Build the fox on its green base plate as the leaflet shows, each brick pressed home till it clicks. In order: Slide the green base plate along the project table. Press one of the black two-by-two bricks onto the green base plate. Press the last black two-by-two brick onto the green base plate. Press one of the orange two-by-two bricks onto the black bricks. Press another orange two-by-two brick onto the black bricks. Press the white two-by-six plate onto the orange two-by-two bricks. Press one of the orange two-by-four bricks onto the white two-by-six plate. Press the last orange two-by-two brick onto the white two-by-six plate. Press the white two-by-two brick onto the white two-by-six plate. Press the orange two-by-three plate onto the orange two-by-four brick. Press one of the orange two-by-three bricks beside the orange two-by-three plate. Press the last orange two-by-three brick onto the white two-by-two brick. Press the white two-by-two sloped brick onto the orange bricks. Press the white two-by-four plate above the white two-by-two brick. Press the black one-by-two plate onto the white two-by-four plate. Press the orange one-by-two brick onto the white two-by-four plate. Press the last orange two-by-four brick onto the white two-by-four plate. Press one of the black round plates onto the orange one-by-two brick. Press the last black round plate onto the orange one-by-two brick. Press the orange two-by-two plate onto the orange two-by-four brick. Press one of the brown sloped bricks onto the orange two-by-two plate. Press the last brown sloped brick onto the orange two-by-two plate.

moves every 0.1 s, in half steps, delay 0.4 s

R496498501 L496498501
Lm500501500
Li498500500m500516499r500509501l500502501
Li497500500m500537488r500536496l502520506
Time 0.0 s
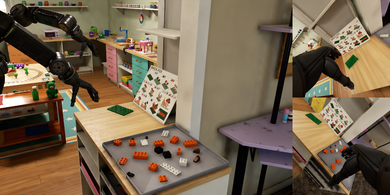C520 R437596499500600500576500565081t513490603i518589604m503590605r489590602l476588586e370506454 L423568601500600500424500435081t513510603i518411604m503410605r489410602l476412586e334517613

Li496500500m501548468r502554473l505545497
Li497500500m502537463r502546457l506552474
Li498500500m502517472r502522461l504535460
Lr501504479
Lm500502494l500501486
Lm500500496r500500498l501500498
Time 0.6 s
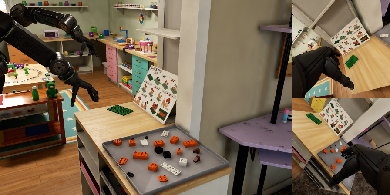C520 R437596499500600500576500565081t513490603i518589604m503590605r489590602l476588586e370506454 L423568601500600500424500435063t513510603i514411604m504459578r491463580l480455584e334517613

Lr500499497l500499498 B502497499
Lr500500498l501500499 B507490496
Lr500500498l500500499 B515480491
Lr500500499l500500499 B522469487
B528460483
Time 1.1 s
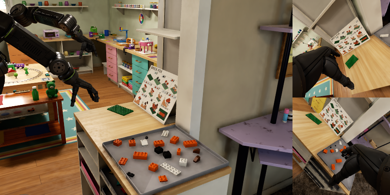C520 R437596499500600500576500565081t513490603i518589604m503590605r489590602l476588586e370506454 L423568601500600500424500435061t513511603i513411604m505463563r492467558l482468552e334517613

B533452480
B537447477
B539444477
L496498499 B539444476
B539445477
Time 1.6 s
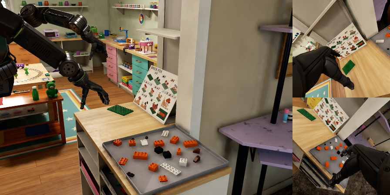C520 R455596488500600500579500561081t513490603i518589604m503590605r489590602l476588586e386506445 L446568590500600500421500439061t513511603i513411604m505463563r492466556l482467550e357517606

B536448478
B532453480
B527461483
B521471487
B514481492
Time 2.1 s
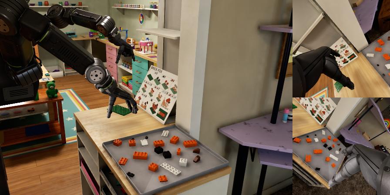C520 R483595466500600500584500555081t513490603i518589604m503590605r489590602l476588586e411506429 L482568568500600500416500446061t513511603i513411604m505463563r492466556l482467550e396517592

hold
hold
hold
hold
hold
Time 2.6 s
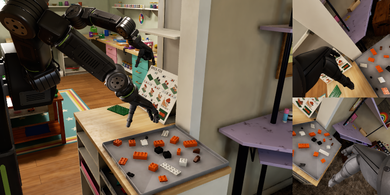C520 R497596454499600500586500551081t513490603i518589604m503590605r489590602l476588586e422505421 L501569556500600500414500449061t513511603i513411604m505463563r492466556l482467550e414516584

hold
hold
hold
hold
hold
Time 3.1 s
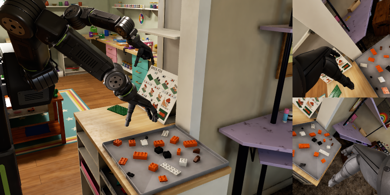C520 R497596454499600500586501551081t513490603i518589604m503590605r489590602l476588586e423506421 L500569556500600500414500449061t513511603i513411604m505463563r492466556l482467550e414517584

hold
hold
R498502500 L496502501
R496512501e502514500 L496512501e502516498
R496528501e502532500 L496528503e502532498
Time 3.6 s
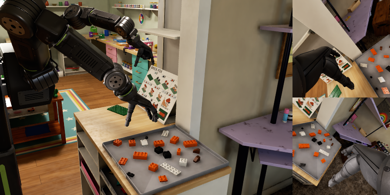C520 R497596454500600500586500551081t513490603i518589604m503590605r489590602l476588586e423506421 L500568557500600500414500449061t513511603i513411604m505463563r492466556l482467550e414517584

R496548501e504548499 L496548501e502550498
R498562500e508558501 L498562500e504560499
R498564500e508560499 L496564501e504562499
R496560503e506560499 L496562501e502562500
R496558503e504558499 L496558501e502560500
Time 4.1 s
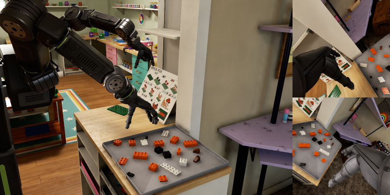C520 R497600454500600500586500551081t513490603i518589604m503590605r489590602l476588586e423510421 L500573557500600500414500449061t513511603i513411604m505463563r492466556l482467550e414520584

R496556501e504558499 L496556501e502560500
R496554501e504558499 L496554501e502558498
R498546500e498556498 L498546500e502556498
R498532500e492546499 L498532500e499546496
hold
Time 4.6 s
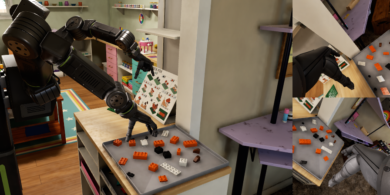C520 R497613454500600500586500551081t513490603i518589604m503590605r489590602l476588586e424522421 L500586556500600500414500449061t513511603i513411604m505463563r492466556l482467550e414533584

hold
R496498501
hold
hold
L486516525500502500500t500497501i500503501e495508529
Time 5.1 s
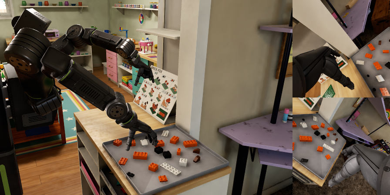C520 R497619454500600500586500551081t513490603i518589604m503590605r489590602l476588586e422530421 L500592556500600500414500449061t513511603i513411604m505463563r492466556l482467550e414540584

L476532550500506500500t500492501i500508501e488516563
L462552581500512500500t500489501i500511501
L454566603500518500500t500494500i500506500
L447574614500522500500t500496500i500505500
L446578616500524500500t500496501i500506501
L446578616500526500500t500481500i500520500m500500498r500500498l500500498e437538603
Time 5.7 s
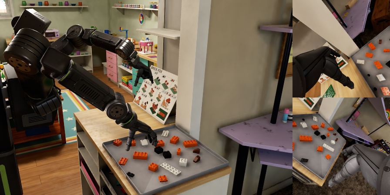C520 R497619454500600500586500551081t513490603i518589604m503590605r489590602l476588586e423529421 L497596562500600500413500451050t513504605i513419605m505463563r492466556l482467550e412542592

L446580616500528500500t500496500i500504500m500500499r500500499l500500499e435544598
L446578616500530500500t501485499i501514499m500500498r500500498l500500499e429546590
L446578618500532500500t500508499i500489499m500500501r500500501l500500501e429554586
L446578618500534500500e427558578
L446580618500534500500e428562570
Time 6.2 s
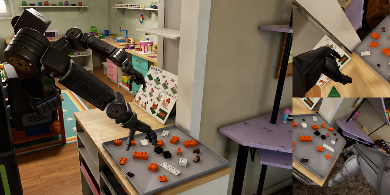C520 R497619454500600500586500551081t513490603i518589604m503590605r489590602l476588586e423530420 L488610583500600500406500465031t513492605i513433606m505463562r492466555l482467549e400549614

L446580618500532500500e431562560
L446578618500532500500i500499500
L446578618500530500500
L446578618500530500500
L448578618500528500500
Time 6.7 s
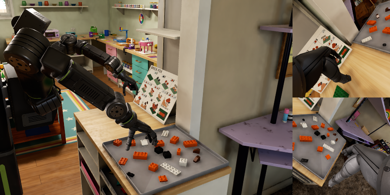C520 R497619454500600500586500551081t513490603i518589604m503590605r489590602l476588586e423530420 L478627607500600500401500488040t513496604i513425605m505463562r492466556l482467550e385560630

L446580618500528500500
L448578618502526500500
L448578616502522500500
L452568603502518500500e485564504
L459558584502512498500e492548501
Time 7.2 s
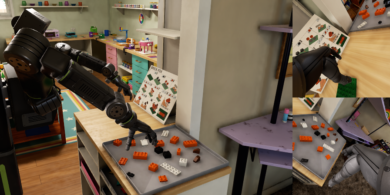C520 R496619454500600500586500551081t513490603i518589604m503590605r489590602l476588586e423530420 L466644633500600499401500510041t513498604i513424605m505463562r492466556l482467550e373576638

L474536555e496528499
hold
hold
L498500500
hold
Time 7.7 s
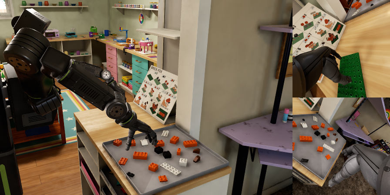C520 R496619454500600500586500551081t513490603i518589604m503590605r489590602l476588586e423530420 L457657652500600499402500522041t513498604i513424605m505463562r492466556l482467550e368588639

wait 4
L498496498
hold
hold
L498498498
hold
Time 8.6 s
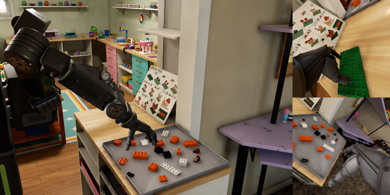C520 R496619454500600500586500551081t513490603i518589604m503590605r489590602l476588586e423530421 L456659654500600500403500522041t513498604i513424605m505463562r492466556l482467550e368589639

hold
L506514497
L514528496
L514540496
L510540498
L502536498
L498526500500500500500
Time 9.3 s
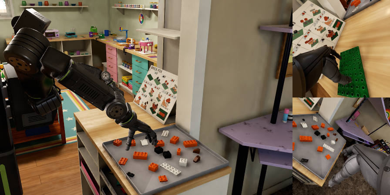C520 R496619454500600500586500551081t513490603i518589604m503590605r489590602l476588586e423530421 L457660654500600500403500522041t513498604i513424605m505463562r492466556l482467550e370590639

L498514498
L500506498
L502502489500498500500
L504500477500496500500
L510500458500492500500t500499501
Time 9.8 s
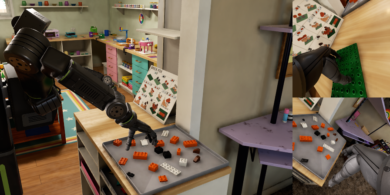C520 R496619454500600500586500551081t513490603i518589604m503590605r489590602l476588586e423530421 L458667654500600500403500522041t513497604i513424605m505463562r492466556l482467550e372594638

L513500443500488500500i500499501
L519500428500484500500e520460499
L522500420500480500500e526456496
L523500413500480500500t501499500i500502500e533456493
Re502500500 L522502409500480500500t501486500i501515500m500500498r500500498l501500499e533470491
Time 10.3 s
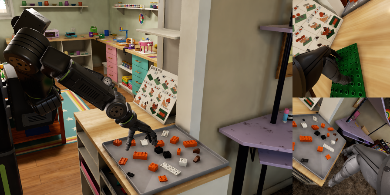C520 R496619454500600500586500551081t513490603i518589604m503590605r489590602l476588586e423530421 L460667647500600500402500518041t512497605i513425605m505463562r492466556l482467550e373592638

Re502500500 L524502409498480500500t502470496i502531495m500500497l501500498e529490491
L524502409498480500500t503462492i504537491r500500497e529506489
L524504409498478500500t503474496i503524495m500500497l501500498e525518490
L524504411500478500500t502484498i502513498m500500497r500500498l501500498
L524504411500478500500t502491499i501506499r500500498
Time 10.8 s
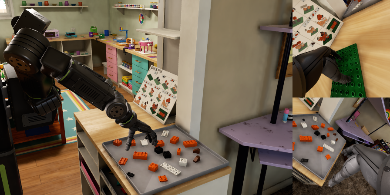C520 R496619454500600500586500551081t513490603i518589604m503590605r489590602l476588586e423530421 L465667632500600500400500505031t511491605i512432606m505463561r492466554l482467549e378585637

L524504411500480500500t503496500i501502500m500500497r500500498l500500498
L524504411500480500500t502500500i500498500r500500498l500500498
L524504409500480502500t502502500i500496500m500500498r500500498
L522504409500480502500t501504500i500495500r500499498l500499499e556520469
L522504411500478500500t501503500r500499499
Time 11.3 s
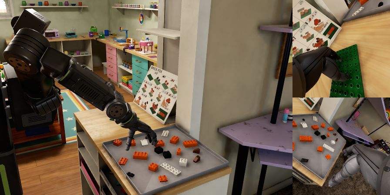C520 R496619454500600500586500551081t513490603i518589604m503590605r489590602l476588586e423530421 L471667614501600500400501490028t511489605i513435605m505463557r492467551l483467546e384589634

L522504411500478500500t501504500i500495501m500500502r500499501l500499501
L522504411500478500500t501504500i500494501m500500503
L521504416500480500500t501505500r500500502l500500502
L520504424500484500500t502496499i501506499m500500503r500500502l500501502e556514455
L515504439500486500500r500500502e546510460
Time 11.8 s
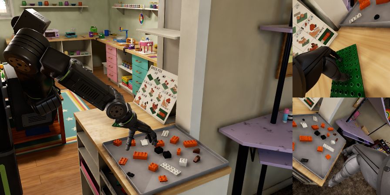C520 R497619454500600500586500551081t513490603i518589604m503590605r489590602l476588586e423530421 L476667596500600500403500476030t511490605i512432605m505463555r492466549l482466545e394593629

L511504454500490500500t502496500l500500502e535508468
L506502473i500504500m500500501r499500502l500500501
Li500503500m500500501
L499498496
L498490498m500500501l501500501
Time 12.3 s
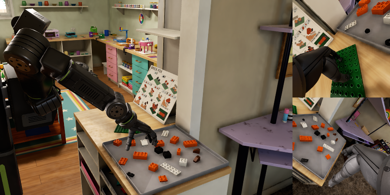C520 R497619454500600500586500551081t513490603i518589604m503590605r489590602l476588586e423530421 L480667581500600500406501465031t511491604i513432605m505463559r492466553l482467548e404596621

L498474500
L498458500t501497500
L498446502t500502500i500496500m500500502r500500501l500500501
L498444502t500509500i500490500
L498458500t500509500i500490500
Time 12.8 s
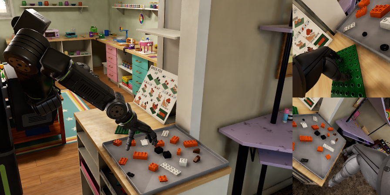C520 R497619454500600500586500551081t513490603i518589604m503590605r489590602l476588586e423530420 L481666580500600500407500464027t512488605i512434605m505463561r491466554l482467549e405596620

L498476500
hold
hold
hold
hold
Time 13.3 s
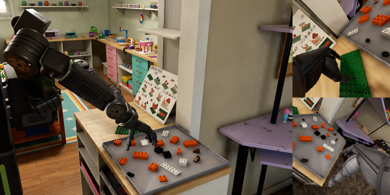C520 R497619454500600500586500551081t513490603i518589604m503590605r489590602l476588586e422530420 L481657580500600500407500464039t512496605i512425605m505463562r491466555l482467550e405591621

hold
hold
hold
L496500503
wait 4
R498498502
R505498503507502495500
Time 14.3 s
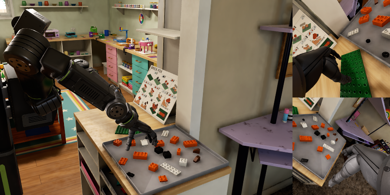C520 R497619454500600500586500551081t513490603i518589604m503590605r489590602l476588586e422530420 L480656580500600500407500464040t512497605i512425605m505463562r491466555l482467550e404591621

R515496508517504489500
R529494514529508481500e497548454
R545492517542512473500e499570441
R560492523551520466500
R575498525555526463500
R584508531551534466500e529644431
R588522543546536472500e550656445
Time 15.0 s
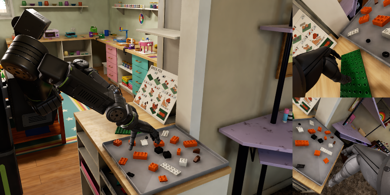C520 R501619457508599513587486547081t513490603i518589604m503590605r489590602l476588586e422536414 L480656580500600500407500464040t512497605i512425605m505463562r491466555l482467550e404591621

R587540563536536486500e576658470
R577556591522528500500e598654494
R560566622506516515500e619638522
R536564648488500526500e631608550
R512556664471484531500e635576572
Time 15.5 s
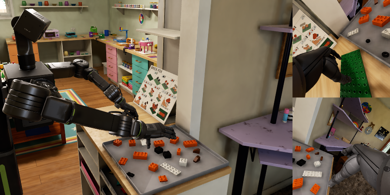C520 R519621464534584542588456517081t513490603i518589604m503590605r489590602l476588586e428564402 L480656580500600500407500464040t512497605i512425605m505463562r491466555l482467550e404591622

R486540666457470533500e631542586 Le502500500
R467524651450458530500e618512593 Le502500500
R454508629447452525500e602486591 Le504500497
R451496599448452518500e580472582
R454486570456458513500e562466569 Le502498500
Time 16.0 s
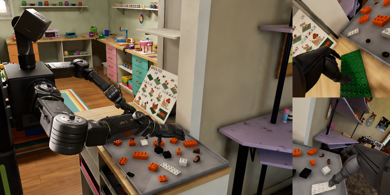C520 R527633492521591535594471519081t513490603i518589604m503590605r489590602l476588586e453585411 L481656580500600500407500464040t512497605i512425605m505463562r491466555l482467550e404591622

R465486546465468510500e540470550
R478490526479480505500e526476536
R488494512488490504500e513486518
Re508498511
hold
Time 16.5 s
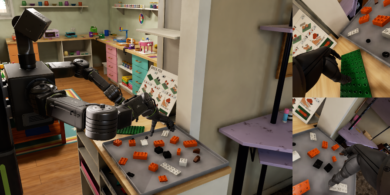C520 R517634512502600505585496553081t513490603i518589604m503590605r489590602l476588586e469581427 L480656580500600500407500464040t512497605i512425605m505463562r491466555l482467550e404591621

hold
R498498500
hold
hold
Ri501500500r500489501l500497502
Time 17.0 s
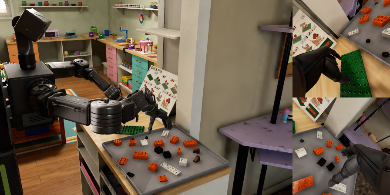C520 R516634513500600500583500556081t513490603i518589604m503590605r489590602l476588586e471580429 L480656580500600500407500464040t512497605i512425605m505463562r491466555l482467550e404591621

Ri502500500m501500500r500467495l501480506
Rm502500500r501448474l505453495
Rr502455458l506448471
Rr502477459l504466461
Rr500495476l501490468
Rr500500492
Rt500501500i500497501m500499500r500500497
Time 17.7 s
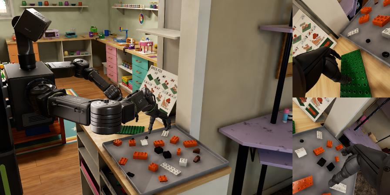C520 R516634513500600500583500556081t513490603i520589604m505590605r491539580l481543583e471580429 L481656580500600500407500464040t512497605i512425605m505463562r491466555l482467550e404591621

R499516508t500506501i500491501m500493500 L481494509497500494500
R503540518t500511501i500486501m500488500 L458488519494502487500
R505572534t500515501i500488500m500488500 L431482535490504473500
R509598545t500513500i500489500m500488500 L408476547488506461500
R510604549t500510500i500496500m500489500e536528563 L399476551484508452500
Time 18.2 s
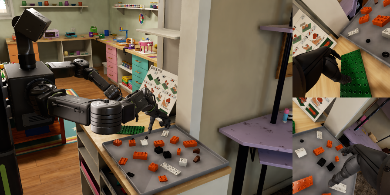C520 R516634513500600500583500556081t513490603i520588605m505589605r491534556l482533551e471580429 L480656580500600500407500464040t512497605i512425605m505463562r491466555l482467550e404591622

R509596543i500495500m500495500 L398476549482508448500
R505566532i501500500m500499500 L402476544481510446500e323532548
R501536516t500513499i500494500m500496499r500500499l501500498 L406476543481510446500e323528530
Rt500501500i500499500m500499500r501500500l501500500 L406478543481510444500e324524512
R498502500m500498500r500500501 L404480544481510444500
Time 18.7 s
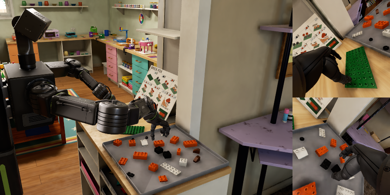C520 R518652521499600500583501556049t513508604i520571606m505570605r491534555l482533551e477585439 L465652588526596491408522467040t512497605i512425605m505463562r491466555l482467550e379595636

Rr500500501 L398480549483510446500
L393480551484510448500
L398482547487508459500
L413486536492508473500
L443490523
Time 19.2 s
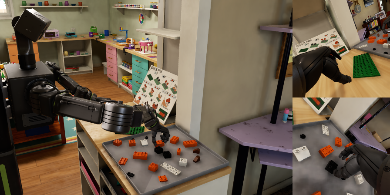C520 R519656523500600500583500556044t513512604i520568605m505569605r492534556l482533550e478587442 L449647596557579478419549467040t512497605i512425605m505463562r491466555l482467550e343600638

L470494513
hold
hold
hold
hold
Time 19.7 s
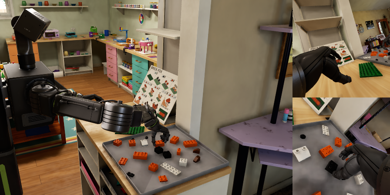C520 R519656523500600500583500556046t513510604i520569605m505569605r492534556l482533550e478587442 L432643604572563471431564467040t512497605i512425605m505463562r491466555l482467550e325594634

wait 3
R498498498 L500498498
hold
hold
L500500498
R500498498
hold
hold
R498510498 L498498498
R498524500
R498538500500498500500
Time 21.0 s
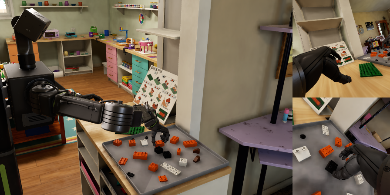C520 R519656523500600500583500556046t513510604i520569605m505569605r492534556l482533550e478587442 L432643604572563470431564467040t512497605i512425605m505463562r491466555l482467550e325594634

R498544500
R498540500
R498530498
R498516498
hold
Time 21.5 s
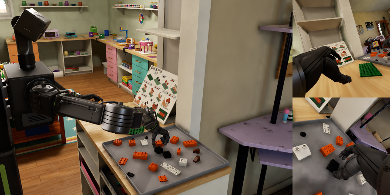C520 R519661523500600500582500557046t513510604i520569605m505569605r492534556l482533551e478589443 L432643604572563470431564467040t512497605i512425605m505463562r491466555l482467550e324594634

hold
hold
Rt500503500i500497500m500497500
R498500500t500505500i500495500m500495500
Rt500505500m500495500
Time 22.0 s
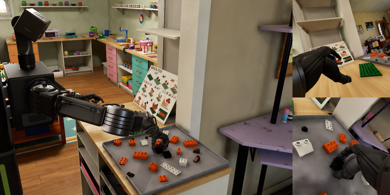C520 R519665523500600500582500557046t513510604i520569605m505568605r492534556l482533551e479591443 L432643604572563470431564467040t512497605i512425605m505463562r491466555l482467550e324594634

Rt500505500i500495500m500495500
Rt500504500i500495500m500495500
Rt500504500i500495500m500495500
Rt500504500i500495500m500495500
Rt500501500i500494500m500495500
Ri500499500m500499500
Rt500507499i500497499m500498499r500500499l500500499
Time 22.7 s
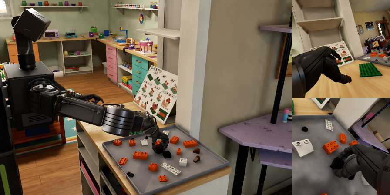C520 R518665523500600500582500557031t513517605i520561605m505561605r492534556l482533551e479591444 L432643604572563470431564467040t512497605i512425605m505463562r491466555l482467550e324594634

R500500498t501515497i499496498m500496498r500500497l500500498
Rt501518496i499493498m500494498
Rt501516496l501500498
Ri499492498m500492497r500500498l501500498
Rr500500498
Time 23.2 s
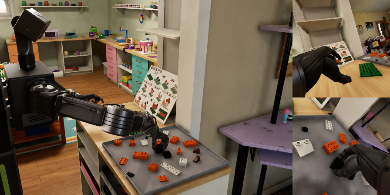C520 R518665523500600500582500557028t513517605i520558605m505559605r492534555l482533550e479591444 L432643604572563470431564467040t512497605i512425605m505463562r491466555l482467550e324594634

Rr500500498l500500498
hold
Rr500500498l500500498
R498498500
R498492500
R498484500r500501498l500501498
R496460503
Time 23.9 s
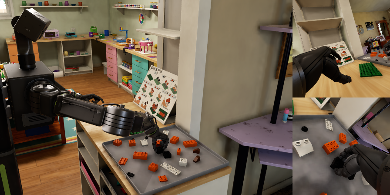C520 R519665523500600500582500557027t513519604i520558605m506558605r492533550l482533545e479591444 L432643604572563470431564467040t512497605i512425605m505463562r491466555l482467550e324594634

R489440510500498500500
R469432535500488498500e505470507
R446442565500474500500r499501499l500501499e512474524
R427468591500462500500e520482547
R417490602500454500500e522496561
R412506607500448500500e524498573
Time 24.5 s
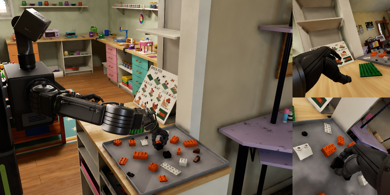C520 R517658525500600500581500558027t513519604i520558605m506558605r492534548l482534543e478588443 L432643604572563470431564467040t512497605i512425605m505463562r491466555l482467550e324594634

R410512609500442500500
R412514609500440500500
R412514609502440502500
R412514609502442502500
R410514609502444502500e507502606
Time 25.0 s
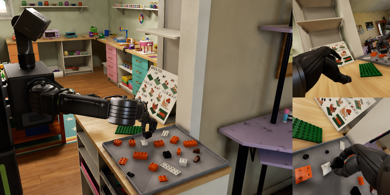C520 R501655545500600499559500581027t513519604i520558605m506558605r491535547l482535543e483586455 L432643604572563470431564467040t512497605i512425605m505463562r491466555l482467550e325594634

R410512609502448500500e501502609
R414512607502456500500e495500610
R425514591502468500500
R441516572500480500500
R462510542
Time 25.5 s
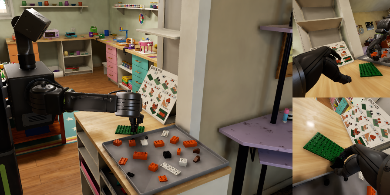C520 R483658568500600500522500598027t513519604i520558605m506558605r491535547l482535543e485587475 L432643604572563470431564467040t512497605i512425605m505463562r491466555l482467550e324594634

R481506519
hold
hold
hold
hold
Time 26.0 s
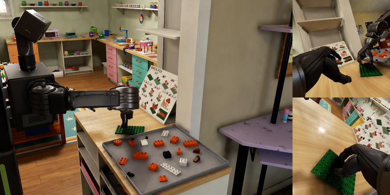C520 R472661582500600499507501600027t513519604i520558605m506558605r491535547l482535543e483588490 L431643604572563470431564467040t512497605i512425605m505463562r491466555l482467550e324594634

hold
R501506496502500498500
R503514495501500496500
R503518495
R502516498
R500512498
R498508498
hold
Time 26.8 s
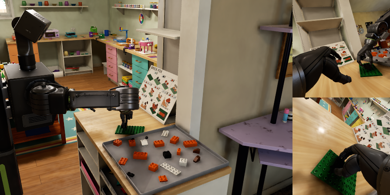C520 R472662582501600500507500600027t513519604i520558605m506558605r491535547l482535543e483590490 L431643604572563470431564467040t512497605i512425605m505463562r491466555l482467550e324594634

hold
hold
hold
Rt502516496i500493499r500501499
hold
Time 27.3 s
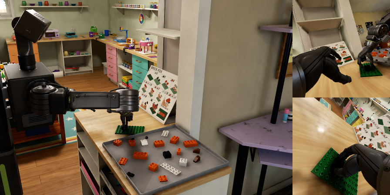C520 R472664582502600500507500600027t513519604i520558605m506558605r491535547l482535543e483591490 L431643604572563470431564467040t512497605i512425605m505463562r491466555l482467550e324594634

hold
R500506498t503524492i499488497m499488496r500500501l500500501
R500510498498500500500t504534486i498483494m499483493
R500516498496500501500i498482494
R500520498t504534485m499483493r500501500
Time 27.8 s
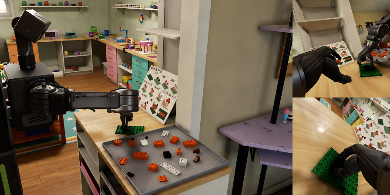C520 R472664582502600500507500600027t513519604i520558605m506558605r491536547l482535542e483591490 L431643604572563470431564467040t512497605i512425605m505463562r491466555l482467550e324594634

R500518498496500501500r500501499l500500499
hold
hold
hold
hold
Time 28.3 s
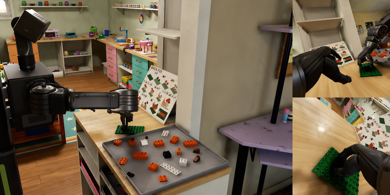C520 R472666582502600498507501600025t513519604i521557605m505557604r491536547l481535543e482592491 L431643604572563470431564467040t512497605i512425605m505463562r491466555l482467550e324594634

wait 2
R499504496502500500500t502519495i498491498m500492498
R499498496504500499500t499500500i500499500m500499500
R499498496t500499500i500501500m500501500
Rt500499500i501502500m500501500
Rt500499500i500502500m500502500
R499498496t500498500i500502500m500502500
R499492496t500492500i500508500m500509500r500498502l501499503
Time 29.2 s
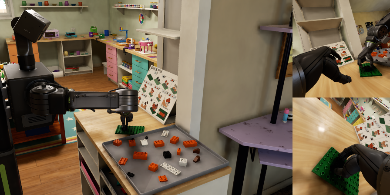C520 R472665582502600499507500600028t513518604i521558605m505558605r491537547l481535542e482592491 L431643604572563470431564467040t512497605i512425605m505463562r491466555l482467550e324594634

R499482496i499509500m500510500r500499503
R501458496t500495500i499507500m500507500r500498506l501499505
R506438487500498500500m500502500r500499504l500499503e505458483
R526430461500494500500e511446456
R550438433500492500500r500500502l500500501e511450427 Le504498501
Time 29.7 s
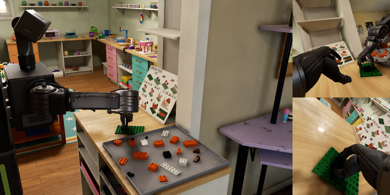C520 R472665582502600500507500600039t513513604i521564605m505564605r491535548l482534544e483591490 L431643604572563470431564467040t512497605i512425605m505463562r491466555l482467550e324594634

R572462407500488502500l500500501e509468405 L499500496500500500500
R582482394500486502500r500500502e506486398 Le505498503
R587498387500484502500r500500502l500500501e502506396
R587506387500482502500l501500501e496516399
R587506387500482500500l501500501
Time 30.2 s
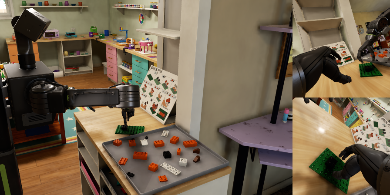C520 R477654575502600500504500600046t513509604i520569605m505569605r492534553l482533548e485583480 L431643604572562470431564467040t512497605i512425605m505463562r491466555l482467550e324594634

R587508387500480500500
R587506387500480500500l500500501
R587508387500480500500
R587506387500480500500e484524450
R587506387498482500500e489520467
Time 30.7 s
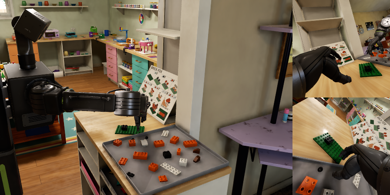C520 R495654553501600500493500600046t513509604i520569605m505569605r492534555l482533549e484586460 L431643604572562470431564467040t512497605i512425605m505463562r491466555l482467550e325594634

R588506389498484500500e490514477
R586508389498486500500e494514487
R576506403500490500500e495512493
R562504419500492500500e498510500
R539502449
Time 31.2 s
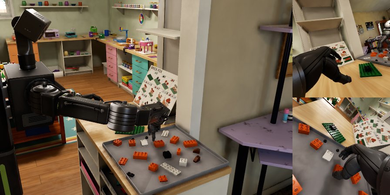C520 R516655528500600500479500598046t513510604i520569605m505569605r492534555l482533550e481591449 L432643604572562470431564467040t512497605i512425605m505463562r491466555l482467550e325593634

R518502473
hold
hold
hold
hold
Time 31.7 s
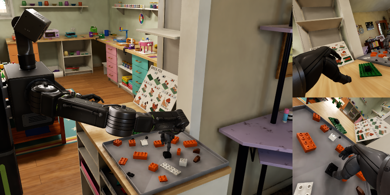C520 R528656513499600500473499596046t513510604i520569605m505569605r492534555l482533550e480593448 L432643604572563470431564467040t512497605i512425605m505463562r491466555l482467550e325594634

hold
R498510502
R499522504
R498536502
R498542502
R498538500
R498530500
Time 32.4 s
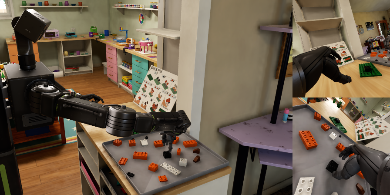C520 R528657513500600500473500596046t513510604i520569605m505569605r492534555l482533550e480594449 L432643604572563470431564467040t512497605i512425605m505463562r491466555l482467550e325594634

R498518498
hold
hold
hold
Rt500503500i500497500m500498500
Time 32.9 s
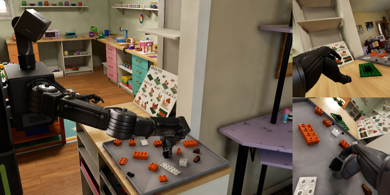C520 R528665514499600500473500596046t513510604i520569605m505569605r492534555l482533550e480597451 L432643604572563470431564467040t512497605i512425605m505463562r491466555l482467550e325594634

Rt500505500i500495500m500495500
Rt500505500i500495500
Rt500505500i500495500m500496500
Rt500504500i500495500m500496500
Rt500504500i500495500m500496500
Rt500504500i500495500m500496500
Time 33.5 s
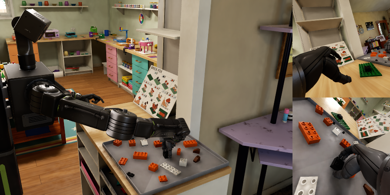C520 R528665514500600500473500596039t513513604i520565605m505565605r492534555l482533550e480598451 L432643604572563470431564467040t512497605i512425605m505463562r491466555l482467550e325594634

Rt500504500i500495500m500496500
Rt500499500i499500500m500496500
Rt500502500i500498500m500499500
Rt500509498i499496499m500498499r500500499l500500499
Rt501516496i499493498m500496498r500500497l501500498
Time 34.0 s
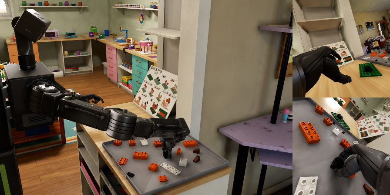C520 R528665514500600500473500596029t513517605i520559606m505560605r492534555l482533550e480598451 L432643604572563470431564467040t512497605i512425605m505463562r491466555l482467550e325594634

Rt501516496i499493498m500494498
Rt502515497i499491498m500493498l501500498
Rr500500498l501500498
Rr500500498
Rr500500498l500500498
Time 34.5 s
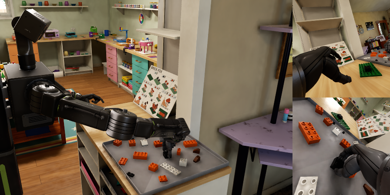C520 R528665514500600500473500596027t513519604i520558605m505559605r492534553l482533548e480598451 L432643604572563470431564467040t512497605i512425605m505463562r491466555l482467550e325594634

hold
Rr500500498l500500498
R498492498
R498482500
R494458503r500501498l500501499
R490436512500502498500
R474430541500506500500e500462490
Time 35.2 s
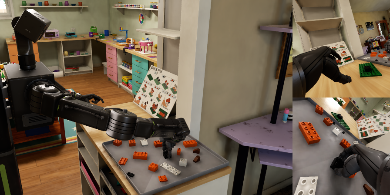C520 R528665514500600500473500596027t513519604i520558605m505558605r492534550l482533545e480598451 L432643604572563470431564467040t512497605i512425605m505463562r491466555l482467550e325594634

R455440574500510500500e507464505
R437466603500514500500e509472519
R430486619500518500500e511484531
R425500625502520500500e515488546
R425506625502522500500e515488554
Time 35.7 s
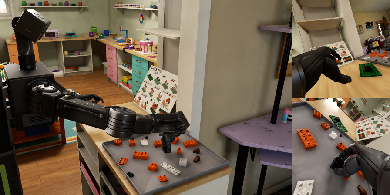C520 R526656517500600500475500597027t513519604i520558605m505558605r492535548l482534544e480592449 L432643604572562470431564467040t512497605i512425605m505463562r491466555l482467550e325593634

R425508625502522500500e517484570
R424506623502522500500e517480582
R424508623502522500500e515474593
R424506623502522500500
R425506625502520500500
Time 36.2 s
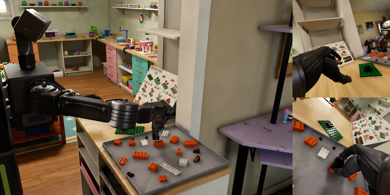C520 R512654541500600499488501599027t513519604i520558605m505558605r492535548l482534544e483588458 L432643604572562470431564467040t512497605i512425605m505463562r491466555l482467550e325593634

R426508621500518500500
R436510605500514500500
R448512583
R468508552
hold
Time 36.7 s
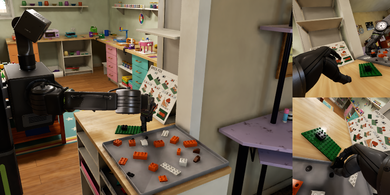C520 R496656567501600500503500600027t513519604i520558605m505558605r492535548l482534544e485583478 L432643604572562470431564467040t512497605i512425605m505463562r491466555l482467550e325594634

hold
hold
R498498498502500500500
hold
hold
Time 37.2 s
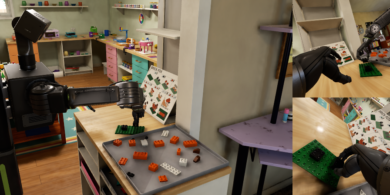C520 R488658581500600499508501600027t513519604i520558605m505558605r492535548l482534544e483584489 L431643604572562470431564467040t512497605i512425605m505463562r491466555l482467550e325594634

R499500496
hold
hold
hold
R499506496
R499514496502502502500e497508505
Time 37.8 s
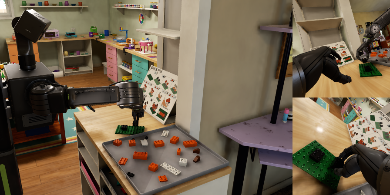C520 R488658581500600500508500600027t513519604i520558605m505558605r492535548l482534544e483584489 L431643604572562470431564467040t512497605i512425605m505463562r491466555l482467550e325594634

R499520496e499508506
R499522496
R499522496
R497520496
R498514498
R498510498
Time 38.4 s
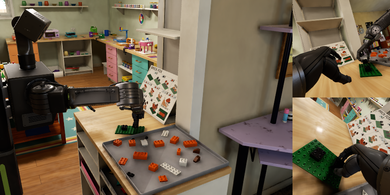C520 R488661581500600501508499600027t513519604i520558605m505558605r492535548l482534544e483585490 L431643604572562470431564467040t512497605i512425605m505463562r491466555l482467550e325593634

R500508498
R500506498
hold
hold
hold
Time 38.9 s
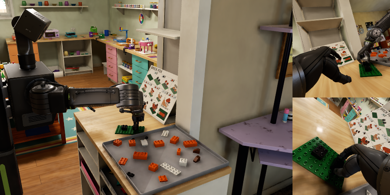C520 R488664580500600501509499600027t513519604i520558605m505558605r492535548l482534544e483587490 L431643604572562470431564467040t512497605i512425605m505463562r491466555l482467550e325593634

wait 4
R500506498498500500500t502524492i499488496m500490496r499501499l500501500
R500512498t503534486i498482494m499485494
R500516498496500499500l500501499
R498520498496500499500t503534486i498482494m499484494
hold
hold
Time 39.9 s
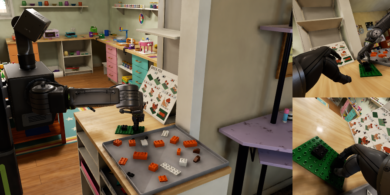C520 R488665581500600500509500600026t513519604i520557605m505558604r491535547l482535543e483587491 L431643604572562470431564467040t512497605i512425605m505463562r491466555l482467550e325593634

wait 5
R499506496502500502500t502519495i499491498m500492498
R499498496504500501500t500501500i500499500m500499500
R499498496t500499500i500501500m500501500
Rt500499500i500502500m500501500
Rt500499500i500502500m500502500
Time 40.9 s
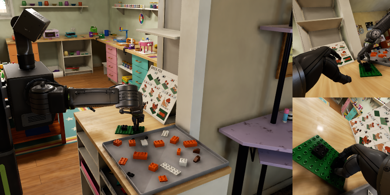C520 R488665581500600499509501600026t513519604i521557605m505557604r491536547l482535543e482588492 L431643604572562470431564467040t512497605i512425605m505463562r491466555l482467550e325594634

R497496496t500498500i500503500m500503500
R499490496t500492499i500508500m500510500r500500502l500499503
R499482496t500492500i500509500m500510500r500499503
R499460494t500495500i499507500m500506500r500499506l501498505
R497440484500498500500l500499503
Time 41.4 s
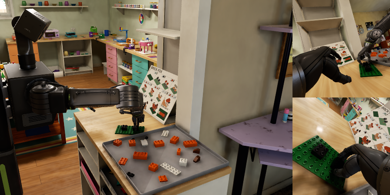C520 R488665581500600501509499600032t513516605i521560605m505560605r491536547l482535543e483588491 L431643604572562470431564467040t512497605i512425605m505463562r491466555l482467550e325593634

R494434452500490500500t500501500l500500502e508456450
R491444416500482500500r500500502l500500501e509462418
R488468384500474500500l501500501
R485492369500470500500
R486506360498468500500r500500501l501500501
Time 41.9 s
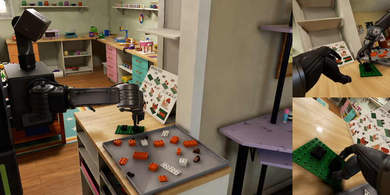C520 R488659579500600501508499600047t513509604i520569605m505569605r491534553l482533548e484583487 L431643604572562470431564467040t512497605i512425605m505463562r491466555l482467550e325593634

R486516362498468500500l500500501
R486516377498474500500e483520391
R488514399r500499501e480514412
R492508435498492502500e487506445
R494506464498496502500e494504475
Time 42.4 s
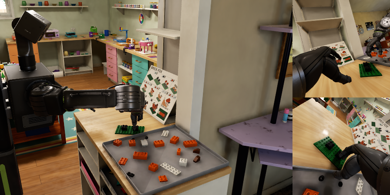C520 R486655553501600501488499599046t513510604i520569605m505569605r491534555l482533549e484582462 L432643604572562470431564467040t512497605i512425605m505463562r491466555l482467550e324594634

hold
hold
hold
hold
hold
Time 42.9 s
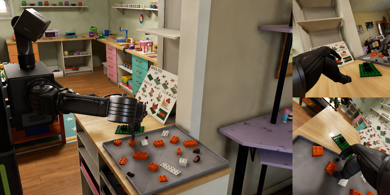C520 R485656540500600500481500598046t513510604i520569605m505569605r491534556l482533550e481584450 L432643604572562470431564467040t512497605i512425605m505463562r491466555l482467550e325593634

R500510498500502500500
R500524498
R499538496
R500544498
R498540498
R498530498
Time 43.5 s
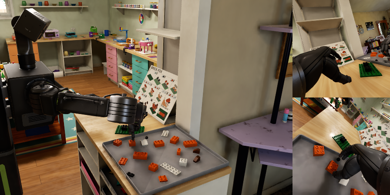C520 R485658540500600500481500598046t513510604i520569605m505569605r491534556l482533550e481584451 L431643604572562470431564467040t512497605i512425605m505463562r491466555l482467550e325593634

hold
R500506498
hold
hold
hold
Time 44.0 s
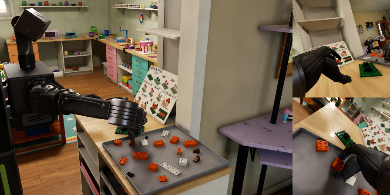C520 R485665540500600500481500598046t513510604i520569605m505569605r491534556l482533550e482588452 L432643604572563470431564467040t512497605i512425605m505463562r491466555l482467550e325593634

Rt500505500i500495500m501496500
R498500500
Rt500505500i500495500m500496500
Rt500504500i500495500m500496500
Rt500504500i500495500m500496500
Rt500504500i500495500m500496500
Rt500504500i500495500m500496500
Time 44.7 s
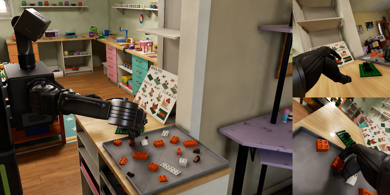C520 R485666540500600500481500598039t513514604i520565605m506565605r491534556l482533550e482588452 L432643604572562470431564467040t512497605i512425605m505463562r491466555l482467550e325593634

Rt500501500i500497500m500496500
Rt500499500i500500499m500496500
Rt500504499i500498499m500499500
Rt501511498i500495499m500498499r500500498l501500499
Rt501517496i499493499m500496498l501500498
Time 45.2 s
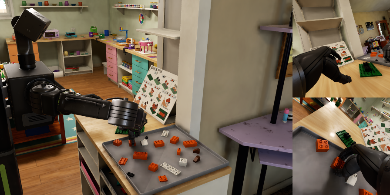C520 R485666540500600500481500598029t513517605i520559606m505559605r491534556l482533550e482588452 L432643604572562470431564467040t512497605i512425605m505463562r491466555l482467550e325593634

Ri499492499m500494498r500500497
Ri499491498l501500498
Rr500500498l500500498
Rm499493498r500500498
Rr500500498l500500498
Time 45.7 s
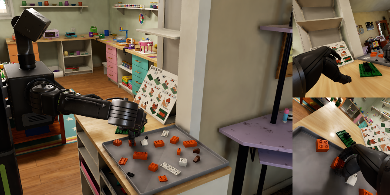C520 R485666540500600500481500598027t513519604i520558605m506559605r491533553l482533548e482588452 L432643604572562470431564467040t512497605i512425605m505463562r491466555l482467550e325593634

hold
R500496498t502515497m500494498r500500498l500501498
R500490498
R497476505
R492454515r500501498l500501499
R485446543500506500500e511466529
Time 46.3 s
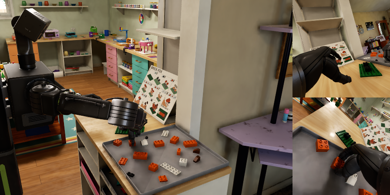C520 R485666540500600500481500598027t512519604i520558605m505559605r492533550l482534545e482588452 L432643604572562470431564467040t512497605i512425605m505463562r491466555l482467550e325593634

R476452579500514500500e517462566
R467468609500522498500e521464604 Le498506498
R462482628500528498500e516476625
R459490634502530500500e509490632
R457492634502530500500r500501499l500500499
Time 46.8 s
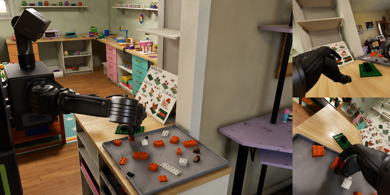C520 R483658546500600500484500599027t513519604i520558605m505559605r492534548l482535543e483584456 L432643604572562470431564467040t512497605i512425605m505463562r491466555l482467550e325593634

R461496624502526500500
R466502605502518500500
R475504575
R486504541
hold
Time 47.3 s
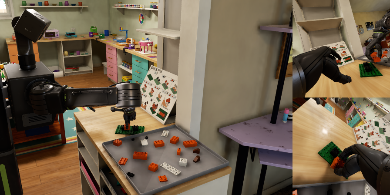C520 R475656572500600499503501600027t513519604i520558605m505559605r492535547l481535543e484581481 L431643604572562470431564467040t512497605i512425605m505463562r491466555l482467550e325594634

hold
hold
hold
hold
hold
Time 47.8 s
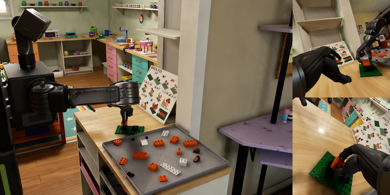C520 R472657582500600500507500600027t513519604i520558605m505559605r492535547l481535542e483584490 L431643604572562470431564467040t512497605i512425605m505463562r491466555l482467550e325594634

hold
hold
R499498496
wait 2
R499506496502504502500
R499512494503506504500
R497516494
R497514496
R500510498502502502500
R500508498
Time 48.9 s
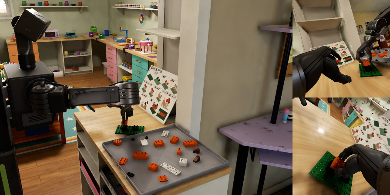C520 R472657581499600500509500600027t513519604i520558605m505559605r492535547l481535542e483585490 L431643604572562470431564467040t512497605i512425605m505463562r491466555l482467550e325594634

hold
hold
hold
hold
hold
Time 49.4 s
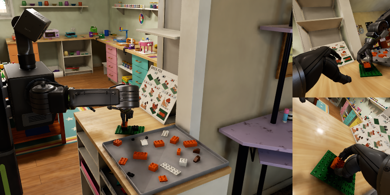C520 R472660581498600502511499599027t513519604i520558605m505559605r492535547l481535542e483587489 L431643604572562470431564467040t512497605i512425605m505463562r491466555l482467550e325594634

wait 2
R500506498498500500500t504524493i498486496m499490497r500501500l501500501
R500512498t505533486i497481493m499485494
R500518498496500501500t505534486
R500520498496500501500t505535485i498480493m500485494
R500520498
R499520496496500501500t504535485i498482494m499485494
hold
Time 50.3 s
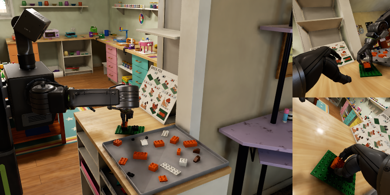C520 R472660581498600501510499599025t513519604i519557605m505558604r492536547l482535543e483587490 L431643604572562470431564467040t512497605i512425605m505463562r491466555l482467550e325594634

hold
hold
hold
hold
R501504496502500500500t502519495i499491498m500492498
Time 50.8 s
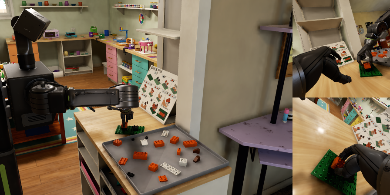C520 R472661582497600499510501599025t512519604i520557605m505558604r492536547l482535543e483587491 L431643604572562470431564467040t512497605i512425605m505463562r491466555l482467550e325594634

R501498496504500499500t499500500i500499500m500499500
Rt500499500i500501500m500501500
R499498496t500499500i500501500m500501500
R499498496502500500500t500499500i500502500m500502500
Rt500498500i500503500m500503500
R500492498t500491499i500509500m500510500r500500501l500499501e500492500
R500482498t501492500i500509500r500498505l500498504e500482502
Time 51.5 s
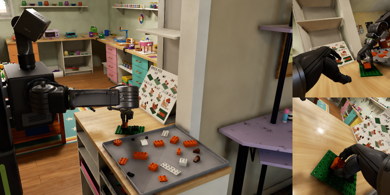C520 R472661581497600501510499599030t512517604i520559605m505560605r492536547l482535543e483588490 L432643604572562470431564467040t512497605i512425605m505463562r491466555l482467550e325594634

R501458494t501495500i500506500m500506500r500499504l500499503
R503438483
R517432453500504500500r500500502l500500501
R532442418500508500500l500500501
R543468388500514500500e506474388
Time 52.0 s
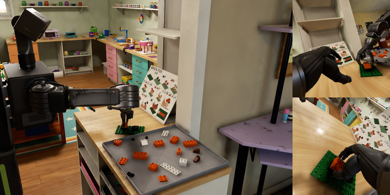C520 R472659581498600501510499599047t512509604i520568605m505569605r492534551l482533546e483585489 L431643604572562470431564467040t512497605i512425605m505463562r491466555l482467550e325594634

R551490372500516498500r500500502l500500501e501488376
R552506366498518498500m501500501l500500501e492496376
R551512364498518500500l500500501e484502375
R551514364498520500500r500499502l501499502e476502372
R553514364498522500500
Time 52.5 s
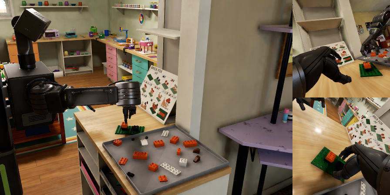C520 R479649566498600502516498599046t513509604i520568605m505569605r492534553l482534547e485579472 L431643604572562470431564467040t512497605i512425605m505463562r491466555l482467550e325594634

R553514364498522498500
R553516364498522498500
R551516364498522498500
R551514364498522500500
R552514366498520500500
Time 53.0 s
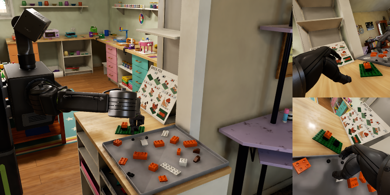C520 R491652536499600502532499595046t513509604i520568605m506569606r492533556l482533550e480580446 L432643604572562470431564467040t512497605i512425605m505463562r491466555l482467550e325594634

R554512366498520500500
R552512366498518498500
R552512368498516498500
R546512383
R538510405498506500500
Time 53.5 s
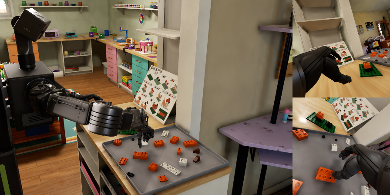C520 R501654512499600501544499590046t513509604i520568605m506569606r492533556l482533550e468583425 L432643604572562470431564467040t512497605i512425605m505463562r491466555l482467550e325594634

R523506440
R511502468500502500500
hold
hold
hold
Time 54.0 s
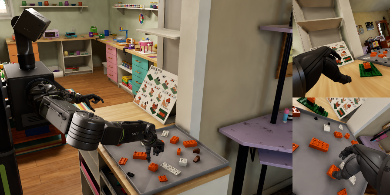C520 R511657489500600500551500586046t513509604i520568605m506569606r492533556l482533550e457586414 L432643603572563470431564467040t512497605i512425605m505463562r491466555l482467550e325594634

hold
hold
hold
hold
R496498503
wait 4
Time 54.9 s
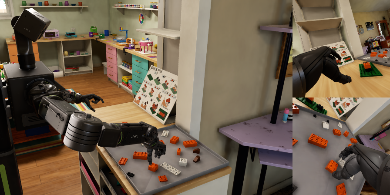C520 R511657488500600500551500586046t513509604i520568605m506569606r492533556l482533550e457586414 L432643604572563470431564467040t512497605i512425605m505463562r491466555l482467550e325594634

R496510503
R496524503500502500500
R496538503
R498542502
R498538500498502498500
R498530500
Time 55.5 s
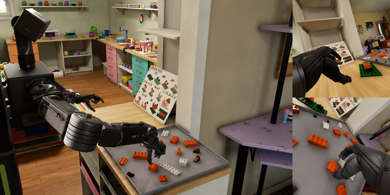C520 R511658489500600500551500586046t513509604i520568605m506569606r492533556l482533550e457586414 L432643604572563470431564467040t512497605i512425605m505463562r491466555l482467550e325594634

hold
R498508498500500500500
hold
hold
hold
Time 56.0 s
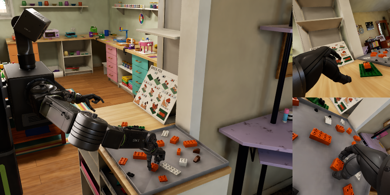C520 R511665489500600500552500585046t513509604i520568605m506569606r492533556l482533550e460587416 L432643604572563470431564467040t512497605i512425605m505463562r491466555l482467550e325594634

Rt500503500i500497500m500497500
R500498500t500505500i500495500m500494500
Rt500505500i500495500
Rt500505500i500495500m500494500
Rt500504500i500495500m500494500
Rt500504500i500495500m500494500
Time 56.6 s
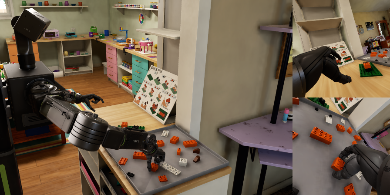C520 R511666489500600500552500585042t513511604i520566605m506567606r492533556l482533550e460587417 L432643604572563470431564467040t512497605i512425605m505463562r491466555l482467550e325594634

Rt500504500i500495500m500494500
Rt500501500i500495500m500494499
Ri500499500m500498499
Rt500507498i500498499m499497498r500501499
Rt501514497i499496499m499495498r500500498l500500498
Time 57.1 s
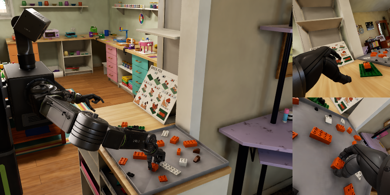C520 R511666489500600500552500585029t513516605i520559605m506559606r492533556l482533550e460587417 L432643604572563470431564467040t512497605i512425605m505463562r491466555l482467550e325594634

Rt501517496i499494498m499493497r500500497
Rl501500498
Ri499493498m500492497r500500498l501500498
Rm500492498r500500498
Rr500500498l500500498
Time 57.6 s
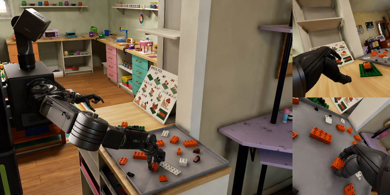C520 R511666489500600500552500585027t513518604i520558605m505557605r492534554l482533548e460587417 L432643604572563470431564467040t512497605i512425605m505463562r491466555l482467550e325594634

hold
Rt500515497r500500498l500500498
R498496498
R498492498
R498484502r500501498l500501499
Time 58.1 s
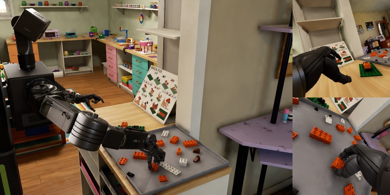C520 R511666489500600500552500585027t513518604i519558605m505557605r492533551l483533546e460587417 L432643604572563470431564467040t512497605i512425605m505463562r491466555l482467550e325594634

R496464513
R491446530500498500500
R482444568500494500500
R474458601500488500500r499501499l500501499
R468474629500484500500
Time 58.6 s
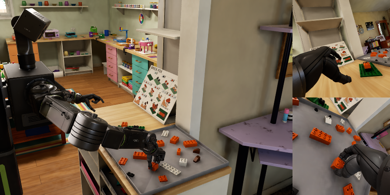C520 R511664489500600500552500585027t513518604i519558605m505557606r492534549l482533544e459586416 L432643604572563470431564467040t512497605i512425605m505463562r491466555l482467550e325594634

R463486639500480500500
R464490643502478500500e576490595
R462492644502474500500e569488604
R462490644502474500500e564486611
R462492644502472500500e557490616
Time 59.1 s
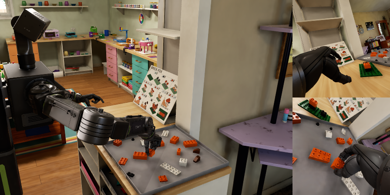C520 R506656509500600499545501589027t513518604i519558605m505557606r491535547l482535543e468585425 L432643604572563470431564467040t512497605i512425605m505463562r491466555l482467550e325594634

R462492642500472500500
R464492641502472500500
R464492641502474500500
R464492643502476500500e523504630
R464492641502478500500e513504634
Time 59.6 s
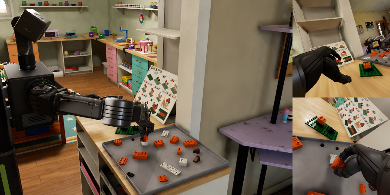C520 R498654538500600500528501596027t513518604i519558605m505557606r491535547l482535543e480582448 L432643604572563470431564467040t512497605i512425605m505463562r491466555l482467550e324594634

R463492639502482500500e504502637
R469496620502488500500e497508620
R475500597502492498500e490514593
R485502559e493512558
R492500528
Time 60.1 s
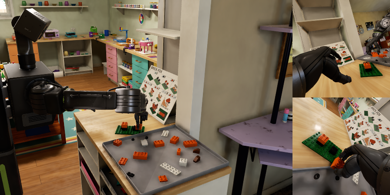C520 R491653567499600499511501599027t513518604i519558605m505557606r491535547l482535543e485583475 L432643604572562470431564467040t512497605i512425605m505463562r491466555l482467550e325594634

hold
hold
hold
R500500498
hold
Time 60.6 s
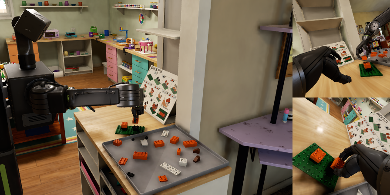C520 R488653581500600500508500600027t513518604i519558605m505557606r491535547l482535543e484584487 L431643604572562470431564467040t512497605i512425605m505463562r491466555l482467550e324594634

hold
hold
hold
R499498494
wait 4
R500508498500498500500
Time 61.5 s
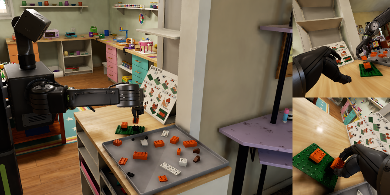C520 R488653580500600500508500600027t513518604i519558605m505557606r491535547l482535543e484584487 L431643604572562470431564467040t512497605i512425605m505463562r491466555l482467550e324594634

R499516496500494500500
R499522496
R499520496
R500518498
R498518498
R498516498
R500512498
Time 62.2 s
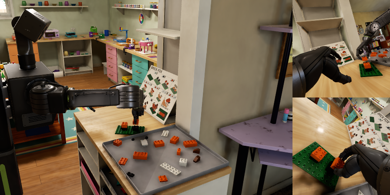C520 R488656580500600500505500600027t513518604i519558605m505557606r491535547l482535543e484586487 L431643604572562470431564467040t512497605i512425605m505463562r491466555l482467550e324594634

R500508498
R500506498
hold
hold
hold
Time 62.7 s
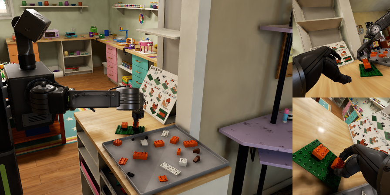C520 R488659580500600500505500600027t513518604i519558605m505557606r491535547l482535543e483588488 L431643604572562470431564467040t512497605i512425605m505463562r491466555l482467550e324594634

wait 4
R497498496t499515497r500501499
R497494496
R498494498
hold
R498498500
R498502498
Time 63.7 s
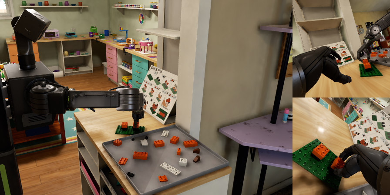C520 R488660580500600500505500600027t512518604i519557605m505557606r491535547l482535543e483589487 L431643604572562470431564467040t512497605i512425605m505463562r491466555l482467550e324594634

R498504498
R498506498t502515497i500494499m500492497
hold
hold
hold
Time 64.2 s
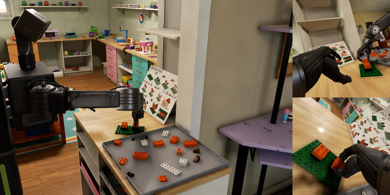C520 R488659580500600500505500600027t511518604i519557605m505557606r491536547l482535543e483589488 L431643604572562470431564467040t512497605i512425605m505463562r491466555l482467550e324594634

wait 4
R499506496498500500500t502524493i499489497m500488496r500500501
R499512496t504534487i498484495m499484493
R500516498496500501500t504535486m499483493
R498520498496500499500t504535485i498483494m499482492r500501500
R500518498i498482494
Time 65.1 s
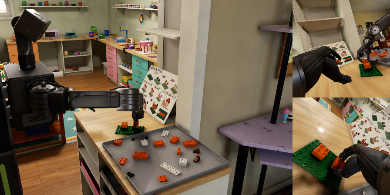C520 R488660580501600500505500600026t512518604i520557605m505557605r491536547l482535543e483589488 L431643604572562470431564467040t512497605i512425605m505463562r491466555l482467550e324594634

hold
R497514496498500500500
hold
hold
hold
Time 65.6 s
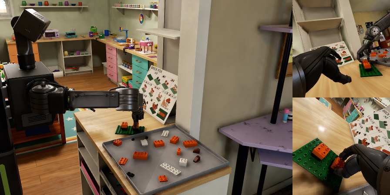C520 R488661581501600498505502600025t512518604i520556605m506556605r492536548l482535543e483589489 L431643604572562470431564467040t512497605i512425605m505463562r491466555l482467550e325594634

hold
R499506496502500502500t502519495i499491498m499491497
R497500496504500501500t501500500i500499500m500499500
R497498496t500499500i500501500m500501500
Rt500499500i500502500m500502500
Rt500499500i500502500m500502500
Rt500498500i500503500m500503500
R499492496t500493500i500508500m500508500r500498502l500500502
R500484498i500509500m500509500r500499503l500499503
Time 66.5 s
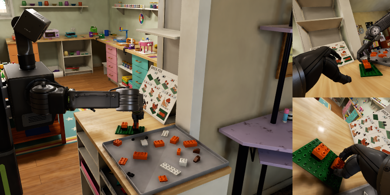C520 R488661581500600499506501600030t512515604i520558605m505558605r492536548l482535543e483590488 L432643604572562470431564467040t512497605i512425605m505463562r491466555l482467550e324594634

R500472498t500496500r500498505l500499505e501484496
R500464498m500504500r500500503l500499504e501478496
R500460498r500500503e501474496
R500460498r500500502
R498472498l500500501
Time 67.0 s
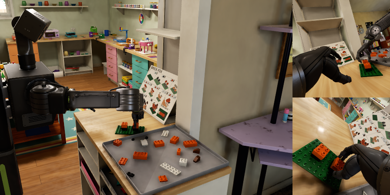C520 R488659580501600500506500600045t512509604i520567605m505567605r492535550l482534546e483588488 L431643604572562470431564467040t512497605i512425605m505463562r491466555l482467550e324594634

Rr500500502
Rr500500501
Rl501500501
Rr500499501
hold
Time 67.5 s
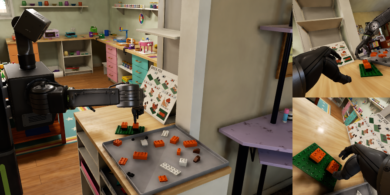C520 R488653580501600500506500600046t512509604i520568605m505569605r492535554l482533549e484584487 L431643604572562470431564467040t512497605i512425605m505463562r491466555l482467550e324594634

Ri499502500m500499500
Rt500496501i498507501m499491498
Rt500488501i495514501m499475483
Rt501483499i495517499m499471467
Rt500484498i494514497m500479463
Ri498507498m500491475
Rt500495499i498503499m501498488
Rm501499495
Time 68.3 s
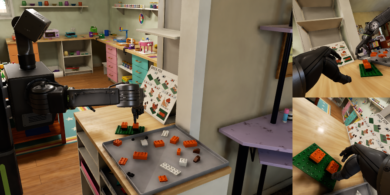C520 R488653580500600499506500600052t512499605i516582606m504545589r492534556l482533550e484584487 L431643604572562470431564467040t512497605i512425605m505463562r491466555l482467550e324594634

hold
R504496485t500505501i499495501
R513492466500502500500t500509500i500490499
R526492437502508500500t500511496i500489496
R538498409502514500500t500513490i500488489
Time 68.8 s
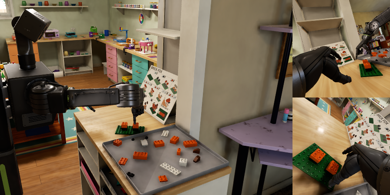C520 R488653580500600499506500600061t513489603i513589604m505537563r492534556l482533550e484584487 L431643604572562470431564467040t512497605i512425605m505463562r491466555l482467550e324594634

R549506387502520500500t500512487i500489488e503490402
R553510376500526500500t500510491i500492492
R553512374500530500500t500506499i501495499m500500499r500500499
R553512372500532500500t500499500i500500499m499500500r499500500
R553512372500534500500t500500499r499500500
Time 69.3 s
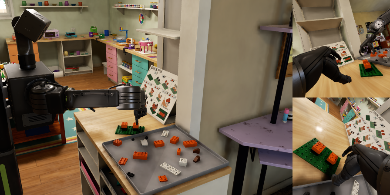C520 R493652568501600500512500599035t513506596i513571595m505536562r492534556l482533550e485583475 L431643604572562470431564467040t512497605i512425605m505463562r491466555l482467550e324594634

R553514372500536500500t501508497i501493497m500500499r500500499l500500499
R553514374500536500500t500500498i500501499m501500500r501500500l500499500e471504407
R553514374500536500500t500502499i501496499e468504412
R553514374500536500500t500498499i500503500m500500501r500500501l500500501e465502419
R553514374500536500500i500501500
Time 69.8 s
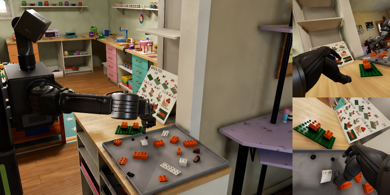C520 R505655543501600501534499594027t513511592i513567592m505536562r491534555l482533550e482584452 L431643604572562470431564467040t512497605i512425605m505463562r491466555l482467550e324594634

R553512374500536500500t500499500
R553512374500534500500
R553514374500530500500
R553514376500526498500
R549512385500522498500
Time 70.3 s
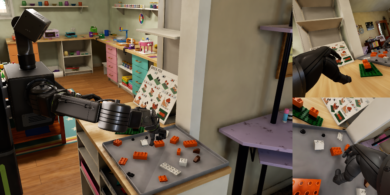C520 R516658517501600501557498582026t513512590i514566591m505536562r492534556l482533550e474585435 L432643604572562470431564467040t512497605i512425605m505463562r491466555l482467550e325594634

R543510400500516498500
R531506426500510500500
hold
R507500483
hold
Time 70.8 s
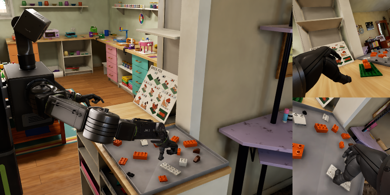C520 R527661493502600502571498571027t513512591i514566591m505536562r492534556l482533550e467586423 L432643604572563470431564467040t512497605i512425605m505463562r491466555l482467550e325594634

hold
hold
hold
hold
hold
hold
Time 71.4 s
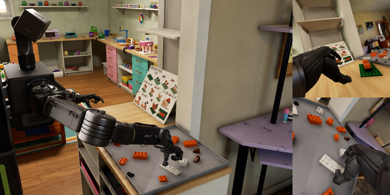C520 R530661488501600501572498569027t513512591i514566591m505536562r492534556l482533550e465587422 L432643604572563470431564467040t512497605i512425605m505463562r491466555l482467550e325594634

R496498503
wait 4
R498510500e505498505
R496522501e507500509
R496534501e512504514
R496542499e512506514
R498538498
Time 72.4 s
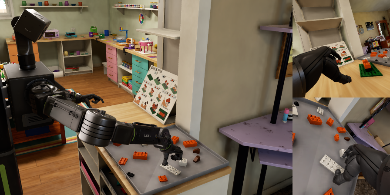C520 R529661488501600501572498569027t513512591i514566591m505536562r492534556l482533550e466587422 L432643604572563470431564467040t512497605i512425605m505463562r491466555l482467550e325594634

R498530498
R498516498
hold
hold
hold
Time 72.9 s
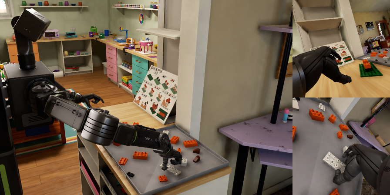C520 R529669488501600501572498569027t513512591i513566591m505536562r492534556l482533550e468588425 L432643604572563470431564467040t512497605i512425605m505463562r491466555l482467550e325594634

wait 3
R500500500t500505500i500495501
R500500498
Ri500495500
Ri501495500
R500498498i501495500
Ri501495500
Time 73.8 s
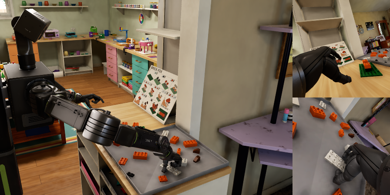C520 R529670488501600501572498569024t513514591i513564592m505536562r492534556l482533550e468588425 L432643604572563470431564467040t512497605i512425605m505463562r491466555l482467550e325594634

Rt500496500
R498498500t500502499i500497499r500500499
R498494500t500505498i500497498m500500498r500500498l500500498
R496486503t501506499i501496498m500500497r500500497
R489472518500498500500i501495498
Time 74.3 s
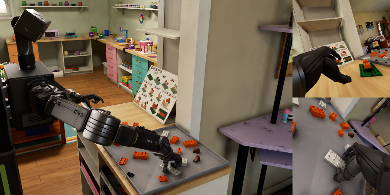C520 R529670488501600501572498569018t513517591i514557592m505536562r492534556l482533550e468588425 L432643604572563470431564467040t512497605i512425605m505463562r491466555l482467550e325594634

R476460540500496498500t500504499i501493498m500500497r500500498l501500498
R459458573500490498500t500505498i501492497m500500497r500500498
R447462600500484498500t500506498i501491497r500500498l501501498
R438470617498478498500
R433474624498472498500t500507497i502490496m500500498r500500498l500500498e536492549
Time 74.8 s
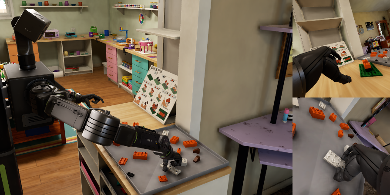C520 R529668489501600501572498570016t514518591i515557592m505537560r492534553l482533548e467587425 L432643604572563470431564467040t512497605i512425605m505463562r491466555l482467550e325594634

R433474626497470496500t500508496i502489495m500500497r500500498l500500498e540490558
R433474626499466496500e541488564
R431474624499466496500e542488574
R431474624499464496500i502490496m500501498r500501498l500501499e539488581
R431474624497464496500e540490587
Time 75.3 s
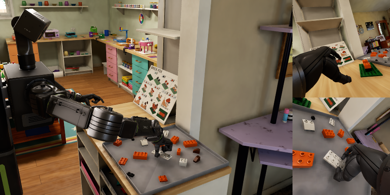C520 R516660513503600500560498580016t514518592i515557592m505537556r492533550l482534545e473586432 L432643604572563470431564467040t512497605i512425605m505463562r491466555l482467550e325594634

R433476626497462496500e537494593
R433478626499464496500e532494598
R433482626500464498500e527492607
R431486624502466498500t499508497r500501499l500500499e522492612
R431488624500470498500
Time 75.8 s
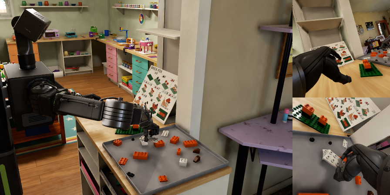C520 R504656536506600500541498591016t514518591i515557592m505538553r492534548l482535544e481584448 L432643604572563470431564467040t512497605i512425605m505463562r491466555l482467550e325594634

R431492624501472496500
R434496622501476496500
R442502606502482498500
R453506584e494508588
R470506551e493506556
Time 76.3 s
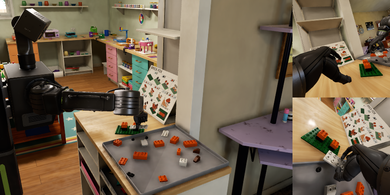C520 R490653562508600500518498598016t513519591i515557592m505538553r492535547l482535543e485582471 L432643604572563470431564467040t512497605i512425605m505463562r491466555l482467550e325594634

R486502525
hold
hold
hold
hold
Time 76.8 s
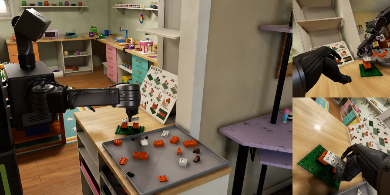C520 R480654580509600501508498600016t513519591i515557592m505538553r492535547l482535543e484584487 L431643604572562470431564467040t512497605i512425605m505463562r491466555l482467550e325594634

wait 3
R499500494
hold
hold
R499498496
hold
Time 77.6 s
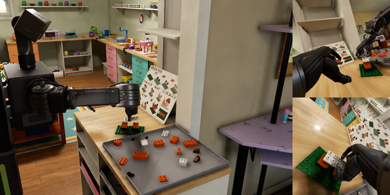C520 R480654581509600502508498600016t513519591i515557592m505538553r492535547l482535543e484584487 L431643604572562470431564467040t512497605i512425605m505463562r491466555l482467550e324594634

hold
R500502498499502508500
R502506498501504516500
R502510500500506522500t502508497r499501500
R502512500501508522500
R500514500501506516500
R500518498
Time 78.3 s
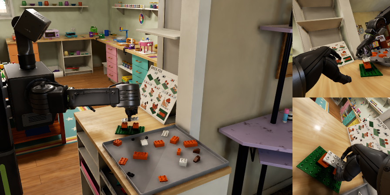C520 R480654580507600501509498600016t513519591i515557592m505538553r492535547l482535543e484584487 L431643604572562470431564467040t512497605i512425605m505463562r491466555l482467550e325594634

R499516496
R499514496
R500508498
R498506498
hold
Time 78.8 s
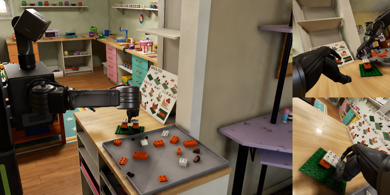C520 R480657581495600501513500599016t515518592i515557592m505538553r491536547l482535543e484587487 L431643604572562470431564467040t512497605i512425605m505463562r491466555l482467550e324594634

R498502498
hold
hold
hold
hold
Rt499508496
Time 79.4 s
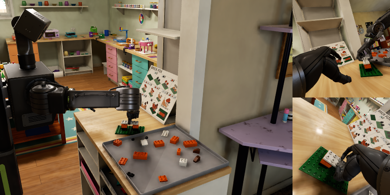C520 R480659581495600501513499599016t515518591i515557592m505538553r491536547l482535543e483588487 L431643604572562470431564467040t512497605i512425605m505463562r491466555l482467550e325594634

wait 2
R500498498
R500494498
R500494498500494500500
R500494498500490500500
R500498498
R498502498
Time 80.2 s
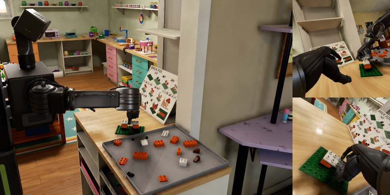C520 R480659581495600501513499599016t514519591i515557592m505538553r491536547l482535543e483588487 L431643604572562470431564467040t512497605i512425605m505463562r491466555l482467550e325594634

R498504498
R498506498
hold
hold
R499502496
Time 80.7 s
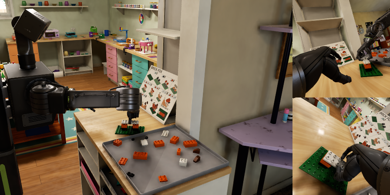C520 R480658581495600501508500600016t514519591i515558593m505538553r491536547l482535543e483588487 L431643604572562470431564467040t512497605i512425605m505463562r491466555l482467550e324594634

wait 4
R499498496
R499494496
hold
R497494496502502502500
R497498496
R499502496
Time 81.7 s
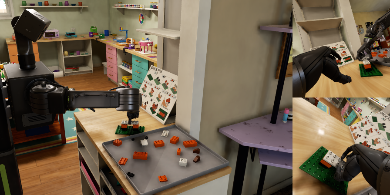C520 R480659581495600501508500600016t514519591i515558593m505538553r491536547l482535543e483588487 L431643604572562470431564467040t512497605i512425605m505463562r491466555l482467550e325594634

R499504496500502500500
R500506498
hold
hold
hold
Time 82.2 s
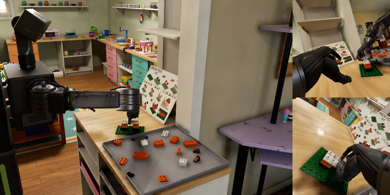C520 R480658581494600502509499600016t514519591i515558593m505538553r491536547l482535543e484589486 L431643604572562470431564467040t512497605i512425605m505463562r491466555l482467550e324594634

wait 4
R500510498498500500500t501514495i502482490m500500501r500500501l500500501
R500520498494500501500t502523489i504475483e497502517
R500528498492500501500t504527487i506473480
R500534498490500502500t504527486l501500500
R498534498t504528485i506474482m500500499r500500499
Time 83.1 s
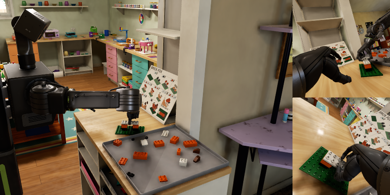C520 R480659581494600502510499600016t513519591i514558592m505538553r491536547l481535543e483589487 L431643604572562470431564467040t512497605i512425605m505463562r491466555l482467550e325594634

Ri506474484
hold
R500526498
L502500502
hold
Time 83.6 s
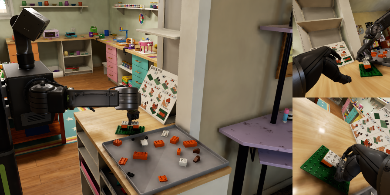C520 R480660580494600497510503599017t513519590i514559590m505538553r491536547l482535543e483588490 L431643603572562470431564467040t512497605i512425605m505463562r491466555l482467550e325594634

hold
R500512498504500499500t503522491i504477489
R500500498508500499500t501509497i502490497
R500498498510500500500t500499500i500499500
Rt499498500i499501500
Rt499497500i499502500
R497498496t499497500i499503500
R497490496t499495500i499506500m500500501r500500501l500500501
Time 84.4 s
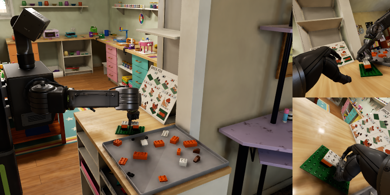C520 R480660581494600500510500600016t514519590i515559591m505538553r491536547l482535543e483589488 L432643604572563470431564467040t512497605i512425605m505463562r491466555l482467550e325594634

R497482496t499494500i499507500m500499505
R498470498t499495501i499506501r500498505l500498505
R498462498t500497501m500500505r500499503l500499503
R500456498m500500505
R500458498i500501500m500500505r500499503l501500501
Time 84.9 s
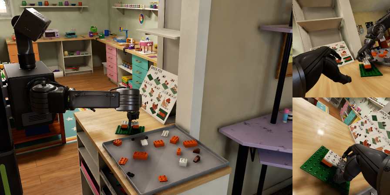C520 R480659581494600502510499600025t512513590i514564591m505537554r491536548l482535544e483589487 L432643604572562470431564467040t512497605i512425605m505463562r491466555l482467550e325593634

R500468498
Rl500500501
Rr500500502l500500501
Rl500500501
Rl500500501
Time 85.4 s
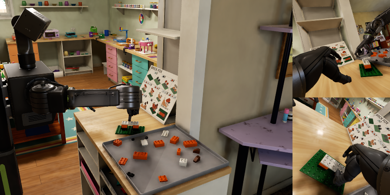C520 R480651581494600502510499600029t512510591i513568591m505537562r492533553l482533548e484585485 L431643604572562470431564467040t512497605i512425605m505463562r491466555l482467550e325593634

Rl500500501
Rt501499501i500501502m500500501r500500501
Rt501496506i501505508m500501510
Rt502490511i502513512m499509527
Rt500483511i505517510m499533539
Rt501483507i505514505m500550532l501500501
Rt501489502i505507501m501541516
Rt499495499i503502500m501525502
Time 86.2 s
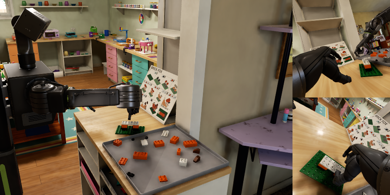C520 R480651581494600502510499600034t513508594i513572597m505536568r492533556l482533549e484584485 L432643604572562470431564467040t512497605i512425605m505463562r491466555l482467550e325593634

Rm501510500
Rt498499500
hold
R499498494t500508501i500494501m500496500
R504494473t500514501i500488501m500490500
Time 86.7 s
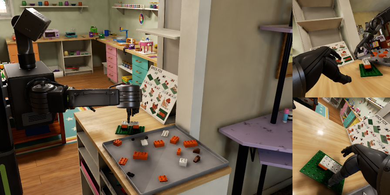C520 R480651581494600502510499600081t514490603i520589604m505586605r492534556l482533550e484584485 L432643604572562470431564467040t512497605i512425605m505463562r491466555l482467550e325593634

R512490447500500498500t500516501i500485501m500488500e505486455 Le502504500
R520494412t500514500i500487500m500488500e506486420
R526502384500502498500t500506500i500495500m500488500e502488400
R530510368498502498500t500505500i500495500m500495500
R533514361497502496500m500495500
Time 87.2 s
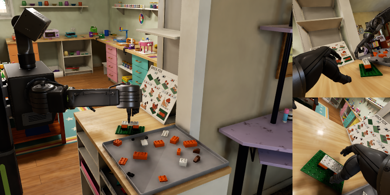C520 R481650578494600502510499600065t513501604i520578605m505581605r492534556l482533550e484584482 L432643604572562470431564467040t512497605i512425605m505463562r491466555l482467550e325593634

R532516359497502496500t500506500m500499500r500500499
R532516359497502496500t501516499i500493500m500494499r500500498l500500498
R530516359497502496500t500503500i500498500m500498500r500500499l500499500e460502377
R532516357497502496500t500496500i500501500m500499500e453502382
R532516359497502496500i500503500r500500501l500500501e448506387
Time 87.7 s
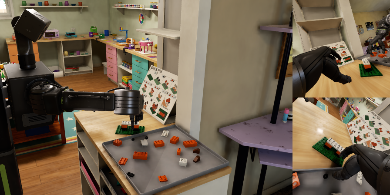C520 R487652553497600501511499599047t513510604i520569605m505570605r492534556l482533550e483583459 L432643604572562470431564467040t512497605i512425605m505463562r491466555l482467550e324594634

R531514361e445508395
R527512378498502498500
R522510399
R514508435
R507504467
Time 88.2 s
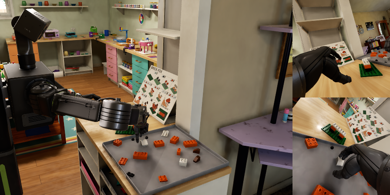C520 R494655524500600501512499599045t513511604i520568605m505568605r492533555l482533550e474584435 L432643604572562470431564467040t512497605i512425605m505463562r491466555l482467550e325594634

hold
hold
hold
hold
hold
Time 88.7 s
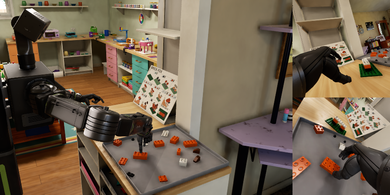C520 R498657511500600500513500599046t513510604i520568605m505568605r492533555l482533550e468585425 L432643604572563470431564467040t512497605i512425605m505463562r491466555l482467550e325594634

hold
hold
R498498502
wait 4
R500512498
R499524496
R499538496
R499542496
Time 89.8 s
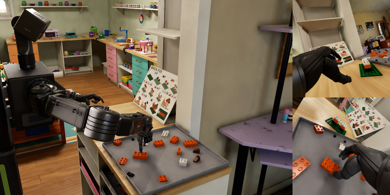C520 R498657512500600500513500599046t513510604i520568605m505568605r492533555l482533550e468585426 L432643604572563470431564467040t512497605i512425605m505463562r491466555l482467550e325594634

R500538498
R498530498
R498518498
hold
hold
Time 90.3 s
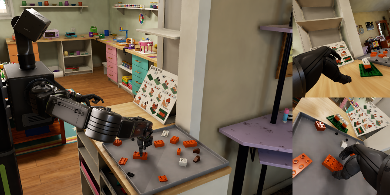C520 R498663511500600500513500599046t513510604i520568605m505568605r492533555l482533550e469587427 L432643604572563470431564467040t512497605i512425605m505463562r491466555l482467550e325594634

hold
Rt500504500i500497500m500497500
R498498500t500506500i500495500m500495500
Rm500495500
Rt500505500i500495500m500495500
R500498500t500504500i500495500m500495500
Ri500495500m500495500
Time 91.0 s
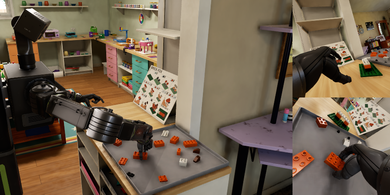C520 R498666511500600500513500599041t513513604i520566605m505566605r492533555l482533550e470588428 L432643604572563470431564467040t512497605i512425605m505463562r491466555l482467550e325594634

Rt500503500i500495500m500495500
Rt500499500i500495500m500499500
Rt500501500i500499500m500499500
Rt500508499i500498499m500497499r500500499l500500499
Rt501515497i499496499m500494498r500500497l500500498
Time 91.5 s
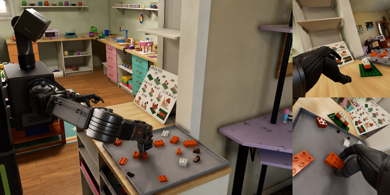C520 R498666511500600500513500599029t513517605i520559606m505559606r492533555l482533550e470588428 L432643604572563470431564467040t512497605i512425605m505463562r491466555l482467550e325594634

Rt501517496i499494498m500493497l501500498
Rt501515496i499493498l501500498
Ri499491498m499491497r500500498l501501498
R498498500r500500498
Rt501515497r500500498l500500498
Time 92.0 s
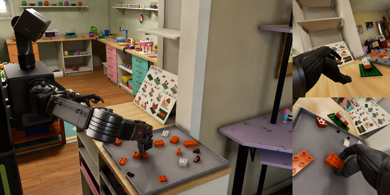C520 R498666511500600500513500599027t513519604i520559605m506559605r492533553l482533548e470588428 L432643604572563470431564467040t512497605i512425605m505463562r491466555l482467550e325594634

hold
Ri500493498m500493498r500500498l500500498
hold
R498494498
R496486503t501516496r500501498l500501498
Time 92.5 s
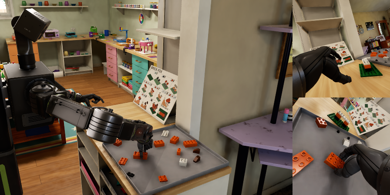C520 R498666511500600500513500599027t513518604i520558605m505558605r492533551l482533546e470588428 L432643604572563470431564467040t512497605i512425605m505463562r491466555l482467550e325594634

R492472515
R485460535
R476458567e528480538
R468460594
R461464613500498500500r500501499
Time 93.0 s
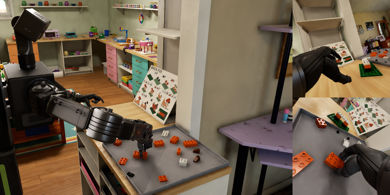C520 R498664512500600500513500599027t513518605i520558605m505558605r492534548l482534543e470587428 L432643604572563470431564467040t512497605i512425605m505463562r491466555l482467550e325594634

R458468620500496500500
R457468622
R455470623502496500500
R457470622502496500500e535488608
R457474622502494500500e530488611
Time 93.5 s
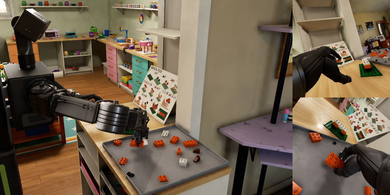C520 R491656532500600499512501599027t513519604i520558605m505558605r492535547l482535543e477584439 L432643604572563470431564467040t512497605i512425605m505463562r491466555l482467550e325594634

R457476622e522490616
R455482623502496500500e515496619
R455486623e507500622
R458492618502498500500
R464498603
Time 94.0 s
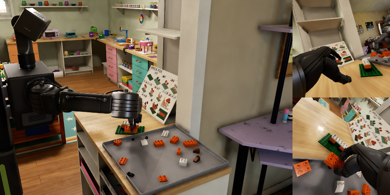C520 R483651555500600499509501600027t513519604i520558605m505558605r492535547l482535543e484582462 L432643604572562470431564467040t512497605i512425605m505463562r491466555l482467550e325593634

R470504580502498498500
R481506548
R491502522
hold
hold
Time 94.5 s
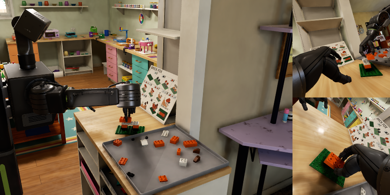C520 R475650578500600500507500600027t513519604i520558605m505558605r492535547l482535543e484582484 L431643604572562470431564467040t512497605i512425605m505463562r491466555l482467550e325594634

hold
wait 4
R499500496
hold
hold
R503502495502500510500
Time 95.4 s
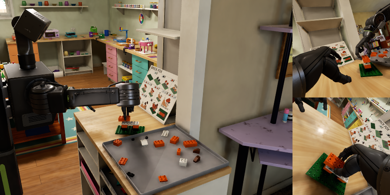C520 R474650581501600500507500600027t513519604i520558605m505558605r492535547l482535543e484583487 L432643604572562470431564467040t512497605i512425605m505463562r491466555l482467550e325594634

R506506497505500517500
R506510497
R502510498504498510500
R499508496
R497508496
R497508496
R500506498
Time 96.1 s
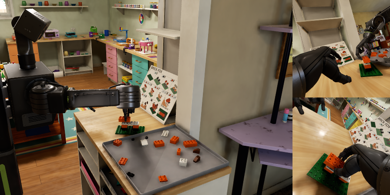C520 R474652581493600502507499600027t513519604i520558605m505558605r492535547l482535543e484586486 L432643604572562470431564467040t512497605i512425605m505463562r491466555l482467550e325594634

R500504498t502516496i498492499r499501500
hold
hold
hold
hold
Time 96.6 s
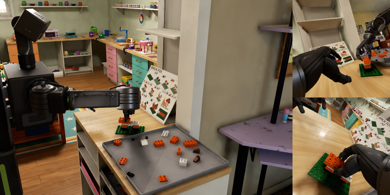C520 R474653581492600502506498600027t513518604i520558605m505558605r492535547l482535543e484587486 L431643604572562470431564467040t512497605i512425605m505463562r491466555l482467550e325594634

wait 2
R500498498
R500494498
R500494500498500500500
hold
R498498500
R498502498
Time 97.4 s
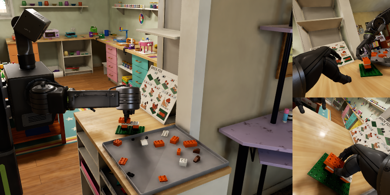C520 R474653581492600502506498600027t513519605i519558606m505558605r491536547l482535543e484587486 L432643604572562470431564467040t512497605i512425605m505463562r491466555l482467550e325594634

R500504498
R500506498
hold
hold
hold
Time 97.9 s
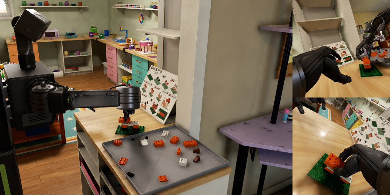C520 R474653581492600501506499600027t513519604i519558606m505558605r491536547l482535543e484586486 L431643604572562470431564467040t512497605i512425605m505463562r491466555l482467550e325594634

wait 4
R500508498498500500500t502527490i499486495m500487495r500500501l500500501
R500516498496500501500t505541480i498478491m499480491
R500522498494500501500t506545475i497476490m499478490
R500526498492500501500t506546474i497476490m499478490r500500499e497504517
R500526498m501477489l500500499
hold
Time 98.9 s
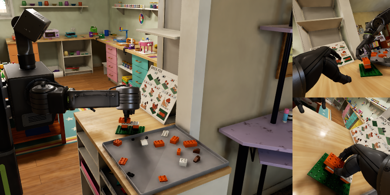C520 R474653581492600501506500600025t513519604i520557605m505557605r491536548l481535543e484587487 L431643604572562470431564467040t512497605i512425605m505463562r491466555l482467550e325594634

Ri492478491
hold
hold
hold
hold
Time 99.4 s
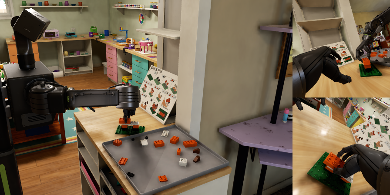C520 R475655582492600498507503600025t514518605i525555605m506555604r491536547l481535543e483586489 L432643604572562470431564467040t512497605i512425605m505463562r491466555l482467550e325594634

R499508496504500499500t504537484i500482494m499483493
R499500494508500499500t501514497i501494498m499494498
R497498494t500499500i500501500m500500501
R497498496t500499500i499501500m500501500
Rt499498500i499501500m500501500
Rt500498500i499502500m500501499
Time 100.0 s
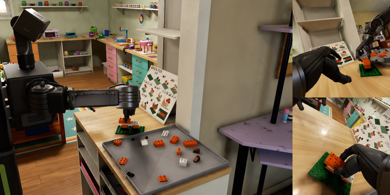C520 R474654581492600499506501600026t513518604i518557605m506557604r491536547l481535543e483587488 L431643604572562470431564467040t512497605i512425605m505463562r491466555l482467550e325594634

R497492496t500494500i500506500m500505500r500500501l500500501
R500484498t500491499i501512500m500512500r500498503
R500474498t500494500i502509500m500510501r500499505l501499504
R500466498t500498500i502504500m500505500r500499503l501499503
R499462496i502500500m500501500r500500502l501499505
R499462496r500500502
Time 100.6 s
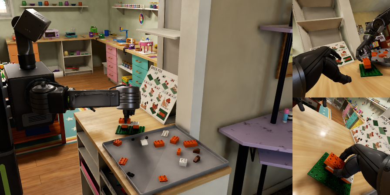C520 R474654581492600501506500600036t513513605i517562605m506561604r491535547l481535543e484586487 L431643604572562470431564467040t512497605i512425605m505463562r491466555l482467550e324594634

R500472498l501499503
R498484498r500500502l500500501
Rr500500502l500500501
hold
Rr500500502
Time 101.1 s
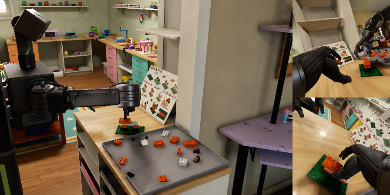C520 R474647581493600501506500600047t513509604i520568605m506569605r491534552l482533549e484583486 L431643604572562470431564467040t512497605i512425605m505463562r491466555l482467550e325594634

hold
Ri500501500m499499500
Rt500496501i499506501m499491498
Rt499488501i496514501m498478485
Rt500483499i495518499m499472469
Rt500484498i494514497m501477466
Rm501489475
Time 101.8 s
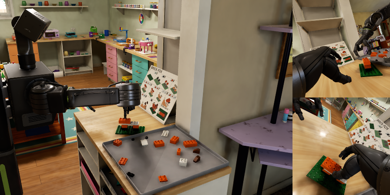C520 R474646581492600501506500600047t513509604i520569605m505568605r491534555l482533550e484583486 L432643604572562470431564467040t512497605i512425605m505463562r491466555l482467550e325594634

hold
Rm500498494
Ri500503499m500500496
R498498486500504500500t500505501i500495499
R493498467500508500500t500509500i500488492
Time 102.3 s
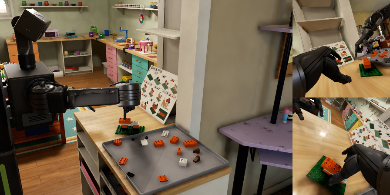C520 R474646581492600501506500600059t513490603i513586605m505537568r491534555l482533550e484583486 L432643604572562470431564467040t512497605i512425605m505463562r491466555l482467550e325594634

R486506435500518498500t500512495i500488491
R479520406499532496500t500513488i500489487
R474532389501546494500t500512487i500497494
R473536383501554492500t500508491i500496495
R473536383501558492500i500497498
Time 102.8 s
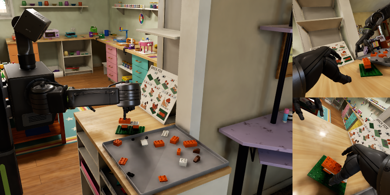C520 R474646579492600501509500600048t513496604i513576602m505537563r491534555l482533550e484582482 L432643604572562470431564467040t512497605i512425605m505463562r491466555l482467550e325594634

R473538381499558492500t499500500i500500499e489544419
R474538387497550492500t500509498i501491498m500500499r500500499l501500499
R476532401497536494500t500502499i500499500m501500500r500499500l501500500
R482524426497520496500m500499500r500499500
Rt500497500m500500501r500500501
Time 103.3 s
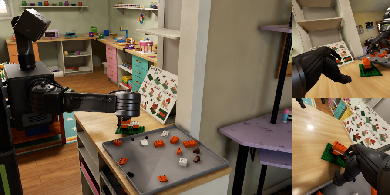C520 R469653557498600503540498591029t513510591i513568591m505537563r491534555l482533550e484589463 L432643604572562470431564467040t512497605i512425605m505463562r491466555l482467550e325594634

R495506481
hold
hold
R498500498500500500500m500500499
hold
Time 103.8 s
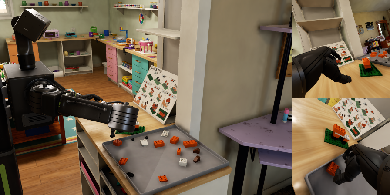C520 R466658541501600502558497581026t513513590i513567591m505536563r492533556l482533550e482593454 L432643604572562470431564467040t512497605i512425605m505463562r491466555l482467550e325594634

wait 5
R500500500
hold
hold
hold
R500510498
R502522498500498500500
R502536500
R502542500
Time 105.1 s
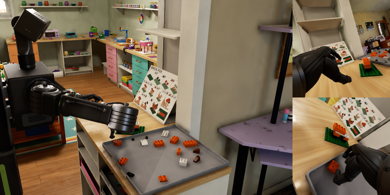C520 R466658541501600502558498581027t513512590i513567591m505537562r492534556l483533550e482593454 L432643604572562470431564467040t512497605i512425605m505463562r491466555l482467550e325594634

R500540498
R500530498
R498518498
R498508498
hold
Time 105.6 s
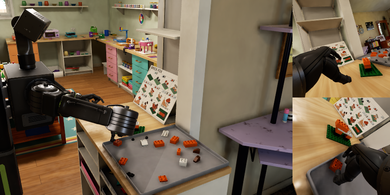C520 R466665541501600502557498582027t513512590i513567591m505537562r492534556l483533550e481597454 L432643604572562470431564467040t512497605i512425605m505463562r491466555l482467550e325594634

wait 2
Rt501504500i501495500
R500498498
R502498498
Rt500502500i500495500
Rt500502500i500495500
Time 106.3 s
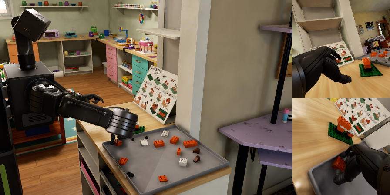C520 R466667541501600502557498582027t513512590i513567591m505537562r492534556l483533550e481599455 L432643604572562470431564467040t512497605i512425605m505463562r491466555l482467550e325594634

Ri500495500
Rt500503500i500495500
Rt500501500i500499500
R498500498t500504499i501496498m500500499r500500498l500500499
Rm500500497l500500498
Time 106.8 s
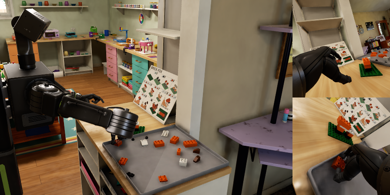C520 R467667541501600502557498582018t514517590i514559591m505537562r492534556l483533550e481599454 L432643604572562470431564467040t512497605i512425605m505463562r491466555l482467550e325594634

Rt500505499i501495499r500500497
Ri501494498m500500497l500500498
Rt501505499i501493498m500500497r500500498l500500498
Rt501506498i501492497r500500498
hold
Rt500507498i501491497m500500498r500500498l500501498
R500498498t501508497i502490496m500500498r500500498e503492504
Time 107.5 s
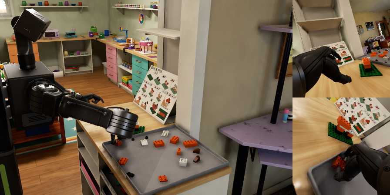C520 R466667540501600502557498582016t514519591i514558592m505537558r492534553l482533547e481599454 L432643604572562470431564467040t512497605i512425605m505463562r491466555l482467550e325594634

R500492498
R502478502m500500498r500501498l500501498
R507456507
R522440523500494500500
R542434546500482500500t500508497i501490496m500501499r500501499l500500499
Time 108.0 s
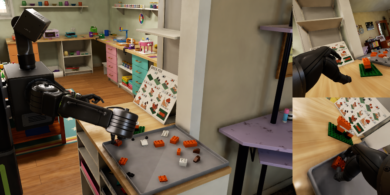C520 R467667540501600502557498582016t514519591i514558592m505537555r492534550l482534545e481598455 L432643604572562470431564467040t512497605i512425605m505463562r491466555l482467550e325594634

R560440569500468500500
R574448585500458500500e514438552 Le502502500
R578456593500450500500e513436567 Le502502500
R574460598502448500500m500500499r500501499e511438579
R561462606504448499500
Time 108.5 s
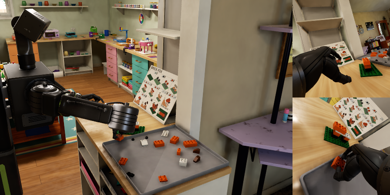C520 R471658545501600501553498585016t515519591i515558592m505537553r492535548l482535543e483590457 L431643604572562470431564467040t512497605i512425605m505463562r491466555l482467550e325594634

R540468613504452499500
R517480609504462499500
R498494591502476500500
R490504564502488500500
R489506534
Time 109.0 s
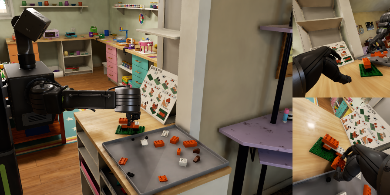C520 R485650565500600501521499598017t515519591i514558592m505538552r492536547l481535543e485579474 L432643604572562470431564467040t512497605i512425605m505463562r491466555l482467550e325593634

hold
hold
hold
hold
hold
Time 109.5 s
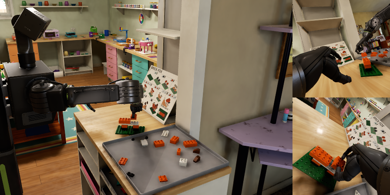C520 R485649581500600502507498600017t515519591i514558592m505538552r492536547l481535543e484580486 L431643604572562470431564467040t512497605i512425605m505463562r491466555l482467550e325593634

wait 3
R499498496
hold
R499498496
hold
hold
R499504496498498502500
R501508496499498504500
R501514496499498506500
R499518496
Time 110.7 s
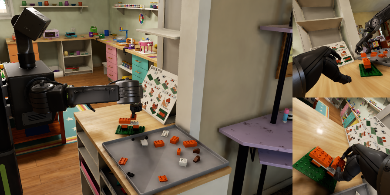C520 R485649580500600502507498600017t515519591i514558592m505538552r492536547l481535543e484580486 L432643604572562470431564467040t512497605i512425605m505463562r491466555l482467550e325593634

R497520496
R496520499
R494516499
R496512499
R496508499
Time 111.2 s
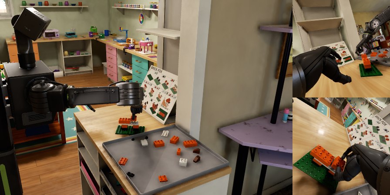C520 R485652580497600502506499600017t515519591i514558592m505538552r492536547l481535543e484583486 L432643604572562470431564467040t512497605i512425605m505463562r491466555l482467550e325593634

R497506496
hold
hold
hold
hold
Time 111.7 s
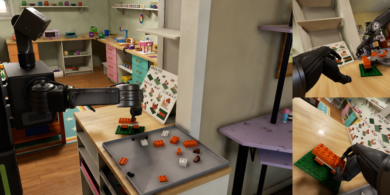C520 R485654580497600502506499600017t515519591i514558592m505538552r492536547l481535543e484584486 L432643604572562470431564467040t512497605i512425605m505463562r491466555l482467550e325593634

R500502498
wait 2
R500508498498500500500t500513494i503485493m500500501
R500512498t501519491i504480489
R500518498496500499500t500520491
R500522498496500499500i503479489
hold
R500516498496500501500
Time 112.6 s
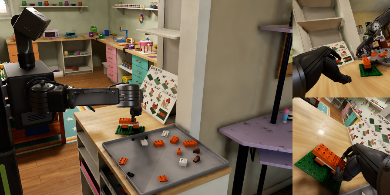C520 R484654580497600501506499600016t515519591i515558592m505538553r492536547l481535543e484585487 L431643604572562470431564467040t512497605i512425605m505463562r491466555l482467550e325593634

hold
R497516496t500521491m500500499
hold
hold
hold
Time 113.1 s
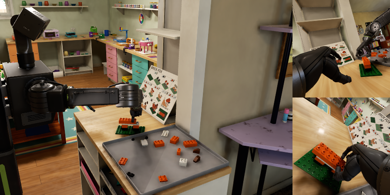C520 R485655580498600499506501600016t516519591i516558591m505538553r492536547l481535543e483585488 L431643604572562470431564467040t512497605i512425605m505463562r491466555l482467550e325593634

R497508496502498500500t500511497i501489496
R497500496504498501500t499500500i500499500
R497498496t500499500i500501500
R497498496504500499500t500498500i500502500
R497498496502500500500t500497500i500503500
Rt500496500i500503500
R498492498t497492500i499509500m500499504r500500501l500499503
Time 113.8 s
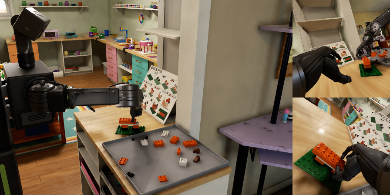C520 R485655580497600500506500600017t516519591i516558591m505538552r492536547l481535543e484585487 L432643604572562470431564467040t512497605i512425605m505463562r491466555l482467550e325593634

R499484496t497494500i498508500m500498506r500498505
R508470485i497506500m500498506r500499504l501499505e504482485
R521462466m500500505e505478465
R543468437500502500500m500501504r500498503l500500502e505480441
R559484412500504500500m500501503r500498503l500500501
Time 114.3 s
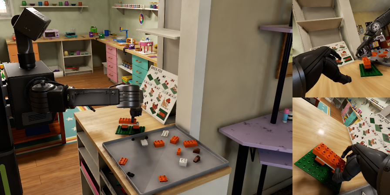C520 R485655580497600501506499600026t515512591i516565591m505537554r492536548l481534544e484585486 L431643604572562470431564467040t512497605i512425605m505463562r491466555l482467550e325593634

R572500395500506500500m500500502l500500501
R577508388500508498500r500501502l501499502
R577512386500508498500m500500501
R577514384500510498500e490512414
R577514384500510498500e487512421
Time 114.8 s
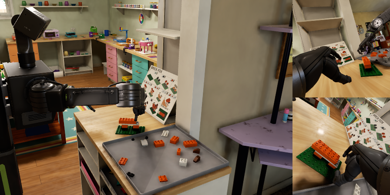C520 R492650570497600501507499600030t513510591i513568591m505537561r492533554l482534548e485582474 L431643604572562470431564467040t512497605i512425605m505463562r491466555l482467550e325593634

R579512386500510498500e484512428
R579512386500510498500e481520430
R577512386500510498500e480520436
R577514386500510498500e481518446
R577514386500510498500e483516454
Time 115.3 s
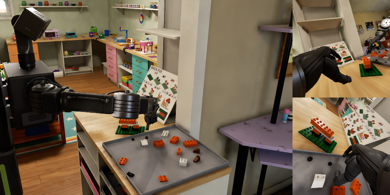C520 R508652548499600502514498599030t513510591i513568591m505536562r492534555l482533550e483585456 L432643604572562470431564467040t512497605i512425605m505463562r491466555l482467550e325594634

R577512388500510498500e484516462
R577512388500510498500e482518466
R577512388500508498500e489518480
R575512389500508498500
R567510402
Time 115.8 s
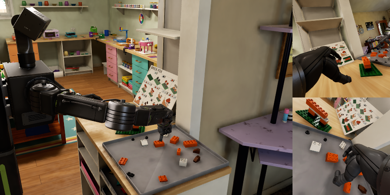C520 R525655525500600502520498598030t513510591i513568591m505537562r492534555l482533550e479588444 L432643604572563470431564467040t512497605i512425605m505463562r491466555l482467550e325593634

R554508419
R535504450
hold
R503500491
hold
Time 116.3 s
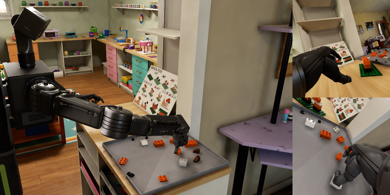C520 R540657503500600502525498597030t513510591i513568591m505537562r492534555l482533550e477592441 L432643604572563470431564467040t512497605i512425605m505463562r491466555l482467550e325593634

hold
R498498500
hold
hold
hold
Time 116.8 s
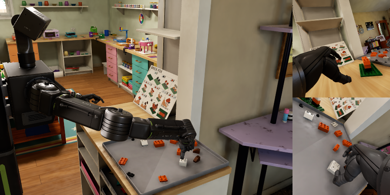C520 R544658498501600502526498597030t513510591i513568591m505537562r492534555l482533550e477593441 L432643604572563470431564467040t512497605i512425605m505463562r491466555l482467550e325593634

hold
R498498502
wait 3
R496510501500502500500t500502500i500498500
R494522503t500505499i500495499m500500499
R496536503t500502500i500498500m500501500
R498542500m500500501
R498540500m500500501
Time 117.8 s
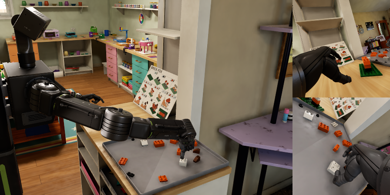C520 R544658499501600502526498597030t513510591i513568591m505537562r492534555l482533550e477593442 L432643604572563470431564467040t512497605i512425605m505463562r491466555l482467550e325593634

R498530498
R498518498i500501500
hold
hold
R498498500
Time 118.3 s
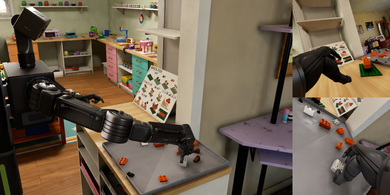C520 R543665499500600502527498596026t513512591i513566591m505537563r492534555l482533550e477597444 L432643604572563470431564467040t512497605i512425605m505463562r491466555l482467550e325593634

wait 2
Rt501505500i501495501
hold
Ri500495500
Ri500495500
Ri500495500
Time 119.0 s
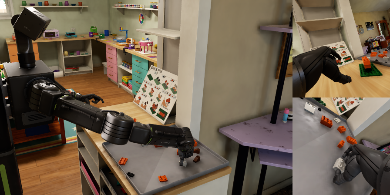C520 R543667499501600502527498596027t513512591i513567591m505537563r492534555l482533550e477598444 L432643604572563470431564467040t512497605i512425605m505463562r491466555l482467550e325593634

Rt500499500i501495500
Rt499496500
Rt500502499i501497499m500500499
Rt500507498i500495497m500500497r500500498l500500498
Rt501510498i501493497
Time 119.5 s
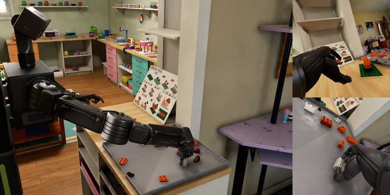C520 R543667499501600502527498596018t514517591i514559592m505537563r492534555l482533550e477598444 L432643604572563470431564467040t512497605i512425605m505463562r491466555l482467550e325593634

Rt500506499i501494498m500500497r500500497
Rt500507498i501491497m500500497l501500498
Rt500508498i501490496r500500498
Ri502489496m500500497r500500498l501500498
hold
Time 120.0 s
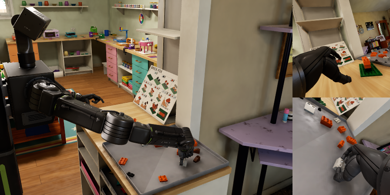C520 R543667499501600502527498596017t514518591i514557592m505537560r492534553l482533548e477598444 L432643604572563470431564467040t512497605i512425605m505463562r491466555l482467550e325593634

R498500500i502490496m500500497r500500498l500500498
R498498500
R498492500t500508497m500500498r499500498l500500498
R491480509
R480464527m500501498r500501498l500501499e500472490
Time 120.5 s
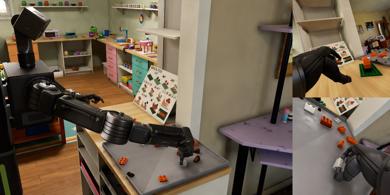C520 R543667499501600502527498596016t514518591i515557592m505537556r492534550l483533546e477598444 L432643604572562470431564467040t512497605i512425605m505463562r491466555l482467550e325593634

R462454555500498500500
R444454584500496500500
R432458606500492500500
R424464619502492500500e516472526
R422466622502490502500r499501499l500501499
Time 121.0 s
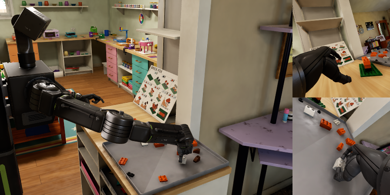C520 R541663503501600502526498596017t514518591i515557592m505538553r492534548l482534544e477594442 L432643604572563470431564467040t512497605i512425605m505463562r491466555l482467550e325593634

R420466622502490502500
R420466622500488500500
R420466620500488500500e522474563
R420468622500488500500e522472572
R420470622500490500500e520472578
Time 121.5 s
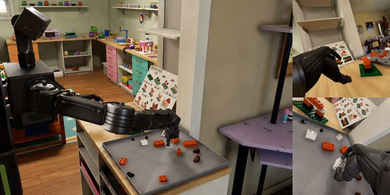C520 R526655526501600502521498598017t514518591i515557592m505538553r492535547l482535543e480588447 L432643604572563470431564467040t512497605i512425605m505463562r491466555l482467550e325593634

R420474622500490500500e518480588
R420478622502490500500e512480591
R420484622502490500500e510486600
R421490624502490500500e503486609
R425496615
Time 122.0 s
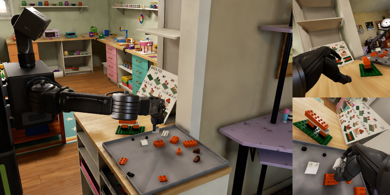C520 R510649551501600502513498599017t514518591i515557592m505538553r491535547l482535543e484583461 L432643604572562470431564467040t512497605i512425605m505463562r491466555l482467550e325593634

R436504597
R454506568
R473504537
hold
hold
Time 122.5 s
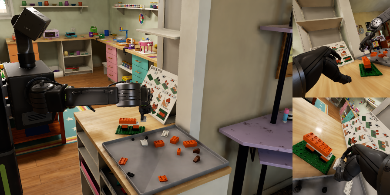C520 R495648575500600502508498600017t514518591i515557592m505538553r491535547l482535543e484580481 L432643604572562470431564467040t512497605i512425605m505463562r491466555l482467550e325593634

hold
R499498496500498500500
hold
hold
hold
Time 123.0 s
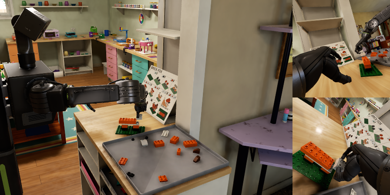C520 R491648580501600502507498600017t514518591i515557592m505538553r491535547l482535543e484580486 L432643604572562470431564467040t512497605i512425605m505463562r491466555l482467550e325593634

hold
hold
hold
R499500496
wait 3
R499504496501504504500
R501512496499506508500
R501518496
R499520496
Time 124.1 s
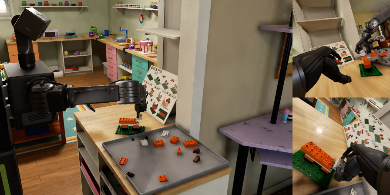C520 R492648580500600502507498600017t514518591i515557592m505538553r491535547l482535543e484581486 L432643604572562470431564467040t512497605i512425605m505463562r491466555l482467550e325593634

R498520498
R494518499
R494516499
R495512497
R497508496
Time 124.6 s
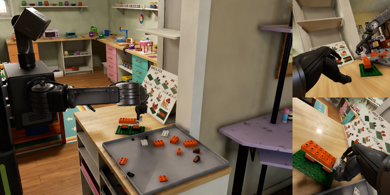C520 R492652580497600502509499600017t514518591i515557592m505538553r491535547l482535543e484583486 L432643604572562470431564467040t512497605i512425605m505463562r491466555l482467550e325593634

R497506496
hold
hold
R500502498
hold
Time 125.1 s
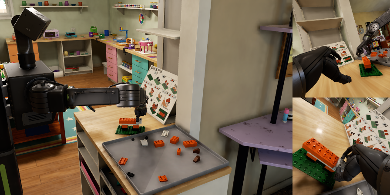C520 R491654580497600502509499600017t514518591i515557592m505538553r491535547l482535543e484584486 L431643604572562470431564467040t512497605i512425605m505463562r491466555l482467550e325593634

hold
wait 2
R500504498t500512495i502486494r500501500
R500508498
R500512498i502486493
R500514498t501513495
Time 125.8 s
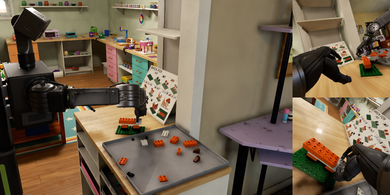C520 R491655580497600502509499600017t514518591i515557592m505538553r491535547l482535543e484585486 L431643604572562470431564467040t512497605i512425605m505463562r491466555l482467550e325593634

hold
hold
hold
hold
hold
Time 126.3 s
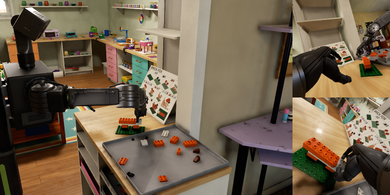C520 R491655580497600502509499600017t513518590i514558592m505538553r491536547l482535543e484585487 L431643604572562470431564467040t512497605i512425605m505463562r491466555l482467550e325593634

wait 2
R500504498t500506498i501492497
R500500498t499500500i500499500
Rt500499500i500501500
Rt500498500i500502500
Rt500497500i500503500
R499498496t499496500i499503500
R499490496t499491501i499509500m500499504r500500502l500500502
R500482498t498494501m500500505r500499503l500499502e500486500
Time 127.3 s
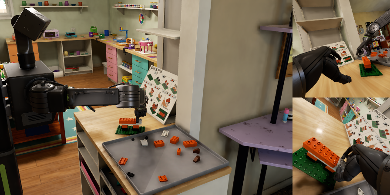C520 R491655580497600501509499600018t513518590i514559592m505538553r491536547l482535543e484585487 L432643604572562470431564467040t512497605i512425605m505463562r491466555l482467550e325593634

R498470498t499497500m500500505r500497504l500498505
R498462498t501500499m500500505r500498505l500499503
R498456498m500499504r500500503
R500458498t501500500m500499504r500500503l501500501
R500468498l500500501
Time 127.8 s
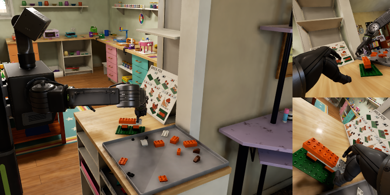C520 R491653580497600502509499600030t512510591i513568592m505537557r492535550l482534545e484583486 L432643604572562470431564467040t512497605i512425605m505463562r491466555l482467550e325593634

Rr500500502
Rr500500502l500500501
Rl501500501
Rl501500501
Rl500500501
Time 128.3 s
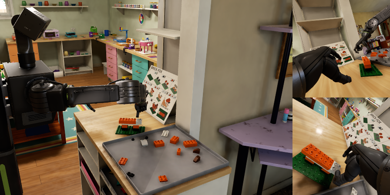C520 R491646580497600502509499600030t513510591i513569592m505536562r492534554l482533548e484580485 L432643604572562470431564467040t512497605i512425605m505463562r491466555l482467550e325593634

Rt503502501i500502501m500500501l500500501
Rt524514503i500515504m500499512r500500504l500500502
Rt541531497i502531503m498524538r499506527l500500514
Rt543548485i505544492m498568538r495540545l494518534
Rt523557473i507533490m499586514r494577530l484553531
Rt497551472i507521487m501569490r495579504l484567510
Rt489532480i506509492m501532484l486553491
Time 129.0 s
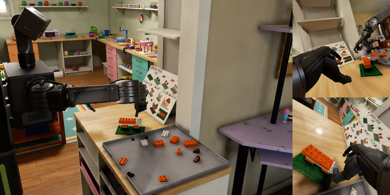C520 R491646580497600502509499600026t534521594i513583596m505536577r491533563l482532553e484580485 L432643604572562470431564467040t512497605i512425605m505463562r491466555l482467550e325593634

Rt492513491i502501499m500508494l495520490
Rt496497503i496482515m499482510r500497501l498505496
Rt494482511i492454525m499442512r502459514l502484509
Rt483470512i493432520m501419485r505425496l511451507
Rt473463503i497439508m502434463r505428469l516437486
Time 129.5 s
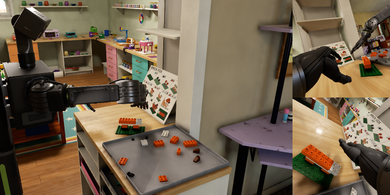C520 R491646580497600502509499600024t552584562i522618584m504623591r486617587l464598576e484580485 L432643604572562470431564467040t512497605i512425605m505463562r491466555l482467550e325593634

Rt475469495m502467464r503457455l513451468
Rt482480494m501493482l509479467
Rt492491497i500494498m500498494
Ri500498499m500500495r501499497l501500494
R496500485t499499499i500499500l500500497
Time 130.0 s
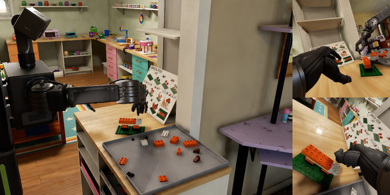C520 R491646580497600502509499600000t525544571i514544606m505537568r491535562l480534562e484580485 L432643604572562470431564467040t512497605i512425605m505463562r491466555l482467550e325593634

R492504463t498498498i500499500
R487508431i500499500l500500499
R482514402e504490412
R477518380500498500500e500488397
R473520371498496498500
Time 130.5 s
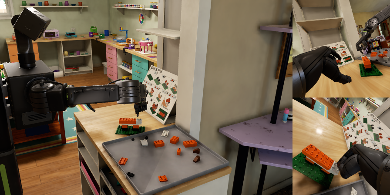C520 R490646578497600502509499600000t519538568i514542605m505537563r492534556l481532550e484580483 L432643604572562470431564467040t512497605i512425605m505463562r491466555l482467550e325593634

R471520369
R471520369498496498500
R471520369
R471520369498496498500
R471520369498496500500
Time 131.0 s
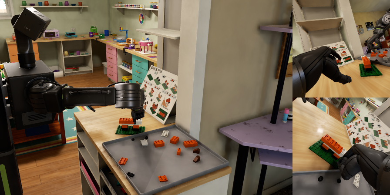C520 R487650556498600502508499600000t518537567i514540605m505537562r492534556l481532550e484578463 L432643604572562470431564467040t512497605i512425605m505463562r491466555l482467550e325593634

R471520369498494500500
R473520369
R473520369498496498500
R473520379
R475516397
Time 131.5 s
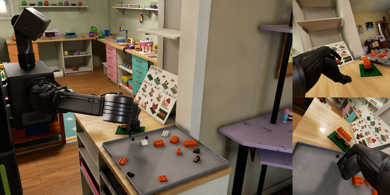C520 R482654529499600501506499600000t518537567i514540605m505537562r492534556l481532550e476581438 L432643604572562470431564467040t512497605i512425605m505463562r491466555l482467550e325593634

R482512424
hold
hold
hold
R500500498
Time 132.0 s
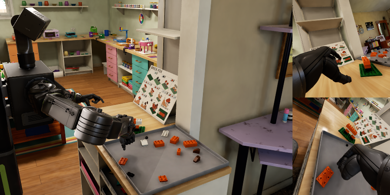C520 R477658505500600501504499600000t518537567i514540605m505537562r492534556l481532550e461585417 L432643604572562470431564467040t512497605i512425605m505463562r491466555l482467550e325593634

hold
hold
hold
R499516496
R501530494
R501540492
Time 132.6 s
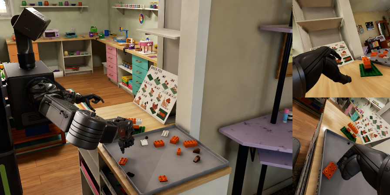C520 R477658504500600500504500600000t518537567i514540605m505537562r492534556l481532550e459585415 L432643604572562470431564467040t512497605i512425605m505463562r491466555l482467550e325593634

R499536494
R500526498e503512506
R498516500
R498508500
hold
R503500508
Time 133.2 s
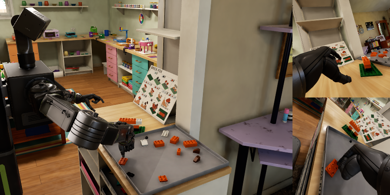C520 R477664503500600500504500600000t518537567i514540605m505537562r492534556l481532550e460586417 L432643604572563470431564467040t512497605i512425605m505463562r491466555l482467550e325593634

R509500519
R512500526
R513498528
R507494519
R504488510
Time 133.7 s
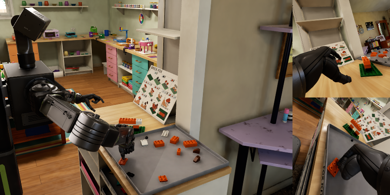C520 R477666504500600500504500600000t518537567i514540605m505537562r492533556l481532550e461587418 L432643604572563470431564467040t512497605i512425605m505463562r491466555l482467550e325593634

R500474502
R500460500
R500448498
R498446500
R498458498
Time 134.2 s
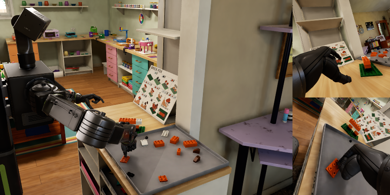C520 R479665508500600500504500600000t518537567i514540605m505537562r492534556l481532550e464587421 L432643604572563470431564467040t512497605i512425605m505463562r491466555l482467550e325593634

hold
hold
hold
hold
hold
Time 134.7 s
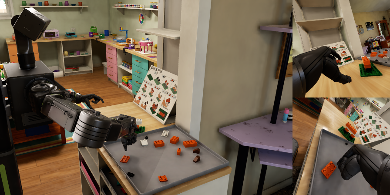C520 R479655508500600500504500600000t518537567i514540605m505537562r492534556l481532550e462586418 L432643604572562470431564467040t512497605i512425605m505463562r491466555l482467550e325593634

hold
hold
hold
R498500502
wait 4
Rt500501502i500503501
Rt499499514i498515503
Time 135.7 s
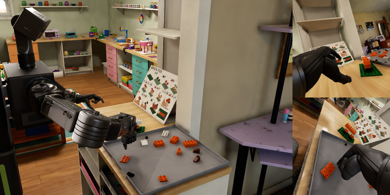C520 R479655508500600500504500600000t518537567i514540605m505537562r492534556l481532550e462585418 L432643604572563470431564467040t512497605i512425605m505463562r491466555l482467550e325593634

Rt497484532i498532503
Rt496464534i499542499
Rt496455522i500537496l501500500
hold
Rt499481499
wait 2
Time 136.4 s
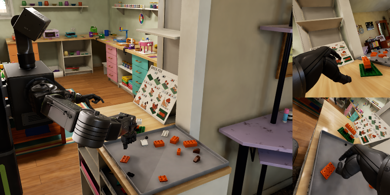C520 R479655508500600500504500600025t514517602i513572608m505537562r492534556l481532550e462585418 L432643604572563470431564467040t512497605i512425605m505463562r491466555l482467550e325593634

hold
R497500496500492500500t500507501i500498500
R497504494500480500500t500510499i500493497
R495506493500462500500t500514494i500489491
R495506495500448500500t500513487i500491489
R497504496502438500500t500511488i500491488
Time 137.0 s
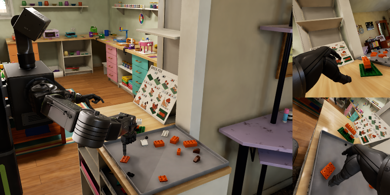C520 R479655508500600500502500600054t513493604i513583606m505537562r492533556l482532550e462585418 L432643604572563470431564467040t512497605i512425605m505463562r491466555l482467550e325593634

R498504498502432500500t500506496i500499499
R498504498504430501500t499505501i500494499m500500498r500500498l500501499
R498504498502430502500t500502498i500498497m501500500r499500500l500501500e535496539
R498502498502430502500t500501497i500498496
R498502498502430500500t500499497i500500497m500500501r500500501
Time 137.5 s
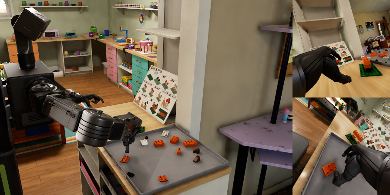C520 R479657507500600500469500595031t513510592i513569594m505537562r492533556l482532550e465586421 L432643604572563470431564467040t512497605i512425605m505463562r491466555l482467550e325593634

R498504498500430500500t500504499i500496499
R498504498500432500500t500501500i500499500
R498504498500432500500l500499500
R498506498500434500500t500498500
R495512497500446500500
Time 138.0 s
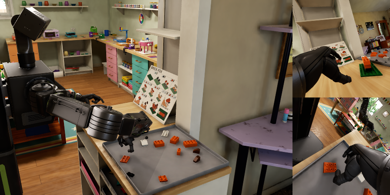C520 R479658507499600501424498565026t513513591i513565591m505537562r492533556l482533550e471586430 L432643604572563470431564467040t512497605i512425605m505463562r491466555l482467550e325593634

R495520493500460500500e518504534
R495518493500478500500
R497510494500488500500
hold
hold
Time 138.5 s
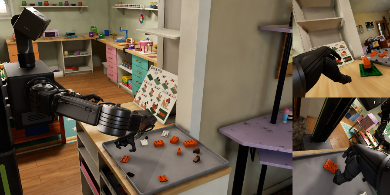C520 R478660507498600501405498531027t513512591i513566592m505537562r492533556l482532550e477588439 L432643604572563470431564467040t512497605i512425605m505463562r491466555l482467550e325593634

hold
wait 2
R498510498
R498524498
R498538498
R498544498
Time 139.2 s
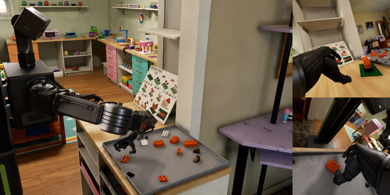C520 R478661506498600501404498528027t513512591i513566592m505537562r492533556l482532550e477588440 L432643604572563470431564467040t512497605i512425605m505463562r491466555l482467550e325593634

R500538498
R500530498
hold
R498508498
hold
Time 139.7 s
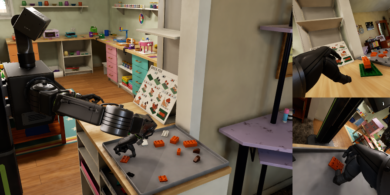C520 R478668506498600501404498528027t513512591i513566592m505537562r492533556l482532550e478591442 L432643604572563470431564467040t512497605i512425605m505463562r491466555l482467550e325593634

hold
hold
hold
hold
Rt501506500i501495500
hold
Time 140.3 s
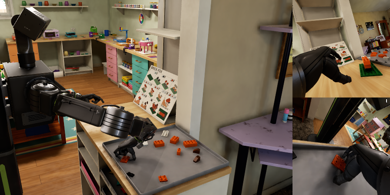C520 R478670506498600501404498528027t513512591i513566592m505537562r492533556l482532550e478592442 L432643604572563470431564467040t512497605i512425605m505463562r491466555l482467550e325593634

R498498500500502500500i501495500
Ri500495500
Ri500495500
Rt500499500i501495500
Rt499498500i500499500
Rt500502499i501497499m500500499r500500499l501500499
R500494498t500504498i500497498m500500498r500500498l501501498
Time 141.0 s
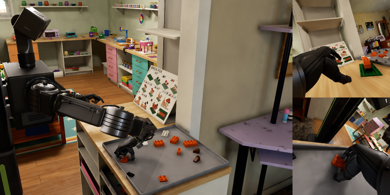C520 R478670506498600501404498529018t514518591i514559592m505537562r492533556l482532550e478592442 L432643604572562470431564467040t512497605i512425605m505463562r491466555l482467550e325593634

R500486502t501505499i501495498m500500497r500500497
R499470516500504500500t500504499i500494498l500500498
R498456539500510500500t500504499i501493498m500500497r500500498l500500498
R499450571502526500500t500505498i501492497r500500498l500500498e515480528
R499450597504542499500t500506498m500500497r500500498
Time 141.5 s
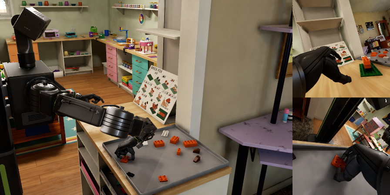C520 R478669506498600501404498529016t514518590i514558592m505537560r492533554l482533549e478591442 L432643604572563470431564467040t512497605i512425605m505463562r491466555l482467550e325593634

R501454611504556497500
R500456611504564497500t500507497i502490496m500500497r500500498l500501498
R499460608504566497500t500508497
R500462601506568497500
R500466599506568497500t500509497i502489496m500501498r500501498l500501498e514468540
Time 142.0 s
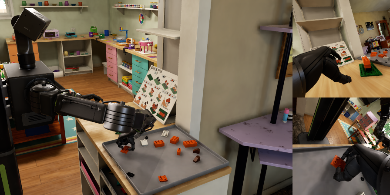C520 R478661520499600502412498547016t514518591i514557592m505537557r492533551l482533546e480588447 L432643604572563470431564467040t512497605i512425605m505463562r491466555l482467550e325594634

R501466597505568495500
R499468597503568495500
R498470600503568495500
R498472604505568495500t500509496r499501499e509434592
R498476612505568495500e504444605
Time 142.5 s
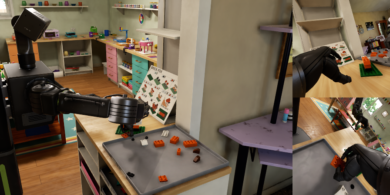C520 R479653541502600503443499582017t514518592i515557592m505538553r492534548l482535543e482583454 L432643604572562470431564467040t512497605i512425605m505463562r491466555l482467550e325593634

R499480622503564493500e500466615
R500488626503560495500e495492624
R500496615503546495500
R501502593503530495500
R499504557
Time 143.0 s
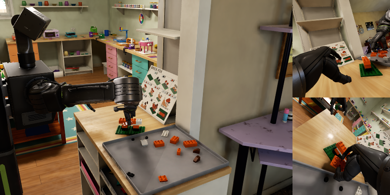C520 R478648563507600502486499599017t514518592i515557592m505538553r491535547l482535543e484571473 L432643604572562470431564467040t512497605i512425605m505463562r491466555l482467550e325593634

R500502526502506498500
hold
hold
hold
hold
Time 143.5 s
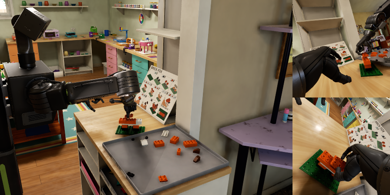C520 R478648581509600501507498600017t514518592i515557592m505538553r491535547l482535543e482573489 L432643604572562470431564467040t512497605i512425605m505463562r491466555l482467550e325593634

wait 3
R499500496
hold
hold
R499498496
hold
hold
R502502498500502512500
R504504497498502527500
R506506497498504537500
R504506497498504539500
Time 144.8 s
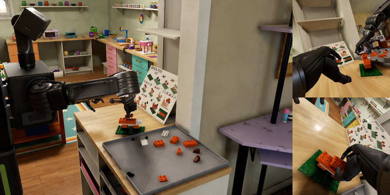C520 R479648581509600501507498600017t514518592i515557592m505538553r491535547l482535543e483573489 L432643604572562470431564467040t512497605i512425605m505463562r491466555l482467550e325593634

R502508498500504528500
R500512498
R500512498
R500512498
R497508496
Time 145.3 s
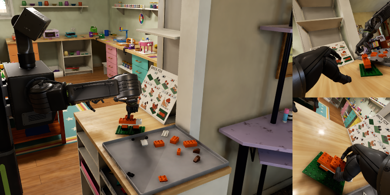C520 R479650581488599500510501600017t514518592i515557592m505538553r491535547l482535543e483577488 L432643604572562470431564467040t512497605i512425605m505463562r491466555l482467550e325593634

R497506496
hold
R500502498
hold
hold
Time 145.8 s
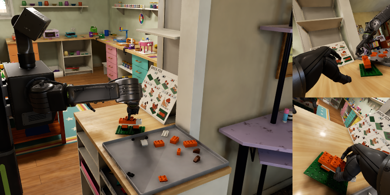C520 R479652581486599500510501599017t514518592i515557592m505538553r491535547l482535543e483580488 L432643604572562470431564467040t512497605i512425605m505463562r491466555l482467550e325593634

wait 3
R500508498498500500500t501516493i502483491m500500501r500501500
R500514498496498501500t502525487i504476484l500500501
R500520498494498501500t503528484i505474481
R500526498492500501500m500500499l501500500
R500526498494500501500l500500499
hold
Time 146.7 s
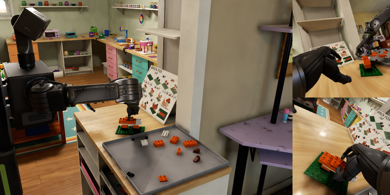C520 R479653581486599499510502600017t514518592i514557592m505538554r491536547l482535543e483580489 L431643604572562470431564467040t512497605i512425605m505463562r491466555l482467550e325593634

hold
hold
hold
hold
hold
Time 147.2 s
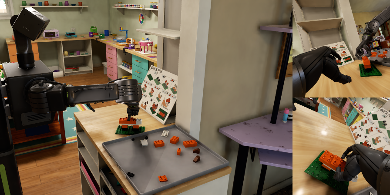C520 R479654581486599497509505599016t515519591i515558591m505538553r491536547l481535543e483581490 L431643604572562470431564467040t512497605i512425605m505463562r491466555l482467550e325593634

R499508496502500500500t501515494i502484494e500494498
R499500496506502499500t500499500i500499500
R499498496i500501500
Rt500498500i500502500
Rt499497500i499503500
R497496496502500500500t499496500i499503500
R497490496t498492500i499508500m500499503r500500501l500499503
R499484496t498494500i499507501m500500505r500497503
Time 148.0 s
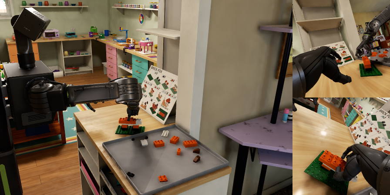C520 R479654581486599499510503599017t515518591i515558591m505538553r491536547l481535543e483580489 L432643604572562470431564467040t512497605i512425605m505463562r491466555l482467550e325593634

R500474498t499496500m500500506r500498505l501498505
R500464498i499503500m500500505r500499503l501500503
R498458498m500499504r500500502
R500458498m500499503r500500502l500500501
R499470496l500500501
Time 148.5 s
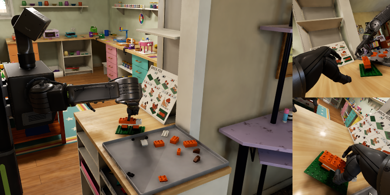C520 R479652580486599500510502599029t513510591i514567592m505537557r491534550l481534546e483579489 L432643604572562470431564467040t512497605i512425605m505463562r491466555l482467550e325593634

Rl500500501
Rm500500501r500500502l500500501
R498498498
R498498498r500500502
Rl501500501
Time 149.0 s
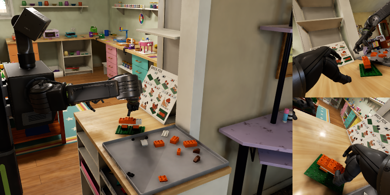C520 R479645580486599500510502599030t513510591i513569591m505536562r491534553l482534548e483575487 L431643604572562470431564467040t512497605i512425605m505463562r491466555l482467550e325593634

hold
hold
R498498498l500499500
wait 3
Ri500500501
Rt500499503i500502505m500500504
Rt501494509i501509511m499504519
Rt503486512i503516512m499523536
Rt500483510i504517508m500544538
Rt500486504i505508503m501548524
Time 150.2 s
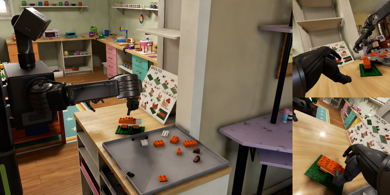C520 R479644581486599500510502599030t513510592i513569593m505536563r491534556l482533550e483575487 L432643604572562470431564467040t512497605i512425605m505463562r491466555l482467550e325593634

Rt498492500i504502501m501531508
Ri503501500m501516500
hold
hold
R515492481500498500500t500502501i500497501m500497500
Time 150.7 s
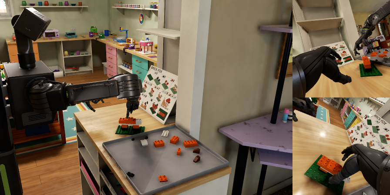C520 R479644581486599500510502599079t514492604i518588604m505580606r491534556l482533550e483575487 L432643604572562470431564467040t512497605i512425605m505463562r491466555l482467550e325593634

R536486462500494498500t500508501i500492501m500491500
R562490433501486496500t500511501i500488500m500488500e509516440
R582500414501478494500t500512501m500488500
R594514402503470491500m500488500
R597526399502466489500i500495499m500495500
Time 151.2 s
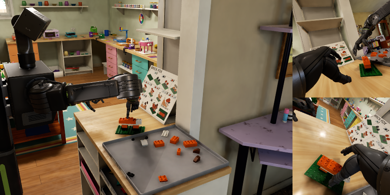C520 R480644580486599499510502600081t513490604i520586605m505587605r491534556l482533550e484576485 L431643604572562470431564467040t512497605i512425605m505463562r491466555l482467550e325593634

R597536399502464488500t500503498m500495500
R595542400502464488500t500506499i500494500e494550452
R593544400502466488500t500509500i500494500m500492499r500500499e495544466
R592544404502470489500t499500500i500498500m500499500r501500500e495540479
R582542414503476491500t500505500i500497500m500498500r500500499e496536490
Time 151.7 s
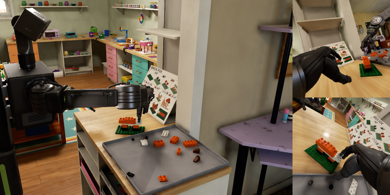C520 R497646563492600499492500600056t513504605i520573605m505571605r491534556l482533550e485585470 L432643604572562470431564467040t512497605i512425605m505463562r491466555l482467550e325593634

R568534428501484494500t500499500i500501500m500503500r500500501
R543520453t500501500r499500500
hold
hold
hold
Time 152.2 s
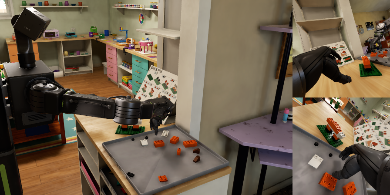C520 R516655544499600500472500596044t513510605i520567605m505567605r492534555l482533550e484593465 L432643604572563470431564467040t512497605i512425605m505463562r491466555l482467550e325593634

Rr501500500
hold
hold
hold
hold
R500500500
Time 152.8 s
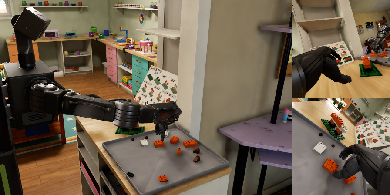C520 R521657540500600500469500595045t513510605i520568605m505569605r492534556l482533550e484593464 L432643604572562470431564467040t512497605i512425605m505463562r491466555l482467550e325593634

hold
hold
R498498500
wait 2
R498510498
R499522496
R499536496
R500542498
R500540498
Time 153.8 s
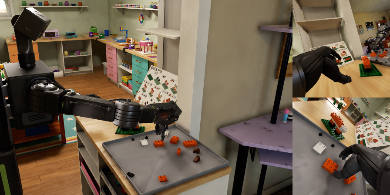C520 R521657540500600500469500595045t513510605i520568605m505569605r492534556l482533550e484594465 L432643604572562470431564467040t512497605i512425605m505463562r491466555l482467550e325593634

R498530498
R498518498
R498506498
hold
hold
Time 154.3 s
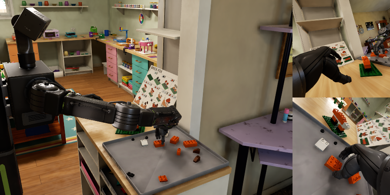C520 R521664540500600500469500595045t513510605i520568605m505569605r492534556l482533550e483598467 L432643604572563470431564467040t512497605i512425605m505463562r491466555l482467550e325593634

Rt500502500i500497500m500497500
R500500498t500505500i500495500m500495500
hold
Rt500505500i500495500m500495500
Rt500505500i500495500m500495500
Ri500495500m500495500
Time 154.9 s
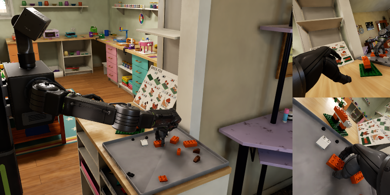C520 R521666540500600500469500595042t513512605i520566605m505567605r492534556l482533550e483599467 L432643604572562470431564467040t512497605i512425605m505463562r491466555l482467550e325593634

Rt500505500i500495500m500495500
Rt500501500i500497500m500495500
Rt500502499i500499500m500499500
Rt500508498i500497499m500498499r500500499
Rt501515496i500495498m500496498r500500497l501501498
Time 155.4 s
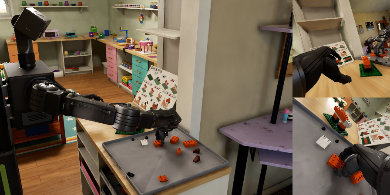C520 R521666540500600500469500595029t513517605i520559606m505559605r492534556l482533550e483599467 L432643604572562470431564467040t512497605i512425605m505463562r491466555l482467550e325593634

Rt501517496i499493498m500494498
hold
Ri499492499m499493498r500500498l500500498
Rr500500498
Rr500500498l500500498
Ri499492498r499500498l500500498
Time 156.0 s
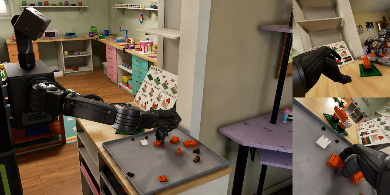C520 R521666540500600500469500595027t513519604i520559605m506559605r492534553l483533548e483599467 L432643604572562470431564467040t512497605i512425605m505463562r491466555l482467550e325593634

hold
R500498498r500500498l500501498
R500492498
R496484501
R487468508502502500500t502515497r500501499l500501499
R471454521502504500500
R449444538502508500500e506460485
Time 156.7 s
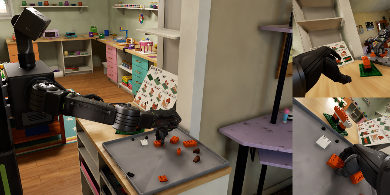C520 R521666540500600500469500595027t512519604i520559605m505559605r492533549l482534544e483599467 L432643604572562470431564467040t512497605i512425605m505463562r491466555l482467550e325593634

R428440556500512500500
R413440566500518500500r499501499
R406442572500522500500
R402442574500524500500
R402442574500524502500e505438532
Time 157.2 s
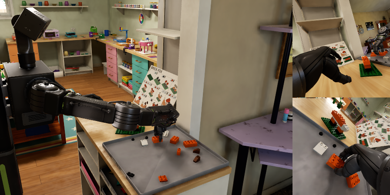C520 R516658544500600500472500596027t513519605i520559605m505559605r492534548l482535543e484593464 L432643604572562470431564467040t512497605i512425605m505463562r491466555l482467550e325593634

R403444576502526502500e503430546
R403450576502526502500
R401458577502526502500
R399464577500524502500
R397480579500520502500
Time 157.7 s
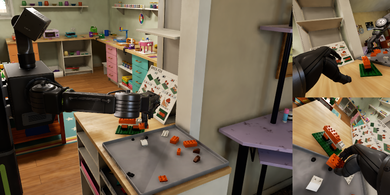C520 R497647558501600499487501599027t513519605i520559605m505559605r491535547l482535543e485581468 L432643604572562470431564467040t512497605i512425605m505463562r491466555l482467550e325593634

R401500577500516502500
R422522559502512500500
R447538539e493514556
R473534519
hold
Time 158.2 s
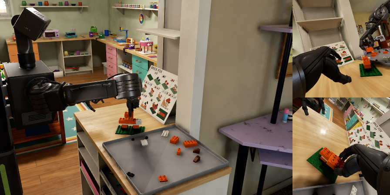C520 R477640575500600500503500600027t513519605i520559605m505559605r491535547l482535543e483570483 L432643604572562470431564467040t512497605i512425605m505463562r491466555l482467550e325593634

R496506499500500502500
hold
R499498496500500500500
hold
Rt500515497r500501499
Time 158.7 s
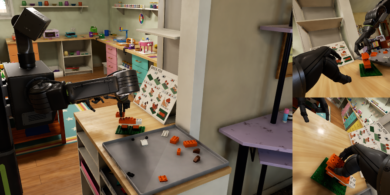C520 R468645582500600500508500600027t513519605i520559605m505559605r491535547l482535543e482572490 L432643604572562470431564467040t512497605i512425605m505463562r491466555l482467550e325593634

hold
hold
hold
hold
R501500496
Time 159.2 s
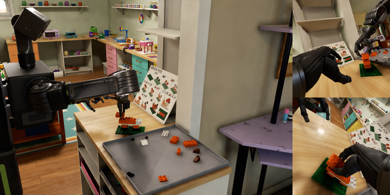C520 R468645581500600500508500600027t512519605i520559605m505559605r491536547l482535543e482572490 L431643604572562470431564467040t512497605i512425605m505463562r491466555l482467550e325593634

hold
hold
hold
Rt502515496
hold
hold
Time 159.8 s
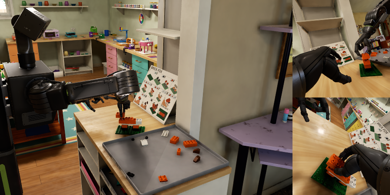C520 R468645581500600500508500600027t512519605i520558605m505559605r491536547l482535543e482572490 L432643604572562470431564467040t512497605i512425605m505463562r491466555l482467550e325593634

R498504498500504502500
R496512501501506504500
R496514501
R498514500500504502500
R500508498
R502506498
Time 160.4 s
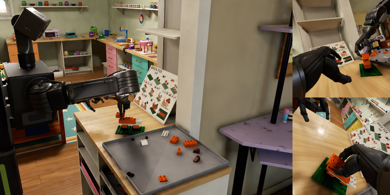C520 R468646581499600500509500600027t512519605i520558605m505559605r491536547l482535543e482573490 L431643604572562470431564467040t512497605i512425605m505463562r491466555l482467550e325593634

R501504496
R501504496
hold
hold
R500500498
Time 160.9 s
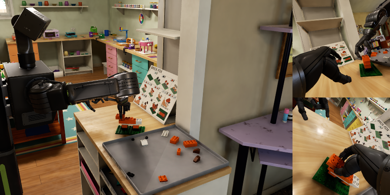C520 R468648582498600500511500599027t512519605i520558605m505559605r491536547l482535543e482575491 L431643604572562470431564467040t512497605i512425605m505463562r491466555l482467550e325593634

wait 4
R500506498t503524492i499487496m500489495r500500501
R500510498498500500500t504533486i498482494m500484493
R500516498496500501500t504534486
R500518498t505535486i498482494m499484494
R500518498496500501500r500500499
hold
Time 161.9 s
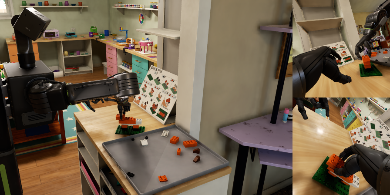C520 R468649582498600500511500599026t512519604i520558605m505558604r491536547l482535543e482575491 L431643604572562470431564467040t512497605i512425605m505463562r491466555l482467550e325593634

hold
hold
hold
hold
hold
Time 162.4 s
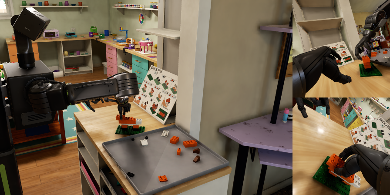C520 R468650582498600498511502599025t512519605i520557605m505558604r491536547l482535543e482576492 L431643604572562470431564467040t512497605i512425605m505463562r491466555l482467550e325593634

R499504496502500500500t502519495i498491498m500492498
R499498496504500499500t500501500i500499500m500499500
R499498496t500499500i500501500m500501500
Rt500499500i501501500m500501500
R497498496502500500500t500499500i500502500m500502500
Rt500498500i500503500m500502500
R497492496t500491499i500509500m500509500r500500502l500499502
R501482496i500509500m500510500r500499503
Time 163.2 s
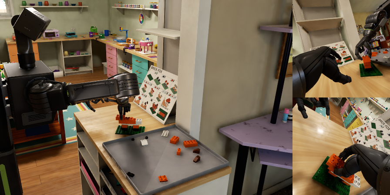C520 R469650582498600500511500599030t512517605i520559605m505559605r491536547l482535543e482576491 L432643604572562470431564467040t512497605i512425605m505463562r491466555l482467550e325593634

R511462492500502500500t500495499i500506500m500507500r500498506l501498505
R526446486500508500500t500499500m500502500l500499503
R556450471500526500500r500500503e502466463
R583464459500546500500r500500503l500500501e503474457
R597484450500562500500r500500502l501500501
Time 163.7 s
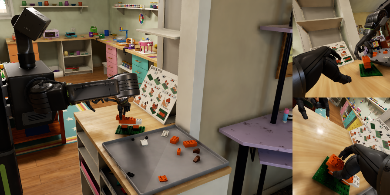C520 R469646581498600500511500599047t512509604i520568605m505569605r492534551l482533546e483575490 L432643604572562470431564467040t512497605i512425605m505463562r491466555l482467550e325593634

R597496450500570498500
R590506455500574498500r500500501l500500501
R583512459500574498500l500500501
R577516461500576498500l500500501
R573518462500574498500e501514508
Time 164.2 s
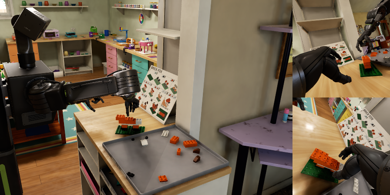C520 R484641574498600501540500592046t512510604i520568605m505569605r492534555l482533548e483570482 L432643604572562470431564467040t512497605i512425605m505463562r491466555l482467550e325593634

R571520464500574498500l500500501e500512514
R569520465500574498500e500514522
R569520465498574498500e498514529
R569522465498576498500
R569524465498576498500l501500500
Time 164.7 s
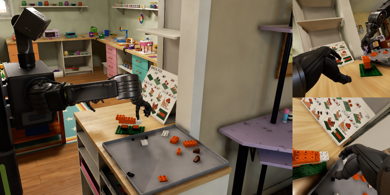C520 R500644567499600501581500559046t512510604i520568605m505569605r492534555l482533549e484573480 L432643604572562470431564467040t512497605i512425605m505463562r491466555l482467550e325593634

R571524464500574498500
R575524462500574498500e495524543
R579526459500574500500e492518550
R588528456498574500500e488524554
R594530455498572500500e485534561
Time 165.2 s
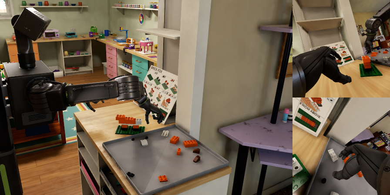C520 R515648560500600501599500510046t512510604i520568605m505569605r492534555l482533550e484577486 L432643604572562470431564467040t512497605i512425605m505463562r491466555l482467550e325593634

R590530455500558498500
R579526459500542498500
R554516471500524498500
hold
hold
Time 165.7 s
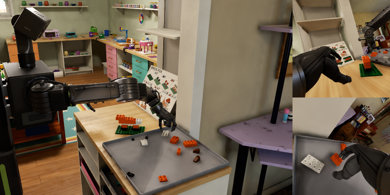C520 R533654552499600500592501461046t512510604i520568605m505569605r492534555l482533550e481583496 L432643604572562470431564467040t512497605i512425605m505463562r491466555l482467550e325593634

hold
hold
hold
hold
R497512496
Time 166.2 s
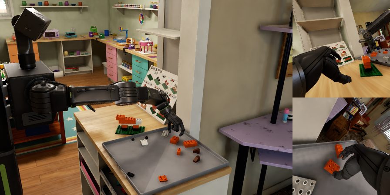C520 R540656548500600500587500451046t512510604i520568605m505569605r492534555l482533550e480587499 L431643604572562470431564467040t512497605i512425605m505463562r491466555l482467550e325593634

R497524496500502500500
R497538496
R497544496
R497540496
R497530496
R498518498
hold
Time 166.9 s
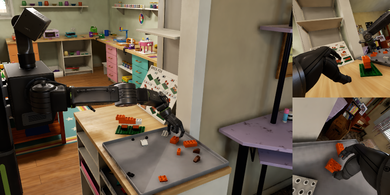C520 R540661548500600500587500451046t512510604i520568605m505569605r492534555l482533550e480590500 L432643604572562470431564467040t512497605i512425605m505463562r491466555l482467550e325593634

hold
hold
hold
R499498496t500505500i499495500m500496500
hold
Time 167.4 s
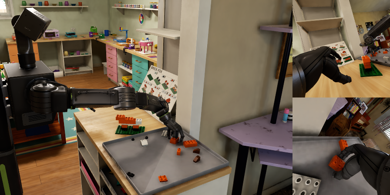C520 R540666548500600500587500451046t512510604i520568605m505569605r492534555l482533550e479593502 L432643604572562470431564467040t512497605i512425605m505463562r491466555l482467550e325593634

Rt500505500i500495500m500496500
Rt500504500i500495500m500496500
Rt500504500i500495500m500496500
Rt500504500i500495500m500496500
Rt500504500i500495500m500496500
Rt500501500i500498500m500496500
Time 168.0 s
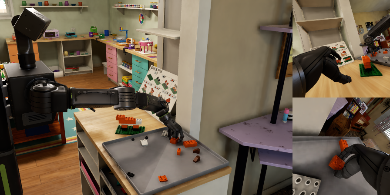C520 R540666548500600500587500451036t512515604i520563605m505564605r492534555l482533550e479593501 L432643604572562470431564467040t512497605i512425605m505463562r491466555l482467550e325593634

Rt500499500i500501500m500496501
Rt500501500i500499500m500501501
Rt501507499i500496499m500499499
Rt501514497i499493498m500497498r500500498l500500498
Rt502517496i499492498m500493497
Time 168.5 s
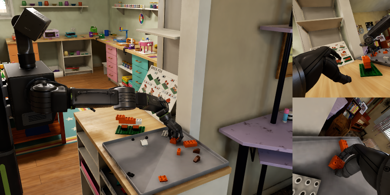C520 R540666548500600500587500451030t512516605i520559605m505559605r492534555l482533550e479593501 L432643604572562470431564467040t512497605i512425605m505463562r491466555l482467550e325593634

Rr500500497
Ri499491498l501500498
Rt501514497r500500498
Rr500500498l501500498
hold
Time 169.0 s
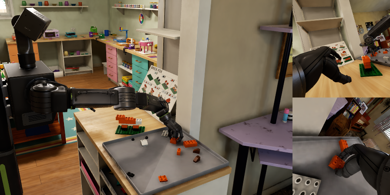C520 R540666548500600500587500451027t512519604i520558605m506559605r492534553l482533548e479593501 L432643604572562470431564467040t512497605i512425605m505463562r491466555l482467550e325593634

Ri499492498r500500498l500500498
hold
R497494496
R497488496r500501498l500501498
R490476502500496500500
R480460511500488500500
R463448522502472500500
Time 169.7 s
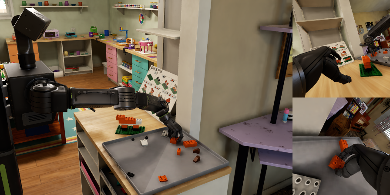C520 R540666548500600500587500451027t512519604i520558605m506559605r492534550l482533545e479593501 L432643604572562470431564467040t512497605i512425605m505463562r491466555l482467550e325593634

R448448531502454500500r500501499l500501500e516442461 Le502502500
R439452536500438500500
R437460536500430500500
R441466534500428500500
R446470531500426502500
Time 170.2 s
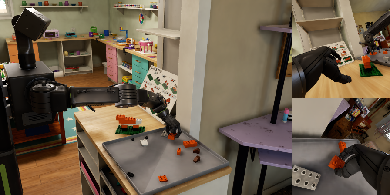C520 R535659551500600500592500462027t512519604i520558605m506559605r492535548l482534543e481586496 L432643604572562470431564467040t512497605i512425605m505463562r491466555l482467550e325593634

R450470530500426502500e506472459
R452472528500426502500e504474463
R452472528500426500500t502515497m499494499r499501499e503476465
R452474528502426500500e502478471
R454474528502426500500
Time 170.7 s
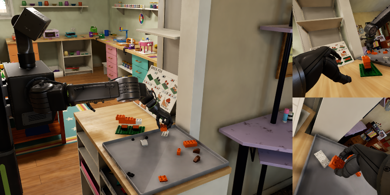C520 R523652559500600500599500511027t512519604i520558605m506559605r492535547l482535543e483578487 L432643604572562470431564467040t512497605i512425605m505463562r491466555l482467550e325593634

R454476528500426502500
R452476528500426502500
R450476530500426502500
R448476531502426500500
R445478533502426500500e499492506
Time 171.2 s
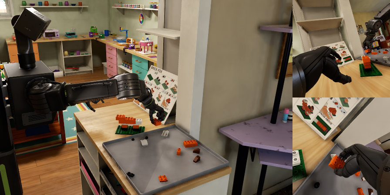C520 R514646565501600500580500559027t512519604i520558605m505559605r491536547l482535543e484573481 L432643604572562470431564467040t512497605i512425605m505463562r491466555l482467550e325594634

R439482538502428500500
R432488543500428502500
R428494544500436502500
R430500542500452502500
R444504531500470500500
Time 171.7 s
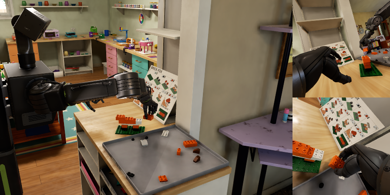C520 R503642571501600500540500592027t512519604i520558605m505559605r491536547l482535543e484571480 L432643604572562470431564467040t512497605i512425605m505463562r491466555l482467550e325593634

R466504518
R483502507
hold
hold
hold
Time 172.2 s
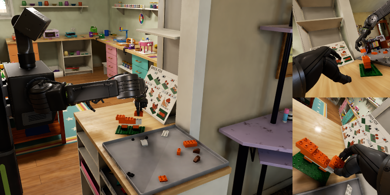C520 R491642579500600500509500600027t512519604i520558605m505559605r491536547l482535543e483574485 L432643604572562470431564467040t512497605i512425605m505463562r491466555l482467550e325593634

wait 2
R502508498502502500500
R502516500502506500500
R502522500
R502524500
R500522498e500508510
R500522498
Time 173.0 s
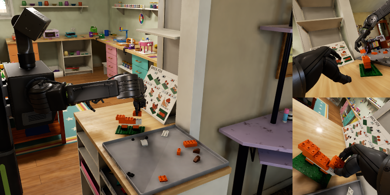C520 R490643580500600500509500600027t512519604i520558605m505559605r491536547l482535543e483575486 L431643604572562470431564467040t512497605i512425605m505463562r491466555l482467550e325593634

R497516496
hold
R496504499
R498504498
hold
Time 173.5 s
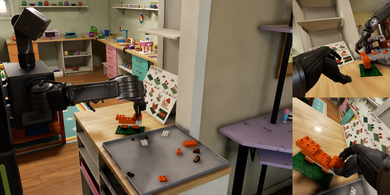C520 R491648580500600500511500599027t512519604i520558605m505559605r491536547l482535543e483577487 L432643604572562470431564467040t512497605i512425605m505463562r491466555l482467550e325593634

hold
hold
hold
hold
hold
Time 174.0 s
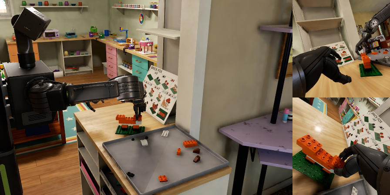C520 R490649580500600500511499599027t512519604i520558605m505559605r491536547l482535543e483577487 L431643604572562470431564467040t512497605i512425605m505463562r491466555l482467550e325593634

hold
R498508498498500500500t503527491i498486496m500489496r500500501
R498516498496500501500t505540480i497478492m500482492
R498522498494500501500t506545475i497475490m499479490
R500526498492500501500i497474489m499479490
R500524498t507544475m499478490r500500499
Ri497475490m499478490
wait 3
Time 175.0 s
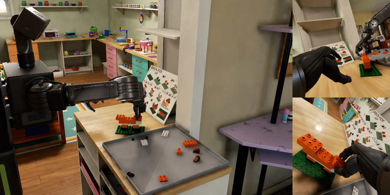C520 R490650580500600498511502599025t512520604i520557605m506558604r491536548l482535543e483578489 L431643604572562470431564467040t512497605i512425605m505463562r491466555l482467550e325593634

hold
hold
R505508493504502499500t504526492i503486496m503489496
R503500493506502499500t499500500i499500500m500499500
R503498493506502499500t500499500i499501500m500501500
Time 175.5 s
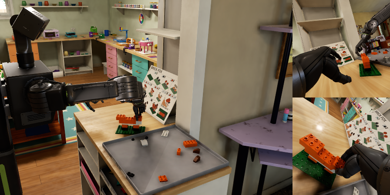C520 R490650580500600497510503599025t509519604i513556604m500557604r491536547l482535543e483578490 L431643604572562470431564467040t512497605i512425605m505463562r491466555l482467550e325594634

Rt500499500i499501500m499501500
Rt500499500i499501500m499502500
R499496496t500498500i500502500m499502500r500500501
R499490496t502491499i501510500m500510500r500498502l500500502
R499484496t503492500i505514500m503512501r500498505l500498504
R500472498t503495500i505511500m503508500r500500504l500499503
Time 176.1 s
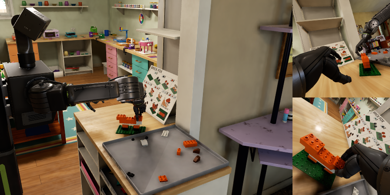C520 R490650580501600500511500599030t509517604i513559605m500559604r491536547l482535543e483578488 L432643604572562470431564467040t512497605i512425605m505463562r491466555l482467550e325593634

R500464498i504503501m504502501r500500503l501498504
R500458498i503497500m503499500r500500502l501499503
R497460496e499480494
R498470498i502498500m502499500r500500502e498482498
Rl500500501
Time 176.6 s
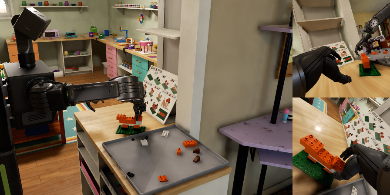C520 R490647580501600500511500599049t512509604i517572605m502570605r491534552l482534546e483576487 L432643604572562470431564467040t512497605i512425605m505463562r491466555l482467550e325593634

Rr500500502
hold
hold
hold
Rt500498501i499503501m499496499
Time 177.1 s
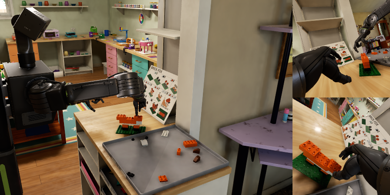C520 R490641580501600500511500599047t512509604i520569605m505569605r492534554l482533549e483573486 L431643604572562470431564467040t512497605i512425605m505463562r491466555l482467550e325594634

Rt500492501i497510501m499485491
Rt501485500i495516499m499473476
Rt501483499i495516498m500474465
Ri496511497m501483470
hold
Rt500498499
Rm500500495
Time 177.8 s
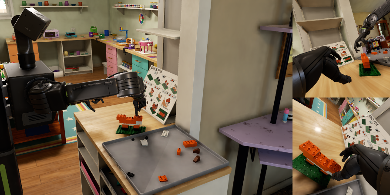C520 R490641580501600500511500599055t513496605i516584605m504543583r492534555l482533550e483573486 L432643604572562470431564467040t512497605i512425605m505463562r491466555l482467550e325594634

Ri499500500
hold
R501498492t500507501i499493501
R504490473502496500500t500511498i500485494
R510488448502490500500t500515492i500483488
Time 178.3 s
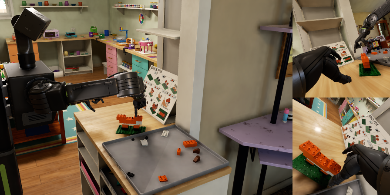C520 R490641580501600500511500599060t513490603i513589603m505537564r492534555l482533550e483573486 L432643604572562470431564467040t512497605i512425605m505463562r491466555l482467550e325594634

R519502416502478500500t500514487i501487487
R523526393502468502500t500511489i500497494
R526552382502458502500t499504494i500496498e504564400
R526568382502454502500t500503498e498570411
R526578384502454502500t500503500i501494498
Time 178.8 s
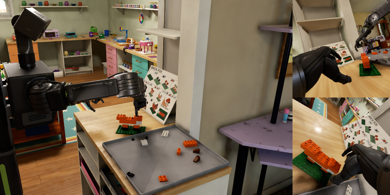C520 R491640576501600500508499600039t513503600i513572596m505537563r492534555l482533550e484574479 L431643604572562470431564467040t512497605i512425605m505463562r491466555l482467550e325594634

R523580391502458502500t501512498i502489497m500500498r500500498l500500499
R521570405500468500500t500503499i500498499m500499500r500499500l500500501
R516558424500478500500t500498500i499503501r500500501
R509536452m500500501r500500501l500500501
R504518475
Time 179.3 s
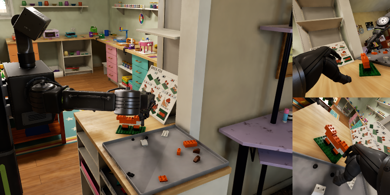C520 R497652553500600502480498598026t513512591i513565591m505537563r492534555l482533550e484587460 L432643604572563470431564467040t512497605i512425605m505463562r491466555l482467550e325594634

Rt500499500
hold
hold
hold
hold
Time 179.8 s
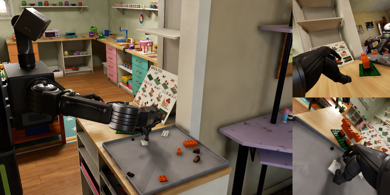C520 R500661541499600502468497595026t513512591i513566592m505537562r492534555l482533550e482593455 L432643604572563470431564467040t512497605i512425605m505463562r491466555l482467550e325594634

hold
hold
R498498500
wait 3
R500510500
R500524502
R500538502
R500542500
R498538498
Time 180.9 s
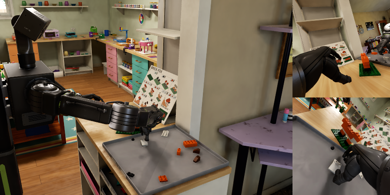C520 R500662541499600502468498595026t513512591i513566592m505537562r492534555l482533550e482593455 L432643604572562470431564467040t512497605i512425605m505463562r491466555l482467550e325594634

R498530498e500510510
hold
hold
R500508498500502500500
Rm500500502
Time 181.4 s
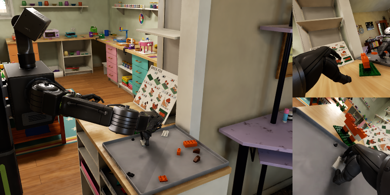C520 R500669541499600502468498595026t513512591i513566592m505537562r492534555l482533550e482597457 L432643604572562470431564467040t512497605i512425605m505463562r491466555l482467550e325594634

hold
Rm500500503
R499508496t501505500i501495500
R501508494m500500502
R501510492i501495500
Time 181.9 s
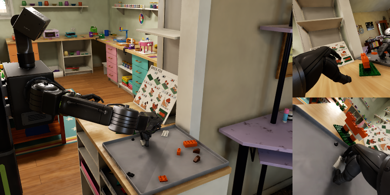C520 R500669542500600503469497595026t513512591i513566592m505537560r492534555l482533550e482597457 L431643604572562470431564467040t512497605i512425605m505463562r491466555l482467550e325593634

Rt499500500i501495500
Rt499497500i500495500
Ri500495500
Ri500495500
Ri500497500
R501506494t500503499i500498499l501500499
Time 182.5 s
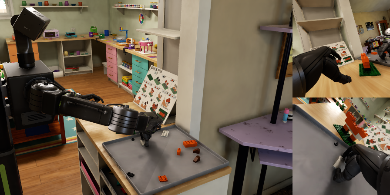C520 R500669541500600503468497595020t513515591i514559592m505537560r492534555l482533550e482597457 L431643604572562470431564467040t512497605i512425605m505463562r491466555l482467550e325593634

R501500494t501507499i501495498m500499500r500500498l501500498
R501490494t501510498i501492496m500500498
R499474494500504500500r500500497l501500498
R499466496500516500500t501509497i502490496m500500497l501500498
R499468496500534500500r500500498
R500478498500552500500t500509496m500500497r500500498l500500498
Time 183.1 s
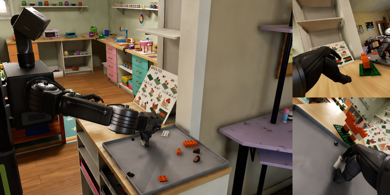C520 R500669541500600503469497595018t513516591i514556592m505537560r492534554l482533549e482597457 L431643604572562470431564467040t512497605i512425605m505463562r491466555l482467550e325593634

R502486498500564500500r500500498l500500498e502450488
R504492497500572500500
R503496495500574502500m500500498r500500498l500500498
R499500496500574502500
R500504498502574502500
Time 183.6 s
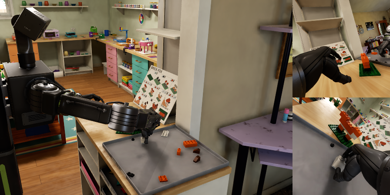C520 R501664540500600502488498599017t514517592i515556592m505537556r492534551l483533547e482590453 L432643604572562470431564467040t512497605i512425605m505463562r491466555l482467550e325593634

R502504500502576500500i501490496m500501499r500501498l500501499
R504504499502578498500
R504504499502576498500
R502506500502574498500
R502510500502566498500
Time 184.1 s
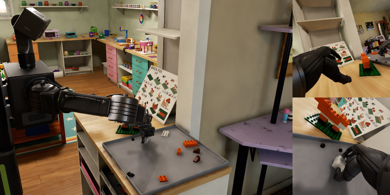C520 R501664540500600501538499593017t514517592i515556592m505537554r492534549l482533544e482588452 L432643604572562470431564467040t512497605i512425605m505463562r491466555l482467550e325593634

R500514500502556498500
R500520498500540500500
R498524500500522500500
R498524498e502508514
R498516498
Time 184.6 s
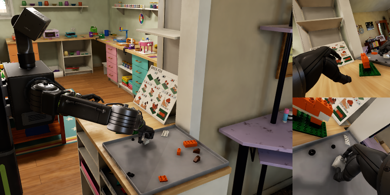C520 R502666540501600501578498562017t514517592i514556592m505538553r492534548l482534544e481596454 L432643604572562470431564467040t512497605i512425605m505463562r491466555l482467550e325593634

hold
hold
hold
Rt499506498i501491498r500501500l500501499
Rt500502499i501497499l500501500
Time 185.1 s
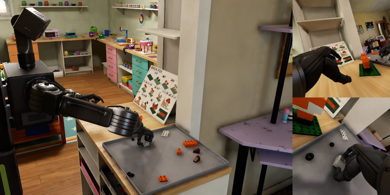C520 R502669540502600501586498551017t514518591i514557592m505538553r492534548l482534544e482598457 L431643604572562470431564467040t512497605i512425605m505463562r491466555l482467550e325594634

Rt500499500i500501500r500499500l500500501
Rt500498500r500499500l500499501
Rt500497500i500502500l500499500
Rt500497500i500502500
Rt499494500i499507500m500500502r500500501l500500501
Rt499494500i499508500m500498505l501499502
Rt499497500m500498507r500501504l501499504
Rm500499511r500500504
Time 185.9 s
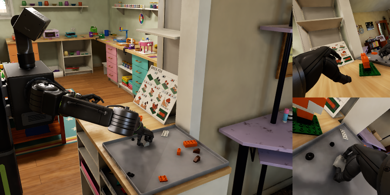C520 R502670540502600501586498551020t514516591i514559592m505538552r492534548l482534544e482598457 L432643604572562470431564467040t512497605i512425605m505463562r491466555l482467550e325594634

Rm500501510
Rm500501510l500500501
Rr500500502l500500502
Rm500502508
R502508498m499503508
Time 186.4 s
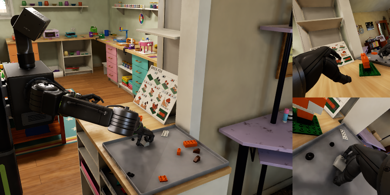C520 R502669540503600501586497551028t513511591i513567592m505535558r492534552l482533547e482598457 L431643604572562470431564467040t512497605i512425605m505463562r491466555l482467550e325594634

R502492498r499500502l500500501
R502472498m499504508
R502454498r500500501
R500444498m500501501
R495456497m500499496
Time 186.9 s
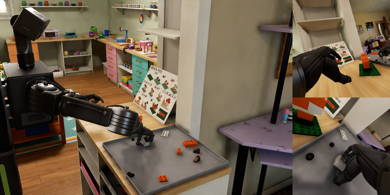C520 R502669540503600501586497551028t513511591i513567592m505535562r492534554l482533549e482598457 L431643604572562470431564467040t512497605i512425605m505463562r491466555l482467550e325594634

Rm500499495
R498490498m500498495
hold
R500498500
hold
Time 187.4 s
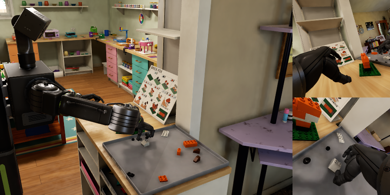C520 R502661540502600501586498551029t513511591i513567592m505538567r492534555l482533550e482594455 L431643604572562470431564467040t512497605i512425605m505463562r491466555l482467550e325593634

hold
Rt501500501i500501501
Rt501497506i500506507m500501509
Rt502489512i502514512m499509527
Rt501482512i504517511m500533540
Rt500483507i506514506m500550533
Rt499489501m501541516
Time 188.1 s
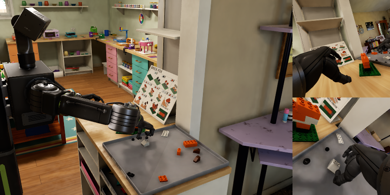C520 R502660540502600501586498551029t513511591i513568593m505536563r492534555l482533550e482594455 L432643604572562470431564467040t512497605i512425605m505463562r491466555l482467550e325594634

Rt499495499i503502500m501526502
Rt499498499m501511499
hold
hold
R500490498500492500500t500503501i500499500m500499500
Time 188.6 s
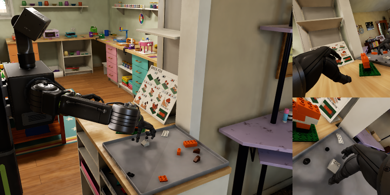C520 R502660540502600501586498551081t514491604i519587605m505584606r492534555l482533550e482594455 L432643604572562470431564467040t512497605i512425605m505463562r491466555l482467550e325594634

R500480498500480500500t500511501i500493501m500492500
R500478498500462500500t500516501i500488501m500488500
R498484498500446500500i500487500m500488500e496472474
R498492498500436500500t500511500i500489500m500488500
R498494498500430500500i500496500m500490500
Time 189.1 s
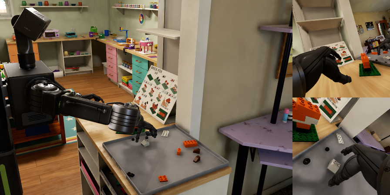C520 R502660540502600501585498553081t513491604i519587605m505589605r492534555l482533550e482593454 L432643604572562470431564467040t512497605i512425605m505463562r491466555l482467550e325594634

R500494498500428502500i501495500m500495500
R500494498500428502500t500503500i501500500m500501500
R502494498500430500500t500507500i500497500m500499500l500500499
R500494500500430500500t499500500m500498500l501500500
R500494500500430500500t500503500i500497500m500496500
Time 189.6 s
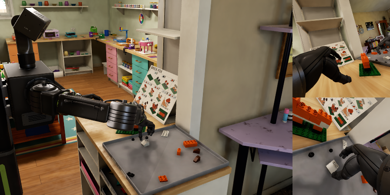C520 R502657540501600501558499582050t513509605i519572606m505571605r492534555l482533550e481588449 L432643604572562470431564467040t512497605i512425605m505463562r491466555l482467550e325594634

R500494500500428500500t500497500i500499500m500498500
R500494498500428500500
R498492500502426500500t500497500
R496492501502426500500e507526531
R496494501502430500500e508518537
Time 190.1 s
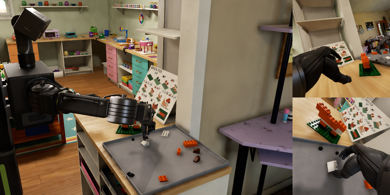C520 R502657540500600500512500599043t513513605i520569606m505569605r492534555l483532550e481585451 L432643604572562470431564467040t512497605i512425605m505463562r491466555l482467550e325594634

R496502501500442500500
R498510500500456500500
R498512500500474500500
hold
hold
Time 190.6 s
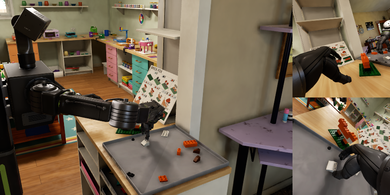C520 R502656540500600500462500593046t513510605i520569606m505569605r492534555l483533550e483590456 L432643604572563470431564467040t512497605i512425605m505463562r491466555l482467550e325593634

hold
hold
hold
hold
R498510500
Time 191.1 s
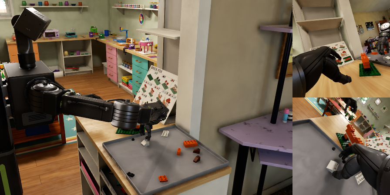C520 R502657540500600500449500586046t513510605i520569606m505569605r492534555l483533550e483592459 L432643604572562470431564467040t512497605i512425605m505463562r491466555l482467550e325593634

R498522502
R498536502
R498542502
R498540500
R498530498
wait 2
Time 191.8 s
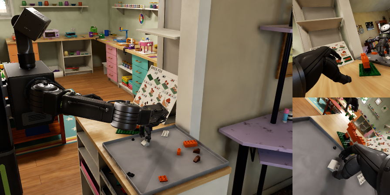C520 R502662541500600500449500586046t513510605i520569606m505569605r492534555l483533550e483595460 L432643604572562470431564467040t512497605i512425605m505463562r491466555l482467550e325593634

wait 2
R500500498t500505500i500495500m500495500
hold
Rt500505500i500495500m500495500
R498500500t500504500i500494500m500495500
Rt500504500i500494500m500495500
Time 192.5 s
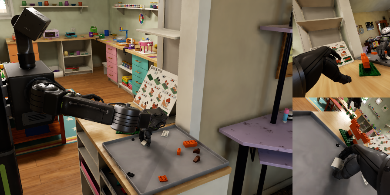C520 R502666541500600500449500586045t513511605i520568606m505568605r492534555l483533550e483597461 L432643604572562470431564467040t512497605i512425605m505463562r491466555l482467550e325593634

Rt500504500i500494500m500495500
Rt500504500i500494500m500495500
Rt500499500i500499500m500495500
Rt500505499i500497499m500498499
Rt501511497i499495498m500497498r500500498l500500499
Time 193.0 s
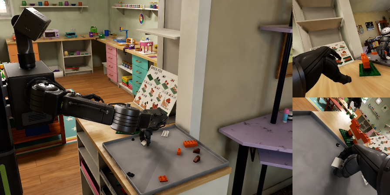C520 R502666541500600500449500586030t513517605i520559606m505560605r492534555l483533550e483597461 L432643604572562470431564467040t512497605i512425605m505463562r491466555l482467550e325593634

Rt501518496i499493498m500495498l500500498
Ri499493498m500494498r500500497
Ri499492498l501500498
Rm499493498r500500498l501500498
Rr500500498
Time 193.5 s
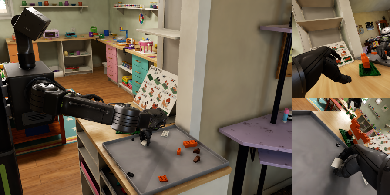C520 R502666541500600500449500586027t513518604i520558605m505558605r492534554l483533549e483597461 L432643604572562470431564467040t512497605i512425605m505463562r491466555l482467550e325593634

hold
Rr499500498l500500498
hold
R500496498r500500498l500500498
R500490498
R496476501
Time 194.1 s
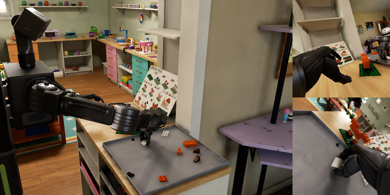C520 R502666541500600500449500586027t513518604i520558605m505558605r492534550l483533545e483597461 L432643604572562470431564467040t512497605i512425605m505463562r491466555l482467550e325593634

R491456506r500501499l500501499
R479438520500506500500e506462499
R460428543500516500500
R441428564500526500500
R427434578500536500500r499501499l500501499
R420440586500544500500
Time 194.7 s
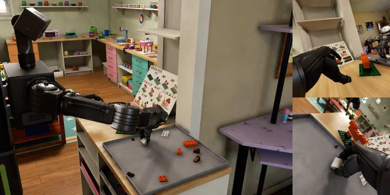C520 R501661542500600500449500586027t513518604i520558605m505558605r492534548l482533544e483594460 L432643604572562470431564467040t512497605i512425605m505463562r491466555l482467550e325593634

R419444588500548500500e506430552
R417448588502550502500e503420568
R417452590502550502500e498420579
R415460590502548502500e492430592
R415470592500544502500e488450603
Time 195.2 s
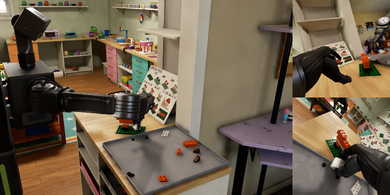C520 R487648557501600499472501596027t513518604i520558605m505558605r491535547l482534543e484582465 L432643604572562470431564467040t512497605i512425605m505463562r491466555l482467550e325593634

R422484585502534502500e487474595
R434496571502522500500e487494583
R455502548502512500500e489504560
R474504524
R489502508
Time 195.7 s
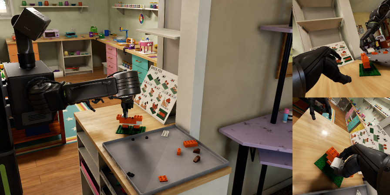C520 R470641576500600499503501600027t513518604i520558605m505558605r491535547l482535543e483569484 L432643604572562470431564467040t512497605i512425605m505463562r491466555l482467550e325593634

hold
hold
hold
hold
hold
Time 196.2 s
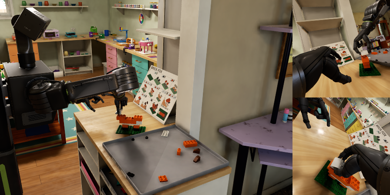C520 R465641582500600500508500600027t513518604i520558605m505558605r491535547l482535543e482570491 L432643604572562470431564467040t512497605i512425605m505463562r491466555l482467550e325593634

hold
hold
R501498496
hold
hold
R499500496
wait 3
R502506502502504500500
R507514505504508497500
R507518505
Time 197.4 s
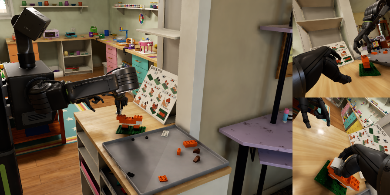C520 R465641582500600500508500600027t513518604i520558605m505558605r491535547l482535543e482570491 L432643604572562470431564467040t512497605i512425605m505463562r491466555l482467550e325593634

R504516501502506498500
R500512498
R499508496
hold
hold
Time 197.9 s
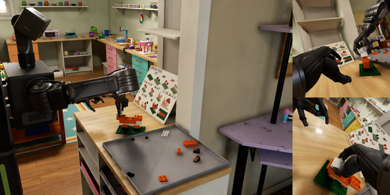C520 R466644583501600501512499599027t513518604i520558605m505558605r491535547l482535543e482572492 L432643604572562470431564467040t512497605i512425605m505463562r491466555l482467550e325593634

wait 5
R500506498498500500500t502524493i499487497m500488496
R500512498t504533487i498482494m500484493
R500516498496500501500t504534486m500483492r500501500
R500520498496500501500t504535486i498481494
hold
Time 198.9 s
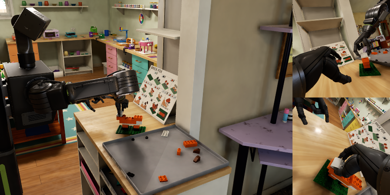C520 R466645583501600501513499599027t512519604i520558605m505558605r491535547l482535543e482573492 L431643604572562470431564467040t512497605i512425605m505463562r491466555l482467550e325593634

Rm499484493l500501500
hold
hold
hold
hold
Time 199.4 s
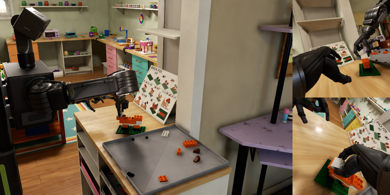C520 R466646583501600499513500599025t513519604i521556605m506557604r491536547l482535543e482573493 L431643604572562470431564467040t512497605i512425605m505463562r491466555l482467550e325593634

hold
R497506496502498500500t502519495i498491498m499492498
R497498496504498499500t500501500i500499500m500499500
Rt500499500i500501500m500501500
Rt500499500i500501500m500501500
Rt500499500i500502500m500502500
R499496496t500498500i500503500m500503500
R499492496t500493500i500509500m500509500r500498502l500499503
R499484496i499510499m500510500r500500503l500499502
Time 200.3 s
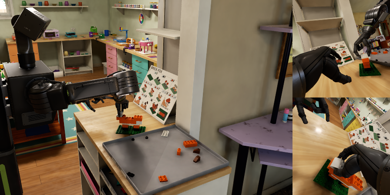C520 R466646583501600501512499599030t513516605i521558606m506559605r491536547l482535543e482573492 L432643604572562470431564467040t512497605i512425605m505463562r491466555l482467550e325594634

R499472496i499507500m499507501r500498505l501498505
R500462498t500499500r500500503l500499502e497472494
R500456498m499500500l501498503e495468497
R498458498r500500502l501499502e495470497
R498470498l501499502
hold
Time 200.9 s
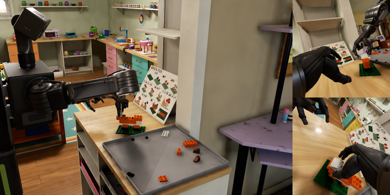C520 R466642583501600501512499599047t512509605i520569605m506569605r491535552l482533547e482571491 L432643604572562470431564467040t512497605i512425605m505463562r491466555l482467550e325593634

Rr500500501l500500501
Rr500500501
hold
hold
Rt500499500i499501500
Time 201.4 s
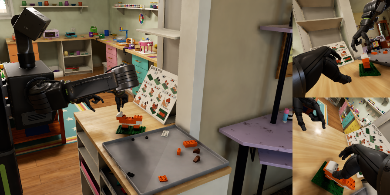C520 R466637583501600501512499599046t512510605i520569606m505568605r491535554l482532549e481567491 L431643604572562470431564467040t512497605i512425605m505463562r491466555l482467550e325593634

Rt500495501i498506501m499492498
Rt500488500i496514500m499476483r500499501
Rt500483499i495517499m500470468
Rt500484498i494514497m501478463
Ri496508498m501491474
hold
Rm500499495
hold
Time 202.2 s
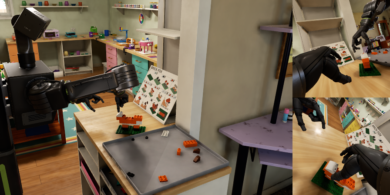C520 R466637583501600501512499599054t512496605i516584606m504541582r492534555l482532549e481567491 L432643604572562470431564467040t512497605i512425605m505463562r491466555l482467550e325593634

R511494494500506500500t500505501i500495501m500500499
R533486491500512500500t500509500i500490499
R560484484502528500500t500513496i500487494
R584490481502546500500t500514489i500486487
R596500477502560500500t500512487i500489488e504504485
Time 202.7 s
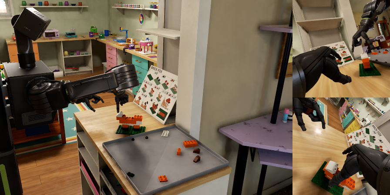C520 R467636583501600501513499599057t513492604i513586605m505536562r492534556l482532549e481567491 L431643604572562470431564467040t512497605i512425605m505463562r491466555l482467550e325593634

R598510478500568500500t500509491i500497495e503510493
R590516480500570500500t500505499i500495499m500500499r500500499l500501500e501510506
R582520481500572500500t500498500i500500499m501500500r500501500e500516514
R576524482502572500500t500503498i500499499m500499500r500501500e499518520
R574526482502572498500t501512495i501493498m500500498r500500499l500500499e498520527
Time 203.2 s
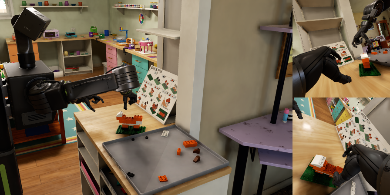C520 R482636580501600501542498591030t513510592i513568592m505537563r492534556l482532549e482567487 L432643604572562470431564467040t512497605i512425605m505463562r491466555l482467550e325593634

R572528482502572498500t500500498i500499499m499500500r500499500l500500501e497522531
R570530483500572498500t500498500e494524541
R570530483500574498500m500500501r500500501
R570532485500572498500
R574534482500572498500
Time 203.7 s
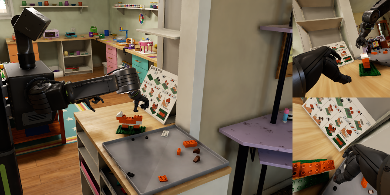C520 R500641576501600501583498555022t513516590i513564591m505536561r492534555l482533550e482571490 L432643604572562470431564467040t512497605i512425605m505463562r491466555l482467550e325593634

R578536482500572498500
R586542480500572498500
R596550479500570498500
R588560480500558498500
R566566483502538498500
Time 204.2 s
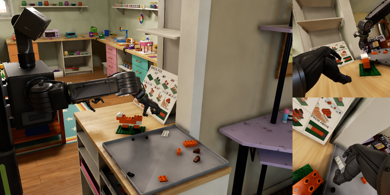C520 R513647574502600500599498512027t513512591i513566591m505536562r492534556l482533550e480578499 L431643604572562470431564467040t512497605i512425605m505463562r491466555l482467550e325593634

R539558490
R517536493
R505516495
hold
R499500496500500500500
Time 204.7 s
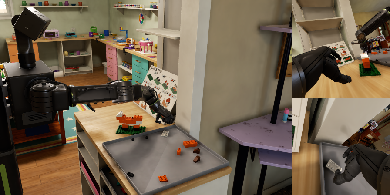C520 R530659571502600499597498476027t513512591i513566591m505536562r492534556l482533550e475591511 L432643604572562470431564467040t512497605i512425605m505463562r491466555l482467550e325593634

R498500498
hold
hold
hold
hold
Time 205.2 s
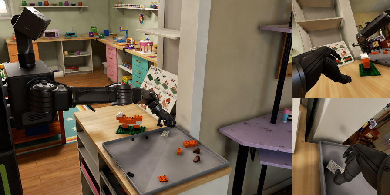C520 R530661570502600500597498476027t513512591i513566591m505536562r492534556l482533550e474593511 L431643604572562470431564467040t512497605i512425605m505463562r491466555l482467550e325593634

R499510494
R499522492500502500500
R499536492e488520512
R499542494
R497538496
R497530496
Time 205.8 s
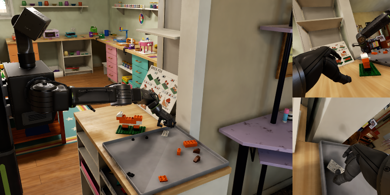C520 R530663570502600499597498475027t513512591i513566591m505536562r492534556l482533550e474594512 L431643604572562470431564467040t512497605i512425605m505463562r491466555l482467550e325593634

hold
R499506496
hold
hold
hold
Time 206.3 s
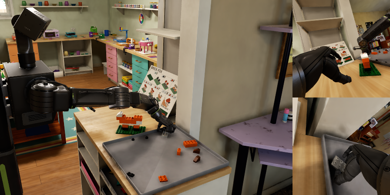C520 R530670570502600499597498475027t513512591i513566591m505536562r492534556l482533550e471598514 L432643604572562470431564467040t512497605i512425605m505463562r491466555l482467550e325593634

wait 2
R497500496t501505500i501495501
R495500497
hold
R495498497i500495500
Ri500495500
Ri500495500
Rt499496500
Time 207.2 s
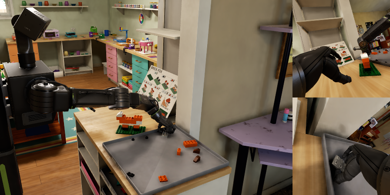C520 R530670570502600499597498475021t514516591i514562592m505536562r492534556l482533550e471598514 L432643604572562470431564467040t512497605i512425605m505463562r491466555l482467550e325593634

Rt500502499i501497499r500500499l500500499
R497494496t500507498i501495497m500500498r500500497l500500498
R495484497500498500500t500510497i501492496m500500497l501500498
R488466500500492500500t500506498i501494497l501500498
R478448503500482500500t500508498i501490497m500500497r500500498l501501498
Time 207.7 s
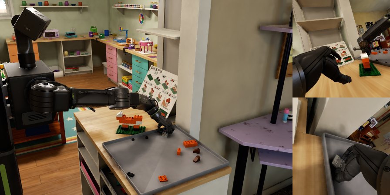C520 R530670570502600499597498475019t514515591i514557592m505536562r492534556l482533550e472598514 L432643604572562470431564467040t512497605i512425605m505463562r491466555l482467550e325593634

R467438507500466500500i502490496m500500497r500500498
R455440509498448500500r500500498l500500498e534436444
R451446510496436501500e530438445
R453452510496432501500m500500497r500500498l500500498
R457456509496430501500
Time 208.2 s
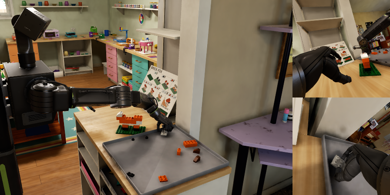C520 R528665570502600499598498480016t514518591i514557592m505537558r492534552l482534547e476592509 L432643604572562470431564467040t512497605i512425605m505463562r491466555l482467550e325593634

R459458509496430501500
R461460508498430500500t500508496m500501498r500501498l500501498
R460462506498430500500e511468456
R460462506498430498500e508466460
R459464509498430498500
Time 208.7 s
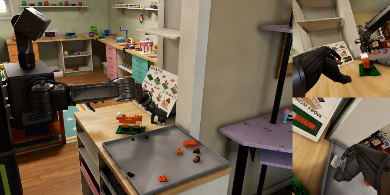C520 R519655573503600498597497524016t514518592i515557592m505537554r492534550l482534545e481581497 L431643604572562470431564467040t512497605i512425605m505463562r491466555l482467550e325593634

R459464509498430498500i501491496r500501499
R459464509498430498500
R455466509498430498500
R453466510500430498500
R443468513500430498500e500486488
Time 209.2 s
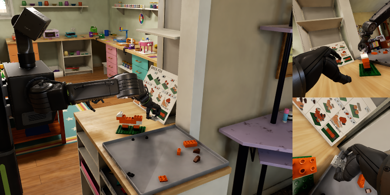C520 R511647575506600498574497568017t514518592i515557592m505538553r492535548l482535543e483574489 L432643604572562470431564467040t512497605i512425605m505463562r491466555l482467550e325593634

R435474514500432498500e499488494
R431486515500446498500
R435498514500464498500
R453504510
R474504504500492500500
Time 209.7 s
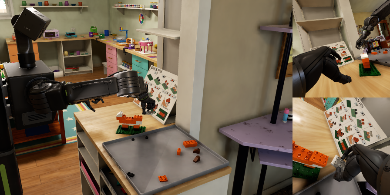C520 R501641577508600500533498595017t514518591i514558592m505538553r492535547l482535543e483571485 L432643604572562470431564467040t512497605i512425605m505463562r491466555l482467550e325593634

hold
hold
hold
hold
hold
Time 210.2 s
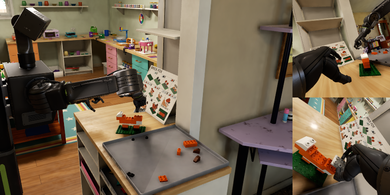C520 R491640580510600501512498599017t514518591i514558592m505538553r492535547l482535543e483570486 L431643604572562470431564467040t512497605i512425605m505463562r491466555l482467550e325593634

R500502498499500508500
R500506498499498516500
R500508500500496522500
R502510500500496524500
R502516498
R500522498500500510500
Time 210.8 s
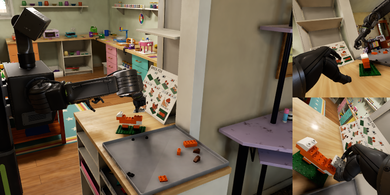C520 R491641580504600501511499599017t514518591i514558592m505538553r492535547l482535543e483572486 L431643604572562470431564467040t512497605i512425605m505463562r491466555l482467550e325593634

R498524498
R498526498
R500520498
R499516496
R499510496
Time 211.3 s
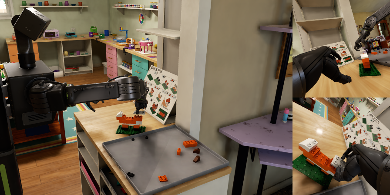C520 R491644580495600500510500599017t514518591i514558592m505538553r492535547l482535543e484578486 L432643604572562470431564467040t512497605i512425605m505463562r491466555l482467550e325593634

R499506496
R500502498
hold
hold
hold
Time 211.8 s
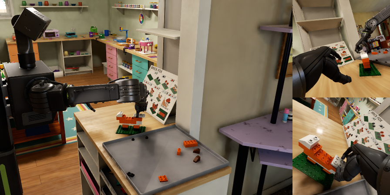C520 R491648580495600500510500599017t514518591i514558592m505538553r492535547l482535543e484580487 L432643604572562470431564467040t512497605i512425605m505463562r491466555l482467550e325593634

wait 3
R498496498
R498492498
R500492498500498500500
R500492498500498502500
R500498498
R500502498
R500506498
R500506498
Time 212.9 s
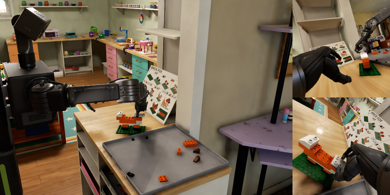C520 R491647580495600500510500600017t514518591i514558592m505538553r492535547l482535543e484579486 L432643604572562470431564467040t512497605i512425605m505463562r491466555l482467550e325593634

hold
hold
hold
hold
hold
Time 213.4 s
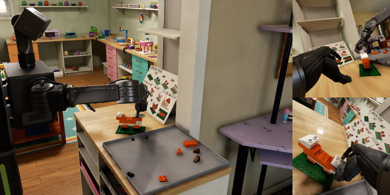C520 R491648580494600500510500600017t514518591i514558592m505538553r492535547l482535543e484580487 L431643604572562470431564467040t512497605i512425605m505463562r491466555l482467550e325593634

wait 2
R500508498498500500500t500515493i503483492m500500501r499500500e499502508
R500516498496498501500t502524488i505476486e498502512 Le505496503
R500522498494498501500t502527486i506474483e497504519
R500528498494498501500t502528485i506473482r500501500e497508519
R498526498494500501500m500500499e498512512
Rt503528485
hold
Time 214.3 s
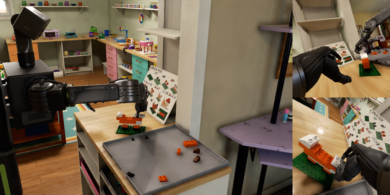C520 R491648580494600499509502600016t514519591i514558592m505538554r491535547l482535543e483580488 L431643604572562470431564467040t512497605i512425605m505463562r491466555l482467550e325593634

hold
R498520498
hold
hold
R498524498
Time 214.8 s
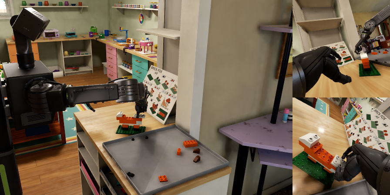C520 R491649580494600497509504600016t515519591i515558590m505538553r491536547l482535543e483580489 L431643604572562470431564467040t512497605i512425605m505463562r491466555l482467550e325593634

R498526498496500501500
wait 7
R498528498
R498532498
hold
hold
hold
Rt502527487i505473485
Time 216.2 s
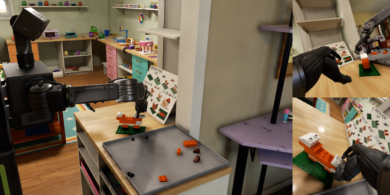C520 R491649580494600496509505599017t515519590i515559590m505538553r491536547l482535543e483580490 L431643603572562470431564467040t512497605i512425605m505463562r491466555l482467550e325593634

hold
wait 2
R500526500496498501500
R500528500
hold
hold
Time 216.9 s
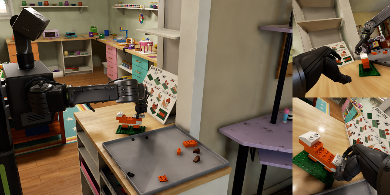C520 R491650580494600496510505599016t515520590i515559590m505538553r491536547l482535543e483581490 L431643604572562470431564467040t512497605i512425605m505463562r491466555l482467550e325593634

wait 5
R498514498504500501500t501515495i502485495
R498500498510500500500t501500500i500499500
R498498498510500500500t500499500i500501500
R498498498t500498500
R497496496504500499500t499497500i500502500
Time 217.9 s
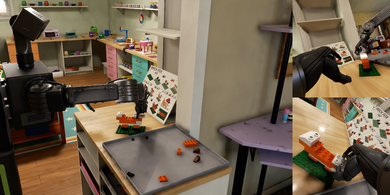C520 R491650580494600496509505599016t515519590i515559590m505538553r491536547l482535543e483581490 L431643604572562470431564467040t512497605i512425605m505463562r491466555l482467550e325593634

Rt499497500i500502500
R497490496t498492501i499508501m500499503r500498502l500500501
R500482498m500499506r500498503l500498504
R500464498t498495500m500498506r500498506l500499503
R500446498t499499500i499502501m500500505
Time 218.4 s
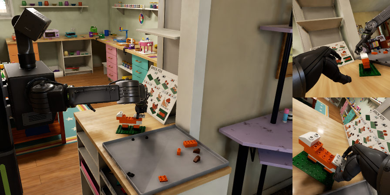C520 R491650580494600500509501600020t515516590i515561590m505538553r491536547l482535543e484581487 L431643604572562470431564467040t512497605i512425605m505463562r491466555l482467550e325593634

R500434498m500500504l500500501
R500434498r500500502l500500501e499468492
R498452498r500500502e498472498
Rl501500501
Rm500500501l501500501
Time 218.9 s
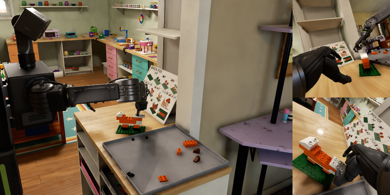C520 R491641580494600500509501600029t512510591i513568591m505536561r492534553l481534547e484578486 L431643604572562470431564467040t512497605i512425605m505463562r491466555l482467550e325593634

Rl500500501
R499498496l500500501
Rl500500501
R502506498499500496500t501505500i500495500l501499502
R508520499501502492500
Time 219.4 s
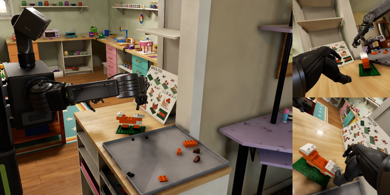C520 R491637580494600500509501600029t512510591i513568591m505536562r492534555l482533548e483574485 L432643604572562470431564467040t512497605i512425605m505463562r491466555l482467550e325593634

R510532498500502490500t501505500i501495500
R512540498500502490500t501503500i501495500
R508534497i501495500
R506520497t500502500i500495500
R502508498i500495500
Rt500503500i500495500
Rt501504500i501495500
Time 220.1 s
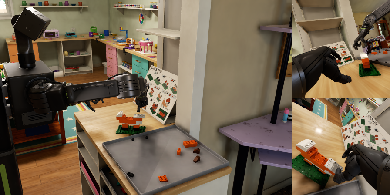C520 R493642580499600500510500599020t514516591i514562592m505536562r492534555l482532550e483575487 L432643604572562470431564467040t512497605i512425605m505463562r491466555l482467550e325593634

Rt501504500i501495500
Rt501504500i501495500
Rt500504500i500495500
Rt500504500i500495500
Rt500504500i500495500
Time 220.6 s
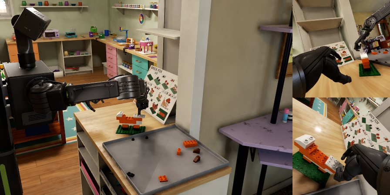C520 R494643580500600500510500599013t514520591i515554592m505536562r492534555l482532550e483576487 L432643604572562470431564467040t512497605i512425605m505463562r491466555l482467550e325593634

Rt500504500i501495500
Rt500504500i501495500
Ri501496499
Rt500504499
Rt500505500
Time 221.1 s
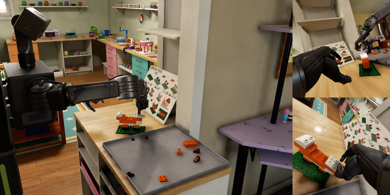C520 R494643580500600500510500599003t515526591i515547592m505536562r492534555l482532550e483576487 L432643604572562470431564467040t512497605i512425605m505463562r491466555l482467550e325593634

Ri500499500
R498508498t500505500
R498520498t500505499
R498528498t500502498i500498499m500500499
R500530498t500502498i500496498m500500498r500500498l500500498
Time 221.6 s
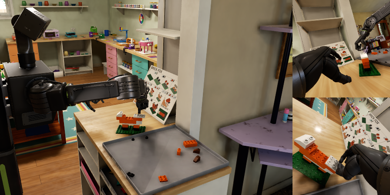C520 R494643580500600500510500599000t514531591i516543591m505536562r492534555l482532550e483576487 L432643604572562470431564467040t512497605i512425605m505463562r491466555l482467550e325593634

R500524498t501502498m500500497
R499520496r500500497
Rt501504498m500500498l500501498
Rt501506498i501495499m500500497r500500498
R499508494r500500498l501501498
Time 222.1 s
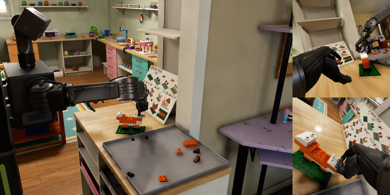C520 R493647581500600500510500599000t514533590i516542590m505536561r492534554l482533549e483578488 L431643604572562470431564467040t512497605i512425605m505463562r491466555l482467550e325593634

R499498494m500500497r500500498l501501498
R497484494m500500497r500500498
R497472496r500500498l500500498e499482496
R497458496i500496497m500500498r500500498l500500498e499476496
R498456498t501506497m500501498r500501498e497472496
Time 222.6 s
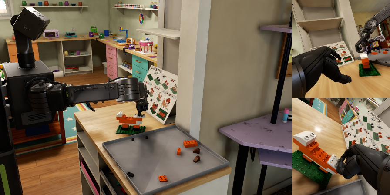C520 R494647581500600500510500599000t515534590i517542591m505536557r492534551l482534546e483579488 L432643604572562470431564467040t512497605i512425605m505463562r491466555l482467550e325593634

R499466496
R500482498m500501499r500501499l500501499
Rr500501499
hold
Rt500503499i498498499r500501500
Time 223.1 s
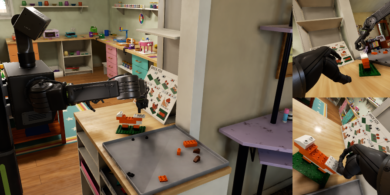C520 R493642580500600500510500599000t514534590i518541591m505537554r492534548l482534544e483574487 L431643604572562470431564467040t512497605i512425605m505463562r491466555l482467550e325593634

Rm500500502r500500501l500499501
Rt501502499i499499499m500500503r500500502l500499502
Rr500500502
Rm500500502r500500502l500500502
hold
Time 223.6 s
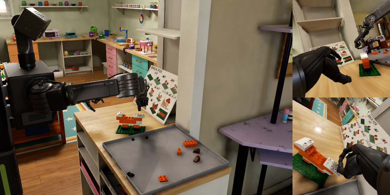C520 R493640581500600500510500599000t514534591i517542591m505537553r492535548l482535543e483574487 L432643604572562470431564467040t512497605i512425605m505463562r491466555l482467550e325593634

hold
Rt502502499i500500501m500499501
Rt516509500i498513508m500497511r500498503l501500501
Rt530520495i499549509m498515539r499501527l502497509
Rt535532486i501569494m498558547r496531549l496509533
Rt524538477i506562482m498587523r490578536l487541540
Rt504537474i508535480m500577495r494583510l482567520
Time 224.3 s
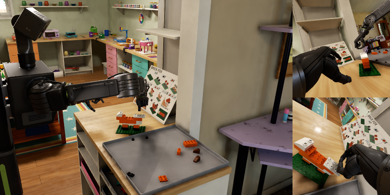C520 R493640581500600500510500599000t515534591i517543592m505537557r492535550l482534546e483574487 L432643604572562470431564467040t512497605i512425605m505463562r491466555l482467550e325593634

Rt496525481l486559498
Rt497512490i501499501m501512491l492531487
Rt499500500i495481516m500490506r501502497l498508493
Rt497484509i492454525m499447514r502468514l501489506
Rt487472512i493434519m501418490r505429502l510453508
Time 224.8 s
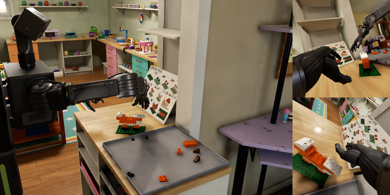C520 R493640581500600500510500599026t551582566i522620583m503622592r485613591l467590583e483574487 L432643604572562470431564467040t512497605i512425605m505463562r491466555l482467550e325593634

Rt477462505i497441508m502428467r506423473l515438488
Rt474465496i499465499m504462462r504450457l513449467
Rt482477495m502492478r502483465l510477469
Rt490487498i500495499m500498493l504496484
Rt495496497i501497499m500500495r500499495l501499495
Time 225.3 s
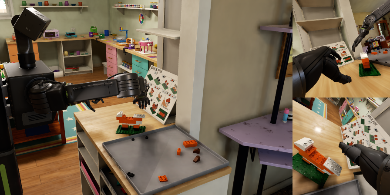C520 R493640581500600500510500599000t541568574i514568608m501557597r488567599l470570587e483574487 L432643604572562470431564467040t512497605i512425605m505463562r491466555l482467550e325593634

Rt498498498i501497499l500500496 B497499498
Rt498499498i500497499 B488498493
Rl500501498 B478497487
Ri500499500 B475496486
B484497491
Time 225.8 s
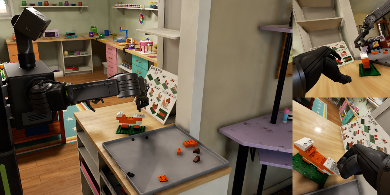C520 R493640581500600500510500599000t519538569i514542605m505537564r491534556l481532553e483574486 L432643604572562470431564467040t512497605i512425605m505463562r491466555l482467550e325593634

hold
hold
hold
hold
hold
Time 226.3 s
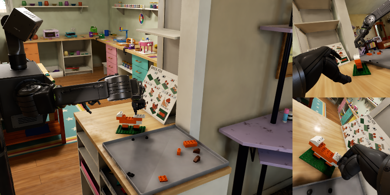C520 R488639569501600501514499599000t518537568i514540605m505537562r491534556l481533550e476574477 L427642595572562468430565470040t512497605i512425605m505463562r491466555l482467550e323593630

hold
hold
hold
hold
hold
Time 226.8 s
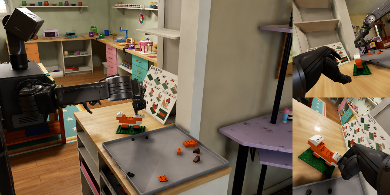C520 R489640571500600500514500599000t518537568i515540605m505537562r491534556l481533550e476574477 L428643596571562468430564469040t512497605i512425605m505463562r491466555l482467550e323593630

hold
R497504470500504500500
R497510442500510500500
R495516406500520500500
R493520380500528500500
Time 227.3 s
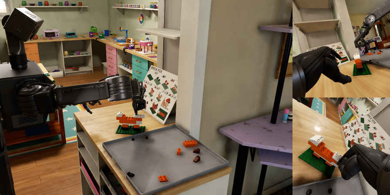C520 R489640571500600500514500599000t518537568i515540605m505537562r491534556l481533550e476574477 L428643596571562468430564469040t512497605i512425605m505463562r491466555l482467550e323593630

R491524366500536500500
R492526360500540500500
R492526360500544500500e480514374
R492526358500548500500e472522375
R492526358500550500500
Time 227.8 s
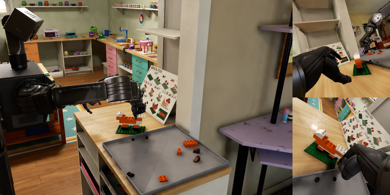C520 R489643556500600500525500597000t518537568i515540605m505537562r491534556l481533550e476571462 L428643596571562468430564469040t512497605i512425605m505463562r491466555l482467550e323593630

R492526358498552500500
R492526358498550500500
R492526360498550500500
R492526358500548500500
R493526357498546500500
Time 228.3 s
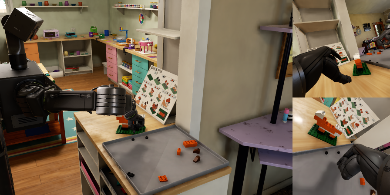C520 R488648528500600501554499584000t518537568i515540605m505537562r491534556l481533550e470576436 L428643596571562468430564469040t512497605i512425605m505463562r491466555l482467550e323593630

R493528357498542500500
R492526362498536500500
R492524376498526500500
R492518398498518500500
R496512434
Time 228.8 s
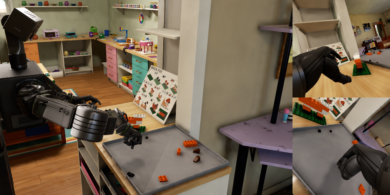C520 R487654499500600501579499562000t518537568i515540605m505537562r491534556l481533550e455583412 L428643596571562468430564469040t512497605i512425605m505463562r491466555l482467550e323593630

hold
R498502490
hold
hold
hold
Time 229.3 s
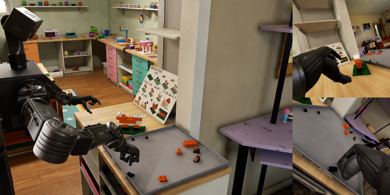C520 R486658478500600500588500548000t518537568i515540605m505537562r491534556l481533550e440587400 L428643596571562468430564469040t512497605i512425605m505463562r491466555l482467550e323593630

hold
hold
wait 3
R498498502
hold
hold
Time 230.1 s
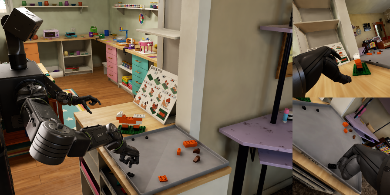C520 R486658477500600500588500548000t518537568i515540605m505537562r491534556l481533550e439587400 L428643596571563468430564469040t512497605i512425605m505463562r491466555l482467550e323593630

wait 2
R502516498
R504530497
R504540497
R502536498
R500526500502502500500
R498518498
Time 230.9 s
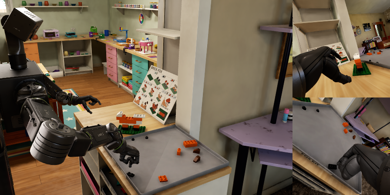C520 R486660477500600500588500548000t518537568i515540605m505537562r491534556l481533550e441587401 L428643596571563468430564469040t512497605i512425605m505463562r491466555l482467550e323593630

R498508500
R498506500500500500500
R503506508
R509504517
R512504524i499502501
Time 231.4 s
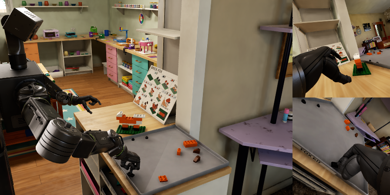C520 R487665477500600500588500548000t518537568i515540604m505537562r491534556l481533550e443587403 L428643596571562468430564469040t512497605i512425605m505463562r491466555l482467550e323593630

R513498528i500501500
R507494521
R502486510
R500474502
R500460500i500501500
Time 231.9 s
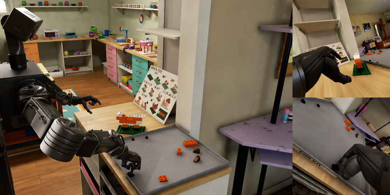C520 R488666480500600500588500548000t518537568i514540605m505537562r491534556l481533550e447587406 L428643596571563468430564469040t512497605i512425605m505463562r491466555l482467550e323593630

R500448500
R500444500i500501500
R498458500i500501500
R498476498
Ri500501500
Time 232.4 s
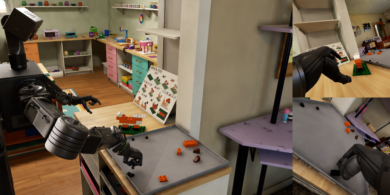C520 R489662482500600500588500548000t518537568i515538604m505537562r491534556l481533550e447586405 L428643596571563468430564469040t512497605i512425605m505463562r491466555l482467550e323593630

hold
Ri500501500
hold
hold
R493506491
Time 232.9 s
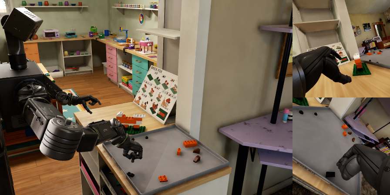C520 R489655482500600500588500548000t518536568i515537603m505537562r491534556l481533550e444586404 L428643596571563468430564469040t512497605i512425605m505463562r491466555l482467550e323593630

R489510480i500501500
R483516472
R483516470
R486512478
hold
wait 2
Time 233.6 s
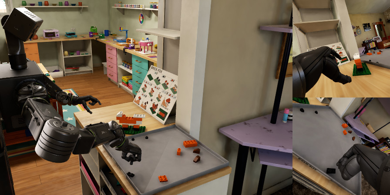C520 R487657479500600500588500548000t518536568i515537603m505537562r491534556l481533550e441586401 L428643596571563468430564469040t512497605i512425605m505463562r491466555l482467550e323593630

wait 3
R502514500
R506530501
R506540501
R504536501500498500500
R502526500
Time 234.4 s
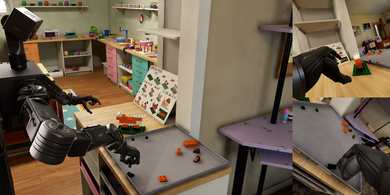C520 R486658477500600500588500548000t518536568i515537603m505537562r491534556l481533550e440586401 L428643596571563468430564469040t512497605i512425605m505463562r491466555l482467550e323593630

R500516498
hold
R500504500
R503504508
R507502517i499502501
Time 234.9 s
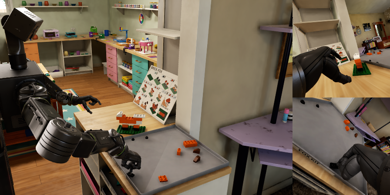C520 R488665477500600500588500548000t518536568i515537603m505537562r491534556l481533550e443587403 L428643596571563468430564469040t512497605i512425605m505463562r491466555l482467550e323593630

R512502524i499504501
R513500528i499503501
R509494521
R504486512
R500472502
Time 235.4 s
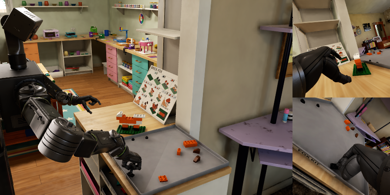C520 R489666480500600500588500548000t518536568i515537604m505537562r491534556l481533550e446587405 L428643596571563468430564469040t512497605i512425605m505463562r491466555l482467550e323593630

R498460500
R498448498
R498446500
R498458498
hold
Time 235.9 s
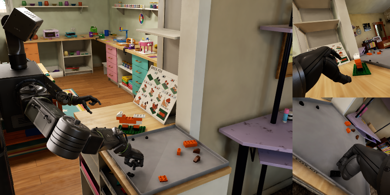C520 R490663482500600500588500548000t518537568i515538604m505537562r491534556l481533550e447586406 L428643596571563468430564469040t512497605i512425605m505463562r491466555l482467550e323593630

hold
R500498500
hold
hold
hold
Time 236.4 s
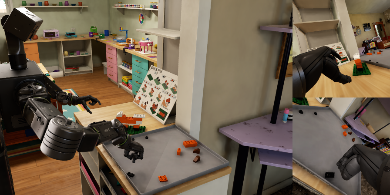C520 R490655482500600500588500548000t518537568i515538604m505537562r491534556l481533550e445586404 L428643596571562468430564469040t512497605i512425605m505463562r491466555l482467550e323593630

R490504489
R485510480
R478516473
R477516471
R482512478
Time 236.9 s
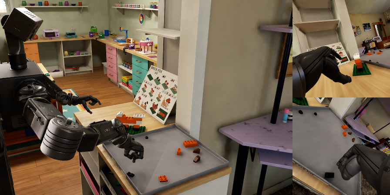C520 R490655482500600500588500548000t518537568i515538604m505537562r491534556l481533550e445586404 L428643596571563468430564469040t512497605i512425605m505463562r491466555l482467550e323593630

hold
hold
hold
hold
hold
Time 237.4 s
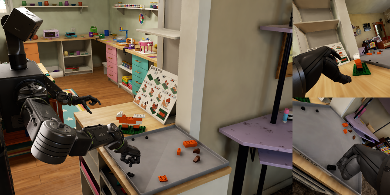C520 R486658477500600500587500548000t518537568i515538604m505537562r491534556l481533550e440586400 L428643596571563468430564469040t512497605i512425605m505463562r491466555l482467550e323593630

hold
R502514500
R504530501
R504538501
R502536502
R500526500
R498516500
R498508500
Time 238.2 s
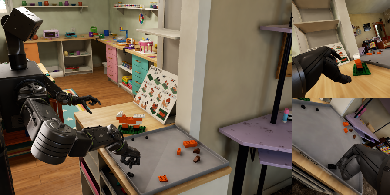C520 R487661477500600500588500548000t518537568i515538604m505537562r491534556l481533550e442586402 L428643596571563468430564469040t512497605i512425605m505463562r491466555l482467550e323593630

R500504500
R507504505
R514504512
R521504519
R524500521
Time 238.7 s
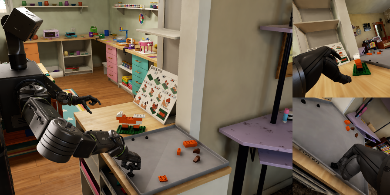C520 R487665478500600500587500548000t518537568i515538604m505537562r491534556l481533550e444587403 L428643596571562468430564469040t512497605i512425605m505463562r491466555l482467550e323593630

R516494514
R507486507
R500472502
R498460500
R498448500
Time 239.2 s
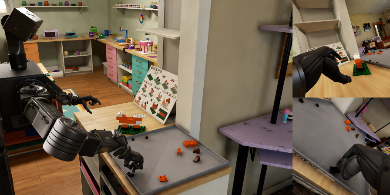C520 R491666481500600500588500548000t518537568i515538604m505537562r491534556l481533550e448587406 L428643596571563468430564469040t512497605i512425605m505463562r491466555l482467550e323593630

R498446498
R498458500
R498476498
hold
hold
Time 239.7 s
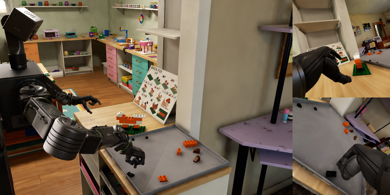C520 R491659481500600500588500548000t518537568i515538604m505537562r491534556l481533550e445586404 L428643596571563468430564469040t512497605i512425605m505463562r491466555l482467550e323593630

hold
hold
hold
R489504492
R479510485
R470516478
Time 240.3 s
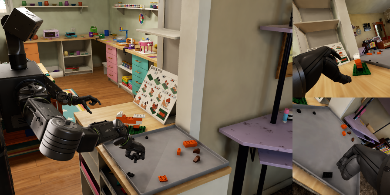C520 R491655481500600500588500548000t518537568i515538604m505537562r491534556l481533550e444586403 L428643596571563468430564469040t512497605i512425605m505463562r491466555l482467550e323593630

R470516476
R477512483
hold
hold
R498500498
hold
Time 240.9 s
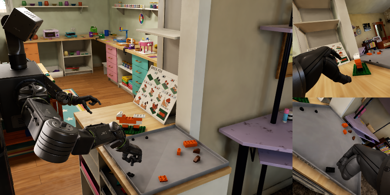C520 R487658478500600500588500548000t518537568i515538604m505537562r491534556l481533550e440586401 L428643596571563468430564469040t512497605i512425605m505463562r491466555l482467550e323593630

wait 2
R502514500
R506530501
R506538501
R502536502
R500526500
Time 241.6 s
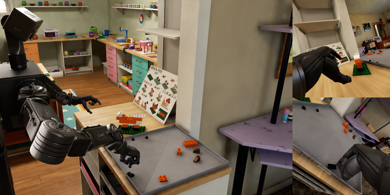C520 R486658477500600500588500548000t518537568i515538604m505537562r491534556l481533550e440586401 L428643596571563468430564469040t512497605i512425605m505463562r491466555l482467550e323593630

R498516500
R498508498
R500504498
R507504505
R514504512
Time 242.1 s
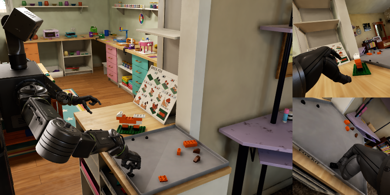C520 R487665478500600500587500548000t518537568i515538604m505537562r491534556l481533550e443587403 L428643596571563468430564469040t512497605i512425605m505463562r491466555l482467550e323593630

R521504519i499505502
R522502521
R516494514i500502501
R507486507
R502472502
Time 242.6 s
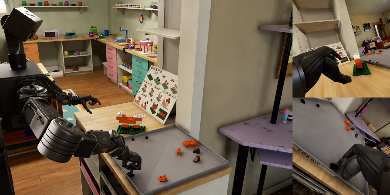C520 R489666479500600500587500549000t518537568i515538604m505537562r491534556l481533550e446587405 L428643596571563468430564469040t512497605i512425605m505463562r491466555l482467550e323593630

R498460500
R498448500
R498446498
R498458498
hold
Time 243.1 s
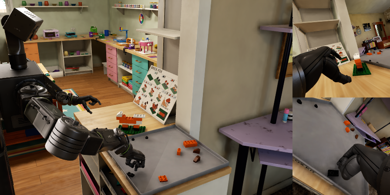C520 R492664481500600500588500548000t518537568i515540605m505537562r491534556l481533550e447587405 L428643596571563468430564469040t512497605i512425605m505463562r491466555l482467550e323593630

hold
hold
hold
hold
hold
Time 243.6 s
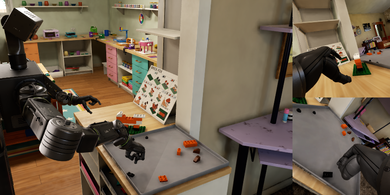C520 R491655481500600500588500548000t518537568i515540605m505537562r491534556l481533550e444586403 L428643596571562468430564469040t512497605i512425605m505463562r491466555l482467550e323593630

R489504494
R479510485
R470516478
R470516478
R477512483
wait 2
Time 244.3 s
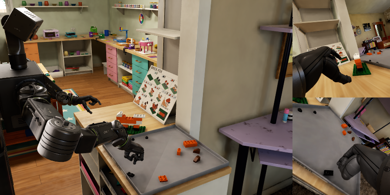C520 R488657479500600500588500548000t518537568i515540605m505537562r491534556l481533550e442586402 L428643596571563468430564469040t512497605i512425605m505463562r491466555l482467550e323593630

hold
hold
hold
hold
R500514500
R500528500
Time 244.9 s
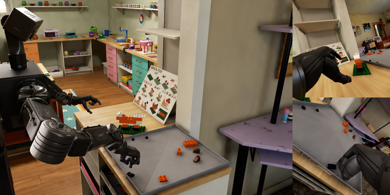C520 R486658477500600500588500548000t518537568i515540605m505537562r491534556l481533550e440586400 L428643596571563468430564469040t512497605i512425605m505463562r491466555l482467550e323593630

R500538500
R498536500
R498526500
R498516500
hold
R500506500
R507506505
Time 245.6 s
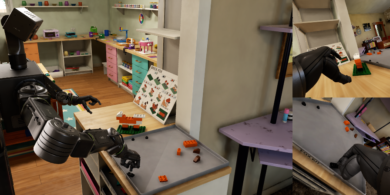C520 R487664477500600500588500548000t518537568i515540605m505537562r491534556l481533550e443587402 L428643596571563468430564469040t512497605i512425605m505463562r491466555l482467550e323593630

R514506512i499501500
R521504517
R521502519
R517494516
R507486507
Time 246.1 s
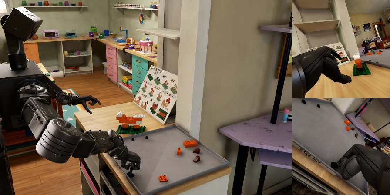C520 R487665478500600500587500548000t518537568i515537604m505537562r491534556l481533550e444587403 L428643596571562468430564469040t512497605i512425605m505463562r491466555l482467550e323593630

R500472502
R498460500
R498448500
R500446500
R498458498
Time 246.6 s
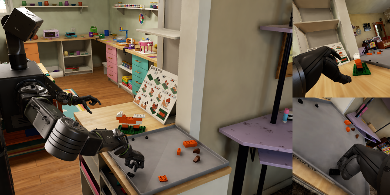C520 R491665481500600500587500548000t518537568i514540604m505537562r491534556l481533550e447587405 L428643596571563468430564469040t512497605i512425605m505463562r491466555l482467550e323593630

hold
hold
hold
hold
hold
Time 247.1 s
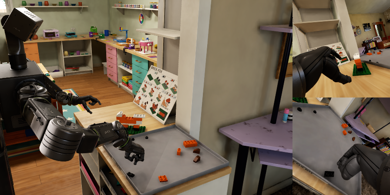C520 R491656481500600500588500548000t518537568i514540604m505537562r491534556l481533550e444586403 L428643596571562468430564469040t512497605i512425605m505463562r491466555l482467550e323593630

hold
R491504493
R483510484
R476516479
R474516478
R479512483
hold
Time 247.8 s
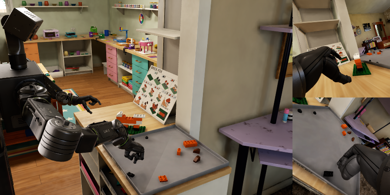C520 R490656480500600500588500548000t518537568i514540604m505537562r491534556l481533550e443586402 L428643596571563468430564469040t512497605i512425605m505463562r491466555l482467550e323593630

hold
hold
hold
hold
hold
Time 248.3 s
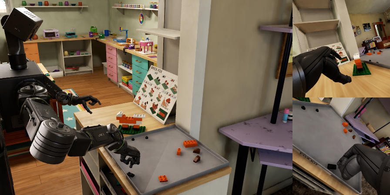C520 R486658477500600500587500548000t518537568i514540604m505537562r491534556l481533550e440586400 L428643596571563468430564469040t512497605i512425605m505463562r491466555l482467550e323593630

R500514500
R500530500
R500540500
R498538500
R498526500
R498516500
Ri500502501
hold
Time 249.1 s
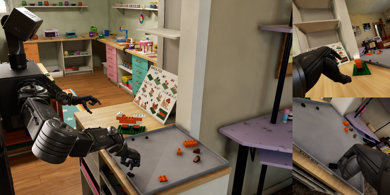C520 R487663477500600500587500548000t518537568i514540604m505537562r491534556l481533550e442587402 L428643596571563468430564469040t512497605i512425605m505463562r491466555l482467550e323593630

R505506503i500502501
R509506507i500501500
R514506510
R514504512
R509498509i499507503
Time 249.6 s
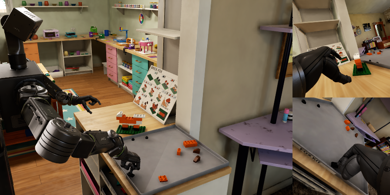C520 R487665477500600500587500548000t518537568i515539604m505537562r491534556l481533550e443587403 L428643596571562468430564469040t512497605i512425605m505463562r491466555l482467550e323593630

R505486505i499502501
R500472500
R498460500
R498450500i500499500
R498446500
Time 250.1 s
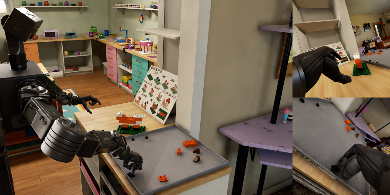C520 R489666479500600500587500548000t518537568i514541605m505537562r491534556l481533550e446587404 L429643596571563468430564469040t512497605i512425605m505463562r491466555l482467550e323593630

R498458500
R498476498
hold
hold
hold
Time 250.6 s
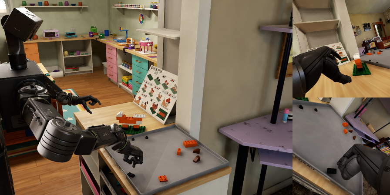C520 R489656479500600500588500548000t518537568i514540604m505537562r491534556l481533550e442586402 L428643596571563468430564469040t512497605i512425605m505463562r491466555l482467550e323593630

hold
hold
R490510489
R483520480
R482520478
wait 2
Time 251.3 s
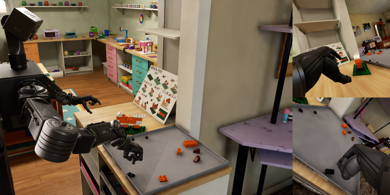C520 R489656479500600500588500548000t518537568i515540604m505537562r491534556l481533550e442586402 L428643596571563468430564469040t512497605i512425605m505463562r491466555l482467550e323593630

hold
hold
hold
hold
R500514502
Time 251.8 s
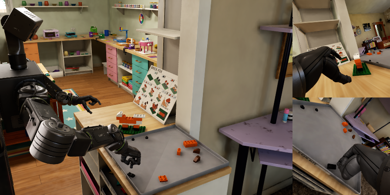C520 R487658476500600500588500548000t518537568i515540604m505537562r491534556l481533550e440586400 L428643596571563468430564469040t512497605i512425605m505463562r491466555l482467550e323593630

R501530504
R501540504
R500538502
R498528498
R498516500
R498508498
R500506498498502500500
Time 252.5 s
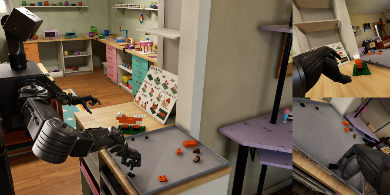C520 R488663477500600500588500548000t518537568i515540604m505537562r491534556l481533550e442587402 L428643596571563468430564469040t512497605i512425605m505463562r491466555l482467550e323593630

R504506501
R509506507
R512506510500500500500
R514504512i500503501
R509494509
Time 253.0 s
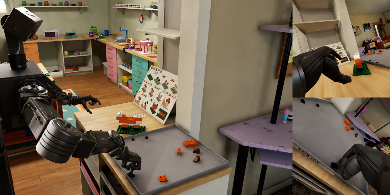C520 R488665477500600500588500548000t518537568i515539604m505537562r491534556l481533550e444587403 L428643596571562468430564469040t512497605i512425605m505463562r491466555l482467550e323593630

R505484503i500501500
R498472502
R498460500
R498450500i500501501
R500446500i500501500
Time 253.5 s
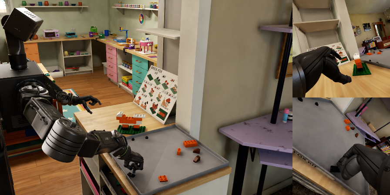C520 R490666479500600500588500548000t518537568i515538604m505537562r491534556l481533550e446587405 L428643596571563468430564469040t512497605i512425605m505463562r491466555l482467550e323593630

R498458500
R498476498i499502501
Ri499500500
Ri500499500
Ri500500501
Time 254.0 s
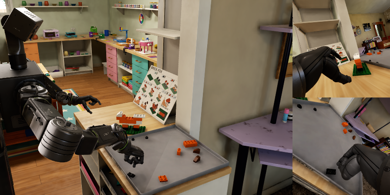C520 R490657479500600500588500548000t518537568i515538604m505537562r491534556l481533550e443586402 L428643596571563468430564469040t512497605i512425605m505463562r491466555l482467550e323593630

hold
hold
R488510488
R478520479
R476520479
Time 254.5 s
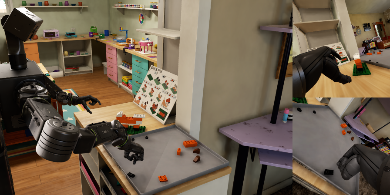C520 R490655479500600500588500548000t518537568i515539604m505537562r491534556l481533550e442586402 L428643596571563468430564469040t512497605i512425605m505463562r491466555l482467550e323593630

hold
hold
hold
hold
hold
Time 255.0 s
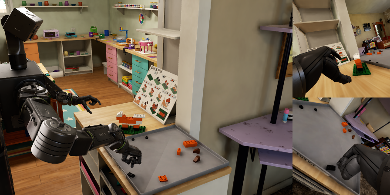C520 R487658477500600500588500548000t518537568i515539604m505537562r491534556l481533550e440586401 L428643596571562468430564469040t512497605i512425605m505463562r491466555l482467550e323593630

hold
R500514500
R500530502
R500540502
R500536500
R500526498
R498516500
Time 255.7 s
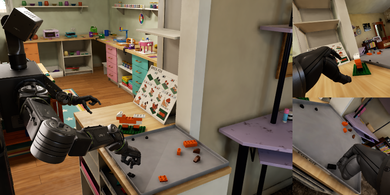C520 R487660477500600500588500548000t518537568i515539604m505537562r491534556l481533550e441586401 L428643596571563468430564469040t512497605i512425605m505463562r491466555l482467550e323593630

R498508500
R498506500
R503506504
R509506507
R512504510
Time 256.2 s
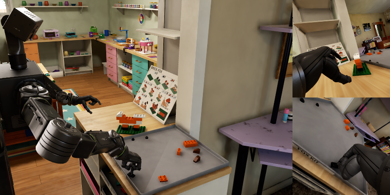C520 R488665477500600500588500548000t518537568i515539604m505537562r491534556l481533550e443587403 L428643596571562468430564469040t512497605i512425605m505463562r491466555l482467550e323593630

R514502512i500502501
R509494509i500502501
R505486503
R500472500
R498460500
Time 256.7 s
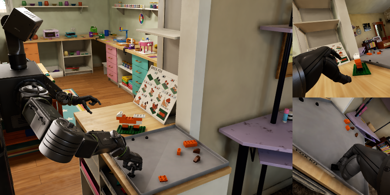C520 R490666479500600500588500548000t518537568i515539604m505537562r491534556l481533550e445587404 L428643596571563468430564469040t512497605i512425605m505463562r491466555l482467550e323593630

R498450500
R498446500
R498458500
R498476498
hold
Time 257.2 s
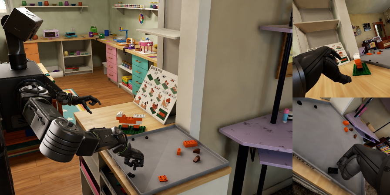C520 R490659479500600500588500548000t518537568i515540605m505537562r491534556l481533550e444586403 L428643596571563468430564469040t512497605i512425605m505463562r491466555l482467550e323593630

hold
hold
hold
hold
R488510488
R478520479
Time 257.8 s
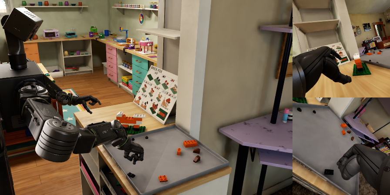C520 R490655479500600500588500548000t518537568i515540605m505537562r491534556l481533550e442586402 L428643596571563468430564469040t512497605i512425605m505463562r491466555l482467550e323593630

R478520479
hold
hold
hold
hold
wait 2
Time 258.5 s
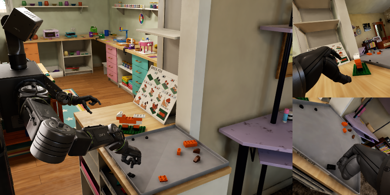C520 R488658476500600500588500548000t518537568i515540605m505537562r491534556l481533550e440586400 L428643596571563468430564469040t512497605i512425605m505463562r491466555l482467550e323593630

R498514500
R498530500
R498540500
R498538500
R498528498
R498516498
R498508498
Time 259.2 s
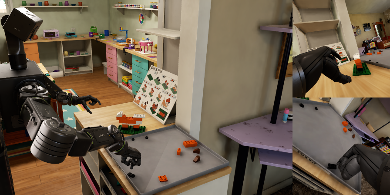C520 R487662476500600500588500548000t518537568i515540605m505537562r491534556l481533550e441586401 L428643596571563468430564469040t512497605i512425605m505463562r491466555l482467550e323593630

R500508500
R505506503i499501500
R509506507
R512506510
R514504512i499505502
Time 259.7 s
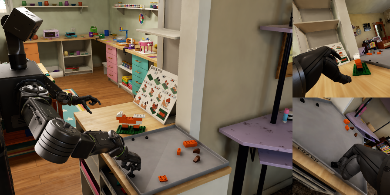C520 R488665476501600500588500548000t518537568i515540604m505537562r491534556l481533550e443587402 L428643596571562468430564469040t512497605i512425605m505463562r491466555l482467550e323593630

R509498509
R505486503i500502501
R500472500
R498460500
R498450500
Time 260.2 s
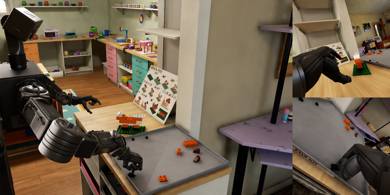C520 R490666478500600500588500548000t518537568i515539604m505537562r491534556l481533550e445588404 L428643596571563468430564469040t512497605i512425605m505463562r491466555l482467550e323593630

R498446500
R498458498
hold
hold
hold
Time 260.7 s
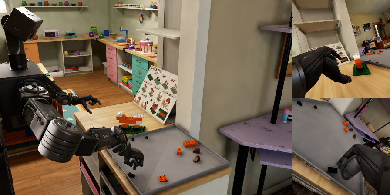C520 R490660479500600500588500548000t518537568i515541605m505537562r491534556l481533550e443586402 L428643596571563468430564469040t512497605i512425605m505463562r491466555l482467550e323593630

R500498500
hold
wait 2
R488512490
R481524483
R479524483
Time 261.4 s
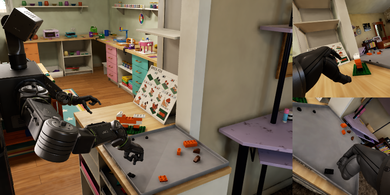C520 R490655479500600500588500548000t518537568i515541605m505537562r491534556l481533550e442586402 L428643596571563468430564469040t512497605i512425605m505463562r491466555l482467550e323593630

hold
R493504495
R498500498
hold
hold
hold
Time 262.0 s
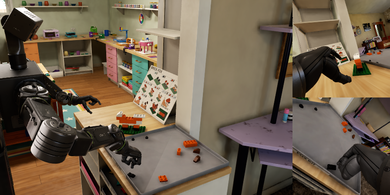C520 R488659476500600500588500548000t518537568i515541605m505537562r491534556l481533550e440586401 L428643596571563468430564469040t512497605i512425605m505463562r491466555l482467550e323593630

R498514498
R500530498
R500538498
R500536498
R498526498
R498518498
hold
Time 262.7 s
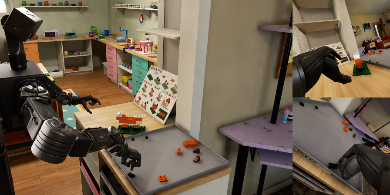C520 R488663476500600500588500548000t518537568i515541605m505537562r491534556l481533550e441586401 L428643596571563468430564469040t512497605i512425605m505463562r491466555l482467550e323593630

R498510498
R508510497
R518510497
R528510496i499502501
R533508493
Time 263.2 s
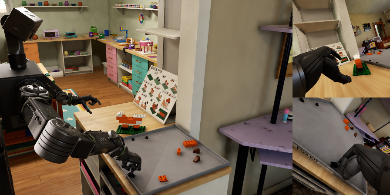C520 R488665476501600500588499548000t518537568i515540604m505537562r491534556l481533550e443587402 L428643596571562468430564469040t512497605i512425605m505463562r491466555l482467550e323593630

R535506492i499505502
R535506492i499506502
R536506494i498507503
R534504495i498507502
R522494497i499503501
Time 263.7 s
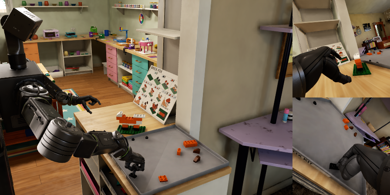C520 R493665476500600500588500548000t518536568i516534602m505537562r491534556l481533550e444587403 L428643596571562468430564469040t512497605i512425605m505463562r491466555l482467550e323593630

R510486498i500501500
R502472500i500499500
R500460500
R498448498
R498446498
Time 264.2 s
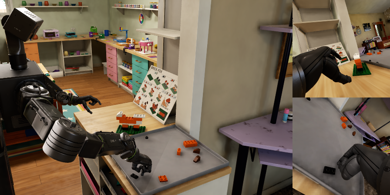C520 R499666475500600500588500548000t518537568i514541605m505537562r491534556l481533550e446587405 L428643596571563468430564469040t512497605i512425605m505463562r491466555l482467550e323593630

R498458498
R498476500
hold
hold
hold
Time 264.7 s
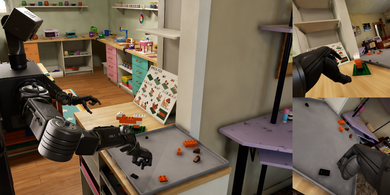C520 R499657475500600500588500548000t518537568i514540605m505537562r491534556l481533550e443586403 L428643596571562468430564469040t512497605i512425605m505463562r491466555l482467550e323593630

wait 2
Rt500500502i500503501
Rt499499515i498515503
Rt497484532i498528503
Rt496465534i498542499
Rt496455522l501500500
Ri500522497
Ri500513497
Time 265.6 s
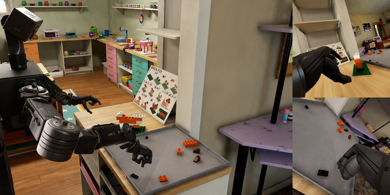C520 R499656475500600500588500548000t517537575i514547606m505537562r491534556l481533550e443586402 L428643596571563468430564469040t512497605i512425605m505463562r491466555l482467550e323593630

Rt500493498
Rt500497499
hold
Rt500503501i500499501
R494498499500492500500t500509500i500493500
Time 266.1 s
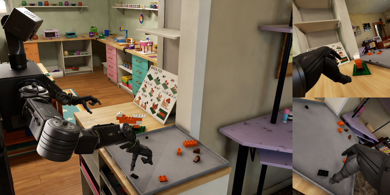C520 R499656475500600500588500548057t513492604i512585605m505537562r491534556l482533550e443586402 L428643596571563468430564469040t512497605i512425605m505463562r491466555l482467550e323593630

R488498498500484500500t500513495i500488493
R486500498500468500500t500514490i500487489
R486502498500452500500t500512487i500489487
R489504498500438500500t500508492i500494494
R491504497502432500500t500503499i501498500m500499499r500500499l500500499
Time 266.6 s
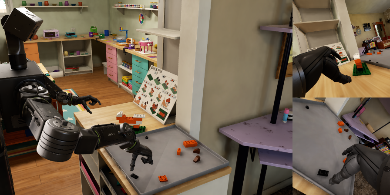C520 R498656475500600500586500551047t513498604i512579604m505537562r491534556l482533550e442585402 L428643596571563468430564469040t512497605i512425605m505463562r491466555l482467550e323593630

R494504499502430500500t500499499i501499499m500499500r501500500l501500500
R496502499502430500500t500499499i500501499
R494502499502430500500t500503498i500498498m500500499r500500499l500500499
R494502499502428500500t500502498i500500499m500501500r499500500l500500501
R494502501502428500500t500501500l499500500
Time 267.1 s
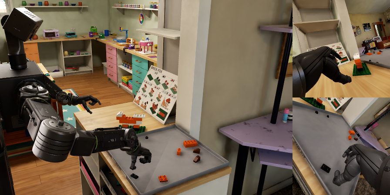C520 R496657475500600500559500580030t513509593i513569594m505536562r492534555l482533550e441585401 L428643596571563468430564469040t512497605i512425605m505463562r491466555l482467550e323593630

R494500503504428499500t500498499i500499499m500500501r500500501l500500501
R494500501504428499500t500501500
R494502501502430500500i500499500e539502526
R494502499502430500500
R494502501502430500500
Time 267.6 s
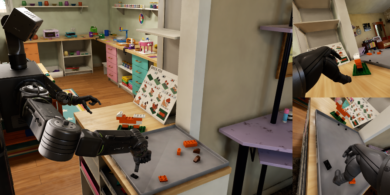C520 R495658475500600500514500599029t513511591i513568592m505537562r491534555l482533550e445586404 L428643596571563468430564469040t512497605i512425605m505463562r491466555l482467550e323593630

R494502499500428500500
R492504499500428500500
R492504499500430500500
R492504499500430500500e541504544
R488508500500440500500
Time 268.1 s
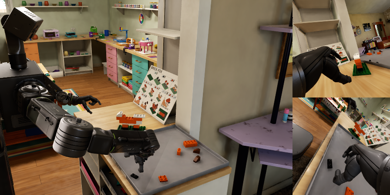C520 R494658475499600502465498594027t513512591i513567591m505537563r492534556l482533550e453587410 L428643596571563468430564469040t512497605i512425605m505463562r491466555l482467550e323593630

R484514499500454500500
R482514499500472500500
hold
hold
hold
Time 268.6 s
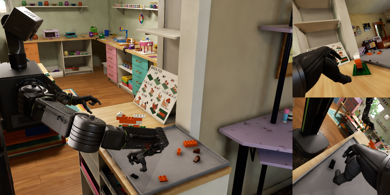C520 R492660475498600501425498567027t513512591i513567591m505537563r492534556l482533550e459588418 L428643596571563468430564469040t512497605i512425605m505463562r491466555l482467550e323593630

R498500498
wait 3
R498510500e502514502 Le496508499
R498524502
R500538502
R500542502
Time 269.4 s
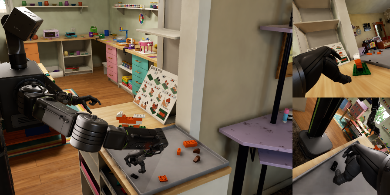C520 R491661474498600501423498564027t513512591i513567591m505537563r492534556l482533550e460589418 L428643596571563468430564469040t512497605i512425605m505463562r491466555l482467550e323593630

R500538500
R498530500
hold
R498508500
hold
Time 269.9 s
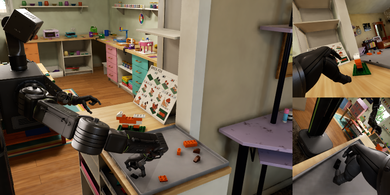C520 R491668475498600501423498564027t513512591i513567591m505537563r492534556l482533550e461592420 L428643596571563468430564469040t512497605i512425605m505463562r491466555l482467550e323594630

hold
hold
hold
hold
R496498501t501505499i501495500
R494498503500502500500
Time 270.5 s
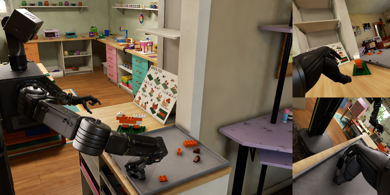C520 R491670475498600501423498564027t513512591i513567591m505537563r492534556l482533550e461593420 L428643596571563468430564469040t512497605i512425605m505463562r491466555l482467550e323594630

R494498503i500495500
R496498503t500502500i500495500
Ri500495500
Ri501495500
Rt500496500i501495500
R498498500t500501499i500498499r500500499
R498494500t500505499i500497498m500500498r500500498l500500498
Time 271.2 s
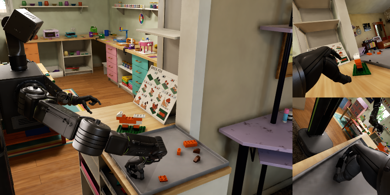C520 R491670475498600501424498565018t514517590i514559592m505537563r492534556l482533550e461593420 L428643596571563468430564469040t512497605i512425605m505463562r491466555l482467550e323594630

R496486503i500499499m500500497r500500497l501500498
R488474516t500506499i500497499
R477466536i501494499m500500497r500500498l501500498
R462468567t501506499i501493498m500500497r500500498l500500498
R451474589t501506498i502491497r500500498
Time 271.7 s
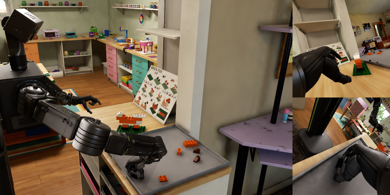C520 R490670476498600501424498565017t514518590i514558591m505537561r492534554l482533549e461593420 L428643596571563468430564469040t512497605i512425605m505463562r491466555l482467550e323594630

R448482593t501507497i502490496m500500497r500500498l500500498e521496527
R454488582t500509497r500500498e521494527
R468492554
Ri501489496m500500498r500501498l501501498
hold
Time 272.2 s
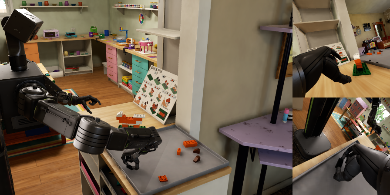C520 R484664488498600501424498565016t514519591i515558592m505537557r492533551l482533546e462592422 L428643596571563468430564469040t512497605i512425605m505463562r491466555l482467550e323594630

hold
R498500500i502489495m500501499r500501499l500501499
hold
B504501502
Rm500500499r499501499l499501499 B513502507
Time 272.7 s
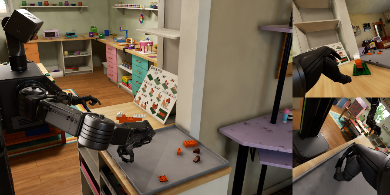C520 R480663495498600501424498565016t514519591i514558593m505537554r492534549l483534544e464591424 L428643596571563468430564469040t512497605i512425605m505463562r491466555l482467550e323594630

B522503513
B524503514
B515503509
hold
hold
hold
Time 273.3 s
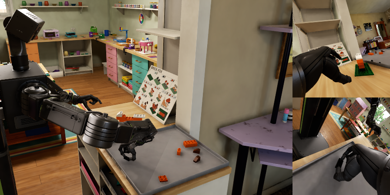C520 R484663501498600501422498563016t514519591i514558593m505537553r491536547l481535543e472591432 L430643601572562470431564468040t512497605i512425605m505463562r491466555l482467550e325594633

hold
hold
hold
hold
hold
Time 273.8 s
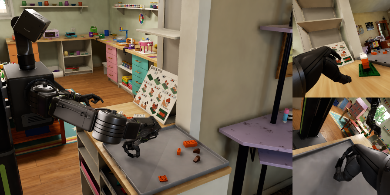C520 R485663504499600502422498562016t514519591i514558593m505537553r491536547l481535543e473591433 L431642603572562470431564467040t512497605i512425605m505463562r491466555l482467550e325594634

hold
hold
hold
hold
Le495506497
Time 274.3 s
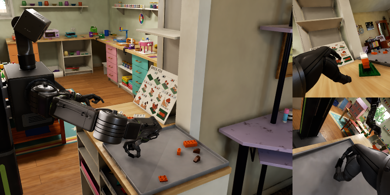C520 R486663504498600501422498562016t514519591i514558593m505537553r491536547l481535543e473591433 L431643603572562470431564467040t512497605i512425605m505463562r491466555l482467550e325594634

hold
Le491510495
hold
Le489514494
hold
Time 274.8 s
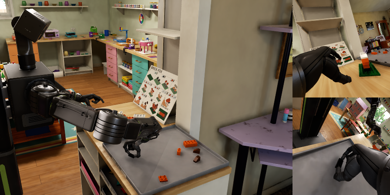C520 R486663504498600501422498562016t514519591i514558593m505537553r491536547l481535543e473591433 L432643604572563470431564467040t512497605i512425605m505463562r491466555l482467550e324594634

Le489518492
R498498502 L502498502500502500500
R504490524500506500500 L522496511503508506500e499526494
R508482551502514500500 L546492523508516511500
R515472585502526498500 L570490533511528518500
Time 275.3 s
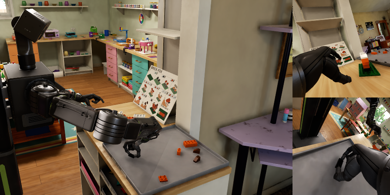C520 R486663505498600501422498562016t514519591i514558593m505537553r491536547l481535543e473591433 L432643604572563470431564467040t512497605i512425605m505463562r491466555l482467550e323596633

R519466606504536497500 L581488540514536522500
R519462619503544495500 L585484539516544526500e583514525
R520460624503552495500 L583482537519546527500e599508527
R520458626503558495500 L583480535521548529500e613506525
R520456628505562495500 L583482537521548531500
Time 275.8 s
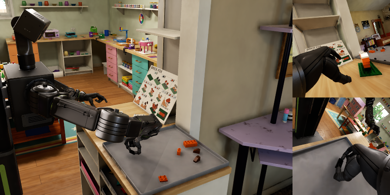C520 R488660516499600502429498571016t514519591i514558593m505537553r491536547l481535543e476591439 L441642608562570465422559479040t512497605i512425605m505463562r491466555l482467550e326603633

R520456628505562495500e527460579 L589484540521548531500
R520456628505562493500 L594484542519546529500
R521456630503560493500 L587486537516536524500
R523456630503558493500 L574488531511524517500
R520456628503552493500 L548492519
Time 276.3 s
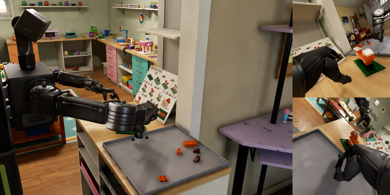C520 R492653539502600503458499591016t514519591i514558593m505537553r491536547l481535543e482587452 L456640615536584459411544511040t512497605i512425605m505463562r491466555l482467550e349606637

R520458626503546493500e498452626
R516466611501534496500e492466615
R512474591501522496500
R509486557
hold
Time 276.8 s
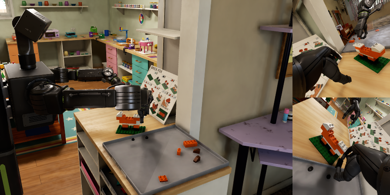C520 R497644565507600502496498600016t514519591i514558593m505537553r491536547l481535543e484576474 L471638622515590460411530533040t512497605i512425605m505463562r491466555l482467550e372606635

R503498508
hold
hold
R498498498
hold
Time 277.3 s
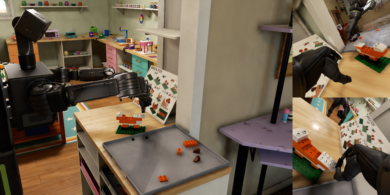C520 R499641580509600501509498600016t514519591i514558593m505537553r491536547l481535543e483573486 L471638622516591461410530533040t512497605i512425605m505463562r491466555l482467550e372606635

hold
hold
hold
R499498496
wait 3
R499504494500502510500
R499508494501502518500
R501512492500504526500
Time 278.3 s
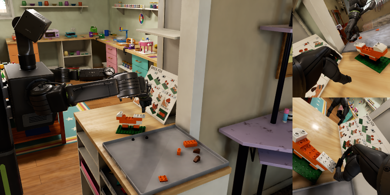C520 R499640580509600502509498600016t514519591i514558593m505537553r491536547l481535543e483573486 L471638622516591461410530533040t512497605i512425605m505463562r491466555l482467550e372606635

R501512494500504526500
R501516494501502520500
R499520496
R497518496501500504500
R498514498
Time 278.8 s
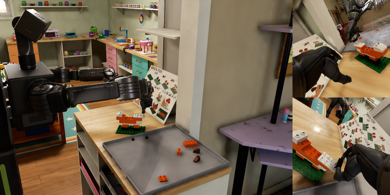C520 R499642580497600501511499599016t514519591i514558593m505537553r491536547l481535543e484578486 L471638622516591461410530533040t512497605i512425605m505463562r491466555l482467550e372606635

R498508498
R498506498
hold
hold
hold
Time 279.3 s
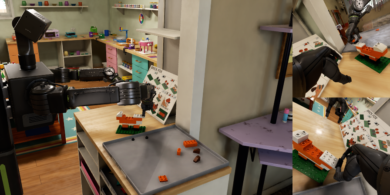C520 R499646579492600501511500599016t514519591i514558593m505537553r491536547l481535543e484582486 L471638622516591461410530533040t512497605i512425605m505463562r491466555l482467550e372606635

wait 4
R498498498
R498494498
R498494498499500496500
R498494500499500494500
R498498500499500494500
R498500500
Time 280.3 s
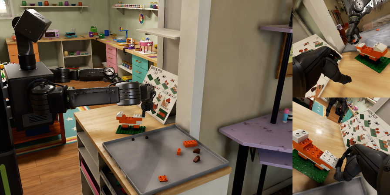C520 R499646579492600501511500599016t514518592i514557592m505537553r491536547l481535543e484582486 L471638622516591461410530533040t512497605i512425605m505463562r491466555l482467550e372606635

R498504498t500510496
hold
hold
hold
R500500498
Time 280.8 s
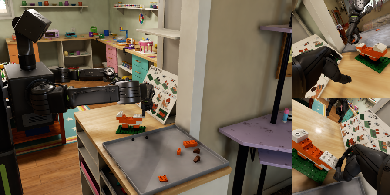C520 R499646580495600501511500599016t514518592i514557592m505537553r491536547l481535543e484581486 L471638622516591461410530533040t512497605i512425605m505463562r491466555l482467550e372606635

hold
hold
hold
hold
R498504498501500504500t500513494i502487494
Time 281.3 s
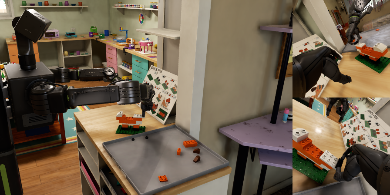C520 R499646580495600501511500599016t514519592i514558592m505537553r491536547l481535543e484581486 L471638622516591461410530533040t512497605i512425605m505463562r491466555l482467550e372606635

R500506498501500508500t500514494i502486493
R500510498
R500510498t501514494
R500508498500500502500
hold
R498506498
hold
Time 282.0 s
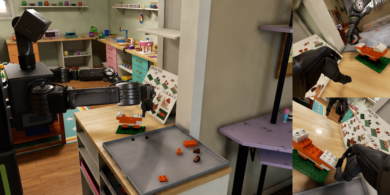C520 R499647580492600501511500599016t513519591i514558592m505537553r491536547l481535543e484583487 L471638622516591461410530533040t512497605i512425605m505463562r491466555l482467550e372606635

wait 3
R498502498t500507497i501492497
R498498498t500500501i500499500
Rt500499500i500501500
Rt500498500i500502500
Rt500497500i500503500
R497496496t500496500i500504500
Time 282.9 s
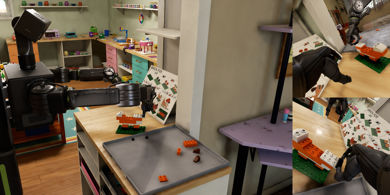C520 R499647580491600501511500599016t513519591i514558592m505537553r491536547l481535543e484583487 L471638622516591461410530533040t512497605i512425605m505463562r491466555l482467550e372606635

R499490496t499492500i499509500m500499504r500500501l501498502
R499482496t499494499i499508499m500499506r500498505l500499502e500488500 Le504502497
R506466489m500499507l500499504e501484494
R514456475m500500505r500499503l500499503e501476480
R536468448t501500500m500500504r500500502l501498503
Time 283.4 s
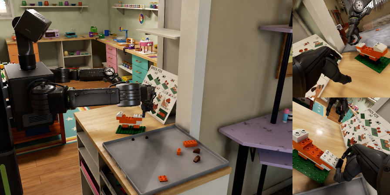C520 R499647580491600501511500599022t513515591i514561592m505537553r491536547l481535543e484583486 L471638622516591461410530533040t512497605i512425605m505463562r491466555l482467550e372606635

R554490422502502498500l501499503
R569514402501504496500r500500502l501500503
R574528395501506496500l501500501e503522427
R576534393499508496500r500500502l500500501
R576536395499508494500l500500501
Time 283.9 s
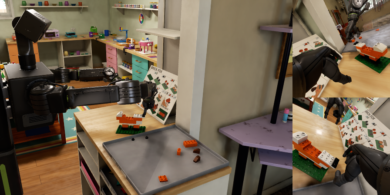C520 R504641574492600501511500599030t513510591i513569591m505536561r491534553l482532548e484580480 L471638622516591461410530533040t512497605i512425605m505463562r491466555l482467550e372607635

R576538395499508494500
R574538395499508494500
R576536395501508494500
R574536395499508494500e492528463
R574536395499506494500e491526471
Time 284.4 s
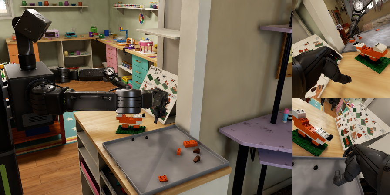C520 R518647555495600502516499599030t513510591i513569591m505536562r491534555l482533550e485585466 L471638622516591461410530533040t512497605i512425605m505463562r491466555l482467550e372606635

R573536397499506494500
R565530411
R551526427
R531514455500502498500
R515506477
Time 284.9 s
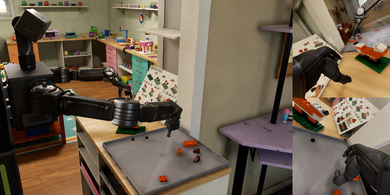C520 R535654534499600502521498598030t513510591i513569591m505536562r491534555l482533550e483591457 L471638622516591461410530533040t512497605i512425605m505463562r491466555l482467550e372606635

R503500491
hold
hold
hold
R498498500
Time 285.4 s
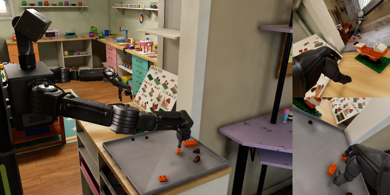C520 R544659522500600502522498597030t513510591i513569591m505536562r491534555l482533550e482595456 L471638622516591461410530533040t512497605i512425605m505463562r491466555l482467550e372606635

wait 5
R496498501
hold
hold
R498498500
hold
hold
R495510493500502500500t500502500i500498500
R492522487500506500500t500504500i500496500
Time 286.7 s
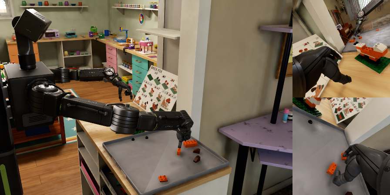C520 R543659522500600502522498597030t513510591i513569591m505536562r491534555l482533550e482595456 L471638622516591461410530533040t512497605i512425605m505463562r491466555l482467550e372606635

R492536487t500502500i500498500
R494542491
R497538496t500499500
R498530498
hold
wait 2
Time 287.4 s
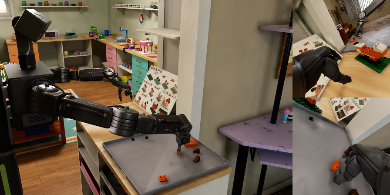C520 R543665520500600502525498597026t513513591i513566591m505536562r491534555l482533550e482598456 L471638622516591461410530533040t512497605i512425605m505463562r491466555l482467550e372606635

hold
Rt501505500i501495500
R498500500
hold
Ri500495500
Rt500501500i500495500
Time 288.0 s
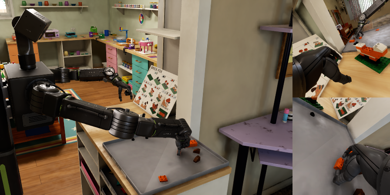C520 R543668520500600502525498597027t513512591i513566591m505536562r491534555l482533550e481600457 L471638622516591461410530533040t512497605i512425605m505463562r491466555l482467550e372606635

Ri500495500
Rt499499500i500499500
Rt500503499i501497499m500500499r500500499l501500499
Rt500507498i501494497m500500497r500500497l501500498
Rt500508498i501493497
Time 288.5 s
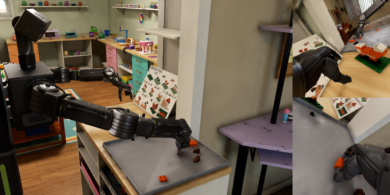C520 R543668520500600502525498597018t514517591i514559592m505536562r491534555l482533550e481600457 L471638622516591461410530533040t512497605i512425605m505463562r491466555l482467550e372606635

Rt501508498i501491497m500500497l501500498
Rt501509498m500500497r500500498l501500498
Rr500500498
Rm500500497r500500498l500500498
hold
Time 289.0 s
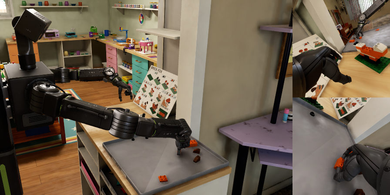C520 R543668520500600502525498597016t514518591i514558591m505536559r491534553l482533548e481600457 L471638622516591461410530533040t512497605i512425605m505463562r491466555l482467550e372606635

Rm500500497r500500498l500500498
R496494499
R496490499
R491476506i502490496m500501499r500501498l500501499
R481458519e503470491
R464444544500498500500e505458495
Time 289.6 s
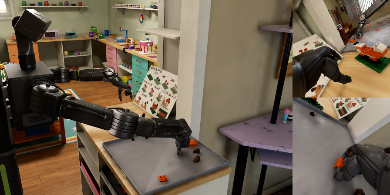C520 R543668520500600502525498597016t514518591i514558592m505536554r492534550l482533545e481600457 L471638622516591461410530533040t512497605i512425605m505463562r491466555l482467550e372606635

R444436570500496500500e509454503
R431436588500494500500r500501499l500501499e508454511
R420436598500492500500e509454521
R419438600500492500500e509456529
R417436600500490500500e510456537
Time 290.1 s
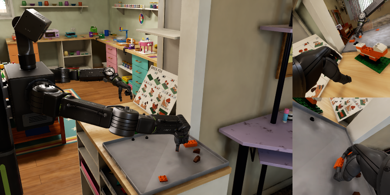C520 R538660526501600502524498597016t514518591i515558592m505537553r492534548l482534544e482594455 L471638622516591461410530533040t512497605i512425605m505463562r491466555l482467550e372606635

R417438602500490502500e507458545
R417440602502490502500e509462555
R415446603500490502500e506460562
R415454605500490500500
R414464607500492500500
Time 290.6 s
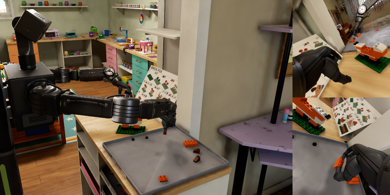C520 R524649544501600502519498598016t514518591i515558592m505537553r492535547l482535543e484584460 L471638622516591461410530533040t512497605i512425605m505463562r491466555l482467550e372606635

R412476609502492500500
R419488600e496480588
R428498584502496500500e494488576
R449504559e493490560
R471504531e496498537
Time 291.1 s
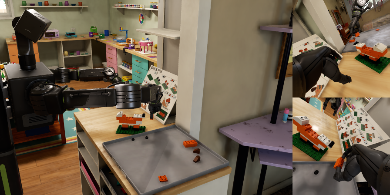C520 R507639566500600502513498599016t514518591i515558592m505537553r492535547l482535543e484577474 L471638622516591461410530533040t512497605i512425605m505463562r491466555l482467550e372606635

R488502512e499504516
hold
hold
hold
hold
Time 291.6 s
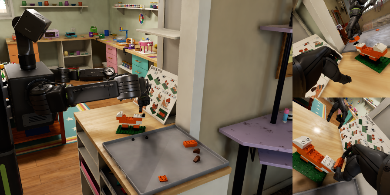C520 R495639580500600502511498599016t514518591i515558592m505537553r492535547l482535543e483574485 L471638622516591461410530533040t512497605i512425605m505463562r491466555l482467550e372606635

hold
hold
hold
R499498496
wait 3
R499508496498500500500
R501516494498502500500
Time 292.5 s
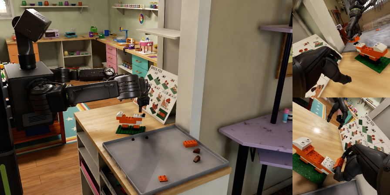C520 R495639580500600503511497599016t514518591i515558592m505537553r492535547l482535543e483575485 L471638622516591461410530533040t512497605i512425605m505463562r491466555l482467550e372606635

R501524494
R499526496498502500500
R498520498
R498512500
R498506500
R500504498
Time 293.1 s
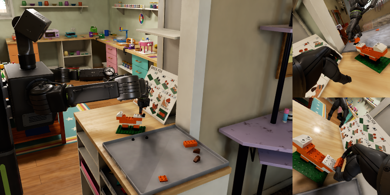C520 R496642580500600501511499599016t514518591i515558592m505537553r492535547l482535543e484576485 L471638622516591461410530533040t512497605i512425605m505463562r491466555l482467550e372606635

R500502498
hold
hold
L500498498
hold
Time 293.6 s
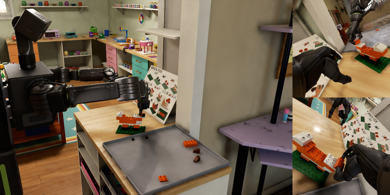C520 R496644580500600501512499599016t514518591i515558591m505537553r492535547l482535543e484577486 L471638622516591461410530533040t512497605i512425605m505463562r491466555l482467550e372606635

R498502498
hold
hold
R500498498
R500494498500500498500t502508497i501491497m500501500r500501500
R498494498499500494500
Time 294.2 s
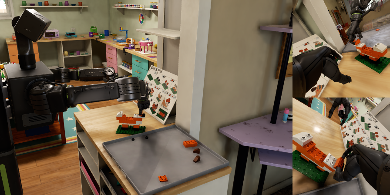C520 R496644580500600501512499599016t514518591i515558591m505537553r492535547l482535543e483577486 L471638622516591461410530533040t512497605i512425605m505463562r491466555l482467550e372606635

R496494499499500492500
R496498499
R496500501499500496500
R498504500
R498504498
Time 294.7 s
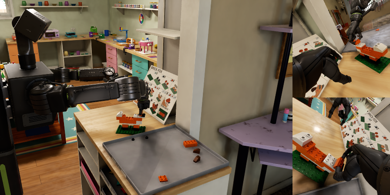C520 R496644580501600501512499599017t516518591i514558592m505538553r492536547l482535543e483576486 L471638622516591461410530533040t512497605i512425605m505463562r491466555l482467550e372606635

R500504498t499508497
hold
hold
hold
hold
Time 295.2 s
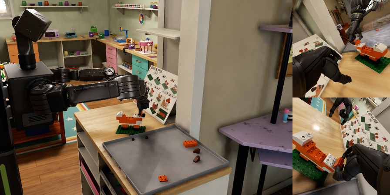C520 R495644580504600500512500599017t516519591i514558592m505538553r492536547l482535543e483576487 L471638622516591461410530533040t512497605i512425605m505463562r491466555l482467550e372606635

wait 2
R498498498
R497494496
R499494496502494502500
R501494496505488503500
R501498496505488503500
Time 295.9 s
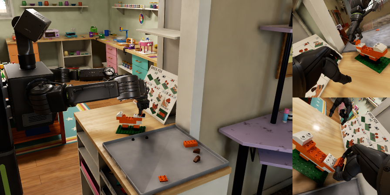C520 R495644580504600500512500599017t516519591i514558592m505538553r492536547l482535543e483576487 L471638622516591461410530533040t512497605i512425605m505463562r491466555l482467550e372606635

R499502496502492502500
R500504498
R498506498
hold
Rt499508497i502490496
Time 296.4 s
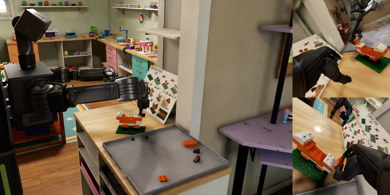C520 R496644580502600502506498600017t515519591i514558592m505538553r492536547l482535543e484578485 L471638622516591461410530533040t512497605i512425605m505463562r491466555l482467550e372606635

hold
hold
hold
hold
hold
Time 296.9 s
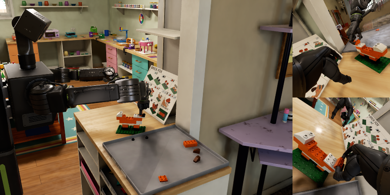C520 R496644580502600502506498600017t515519591i514558592m505538553r492536547l482535543e484579486 L471638622516591461410530533040t512497605i512425605m505463562r491466555l482467550e372606635

R500504498t499512496i502487494
R500508498500500502500i502486493e499504506
R500512498t499513495
R499514496
hold
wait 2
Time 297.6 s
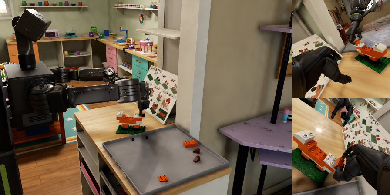C520 R496645580502600502506498600017t515519591i514558591m505538553r492536547l482535543e484579486 L471638622516591461410530533040t512497605i512425605m505463562r491466555l482467550e372606635

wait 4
R500502498t499506499i501492498
R500498498t500500501i500499500
Rt500499500i500501500
Rt500498500i500502500
Rt500497500i500502500
R498496498t499497500i499503500
R498490498t497493500i499508500m500499503r500498502l500500502
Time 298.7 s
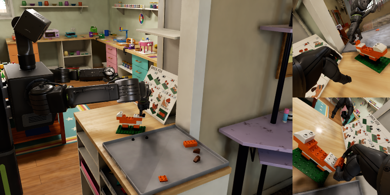C520 R496645580501600502506498600017t515519591i514559591m505538553r492536547l482535543e484579486 L471638622516591461410530533040t512497605i512425605m505463562r491466555l482467550e372606635

R498482498m500499506r500497503l500499503
R497470496m500498506r500499505l501498505
R497458496t500498500m500499506r500500503
R497450496m500500504r500500502l500500503
R498450498r500500502l500500501
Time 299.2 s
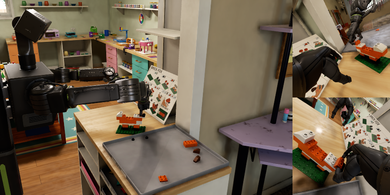C520 R496645580501600502506498600026t513513591i513565591m505538554r492535548l482535544e484578486 L471638622516591461410530533040t512497605i512425605m505463562r491466555l482467550e372606635

R498464498l500500502
Rr500500502
Rr500500502
hold
hold
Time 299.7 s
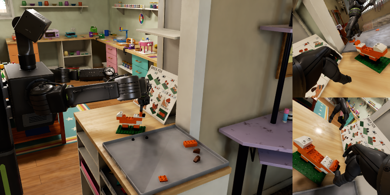C520 R496636580501600502506498600030t513510591i513568591m505537562r492534553l482533548e483575484 L471638622516591461410530533040t512497605i512425605m505463562r491466555l482467550e372606635

Rt504502501i500503501m500500501r500500501
Rt523514503i500515504m499499513r500498505l500500501
Rt540531498i502534501m498524538r498507529l500500514
Rt543548486i507542494m498568538r495542545l493519534
Rt524557473i509535488m499586514r493579528l485554531
Rt500551470m500568490r493581500l484565511
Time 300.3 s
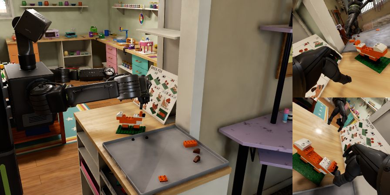C520 R496635580501600502506498600030t515510591i513570592m505537563r492534555l482533550e483574484 L471638622516591461410530533040t512497605i512425605m505463562r491466555l482467550e372606635

Ri504508493r498553482l488550492
Rt491514491i501500500m500508494r501516490l496518492
Rt495498503i495482515m500484510r501497502l499504497
Rt493483511i492454525m500443513r503459517l502487507
Rt484470512i493432520m501418486r505425499l510452504
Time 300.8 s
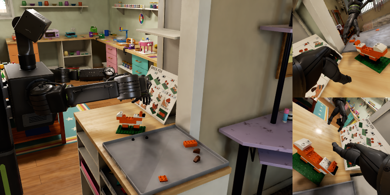C520 R496635580501600502506498600030t559576567i521618584m503620594r484610592l468587584e483574484 L471638622516591461410530533040t512497605i512425605m505463562r491466555l482467550e372606635

Rt473463503i497439508m502433463r506425468l514439484
Rt475468496m502467460r504453458l512451467
Rt481479494l508480470
Rt491490496i500495499m500499493l504497483
Ri500496499r500500495l501500494
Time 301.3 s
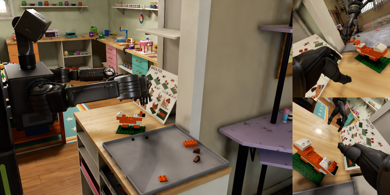C520 R496635580501600502506498600000t541565574i514567608m504554595r489562598l472567587e483574484 L471638622516591461410530533040t512497605i512425605m505463562r491466555l482467550e372606635

R509502491500502500500t499499499i500498500r500501496
R529508479500508500500t499499499i500499500e503506491
R555516461500518502500e503506479
R580524445500530502500
R595530434500540500500
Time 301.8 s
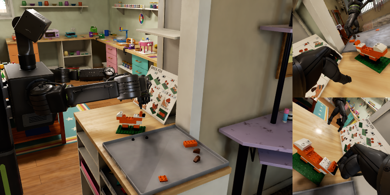C520 R496635580501600502506498600000t519538568i514541605m505537563r492533558l481532551e483574484 L471638622516591461410530533040t512497605i512425605m505463562r491466555l482467550e372606635

R604532431500548500500
R606532428498554500500
R608532428498558500500e502506488
R608532428498560500500e499500494
R608532426498562498500
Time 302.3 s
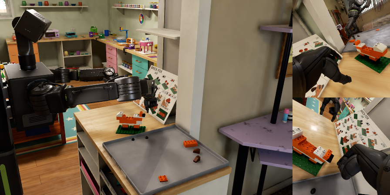C520 R509639571501600502523498597000t518537567i514540605m505537563r492534556l482532551e484576478 L471638622516591461410530533040t512497605i512425605m505463562r491466555l482467550e372607635

R608534426500560498500
R606532428500558498500
R606532428500554500500
R606532428498548500500
R599530434498540500500
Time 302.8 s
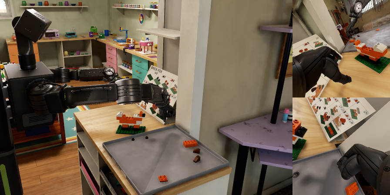C520 R532646557500600500560500580000t518537567i514541605m505537563r492534556l482532551e484577476 L471638622516591461410530533040t512497605i512425605m505463562r491466555l482467550e372606635

R584526444500528498500
R560520458500516498500
R532512475
hold
hold
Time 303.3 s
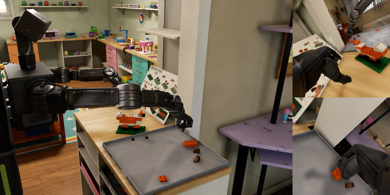C520 R553653543499600500583501555000t518537567i514541605m505537563r492534556l482532551e485585480 L471638622516591461410530533040t512497605i512425605m505463562r491466555l482467550e372606635

hold
hold
hold
hold
hold
hold
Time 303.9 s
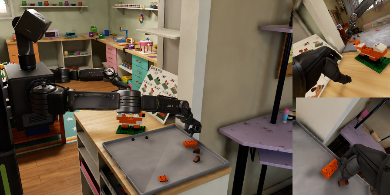C520 R560655539500600500586500551000t518537567i514541605m505537563r492534556l482532551e484589481 L471638622516591461410530533040t512497605i512425605m505463562r491466555l482467550e372606635

R496496501
hold
R496496501
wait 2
R496512499500502500500
R495526497500504500500
R495536497
R495536497
R496526499
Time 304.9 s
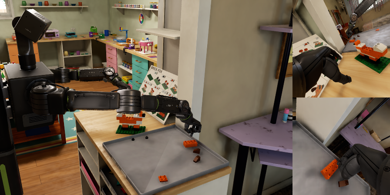C520 R560655540500600500586500551000t518537567i514541605m505537563r492534556l482532551e484589482 L471638622516591461410530533040t512497605i512425605m505463562r491466555l482467550e372606635

R496516499
hold
R496502499e498498511
R489500496e502494500
R483498495e503484491
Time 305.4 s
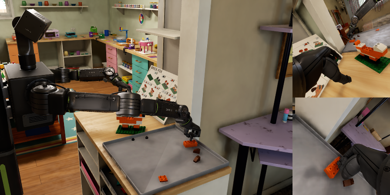C520 R559662540500600500587500550000t518537567i514540605m505537563r492534556l482532551e484593483 L471638622516591461410530533040t512497605i512425605m505463562r491466555l482467550e372606635

R479498493
R477496494
R483492495
R487486496
R493474497
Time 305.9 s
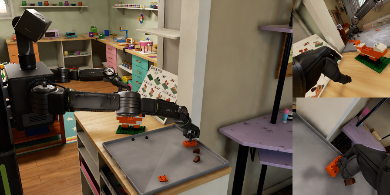C520 R558662539500600500587500550000t518537567i514541605m505537563r492534556l482532551e484591482 L471638622516591461410530533040t512497605i512425605m505463562r491466555l482467550e372606635

R496460499
R498448498
R498444498
R495458497
hold
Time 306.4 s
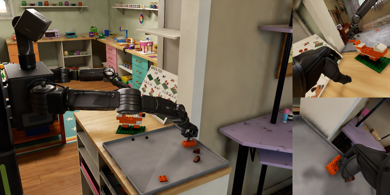C520 R556659539500600500587500550000t518537567i514541605m505537563r492534556l482532551e485587479 L471638622516591461410530533040t512497605i512425605m505463562r491466555l482467550e372606635

R496490499
hold
hold
hold
hold
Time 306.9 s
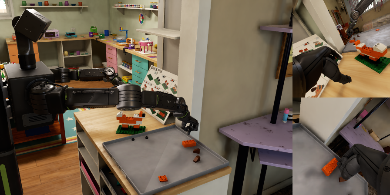C520 R556652538500600500587500550000t518537567i514541605m505537563r492534556l482532551e485583477 L471638622516591461410530533040t512497605i512425605m505463562r491466555l482467550e372606635

Rt500500502i500502501
Rt499498514i499514503m500500509
Rt497484532i501531503m499510527
Rt496464535i503540501m499535540
Rt496456522i504534498m500547532
Rt497466507i505525496m501539517l501500499
Rt499482499m502525503
Rt499492499
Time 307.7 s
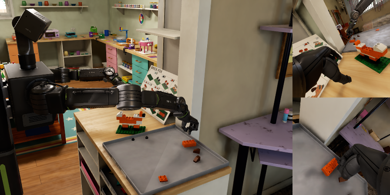C520 R556652539500600500587500550004t516532589i514558608m504539581r492534556l482532551e485583477 L471638622516591461410530533040t512497605i512425605m505463562r491466555l482467550e372606635

Rm500506499
Rt500502500i501499500m500501499
R498502500500504500500t500505502i500498501m500501500
R500504500500510500500t500511502i500496501m500496500r500500499l500501500
R500508502500524500500t500502501i500499500m500497500r500499500
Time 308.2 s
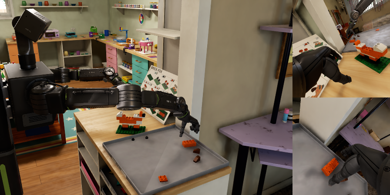C520 R556652539500600500587500550081t513490604i519588605m506588606r492534556l482532550e485583477 L471638622516591461410530533040t512497605i512425605m505463562r491466555l482467550e372606635

R500510500500538500500t500506501m500497500e500510522
R500514502500542498500t500496499m500498500e498516525
R500520502500536498500e496528527
R500520502500524498500t500496499
Rr500501500
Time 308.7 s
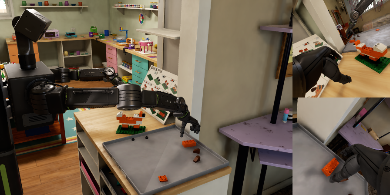C520 R556653539500600500591500541076t513496605i520584606m505586605r492533555l482533550e485583479 L471638622516591461410530533040t512497605i512425605m505463562r491466555l482467550e372606635

hold
hold
hold
hold
hold
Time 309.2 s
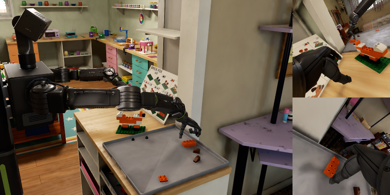C520 R557656539500600500597500524078t513494604i520584606m505585605r492534556l482533550e484586482 L471638622516591461410530533040t512497605i512425605m505463562r491466555l482467550e372606635

R497512496
R495524497
R495538497
R496544499
R498538498
R498530498
R498516498
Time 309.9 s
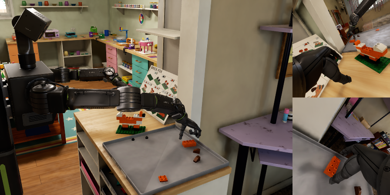C520 R556660539500600500597500524078t513494604i520584606m505585605r492534556l482533550e484588482 L471638622516591461410530533040t512497605i512425605m505463562r491466555l482467550e372606635

hold
hold
hold
R500498498t500503500i500498500m500497500
R504496499t500506500i500496500m500495500
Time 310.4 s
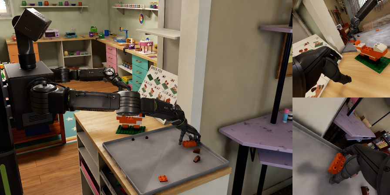C520 R557665539500600500597500524078t513494604i520584606m505585605r492534556l482533550e484592484 L471638622516591461410530533040t512497605i512425605m505463562r491466555l482467550e372606635

Ri500496500m500495500
R502498500t500505500i500497500m500495500
R500498498t500505500i500496500m500495500
Rt500506500m500495500
Rt500505500i500497500m500495500
Rt499500500i500497500m501500500
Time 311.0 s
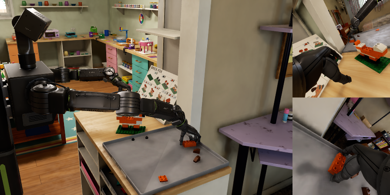C520 R557665539500600500597500524068t513500604i520580606m505580605r492534556l482533550e483593485 L471638622516591461410530533040t512497605i512425605m505463562r491466555l482467550e372606635

R498492498t500503500i500501500m500499500
R494484499t500510500i500498500m500496499r500500499l500500499
R483466507500496500500t501516499i500496500m499493499r500500497l500500498
R466448516500490500500t501517499i500493500m500492499
R440436532500478502500t501517499i500492500m500490499l501500498e507440468
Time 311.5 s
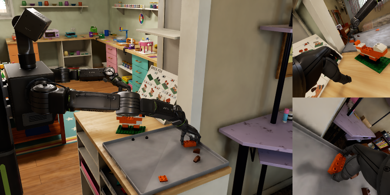C520 R558665539500600500597500524062t513502604i520576606m506577605r492534556l482533550e483593485 L471638622516591461410530533040t512497605i512425605m505463562r491466555l482467550e372606635

R418428545500466502500i500491500r500500498l501501498
R402428556500454502500r500500498
R394428559500444502500r500500498l500500498
R392428562500438500500
R392430562500432502500r500500498l500500498e497462482
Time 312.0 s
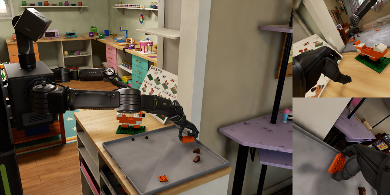C520 R550656544500600500594500534059t513505604i520576605m505576605r492534553l482533547e485584480 L471638622516591461410530533040t512497605i512425605m505463562r491466555l482467550e372606635

R393430564500430502500e494462489
R391432564500428502500
R389434564502428502500r500501498l500501498
R387440565502428502500
R385448567502432502500
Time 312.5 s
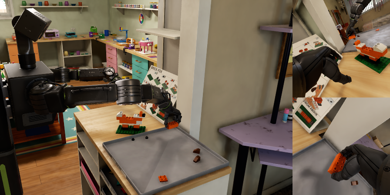C520 R531643555500600499575500566059t513505604i520576605m506576605r492534550l482534545e484574474 L471638622516591461410530533040t512497605i512425605m505463562r491466555l482467550e372606635

R383462567500436502500e497494535
R379480570500444502500r499501499
R385498569500454500500
R406522556500470500500
R435538537502484500500
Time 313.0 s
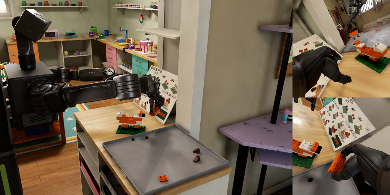C520 R509631568500600500536500593059t513505604i520576605m506576605r492535548l482535543e484571476 L471638622516591461410530533040t512497605i512425605m505463562r491466555l482467550e372606635

R464534516
R485522504
hold
hold
hold
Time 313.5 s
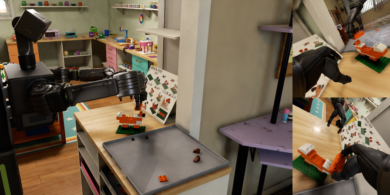C520 R489634580500600500511500599059t513505604i520576605m506576605r491536547l482535543e483572484 L471638622516591461410530533040t512497605i512425605m505463562r491466555l482467550e372606635

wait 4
R499498496
hold
hold
R500500498
R500500498
hold
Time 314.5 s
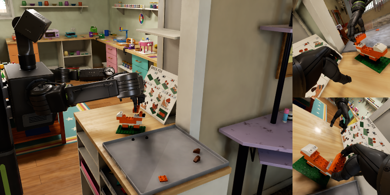C520 R489635580500600500511500599059t513505604i520576605m506576605r491536547l482535543e483573484 L471638622516591461410530533040t512497605i512425605m505463562r491466555l482467550e372606635

hold
R499506496500498502500
R499514496
R501520496
R499522496
R500522500
R498520500
R500520502
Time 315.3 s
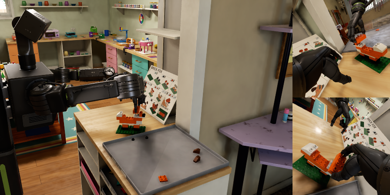C520 R489637580499600500510500600059t513505604i520576605m506576605r491536547l482535543e483574484 L471638622516591461410530533040t512497605i512425605m505463562r491466555l482467550e372606635

R500516502
R500510500
R498508498
hold
R500506498
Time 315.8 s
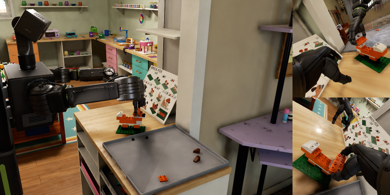C520 R489641580499600500510500600059t514505604i520576605m506576605r491536547l482535543e484577485 L471638622516591461410530533040t512497605i512425605m505463562r491466555l482467550e372606635

R500506498
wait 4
R500494498e499492506
R500482498
R500472498
R500466498
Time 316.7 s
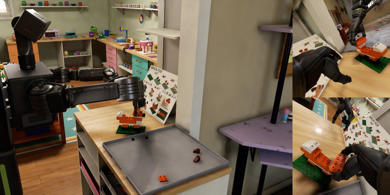C520 R489642580499600500510500600059t514504604i520576605m506576605r491536547l482535543e483577485 L471638622516591461410530533040t512497605i512425605m505463562r491466555l482467550e372606635

R497472496
hold
hold
hold
hold
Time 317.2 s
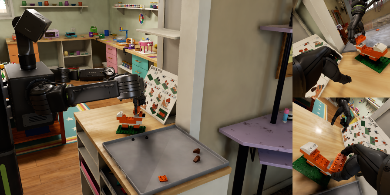C520 R490637580499600500510500600059t514504604i520576605m506576605r491536547l482535543e483574485 L471638622516591461410530533040t512497605i512425605m505463562r491466555l482467550e372606635

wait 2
R500498498502500510500
R502500498503500522500
R506502497504500538500
R506502497506498548500
R508502497507498554500
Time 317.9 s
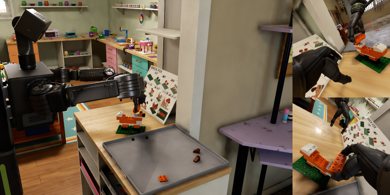C520 R489636580498600500510500600059t514504604i520576605m506576605r491536547l482535543e483574485 L471638622516591461410530533040t512497605i512425605m505463562r491466555l482467550e372606635

R506502497507498556500
R506502497506500550500
R504502497504500540500
hold
hold
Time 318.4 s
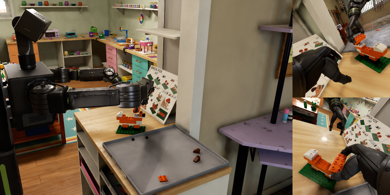C520 R490637580468595503509500600059t514504604i520576605m506576605r491536547l482535543e484585485 L471638622516591461410530533040t512497605i512425605m505463562r491466555l482467550e372606635

R498500498
R498500498500500502500
hold
hold
hold
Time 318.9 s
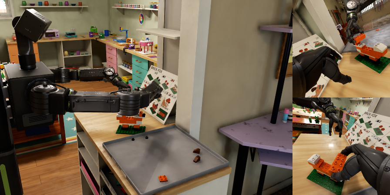C520 R490637580452587504509500600059t514504604i520576605m506576605r491536547l482535543e483591486 L471638622516591461410530533040t512497605i512425605m505463562r491466555l482467550e372606635

R497502496
R497506494500498498500
R497508492
R497510492
R497512494
R497516496
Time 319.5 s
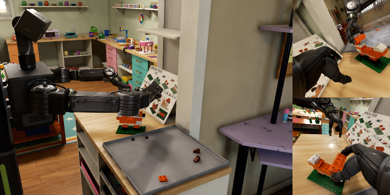C520 R490637580451587504509500600059t514504604i520576605m506576605r491536547l482535543e483592486 L471638622516591461410530533040t512497605i512425605m505463562r491466555l482467550e372606635

R498518500
R498520502
R498516502
R498512502
R498508500
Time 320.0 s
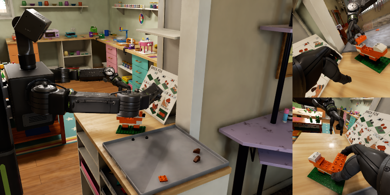C520 R490640580451587504508500600059t514504604i520576605m506576605r491536547l482535543e483593486 L471638622516591461410530533040t512497605i512425605m505463562r491466555l482467550e372606635

R498506498
Re499500506
R500502498
hold
hold
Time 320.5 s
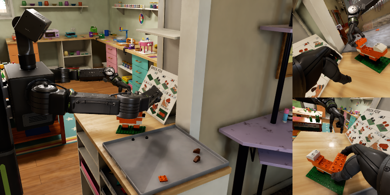C520 R490643581451587504508500600059t514504604i520576605m506576605r491536547l482535543e483595487 L471638622516591461410530533040t512497605i512425605m505463562r491466555l482467550e372606635

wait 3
R498506498500498500500t499527496i498488500m499487499
R498512498498498500500t501537492i498482500m499481498
R498516498496498501500t501538491i498482499
R498520498496498501500t501539491i499480499m499480497
R498520498t500538491
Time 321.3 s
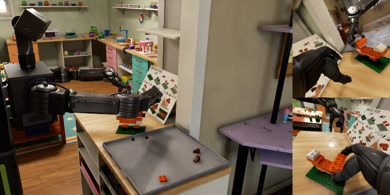C520 R490644581451587504508500600058t514504604i520576605m506575605r491536547l482535543e483594488 L471638622516591461410530533040t512497605i512425605m505463562r491466555l482467550e372606635

R498520498t501539490m499480496
hold
hold
hold
hold
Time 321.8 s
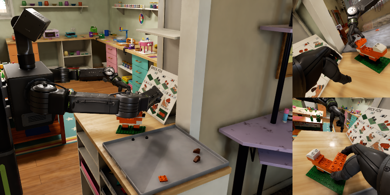C520 R490644580451587502507501600057t516505604i521575605m506575605r491536547l482535543e482595489 L471638622516591461411530533040t512497605i512425605m505463562r491466555l482467550e372606635

hold
R496506499
R496498499
R497496496500498502500
R499498496502496502500
R499500496
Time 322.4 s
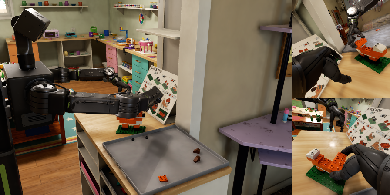C520 R490644581451587502507501600057t518505604i521575605m505575605r491536547l482535543e482595489 L471638622516591461410530533040t512497605i512425605m505463562r491466555l482467550e372606635

R499502496502498502500
R497504496
R498506498
hold
hold
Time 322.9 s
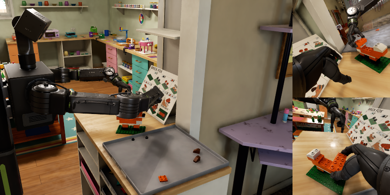C520 R490644580450587502505500600057t516505604i520576605m505575605r491536547l482535543e482595489 L471638622516591461410530533040t512497605i512425605m505463562r491466555l482467550e372606635

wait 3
Rt501539491i499481499r500501500
hold
hold
R498510498498498500500t502545487i498477498m500477495
R498516498496498499500t502546486i498476498
R498522498496496499500t502547485
R498526498496496499500
R497524496496498501500m499476495
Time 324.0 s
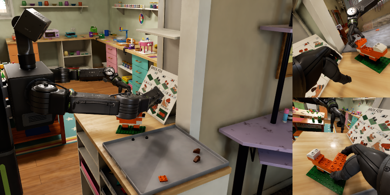C520 R490644580450586502505500600057t517505604i520576605m505575605r491536547l482535543e482596489 L471638622516591461410530533040t512497605i512425605m505463562r491466555l482467550e372606635

Rt499547485
hold
hold
hold
hold
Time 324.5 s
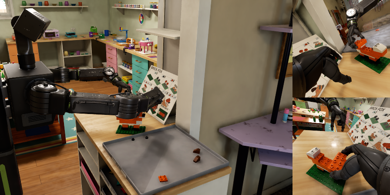C520 R490645580450586500503502600057t519506604i520576605m506575605r491536547l482535543e481597492 L471638622516591461411530533040t512497605i512425605m505463562r491466555l482467550e372606635

hold
R495510497500502498500t498525497i499488500m500488499
R495500497502502500500t500501500i500500501m500499500e502494486
R495498497502502500500t500499500i500501500m500501500
R495498497502502500500t500499500i500501500m500501500
Rt500499500i500502500m500502500
R495496497t500498500i500503500m500502500
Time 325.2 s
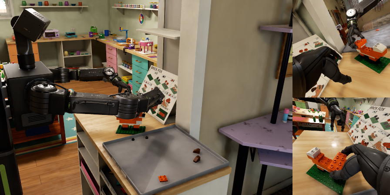C520 R490645580450586501503501600058t519505604i521576605m506575605r491536547l482535543e482597491 L471638622516591461410530533040t512497605i512425605m505463562r491466555l482467550e372606635

R498492498t498491499i500508500m500508500r500498502l500499503
R500484498t496489500i499510499m499511501r500499502
R500470498t495492500i499507499m499508500r500498505l500499505
R498458498t496498500i499501500m499502500r500500504
R498450498i500498501m500498500r500499503
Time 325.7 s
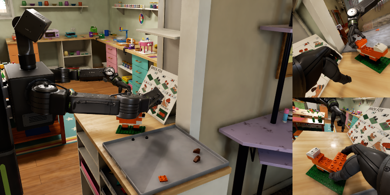C520 R490645580450586502504500600065t519502604i521580606m506578605r491536547l482535543e482596489 L471638622516591461410530533040t512497605i512425605m505463562r491466555l482467550e372606635

R498450498t498502500i500497500r500500502
R499464496r500500502l500500501
Ri500499500m500499500r500500502
hold
Rr500500501l501500501
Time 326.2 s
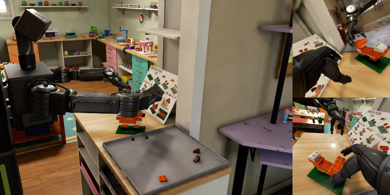C520 R490638581450587502504500600080t514493604i520587605m505586605r491534553l482534548e483592488 L471638622516591461410530533040t512497605i512425605m505463562r491466555l482467550e372606635

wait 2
Rm500499500
Rt500499500i498505498m499488499
Rt500497500i496507498m499464486
Rt500496499i494508497m500455467l500499500
Rm501467461
Rt500498499m501486470l500499501
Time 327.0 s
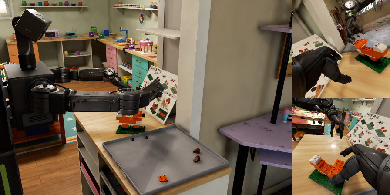C520 R490635580450586502504500600076t512494604i519581607m505584605r491534555l482534549e483591488 L471638622516591461410530533040t512497605i512425605m505463562r491466555l482467550e372606635

Rt500499500
hold
hold
hold
hold
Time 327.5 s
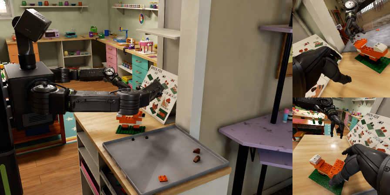C520 R490635580450586502504500600059t512490603i513586605m505537565r491534555l482533550e483591488 L471638622516591461410530533040t512497605i512425605m505463562r491466555l482467550e372606635

R507498481499504496500t500506501i499498500
R518498463500510490500t500509500i499493499e508484458
R527502443499520480500t500513495i499488491
R532510432498528474500t500513488i500490490
R529514431495532470500t500511487i501491487
R528518435495534468500t500510491i501491493
R525520441493534467500t501511496i501489496
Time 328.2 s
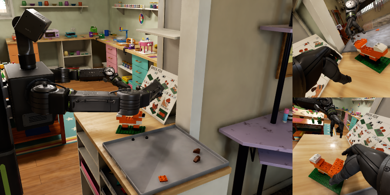C520 R492635577453588503507500600050t513496604i512581606m505537563r491534555l482532550e484589482 L471638622516591460410530533040t512497605i512425605m505463562r491466555l482467550e372606635

R524526448491536467500t501510499i501490499
R521536452489536467500t501505499i501495499
R518546459487536468500i501495500
R511564468485534468500
R507578479485532470500i500497500
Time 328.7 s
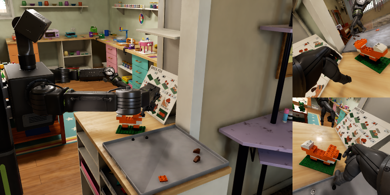C520 R499639565474596509530499595023t513514591i513564592m505537563r491534555l482532550e485581467 L471638622516591461410530533040t512497605i512425605m505463562r491466555l482467550e372606635

R502582489490524477500t500503500e505530530
R501576494t500504500
R500554498t500503500
Rt500504499i501494498m500500499l500500499
Rt500501500i500499500
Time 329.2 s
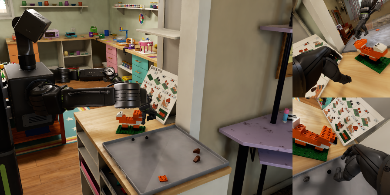C520 R503653557499600502553499585016t514518590i514557592m505537563r491534555l482532550e484579468 L471638622516591461410530533040t512497605i512425605m505463562r491466555l482467550e372606635

R498500498t501504499i501496499
Rt500500501i499503501m500500501l501500500
hold
hold
R502510498t500499500i500501500
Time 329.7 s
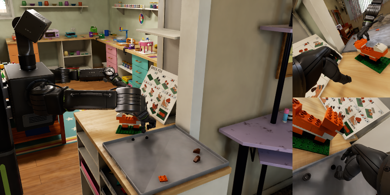C520 R503660557501600502555498583010t514523590i515554591m505537562r491534555l482532550e485583469 L471638622516591461410530533040t512497605i512425605m505463562r491466555l482467550e372606635

R502522500
R502536500
R500542500
R500540498
R500530498
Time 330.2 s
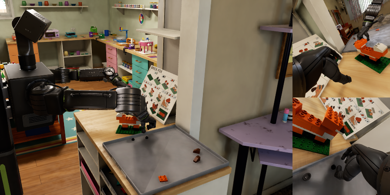C520 R504661557501600502555498583011t514523591i514557591m505537563r491534555l482533550e485584470 L471638622516591461410530533040t512497605i512425605m505463562r491466555l482467550e372606635

R500518498
R498508498
hold
hold
hold
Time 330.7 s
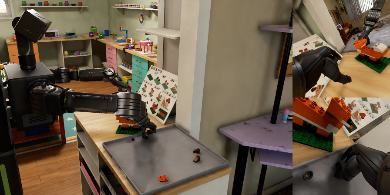C520 R504668557501600502555498583011t514523590i514557591m505537563r491534555l482533550e485589471 L471638622516591461410530533040t512497605i512425605m505463562r491466555l482467550e372606635

hold
hold
Rt500505500i500495500
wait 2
Ri500495500
Ri500495500
Rt500501500
Rt500502500i500495500
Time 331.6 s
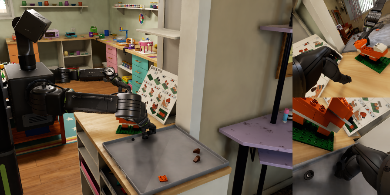C520 R504669557501600502555498583006t514526590i515553592m505537563r491534555l482533550e485589471 L471638622516591461410530533040t512497605i512425605m505463562r491466555l482467550e372606635

Rt500503500i500495500
Rt500504500i500495500
Rt500500499i500499499
Rt501503498i501496497m500500498r500500499l500500499
Rt501504497m500500497r500500498l500500498
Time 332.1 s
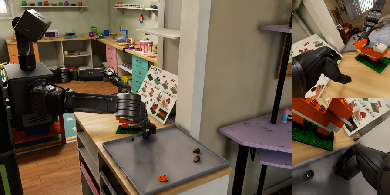C520 R504669557501600502555498583001t514529591i515547592m505537563r491534555l482533550e485589471 L471638622516591461410530533040t512497605i512425605m505463562r491466555l482467550e372606635

Rt501505498i501495498
Rt500504499i500497499m500500497r500500498l501500498
Rm500500497r500500498
Rr500500498l500501498
Rl500501499
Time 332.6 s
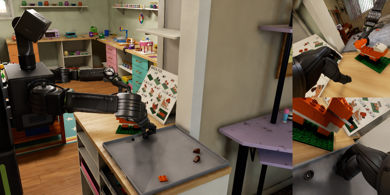C520 R504669557501600502555498583000t514528590i516546592m505537560r492534553l482533548e485589471 L471638622516591461410530533040t512497605i512425605m505463562r491466555l482467550e372607635

hold
R500496498
R500492498t501504498i501496498m500500499r500501499l500500499
R500474498i501497498
R498450498t501503498
R495420505e500446498
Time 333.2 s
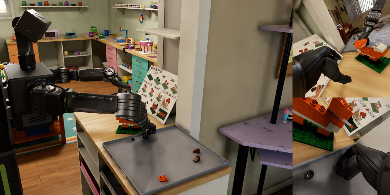C520 R504669557501600502555498583000t514529591i515546592m505537557r492534551l482533546e485589471 L471638622516591461410530533040t512497605i512425605m505463562r491466555l482467550e372607635

R492394515500502500500l500500501
R485382533500504500500
R476384554500506500500
R467394574500506500500
R462404589e490450579
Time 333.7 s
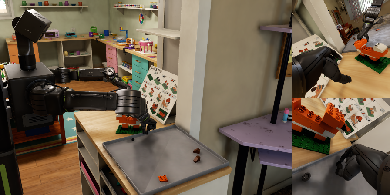C520 R504658558501600502555498583000t515529591i516546592m505537556r492535550l482533545e485582470 L471638622516591461410530533040t512497605i512425605m505463562r491466555l482467550e372606635

R463432587500504500500e489462581
R469470570
R479500546
hold
R495506507
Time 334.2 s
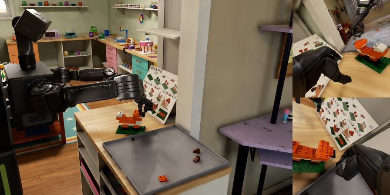C520 R498637573501600502558498581000t515529590i516546592m505537556r492535550l482533546e483570480 L471638622516591461410530533040t512497605i512425605m505463562r491466555l482467550e372606635

hold
hold
hold
hold
hold
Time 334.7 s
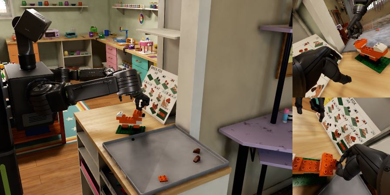C520 R495637579502600502559498581000t515529590i516546592m505537556r492535550l482533546e482571486 L471638622516591461410530533040t512497605i512425605m505463562r491466555l482467550e372606635

R499506496503500504500
R499512494507500505500
R499516496507500505500
R499514496505500503500
hold
R498504498
R498502498
hold
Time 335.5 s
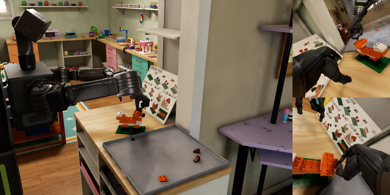C520 R495639578499600505559497581000t515529590i516546592m505537556r492535550l482533546e483573485 L471638622516591461410530533040t512497605i512425605m505463562r491466555l482467550e372606635

hold
hold
hold
hold
hold
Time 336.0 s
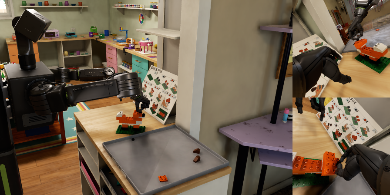C520 R495640578499600505559497581000t515529590i516546592m505537556r492535550l482533546e483573485 L471638622516591461410530533040t512497605i512425605m505463562r491466555l482467550e372606635

Rt500502499i500499499
Rt500500501i500499500
Rt500499500i500501500
Rt500498500i500502500
Rt500497500i500503500
Rt500495500i499507500m500500502r500500501l500500501
Rt500497500i499507500m500500504r500500502
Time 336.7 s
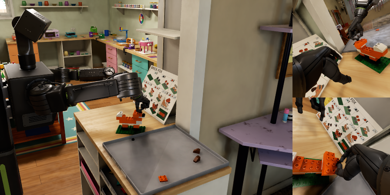C520 R495640578499600505559497581001t515528591i516546592m505537556r492535550l482533546e483573485 L471638622516591461410530533040t512497605i512425605m505463562r491466555l482467550e372606635

Rm500500504
Rm500500504r500500502l500500501
Rl500500501
Rr500500502l500500501
Rl501500501
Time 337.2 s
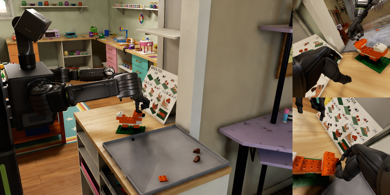C520 R495640578499600505559497581009t515524590i515554592m505537560r492535552l482533547e483573485 L471638622516591461410530533040t512497605i512425605m505463562r491466555l482467550e372606635

Rl501500501
Rr500499501
R500496498l500500501
R500490498
R500486498r500499501
R498484498
R497486496
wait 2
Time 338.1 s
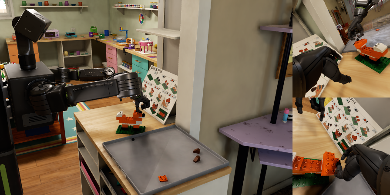C520 R495639579499600505559497581009t515524590i515555592m505537562r492534555l482533549e483573485 L471638622516591461410530533040t512497605i512425605m505463562r491466555l482467550e372606635

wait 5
R498498498496500499500t500505500i500495500
R497498496489500498500
Ri500495500
Ri501495500
Ri501495500
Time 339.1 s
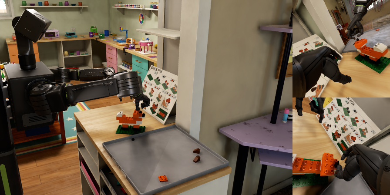C520 R495638578499600504559497581008t515525590i515554592m505537562r492533556l482533550e483572485 L471638622516591461410530533040t512497605i512425605m505463562r491466555l482467550e372606635

Rt500501500i501495500
Rt500503500i500495499
R500500498t500504500
R500504498t500504500
R500510498t500504500
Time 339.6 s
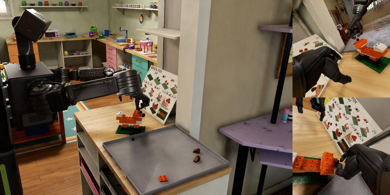C520 R495638578500600500559500581000t515529591i516547592m505537562r492533556l482533550e483571486 L471638622516591461410530533040t512497605i512425605m505463562r491466555l482467550e372606635

R498516498t500504500i500499500
R498520498t500501499i500498499
R498518498t501502498i501497498m500500499r500501498l500500499
R499516496t501503498i501495497m500500497r500500498l500500498
R499512496t501505498i501494497r500500497
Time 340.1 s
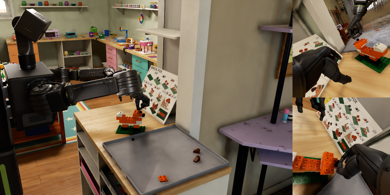C520 R495639578500600500559500581000t515533591i516543592m505537562r492533556l482533550e483572486 L471638622516591461410530533040t512497605i512425605m505463562r491466555l482467550e372606635

Rm500500497l501500498
R500500498m500500497r500500498l501501498e499496504
R500492498r500500498e497488507
R500480498m500500497r500500498l500500498e497484505
R498470498r500500498l500500498
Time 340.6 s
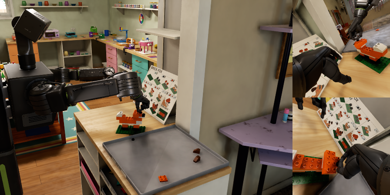C520 R495641578500600500559500581000t514534590i516542590m505537559r492534553l482533548e483573487 L471638622516591461410530533040t512497605i512425605m505463562r491466555l482467550e372606635

R497472496m500500498r500500498
Rm500500498r500500498l500500498
Rm500500498r500501498l500501498
Rm500501498
hold
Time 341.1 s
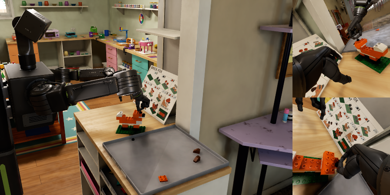C520 R495638578500600500559500581000t514534590i516542591m506537556r492533550l482534545e482570487 L471638622516591461410530533040t512497605i512425605m505463562r491466555l482467550e372606635

Rr500501499
Rt500502499i500498499
Rm500499502r499501501l500499502
Rm500499503
Rm500499503r500500502l500499502
Rt501502499i501498499m500500502r500500502l501500502
hold
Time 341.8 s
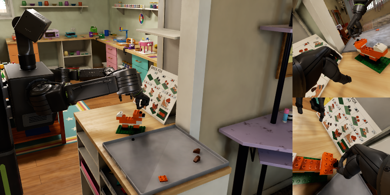C520 R495637578500600500559500581000t514533590i516542591m506538553r492535548l482535543e482570486 L471638622516591461410530533040t512497605i512425605m505463562r491466555l482467550e372606635

R494498487500502500500t500500499i500500499m500500502r500500501
R486494466500506500500t500495500i499506500m500500503r500500502l500500501
R478498437500514500500t500490500i498513500m500500505l500500502
R469508410502526498500t500489501i498514500m500500505l500500502
R463524393502536498500i499510500r500500502
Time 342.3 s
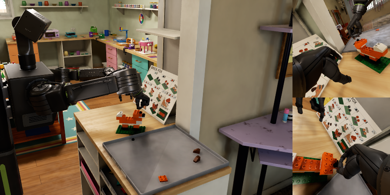C520 R495637578500600500559500581000t515533590i517542591m506537557r492535551l482534546e482570486 L471638622516591461410530533040t512497605i512425605m505463562r491466555l482467550e372606635

R460542387502544498500t500496500l500500501
R464564402502544500500t500499499i500501500l500500501e505534457
R473590429500542500500i500499500r500500501e508550485
R483600456500532500500t500501500e506558513
R491598479r500499501l500499501
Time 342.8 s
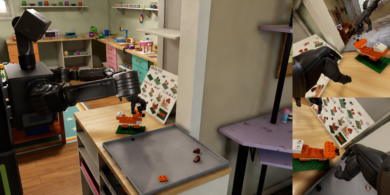C520 R489641559501600501575498566013t514522591i515557591m506537562r492535553l482534548e484570473 L471638622516591461410530533040t512497605i512425605m505463562r491466555l482467550e372606635

R496572490
R497542496
Rr500499501
hold
hold
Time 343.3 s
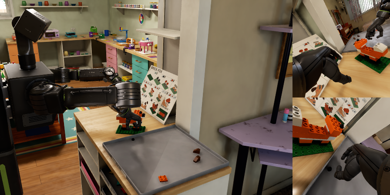C520 R486658552501600501585498553011t514522590i515556591m506537562r492534555l482533549e485581473 L471638622516591461410530533040t512497605i512425605m505463562r491466555l482467550e372606635

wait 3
R498510498
R498522500
R498536500500502498500
R498542500
R498540498
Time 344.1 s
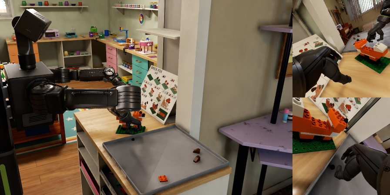C520 R486660552501600501585498553011t514523590i515556591m506537562r492533556l482533550e485582473 L471638622516591461410530533040t512497605i512425605m505463562r491466555l482467550e372606635

R498530498500500500500e500516510
R498518498
hold
hold
hold
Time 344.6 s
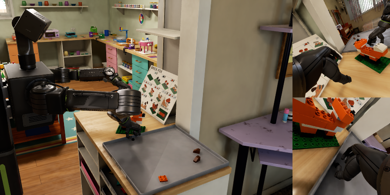C520 R486668552502600501585498552011t514523590i515556591m506537562r492533556l482533550e485588475 L471638622516591461410530533040t512497605i512425605m505463562r491466555l482467550e372606635

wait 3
Rt500505500i500495500
hold
Rt500504500
Rt500502500i500495500
hold
Rt500501500i500495500
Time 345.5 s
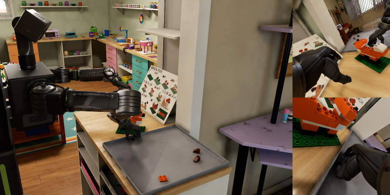C520 R486669552502600501585498552005t514527591i515552591m506537562r492533556l482533550e485588476 L471638622516591461410530533040t512497605i512425605m505463562r491466555l482467550e372606635

Rt500502500i500495500
Rt500503500i500495500
Rt500504500i500497500
R500500498t500502498i500498498
Rt501504497i501496497m500500497r500500498l501500498
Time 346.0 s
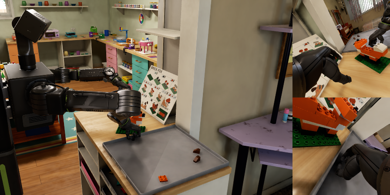C520 R486669552502600501585498552001t514528591i515547592m506537562r492533556l482533550e485588476 L471638622516591461410530533040t512497605i512425605m505463562r491466555l482467550e372606635

hold
Rt501505498i501494498r500500497
Rt500504499i500496499m500500497l500500498
Rt500503499r500500498
Ri501497498r500501498
Rt501504498i501496498m500500499l500501499
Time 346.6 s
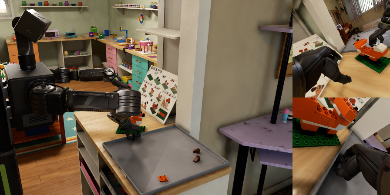C520 R486669552502600501585498552000t515529590i516546592m506537560r492533554l482533548e485588476 L471638622516591461410530533040t512497605i512425605m505463562r491466555l482467550e372606635

Rt501505498m500500499l500501499
R498496498t500504498i500497498r500501499
R498492498
R498474498
R500448498
R500418500500496500500e499450484
R500390502500492500500e498430474
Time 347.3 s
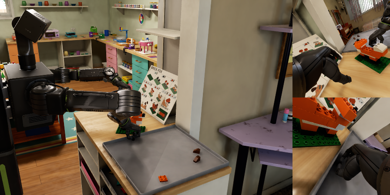C520 R486669552502600501585498552000t515528591i516546592m506537557r492535551l482534546e485588476 L471638622516591461410530533040t512497605i512425605m505463562r491466555l482467550e372606635

R504378515500486500500e495418481
R510378539500482500500
R521394568500478500500i501496498
R529416595500476500500
R534436612500478500500
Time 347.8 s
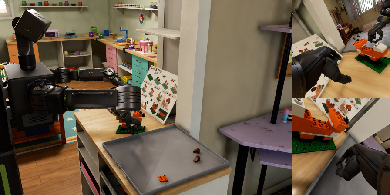C520 R486655552502600501584498554000t514529591i515546592m506537557r492535550l482534546e485578472 L471638622516591461410530533040t512497605i512425605m505463562r491466555l482467550e372606635

R537450620502480500500t500503499e488484591
R533472608502486500500t501504499
R525500583t501504498
R516520550t501505498i501495498m500500499r500500499l500500499
R508520523t501506497i501495497m500500498r500500498
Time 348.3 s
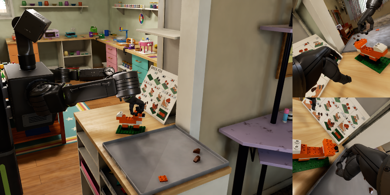C520 R491636568501600501575499566000t514529591i516546592m506537557r492535550l482534546e483569482 L471638622516591461410530533040t512497605i512425605m505463562r491466555l482467550e372606635

Ri501494497l500501498
Rt500505498i500496498r500501498
Rt500503498i500497498r499500500l501500500
Rm500500501r500500501l501499501
Rr500499502l500499502
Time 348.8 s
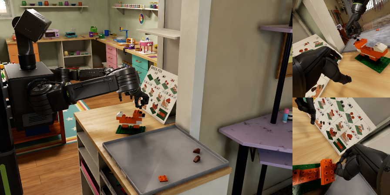C520 R495636583501600501572498570000t515529591i516546592m506537555r492535549l482534545e481571492 L471638622516591461410530533040t512497605i512425605m505463562r491466555l482467550e372606635

R498500498m500500502
hold
hold
hold
R502504498503500508500
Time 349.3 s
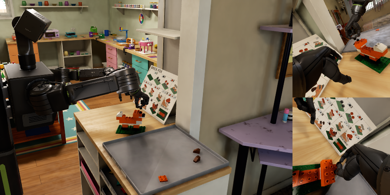C520 R495637583502600502572498570000t514528591i516546592m506537556r492534550l482534545e481571492 L471638622516591461410530533040t512497605i512425605m505463562r491466555l482467550e372606635

R501508496508500515500
R503512495511498520500
R503510495513498520500
R502510498510500515500
hold
R498506498
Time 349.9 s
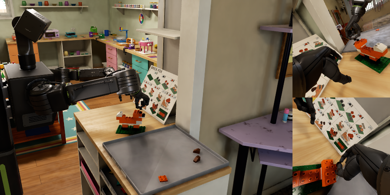C520 R495638583495600505572500570000t514528591i516546592m506537557r492534550l482534546e482573491 L471638622516591461410530533040t512497605i512425605m505463562r491466555l482467550e372606635

R497506496
R497506496
R499504496
hold
hold
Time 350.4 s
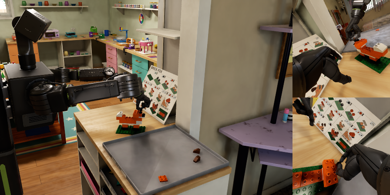C520 R495640583489599509572502570000t514528591i516546592m506537557r492534550l482534546e483575489 L471638622516591461410530533040t512497605i512425605m505463562r491466555l482467550e372606635

hold
hold
hold
hold
hold
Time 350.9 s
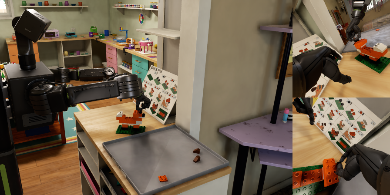C520 R496640583489599509572502570000t515528590i516546592m506537557r492534550l482534546e483576489 L471638622516591461410530533040t512497605i512425605m505463562r491466555l482467550e372606635

Rt500502500i500499500
Rt500500501i500499500
Rt500499500i500501500
Rt500498500i500502500
Rt500497500i500503500
Rt500495500i499508500m500500502r500500502l500500501
Rt500497500m500500504r500499504
Rt500499500l500500502
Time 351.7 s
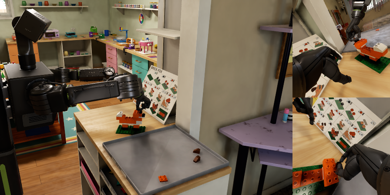C520 R496640582489599509572502570001t514528591i516546592m506537557r492534550l482534546e483576489 L471638622516591461410530533040t512497605i512425605m505463562r491466555l482467550e372606635

Rm499500503
Rm499500502r500500502
Rl501499503
Rm500500501
hold
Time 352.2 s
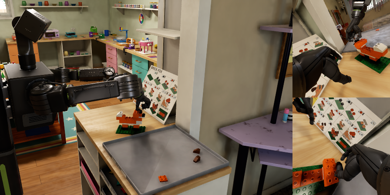C520 R496640583489599509572502570008t514524591i515554592m506537561r492533554l481534547e483576489 L471638622516591461410530533040t512497605i512425605m505463562r491466555l482467550e372606635

hold
R498496498
R498492498
R498488498
R497486496
R499486496
hold
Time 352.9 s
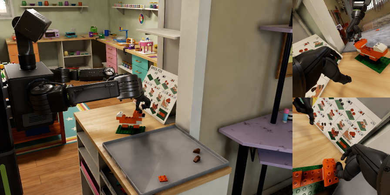C520 R496640583489599509572502570008t514525591i515554592m505537562r492534555l482533550e483576489 L471638622516591461410530533040t512497605i512425605m505463562r491466555l482467550e372606635

hold
hold
hold
hold
hold
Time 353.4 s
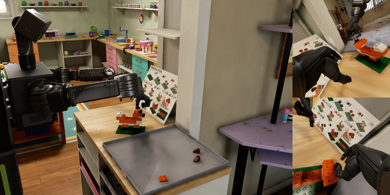C520 R496638582489599509572502570008t514525591i515554592m505537562r492534555l482533550e483575488 L471638622516591461410530533040t512497605i512425605m505463562r491466555l482467550e372606635

hold
R497498496490500487500t500505500i500495500e493482521
R495498495482498477500
R495498497482498477500i500495500
Ri501495500
Ri501495500
R499498496t500502500i501495500
Rt500503500i500495499
Rt500504500
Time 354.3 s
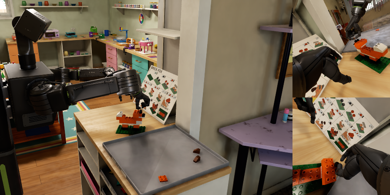C520 R495638582499600501571500570001t514529591i515550592m505537562r492534555l482533550e481571492 L471638622516591461410530533040t512497605i512425605m505463562r491466555l482467550e372606635

R500504498t500504500
R500510498t500505500i500499500
R500516498t500501499i500499499
R498518498t501502498i501496498m500500499r500500499l500500499
R497518496t501502498m500500497r500500498l500500498
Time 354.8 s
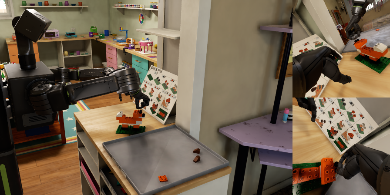C520 R495638582500600500571500570000t514532591i516543592m505537562r492534555l482533550e481571492 L471638622516591461410530533040t512497605i512425605m505463562r491466555l482467550e372606635

R497518496t501503499i501495498r500500497
Rt501505498i501494497m500500497l501500498
Ri501494498m500500497r500500498l501500498
R500508498r500500498
R500498498m500500497r500500498l500500498
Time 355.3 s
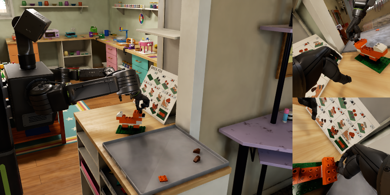C520 R496640582500600501571499570000t514534589i516543591m505537560r492534554l482533549e481572493 L471638622516591461410530533040t512497605i512425605m505463562r491466555l482467550e372606635

R498486498
R497476496m500500498r500500498l500500498
R497476496m500500498r500500498
Rm500500498l500501498
Rm500501498r500501498
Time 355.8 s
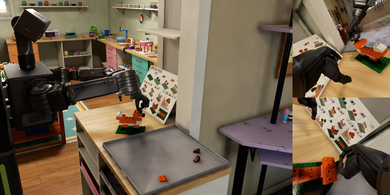C520 R496640582500600500571500570000t514534590i519541591m505537556r492533551l482533546e481572493 L471638622516591461410530533040t512497605i512425605m505463562r491466555l482467550e372606635

hold
Rl500501499
Rr499501499
Rt501503499i498498498
Ri498498499m500500501r499501501l500500501
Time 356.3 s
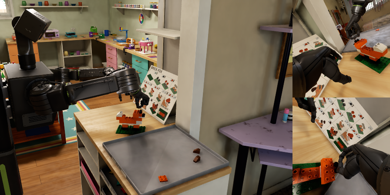C520 R495637582500600500571500570000t514534590i519541591m505537553r492534548l482534544e481571492 L471638622516591461410530533040t512497605i512425605m505463562r491466555l482467550e372606635

Rm500499503
R500498498t500502499i500498499r500500502l500499502
Rm500500503r500500502
Rm500500502
R500502498l501500501
R500510498r500500501
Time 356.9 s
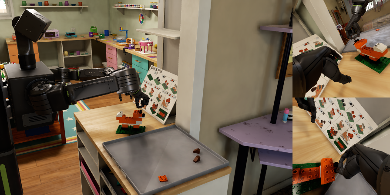C520 R495637582500600500571500570000t514533590i516542592m505537555r491535548l482535544e481571492 L471638622516591461410530533040t512497605i512425605m505463562r491466555l482467550e372606635

R500518498
R500524498
R500524498
R499522496
R497520496t501503498i501498498
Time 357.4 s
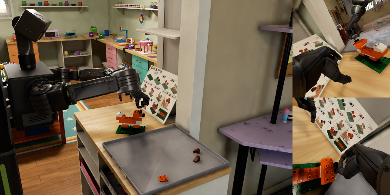C520 R496638582500600500571500570000t514533590i516542592m505537557r491535550l482534546e481572492 L471638622516591461410530533040t512497605i512425605m505463562r491466555l482467550e372606635

Rt501505499i501496498m500500499r500500499l500500499
R499512496t501505499m500500498r500500498e499500504
R500502498i500495499l500500498
R500490498m500500498r500501498
R500478498
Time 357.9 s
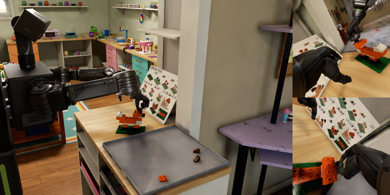C520 R496640582500600501571499570000t514534588i517543590m505537557r491535551l482534546e482574493 L471638622516591461411530533040t512497605i512425605m505463562r491466555l482467550e372606635

R499474496m500501498r500501498l500501499
R497476496t501505498
Ri500495497l500501499
hold
hold
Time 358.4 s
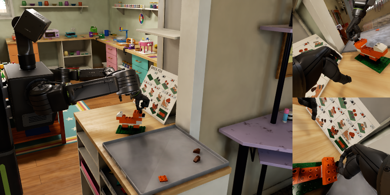C520 R496639582500600500571500570000t514534590i517542591m505537554r491536548l482534544e481571492 L472638622516591460410530533040t512497605i512425605m505463562r491466555l482467550e372606635

R500500498
hold
Rt501503499i499497499m500500499
Rt501502499m500500501r500500501l501500501
Rm500499502r500499502l501499502
Ri501498498m500499503r500499503
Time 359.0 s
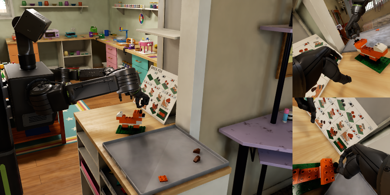C520 R496637582500600500571500570000t514534590i517542591m505538553r492536547l481535543e481571492 L471638622516591461410530533040t512497605i512425605m505463562r491466555l482467550e372606635

Ri501498498m500499503l500499502
Rm500500502
R498508498r500500501l500500501
R497516496t500502499m500500501
R497524496
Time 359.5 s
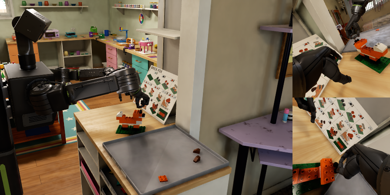C520 R496637582500600500571500570000t514533590i517542591m505537555r492535550l482534545e481571492 L471638622516591461410530533040t512497605i512425605m505463562r491466555l482467550e372606635

R499524496
R500524498
R500522498
R500522498t501504498i500496498
R500520498m500501498r500500498l500500499
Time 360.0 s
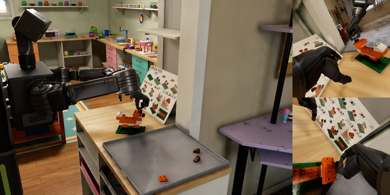C520 R495640582500600500571500570000t514534590i517542591m505537557r492535551l482534546e482573492 L471638622516591461410530533040t512497605i512425605m505463562r491466555l482467550e372606635

R500508498m500500497l500501498
R499496496t502505500i501495500
R499482496m500500498r500501498e498484498
R499472496l500500499
R497474496m500501499
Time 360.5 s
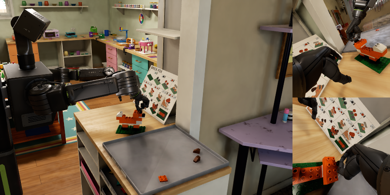C520 R495641582500600501571499570000t513533588i516542589m505537556r492535549l482534545e482573493 L471638622516591461410530533040t512497605i512425605m505463562r491466555l482467550e372606635

Rm500501499
hold
R500498498t501505498r500500499
hold
hold
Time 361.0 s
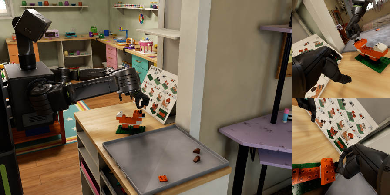C520 R495637582500600500571500570000t514534590i518541591m505538553r492536548l481535543e481571492 L471638622516591461410530533040t512497605i512425605m505463562r491466555l482467550e372606635

Rt501503499i499499499m500500501r500500501l501500500
Rt501502499m500499502r500500502l501500501
Rm500499503r500499503l501499502
hold
Rm500500502l500499502
Rr500500501l500500501
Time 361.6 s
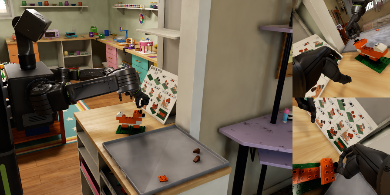C520 R496637582500600500571500570000t514534590i518542591m505538553r492536547l482535543e481570492 L471638622516591461410530533040t512497605i512425605m505463562r491466555l482467550e372606635

R498490498t500500499i500500499m500500501r500500501l500500501
R500478498t500495500i499506500m500499503r500500502l500500501
R500472498t500489501i499513501m500500505r500500503l500500503
Rt500488501i498515501m500500505
Ri498511500
Rr500500502l500500501
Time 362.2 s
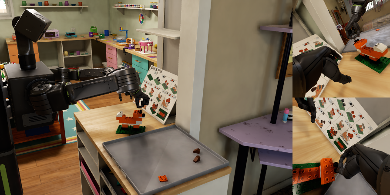C520 R495636582500600500571500570000t514533590i517543591m505537557r492535551l482534546e481570492 L471638622516591461410530533040t512497605i512425605m505463562r491466555l482467550e372606635

Rl500500501
Ri499500500
R498496498498500500500t501501499r500499501l501499501
R498494498493502497500t500504498i500497499r500499500
R498490498487502492500t500501500i500498500r500499501
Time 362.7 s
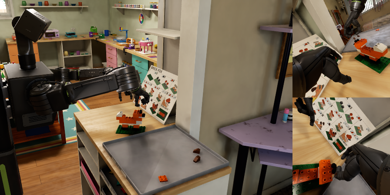C520 R496634582500600500571500570014t514521591i514558592m505537562r492535554l482533549e481569491 L471638622516591461410530533040t512497605i512425605m505463562r491466555l482467550e372606635

R496490501475502486500t500502499i500498499r500499500
R496492503469504483500t501504499i501496499m500500497r500500498l500500498
R497494507469504483500t500499500i500500501m500500501r499500500l500501500
R497494509473502486500i500501501m500500501r500500501l500500501
R499496506482502491500l500500501
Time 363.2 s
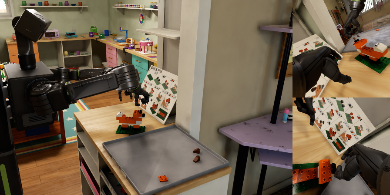C520 R496633582503600494572502570011t514523590i514556591m505537562r492534555l482533550e480567494 L471638622516591461410530533040t512497605i512425605m505463562r491466555l482467550e372606635

Rt500499501
hold
R499498496
hold
hold
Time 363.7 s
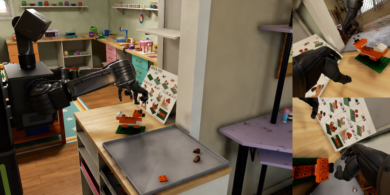C520 R496632583512597477574507567012t514522590i515557592m505537562r492534556l482533550e476565504 L471638622516591461410530533040t512497605i512425605m505463562r491466555l482467550e372606635

hold
R500510498502500500500e499502504
R500524498
R497538496
R497544496
R497540496
R500530498
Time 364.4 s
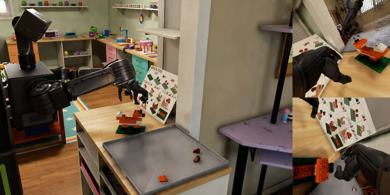C520 R496633583512597477574506567012t514522591i515557592m505537562r492533556l482533550e476565504 L471638622516591461410530533040t512497605i512425605m505463562r491466555l482467550e372606635

hold
hold
hold
hold
hold
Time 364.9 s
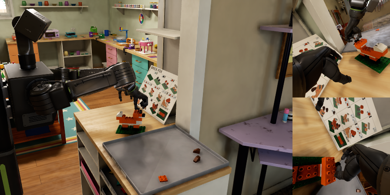C520 R495640583512597477574507567012t514522591i515557592m505537562r492534556l482533550e476569505 L471638622516591461410530533040t512497605i512425605m505463562r491466555l482467550e372606635

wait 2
R499500496500504502500t500505500i500495500
R499500496501506504500
R499500496499506504500i500495500
R499500496498506502500i501495500
Rt500499500i501495500
R500498498500502500500t500496500i501495500
Ri500495500
Ri500495500
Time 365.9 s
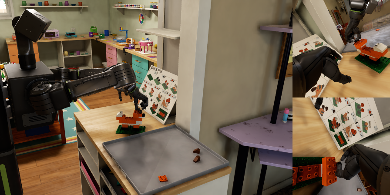C520 R496641583510597477575508565005t514527591i515552592m505537562r492534556l482533550e476570506 L471638622516591461410530533040t512497605i512425605m505463562r491466555l482467550e372606635

R499492496t500502499i500499499
R499488496502500500500t501506498i501497497m500500498r500500498l500500499
R499480496509498503500t501508498i501496497m500500497r500500497l501500498
R499478496515496506500
R499478494528492510500t500502501i500499501m500500502r500500501l500500501e518494450
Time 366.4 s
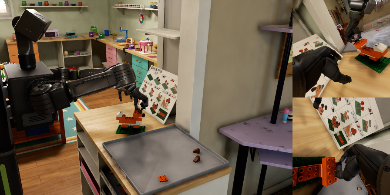C520 R496641583509597476576508564005t514523591i516545592m505537562r492534556l482533550e476570506 L471638622516591461410530533040t512497605i512425605m505463562r491466555l482467550e372606635

R501484492536492510500t499503501
R501490492534492511500
R499494492528494510500t500504501i500500501
R499496494517496507500t500505500
R497498496t500503500
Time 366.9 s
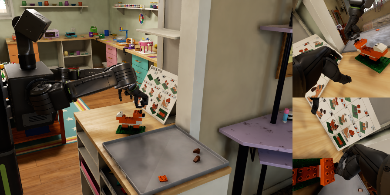C520 R496637583507599486574504567000t515530590i516542590m505537561r492533554l482533549e479568499 L471638622516591460410530533040t512497605i512425605m505463562r491466555l482467550e372606635

Rt500503498i500497498m500500499r500500499l500500499
Rm500500497r500500498l500500498
hold
Rm500500497r500500498l501500498
Rm500500497r500500498l501501498
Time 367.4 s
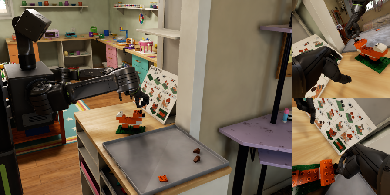C520 R496636583501600502572498570000t514534591i516543592m505537563r492534555l482533550e481570492 L471638622516591461410530533040t512497605i512425605m505463562r491466555l482467550e372606635

Rr500501498
Rl500501499
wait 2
R500498498t501501499i500499499
Rt500496500i499506500m500500502r500500502l500500501
Rt500490500i498512500m500499503r500499503l500499502
Rt500489501i498514500m500499503r500499504l500499503
Rm500499503r500500502
Rt500496500m500500502
Ri500501500l500500501
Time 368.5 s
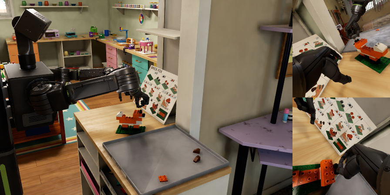C520 R496636583501600502572498570000t514532590i516545591m506537558r492534552l482534547e481570492 L471638622516591461410530533040t512497605i512425605m505463562r491466555l482467550e372606635

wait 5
R500490498
R500474498
R500468498
R497474496
hold
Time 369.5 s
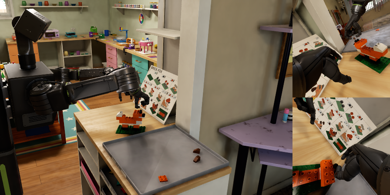C520 R496636583501600502572498570012t514522591i514557591m506536562r492534555l482533550e481570492 L471638622516591461410530533040t512497605i512425605m505463562r491466555l482467550e372606635

hold
hold
hold
hold
hold
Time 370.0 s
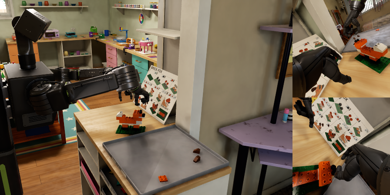C520 R495632582501600502572498570012t514522591i514557591m506536562r492534555l482533550e481568492 L471638622516591461410530533040t512497605i512425605m505463562r491466555l482467550e372606635

R499500496498500500500t500505500i500495500
R501498494496500503500
hold
Ri501495500
Ri500495500
Rt500501500
Rt500502500i500495500
R499504496t501503500i501495500
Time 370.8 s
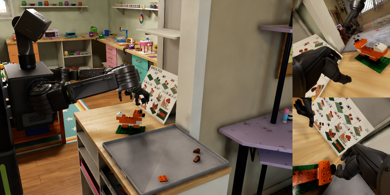C520 R496632582500600500572500570005t514527591i515552591m506536562r492534555l482533550e481568492 L471638622516591461410530533040t512497605i512425605m505463562r491466555l482467550e372606635

R499526496t501504500i501495500
R499550496t500504500e502524512
R500554498t500504500i500498500
R500542498t500504500
R498528498t500505500
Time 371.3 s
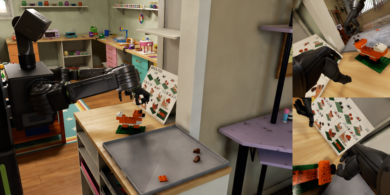C520 R496633582500600500572500570000t514529591i516545592m506536562r492534555l482533550e481568492 L471638622516591461410530533040t512497605i512425605m505463562r491466555l482467550e372606635

R497518496t500501499i500498499
Rt501502499i501496498m500500499r499500499l500500499
Rt501503498i501494497m500500497r500500497l501500498
R500508498
R500498498m500500497l501500498
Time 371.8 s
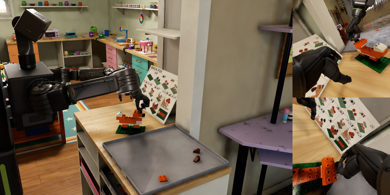C520 R496640582500600500572500570000t514534590i516543591m506536562r492534555l482533550e481572493 L471638622516591461411530533040t512497605i512425605m505463562r491466555l482467550e372606635

R499486496m500500497r500500498l500500498
R497476496
R497474496m500500497r499500498l500500498
Rr500500498
Rm500500497r500500498l500501498
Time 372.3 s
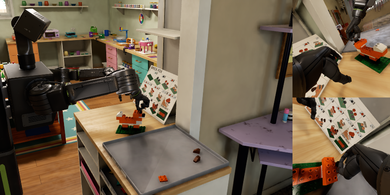C520 R496640582500600500572500570000t514533589i516542590m506536559r492534552l483533548e481572493 L471638622516591461410530533040t512497605i512425605m505463562r491466555l482467550e372606635

Rr500501498
Rl500501498
Rm500501499r500501498
Rt501502499i501497499l500501499
Ri501498499m500501500r500501500
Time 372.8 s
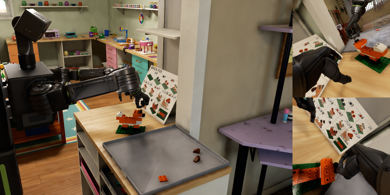C520 R496637582500600500572500570000t514533590i516542591m506536555r492534549l482533545e481570492 L471638622516591461410530533040t512497605i512425605m505463562r491466555l482467550e372606635

Ri500498499m500500502r500500502l500500501
Rm500500503l500499502
Rr500500502
hold
Rt500501500i500499499m499500501r500500501l501500501
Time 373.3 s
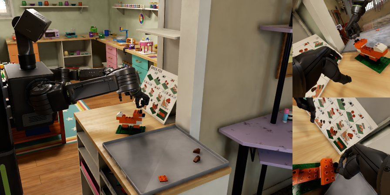C520 R496637582500600500572500570000t515533590i517542591m506537554r492535548l482535543e481570492 L471638622516591461410530533040t512497605i512425605m505463562r491466555l482467550e372606635

R500498498t500496500i500506500m499500502r500500502l501499502
R500496498t500491501i499513501m499501503l501498503
Rt500489502i498514501m500500505
Rt499492501i498510500m500499504r499500502l500500501
Rt500496500m500499503l500500501
Rt500499499
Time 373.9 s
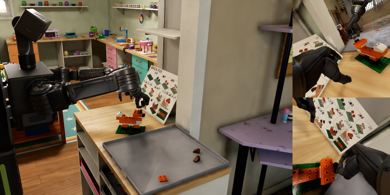C520 R496637582500600500572500570000t515530590i516547591m505537558r492535551l482533547e481570492 L471638622516591461410530533040t512497605i512425605m505463562r491466555l482467550e372606635

Rr500500502l500500501
hold
Ri500499500l500501501
Rr500499501
hold
R498494498
R498484498
R497476496
R499472496
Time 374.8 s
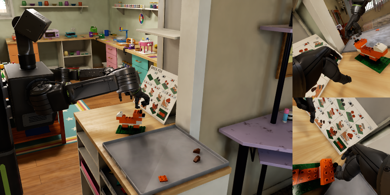C520 R496637582500600500572500570012t514522590i514557591m505536562r491534555l482533550e481570492 L471638622516591461410530533040t512497605i512425605m505463562r491466555l482467550e372606635

R499476496
hold
hold
hold
hold
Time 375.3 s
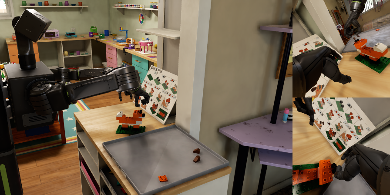C520 R496633582500600500572500570012t514522590i514556591m505536562r491534555l482533550e481568492 L471638622516591461410530533040t512497605i512425605m505463562r491466555l482467550e372606635

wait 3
R496500501t500505500i500495500
R494500501
R494498501i501495500
Ri501495500
R498498498t500501500i501495500
Rt500501500i500495500
Rt500502500i500495500
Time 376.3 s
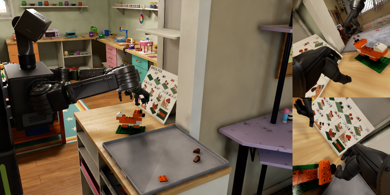C520 R495632582500600500572500570005t514526590i515552592m505536562r491534555l482533550e481568492 L471638622516591461410530533040t512497605i512425605m505463562r491466555l482467550e372606635

R500504498t500503500i500495500
R499526496t500504500i501495499e500510510
R499548496t500504500
R499550496t500504500
R499536496t500504500i500499500
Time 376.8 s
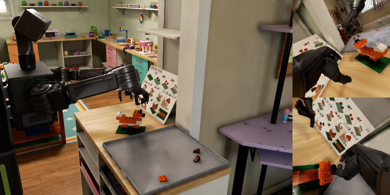C520 R495632582500600500572500570000t515528591i515546592m505536562r491534555l482533550e481568492 L471638622516591461410530533040t512497605i512425605m505463562r491466555l482467550e372606635

R501518496t500505500
R503512495t500501499i500499499
R505514495t501503498i501496497m500500499r500500499l500500499
R505516495t501504497i501494496m500500497r500500497l501500498
R505516495
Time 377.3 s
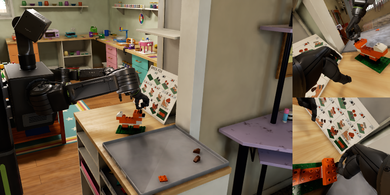C520 R495640582500600500572500570000t514533591i516543592m505536562r491534555l482533550e481572493 L471638622516591461410530533040t512497605i512425605m505463562r491466555l482467550e372606635

Ri501495498m500500497l501500498
R501506496m500500497r500500498l501500498
R499496496r500500498
R500484498m500500497r500500498l500500498
R498474498t500505499r500500498l500500498
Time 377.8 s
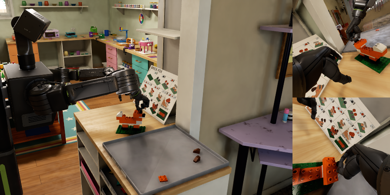C520 R496641582500600500572499570000t515533588i516542589m505536559r491534553l482533548e481572493 L471638622516591461411530533040t512497605i512425605m505463562r491466555l482467550e372606635

R498474498m500500498r500500498
Rm500500498r500501498l500501498
R497492496r500501498
Rm500501498
Rr500501499l500501499
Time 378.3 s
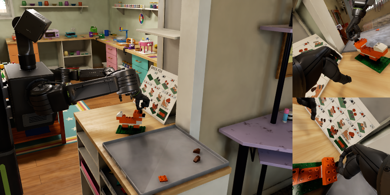C520 R496639582500600500572500570000t515534590i518542591m505537555r492534550l482533545e481571493 L472638622516591461410530533040t512497605i512425605m505463562r491466555l482467550e372606635

Rr500501499
Rt501502499i499497499
Ri499498499m500500501r500501501l500500501
Ri499498499m500500503r500500502l500499502
hold
Rt500501499m500499503r500499502l501499502
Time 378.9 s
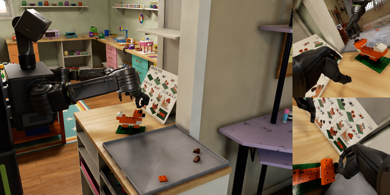C520 R496637582500600500572500570000t514534590i518542591m505538553r492535548l482535543e481570492 L471638622516591461410530533040t512497605i512425605m505463562r491466555l482467550e372606635

hold
R501504496i500498499
R503510493
R505516493
R503516495
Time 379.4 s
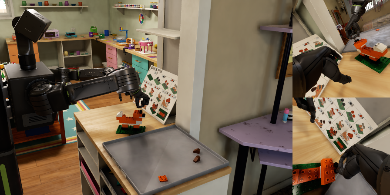C520 R496637582500600500572500570000t514533590i517542591m505537556r492535550l482533545e481570492 L471638622516591461410530533040t512497605i512425605m505463562r491466555l482467550e372606635

R502514498
R500512498
R500512498e499504506
R499514496
R499516496t501504499i501497499
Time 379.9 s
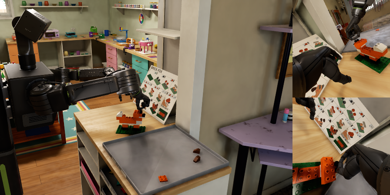C520 R496640581500600500572500570000t514533590i516542591m505536557r492535550l482533546e481572492 L471638622516591461410530533040t512497605i512425605m505463562r491466555l482467550e372606635

Rt501505499i501496499m500501498r500501498l500501499
R499510496m500500498
R497502496m500500498l500500498
R498492498m500500498r499501498l500500498
R498478498
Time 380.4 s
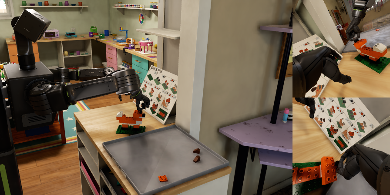C520 R497641582500600501572499570000t515533589i517541590m505537556r492535550l482534546e481572493 L471638622516591461411530533040t512497605i512425605m505463562r491466555l482467550e372606635

R498474498l500501499
Rt501505498m500501499r500500499
R497488496
hold
hold
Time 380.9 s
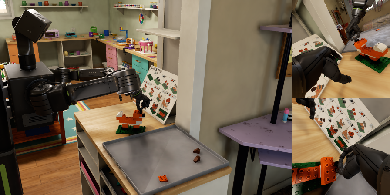C520 R497638582500600500572500570000t514533590i518541591m505537553r491536547l482535543e481571492 L471638622516591461410530533040t512497605i512425605m505463562r491466555l482467550e372606635

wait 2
Rt501503499i499498499
Rt500502499i498499499m500499502r500500501l500500501
Ri499499499m500499503r500499502l500499502
Rr500499503
Rm500500502l501499502
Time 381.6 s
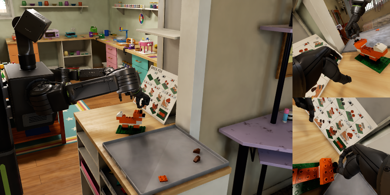C520 R496637581500600500572500570000t514533590i518541591m505538553r491536547l482535543e481570492 L471638622516591461410530533040t512497605i512425605m505463562r491466555l482467550e372606635

hold
R496506501m500500501r500500501
R494512501i500499499m500500501
R494514501
R496512501
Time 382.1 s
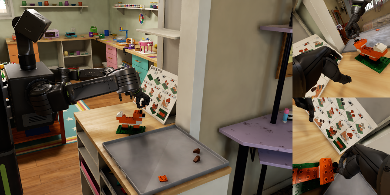C520 R496637581500600500572500570000t514533590i517542591m505537556r491535550l482534545e481570492 L471638622516591461410530533040t512497605i512425605m505463562r491466555l482467550e372606635

R498508498
R498506498
hold
R499502496
R501500496t501501499
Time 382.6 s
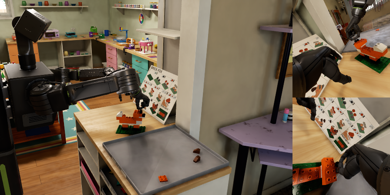C520 R496640582500600500572500570000t514533590i516543591m505537557r492535551l482534546e481572493 L471638622516591461410530533040t512497605i512425605m505463562r491466555l482467550e372606635

R503500495
R503500495t501504498i501496498
R503500495m500500498r500500498l500501499
Rt501505498i501495498
Rm500500498l500501498
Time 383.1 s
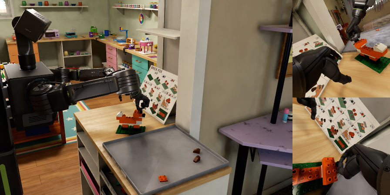C520 R496640582500600500572500570000t514533590i516543591m505537557r492535551l482534546e481572493 L471638622516591461410530533040t512497605i512425605m505463562r491466555l482467550e372606635

Rt501505498m500500498r500501498
hold
Rm500501498
Rl500500499
Rr500500499
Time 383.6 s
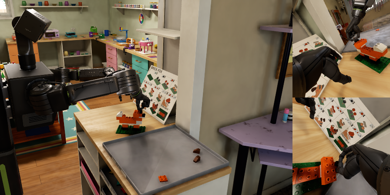C520 R497640582500600500572500570000t514534590i519541591m505537554r492536548l482535544e481572493 L471638622516591461410530533040t512497605i512425605m505463562r491466555l482467550e372606635

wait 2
R500496498t501504498i498497498m500500501r500500501l500500501
R500492498t500498499i497502499m500499504r500499503l501499502
R500490498t500492501i496511501m500500505r500498507l501499504
R498488498500500498500t500490502i497513501m500498507r500499505l501498506
R494492501496502490500t500492501i498511501m500499506e493484517
R492494503491504479500r500500502e487482534
R491496506487508472500
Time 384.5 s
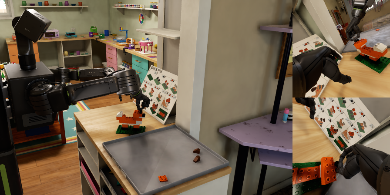C520 R497639582500600500572500570000t514532590i516544591m505537556r492535550l482534545e481572492 L471638622516591461410530533040t512497605i512425605m505463562r491466555l482467550e372606635

R489498506485508468500r500500502l500500501
R489498506485508468500
R488500504485508470500r500500501
R492506501488506478500
R498510498
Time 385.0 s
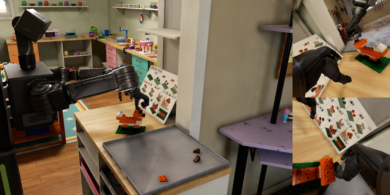C520 R496638582513599494574494567009t514524591i514555592m505536562r492534554l482532549e479569498 L471638622516591461410530533040t512497605i512425605m505463562r491466555l482467550e372606635

R501512496
R503512495
hold
hold
hold
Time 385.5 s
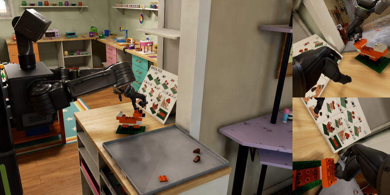C520 R495639583527595486575489565010t514524591i514555592m505536562r492534555l482532550e476568504 L471638622516591461410530533040t512497605i512425605m505463562r491466555l482467550e372606635

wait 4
R499498496t501505500i501495500
R501498494
Rt500504500i501495500
Rt499500500i501495500
Rt499496500i500495500
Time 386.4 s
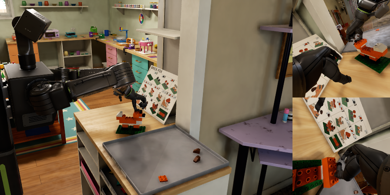C520 R496641583527595486575489565009t514524591i514555592m505536562r492534555l482532550e477569505 L471638622516591461410530533040t512497605i512425605m505463562r491466555l482467550e372606635

Rt500496500i500495500
Ri500495500
Rt500501499i500498499
Rt501505498i501497497m500500499r500500499l500501499
Ri501497497m500500498r500500498l500500498
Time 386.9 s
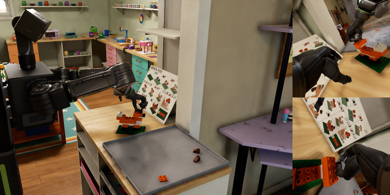C520 R496641582527595486575489565003t514526591i516547592m505536562r492534555l482532550e477569504 L471638622516591461410530533040t512497605i512425605m505463562r491466555l482467550e372606635

Rt501505499i501497498m500500497
Rt500505499i500496498r500500498l501500498
Rt500506498i501495497m500500497r500500498l501500498
Rt500507498i501493497r500500498
Rt500507497m500500497r500500498l500500498
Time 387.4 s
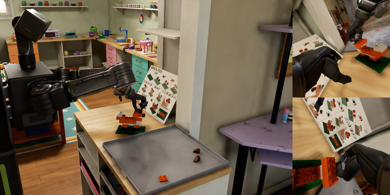C520 R496641582527595486575489565001t515527590i516545591m505536560r492534554l482533548e477569504 L471638622516591461410530533040t512497605i512425605m505463562r491466555l482467550e372606635

Rt500508497i501492496r500500498l500500498
Rt501509496i502491495m500500497r500500498
Rr500500498l500501498
Rm500501498r500500498
hold
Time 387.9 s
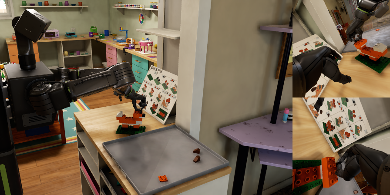C520 R496640582527595486575489565001t515527590i516545592m505536556r492534551l482533546e477569504 L471638622516591461410530533040t512497605i512425605m505463562r491466555l482467550e372606635

R499500496503500504500
R501500496506500509500m500501499r500501499l500501499
R501498496508500515500
R503498495509500519500
R503498495511498518500
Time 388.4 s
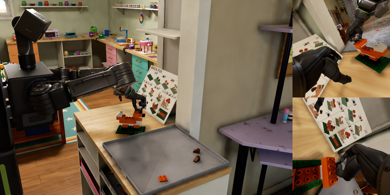C520 R496640582526595486575489565001t515527591i516545592m505537553r492534548l482534544e477569504 L471638622516591461410530533040t512497605i512425605m505463562r491466555l482467550e372606635

R503498495511498520500r499501499
R501498496511498520500e509504478
R501498496511500520500
R501496496508500515500
R501496496506500509500
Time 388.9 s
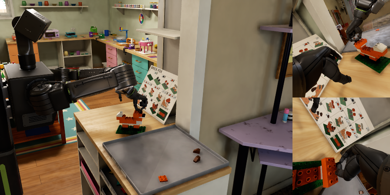C520 R496641582513599493575494565001t515527591i516544592m505538553r492535547l482535543e479570499 L471638622516591461410530533040t512497605i512425605m505463562r491466555l482467550e372606635

hold
R500498498502500502500
hold
hold
hold
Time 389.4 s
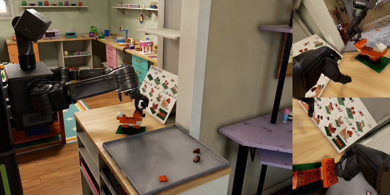C520 R496640582505600497576498565001t515527591i516544592m505538553r491536547l482535543e480571496 L471638622516591461410530533040t512497605i512425605m505463562r491466555l482467550e372606635

hold
R498498498t501512494i502490493
R498496498t501513493i502489492
R496494499t501514493i502488492
Ri502488492
R496494499
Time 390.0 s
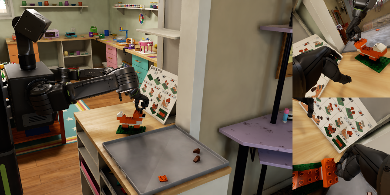C520 R496640582505600498576498565001t515527591i516544592m505538553r491536547l482535543e480571496 L471638622516591461410530533040t512497605i512425605m505463562r491466555l482467550e372606635

hold
R498496498
hold
hold
hold
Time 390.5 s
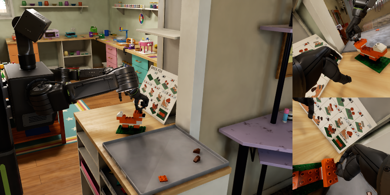C520 R496639582505600498576498565001t514528591i516544592m505538553r491536547l482535543e480570496 L471638622516591461410530533040t512497605i512425605m505463562r491466555l482467550e372606635

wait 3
R500496498
hold
R501494496509500507500
R501496496518498511500
R503496493525498516500
R505496491527498520500
R505496491527498520500
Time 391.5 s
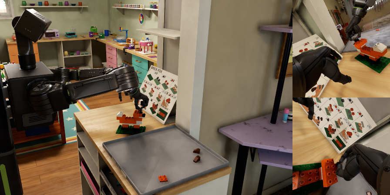C520 R496639583504600499576498565001t514528591i516544593m505538553r491536547l482535543e480570496 L471638622516591461410530533040t512497605i512425605m505463562r491466555l482467550e372606635

R505498493525498520500
R503498495518498513500
hold
hold
R498498498502500502500
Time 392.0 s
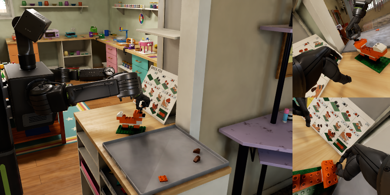C520 R496638582491598516575496566001t514528591i516544593m505538553r491536547l482535543e483575486 L471638622516591461410530533040t512497605i512425605m505463562r491466555l482467550e372606635

hold
hold
hold
R498502498502500498500
R496504499
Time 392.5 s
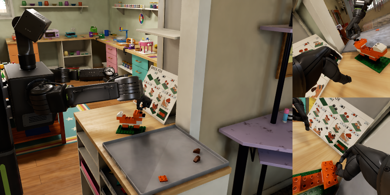C520 R496638582487597521575496566001t514528591i516544593m505538553r491536547l482535543e484576484 L471638622516591461410530533040t512497605i512425605m505463562r491466555l482467550e372606635

R496506499
R498506498502500500500
hold
R497504496
hold
R497502496
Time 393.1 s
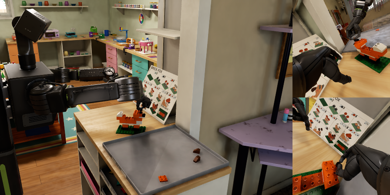C520 R496639582488597521575495566001t514528591i516544593m505538553r491536547l482535543e484577484 L471638622516591461410530533040t512497605i512425605m505463562r491466555l482467550e372606635

hold
R500502498
hold
hold
hold
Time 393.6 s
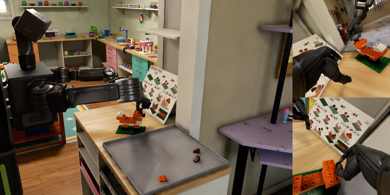C520 R496640582488597522575494566001t514528591i516544593m505538553r491536547l482535543e484577484 L471638622516591461410530533040t512497605i512425605m505463562r491466555l482467550e372606635

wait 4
R500500498
R500498498
hold
R502498498
hold
R501500496
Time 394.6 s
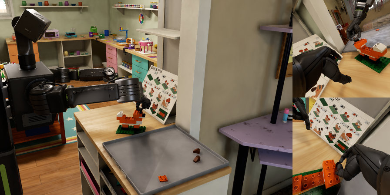C520 R496640582488597522575495566001t514528591i516544593m505538553r491536547l482535543e484578484 L471638622516591461410530533040t512497605i512425605m505463562r491466555l482467550e372606635

hold
R497502496
R498502498
Rt503513493i503487490
hold
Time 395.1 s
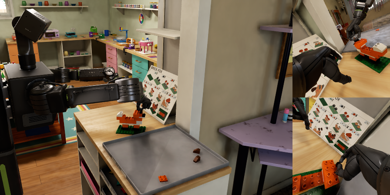C520 R497640582488597522575494566001t514528591i516544593m505538553r491536547l482535543e484578484 L471638622516591461410530533040t512497605i512425605m505463562r491466555l482467550e372606635

hold
hold
hold
hold
hold
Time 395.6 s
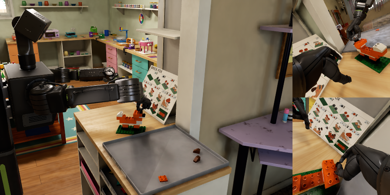C520 R496640582488597522575495566001t515528591i516544592m505538553r491536547l482535543e484578484 L471638622516591461410530533040t512497605i512425605m505463562r491466555l482467550e372606635

hold
Rt501507497i502493496
Rt500499500i500499500
Ri500501500
Rt500498500i498502500
Rt500497500i499503500
Rt499494500i498510500m500499504r500498502l500499502
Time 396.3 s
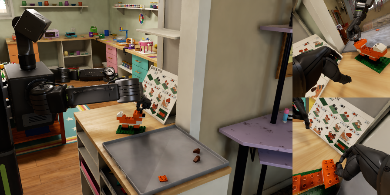C520 R496640582488597522575495566001t515528591i518544593m505538553r491536547l482535543e484578484 L471638622516591461410530533040t512497605i512425605m505463562r491466555l482467550e372606635

Rt499496500i498509499m500500505r500498505l500498504
Rt500499500m500500505r500498505l500499503
Rt500502500m500500505r500500503
Rm500499504r500500502l501500501
Rm500499504r500500502l501500501
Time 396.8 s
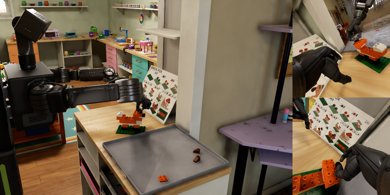C520 R496640582488597522575495566009t514523591i515552592m505537556r491534549l482534545e484578484 L471638622516591461410530533040t512497605i512425605m505463562r491466555l482467550e372606635

Ri500499500
Rr500500502l500500501
Rl500500501
R500496498r500500502l500500501e499492504
R500492498l500500501
R498488498l500500501
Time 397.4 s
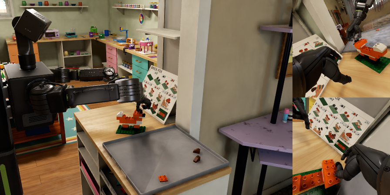C520 R496640582488597522575495566008t515525591i515554592m505536562r491533554l482533548e484578484 L471638622516591461410530533040t512497605i512425605m505463562r491466555l482467550e372606635

R498484498l500500501
R497486496
Rl501500501
hold
R500498498
hold
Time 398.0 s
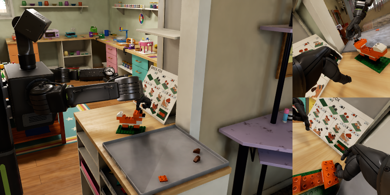C520 R496638582488597522575494566008t515525591i515554592m505536562r491533556l482533549e484576484 L471638622516591461410530533040t512497605i512425605m505463562r491466555l482467550e372606635

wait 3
R496498499475500486500t500504500i501495500
R494498501455502475500
R492496501455502475500t500504500i501495500
Ri500495500
R498496498489500494500i500495500
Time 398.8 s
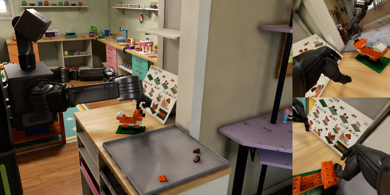C520 R497638582489597520575495566007t515525591i515553592m505536562r491533556l482533550e483575485 L471638622516591461410530533040t512497605i512425605m505463562r491466555l482467550e372606635

Rt500502500i500495500
Rt500503500i501495500
Rt500504500
R498504498t500505499i500498499
R498508498
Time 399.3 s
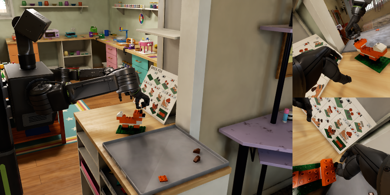C520 R496638582500600500575500566000t515529591i516546592m505536562r491533556l482533550e481571493 L471638622516591461410530533040t512497605i512425605m505463562r491466555l482467550e372606635

R497512496i500499499
R499512496i501496498m500500499r500500499l500500499
R500512498m500500498r500500498l500500498
R500512498m500500497r500500497e499504506
R498512498t500502499m500500497l500500498
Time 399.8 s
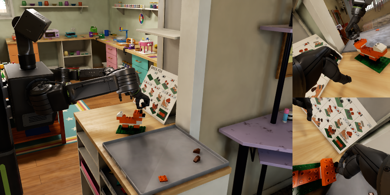C520 R496639582500600500575500566000t514533591i516543592m505536562r491533556l482533550e481571493 L471638622516591461410530533040t512497605i512425605m505463562r491466555l482467550e372606635

R498516498t501504498i501495497m500500497r500500498l500500498
Rm500500497r500500498
Rr500500498l501501498
R500502498m500500497r500500498
R500492498r500500498l500501498
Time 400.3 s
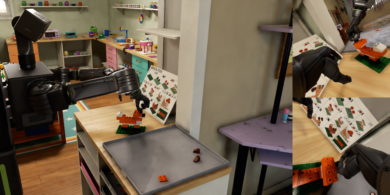C520 R496641582500600501575499566000t514533590i517542591m505537559r492533553l482533547e481572494 L471638622516591461410530533040t512497605i512425605m505463562r491466555l482467550e372606635

R500480498m500500498r500500498
R500470498m500501498r500501498l500500498
R497472496r500501498l500501498
Rt501505498
Rr500501499
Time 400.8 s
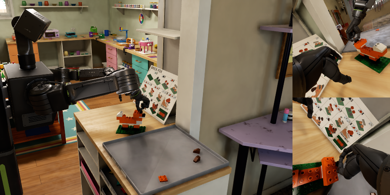C520 R496640582500600500575500566000t514533590i518541591m505537555r492533550l482534544e481572494 L471638622516591460410530533040t512497605i512425605m505463562r491466555l482467550e372606635

Rm500500499
Rr500501499
Rr500501499
Rt501502499i499498499
Rm500500502r500500501l500499501
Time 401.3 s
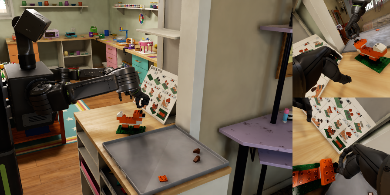C520 R496637582500600500575500566000t514534590i518541591m505538553r492535548l482535543e481570493 L471638622516591461410530533040t512497605i512425605m505463562r491466555l482467550e372606635

Rt501501499i499499499m500500503r500500502l501499502
Rm500499503r500500503l501499503
Rm500499503r500500502
Rt500502499
R502498486t500500499i500501500r500499501l500500501
R508496460500502500500t499492501i499511501m500500503r500500502l500499502
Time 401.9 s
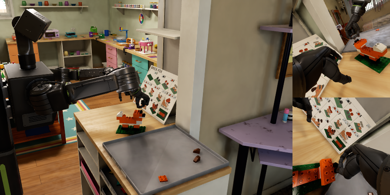C520 R496637582500600500575500566000t515533590i517542591m505537555r492535548l482534544e481570493 L471638622516591461410530533040t512497605i512425605m505463562r491466555l482467550e372606635

R515500429500506500500t498483501i498522501m500500505l500499503e511492440
R522510397500510500500t499480501i497523500m500500505r500500502l500499503e513494415
R525520377500512500500l500499503e511498401
R527528366500516500500i498506499r500500502
R527530364500518500500l500500501
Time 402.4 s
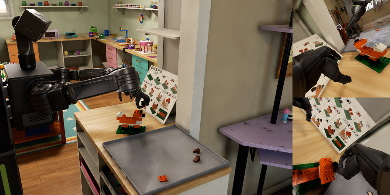C520 R497637577501600500576499565005t514526591i516552592m505536559r492535552l482533547e482570489 L471638622516591460410530533040t512497605i512425605m505463562r491466555l482467550e372606635

R527530364500520500500
R527532364500520500500r500500501e489516392
R527532364500522500500e483520391
R527530366500522500500e475518397
R527530366498522500500r500499501e471534395
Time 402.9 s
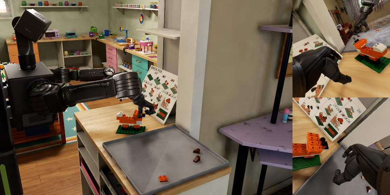C520 R503641554501600501582499558027t513512591i513567591m505536562r492535554l482533550e483571466 L471638622516591461410530533040t512497605i512425605m505463562r491466555l482467550e372606635

R527530366498522500500e463542393
R527532364498524500500
R529532364500524498500
R527532366500522498500
R527530366500520498500
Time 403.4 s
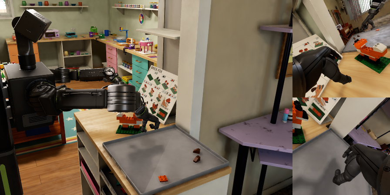C520 R509648527501600501589499545027t513512591i513567591m505536562r492534555l482533550e478576443 L471638622516591461410530533040t512497605i512425605m505463562r491466555l482467550e372606635

R527530366500520498500
R527530366500518500500
R527530366500518500500
R525528377500514500500
R522524393498510498500
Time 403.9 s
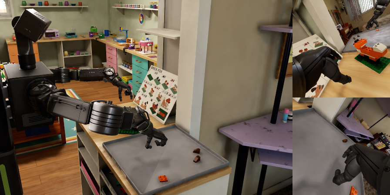C520 R515654500502600501595498531027t513512591i513567591m505536562r492534555l482533550e467583423 L471638622516591461410530533040t512497605i512425605m505463562r491466555l482467550e372606635

R516518423
R509510454
hold
hold
hold
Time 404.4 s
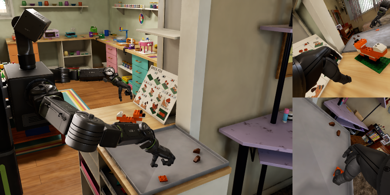C520 R521660475502600501598498521027t513512591i513567591m505536562r492534555l482533550e455587413 L471638622516591461410530533040t512497605i512425605m505463562r491466555l482467550e372606635

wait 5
R497496505
hold
hold
hold
hold
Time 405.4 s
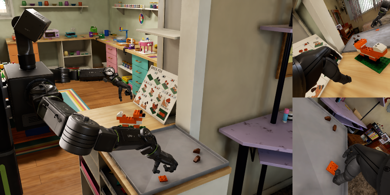C520 R522662471502600500598498520027t513512591i513567591m505536562r492534555l482533550e454587412 L471638622516591461410530533040t512497605i512425605m505463562r491466555l482467550e372606635

R494510499500502500500
R490522500500504500500
R490536500
R492542501
R496540499500502500500
R496530499
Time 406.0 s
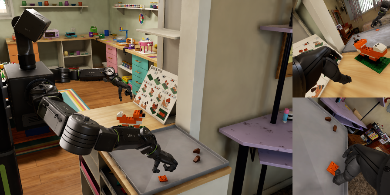C520 R522662471502600500598498520027t513512591i513567591m505536562r492534555l482533550e455587412 L471638622516591461410530533040t512497605i512425605m505463562r491466555l482467550e372606635

hold
R498506500
hold
hold
hold
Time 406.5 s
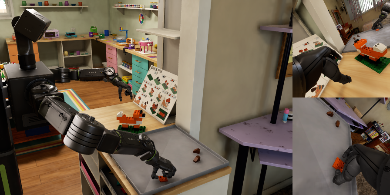C520 R521670471502600500598498518027t513512591i513567591m505536562r492534555l482533550e458588414 L472638622516591461410530533040t512497605i512425605m505463562r491466555l482467550e372606635

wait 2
Rt500505500i500495500
R498498498
hold
Ri500495500
Rt500501500i500495500
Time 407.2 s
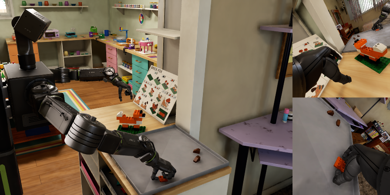C520 R521670471502600500598498518026t513512591i513566591m505536562r492534555l482533550e458588415 L471638622516591461410530533040t512497605i512425605m505463562r491466555l482467550e372606635

hold
Rt500496500i501495500
R498496498t500501499i500498499
R498492498t501506498i501496498m500500498r500500498l500500499
R496484503t501510498i501495498m500500497l501500498
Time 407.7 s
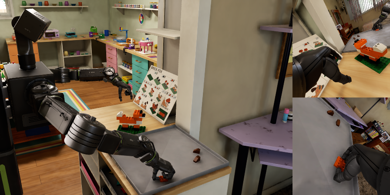C520 R521670471502600500598498518018t513517591i514558592m505536562r492534555l482533550e458588414 L471638622516591461410530533040t512497605i512425605m505463562r491466555l482467550e372606635

R491470522500498500500t500505499i500498499r500500497
R485456545500494500500t500506499i501494498m500500497l501500498
R476448581500484500500t500506498i501493497m500500497r500500498l500500498
R469448608500474498500t500507498i501491497r500500498l500500498
R464452627498464498500t500508497i501490496m500500497r500500498l500500498
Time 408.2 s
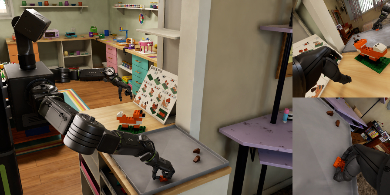C520 R520668472502600500598498518016t514518591i514558592m505536560r492534553l482533548e457588414 L471638622516591461410530533040t512497605i512425605m505463562r491466555l482467550e372606635

R461454636498458498500
R461456638498452498500t501509497i502490496m500500498r499500498l500501498
R461456638498448498500
R461456638498444498500m500501498r500501498
R459456636498442498500e555474580 Le502500500
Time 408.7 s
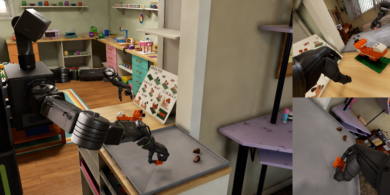C520 R515658492503600499594497535016t514518591i514558592m505537556r492534550l482533546e463586420 L471638622516591461410530533040t512497605i512425605m505463562r491466555l482467550e372606635

R459456636498442498500e555466589
R459456636498440498500r500501499l500501499
R461456636498442498500
R461456636499442496500
R461456636499444496500
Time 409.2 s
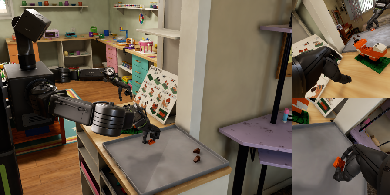C520 R507650520505600498573498568016t514518591i515557592m505538553r492535548l482534544e474582434 L471638622516591461410530533040t512497605i512425605m505463562r491466555l482467550e372606635

R461456636499446496500e527464617
R461454636499450496500
R461456636502454498500
R461458636502458498500
R460466632502464498500
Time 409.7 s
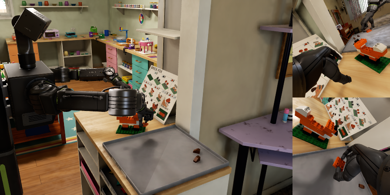C520 R498641551507600499537498593016t514518592i515557592m505538553r492535548l482535543e482575455 L471638622516591461410530533040t512497605i512425605m505463562r491466555l482467550e372606635

R466490607502476498500e497500606
R476516577e495510582
R486524541e497514547
R495518517t499509496r499501499
hold
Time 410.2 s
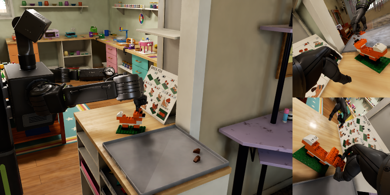C520 R491634576509600501513498599016t514518592i515557592m505538553r492535548l482535543e484572480 L471638622516591461410530533040t512497605i512425605m505463562r491466555l482467550e372606635

hold
hold
hold
hold
hold
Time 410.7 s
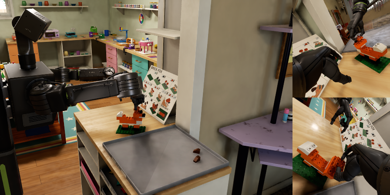C520 R489637581509600501511498599016t514519591i515558592m505538553r491536547l482535543e483573485 L471638622516591461410530533040t512497605i512425605m505463562r491466555l482467550e372606635

hold
R499498494
hold
hold
R499500496
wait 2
R498502498499500508500
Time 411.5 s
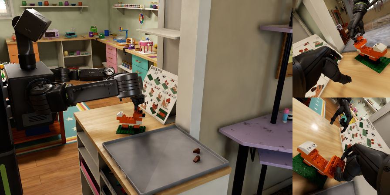C520 R490637581509600502511497599016t513519591i515558592m505538553r491536547l482535543e483573485 L471638622516591461410530533040t512497605i512425605m505463562r491466555l482467550e372606635

R498506498499500516500
R498510498498500523500
R498512500498500523500
R500514498497500517500
R500512498
R500510498
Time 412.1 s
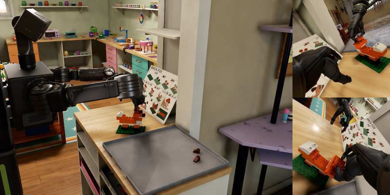C520 R489639581501600500511500599016t513519591i515558592m505538553r491536547l482535543e483575485 L471638622516591461410530533040t512497605i512425605m505463562r491466555l482467550e372606635

hold
R502504498
hold
hold
R499502496
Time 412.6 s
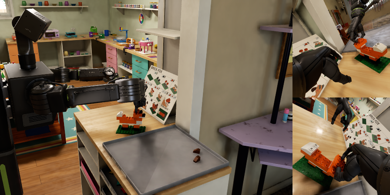C520 R489641581495600499511502599016t513519591i515558592m505538553r491536547l482535543e484578486 L471638622516591461410530533040t512497605i512425605m505463562r491466555l482467550e372606635

hold
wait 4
R500508498t501515494i502485493r500500501
R500514498498500500500t503522490i504478488
R500518498496500501500t502523489i504478487
R500522498494500501500t503523489r500500499
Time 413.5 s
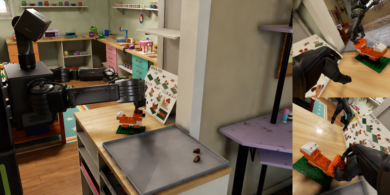C520 R489641581495600499511501599016t514519591i515558592m505538553r491536547l482535543e484579486 L471638622516591461410530533040t512497605i512425605m505463562r491466555l482467550e372606635

R500520498
hold
hold
hold
hold
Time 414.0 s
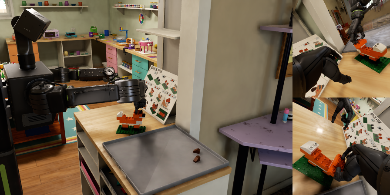C520 R490642581495600497511503599016t515518591i516558591m505538553r491536547l482535543e483579487 L471638622516591461411530533040t512497605i512425605m505463562r491466555l482467550e372606635

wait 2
R497508496502500500500t501513495i501488495
R497500496504500499500t499500500i500499500
R497498496t500499500i500501500
Rt500498500
R498498498502500500500t500497500i500502500
R498496498t500496500i500503500
R498490498t498492500i498509501m500499503r500500502l500500501
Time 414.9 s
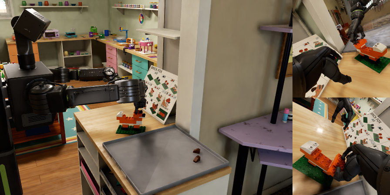C520 R490642581495600498511502599017t514518591i515558591m505538553r491536547l482535543e484579486 L471638622516591461410530533040t512497605i512425605m505463562r491466555l482467550e372606635

R497484496t498494500i498509501m500500505r500499503l500498505
R500472498i498507500m500500505r500497504
R500464498m500500505r500498505l500499502e498480500
R500458498m500500504r500500503l501500501
R498460498m500499504r500500503l501500501
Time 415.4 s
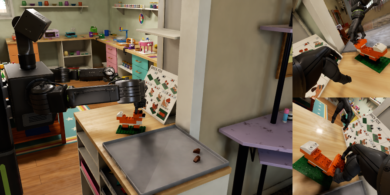C520 R490642581495600499511502599026t514512591i515564591m505537555r491536548l482535543e484579486 L471638622516591461410530533040t512497605i512425605m505463562r491466555l482467550e372606635

R498472498m500500502
R498484498r500500502l500500501
Rl500500501
Rl500500502
Rr500500501
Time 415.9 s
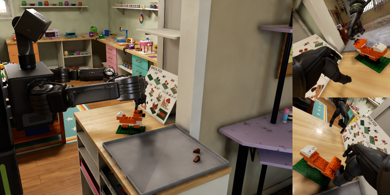C520 R490635581495600499511501599030t513510591i513569591m505537562r491534554l482533548e483575485 L471638622516591461410530533040t512497605i512425605m505463562r491466555l482467550e372606635

hold
R501498496500502500500 L501498496500502500500 B500500501
R505498491 L507498493 B499500504
R510498484500504500500 L514498488500504500500 B499499508
R513498478500506500500 L522498482500506500500 B498498512
R520498471500508500500 L530498475500508500500 B497498516
R525500466500510500500 L538498472502508500500 B496498519
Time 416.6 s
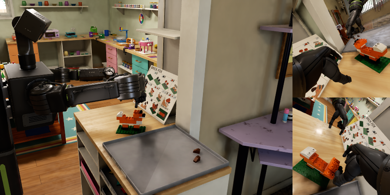C520 R490633581495600499512502599030t513510591i513569591m505537562r492534556l482533550e483575485 L471638622516591460411530533040t512497605i512425605m505463562r491466555l482467550e372606635

R527498463500510500500 L541498467502510500500 B497497521
R528498461500510500500 L545498466502510500500 B497497522
R530500461500510500500 L547498466500510500500 B496497522
R530500461500510500500e503498469 L546500468500510500500 B496498522
R525498464500510500500e502492473 L540498469500510500500 B497498520
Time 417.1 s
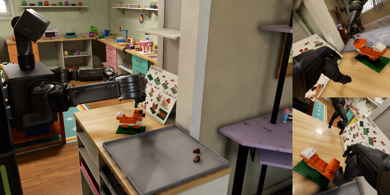C520 R489633581495600499511502599030t513510591i513569591m505537562r492534556l482533550e485574485 L470638623516591461410530533040t512497605i512425605m505463562r491466555l482467550e372606631

R523498468500510500500e502496475 L536498474500510500500 B497498517
R520500475500508500500e502500477 L531498479 B498498513
R515500479500506500500e502502486 L523498482500506500500 B498498510
R508498487 L512498488 B499499506
hold
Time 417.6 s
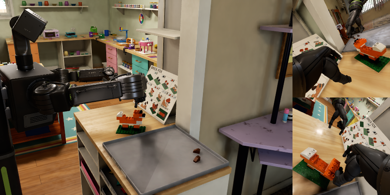C520 R489633581495600499511501599030t513510591i513569591m505537562r492534556l482533550e487574485 L470638623515591461410530533040t512497605i512425605m505463562r491466555l482467550e374606626

L500498498
hold
R498500498
hold
hold
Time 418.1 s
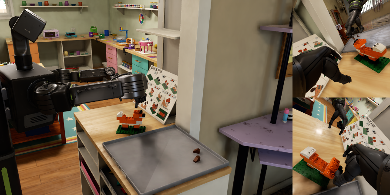C520 R490633581495600499512501599030t513510591i513569591m505537562r492534556l482533550e487574485 L471638622515591460411529534040t512497605i512425605m505463562r491466555l482467550e375606624

R517498479t501504499i500495500
R536498458t502510499i501490500
R564508429t500504500i500496500
R581520408t500510498i501490497m500500498r500500498l501500498
R593530396t500501500i500497500m500500501r501500500l501500500e503534427
R596536394m500500501r500500501e499534429
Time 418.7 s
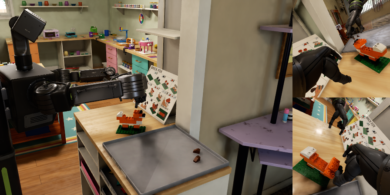C520 R491633579495600499512502599028t513511591i513566591m505537562r492534556l482533550e487574482 L471638622515591460411529534040t512497605i512425605m505463562r491466555l482467550e375606624

R596536394t501499501r500500501l500500501e496534438
R594536394t500502499i500497499e493532442
R594536394500504500500t501511497i502489496m500500497r500500498l500500498e492530451
R591534398500512500500t500502500i500499500m500500499r500500499l500501500
R579530410500532498500t500499501i499504502m499500500l500500501
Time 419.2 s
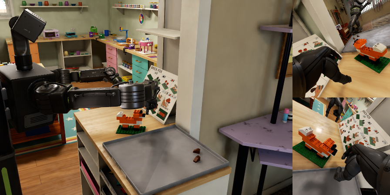C520 R508638561495600499512501599017t514518590i514558591m505537562r492534556l483533550e488580467 L472638622515591460411529534040t512497605i512425605m505463562r491466555l482467550e375605624

R563524425500552498500m500500502r500500501l500500501
R549518440499568496500m500500501
R541514451499574496500i500501500
R536512458499576496500e496482485
R534512462499574496500e497480492
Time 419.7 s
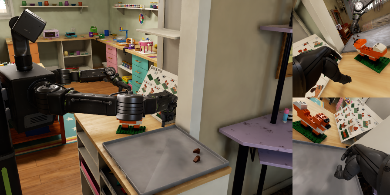C520 R527646541494600500521501598012t514522590i514557591m505537562r492534555l482533550e486585456 L472638622515591460411529534040t512497605i512425605m505463562r491466555l482467550e375606624

R533510462500574498500
R531510463500576498500
R529510465500576498500
R529510467499576496500
R529510467499576496500
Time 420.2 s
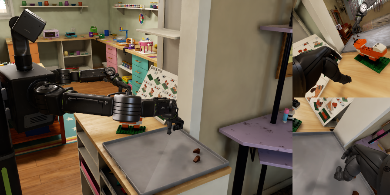C520 R536649531497600502567501575015t514520591i514559592m505537562r492534555l482533550e485582452 L472638622515591460411529534040t512497605i512425605m505463562r491466555l482467550e376606624

R529508467499576496500
R529510467497576496500
R529508467498576498500e511502545
R529510465498576498500
R531510465498576498500
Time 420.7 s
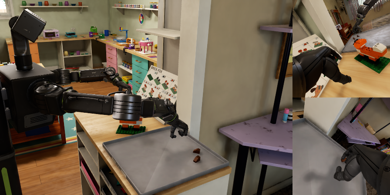C520 R543652524499600503595500531015t514520591i514559592m505537562r492534555l482533550e485583453 L472638622515591460411529534040t512497605i512425605m505463562r491466555l482467550e376606624

R533512462498576498500
R534514460496576499500
R537514456496576501500
R539516453496574501500
R541516451498562500500
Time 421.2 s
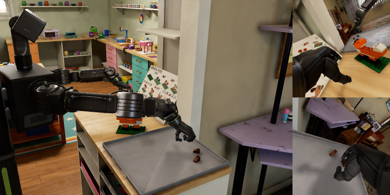C520 R550654517501600502597499478015t514520591i514559592m505537562r492534555l482533550e487584462 L472638622515591460411529534040t512497605i512425605m505463562r491466555l482467550e376606624

R541514453498546498500
R529510465500528498500e501516542
hold
R503500493
hold
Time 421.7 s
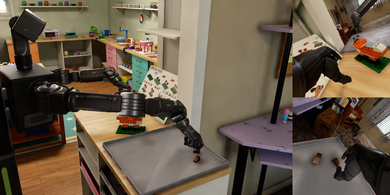C520 R558657508501600499575499433015t514520591i514559592m505537562r492534555l482533550e488589474 L472638622515591460411529534040t512497605i512425605m505463562r491466555l482467550e375606624

hold
hold
hold
hold
hold
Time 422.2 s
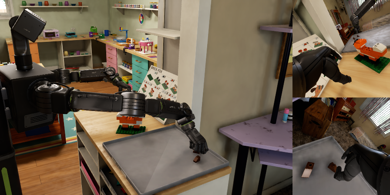C520 R562659505502600499569498427015t514520591i514559592m505537562r492534555l482533550e488589476 L472638622515591460411529534040t512497605i512425605m505463562r491466555l482467550e375606624

R494496501
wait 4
R496510499498502500500
R495522497
R495536497
R495542497500502500500
R496538499
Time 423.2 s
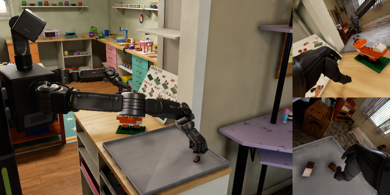C520 R561659505502600499568498427015t514520591i514559592m505537562r492534555l482533550e488589476 L472638622515591460411529534040t512497605i512425605m505463562r491466555l482467550e375606624

R496530499
hold
hold
hold
hold
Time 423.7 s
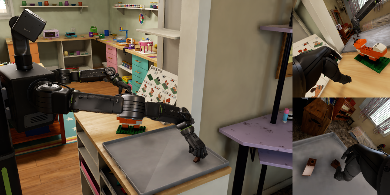C520 R561666504501600498567498426015t514520591i514559592m505537562r492534555l482533550e488594479 L472638622515591460411529534040t512497605i512425605m505463562r491466555l482467550e375606624

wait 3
R498498498500502500500t501505500i501495500
R498498498500504500500
Ri500495500
R498498498t500502500i500495500
Rt500501500i500495500
Rt500501500i501495500
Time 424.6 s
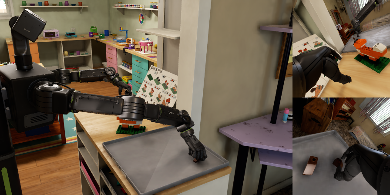C520 R561668504501600498567498426012t514522591i515557592m505537562r492534555l482533550e487595480 L472638622515591460411529534040t512497605i512425605m505463562r491466555l482467550e375606624

Rt500498500i500499500
Rt500502498i501497498m500500499r500500499l500500499
R498492500t500506497i501495496m500500497r500500497l500500498
R496484501t500508496i501493496l501500498
R487468510500490500500m500500497l501500498
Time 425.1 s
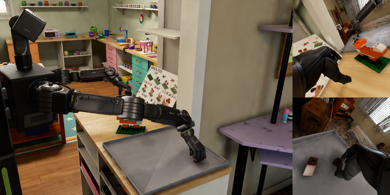C520 R561668504501600498566498425006t515525591i515550592m505537562r492534555l482533550e487595480 L472638622515591460411529534040t512497605i512425605m505463562r491466555l482467550e375606624

R477456522500478500500t501508497i501492497m500500497r500500498l501501498
R465452536500458500500r500500498
R459454545500442500500m500500497r500500498l500500498
R455462548502432500500r500500498l500500498e498460439
R457468547502426500500
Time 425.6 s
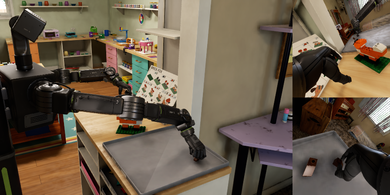C520 R561665505501600498568498427005t514526590i515550591m505537559r492534553l483533548e488592477 L472638622515591460411529534040t512497605i512425605m505463562r491466555l482467550e375606624

R459472545502424500500m500500498r500500498l500500498
R460474543500424502500
R462476540500424502500
R464476538500426502500m500501498r500501499l500501499
R466476538502426500500e490488463
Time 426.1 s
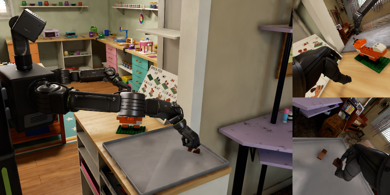C520 R553657514503600499592497461005t515526590i515550592m505537556r492534550l482534545e488585465 L472638622515591460411529534040t512497605i512425605m505463562r491466555l482467550e375606624

R467476536502426500500e491486469
R467478536502424500500
R467478536500424500500r499501499l500501499
R467476538500424500500
R467476538500426500500
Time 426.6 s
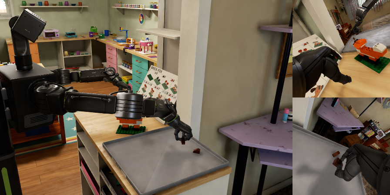C520 R546652522502600500599498513005t515526590i515550592m505538553r492534548l482534543e486582456 L472638622515591460411529534040t512497605i512425605m505463562r491466555l482467550e376606624

R466476538502426502500
R464474538502426502500
R464474540502424500500
R463472544502424500500
R457470549500424500500e509504529
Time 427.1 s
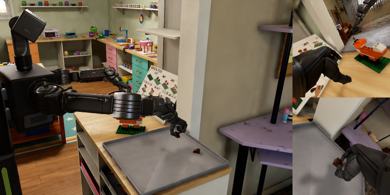C520 R539648530502600501579498562005t515526590i515550592m505538552r491535547l482535543e485581452 L472638622515591460411529534040t512497605i512425605m505463562r491466555l482467550e376606624

R452468554500426500500e510504535
R442460566502436500500e511498541
R431454578502452500500e512490549
R419448592502470500500
R412448599500486500500
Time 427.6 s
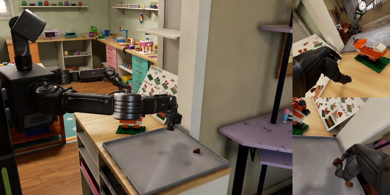C520 R532643538501600502537498593005t515526590i515550592m505538552r491535547l482535543e486581455 L472638622515591460411529534040t512497605i512425605m505463562r491466555l482467550e376606624

R409456604
R407462606e506466576
R406472608e503468583
R404482608e499466593
R404494608
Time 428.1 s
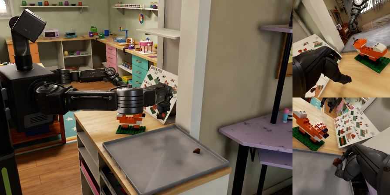C520 R517634555500600502511498599005t515526590i515550592m505538552r491535547l482535543e487577465 L472638622515591460411529534040t512497605i512425605m505463562r491466555l482467550e376606624

R407506604
R426524583
R448540557
R472536529
hold
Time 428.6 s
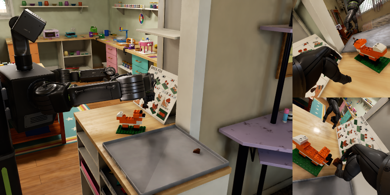C520 R498630578500600502511498599005t515526590i515550592m505538552r491535547l482535543e487571483 L471638622515591460411529534040t512497605i512425605m505463562r491466555l482467550e375606624

Rt501508497i502492495r500501500
hold
hold
hold
hold
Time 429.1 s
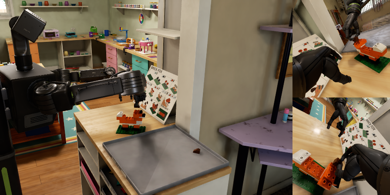C520 R490636587500600502511498599005t515526590i515550592m505538552r491535547l482535543e486573491 L472638622515591460411529534040t512497605i512425605m505463562r491466555l482467550e375606624

R500500498
hold
hold
R500498498
hold
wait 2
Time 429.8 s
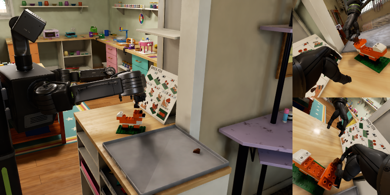C520 R490636587500600502511498599005t515526590i516550592m505538552r491536547l482535543e486573491 L471638622515591460411529534040t512497605i512425605m505463562r491466555l482467550e375606624

R502508498500506498500
R504516499501510496500
R502518500501510496500e498496511
R500516498
hold
R497506494
R497504496
R497504496
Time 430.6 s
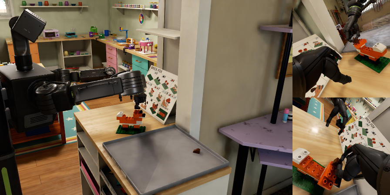C520 R491638587502600503515497599005t515526590i516550592m505538552r491536547l482535543e486572491 L471638622515591460411529534040t512497605i512425605m505463562r491466555l482467550e375606624

hold
hold
hold
hold
hold
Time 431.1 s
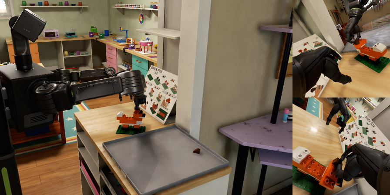C520 R491640587502600503515497599005t515526590i516550591m505538552r491536547l482535543e486572491 L471638622515591460411529534040t512497605i512425605m505463562r491466555l482467550e375606624

hold
hold
R498504498t502508497
R498508498
R498512498
R500512498
R500510498
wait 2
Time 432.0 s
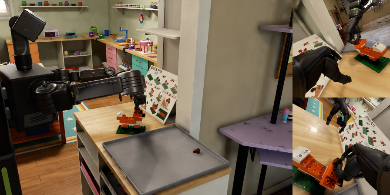C520 R491640587502600503515497599005t516526590i516550591m505538552r491536547l482535543e486573491 L471638622515591460411529534040t512497605i512425605m505463562r491466555l482467550e375606624

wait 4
R498502498t501504499i500496498
R498498498t500501500i500499500
R500496498t500499500i500501500
Rt500498500i500502500
Rt500497500i500502500
R498496498t500496500i500503500
R498492498t499493500i499508500m500499504r500498502l500499503
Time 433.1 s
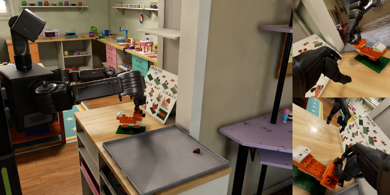C520 R491641587502600503515497599006t516526590i516550591m505538552r491536547l482535543e486573491 L471638622515591460411529534040t512497605i512425605m505463562r491466555l482467550e376606624

R498484498t499495500m500500505r500498503
R498470498t498497501i498506501m500500505r500499505l501498505
R498458498m500500505r500499503l500499502
R498450498m500500504r500500502
R498450498m500499504r500500502l500500501
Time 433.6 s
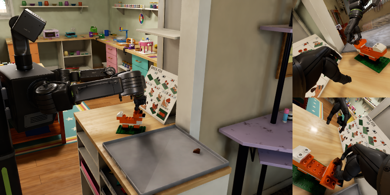C520 R491640587502600503515497599015t515519590i516556591m505537554r491535548l482535544e486573491 L471638622515591460411529534040t512497605i512425605m505463562r491466555l482467550e375606624

R498464498r500500502
R498480498
Rr500500502l500500501
Rl500500501
hold
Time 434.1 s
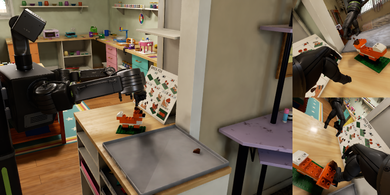C520 R491632587502600503515497599018t514518591i514560592m505537561r492534553l481533547e486569490 L471638622515591460411529534040t512497605i512425605m505463562r491466555l482467550e375606624

Rr500500501l501500501
L496498499 B500500499
L490498504500498500500 B500500496
L483498509500496500500 B501501492
Rl500499501 L474498514500494500500 B502502488
L467500519500494500500 B503502484
L459500523500492500500 B503502481
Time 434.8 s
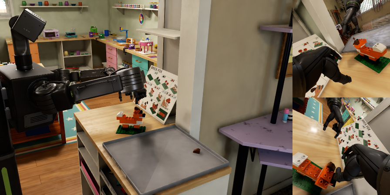C520 R491630587502600503516497599018t514518591i514560592m505536562r492534555l482533549e486569489 L472638622515591460411529534040t512497605i512425605m505463562r491466555l482467550e376606624

L455500525500490500500 B503502479
L451498526500488500500 B503503478
L450498528500490500500 B503503478
L452498528500490500500 B503502479
L454500528500490500500 B503502480
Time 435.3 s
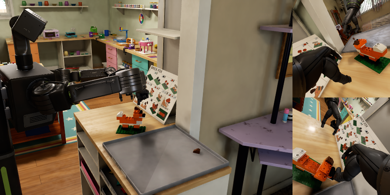C520 R496630581502600503521497598018t514518591i514560592m505536562r492534556l482532550e485569484 L472638621515591460411529534040t512497605i512425605m505463562r491466555l482467550e375606628

L461498524500490500500 B502502482
L467498519 B502502485
L472498515500496500500 B501501490
L481498509 B501501494
L490498504500498500500
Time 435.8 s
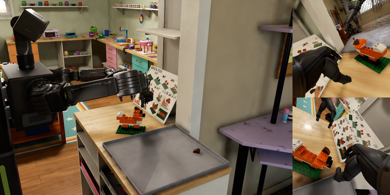C520 R501630573502600503528497596018t514518591i514560592m505536562r492534556l482532550e483569477 L472638622515591460411530534040t512497605i512425605m505463562r491466555l482467550e373606633

hold
hold
hold
R518500483500504500500t501505500i501496500
R539504465500512500500t500503499i500497499
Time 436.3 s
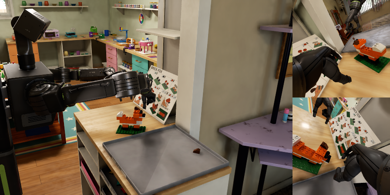C520 R503630570503600502531497595018t514518591i514560592m505536562r492534556l482532550e483569475 L471638622515591460411530534040t512497605i512425605m505463562r491466555l482467550e372606635

R568516445500524500500t500502500i500498500
R586530430500536500500t500500499i500498499
R599542420500550500500t500503499i501496499m500500499r500500499l500501499e501516469
R604546417500558500500t500501500i500499500m500500501r500499500l500501500e500512478
R604546417500564500500t500502499i500497499m500500499r500500499l500500499
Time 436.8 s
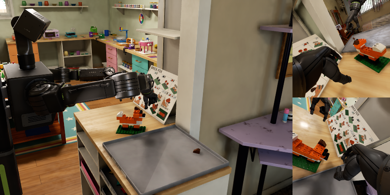C520 R508631567503600502536497593013t514521590i514557591m505536562r492534556l482532550e483570472 L471638622515591460411530534040t512497605i512425605m505463562r491466555l482467550e372606635

R606544416500568500500t500500501i499502501m500500501r500500501l501500501
R606546416500572500500
R606548414500572500500
R604546417500570500500e505532521
R604546417500566500500e505534530
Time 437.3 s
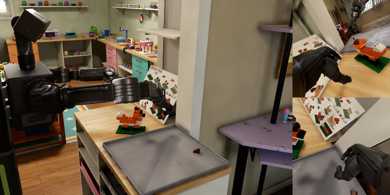C520 R529640550502600501569498573010t514523590i515555591m505536562r492534555l482533550e483573467 L471638622515591460411529534040t512497605i512425605m505463562r491466555l482467550e372606635

R604546417500560498500e504540536
R602546417500554498500e503546544
R592540427500540498500e499550545
R575532439500528498500e499552545
R547520462
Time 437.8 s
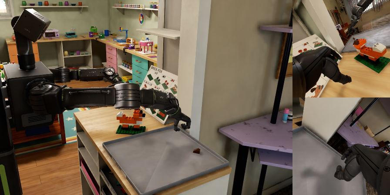C520 R551650534501600501594499533012t514522591i514557592m505536563r492534556l483533550e484580469 L471638622515591460411529534040t512497605i512425605m505463562r491466555l482467550e372606635

R521510480
hold
hold
hold
hold
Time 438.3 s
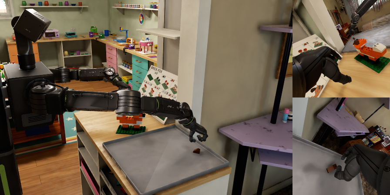C520 R566657522502600500599498514012t514522591i514557592m505536563r492534556l483533550e484588476 L471638622515591460411529534040t512497605i512425605m505463562r491466555l482467550e372606635

hold
hold
hold
R496496501
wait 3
R501510496500502500500
R505522493500504500500
R505538493
R501544496
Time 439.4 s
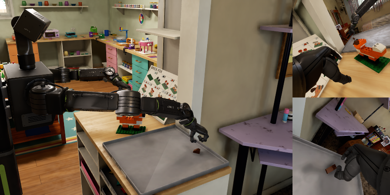C520 R566656523502600500599498514012t514522591i514557592m505536563r492534556l483533550e484588476 L471638622515591460411529534040t512497605i512425605m505463562r491466555l482467550e372606635

R498538498
R496530499
R496516499
hold
hold
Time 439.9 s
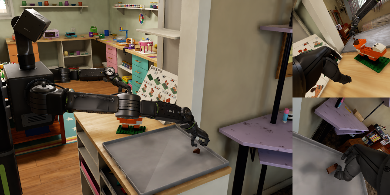C520 R567663522502600500599498512012t514522591i514557592m505536563r492534556l483533550e483594479 L471638622515591460411529534040t512497605i512425605m505463562r491466555l482467550e372606635

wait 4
Rt501505500i501495500
hold
R495498497i501495500
Ri500495500
Ri501495500
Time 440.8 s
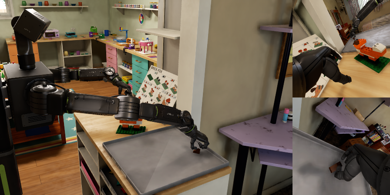C520 R567666522502600500599498512011t514522591i514557592m505536563r492534556l483533550e483595480 L471638622515591460411529534040t512497605i512425605m505463562r491466555l482467550e372606635

Rt500501500i501495500
Rt500502500i501495500
R496496499t499503500i500495500
R496492499t500504499i500495499
R494484499t500501498i500498498r500500499l500500499
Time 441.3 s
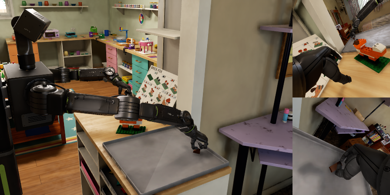C520 R567666522502600500599498512002t515527591i516549592m505536563r492534556l483533550e483595480 L471638622515591460411529534040t512497605i512425605m505463562r491466555l482467550e372606635

R486472504t501504497i501496496m500500498r500500498l500500498
R475460510502496500500t501505497m500500497r500500497
R453462522502480500500t500503499i500498499l500500498
R434470531500460500500m500500497r500500498l500500498e504456447
R421482539500440500500r500500498l500500498e502464447
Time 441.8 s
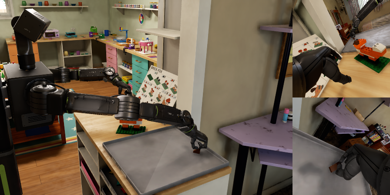C520 R567664522502600500599498512000t515528591i516545592m506536563r492534556l482533550e483593479 L471638622515591460411529534040t512497605i512425605m505463562r491466555l482467550e372606635

R419492539500430500500t501504498i501497498m500500498r500500498
R423496539500424502500i501496498m500500498r500500498l500501498
R429498536500422502500t501505498m500500498r500501498
R432498533500422502500m500500497l500501498
R436498532502422500500t500505497i500495497r500501498
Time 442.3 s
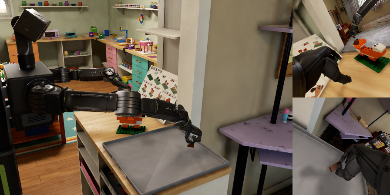C520 R556659527503600500594497534000t515528591i516546592m506536558r492534552l482533547e484585468 L471638622515591460411529534040t512497605i512425605m505463562r491466555l482467550e372606635

R438498530502422500500t500506497i501494497m500500498r500501498l500501498
R440498532502422500500m500501498
R440498530502422502500
R438498532502422502500r500501499
R438498532502420502500e500534524
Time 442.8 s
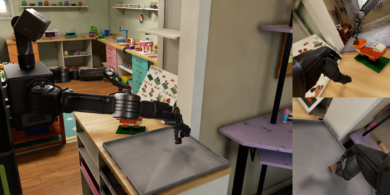C520 R543658534502600501564498577000t515528591i516546592m506536555r492535549l482534545e483588461 L471638622515591460411529534040t512497605i512425605m505463562r491466555l482467550e372606635

R436498532502422500500e503526534
R434498533502422500500
R431498535500422500500
R427500538500424502500
R423504541500428502500
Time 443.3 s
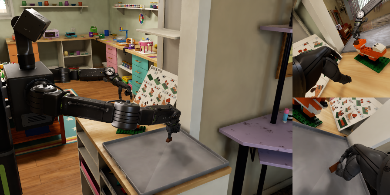C520 R529658541500600502509498600001t514528591i516545592m506537553r492536548l482535543e483595463 L471638622515591460411529534040t512497605i512425605m505463562r491466555l482467550e372606635

R425516538500442502500
R432528533500458500500t501506498
R453536522500476500500t501504499i500496498
R474534512i500497498m500500502r500499501l501499501e495516521
R488524504m500500503r500499502l501499502e499506516
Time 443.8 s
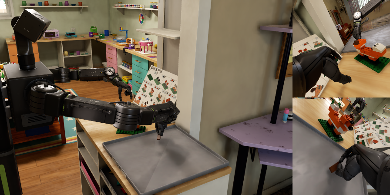C520 R516659548499600502462498592001t514528591i516545592m506537553r492536548l482535543e483599471 L471638622515591460411529534040t512497605i512425605m505463562r491466555l482467550e372606635

Re500502510
Rr500500502
hold
hold
hold
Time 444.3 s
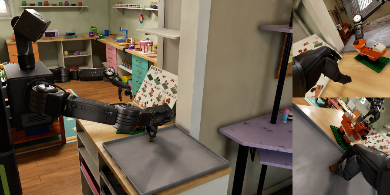C520 R509665552499600502449498586001t515528591i516546592m506537556r492535549l482534545e482601475 L471638622515591460411529534040t512497605i512425605m505463562r491466555l482467550e372606635

hold
R500500498
hold
R500500498
hold
hold
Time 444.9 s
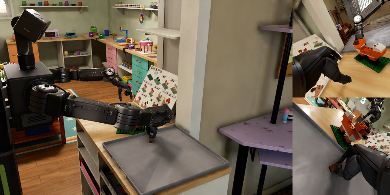C520 R509665552499600502449498586000t515528591i516546592m506537556r492535550l482534545e482601475 L471638622515591460411529534040t512497605i512425605m505463562r491466555l482467550e372606635

Rt500502499i500498499
Rt500500501i500499500
Rt500499500i500501500
Rt500498500i500502500
Rt500497500i500503500
Rt500496500i499504500
Rt500493501i499509500m500499502r500500502l500500501
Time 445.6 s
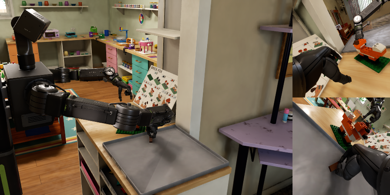C520 R509665552499600502449498586001t515528591i516546592m506537556r492535550l482534545e482601475 L471638622515591460411529534040t512497605i512425605m505463562r491466555l482467550e372606635

Rt500496500m500499504r500499503l500500502
Rt499498499m500500504r500498503l500500502
Rm500500504r500499503
Rl500500501
Rl500500501
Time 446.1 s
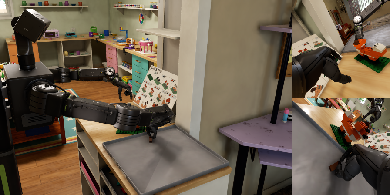C520 R509666552499600502449498586009t515523592i515553592m506537557r492535551l482534546e482602475 L471638622515591460411529534040t512497605i512425605m505463562r491466555l482467550e372606635

Rl500500501
Rl500500501
R498488498l500499502
R498470498r500500501
R498452498
R498442498
R498448498
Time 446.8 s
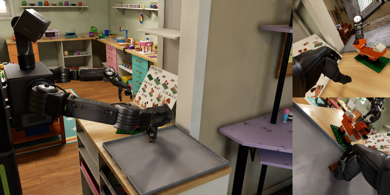C520 R509665552499600502449498586012t514522590i515556592m506537562r492534555l482534549e482601475 L471638622515591460411529534040t512497605i512425605m505463562r491466555l482467550e372606635

R498466498
hold
hold
hold
hold
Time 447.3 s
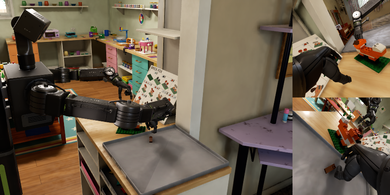C520 R509656552499600502449498586012t514522590i515556592m506537562r492534556l482533550e483597473 L471638622515591460411529534040t512497605i512425605m505463562r491466555l482467550e372606635

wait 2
R499498494500510500500t500498500i500502499
R501498492500524500500
R503498491500544500500
R501498494500558500500e499478454
R499500496502568500500
R497500496502572500500
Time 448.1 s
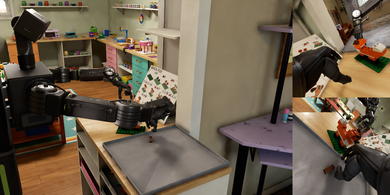C520 R509656552499600502453498588013t514521590i515558591m506537562r492534556l482533550e483597471 L471638622515591460411529534040t512497605i512425605m505463562r491466555l482467550e372606635

R497500496502574500500
R498500498500574500500
R498500498500574500500
R498500498500576500500
R498500498502576500500
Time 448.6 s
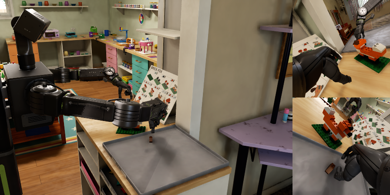C520 R509656551500600502497498600014t514520590i515558591m506537562r492534556l482533550e483591462 L471638622515591460411529534040t512497605i512425605m505463562r491466555l482467550e372606635

R498498498502576500500
R500500498502576500500e502508512 Le504498499
R500500498502576500500
R500498500502576500500
R500498500502576498500
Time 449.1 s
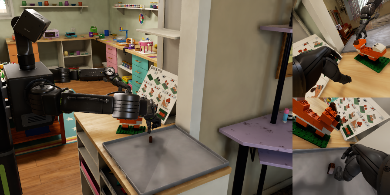C520 R509656551501600501547498588014t514520590i515558591m506537562r492534556l482533550e483585461 L471638622515591460411529534040t512497605i512425605m505463562r491466555l482467550e372606635

R500500500500576498500
R500500498500574498500e504510548
R498502498500574500500
R497502496500572500500e502490564
R499508494500562500500e501480559
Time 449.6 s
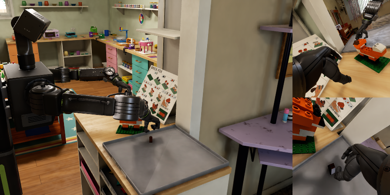C520 R510656550502600501585498552014t514520590i515558591m506537562r492534556l482533550e484588465 L471638622515591460411529534040t512497605i512425605m505463562r491466555l482467550e372605635

R501510492500548500500e500478551
R501510492500530500500e499482535
R501504494e499492520
hold
hold
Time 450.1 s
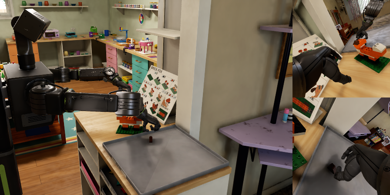C520 R510658550502600501600498508014t514520590i515558591m506537562r492534556l482533550e484587476 L471638622515591460411529534040t512497605i512425605m505463562r491466555l482467550e372606635

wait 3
R497510496500502500500e500496510
R495524497500506500500e499494518
R495538497
R495544497
R497538496
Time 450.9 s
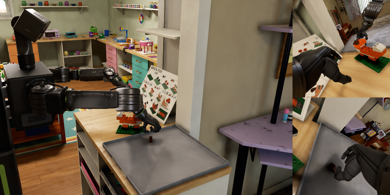C520 R510659549502600500600498501014t514520590i515558591m506537562r492534556l482533550e484585478 L471638622515591460411529534040t512497605i512425605m505463562r491466555l482467550e372605635

R498530498
R500516498
R498508498
hold
hold
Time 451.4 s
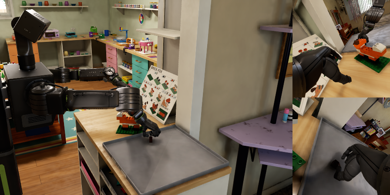C520 R509666549502600500600498498014t514520590i515558591m506537562r492534556l482533550e484588481 L471638622515591460411529534040t512497605i512425605m505463562r491466555l482467550e372606635

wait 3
Rt500505500i500496500
hold
Ri500496500
Ri500496501
Ri500496501
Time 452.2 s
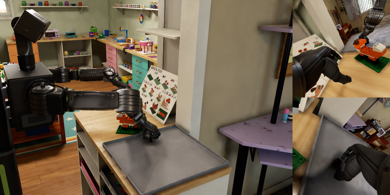C520 R509668549502600500600498499014t514520590i515558591m506537562r492534556l482533550e484588482 L471638622515591460411529534040t512497605i512425605m505463562r491466555l482467550e372606635

Rt500501500i500495500
Rt501502500i501495500
Rt500500499i500498499
R498492498t501503498i501496497m500500499r500500498l500500499
R498484498t501507496i502493495m500500497l500500498
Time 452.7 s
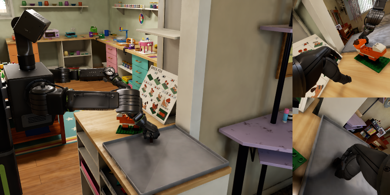C520 R509668549502600500600498499006t514525590i515552592m506537562r492534556l482533550e484588482 L471638622515591460411529534040t512497605i512425605m505463562r491466555l482467550e372606635

R498460498t501508497r500500497l501500498
R498438500500494500500t501509497i501492497m500500497l501500498e502464489
R497420505500474500500m500500497r500500498l501500498e502450473
R491412509500454500500r500500498e500440464
R484420517500438500500m500500497r500500498l500500498
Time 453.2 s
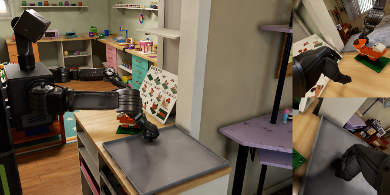C520 R509666549502600500600498499005t515526590i516550591m506537560r492534554l482533549e484587481 L471638622515591460411529534040t512497605i512425605m505463562r491466555l482467550e372606635

R479430522500430500500
R474446528500428500500i502492495m500500498r499500498l500500498
R473456533500428500500m500500498r499500498
R471462537502428500500e498480486
R467468538502428500500m500501498r500501498l500501499e497476494
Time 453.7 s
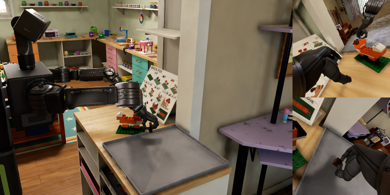C520 R507650552502600501596498528005t515526590i515550592m506537556r492534551l482533546e484577474 L471638622515591460411529534040t512497605i512425605m505463562r491466555l482467550e372606635

R468470540502428500500e498480498
R466472540500428500500e497480507
R466472542500428500500e497480517
R464470544500428500500i501492496r500501499l500501499e497482521
R461466549502428502500e498490529
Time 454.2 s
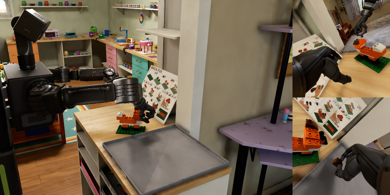C520 R502643558502600501573498568005t515526590i516550592m506537553r492534549l482534544e483572470 L471638622515591460411529534040t512497605i512425605m505463562r491466555l482467550e372605635

R458464553502432502500
R456466554502446500500
R457472549502464500500
R469482535500480500500
hold
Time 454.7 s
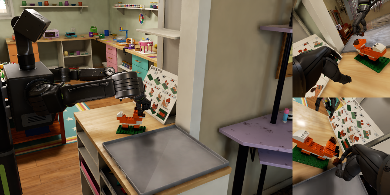C520 R495637568501600501531498595005t515526590i516550592m506538553r492535547l482535543e483569474 L471638622515591460411529534040t512497605i512425605m505463562r491466555l482467550e372605635

hold
hold
R499498496502500500500
hold
hold
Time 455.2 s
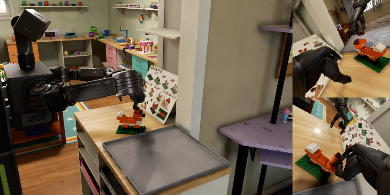C520 R488633576500600502510498599005t515526590i516550592m506538553r492535547l482535543e483569480 L471638622515591460411530534040t512497605i512425605m505463562r491466555l482467550e372605635

hold
R499504496500504500500
R501508494502508498500
R503512491502510498500
R505512491504510497500
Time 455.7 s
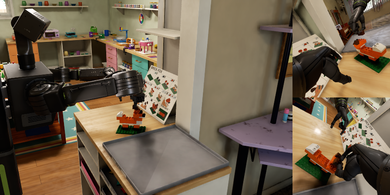C520 R489633576500600502510498599005t515526590i516550592m506538553r492535547l482535543e483570479 L471638622515591460411529534040t512497605i512425605m505463562r491466555l482467550e372605635

R503516493
R501520496502504498500e499500508
R499524496e500502510
R498522498e500504512
R498516498e501510508
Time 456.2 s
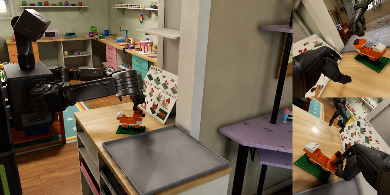C520 R489635575501600504515496599005t515526590i516550592m506538553r492535547l482535543e483569478 L471638622515591460411530534040t512497605i512425605m505463562r491466555l482467550e372605635

R498508500
R500504500
R498504500
hold
hold
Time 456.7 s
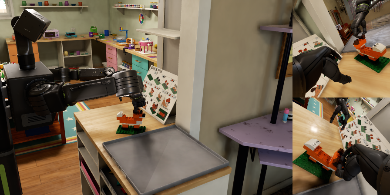C520 R490639575502600504516496599005t515526590i516550592m506538553r492535547l482535543e483570480 L471638622515591460411529534040t512497605i512425605m505463562r491466555l482467550e372605635

hold
hold
hold
hold
hold
R500504498
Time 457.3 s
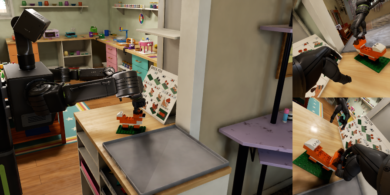C520 R490639575502600504516496599005t515526590i516550592m506538553r492535547l482535543e483570480 L471638622515591460411529534040t512497605i512425605m505463562r491466555l482467550e372605635

R500508498
R498512498
R498514498
hold
hold
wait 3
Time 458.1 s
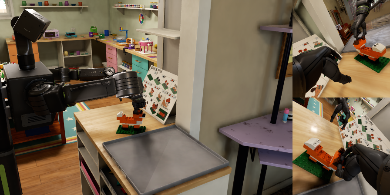C520 R489640575502600504516496599005t515526590i516550592m506538553r492535547l482535543e483571480 L471638622515591460411530534040t512497605i512425605m505463562r491466555l482467550e372605635

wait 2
R500502498t501504498i500496498
R500498498t500501500i500499500
Rt500499500i500501500
Rt500498500i500502500
R498498498t500497500i500502500
R498496498t500496501i500503500
R498490498t499495500i499506500m500499504r500499503l500499502
R498482498t500498500m500500505l501498503
R497470496m500500505r500499506l501498505
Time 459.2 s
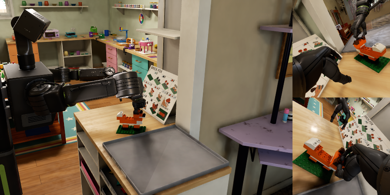C520 R490640575502600504516496599009t515523590i516552592m506538553r492535547l482535543e483571480 L471638622515591460411529534040t512497605i512425605m505463562r491466555l482467550e372606635

R497458496i499501500m499500505l500500503
R497452496m499500504l500500503
R500452498m500499504r500500502
R498464500r500500502
Rl500500501
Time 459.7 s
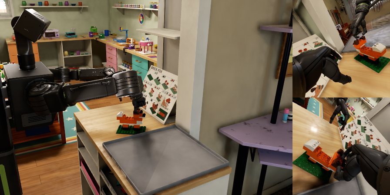C520 R489636575502600504516496599014t515521590i515558592m506537558r492534553l482533547e483569479 L471638622515591460411530534040t512497605i512425605m505463562r491466555l482467550e372605635

hold
hold
hold
hold
hold
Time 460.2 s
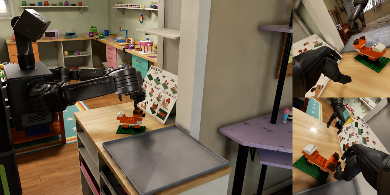C520 R489630575502600504516496599013t515521590i514557592m506536562r492534555l482533549e482567478 L471638622515591460411529534040t512497605i512425605m505463562r491466555l482467550e372605635

R486480488t499494501i499506500e497484492
R468460479t497489501i498512500e493468481
R444440464t498485506i498516506
R422434454t499485510i499517512
R408434446t501488511i500510511
R406436444t500493508i500506506e482456450
R415444449e481458458
R431454458t499498501
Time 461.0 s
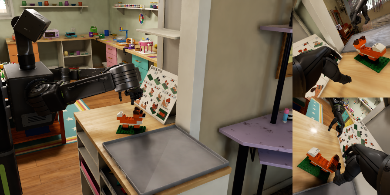C520 R482623571503600504516495599036t513506596i512574598m506536562r492534555l482533549e481561473 L471638622515591460411530534040t512497605i512425605m505463562r491466555l482467550e372605635

R453472473t500499500i500501500
R475486486
hold
hold
hold
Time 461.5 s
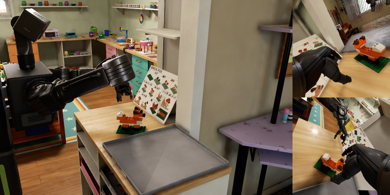C520 R467612562503600504516495599047t512499604i512580604m506536562r492534555l482533549e477553465 L471638622515591460411530534040t512497605i512425605m505463562r491466555l482467550e372605635

hold
hold
hold
hold
hold
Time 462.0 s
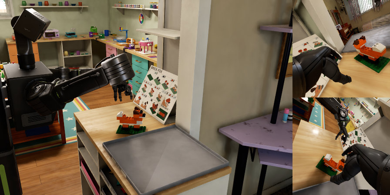C520 R466611561502600504516496599048t513498603i512581604m506536562r492534555l482533549e477552464 L471638622515591460411529534040t512497605i512425605m505463562r491466555l482467550e372605635

hold
hold
hold
hold
hold
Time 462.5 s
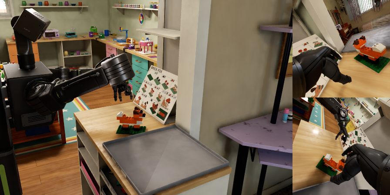C520 R466611561502600504516496599048t513498603i512581604m506536562r492534555l482533549e477552464 L471638622515591460411529534040t512497605i512425605m505463562r491466555l482467550e372605635

done
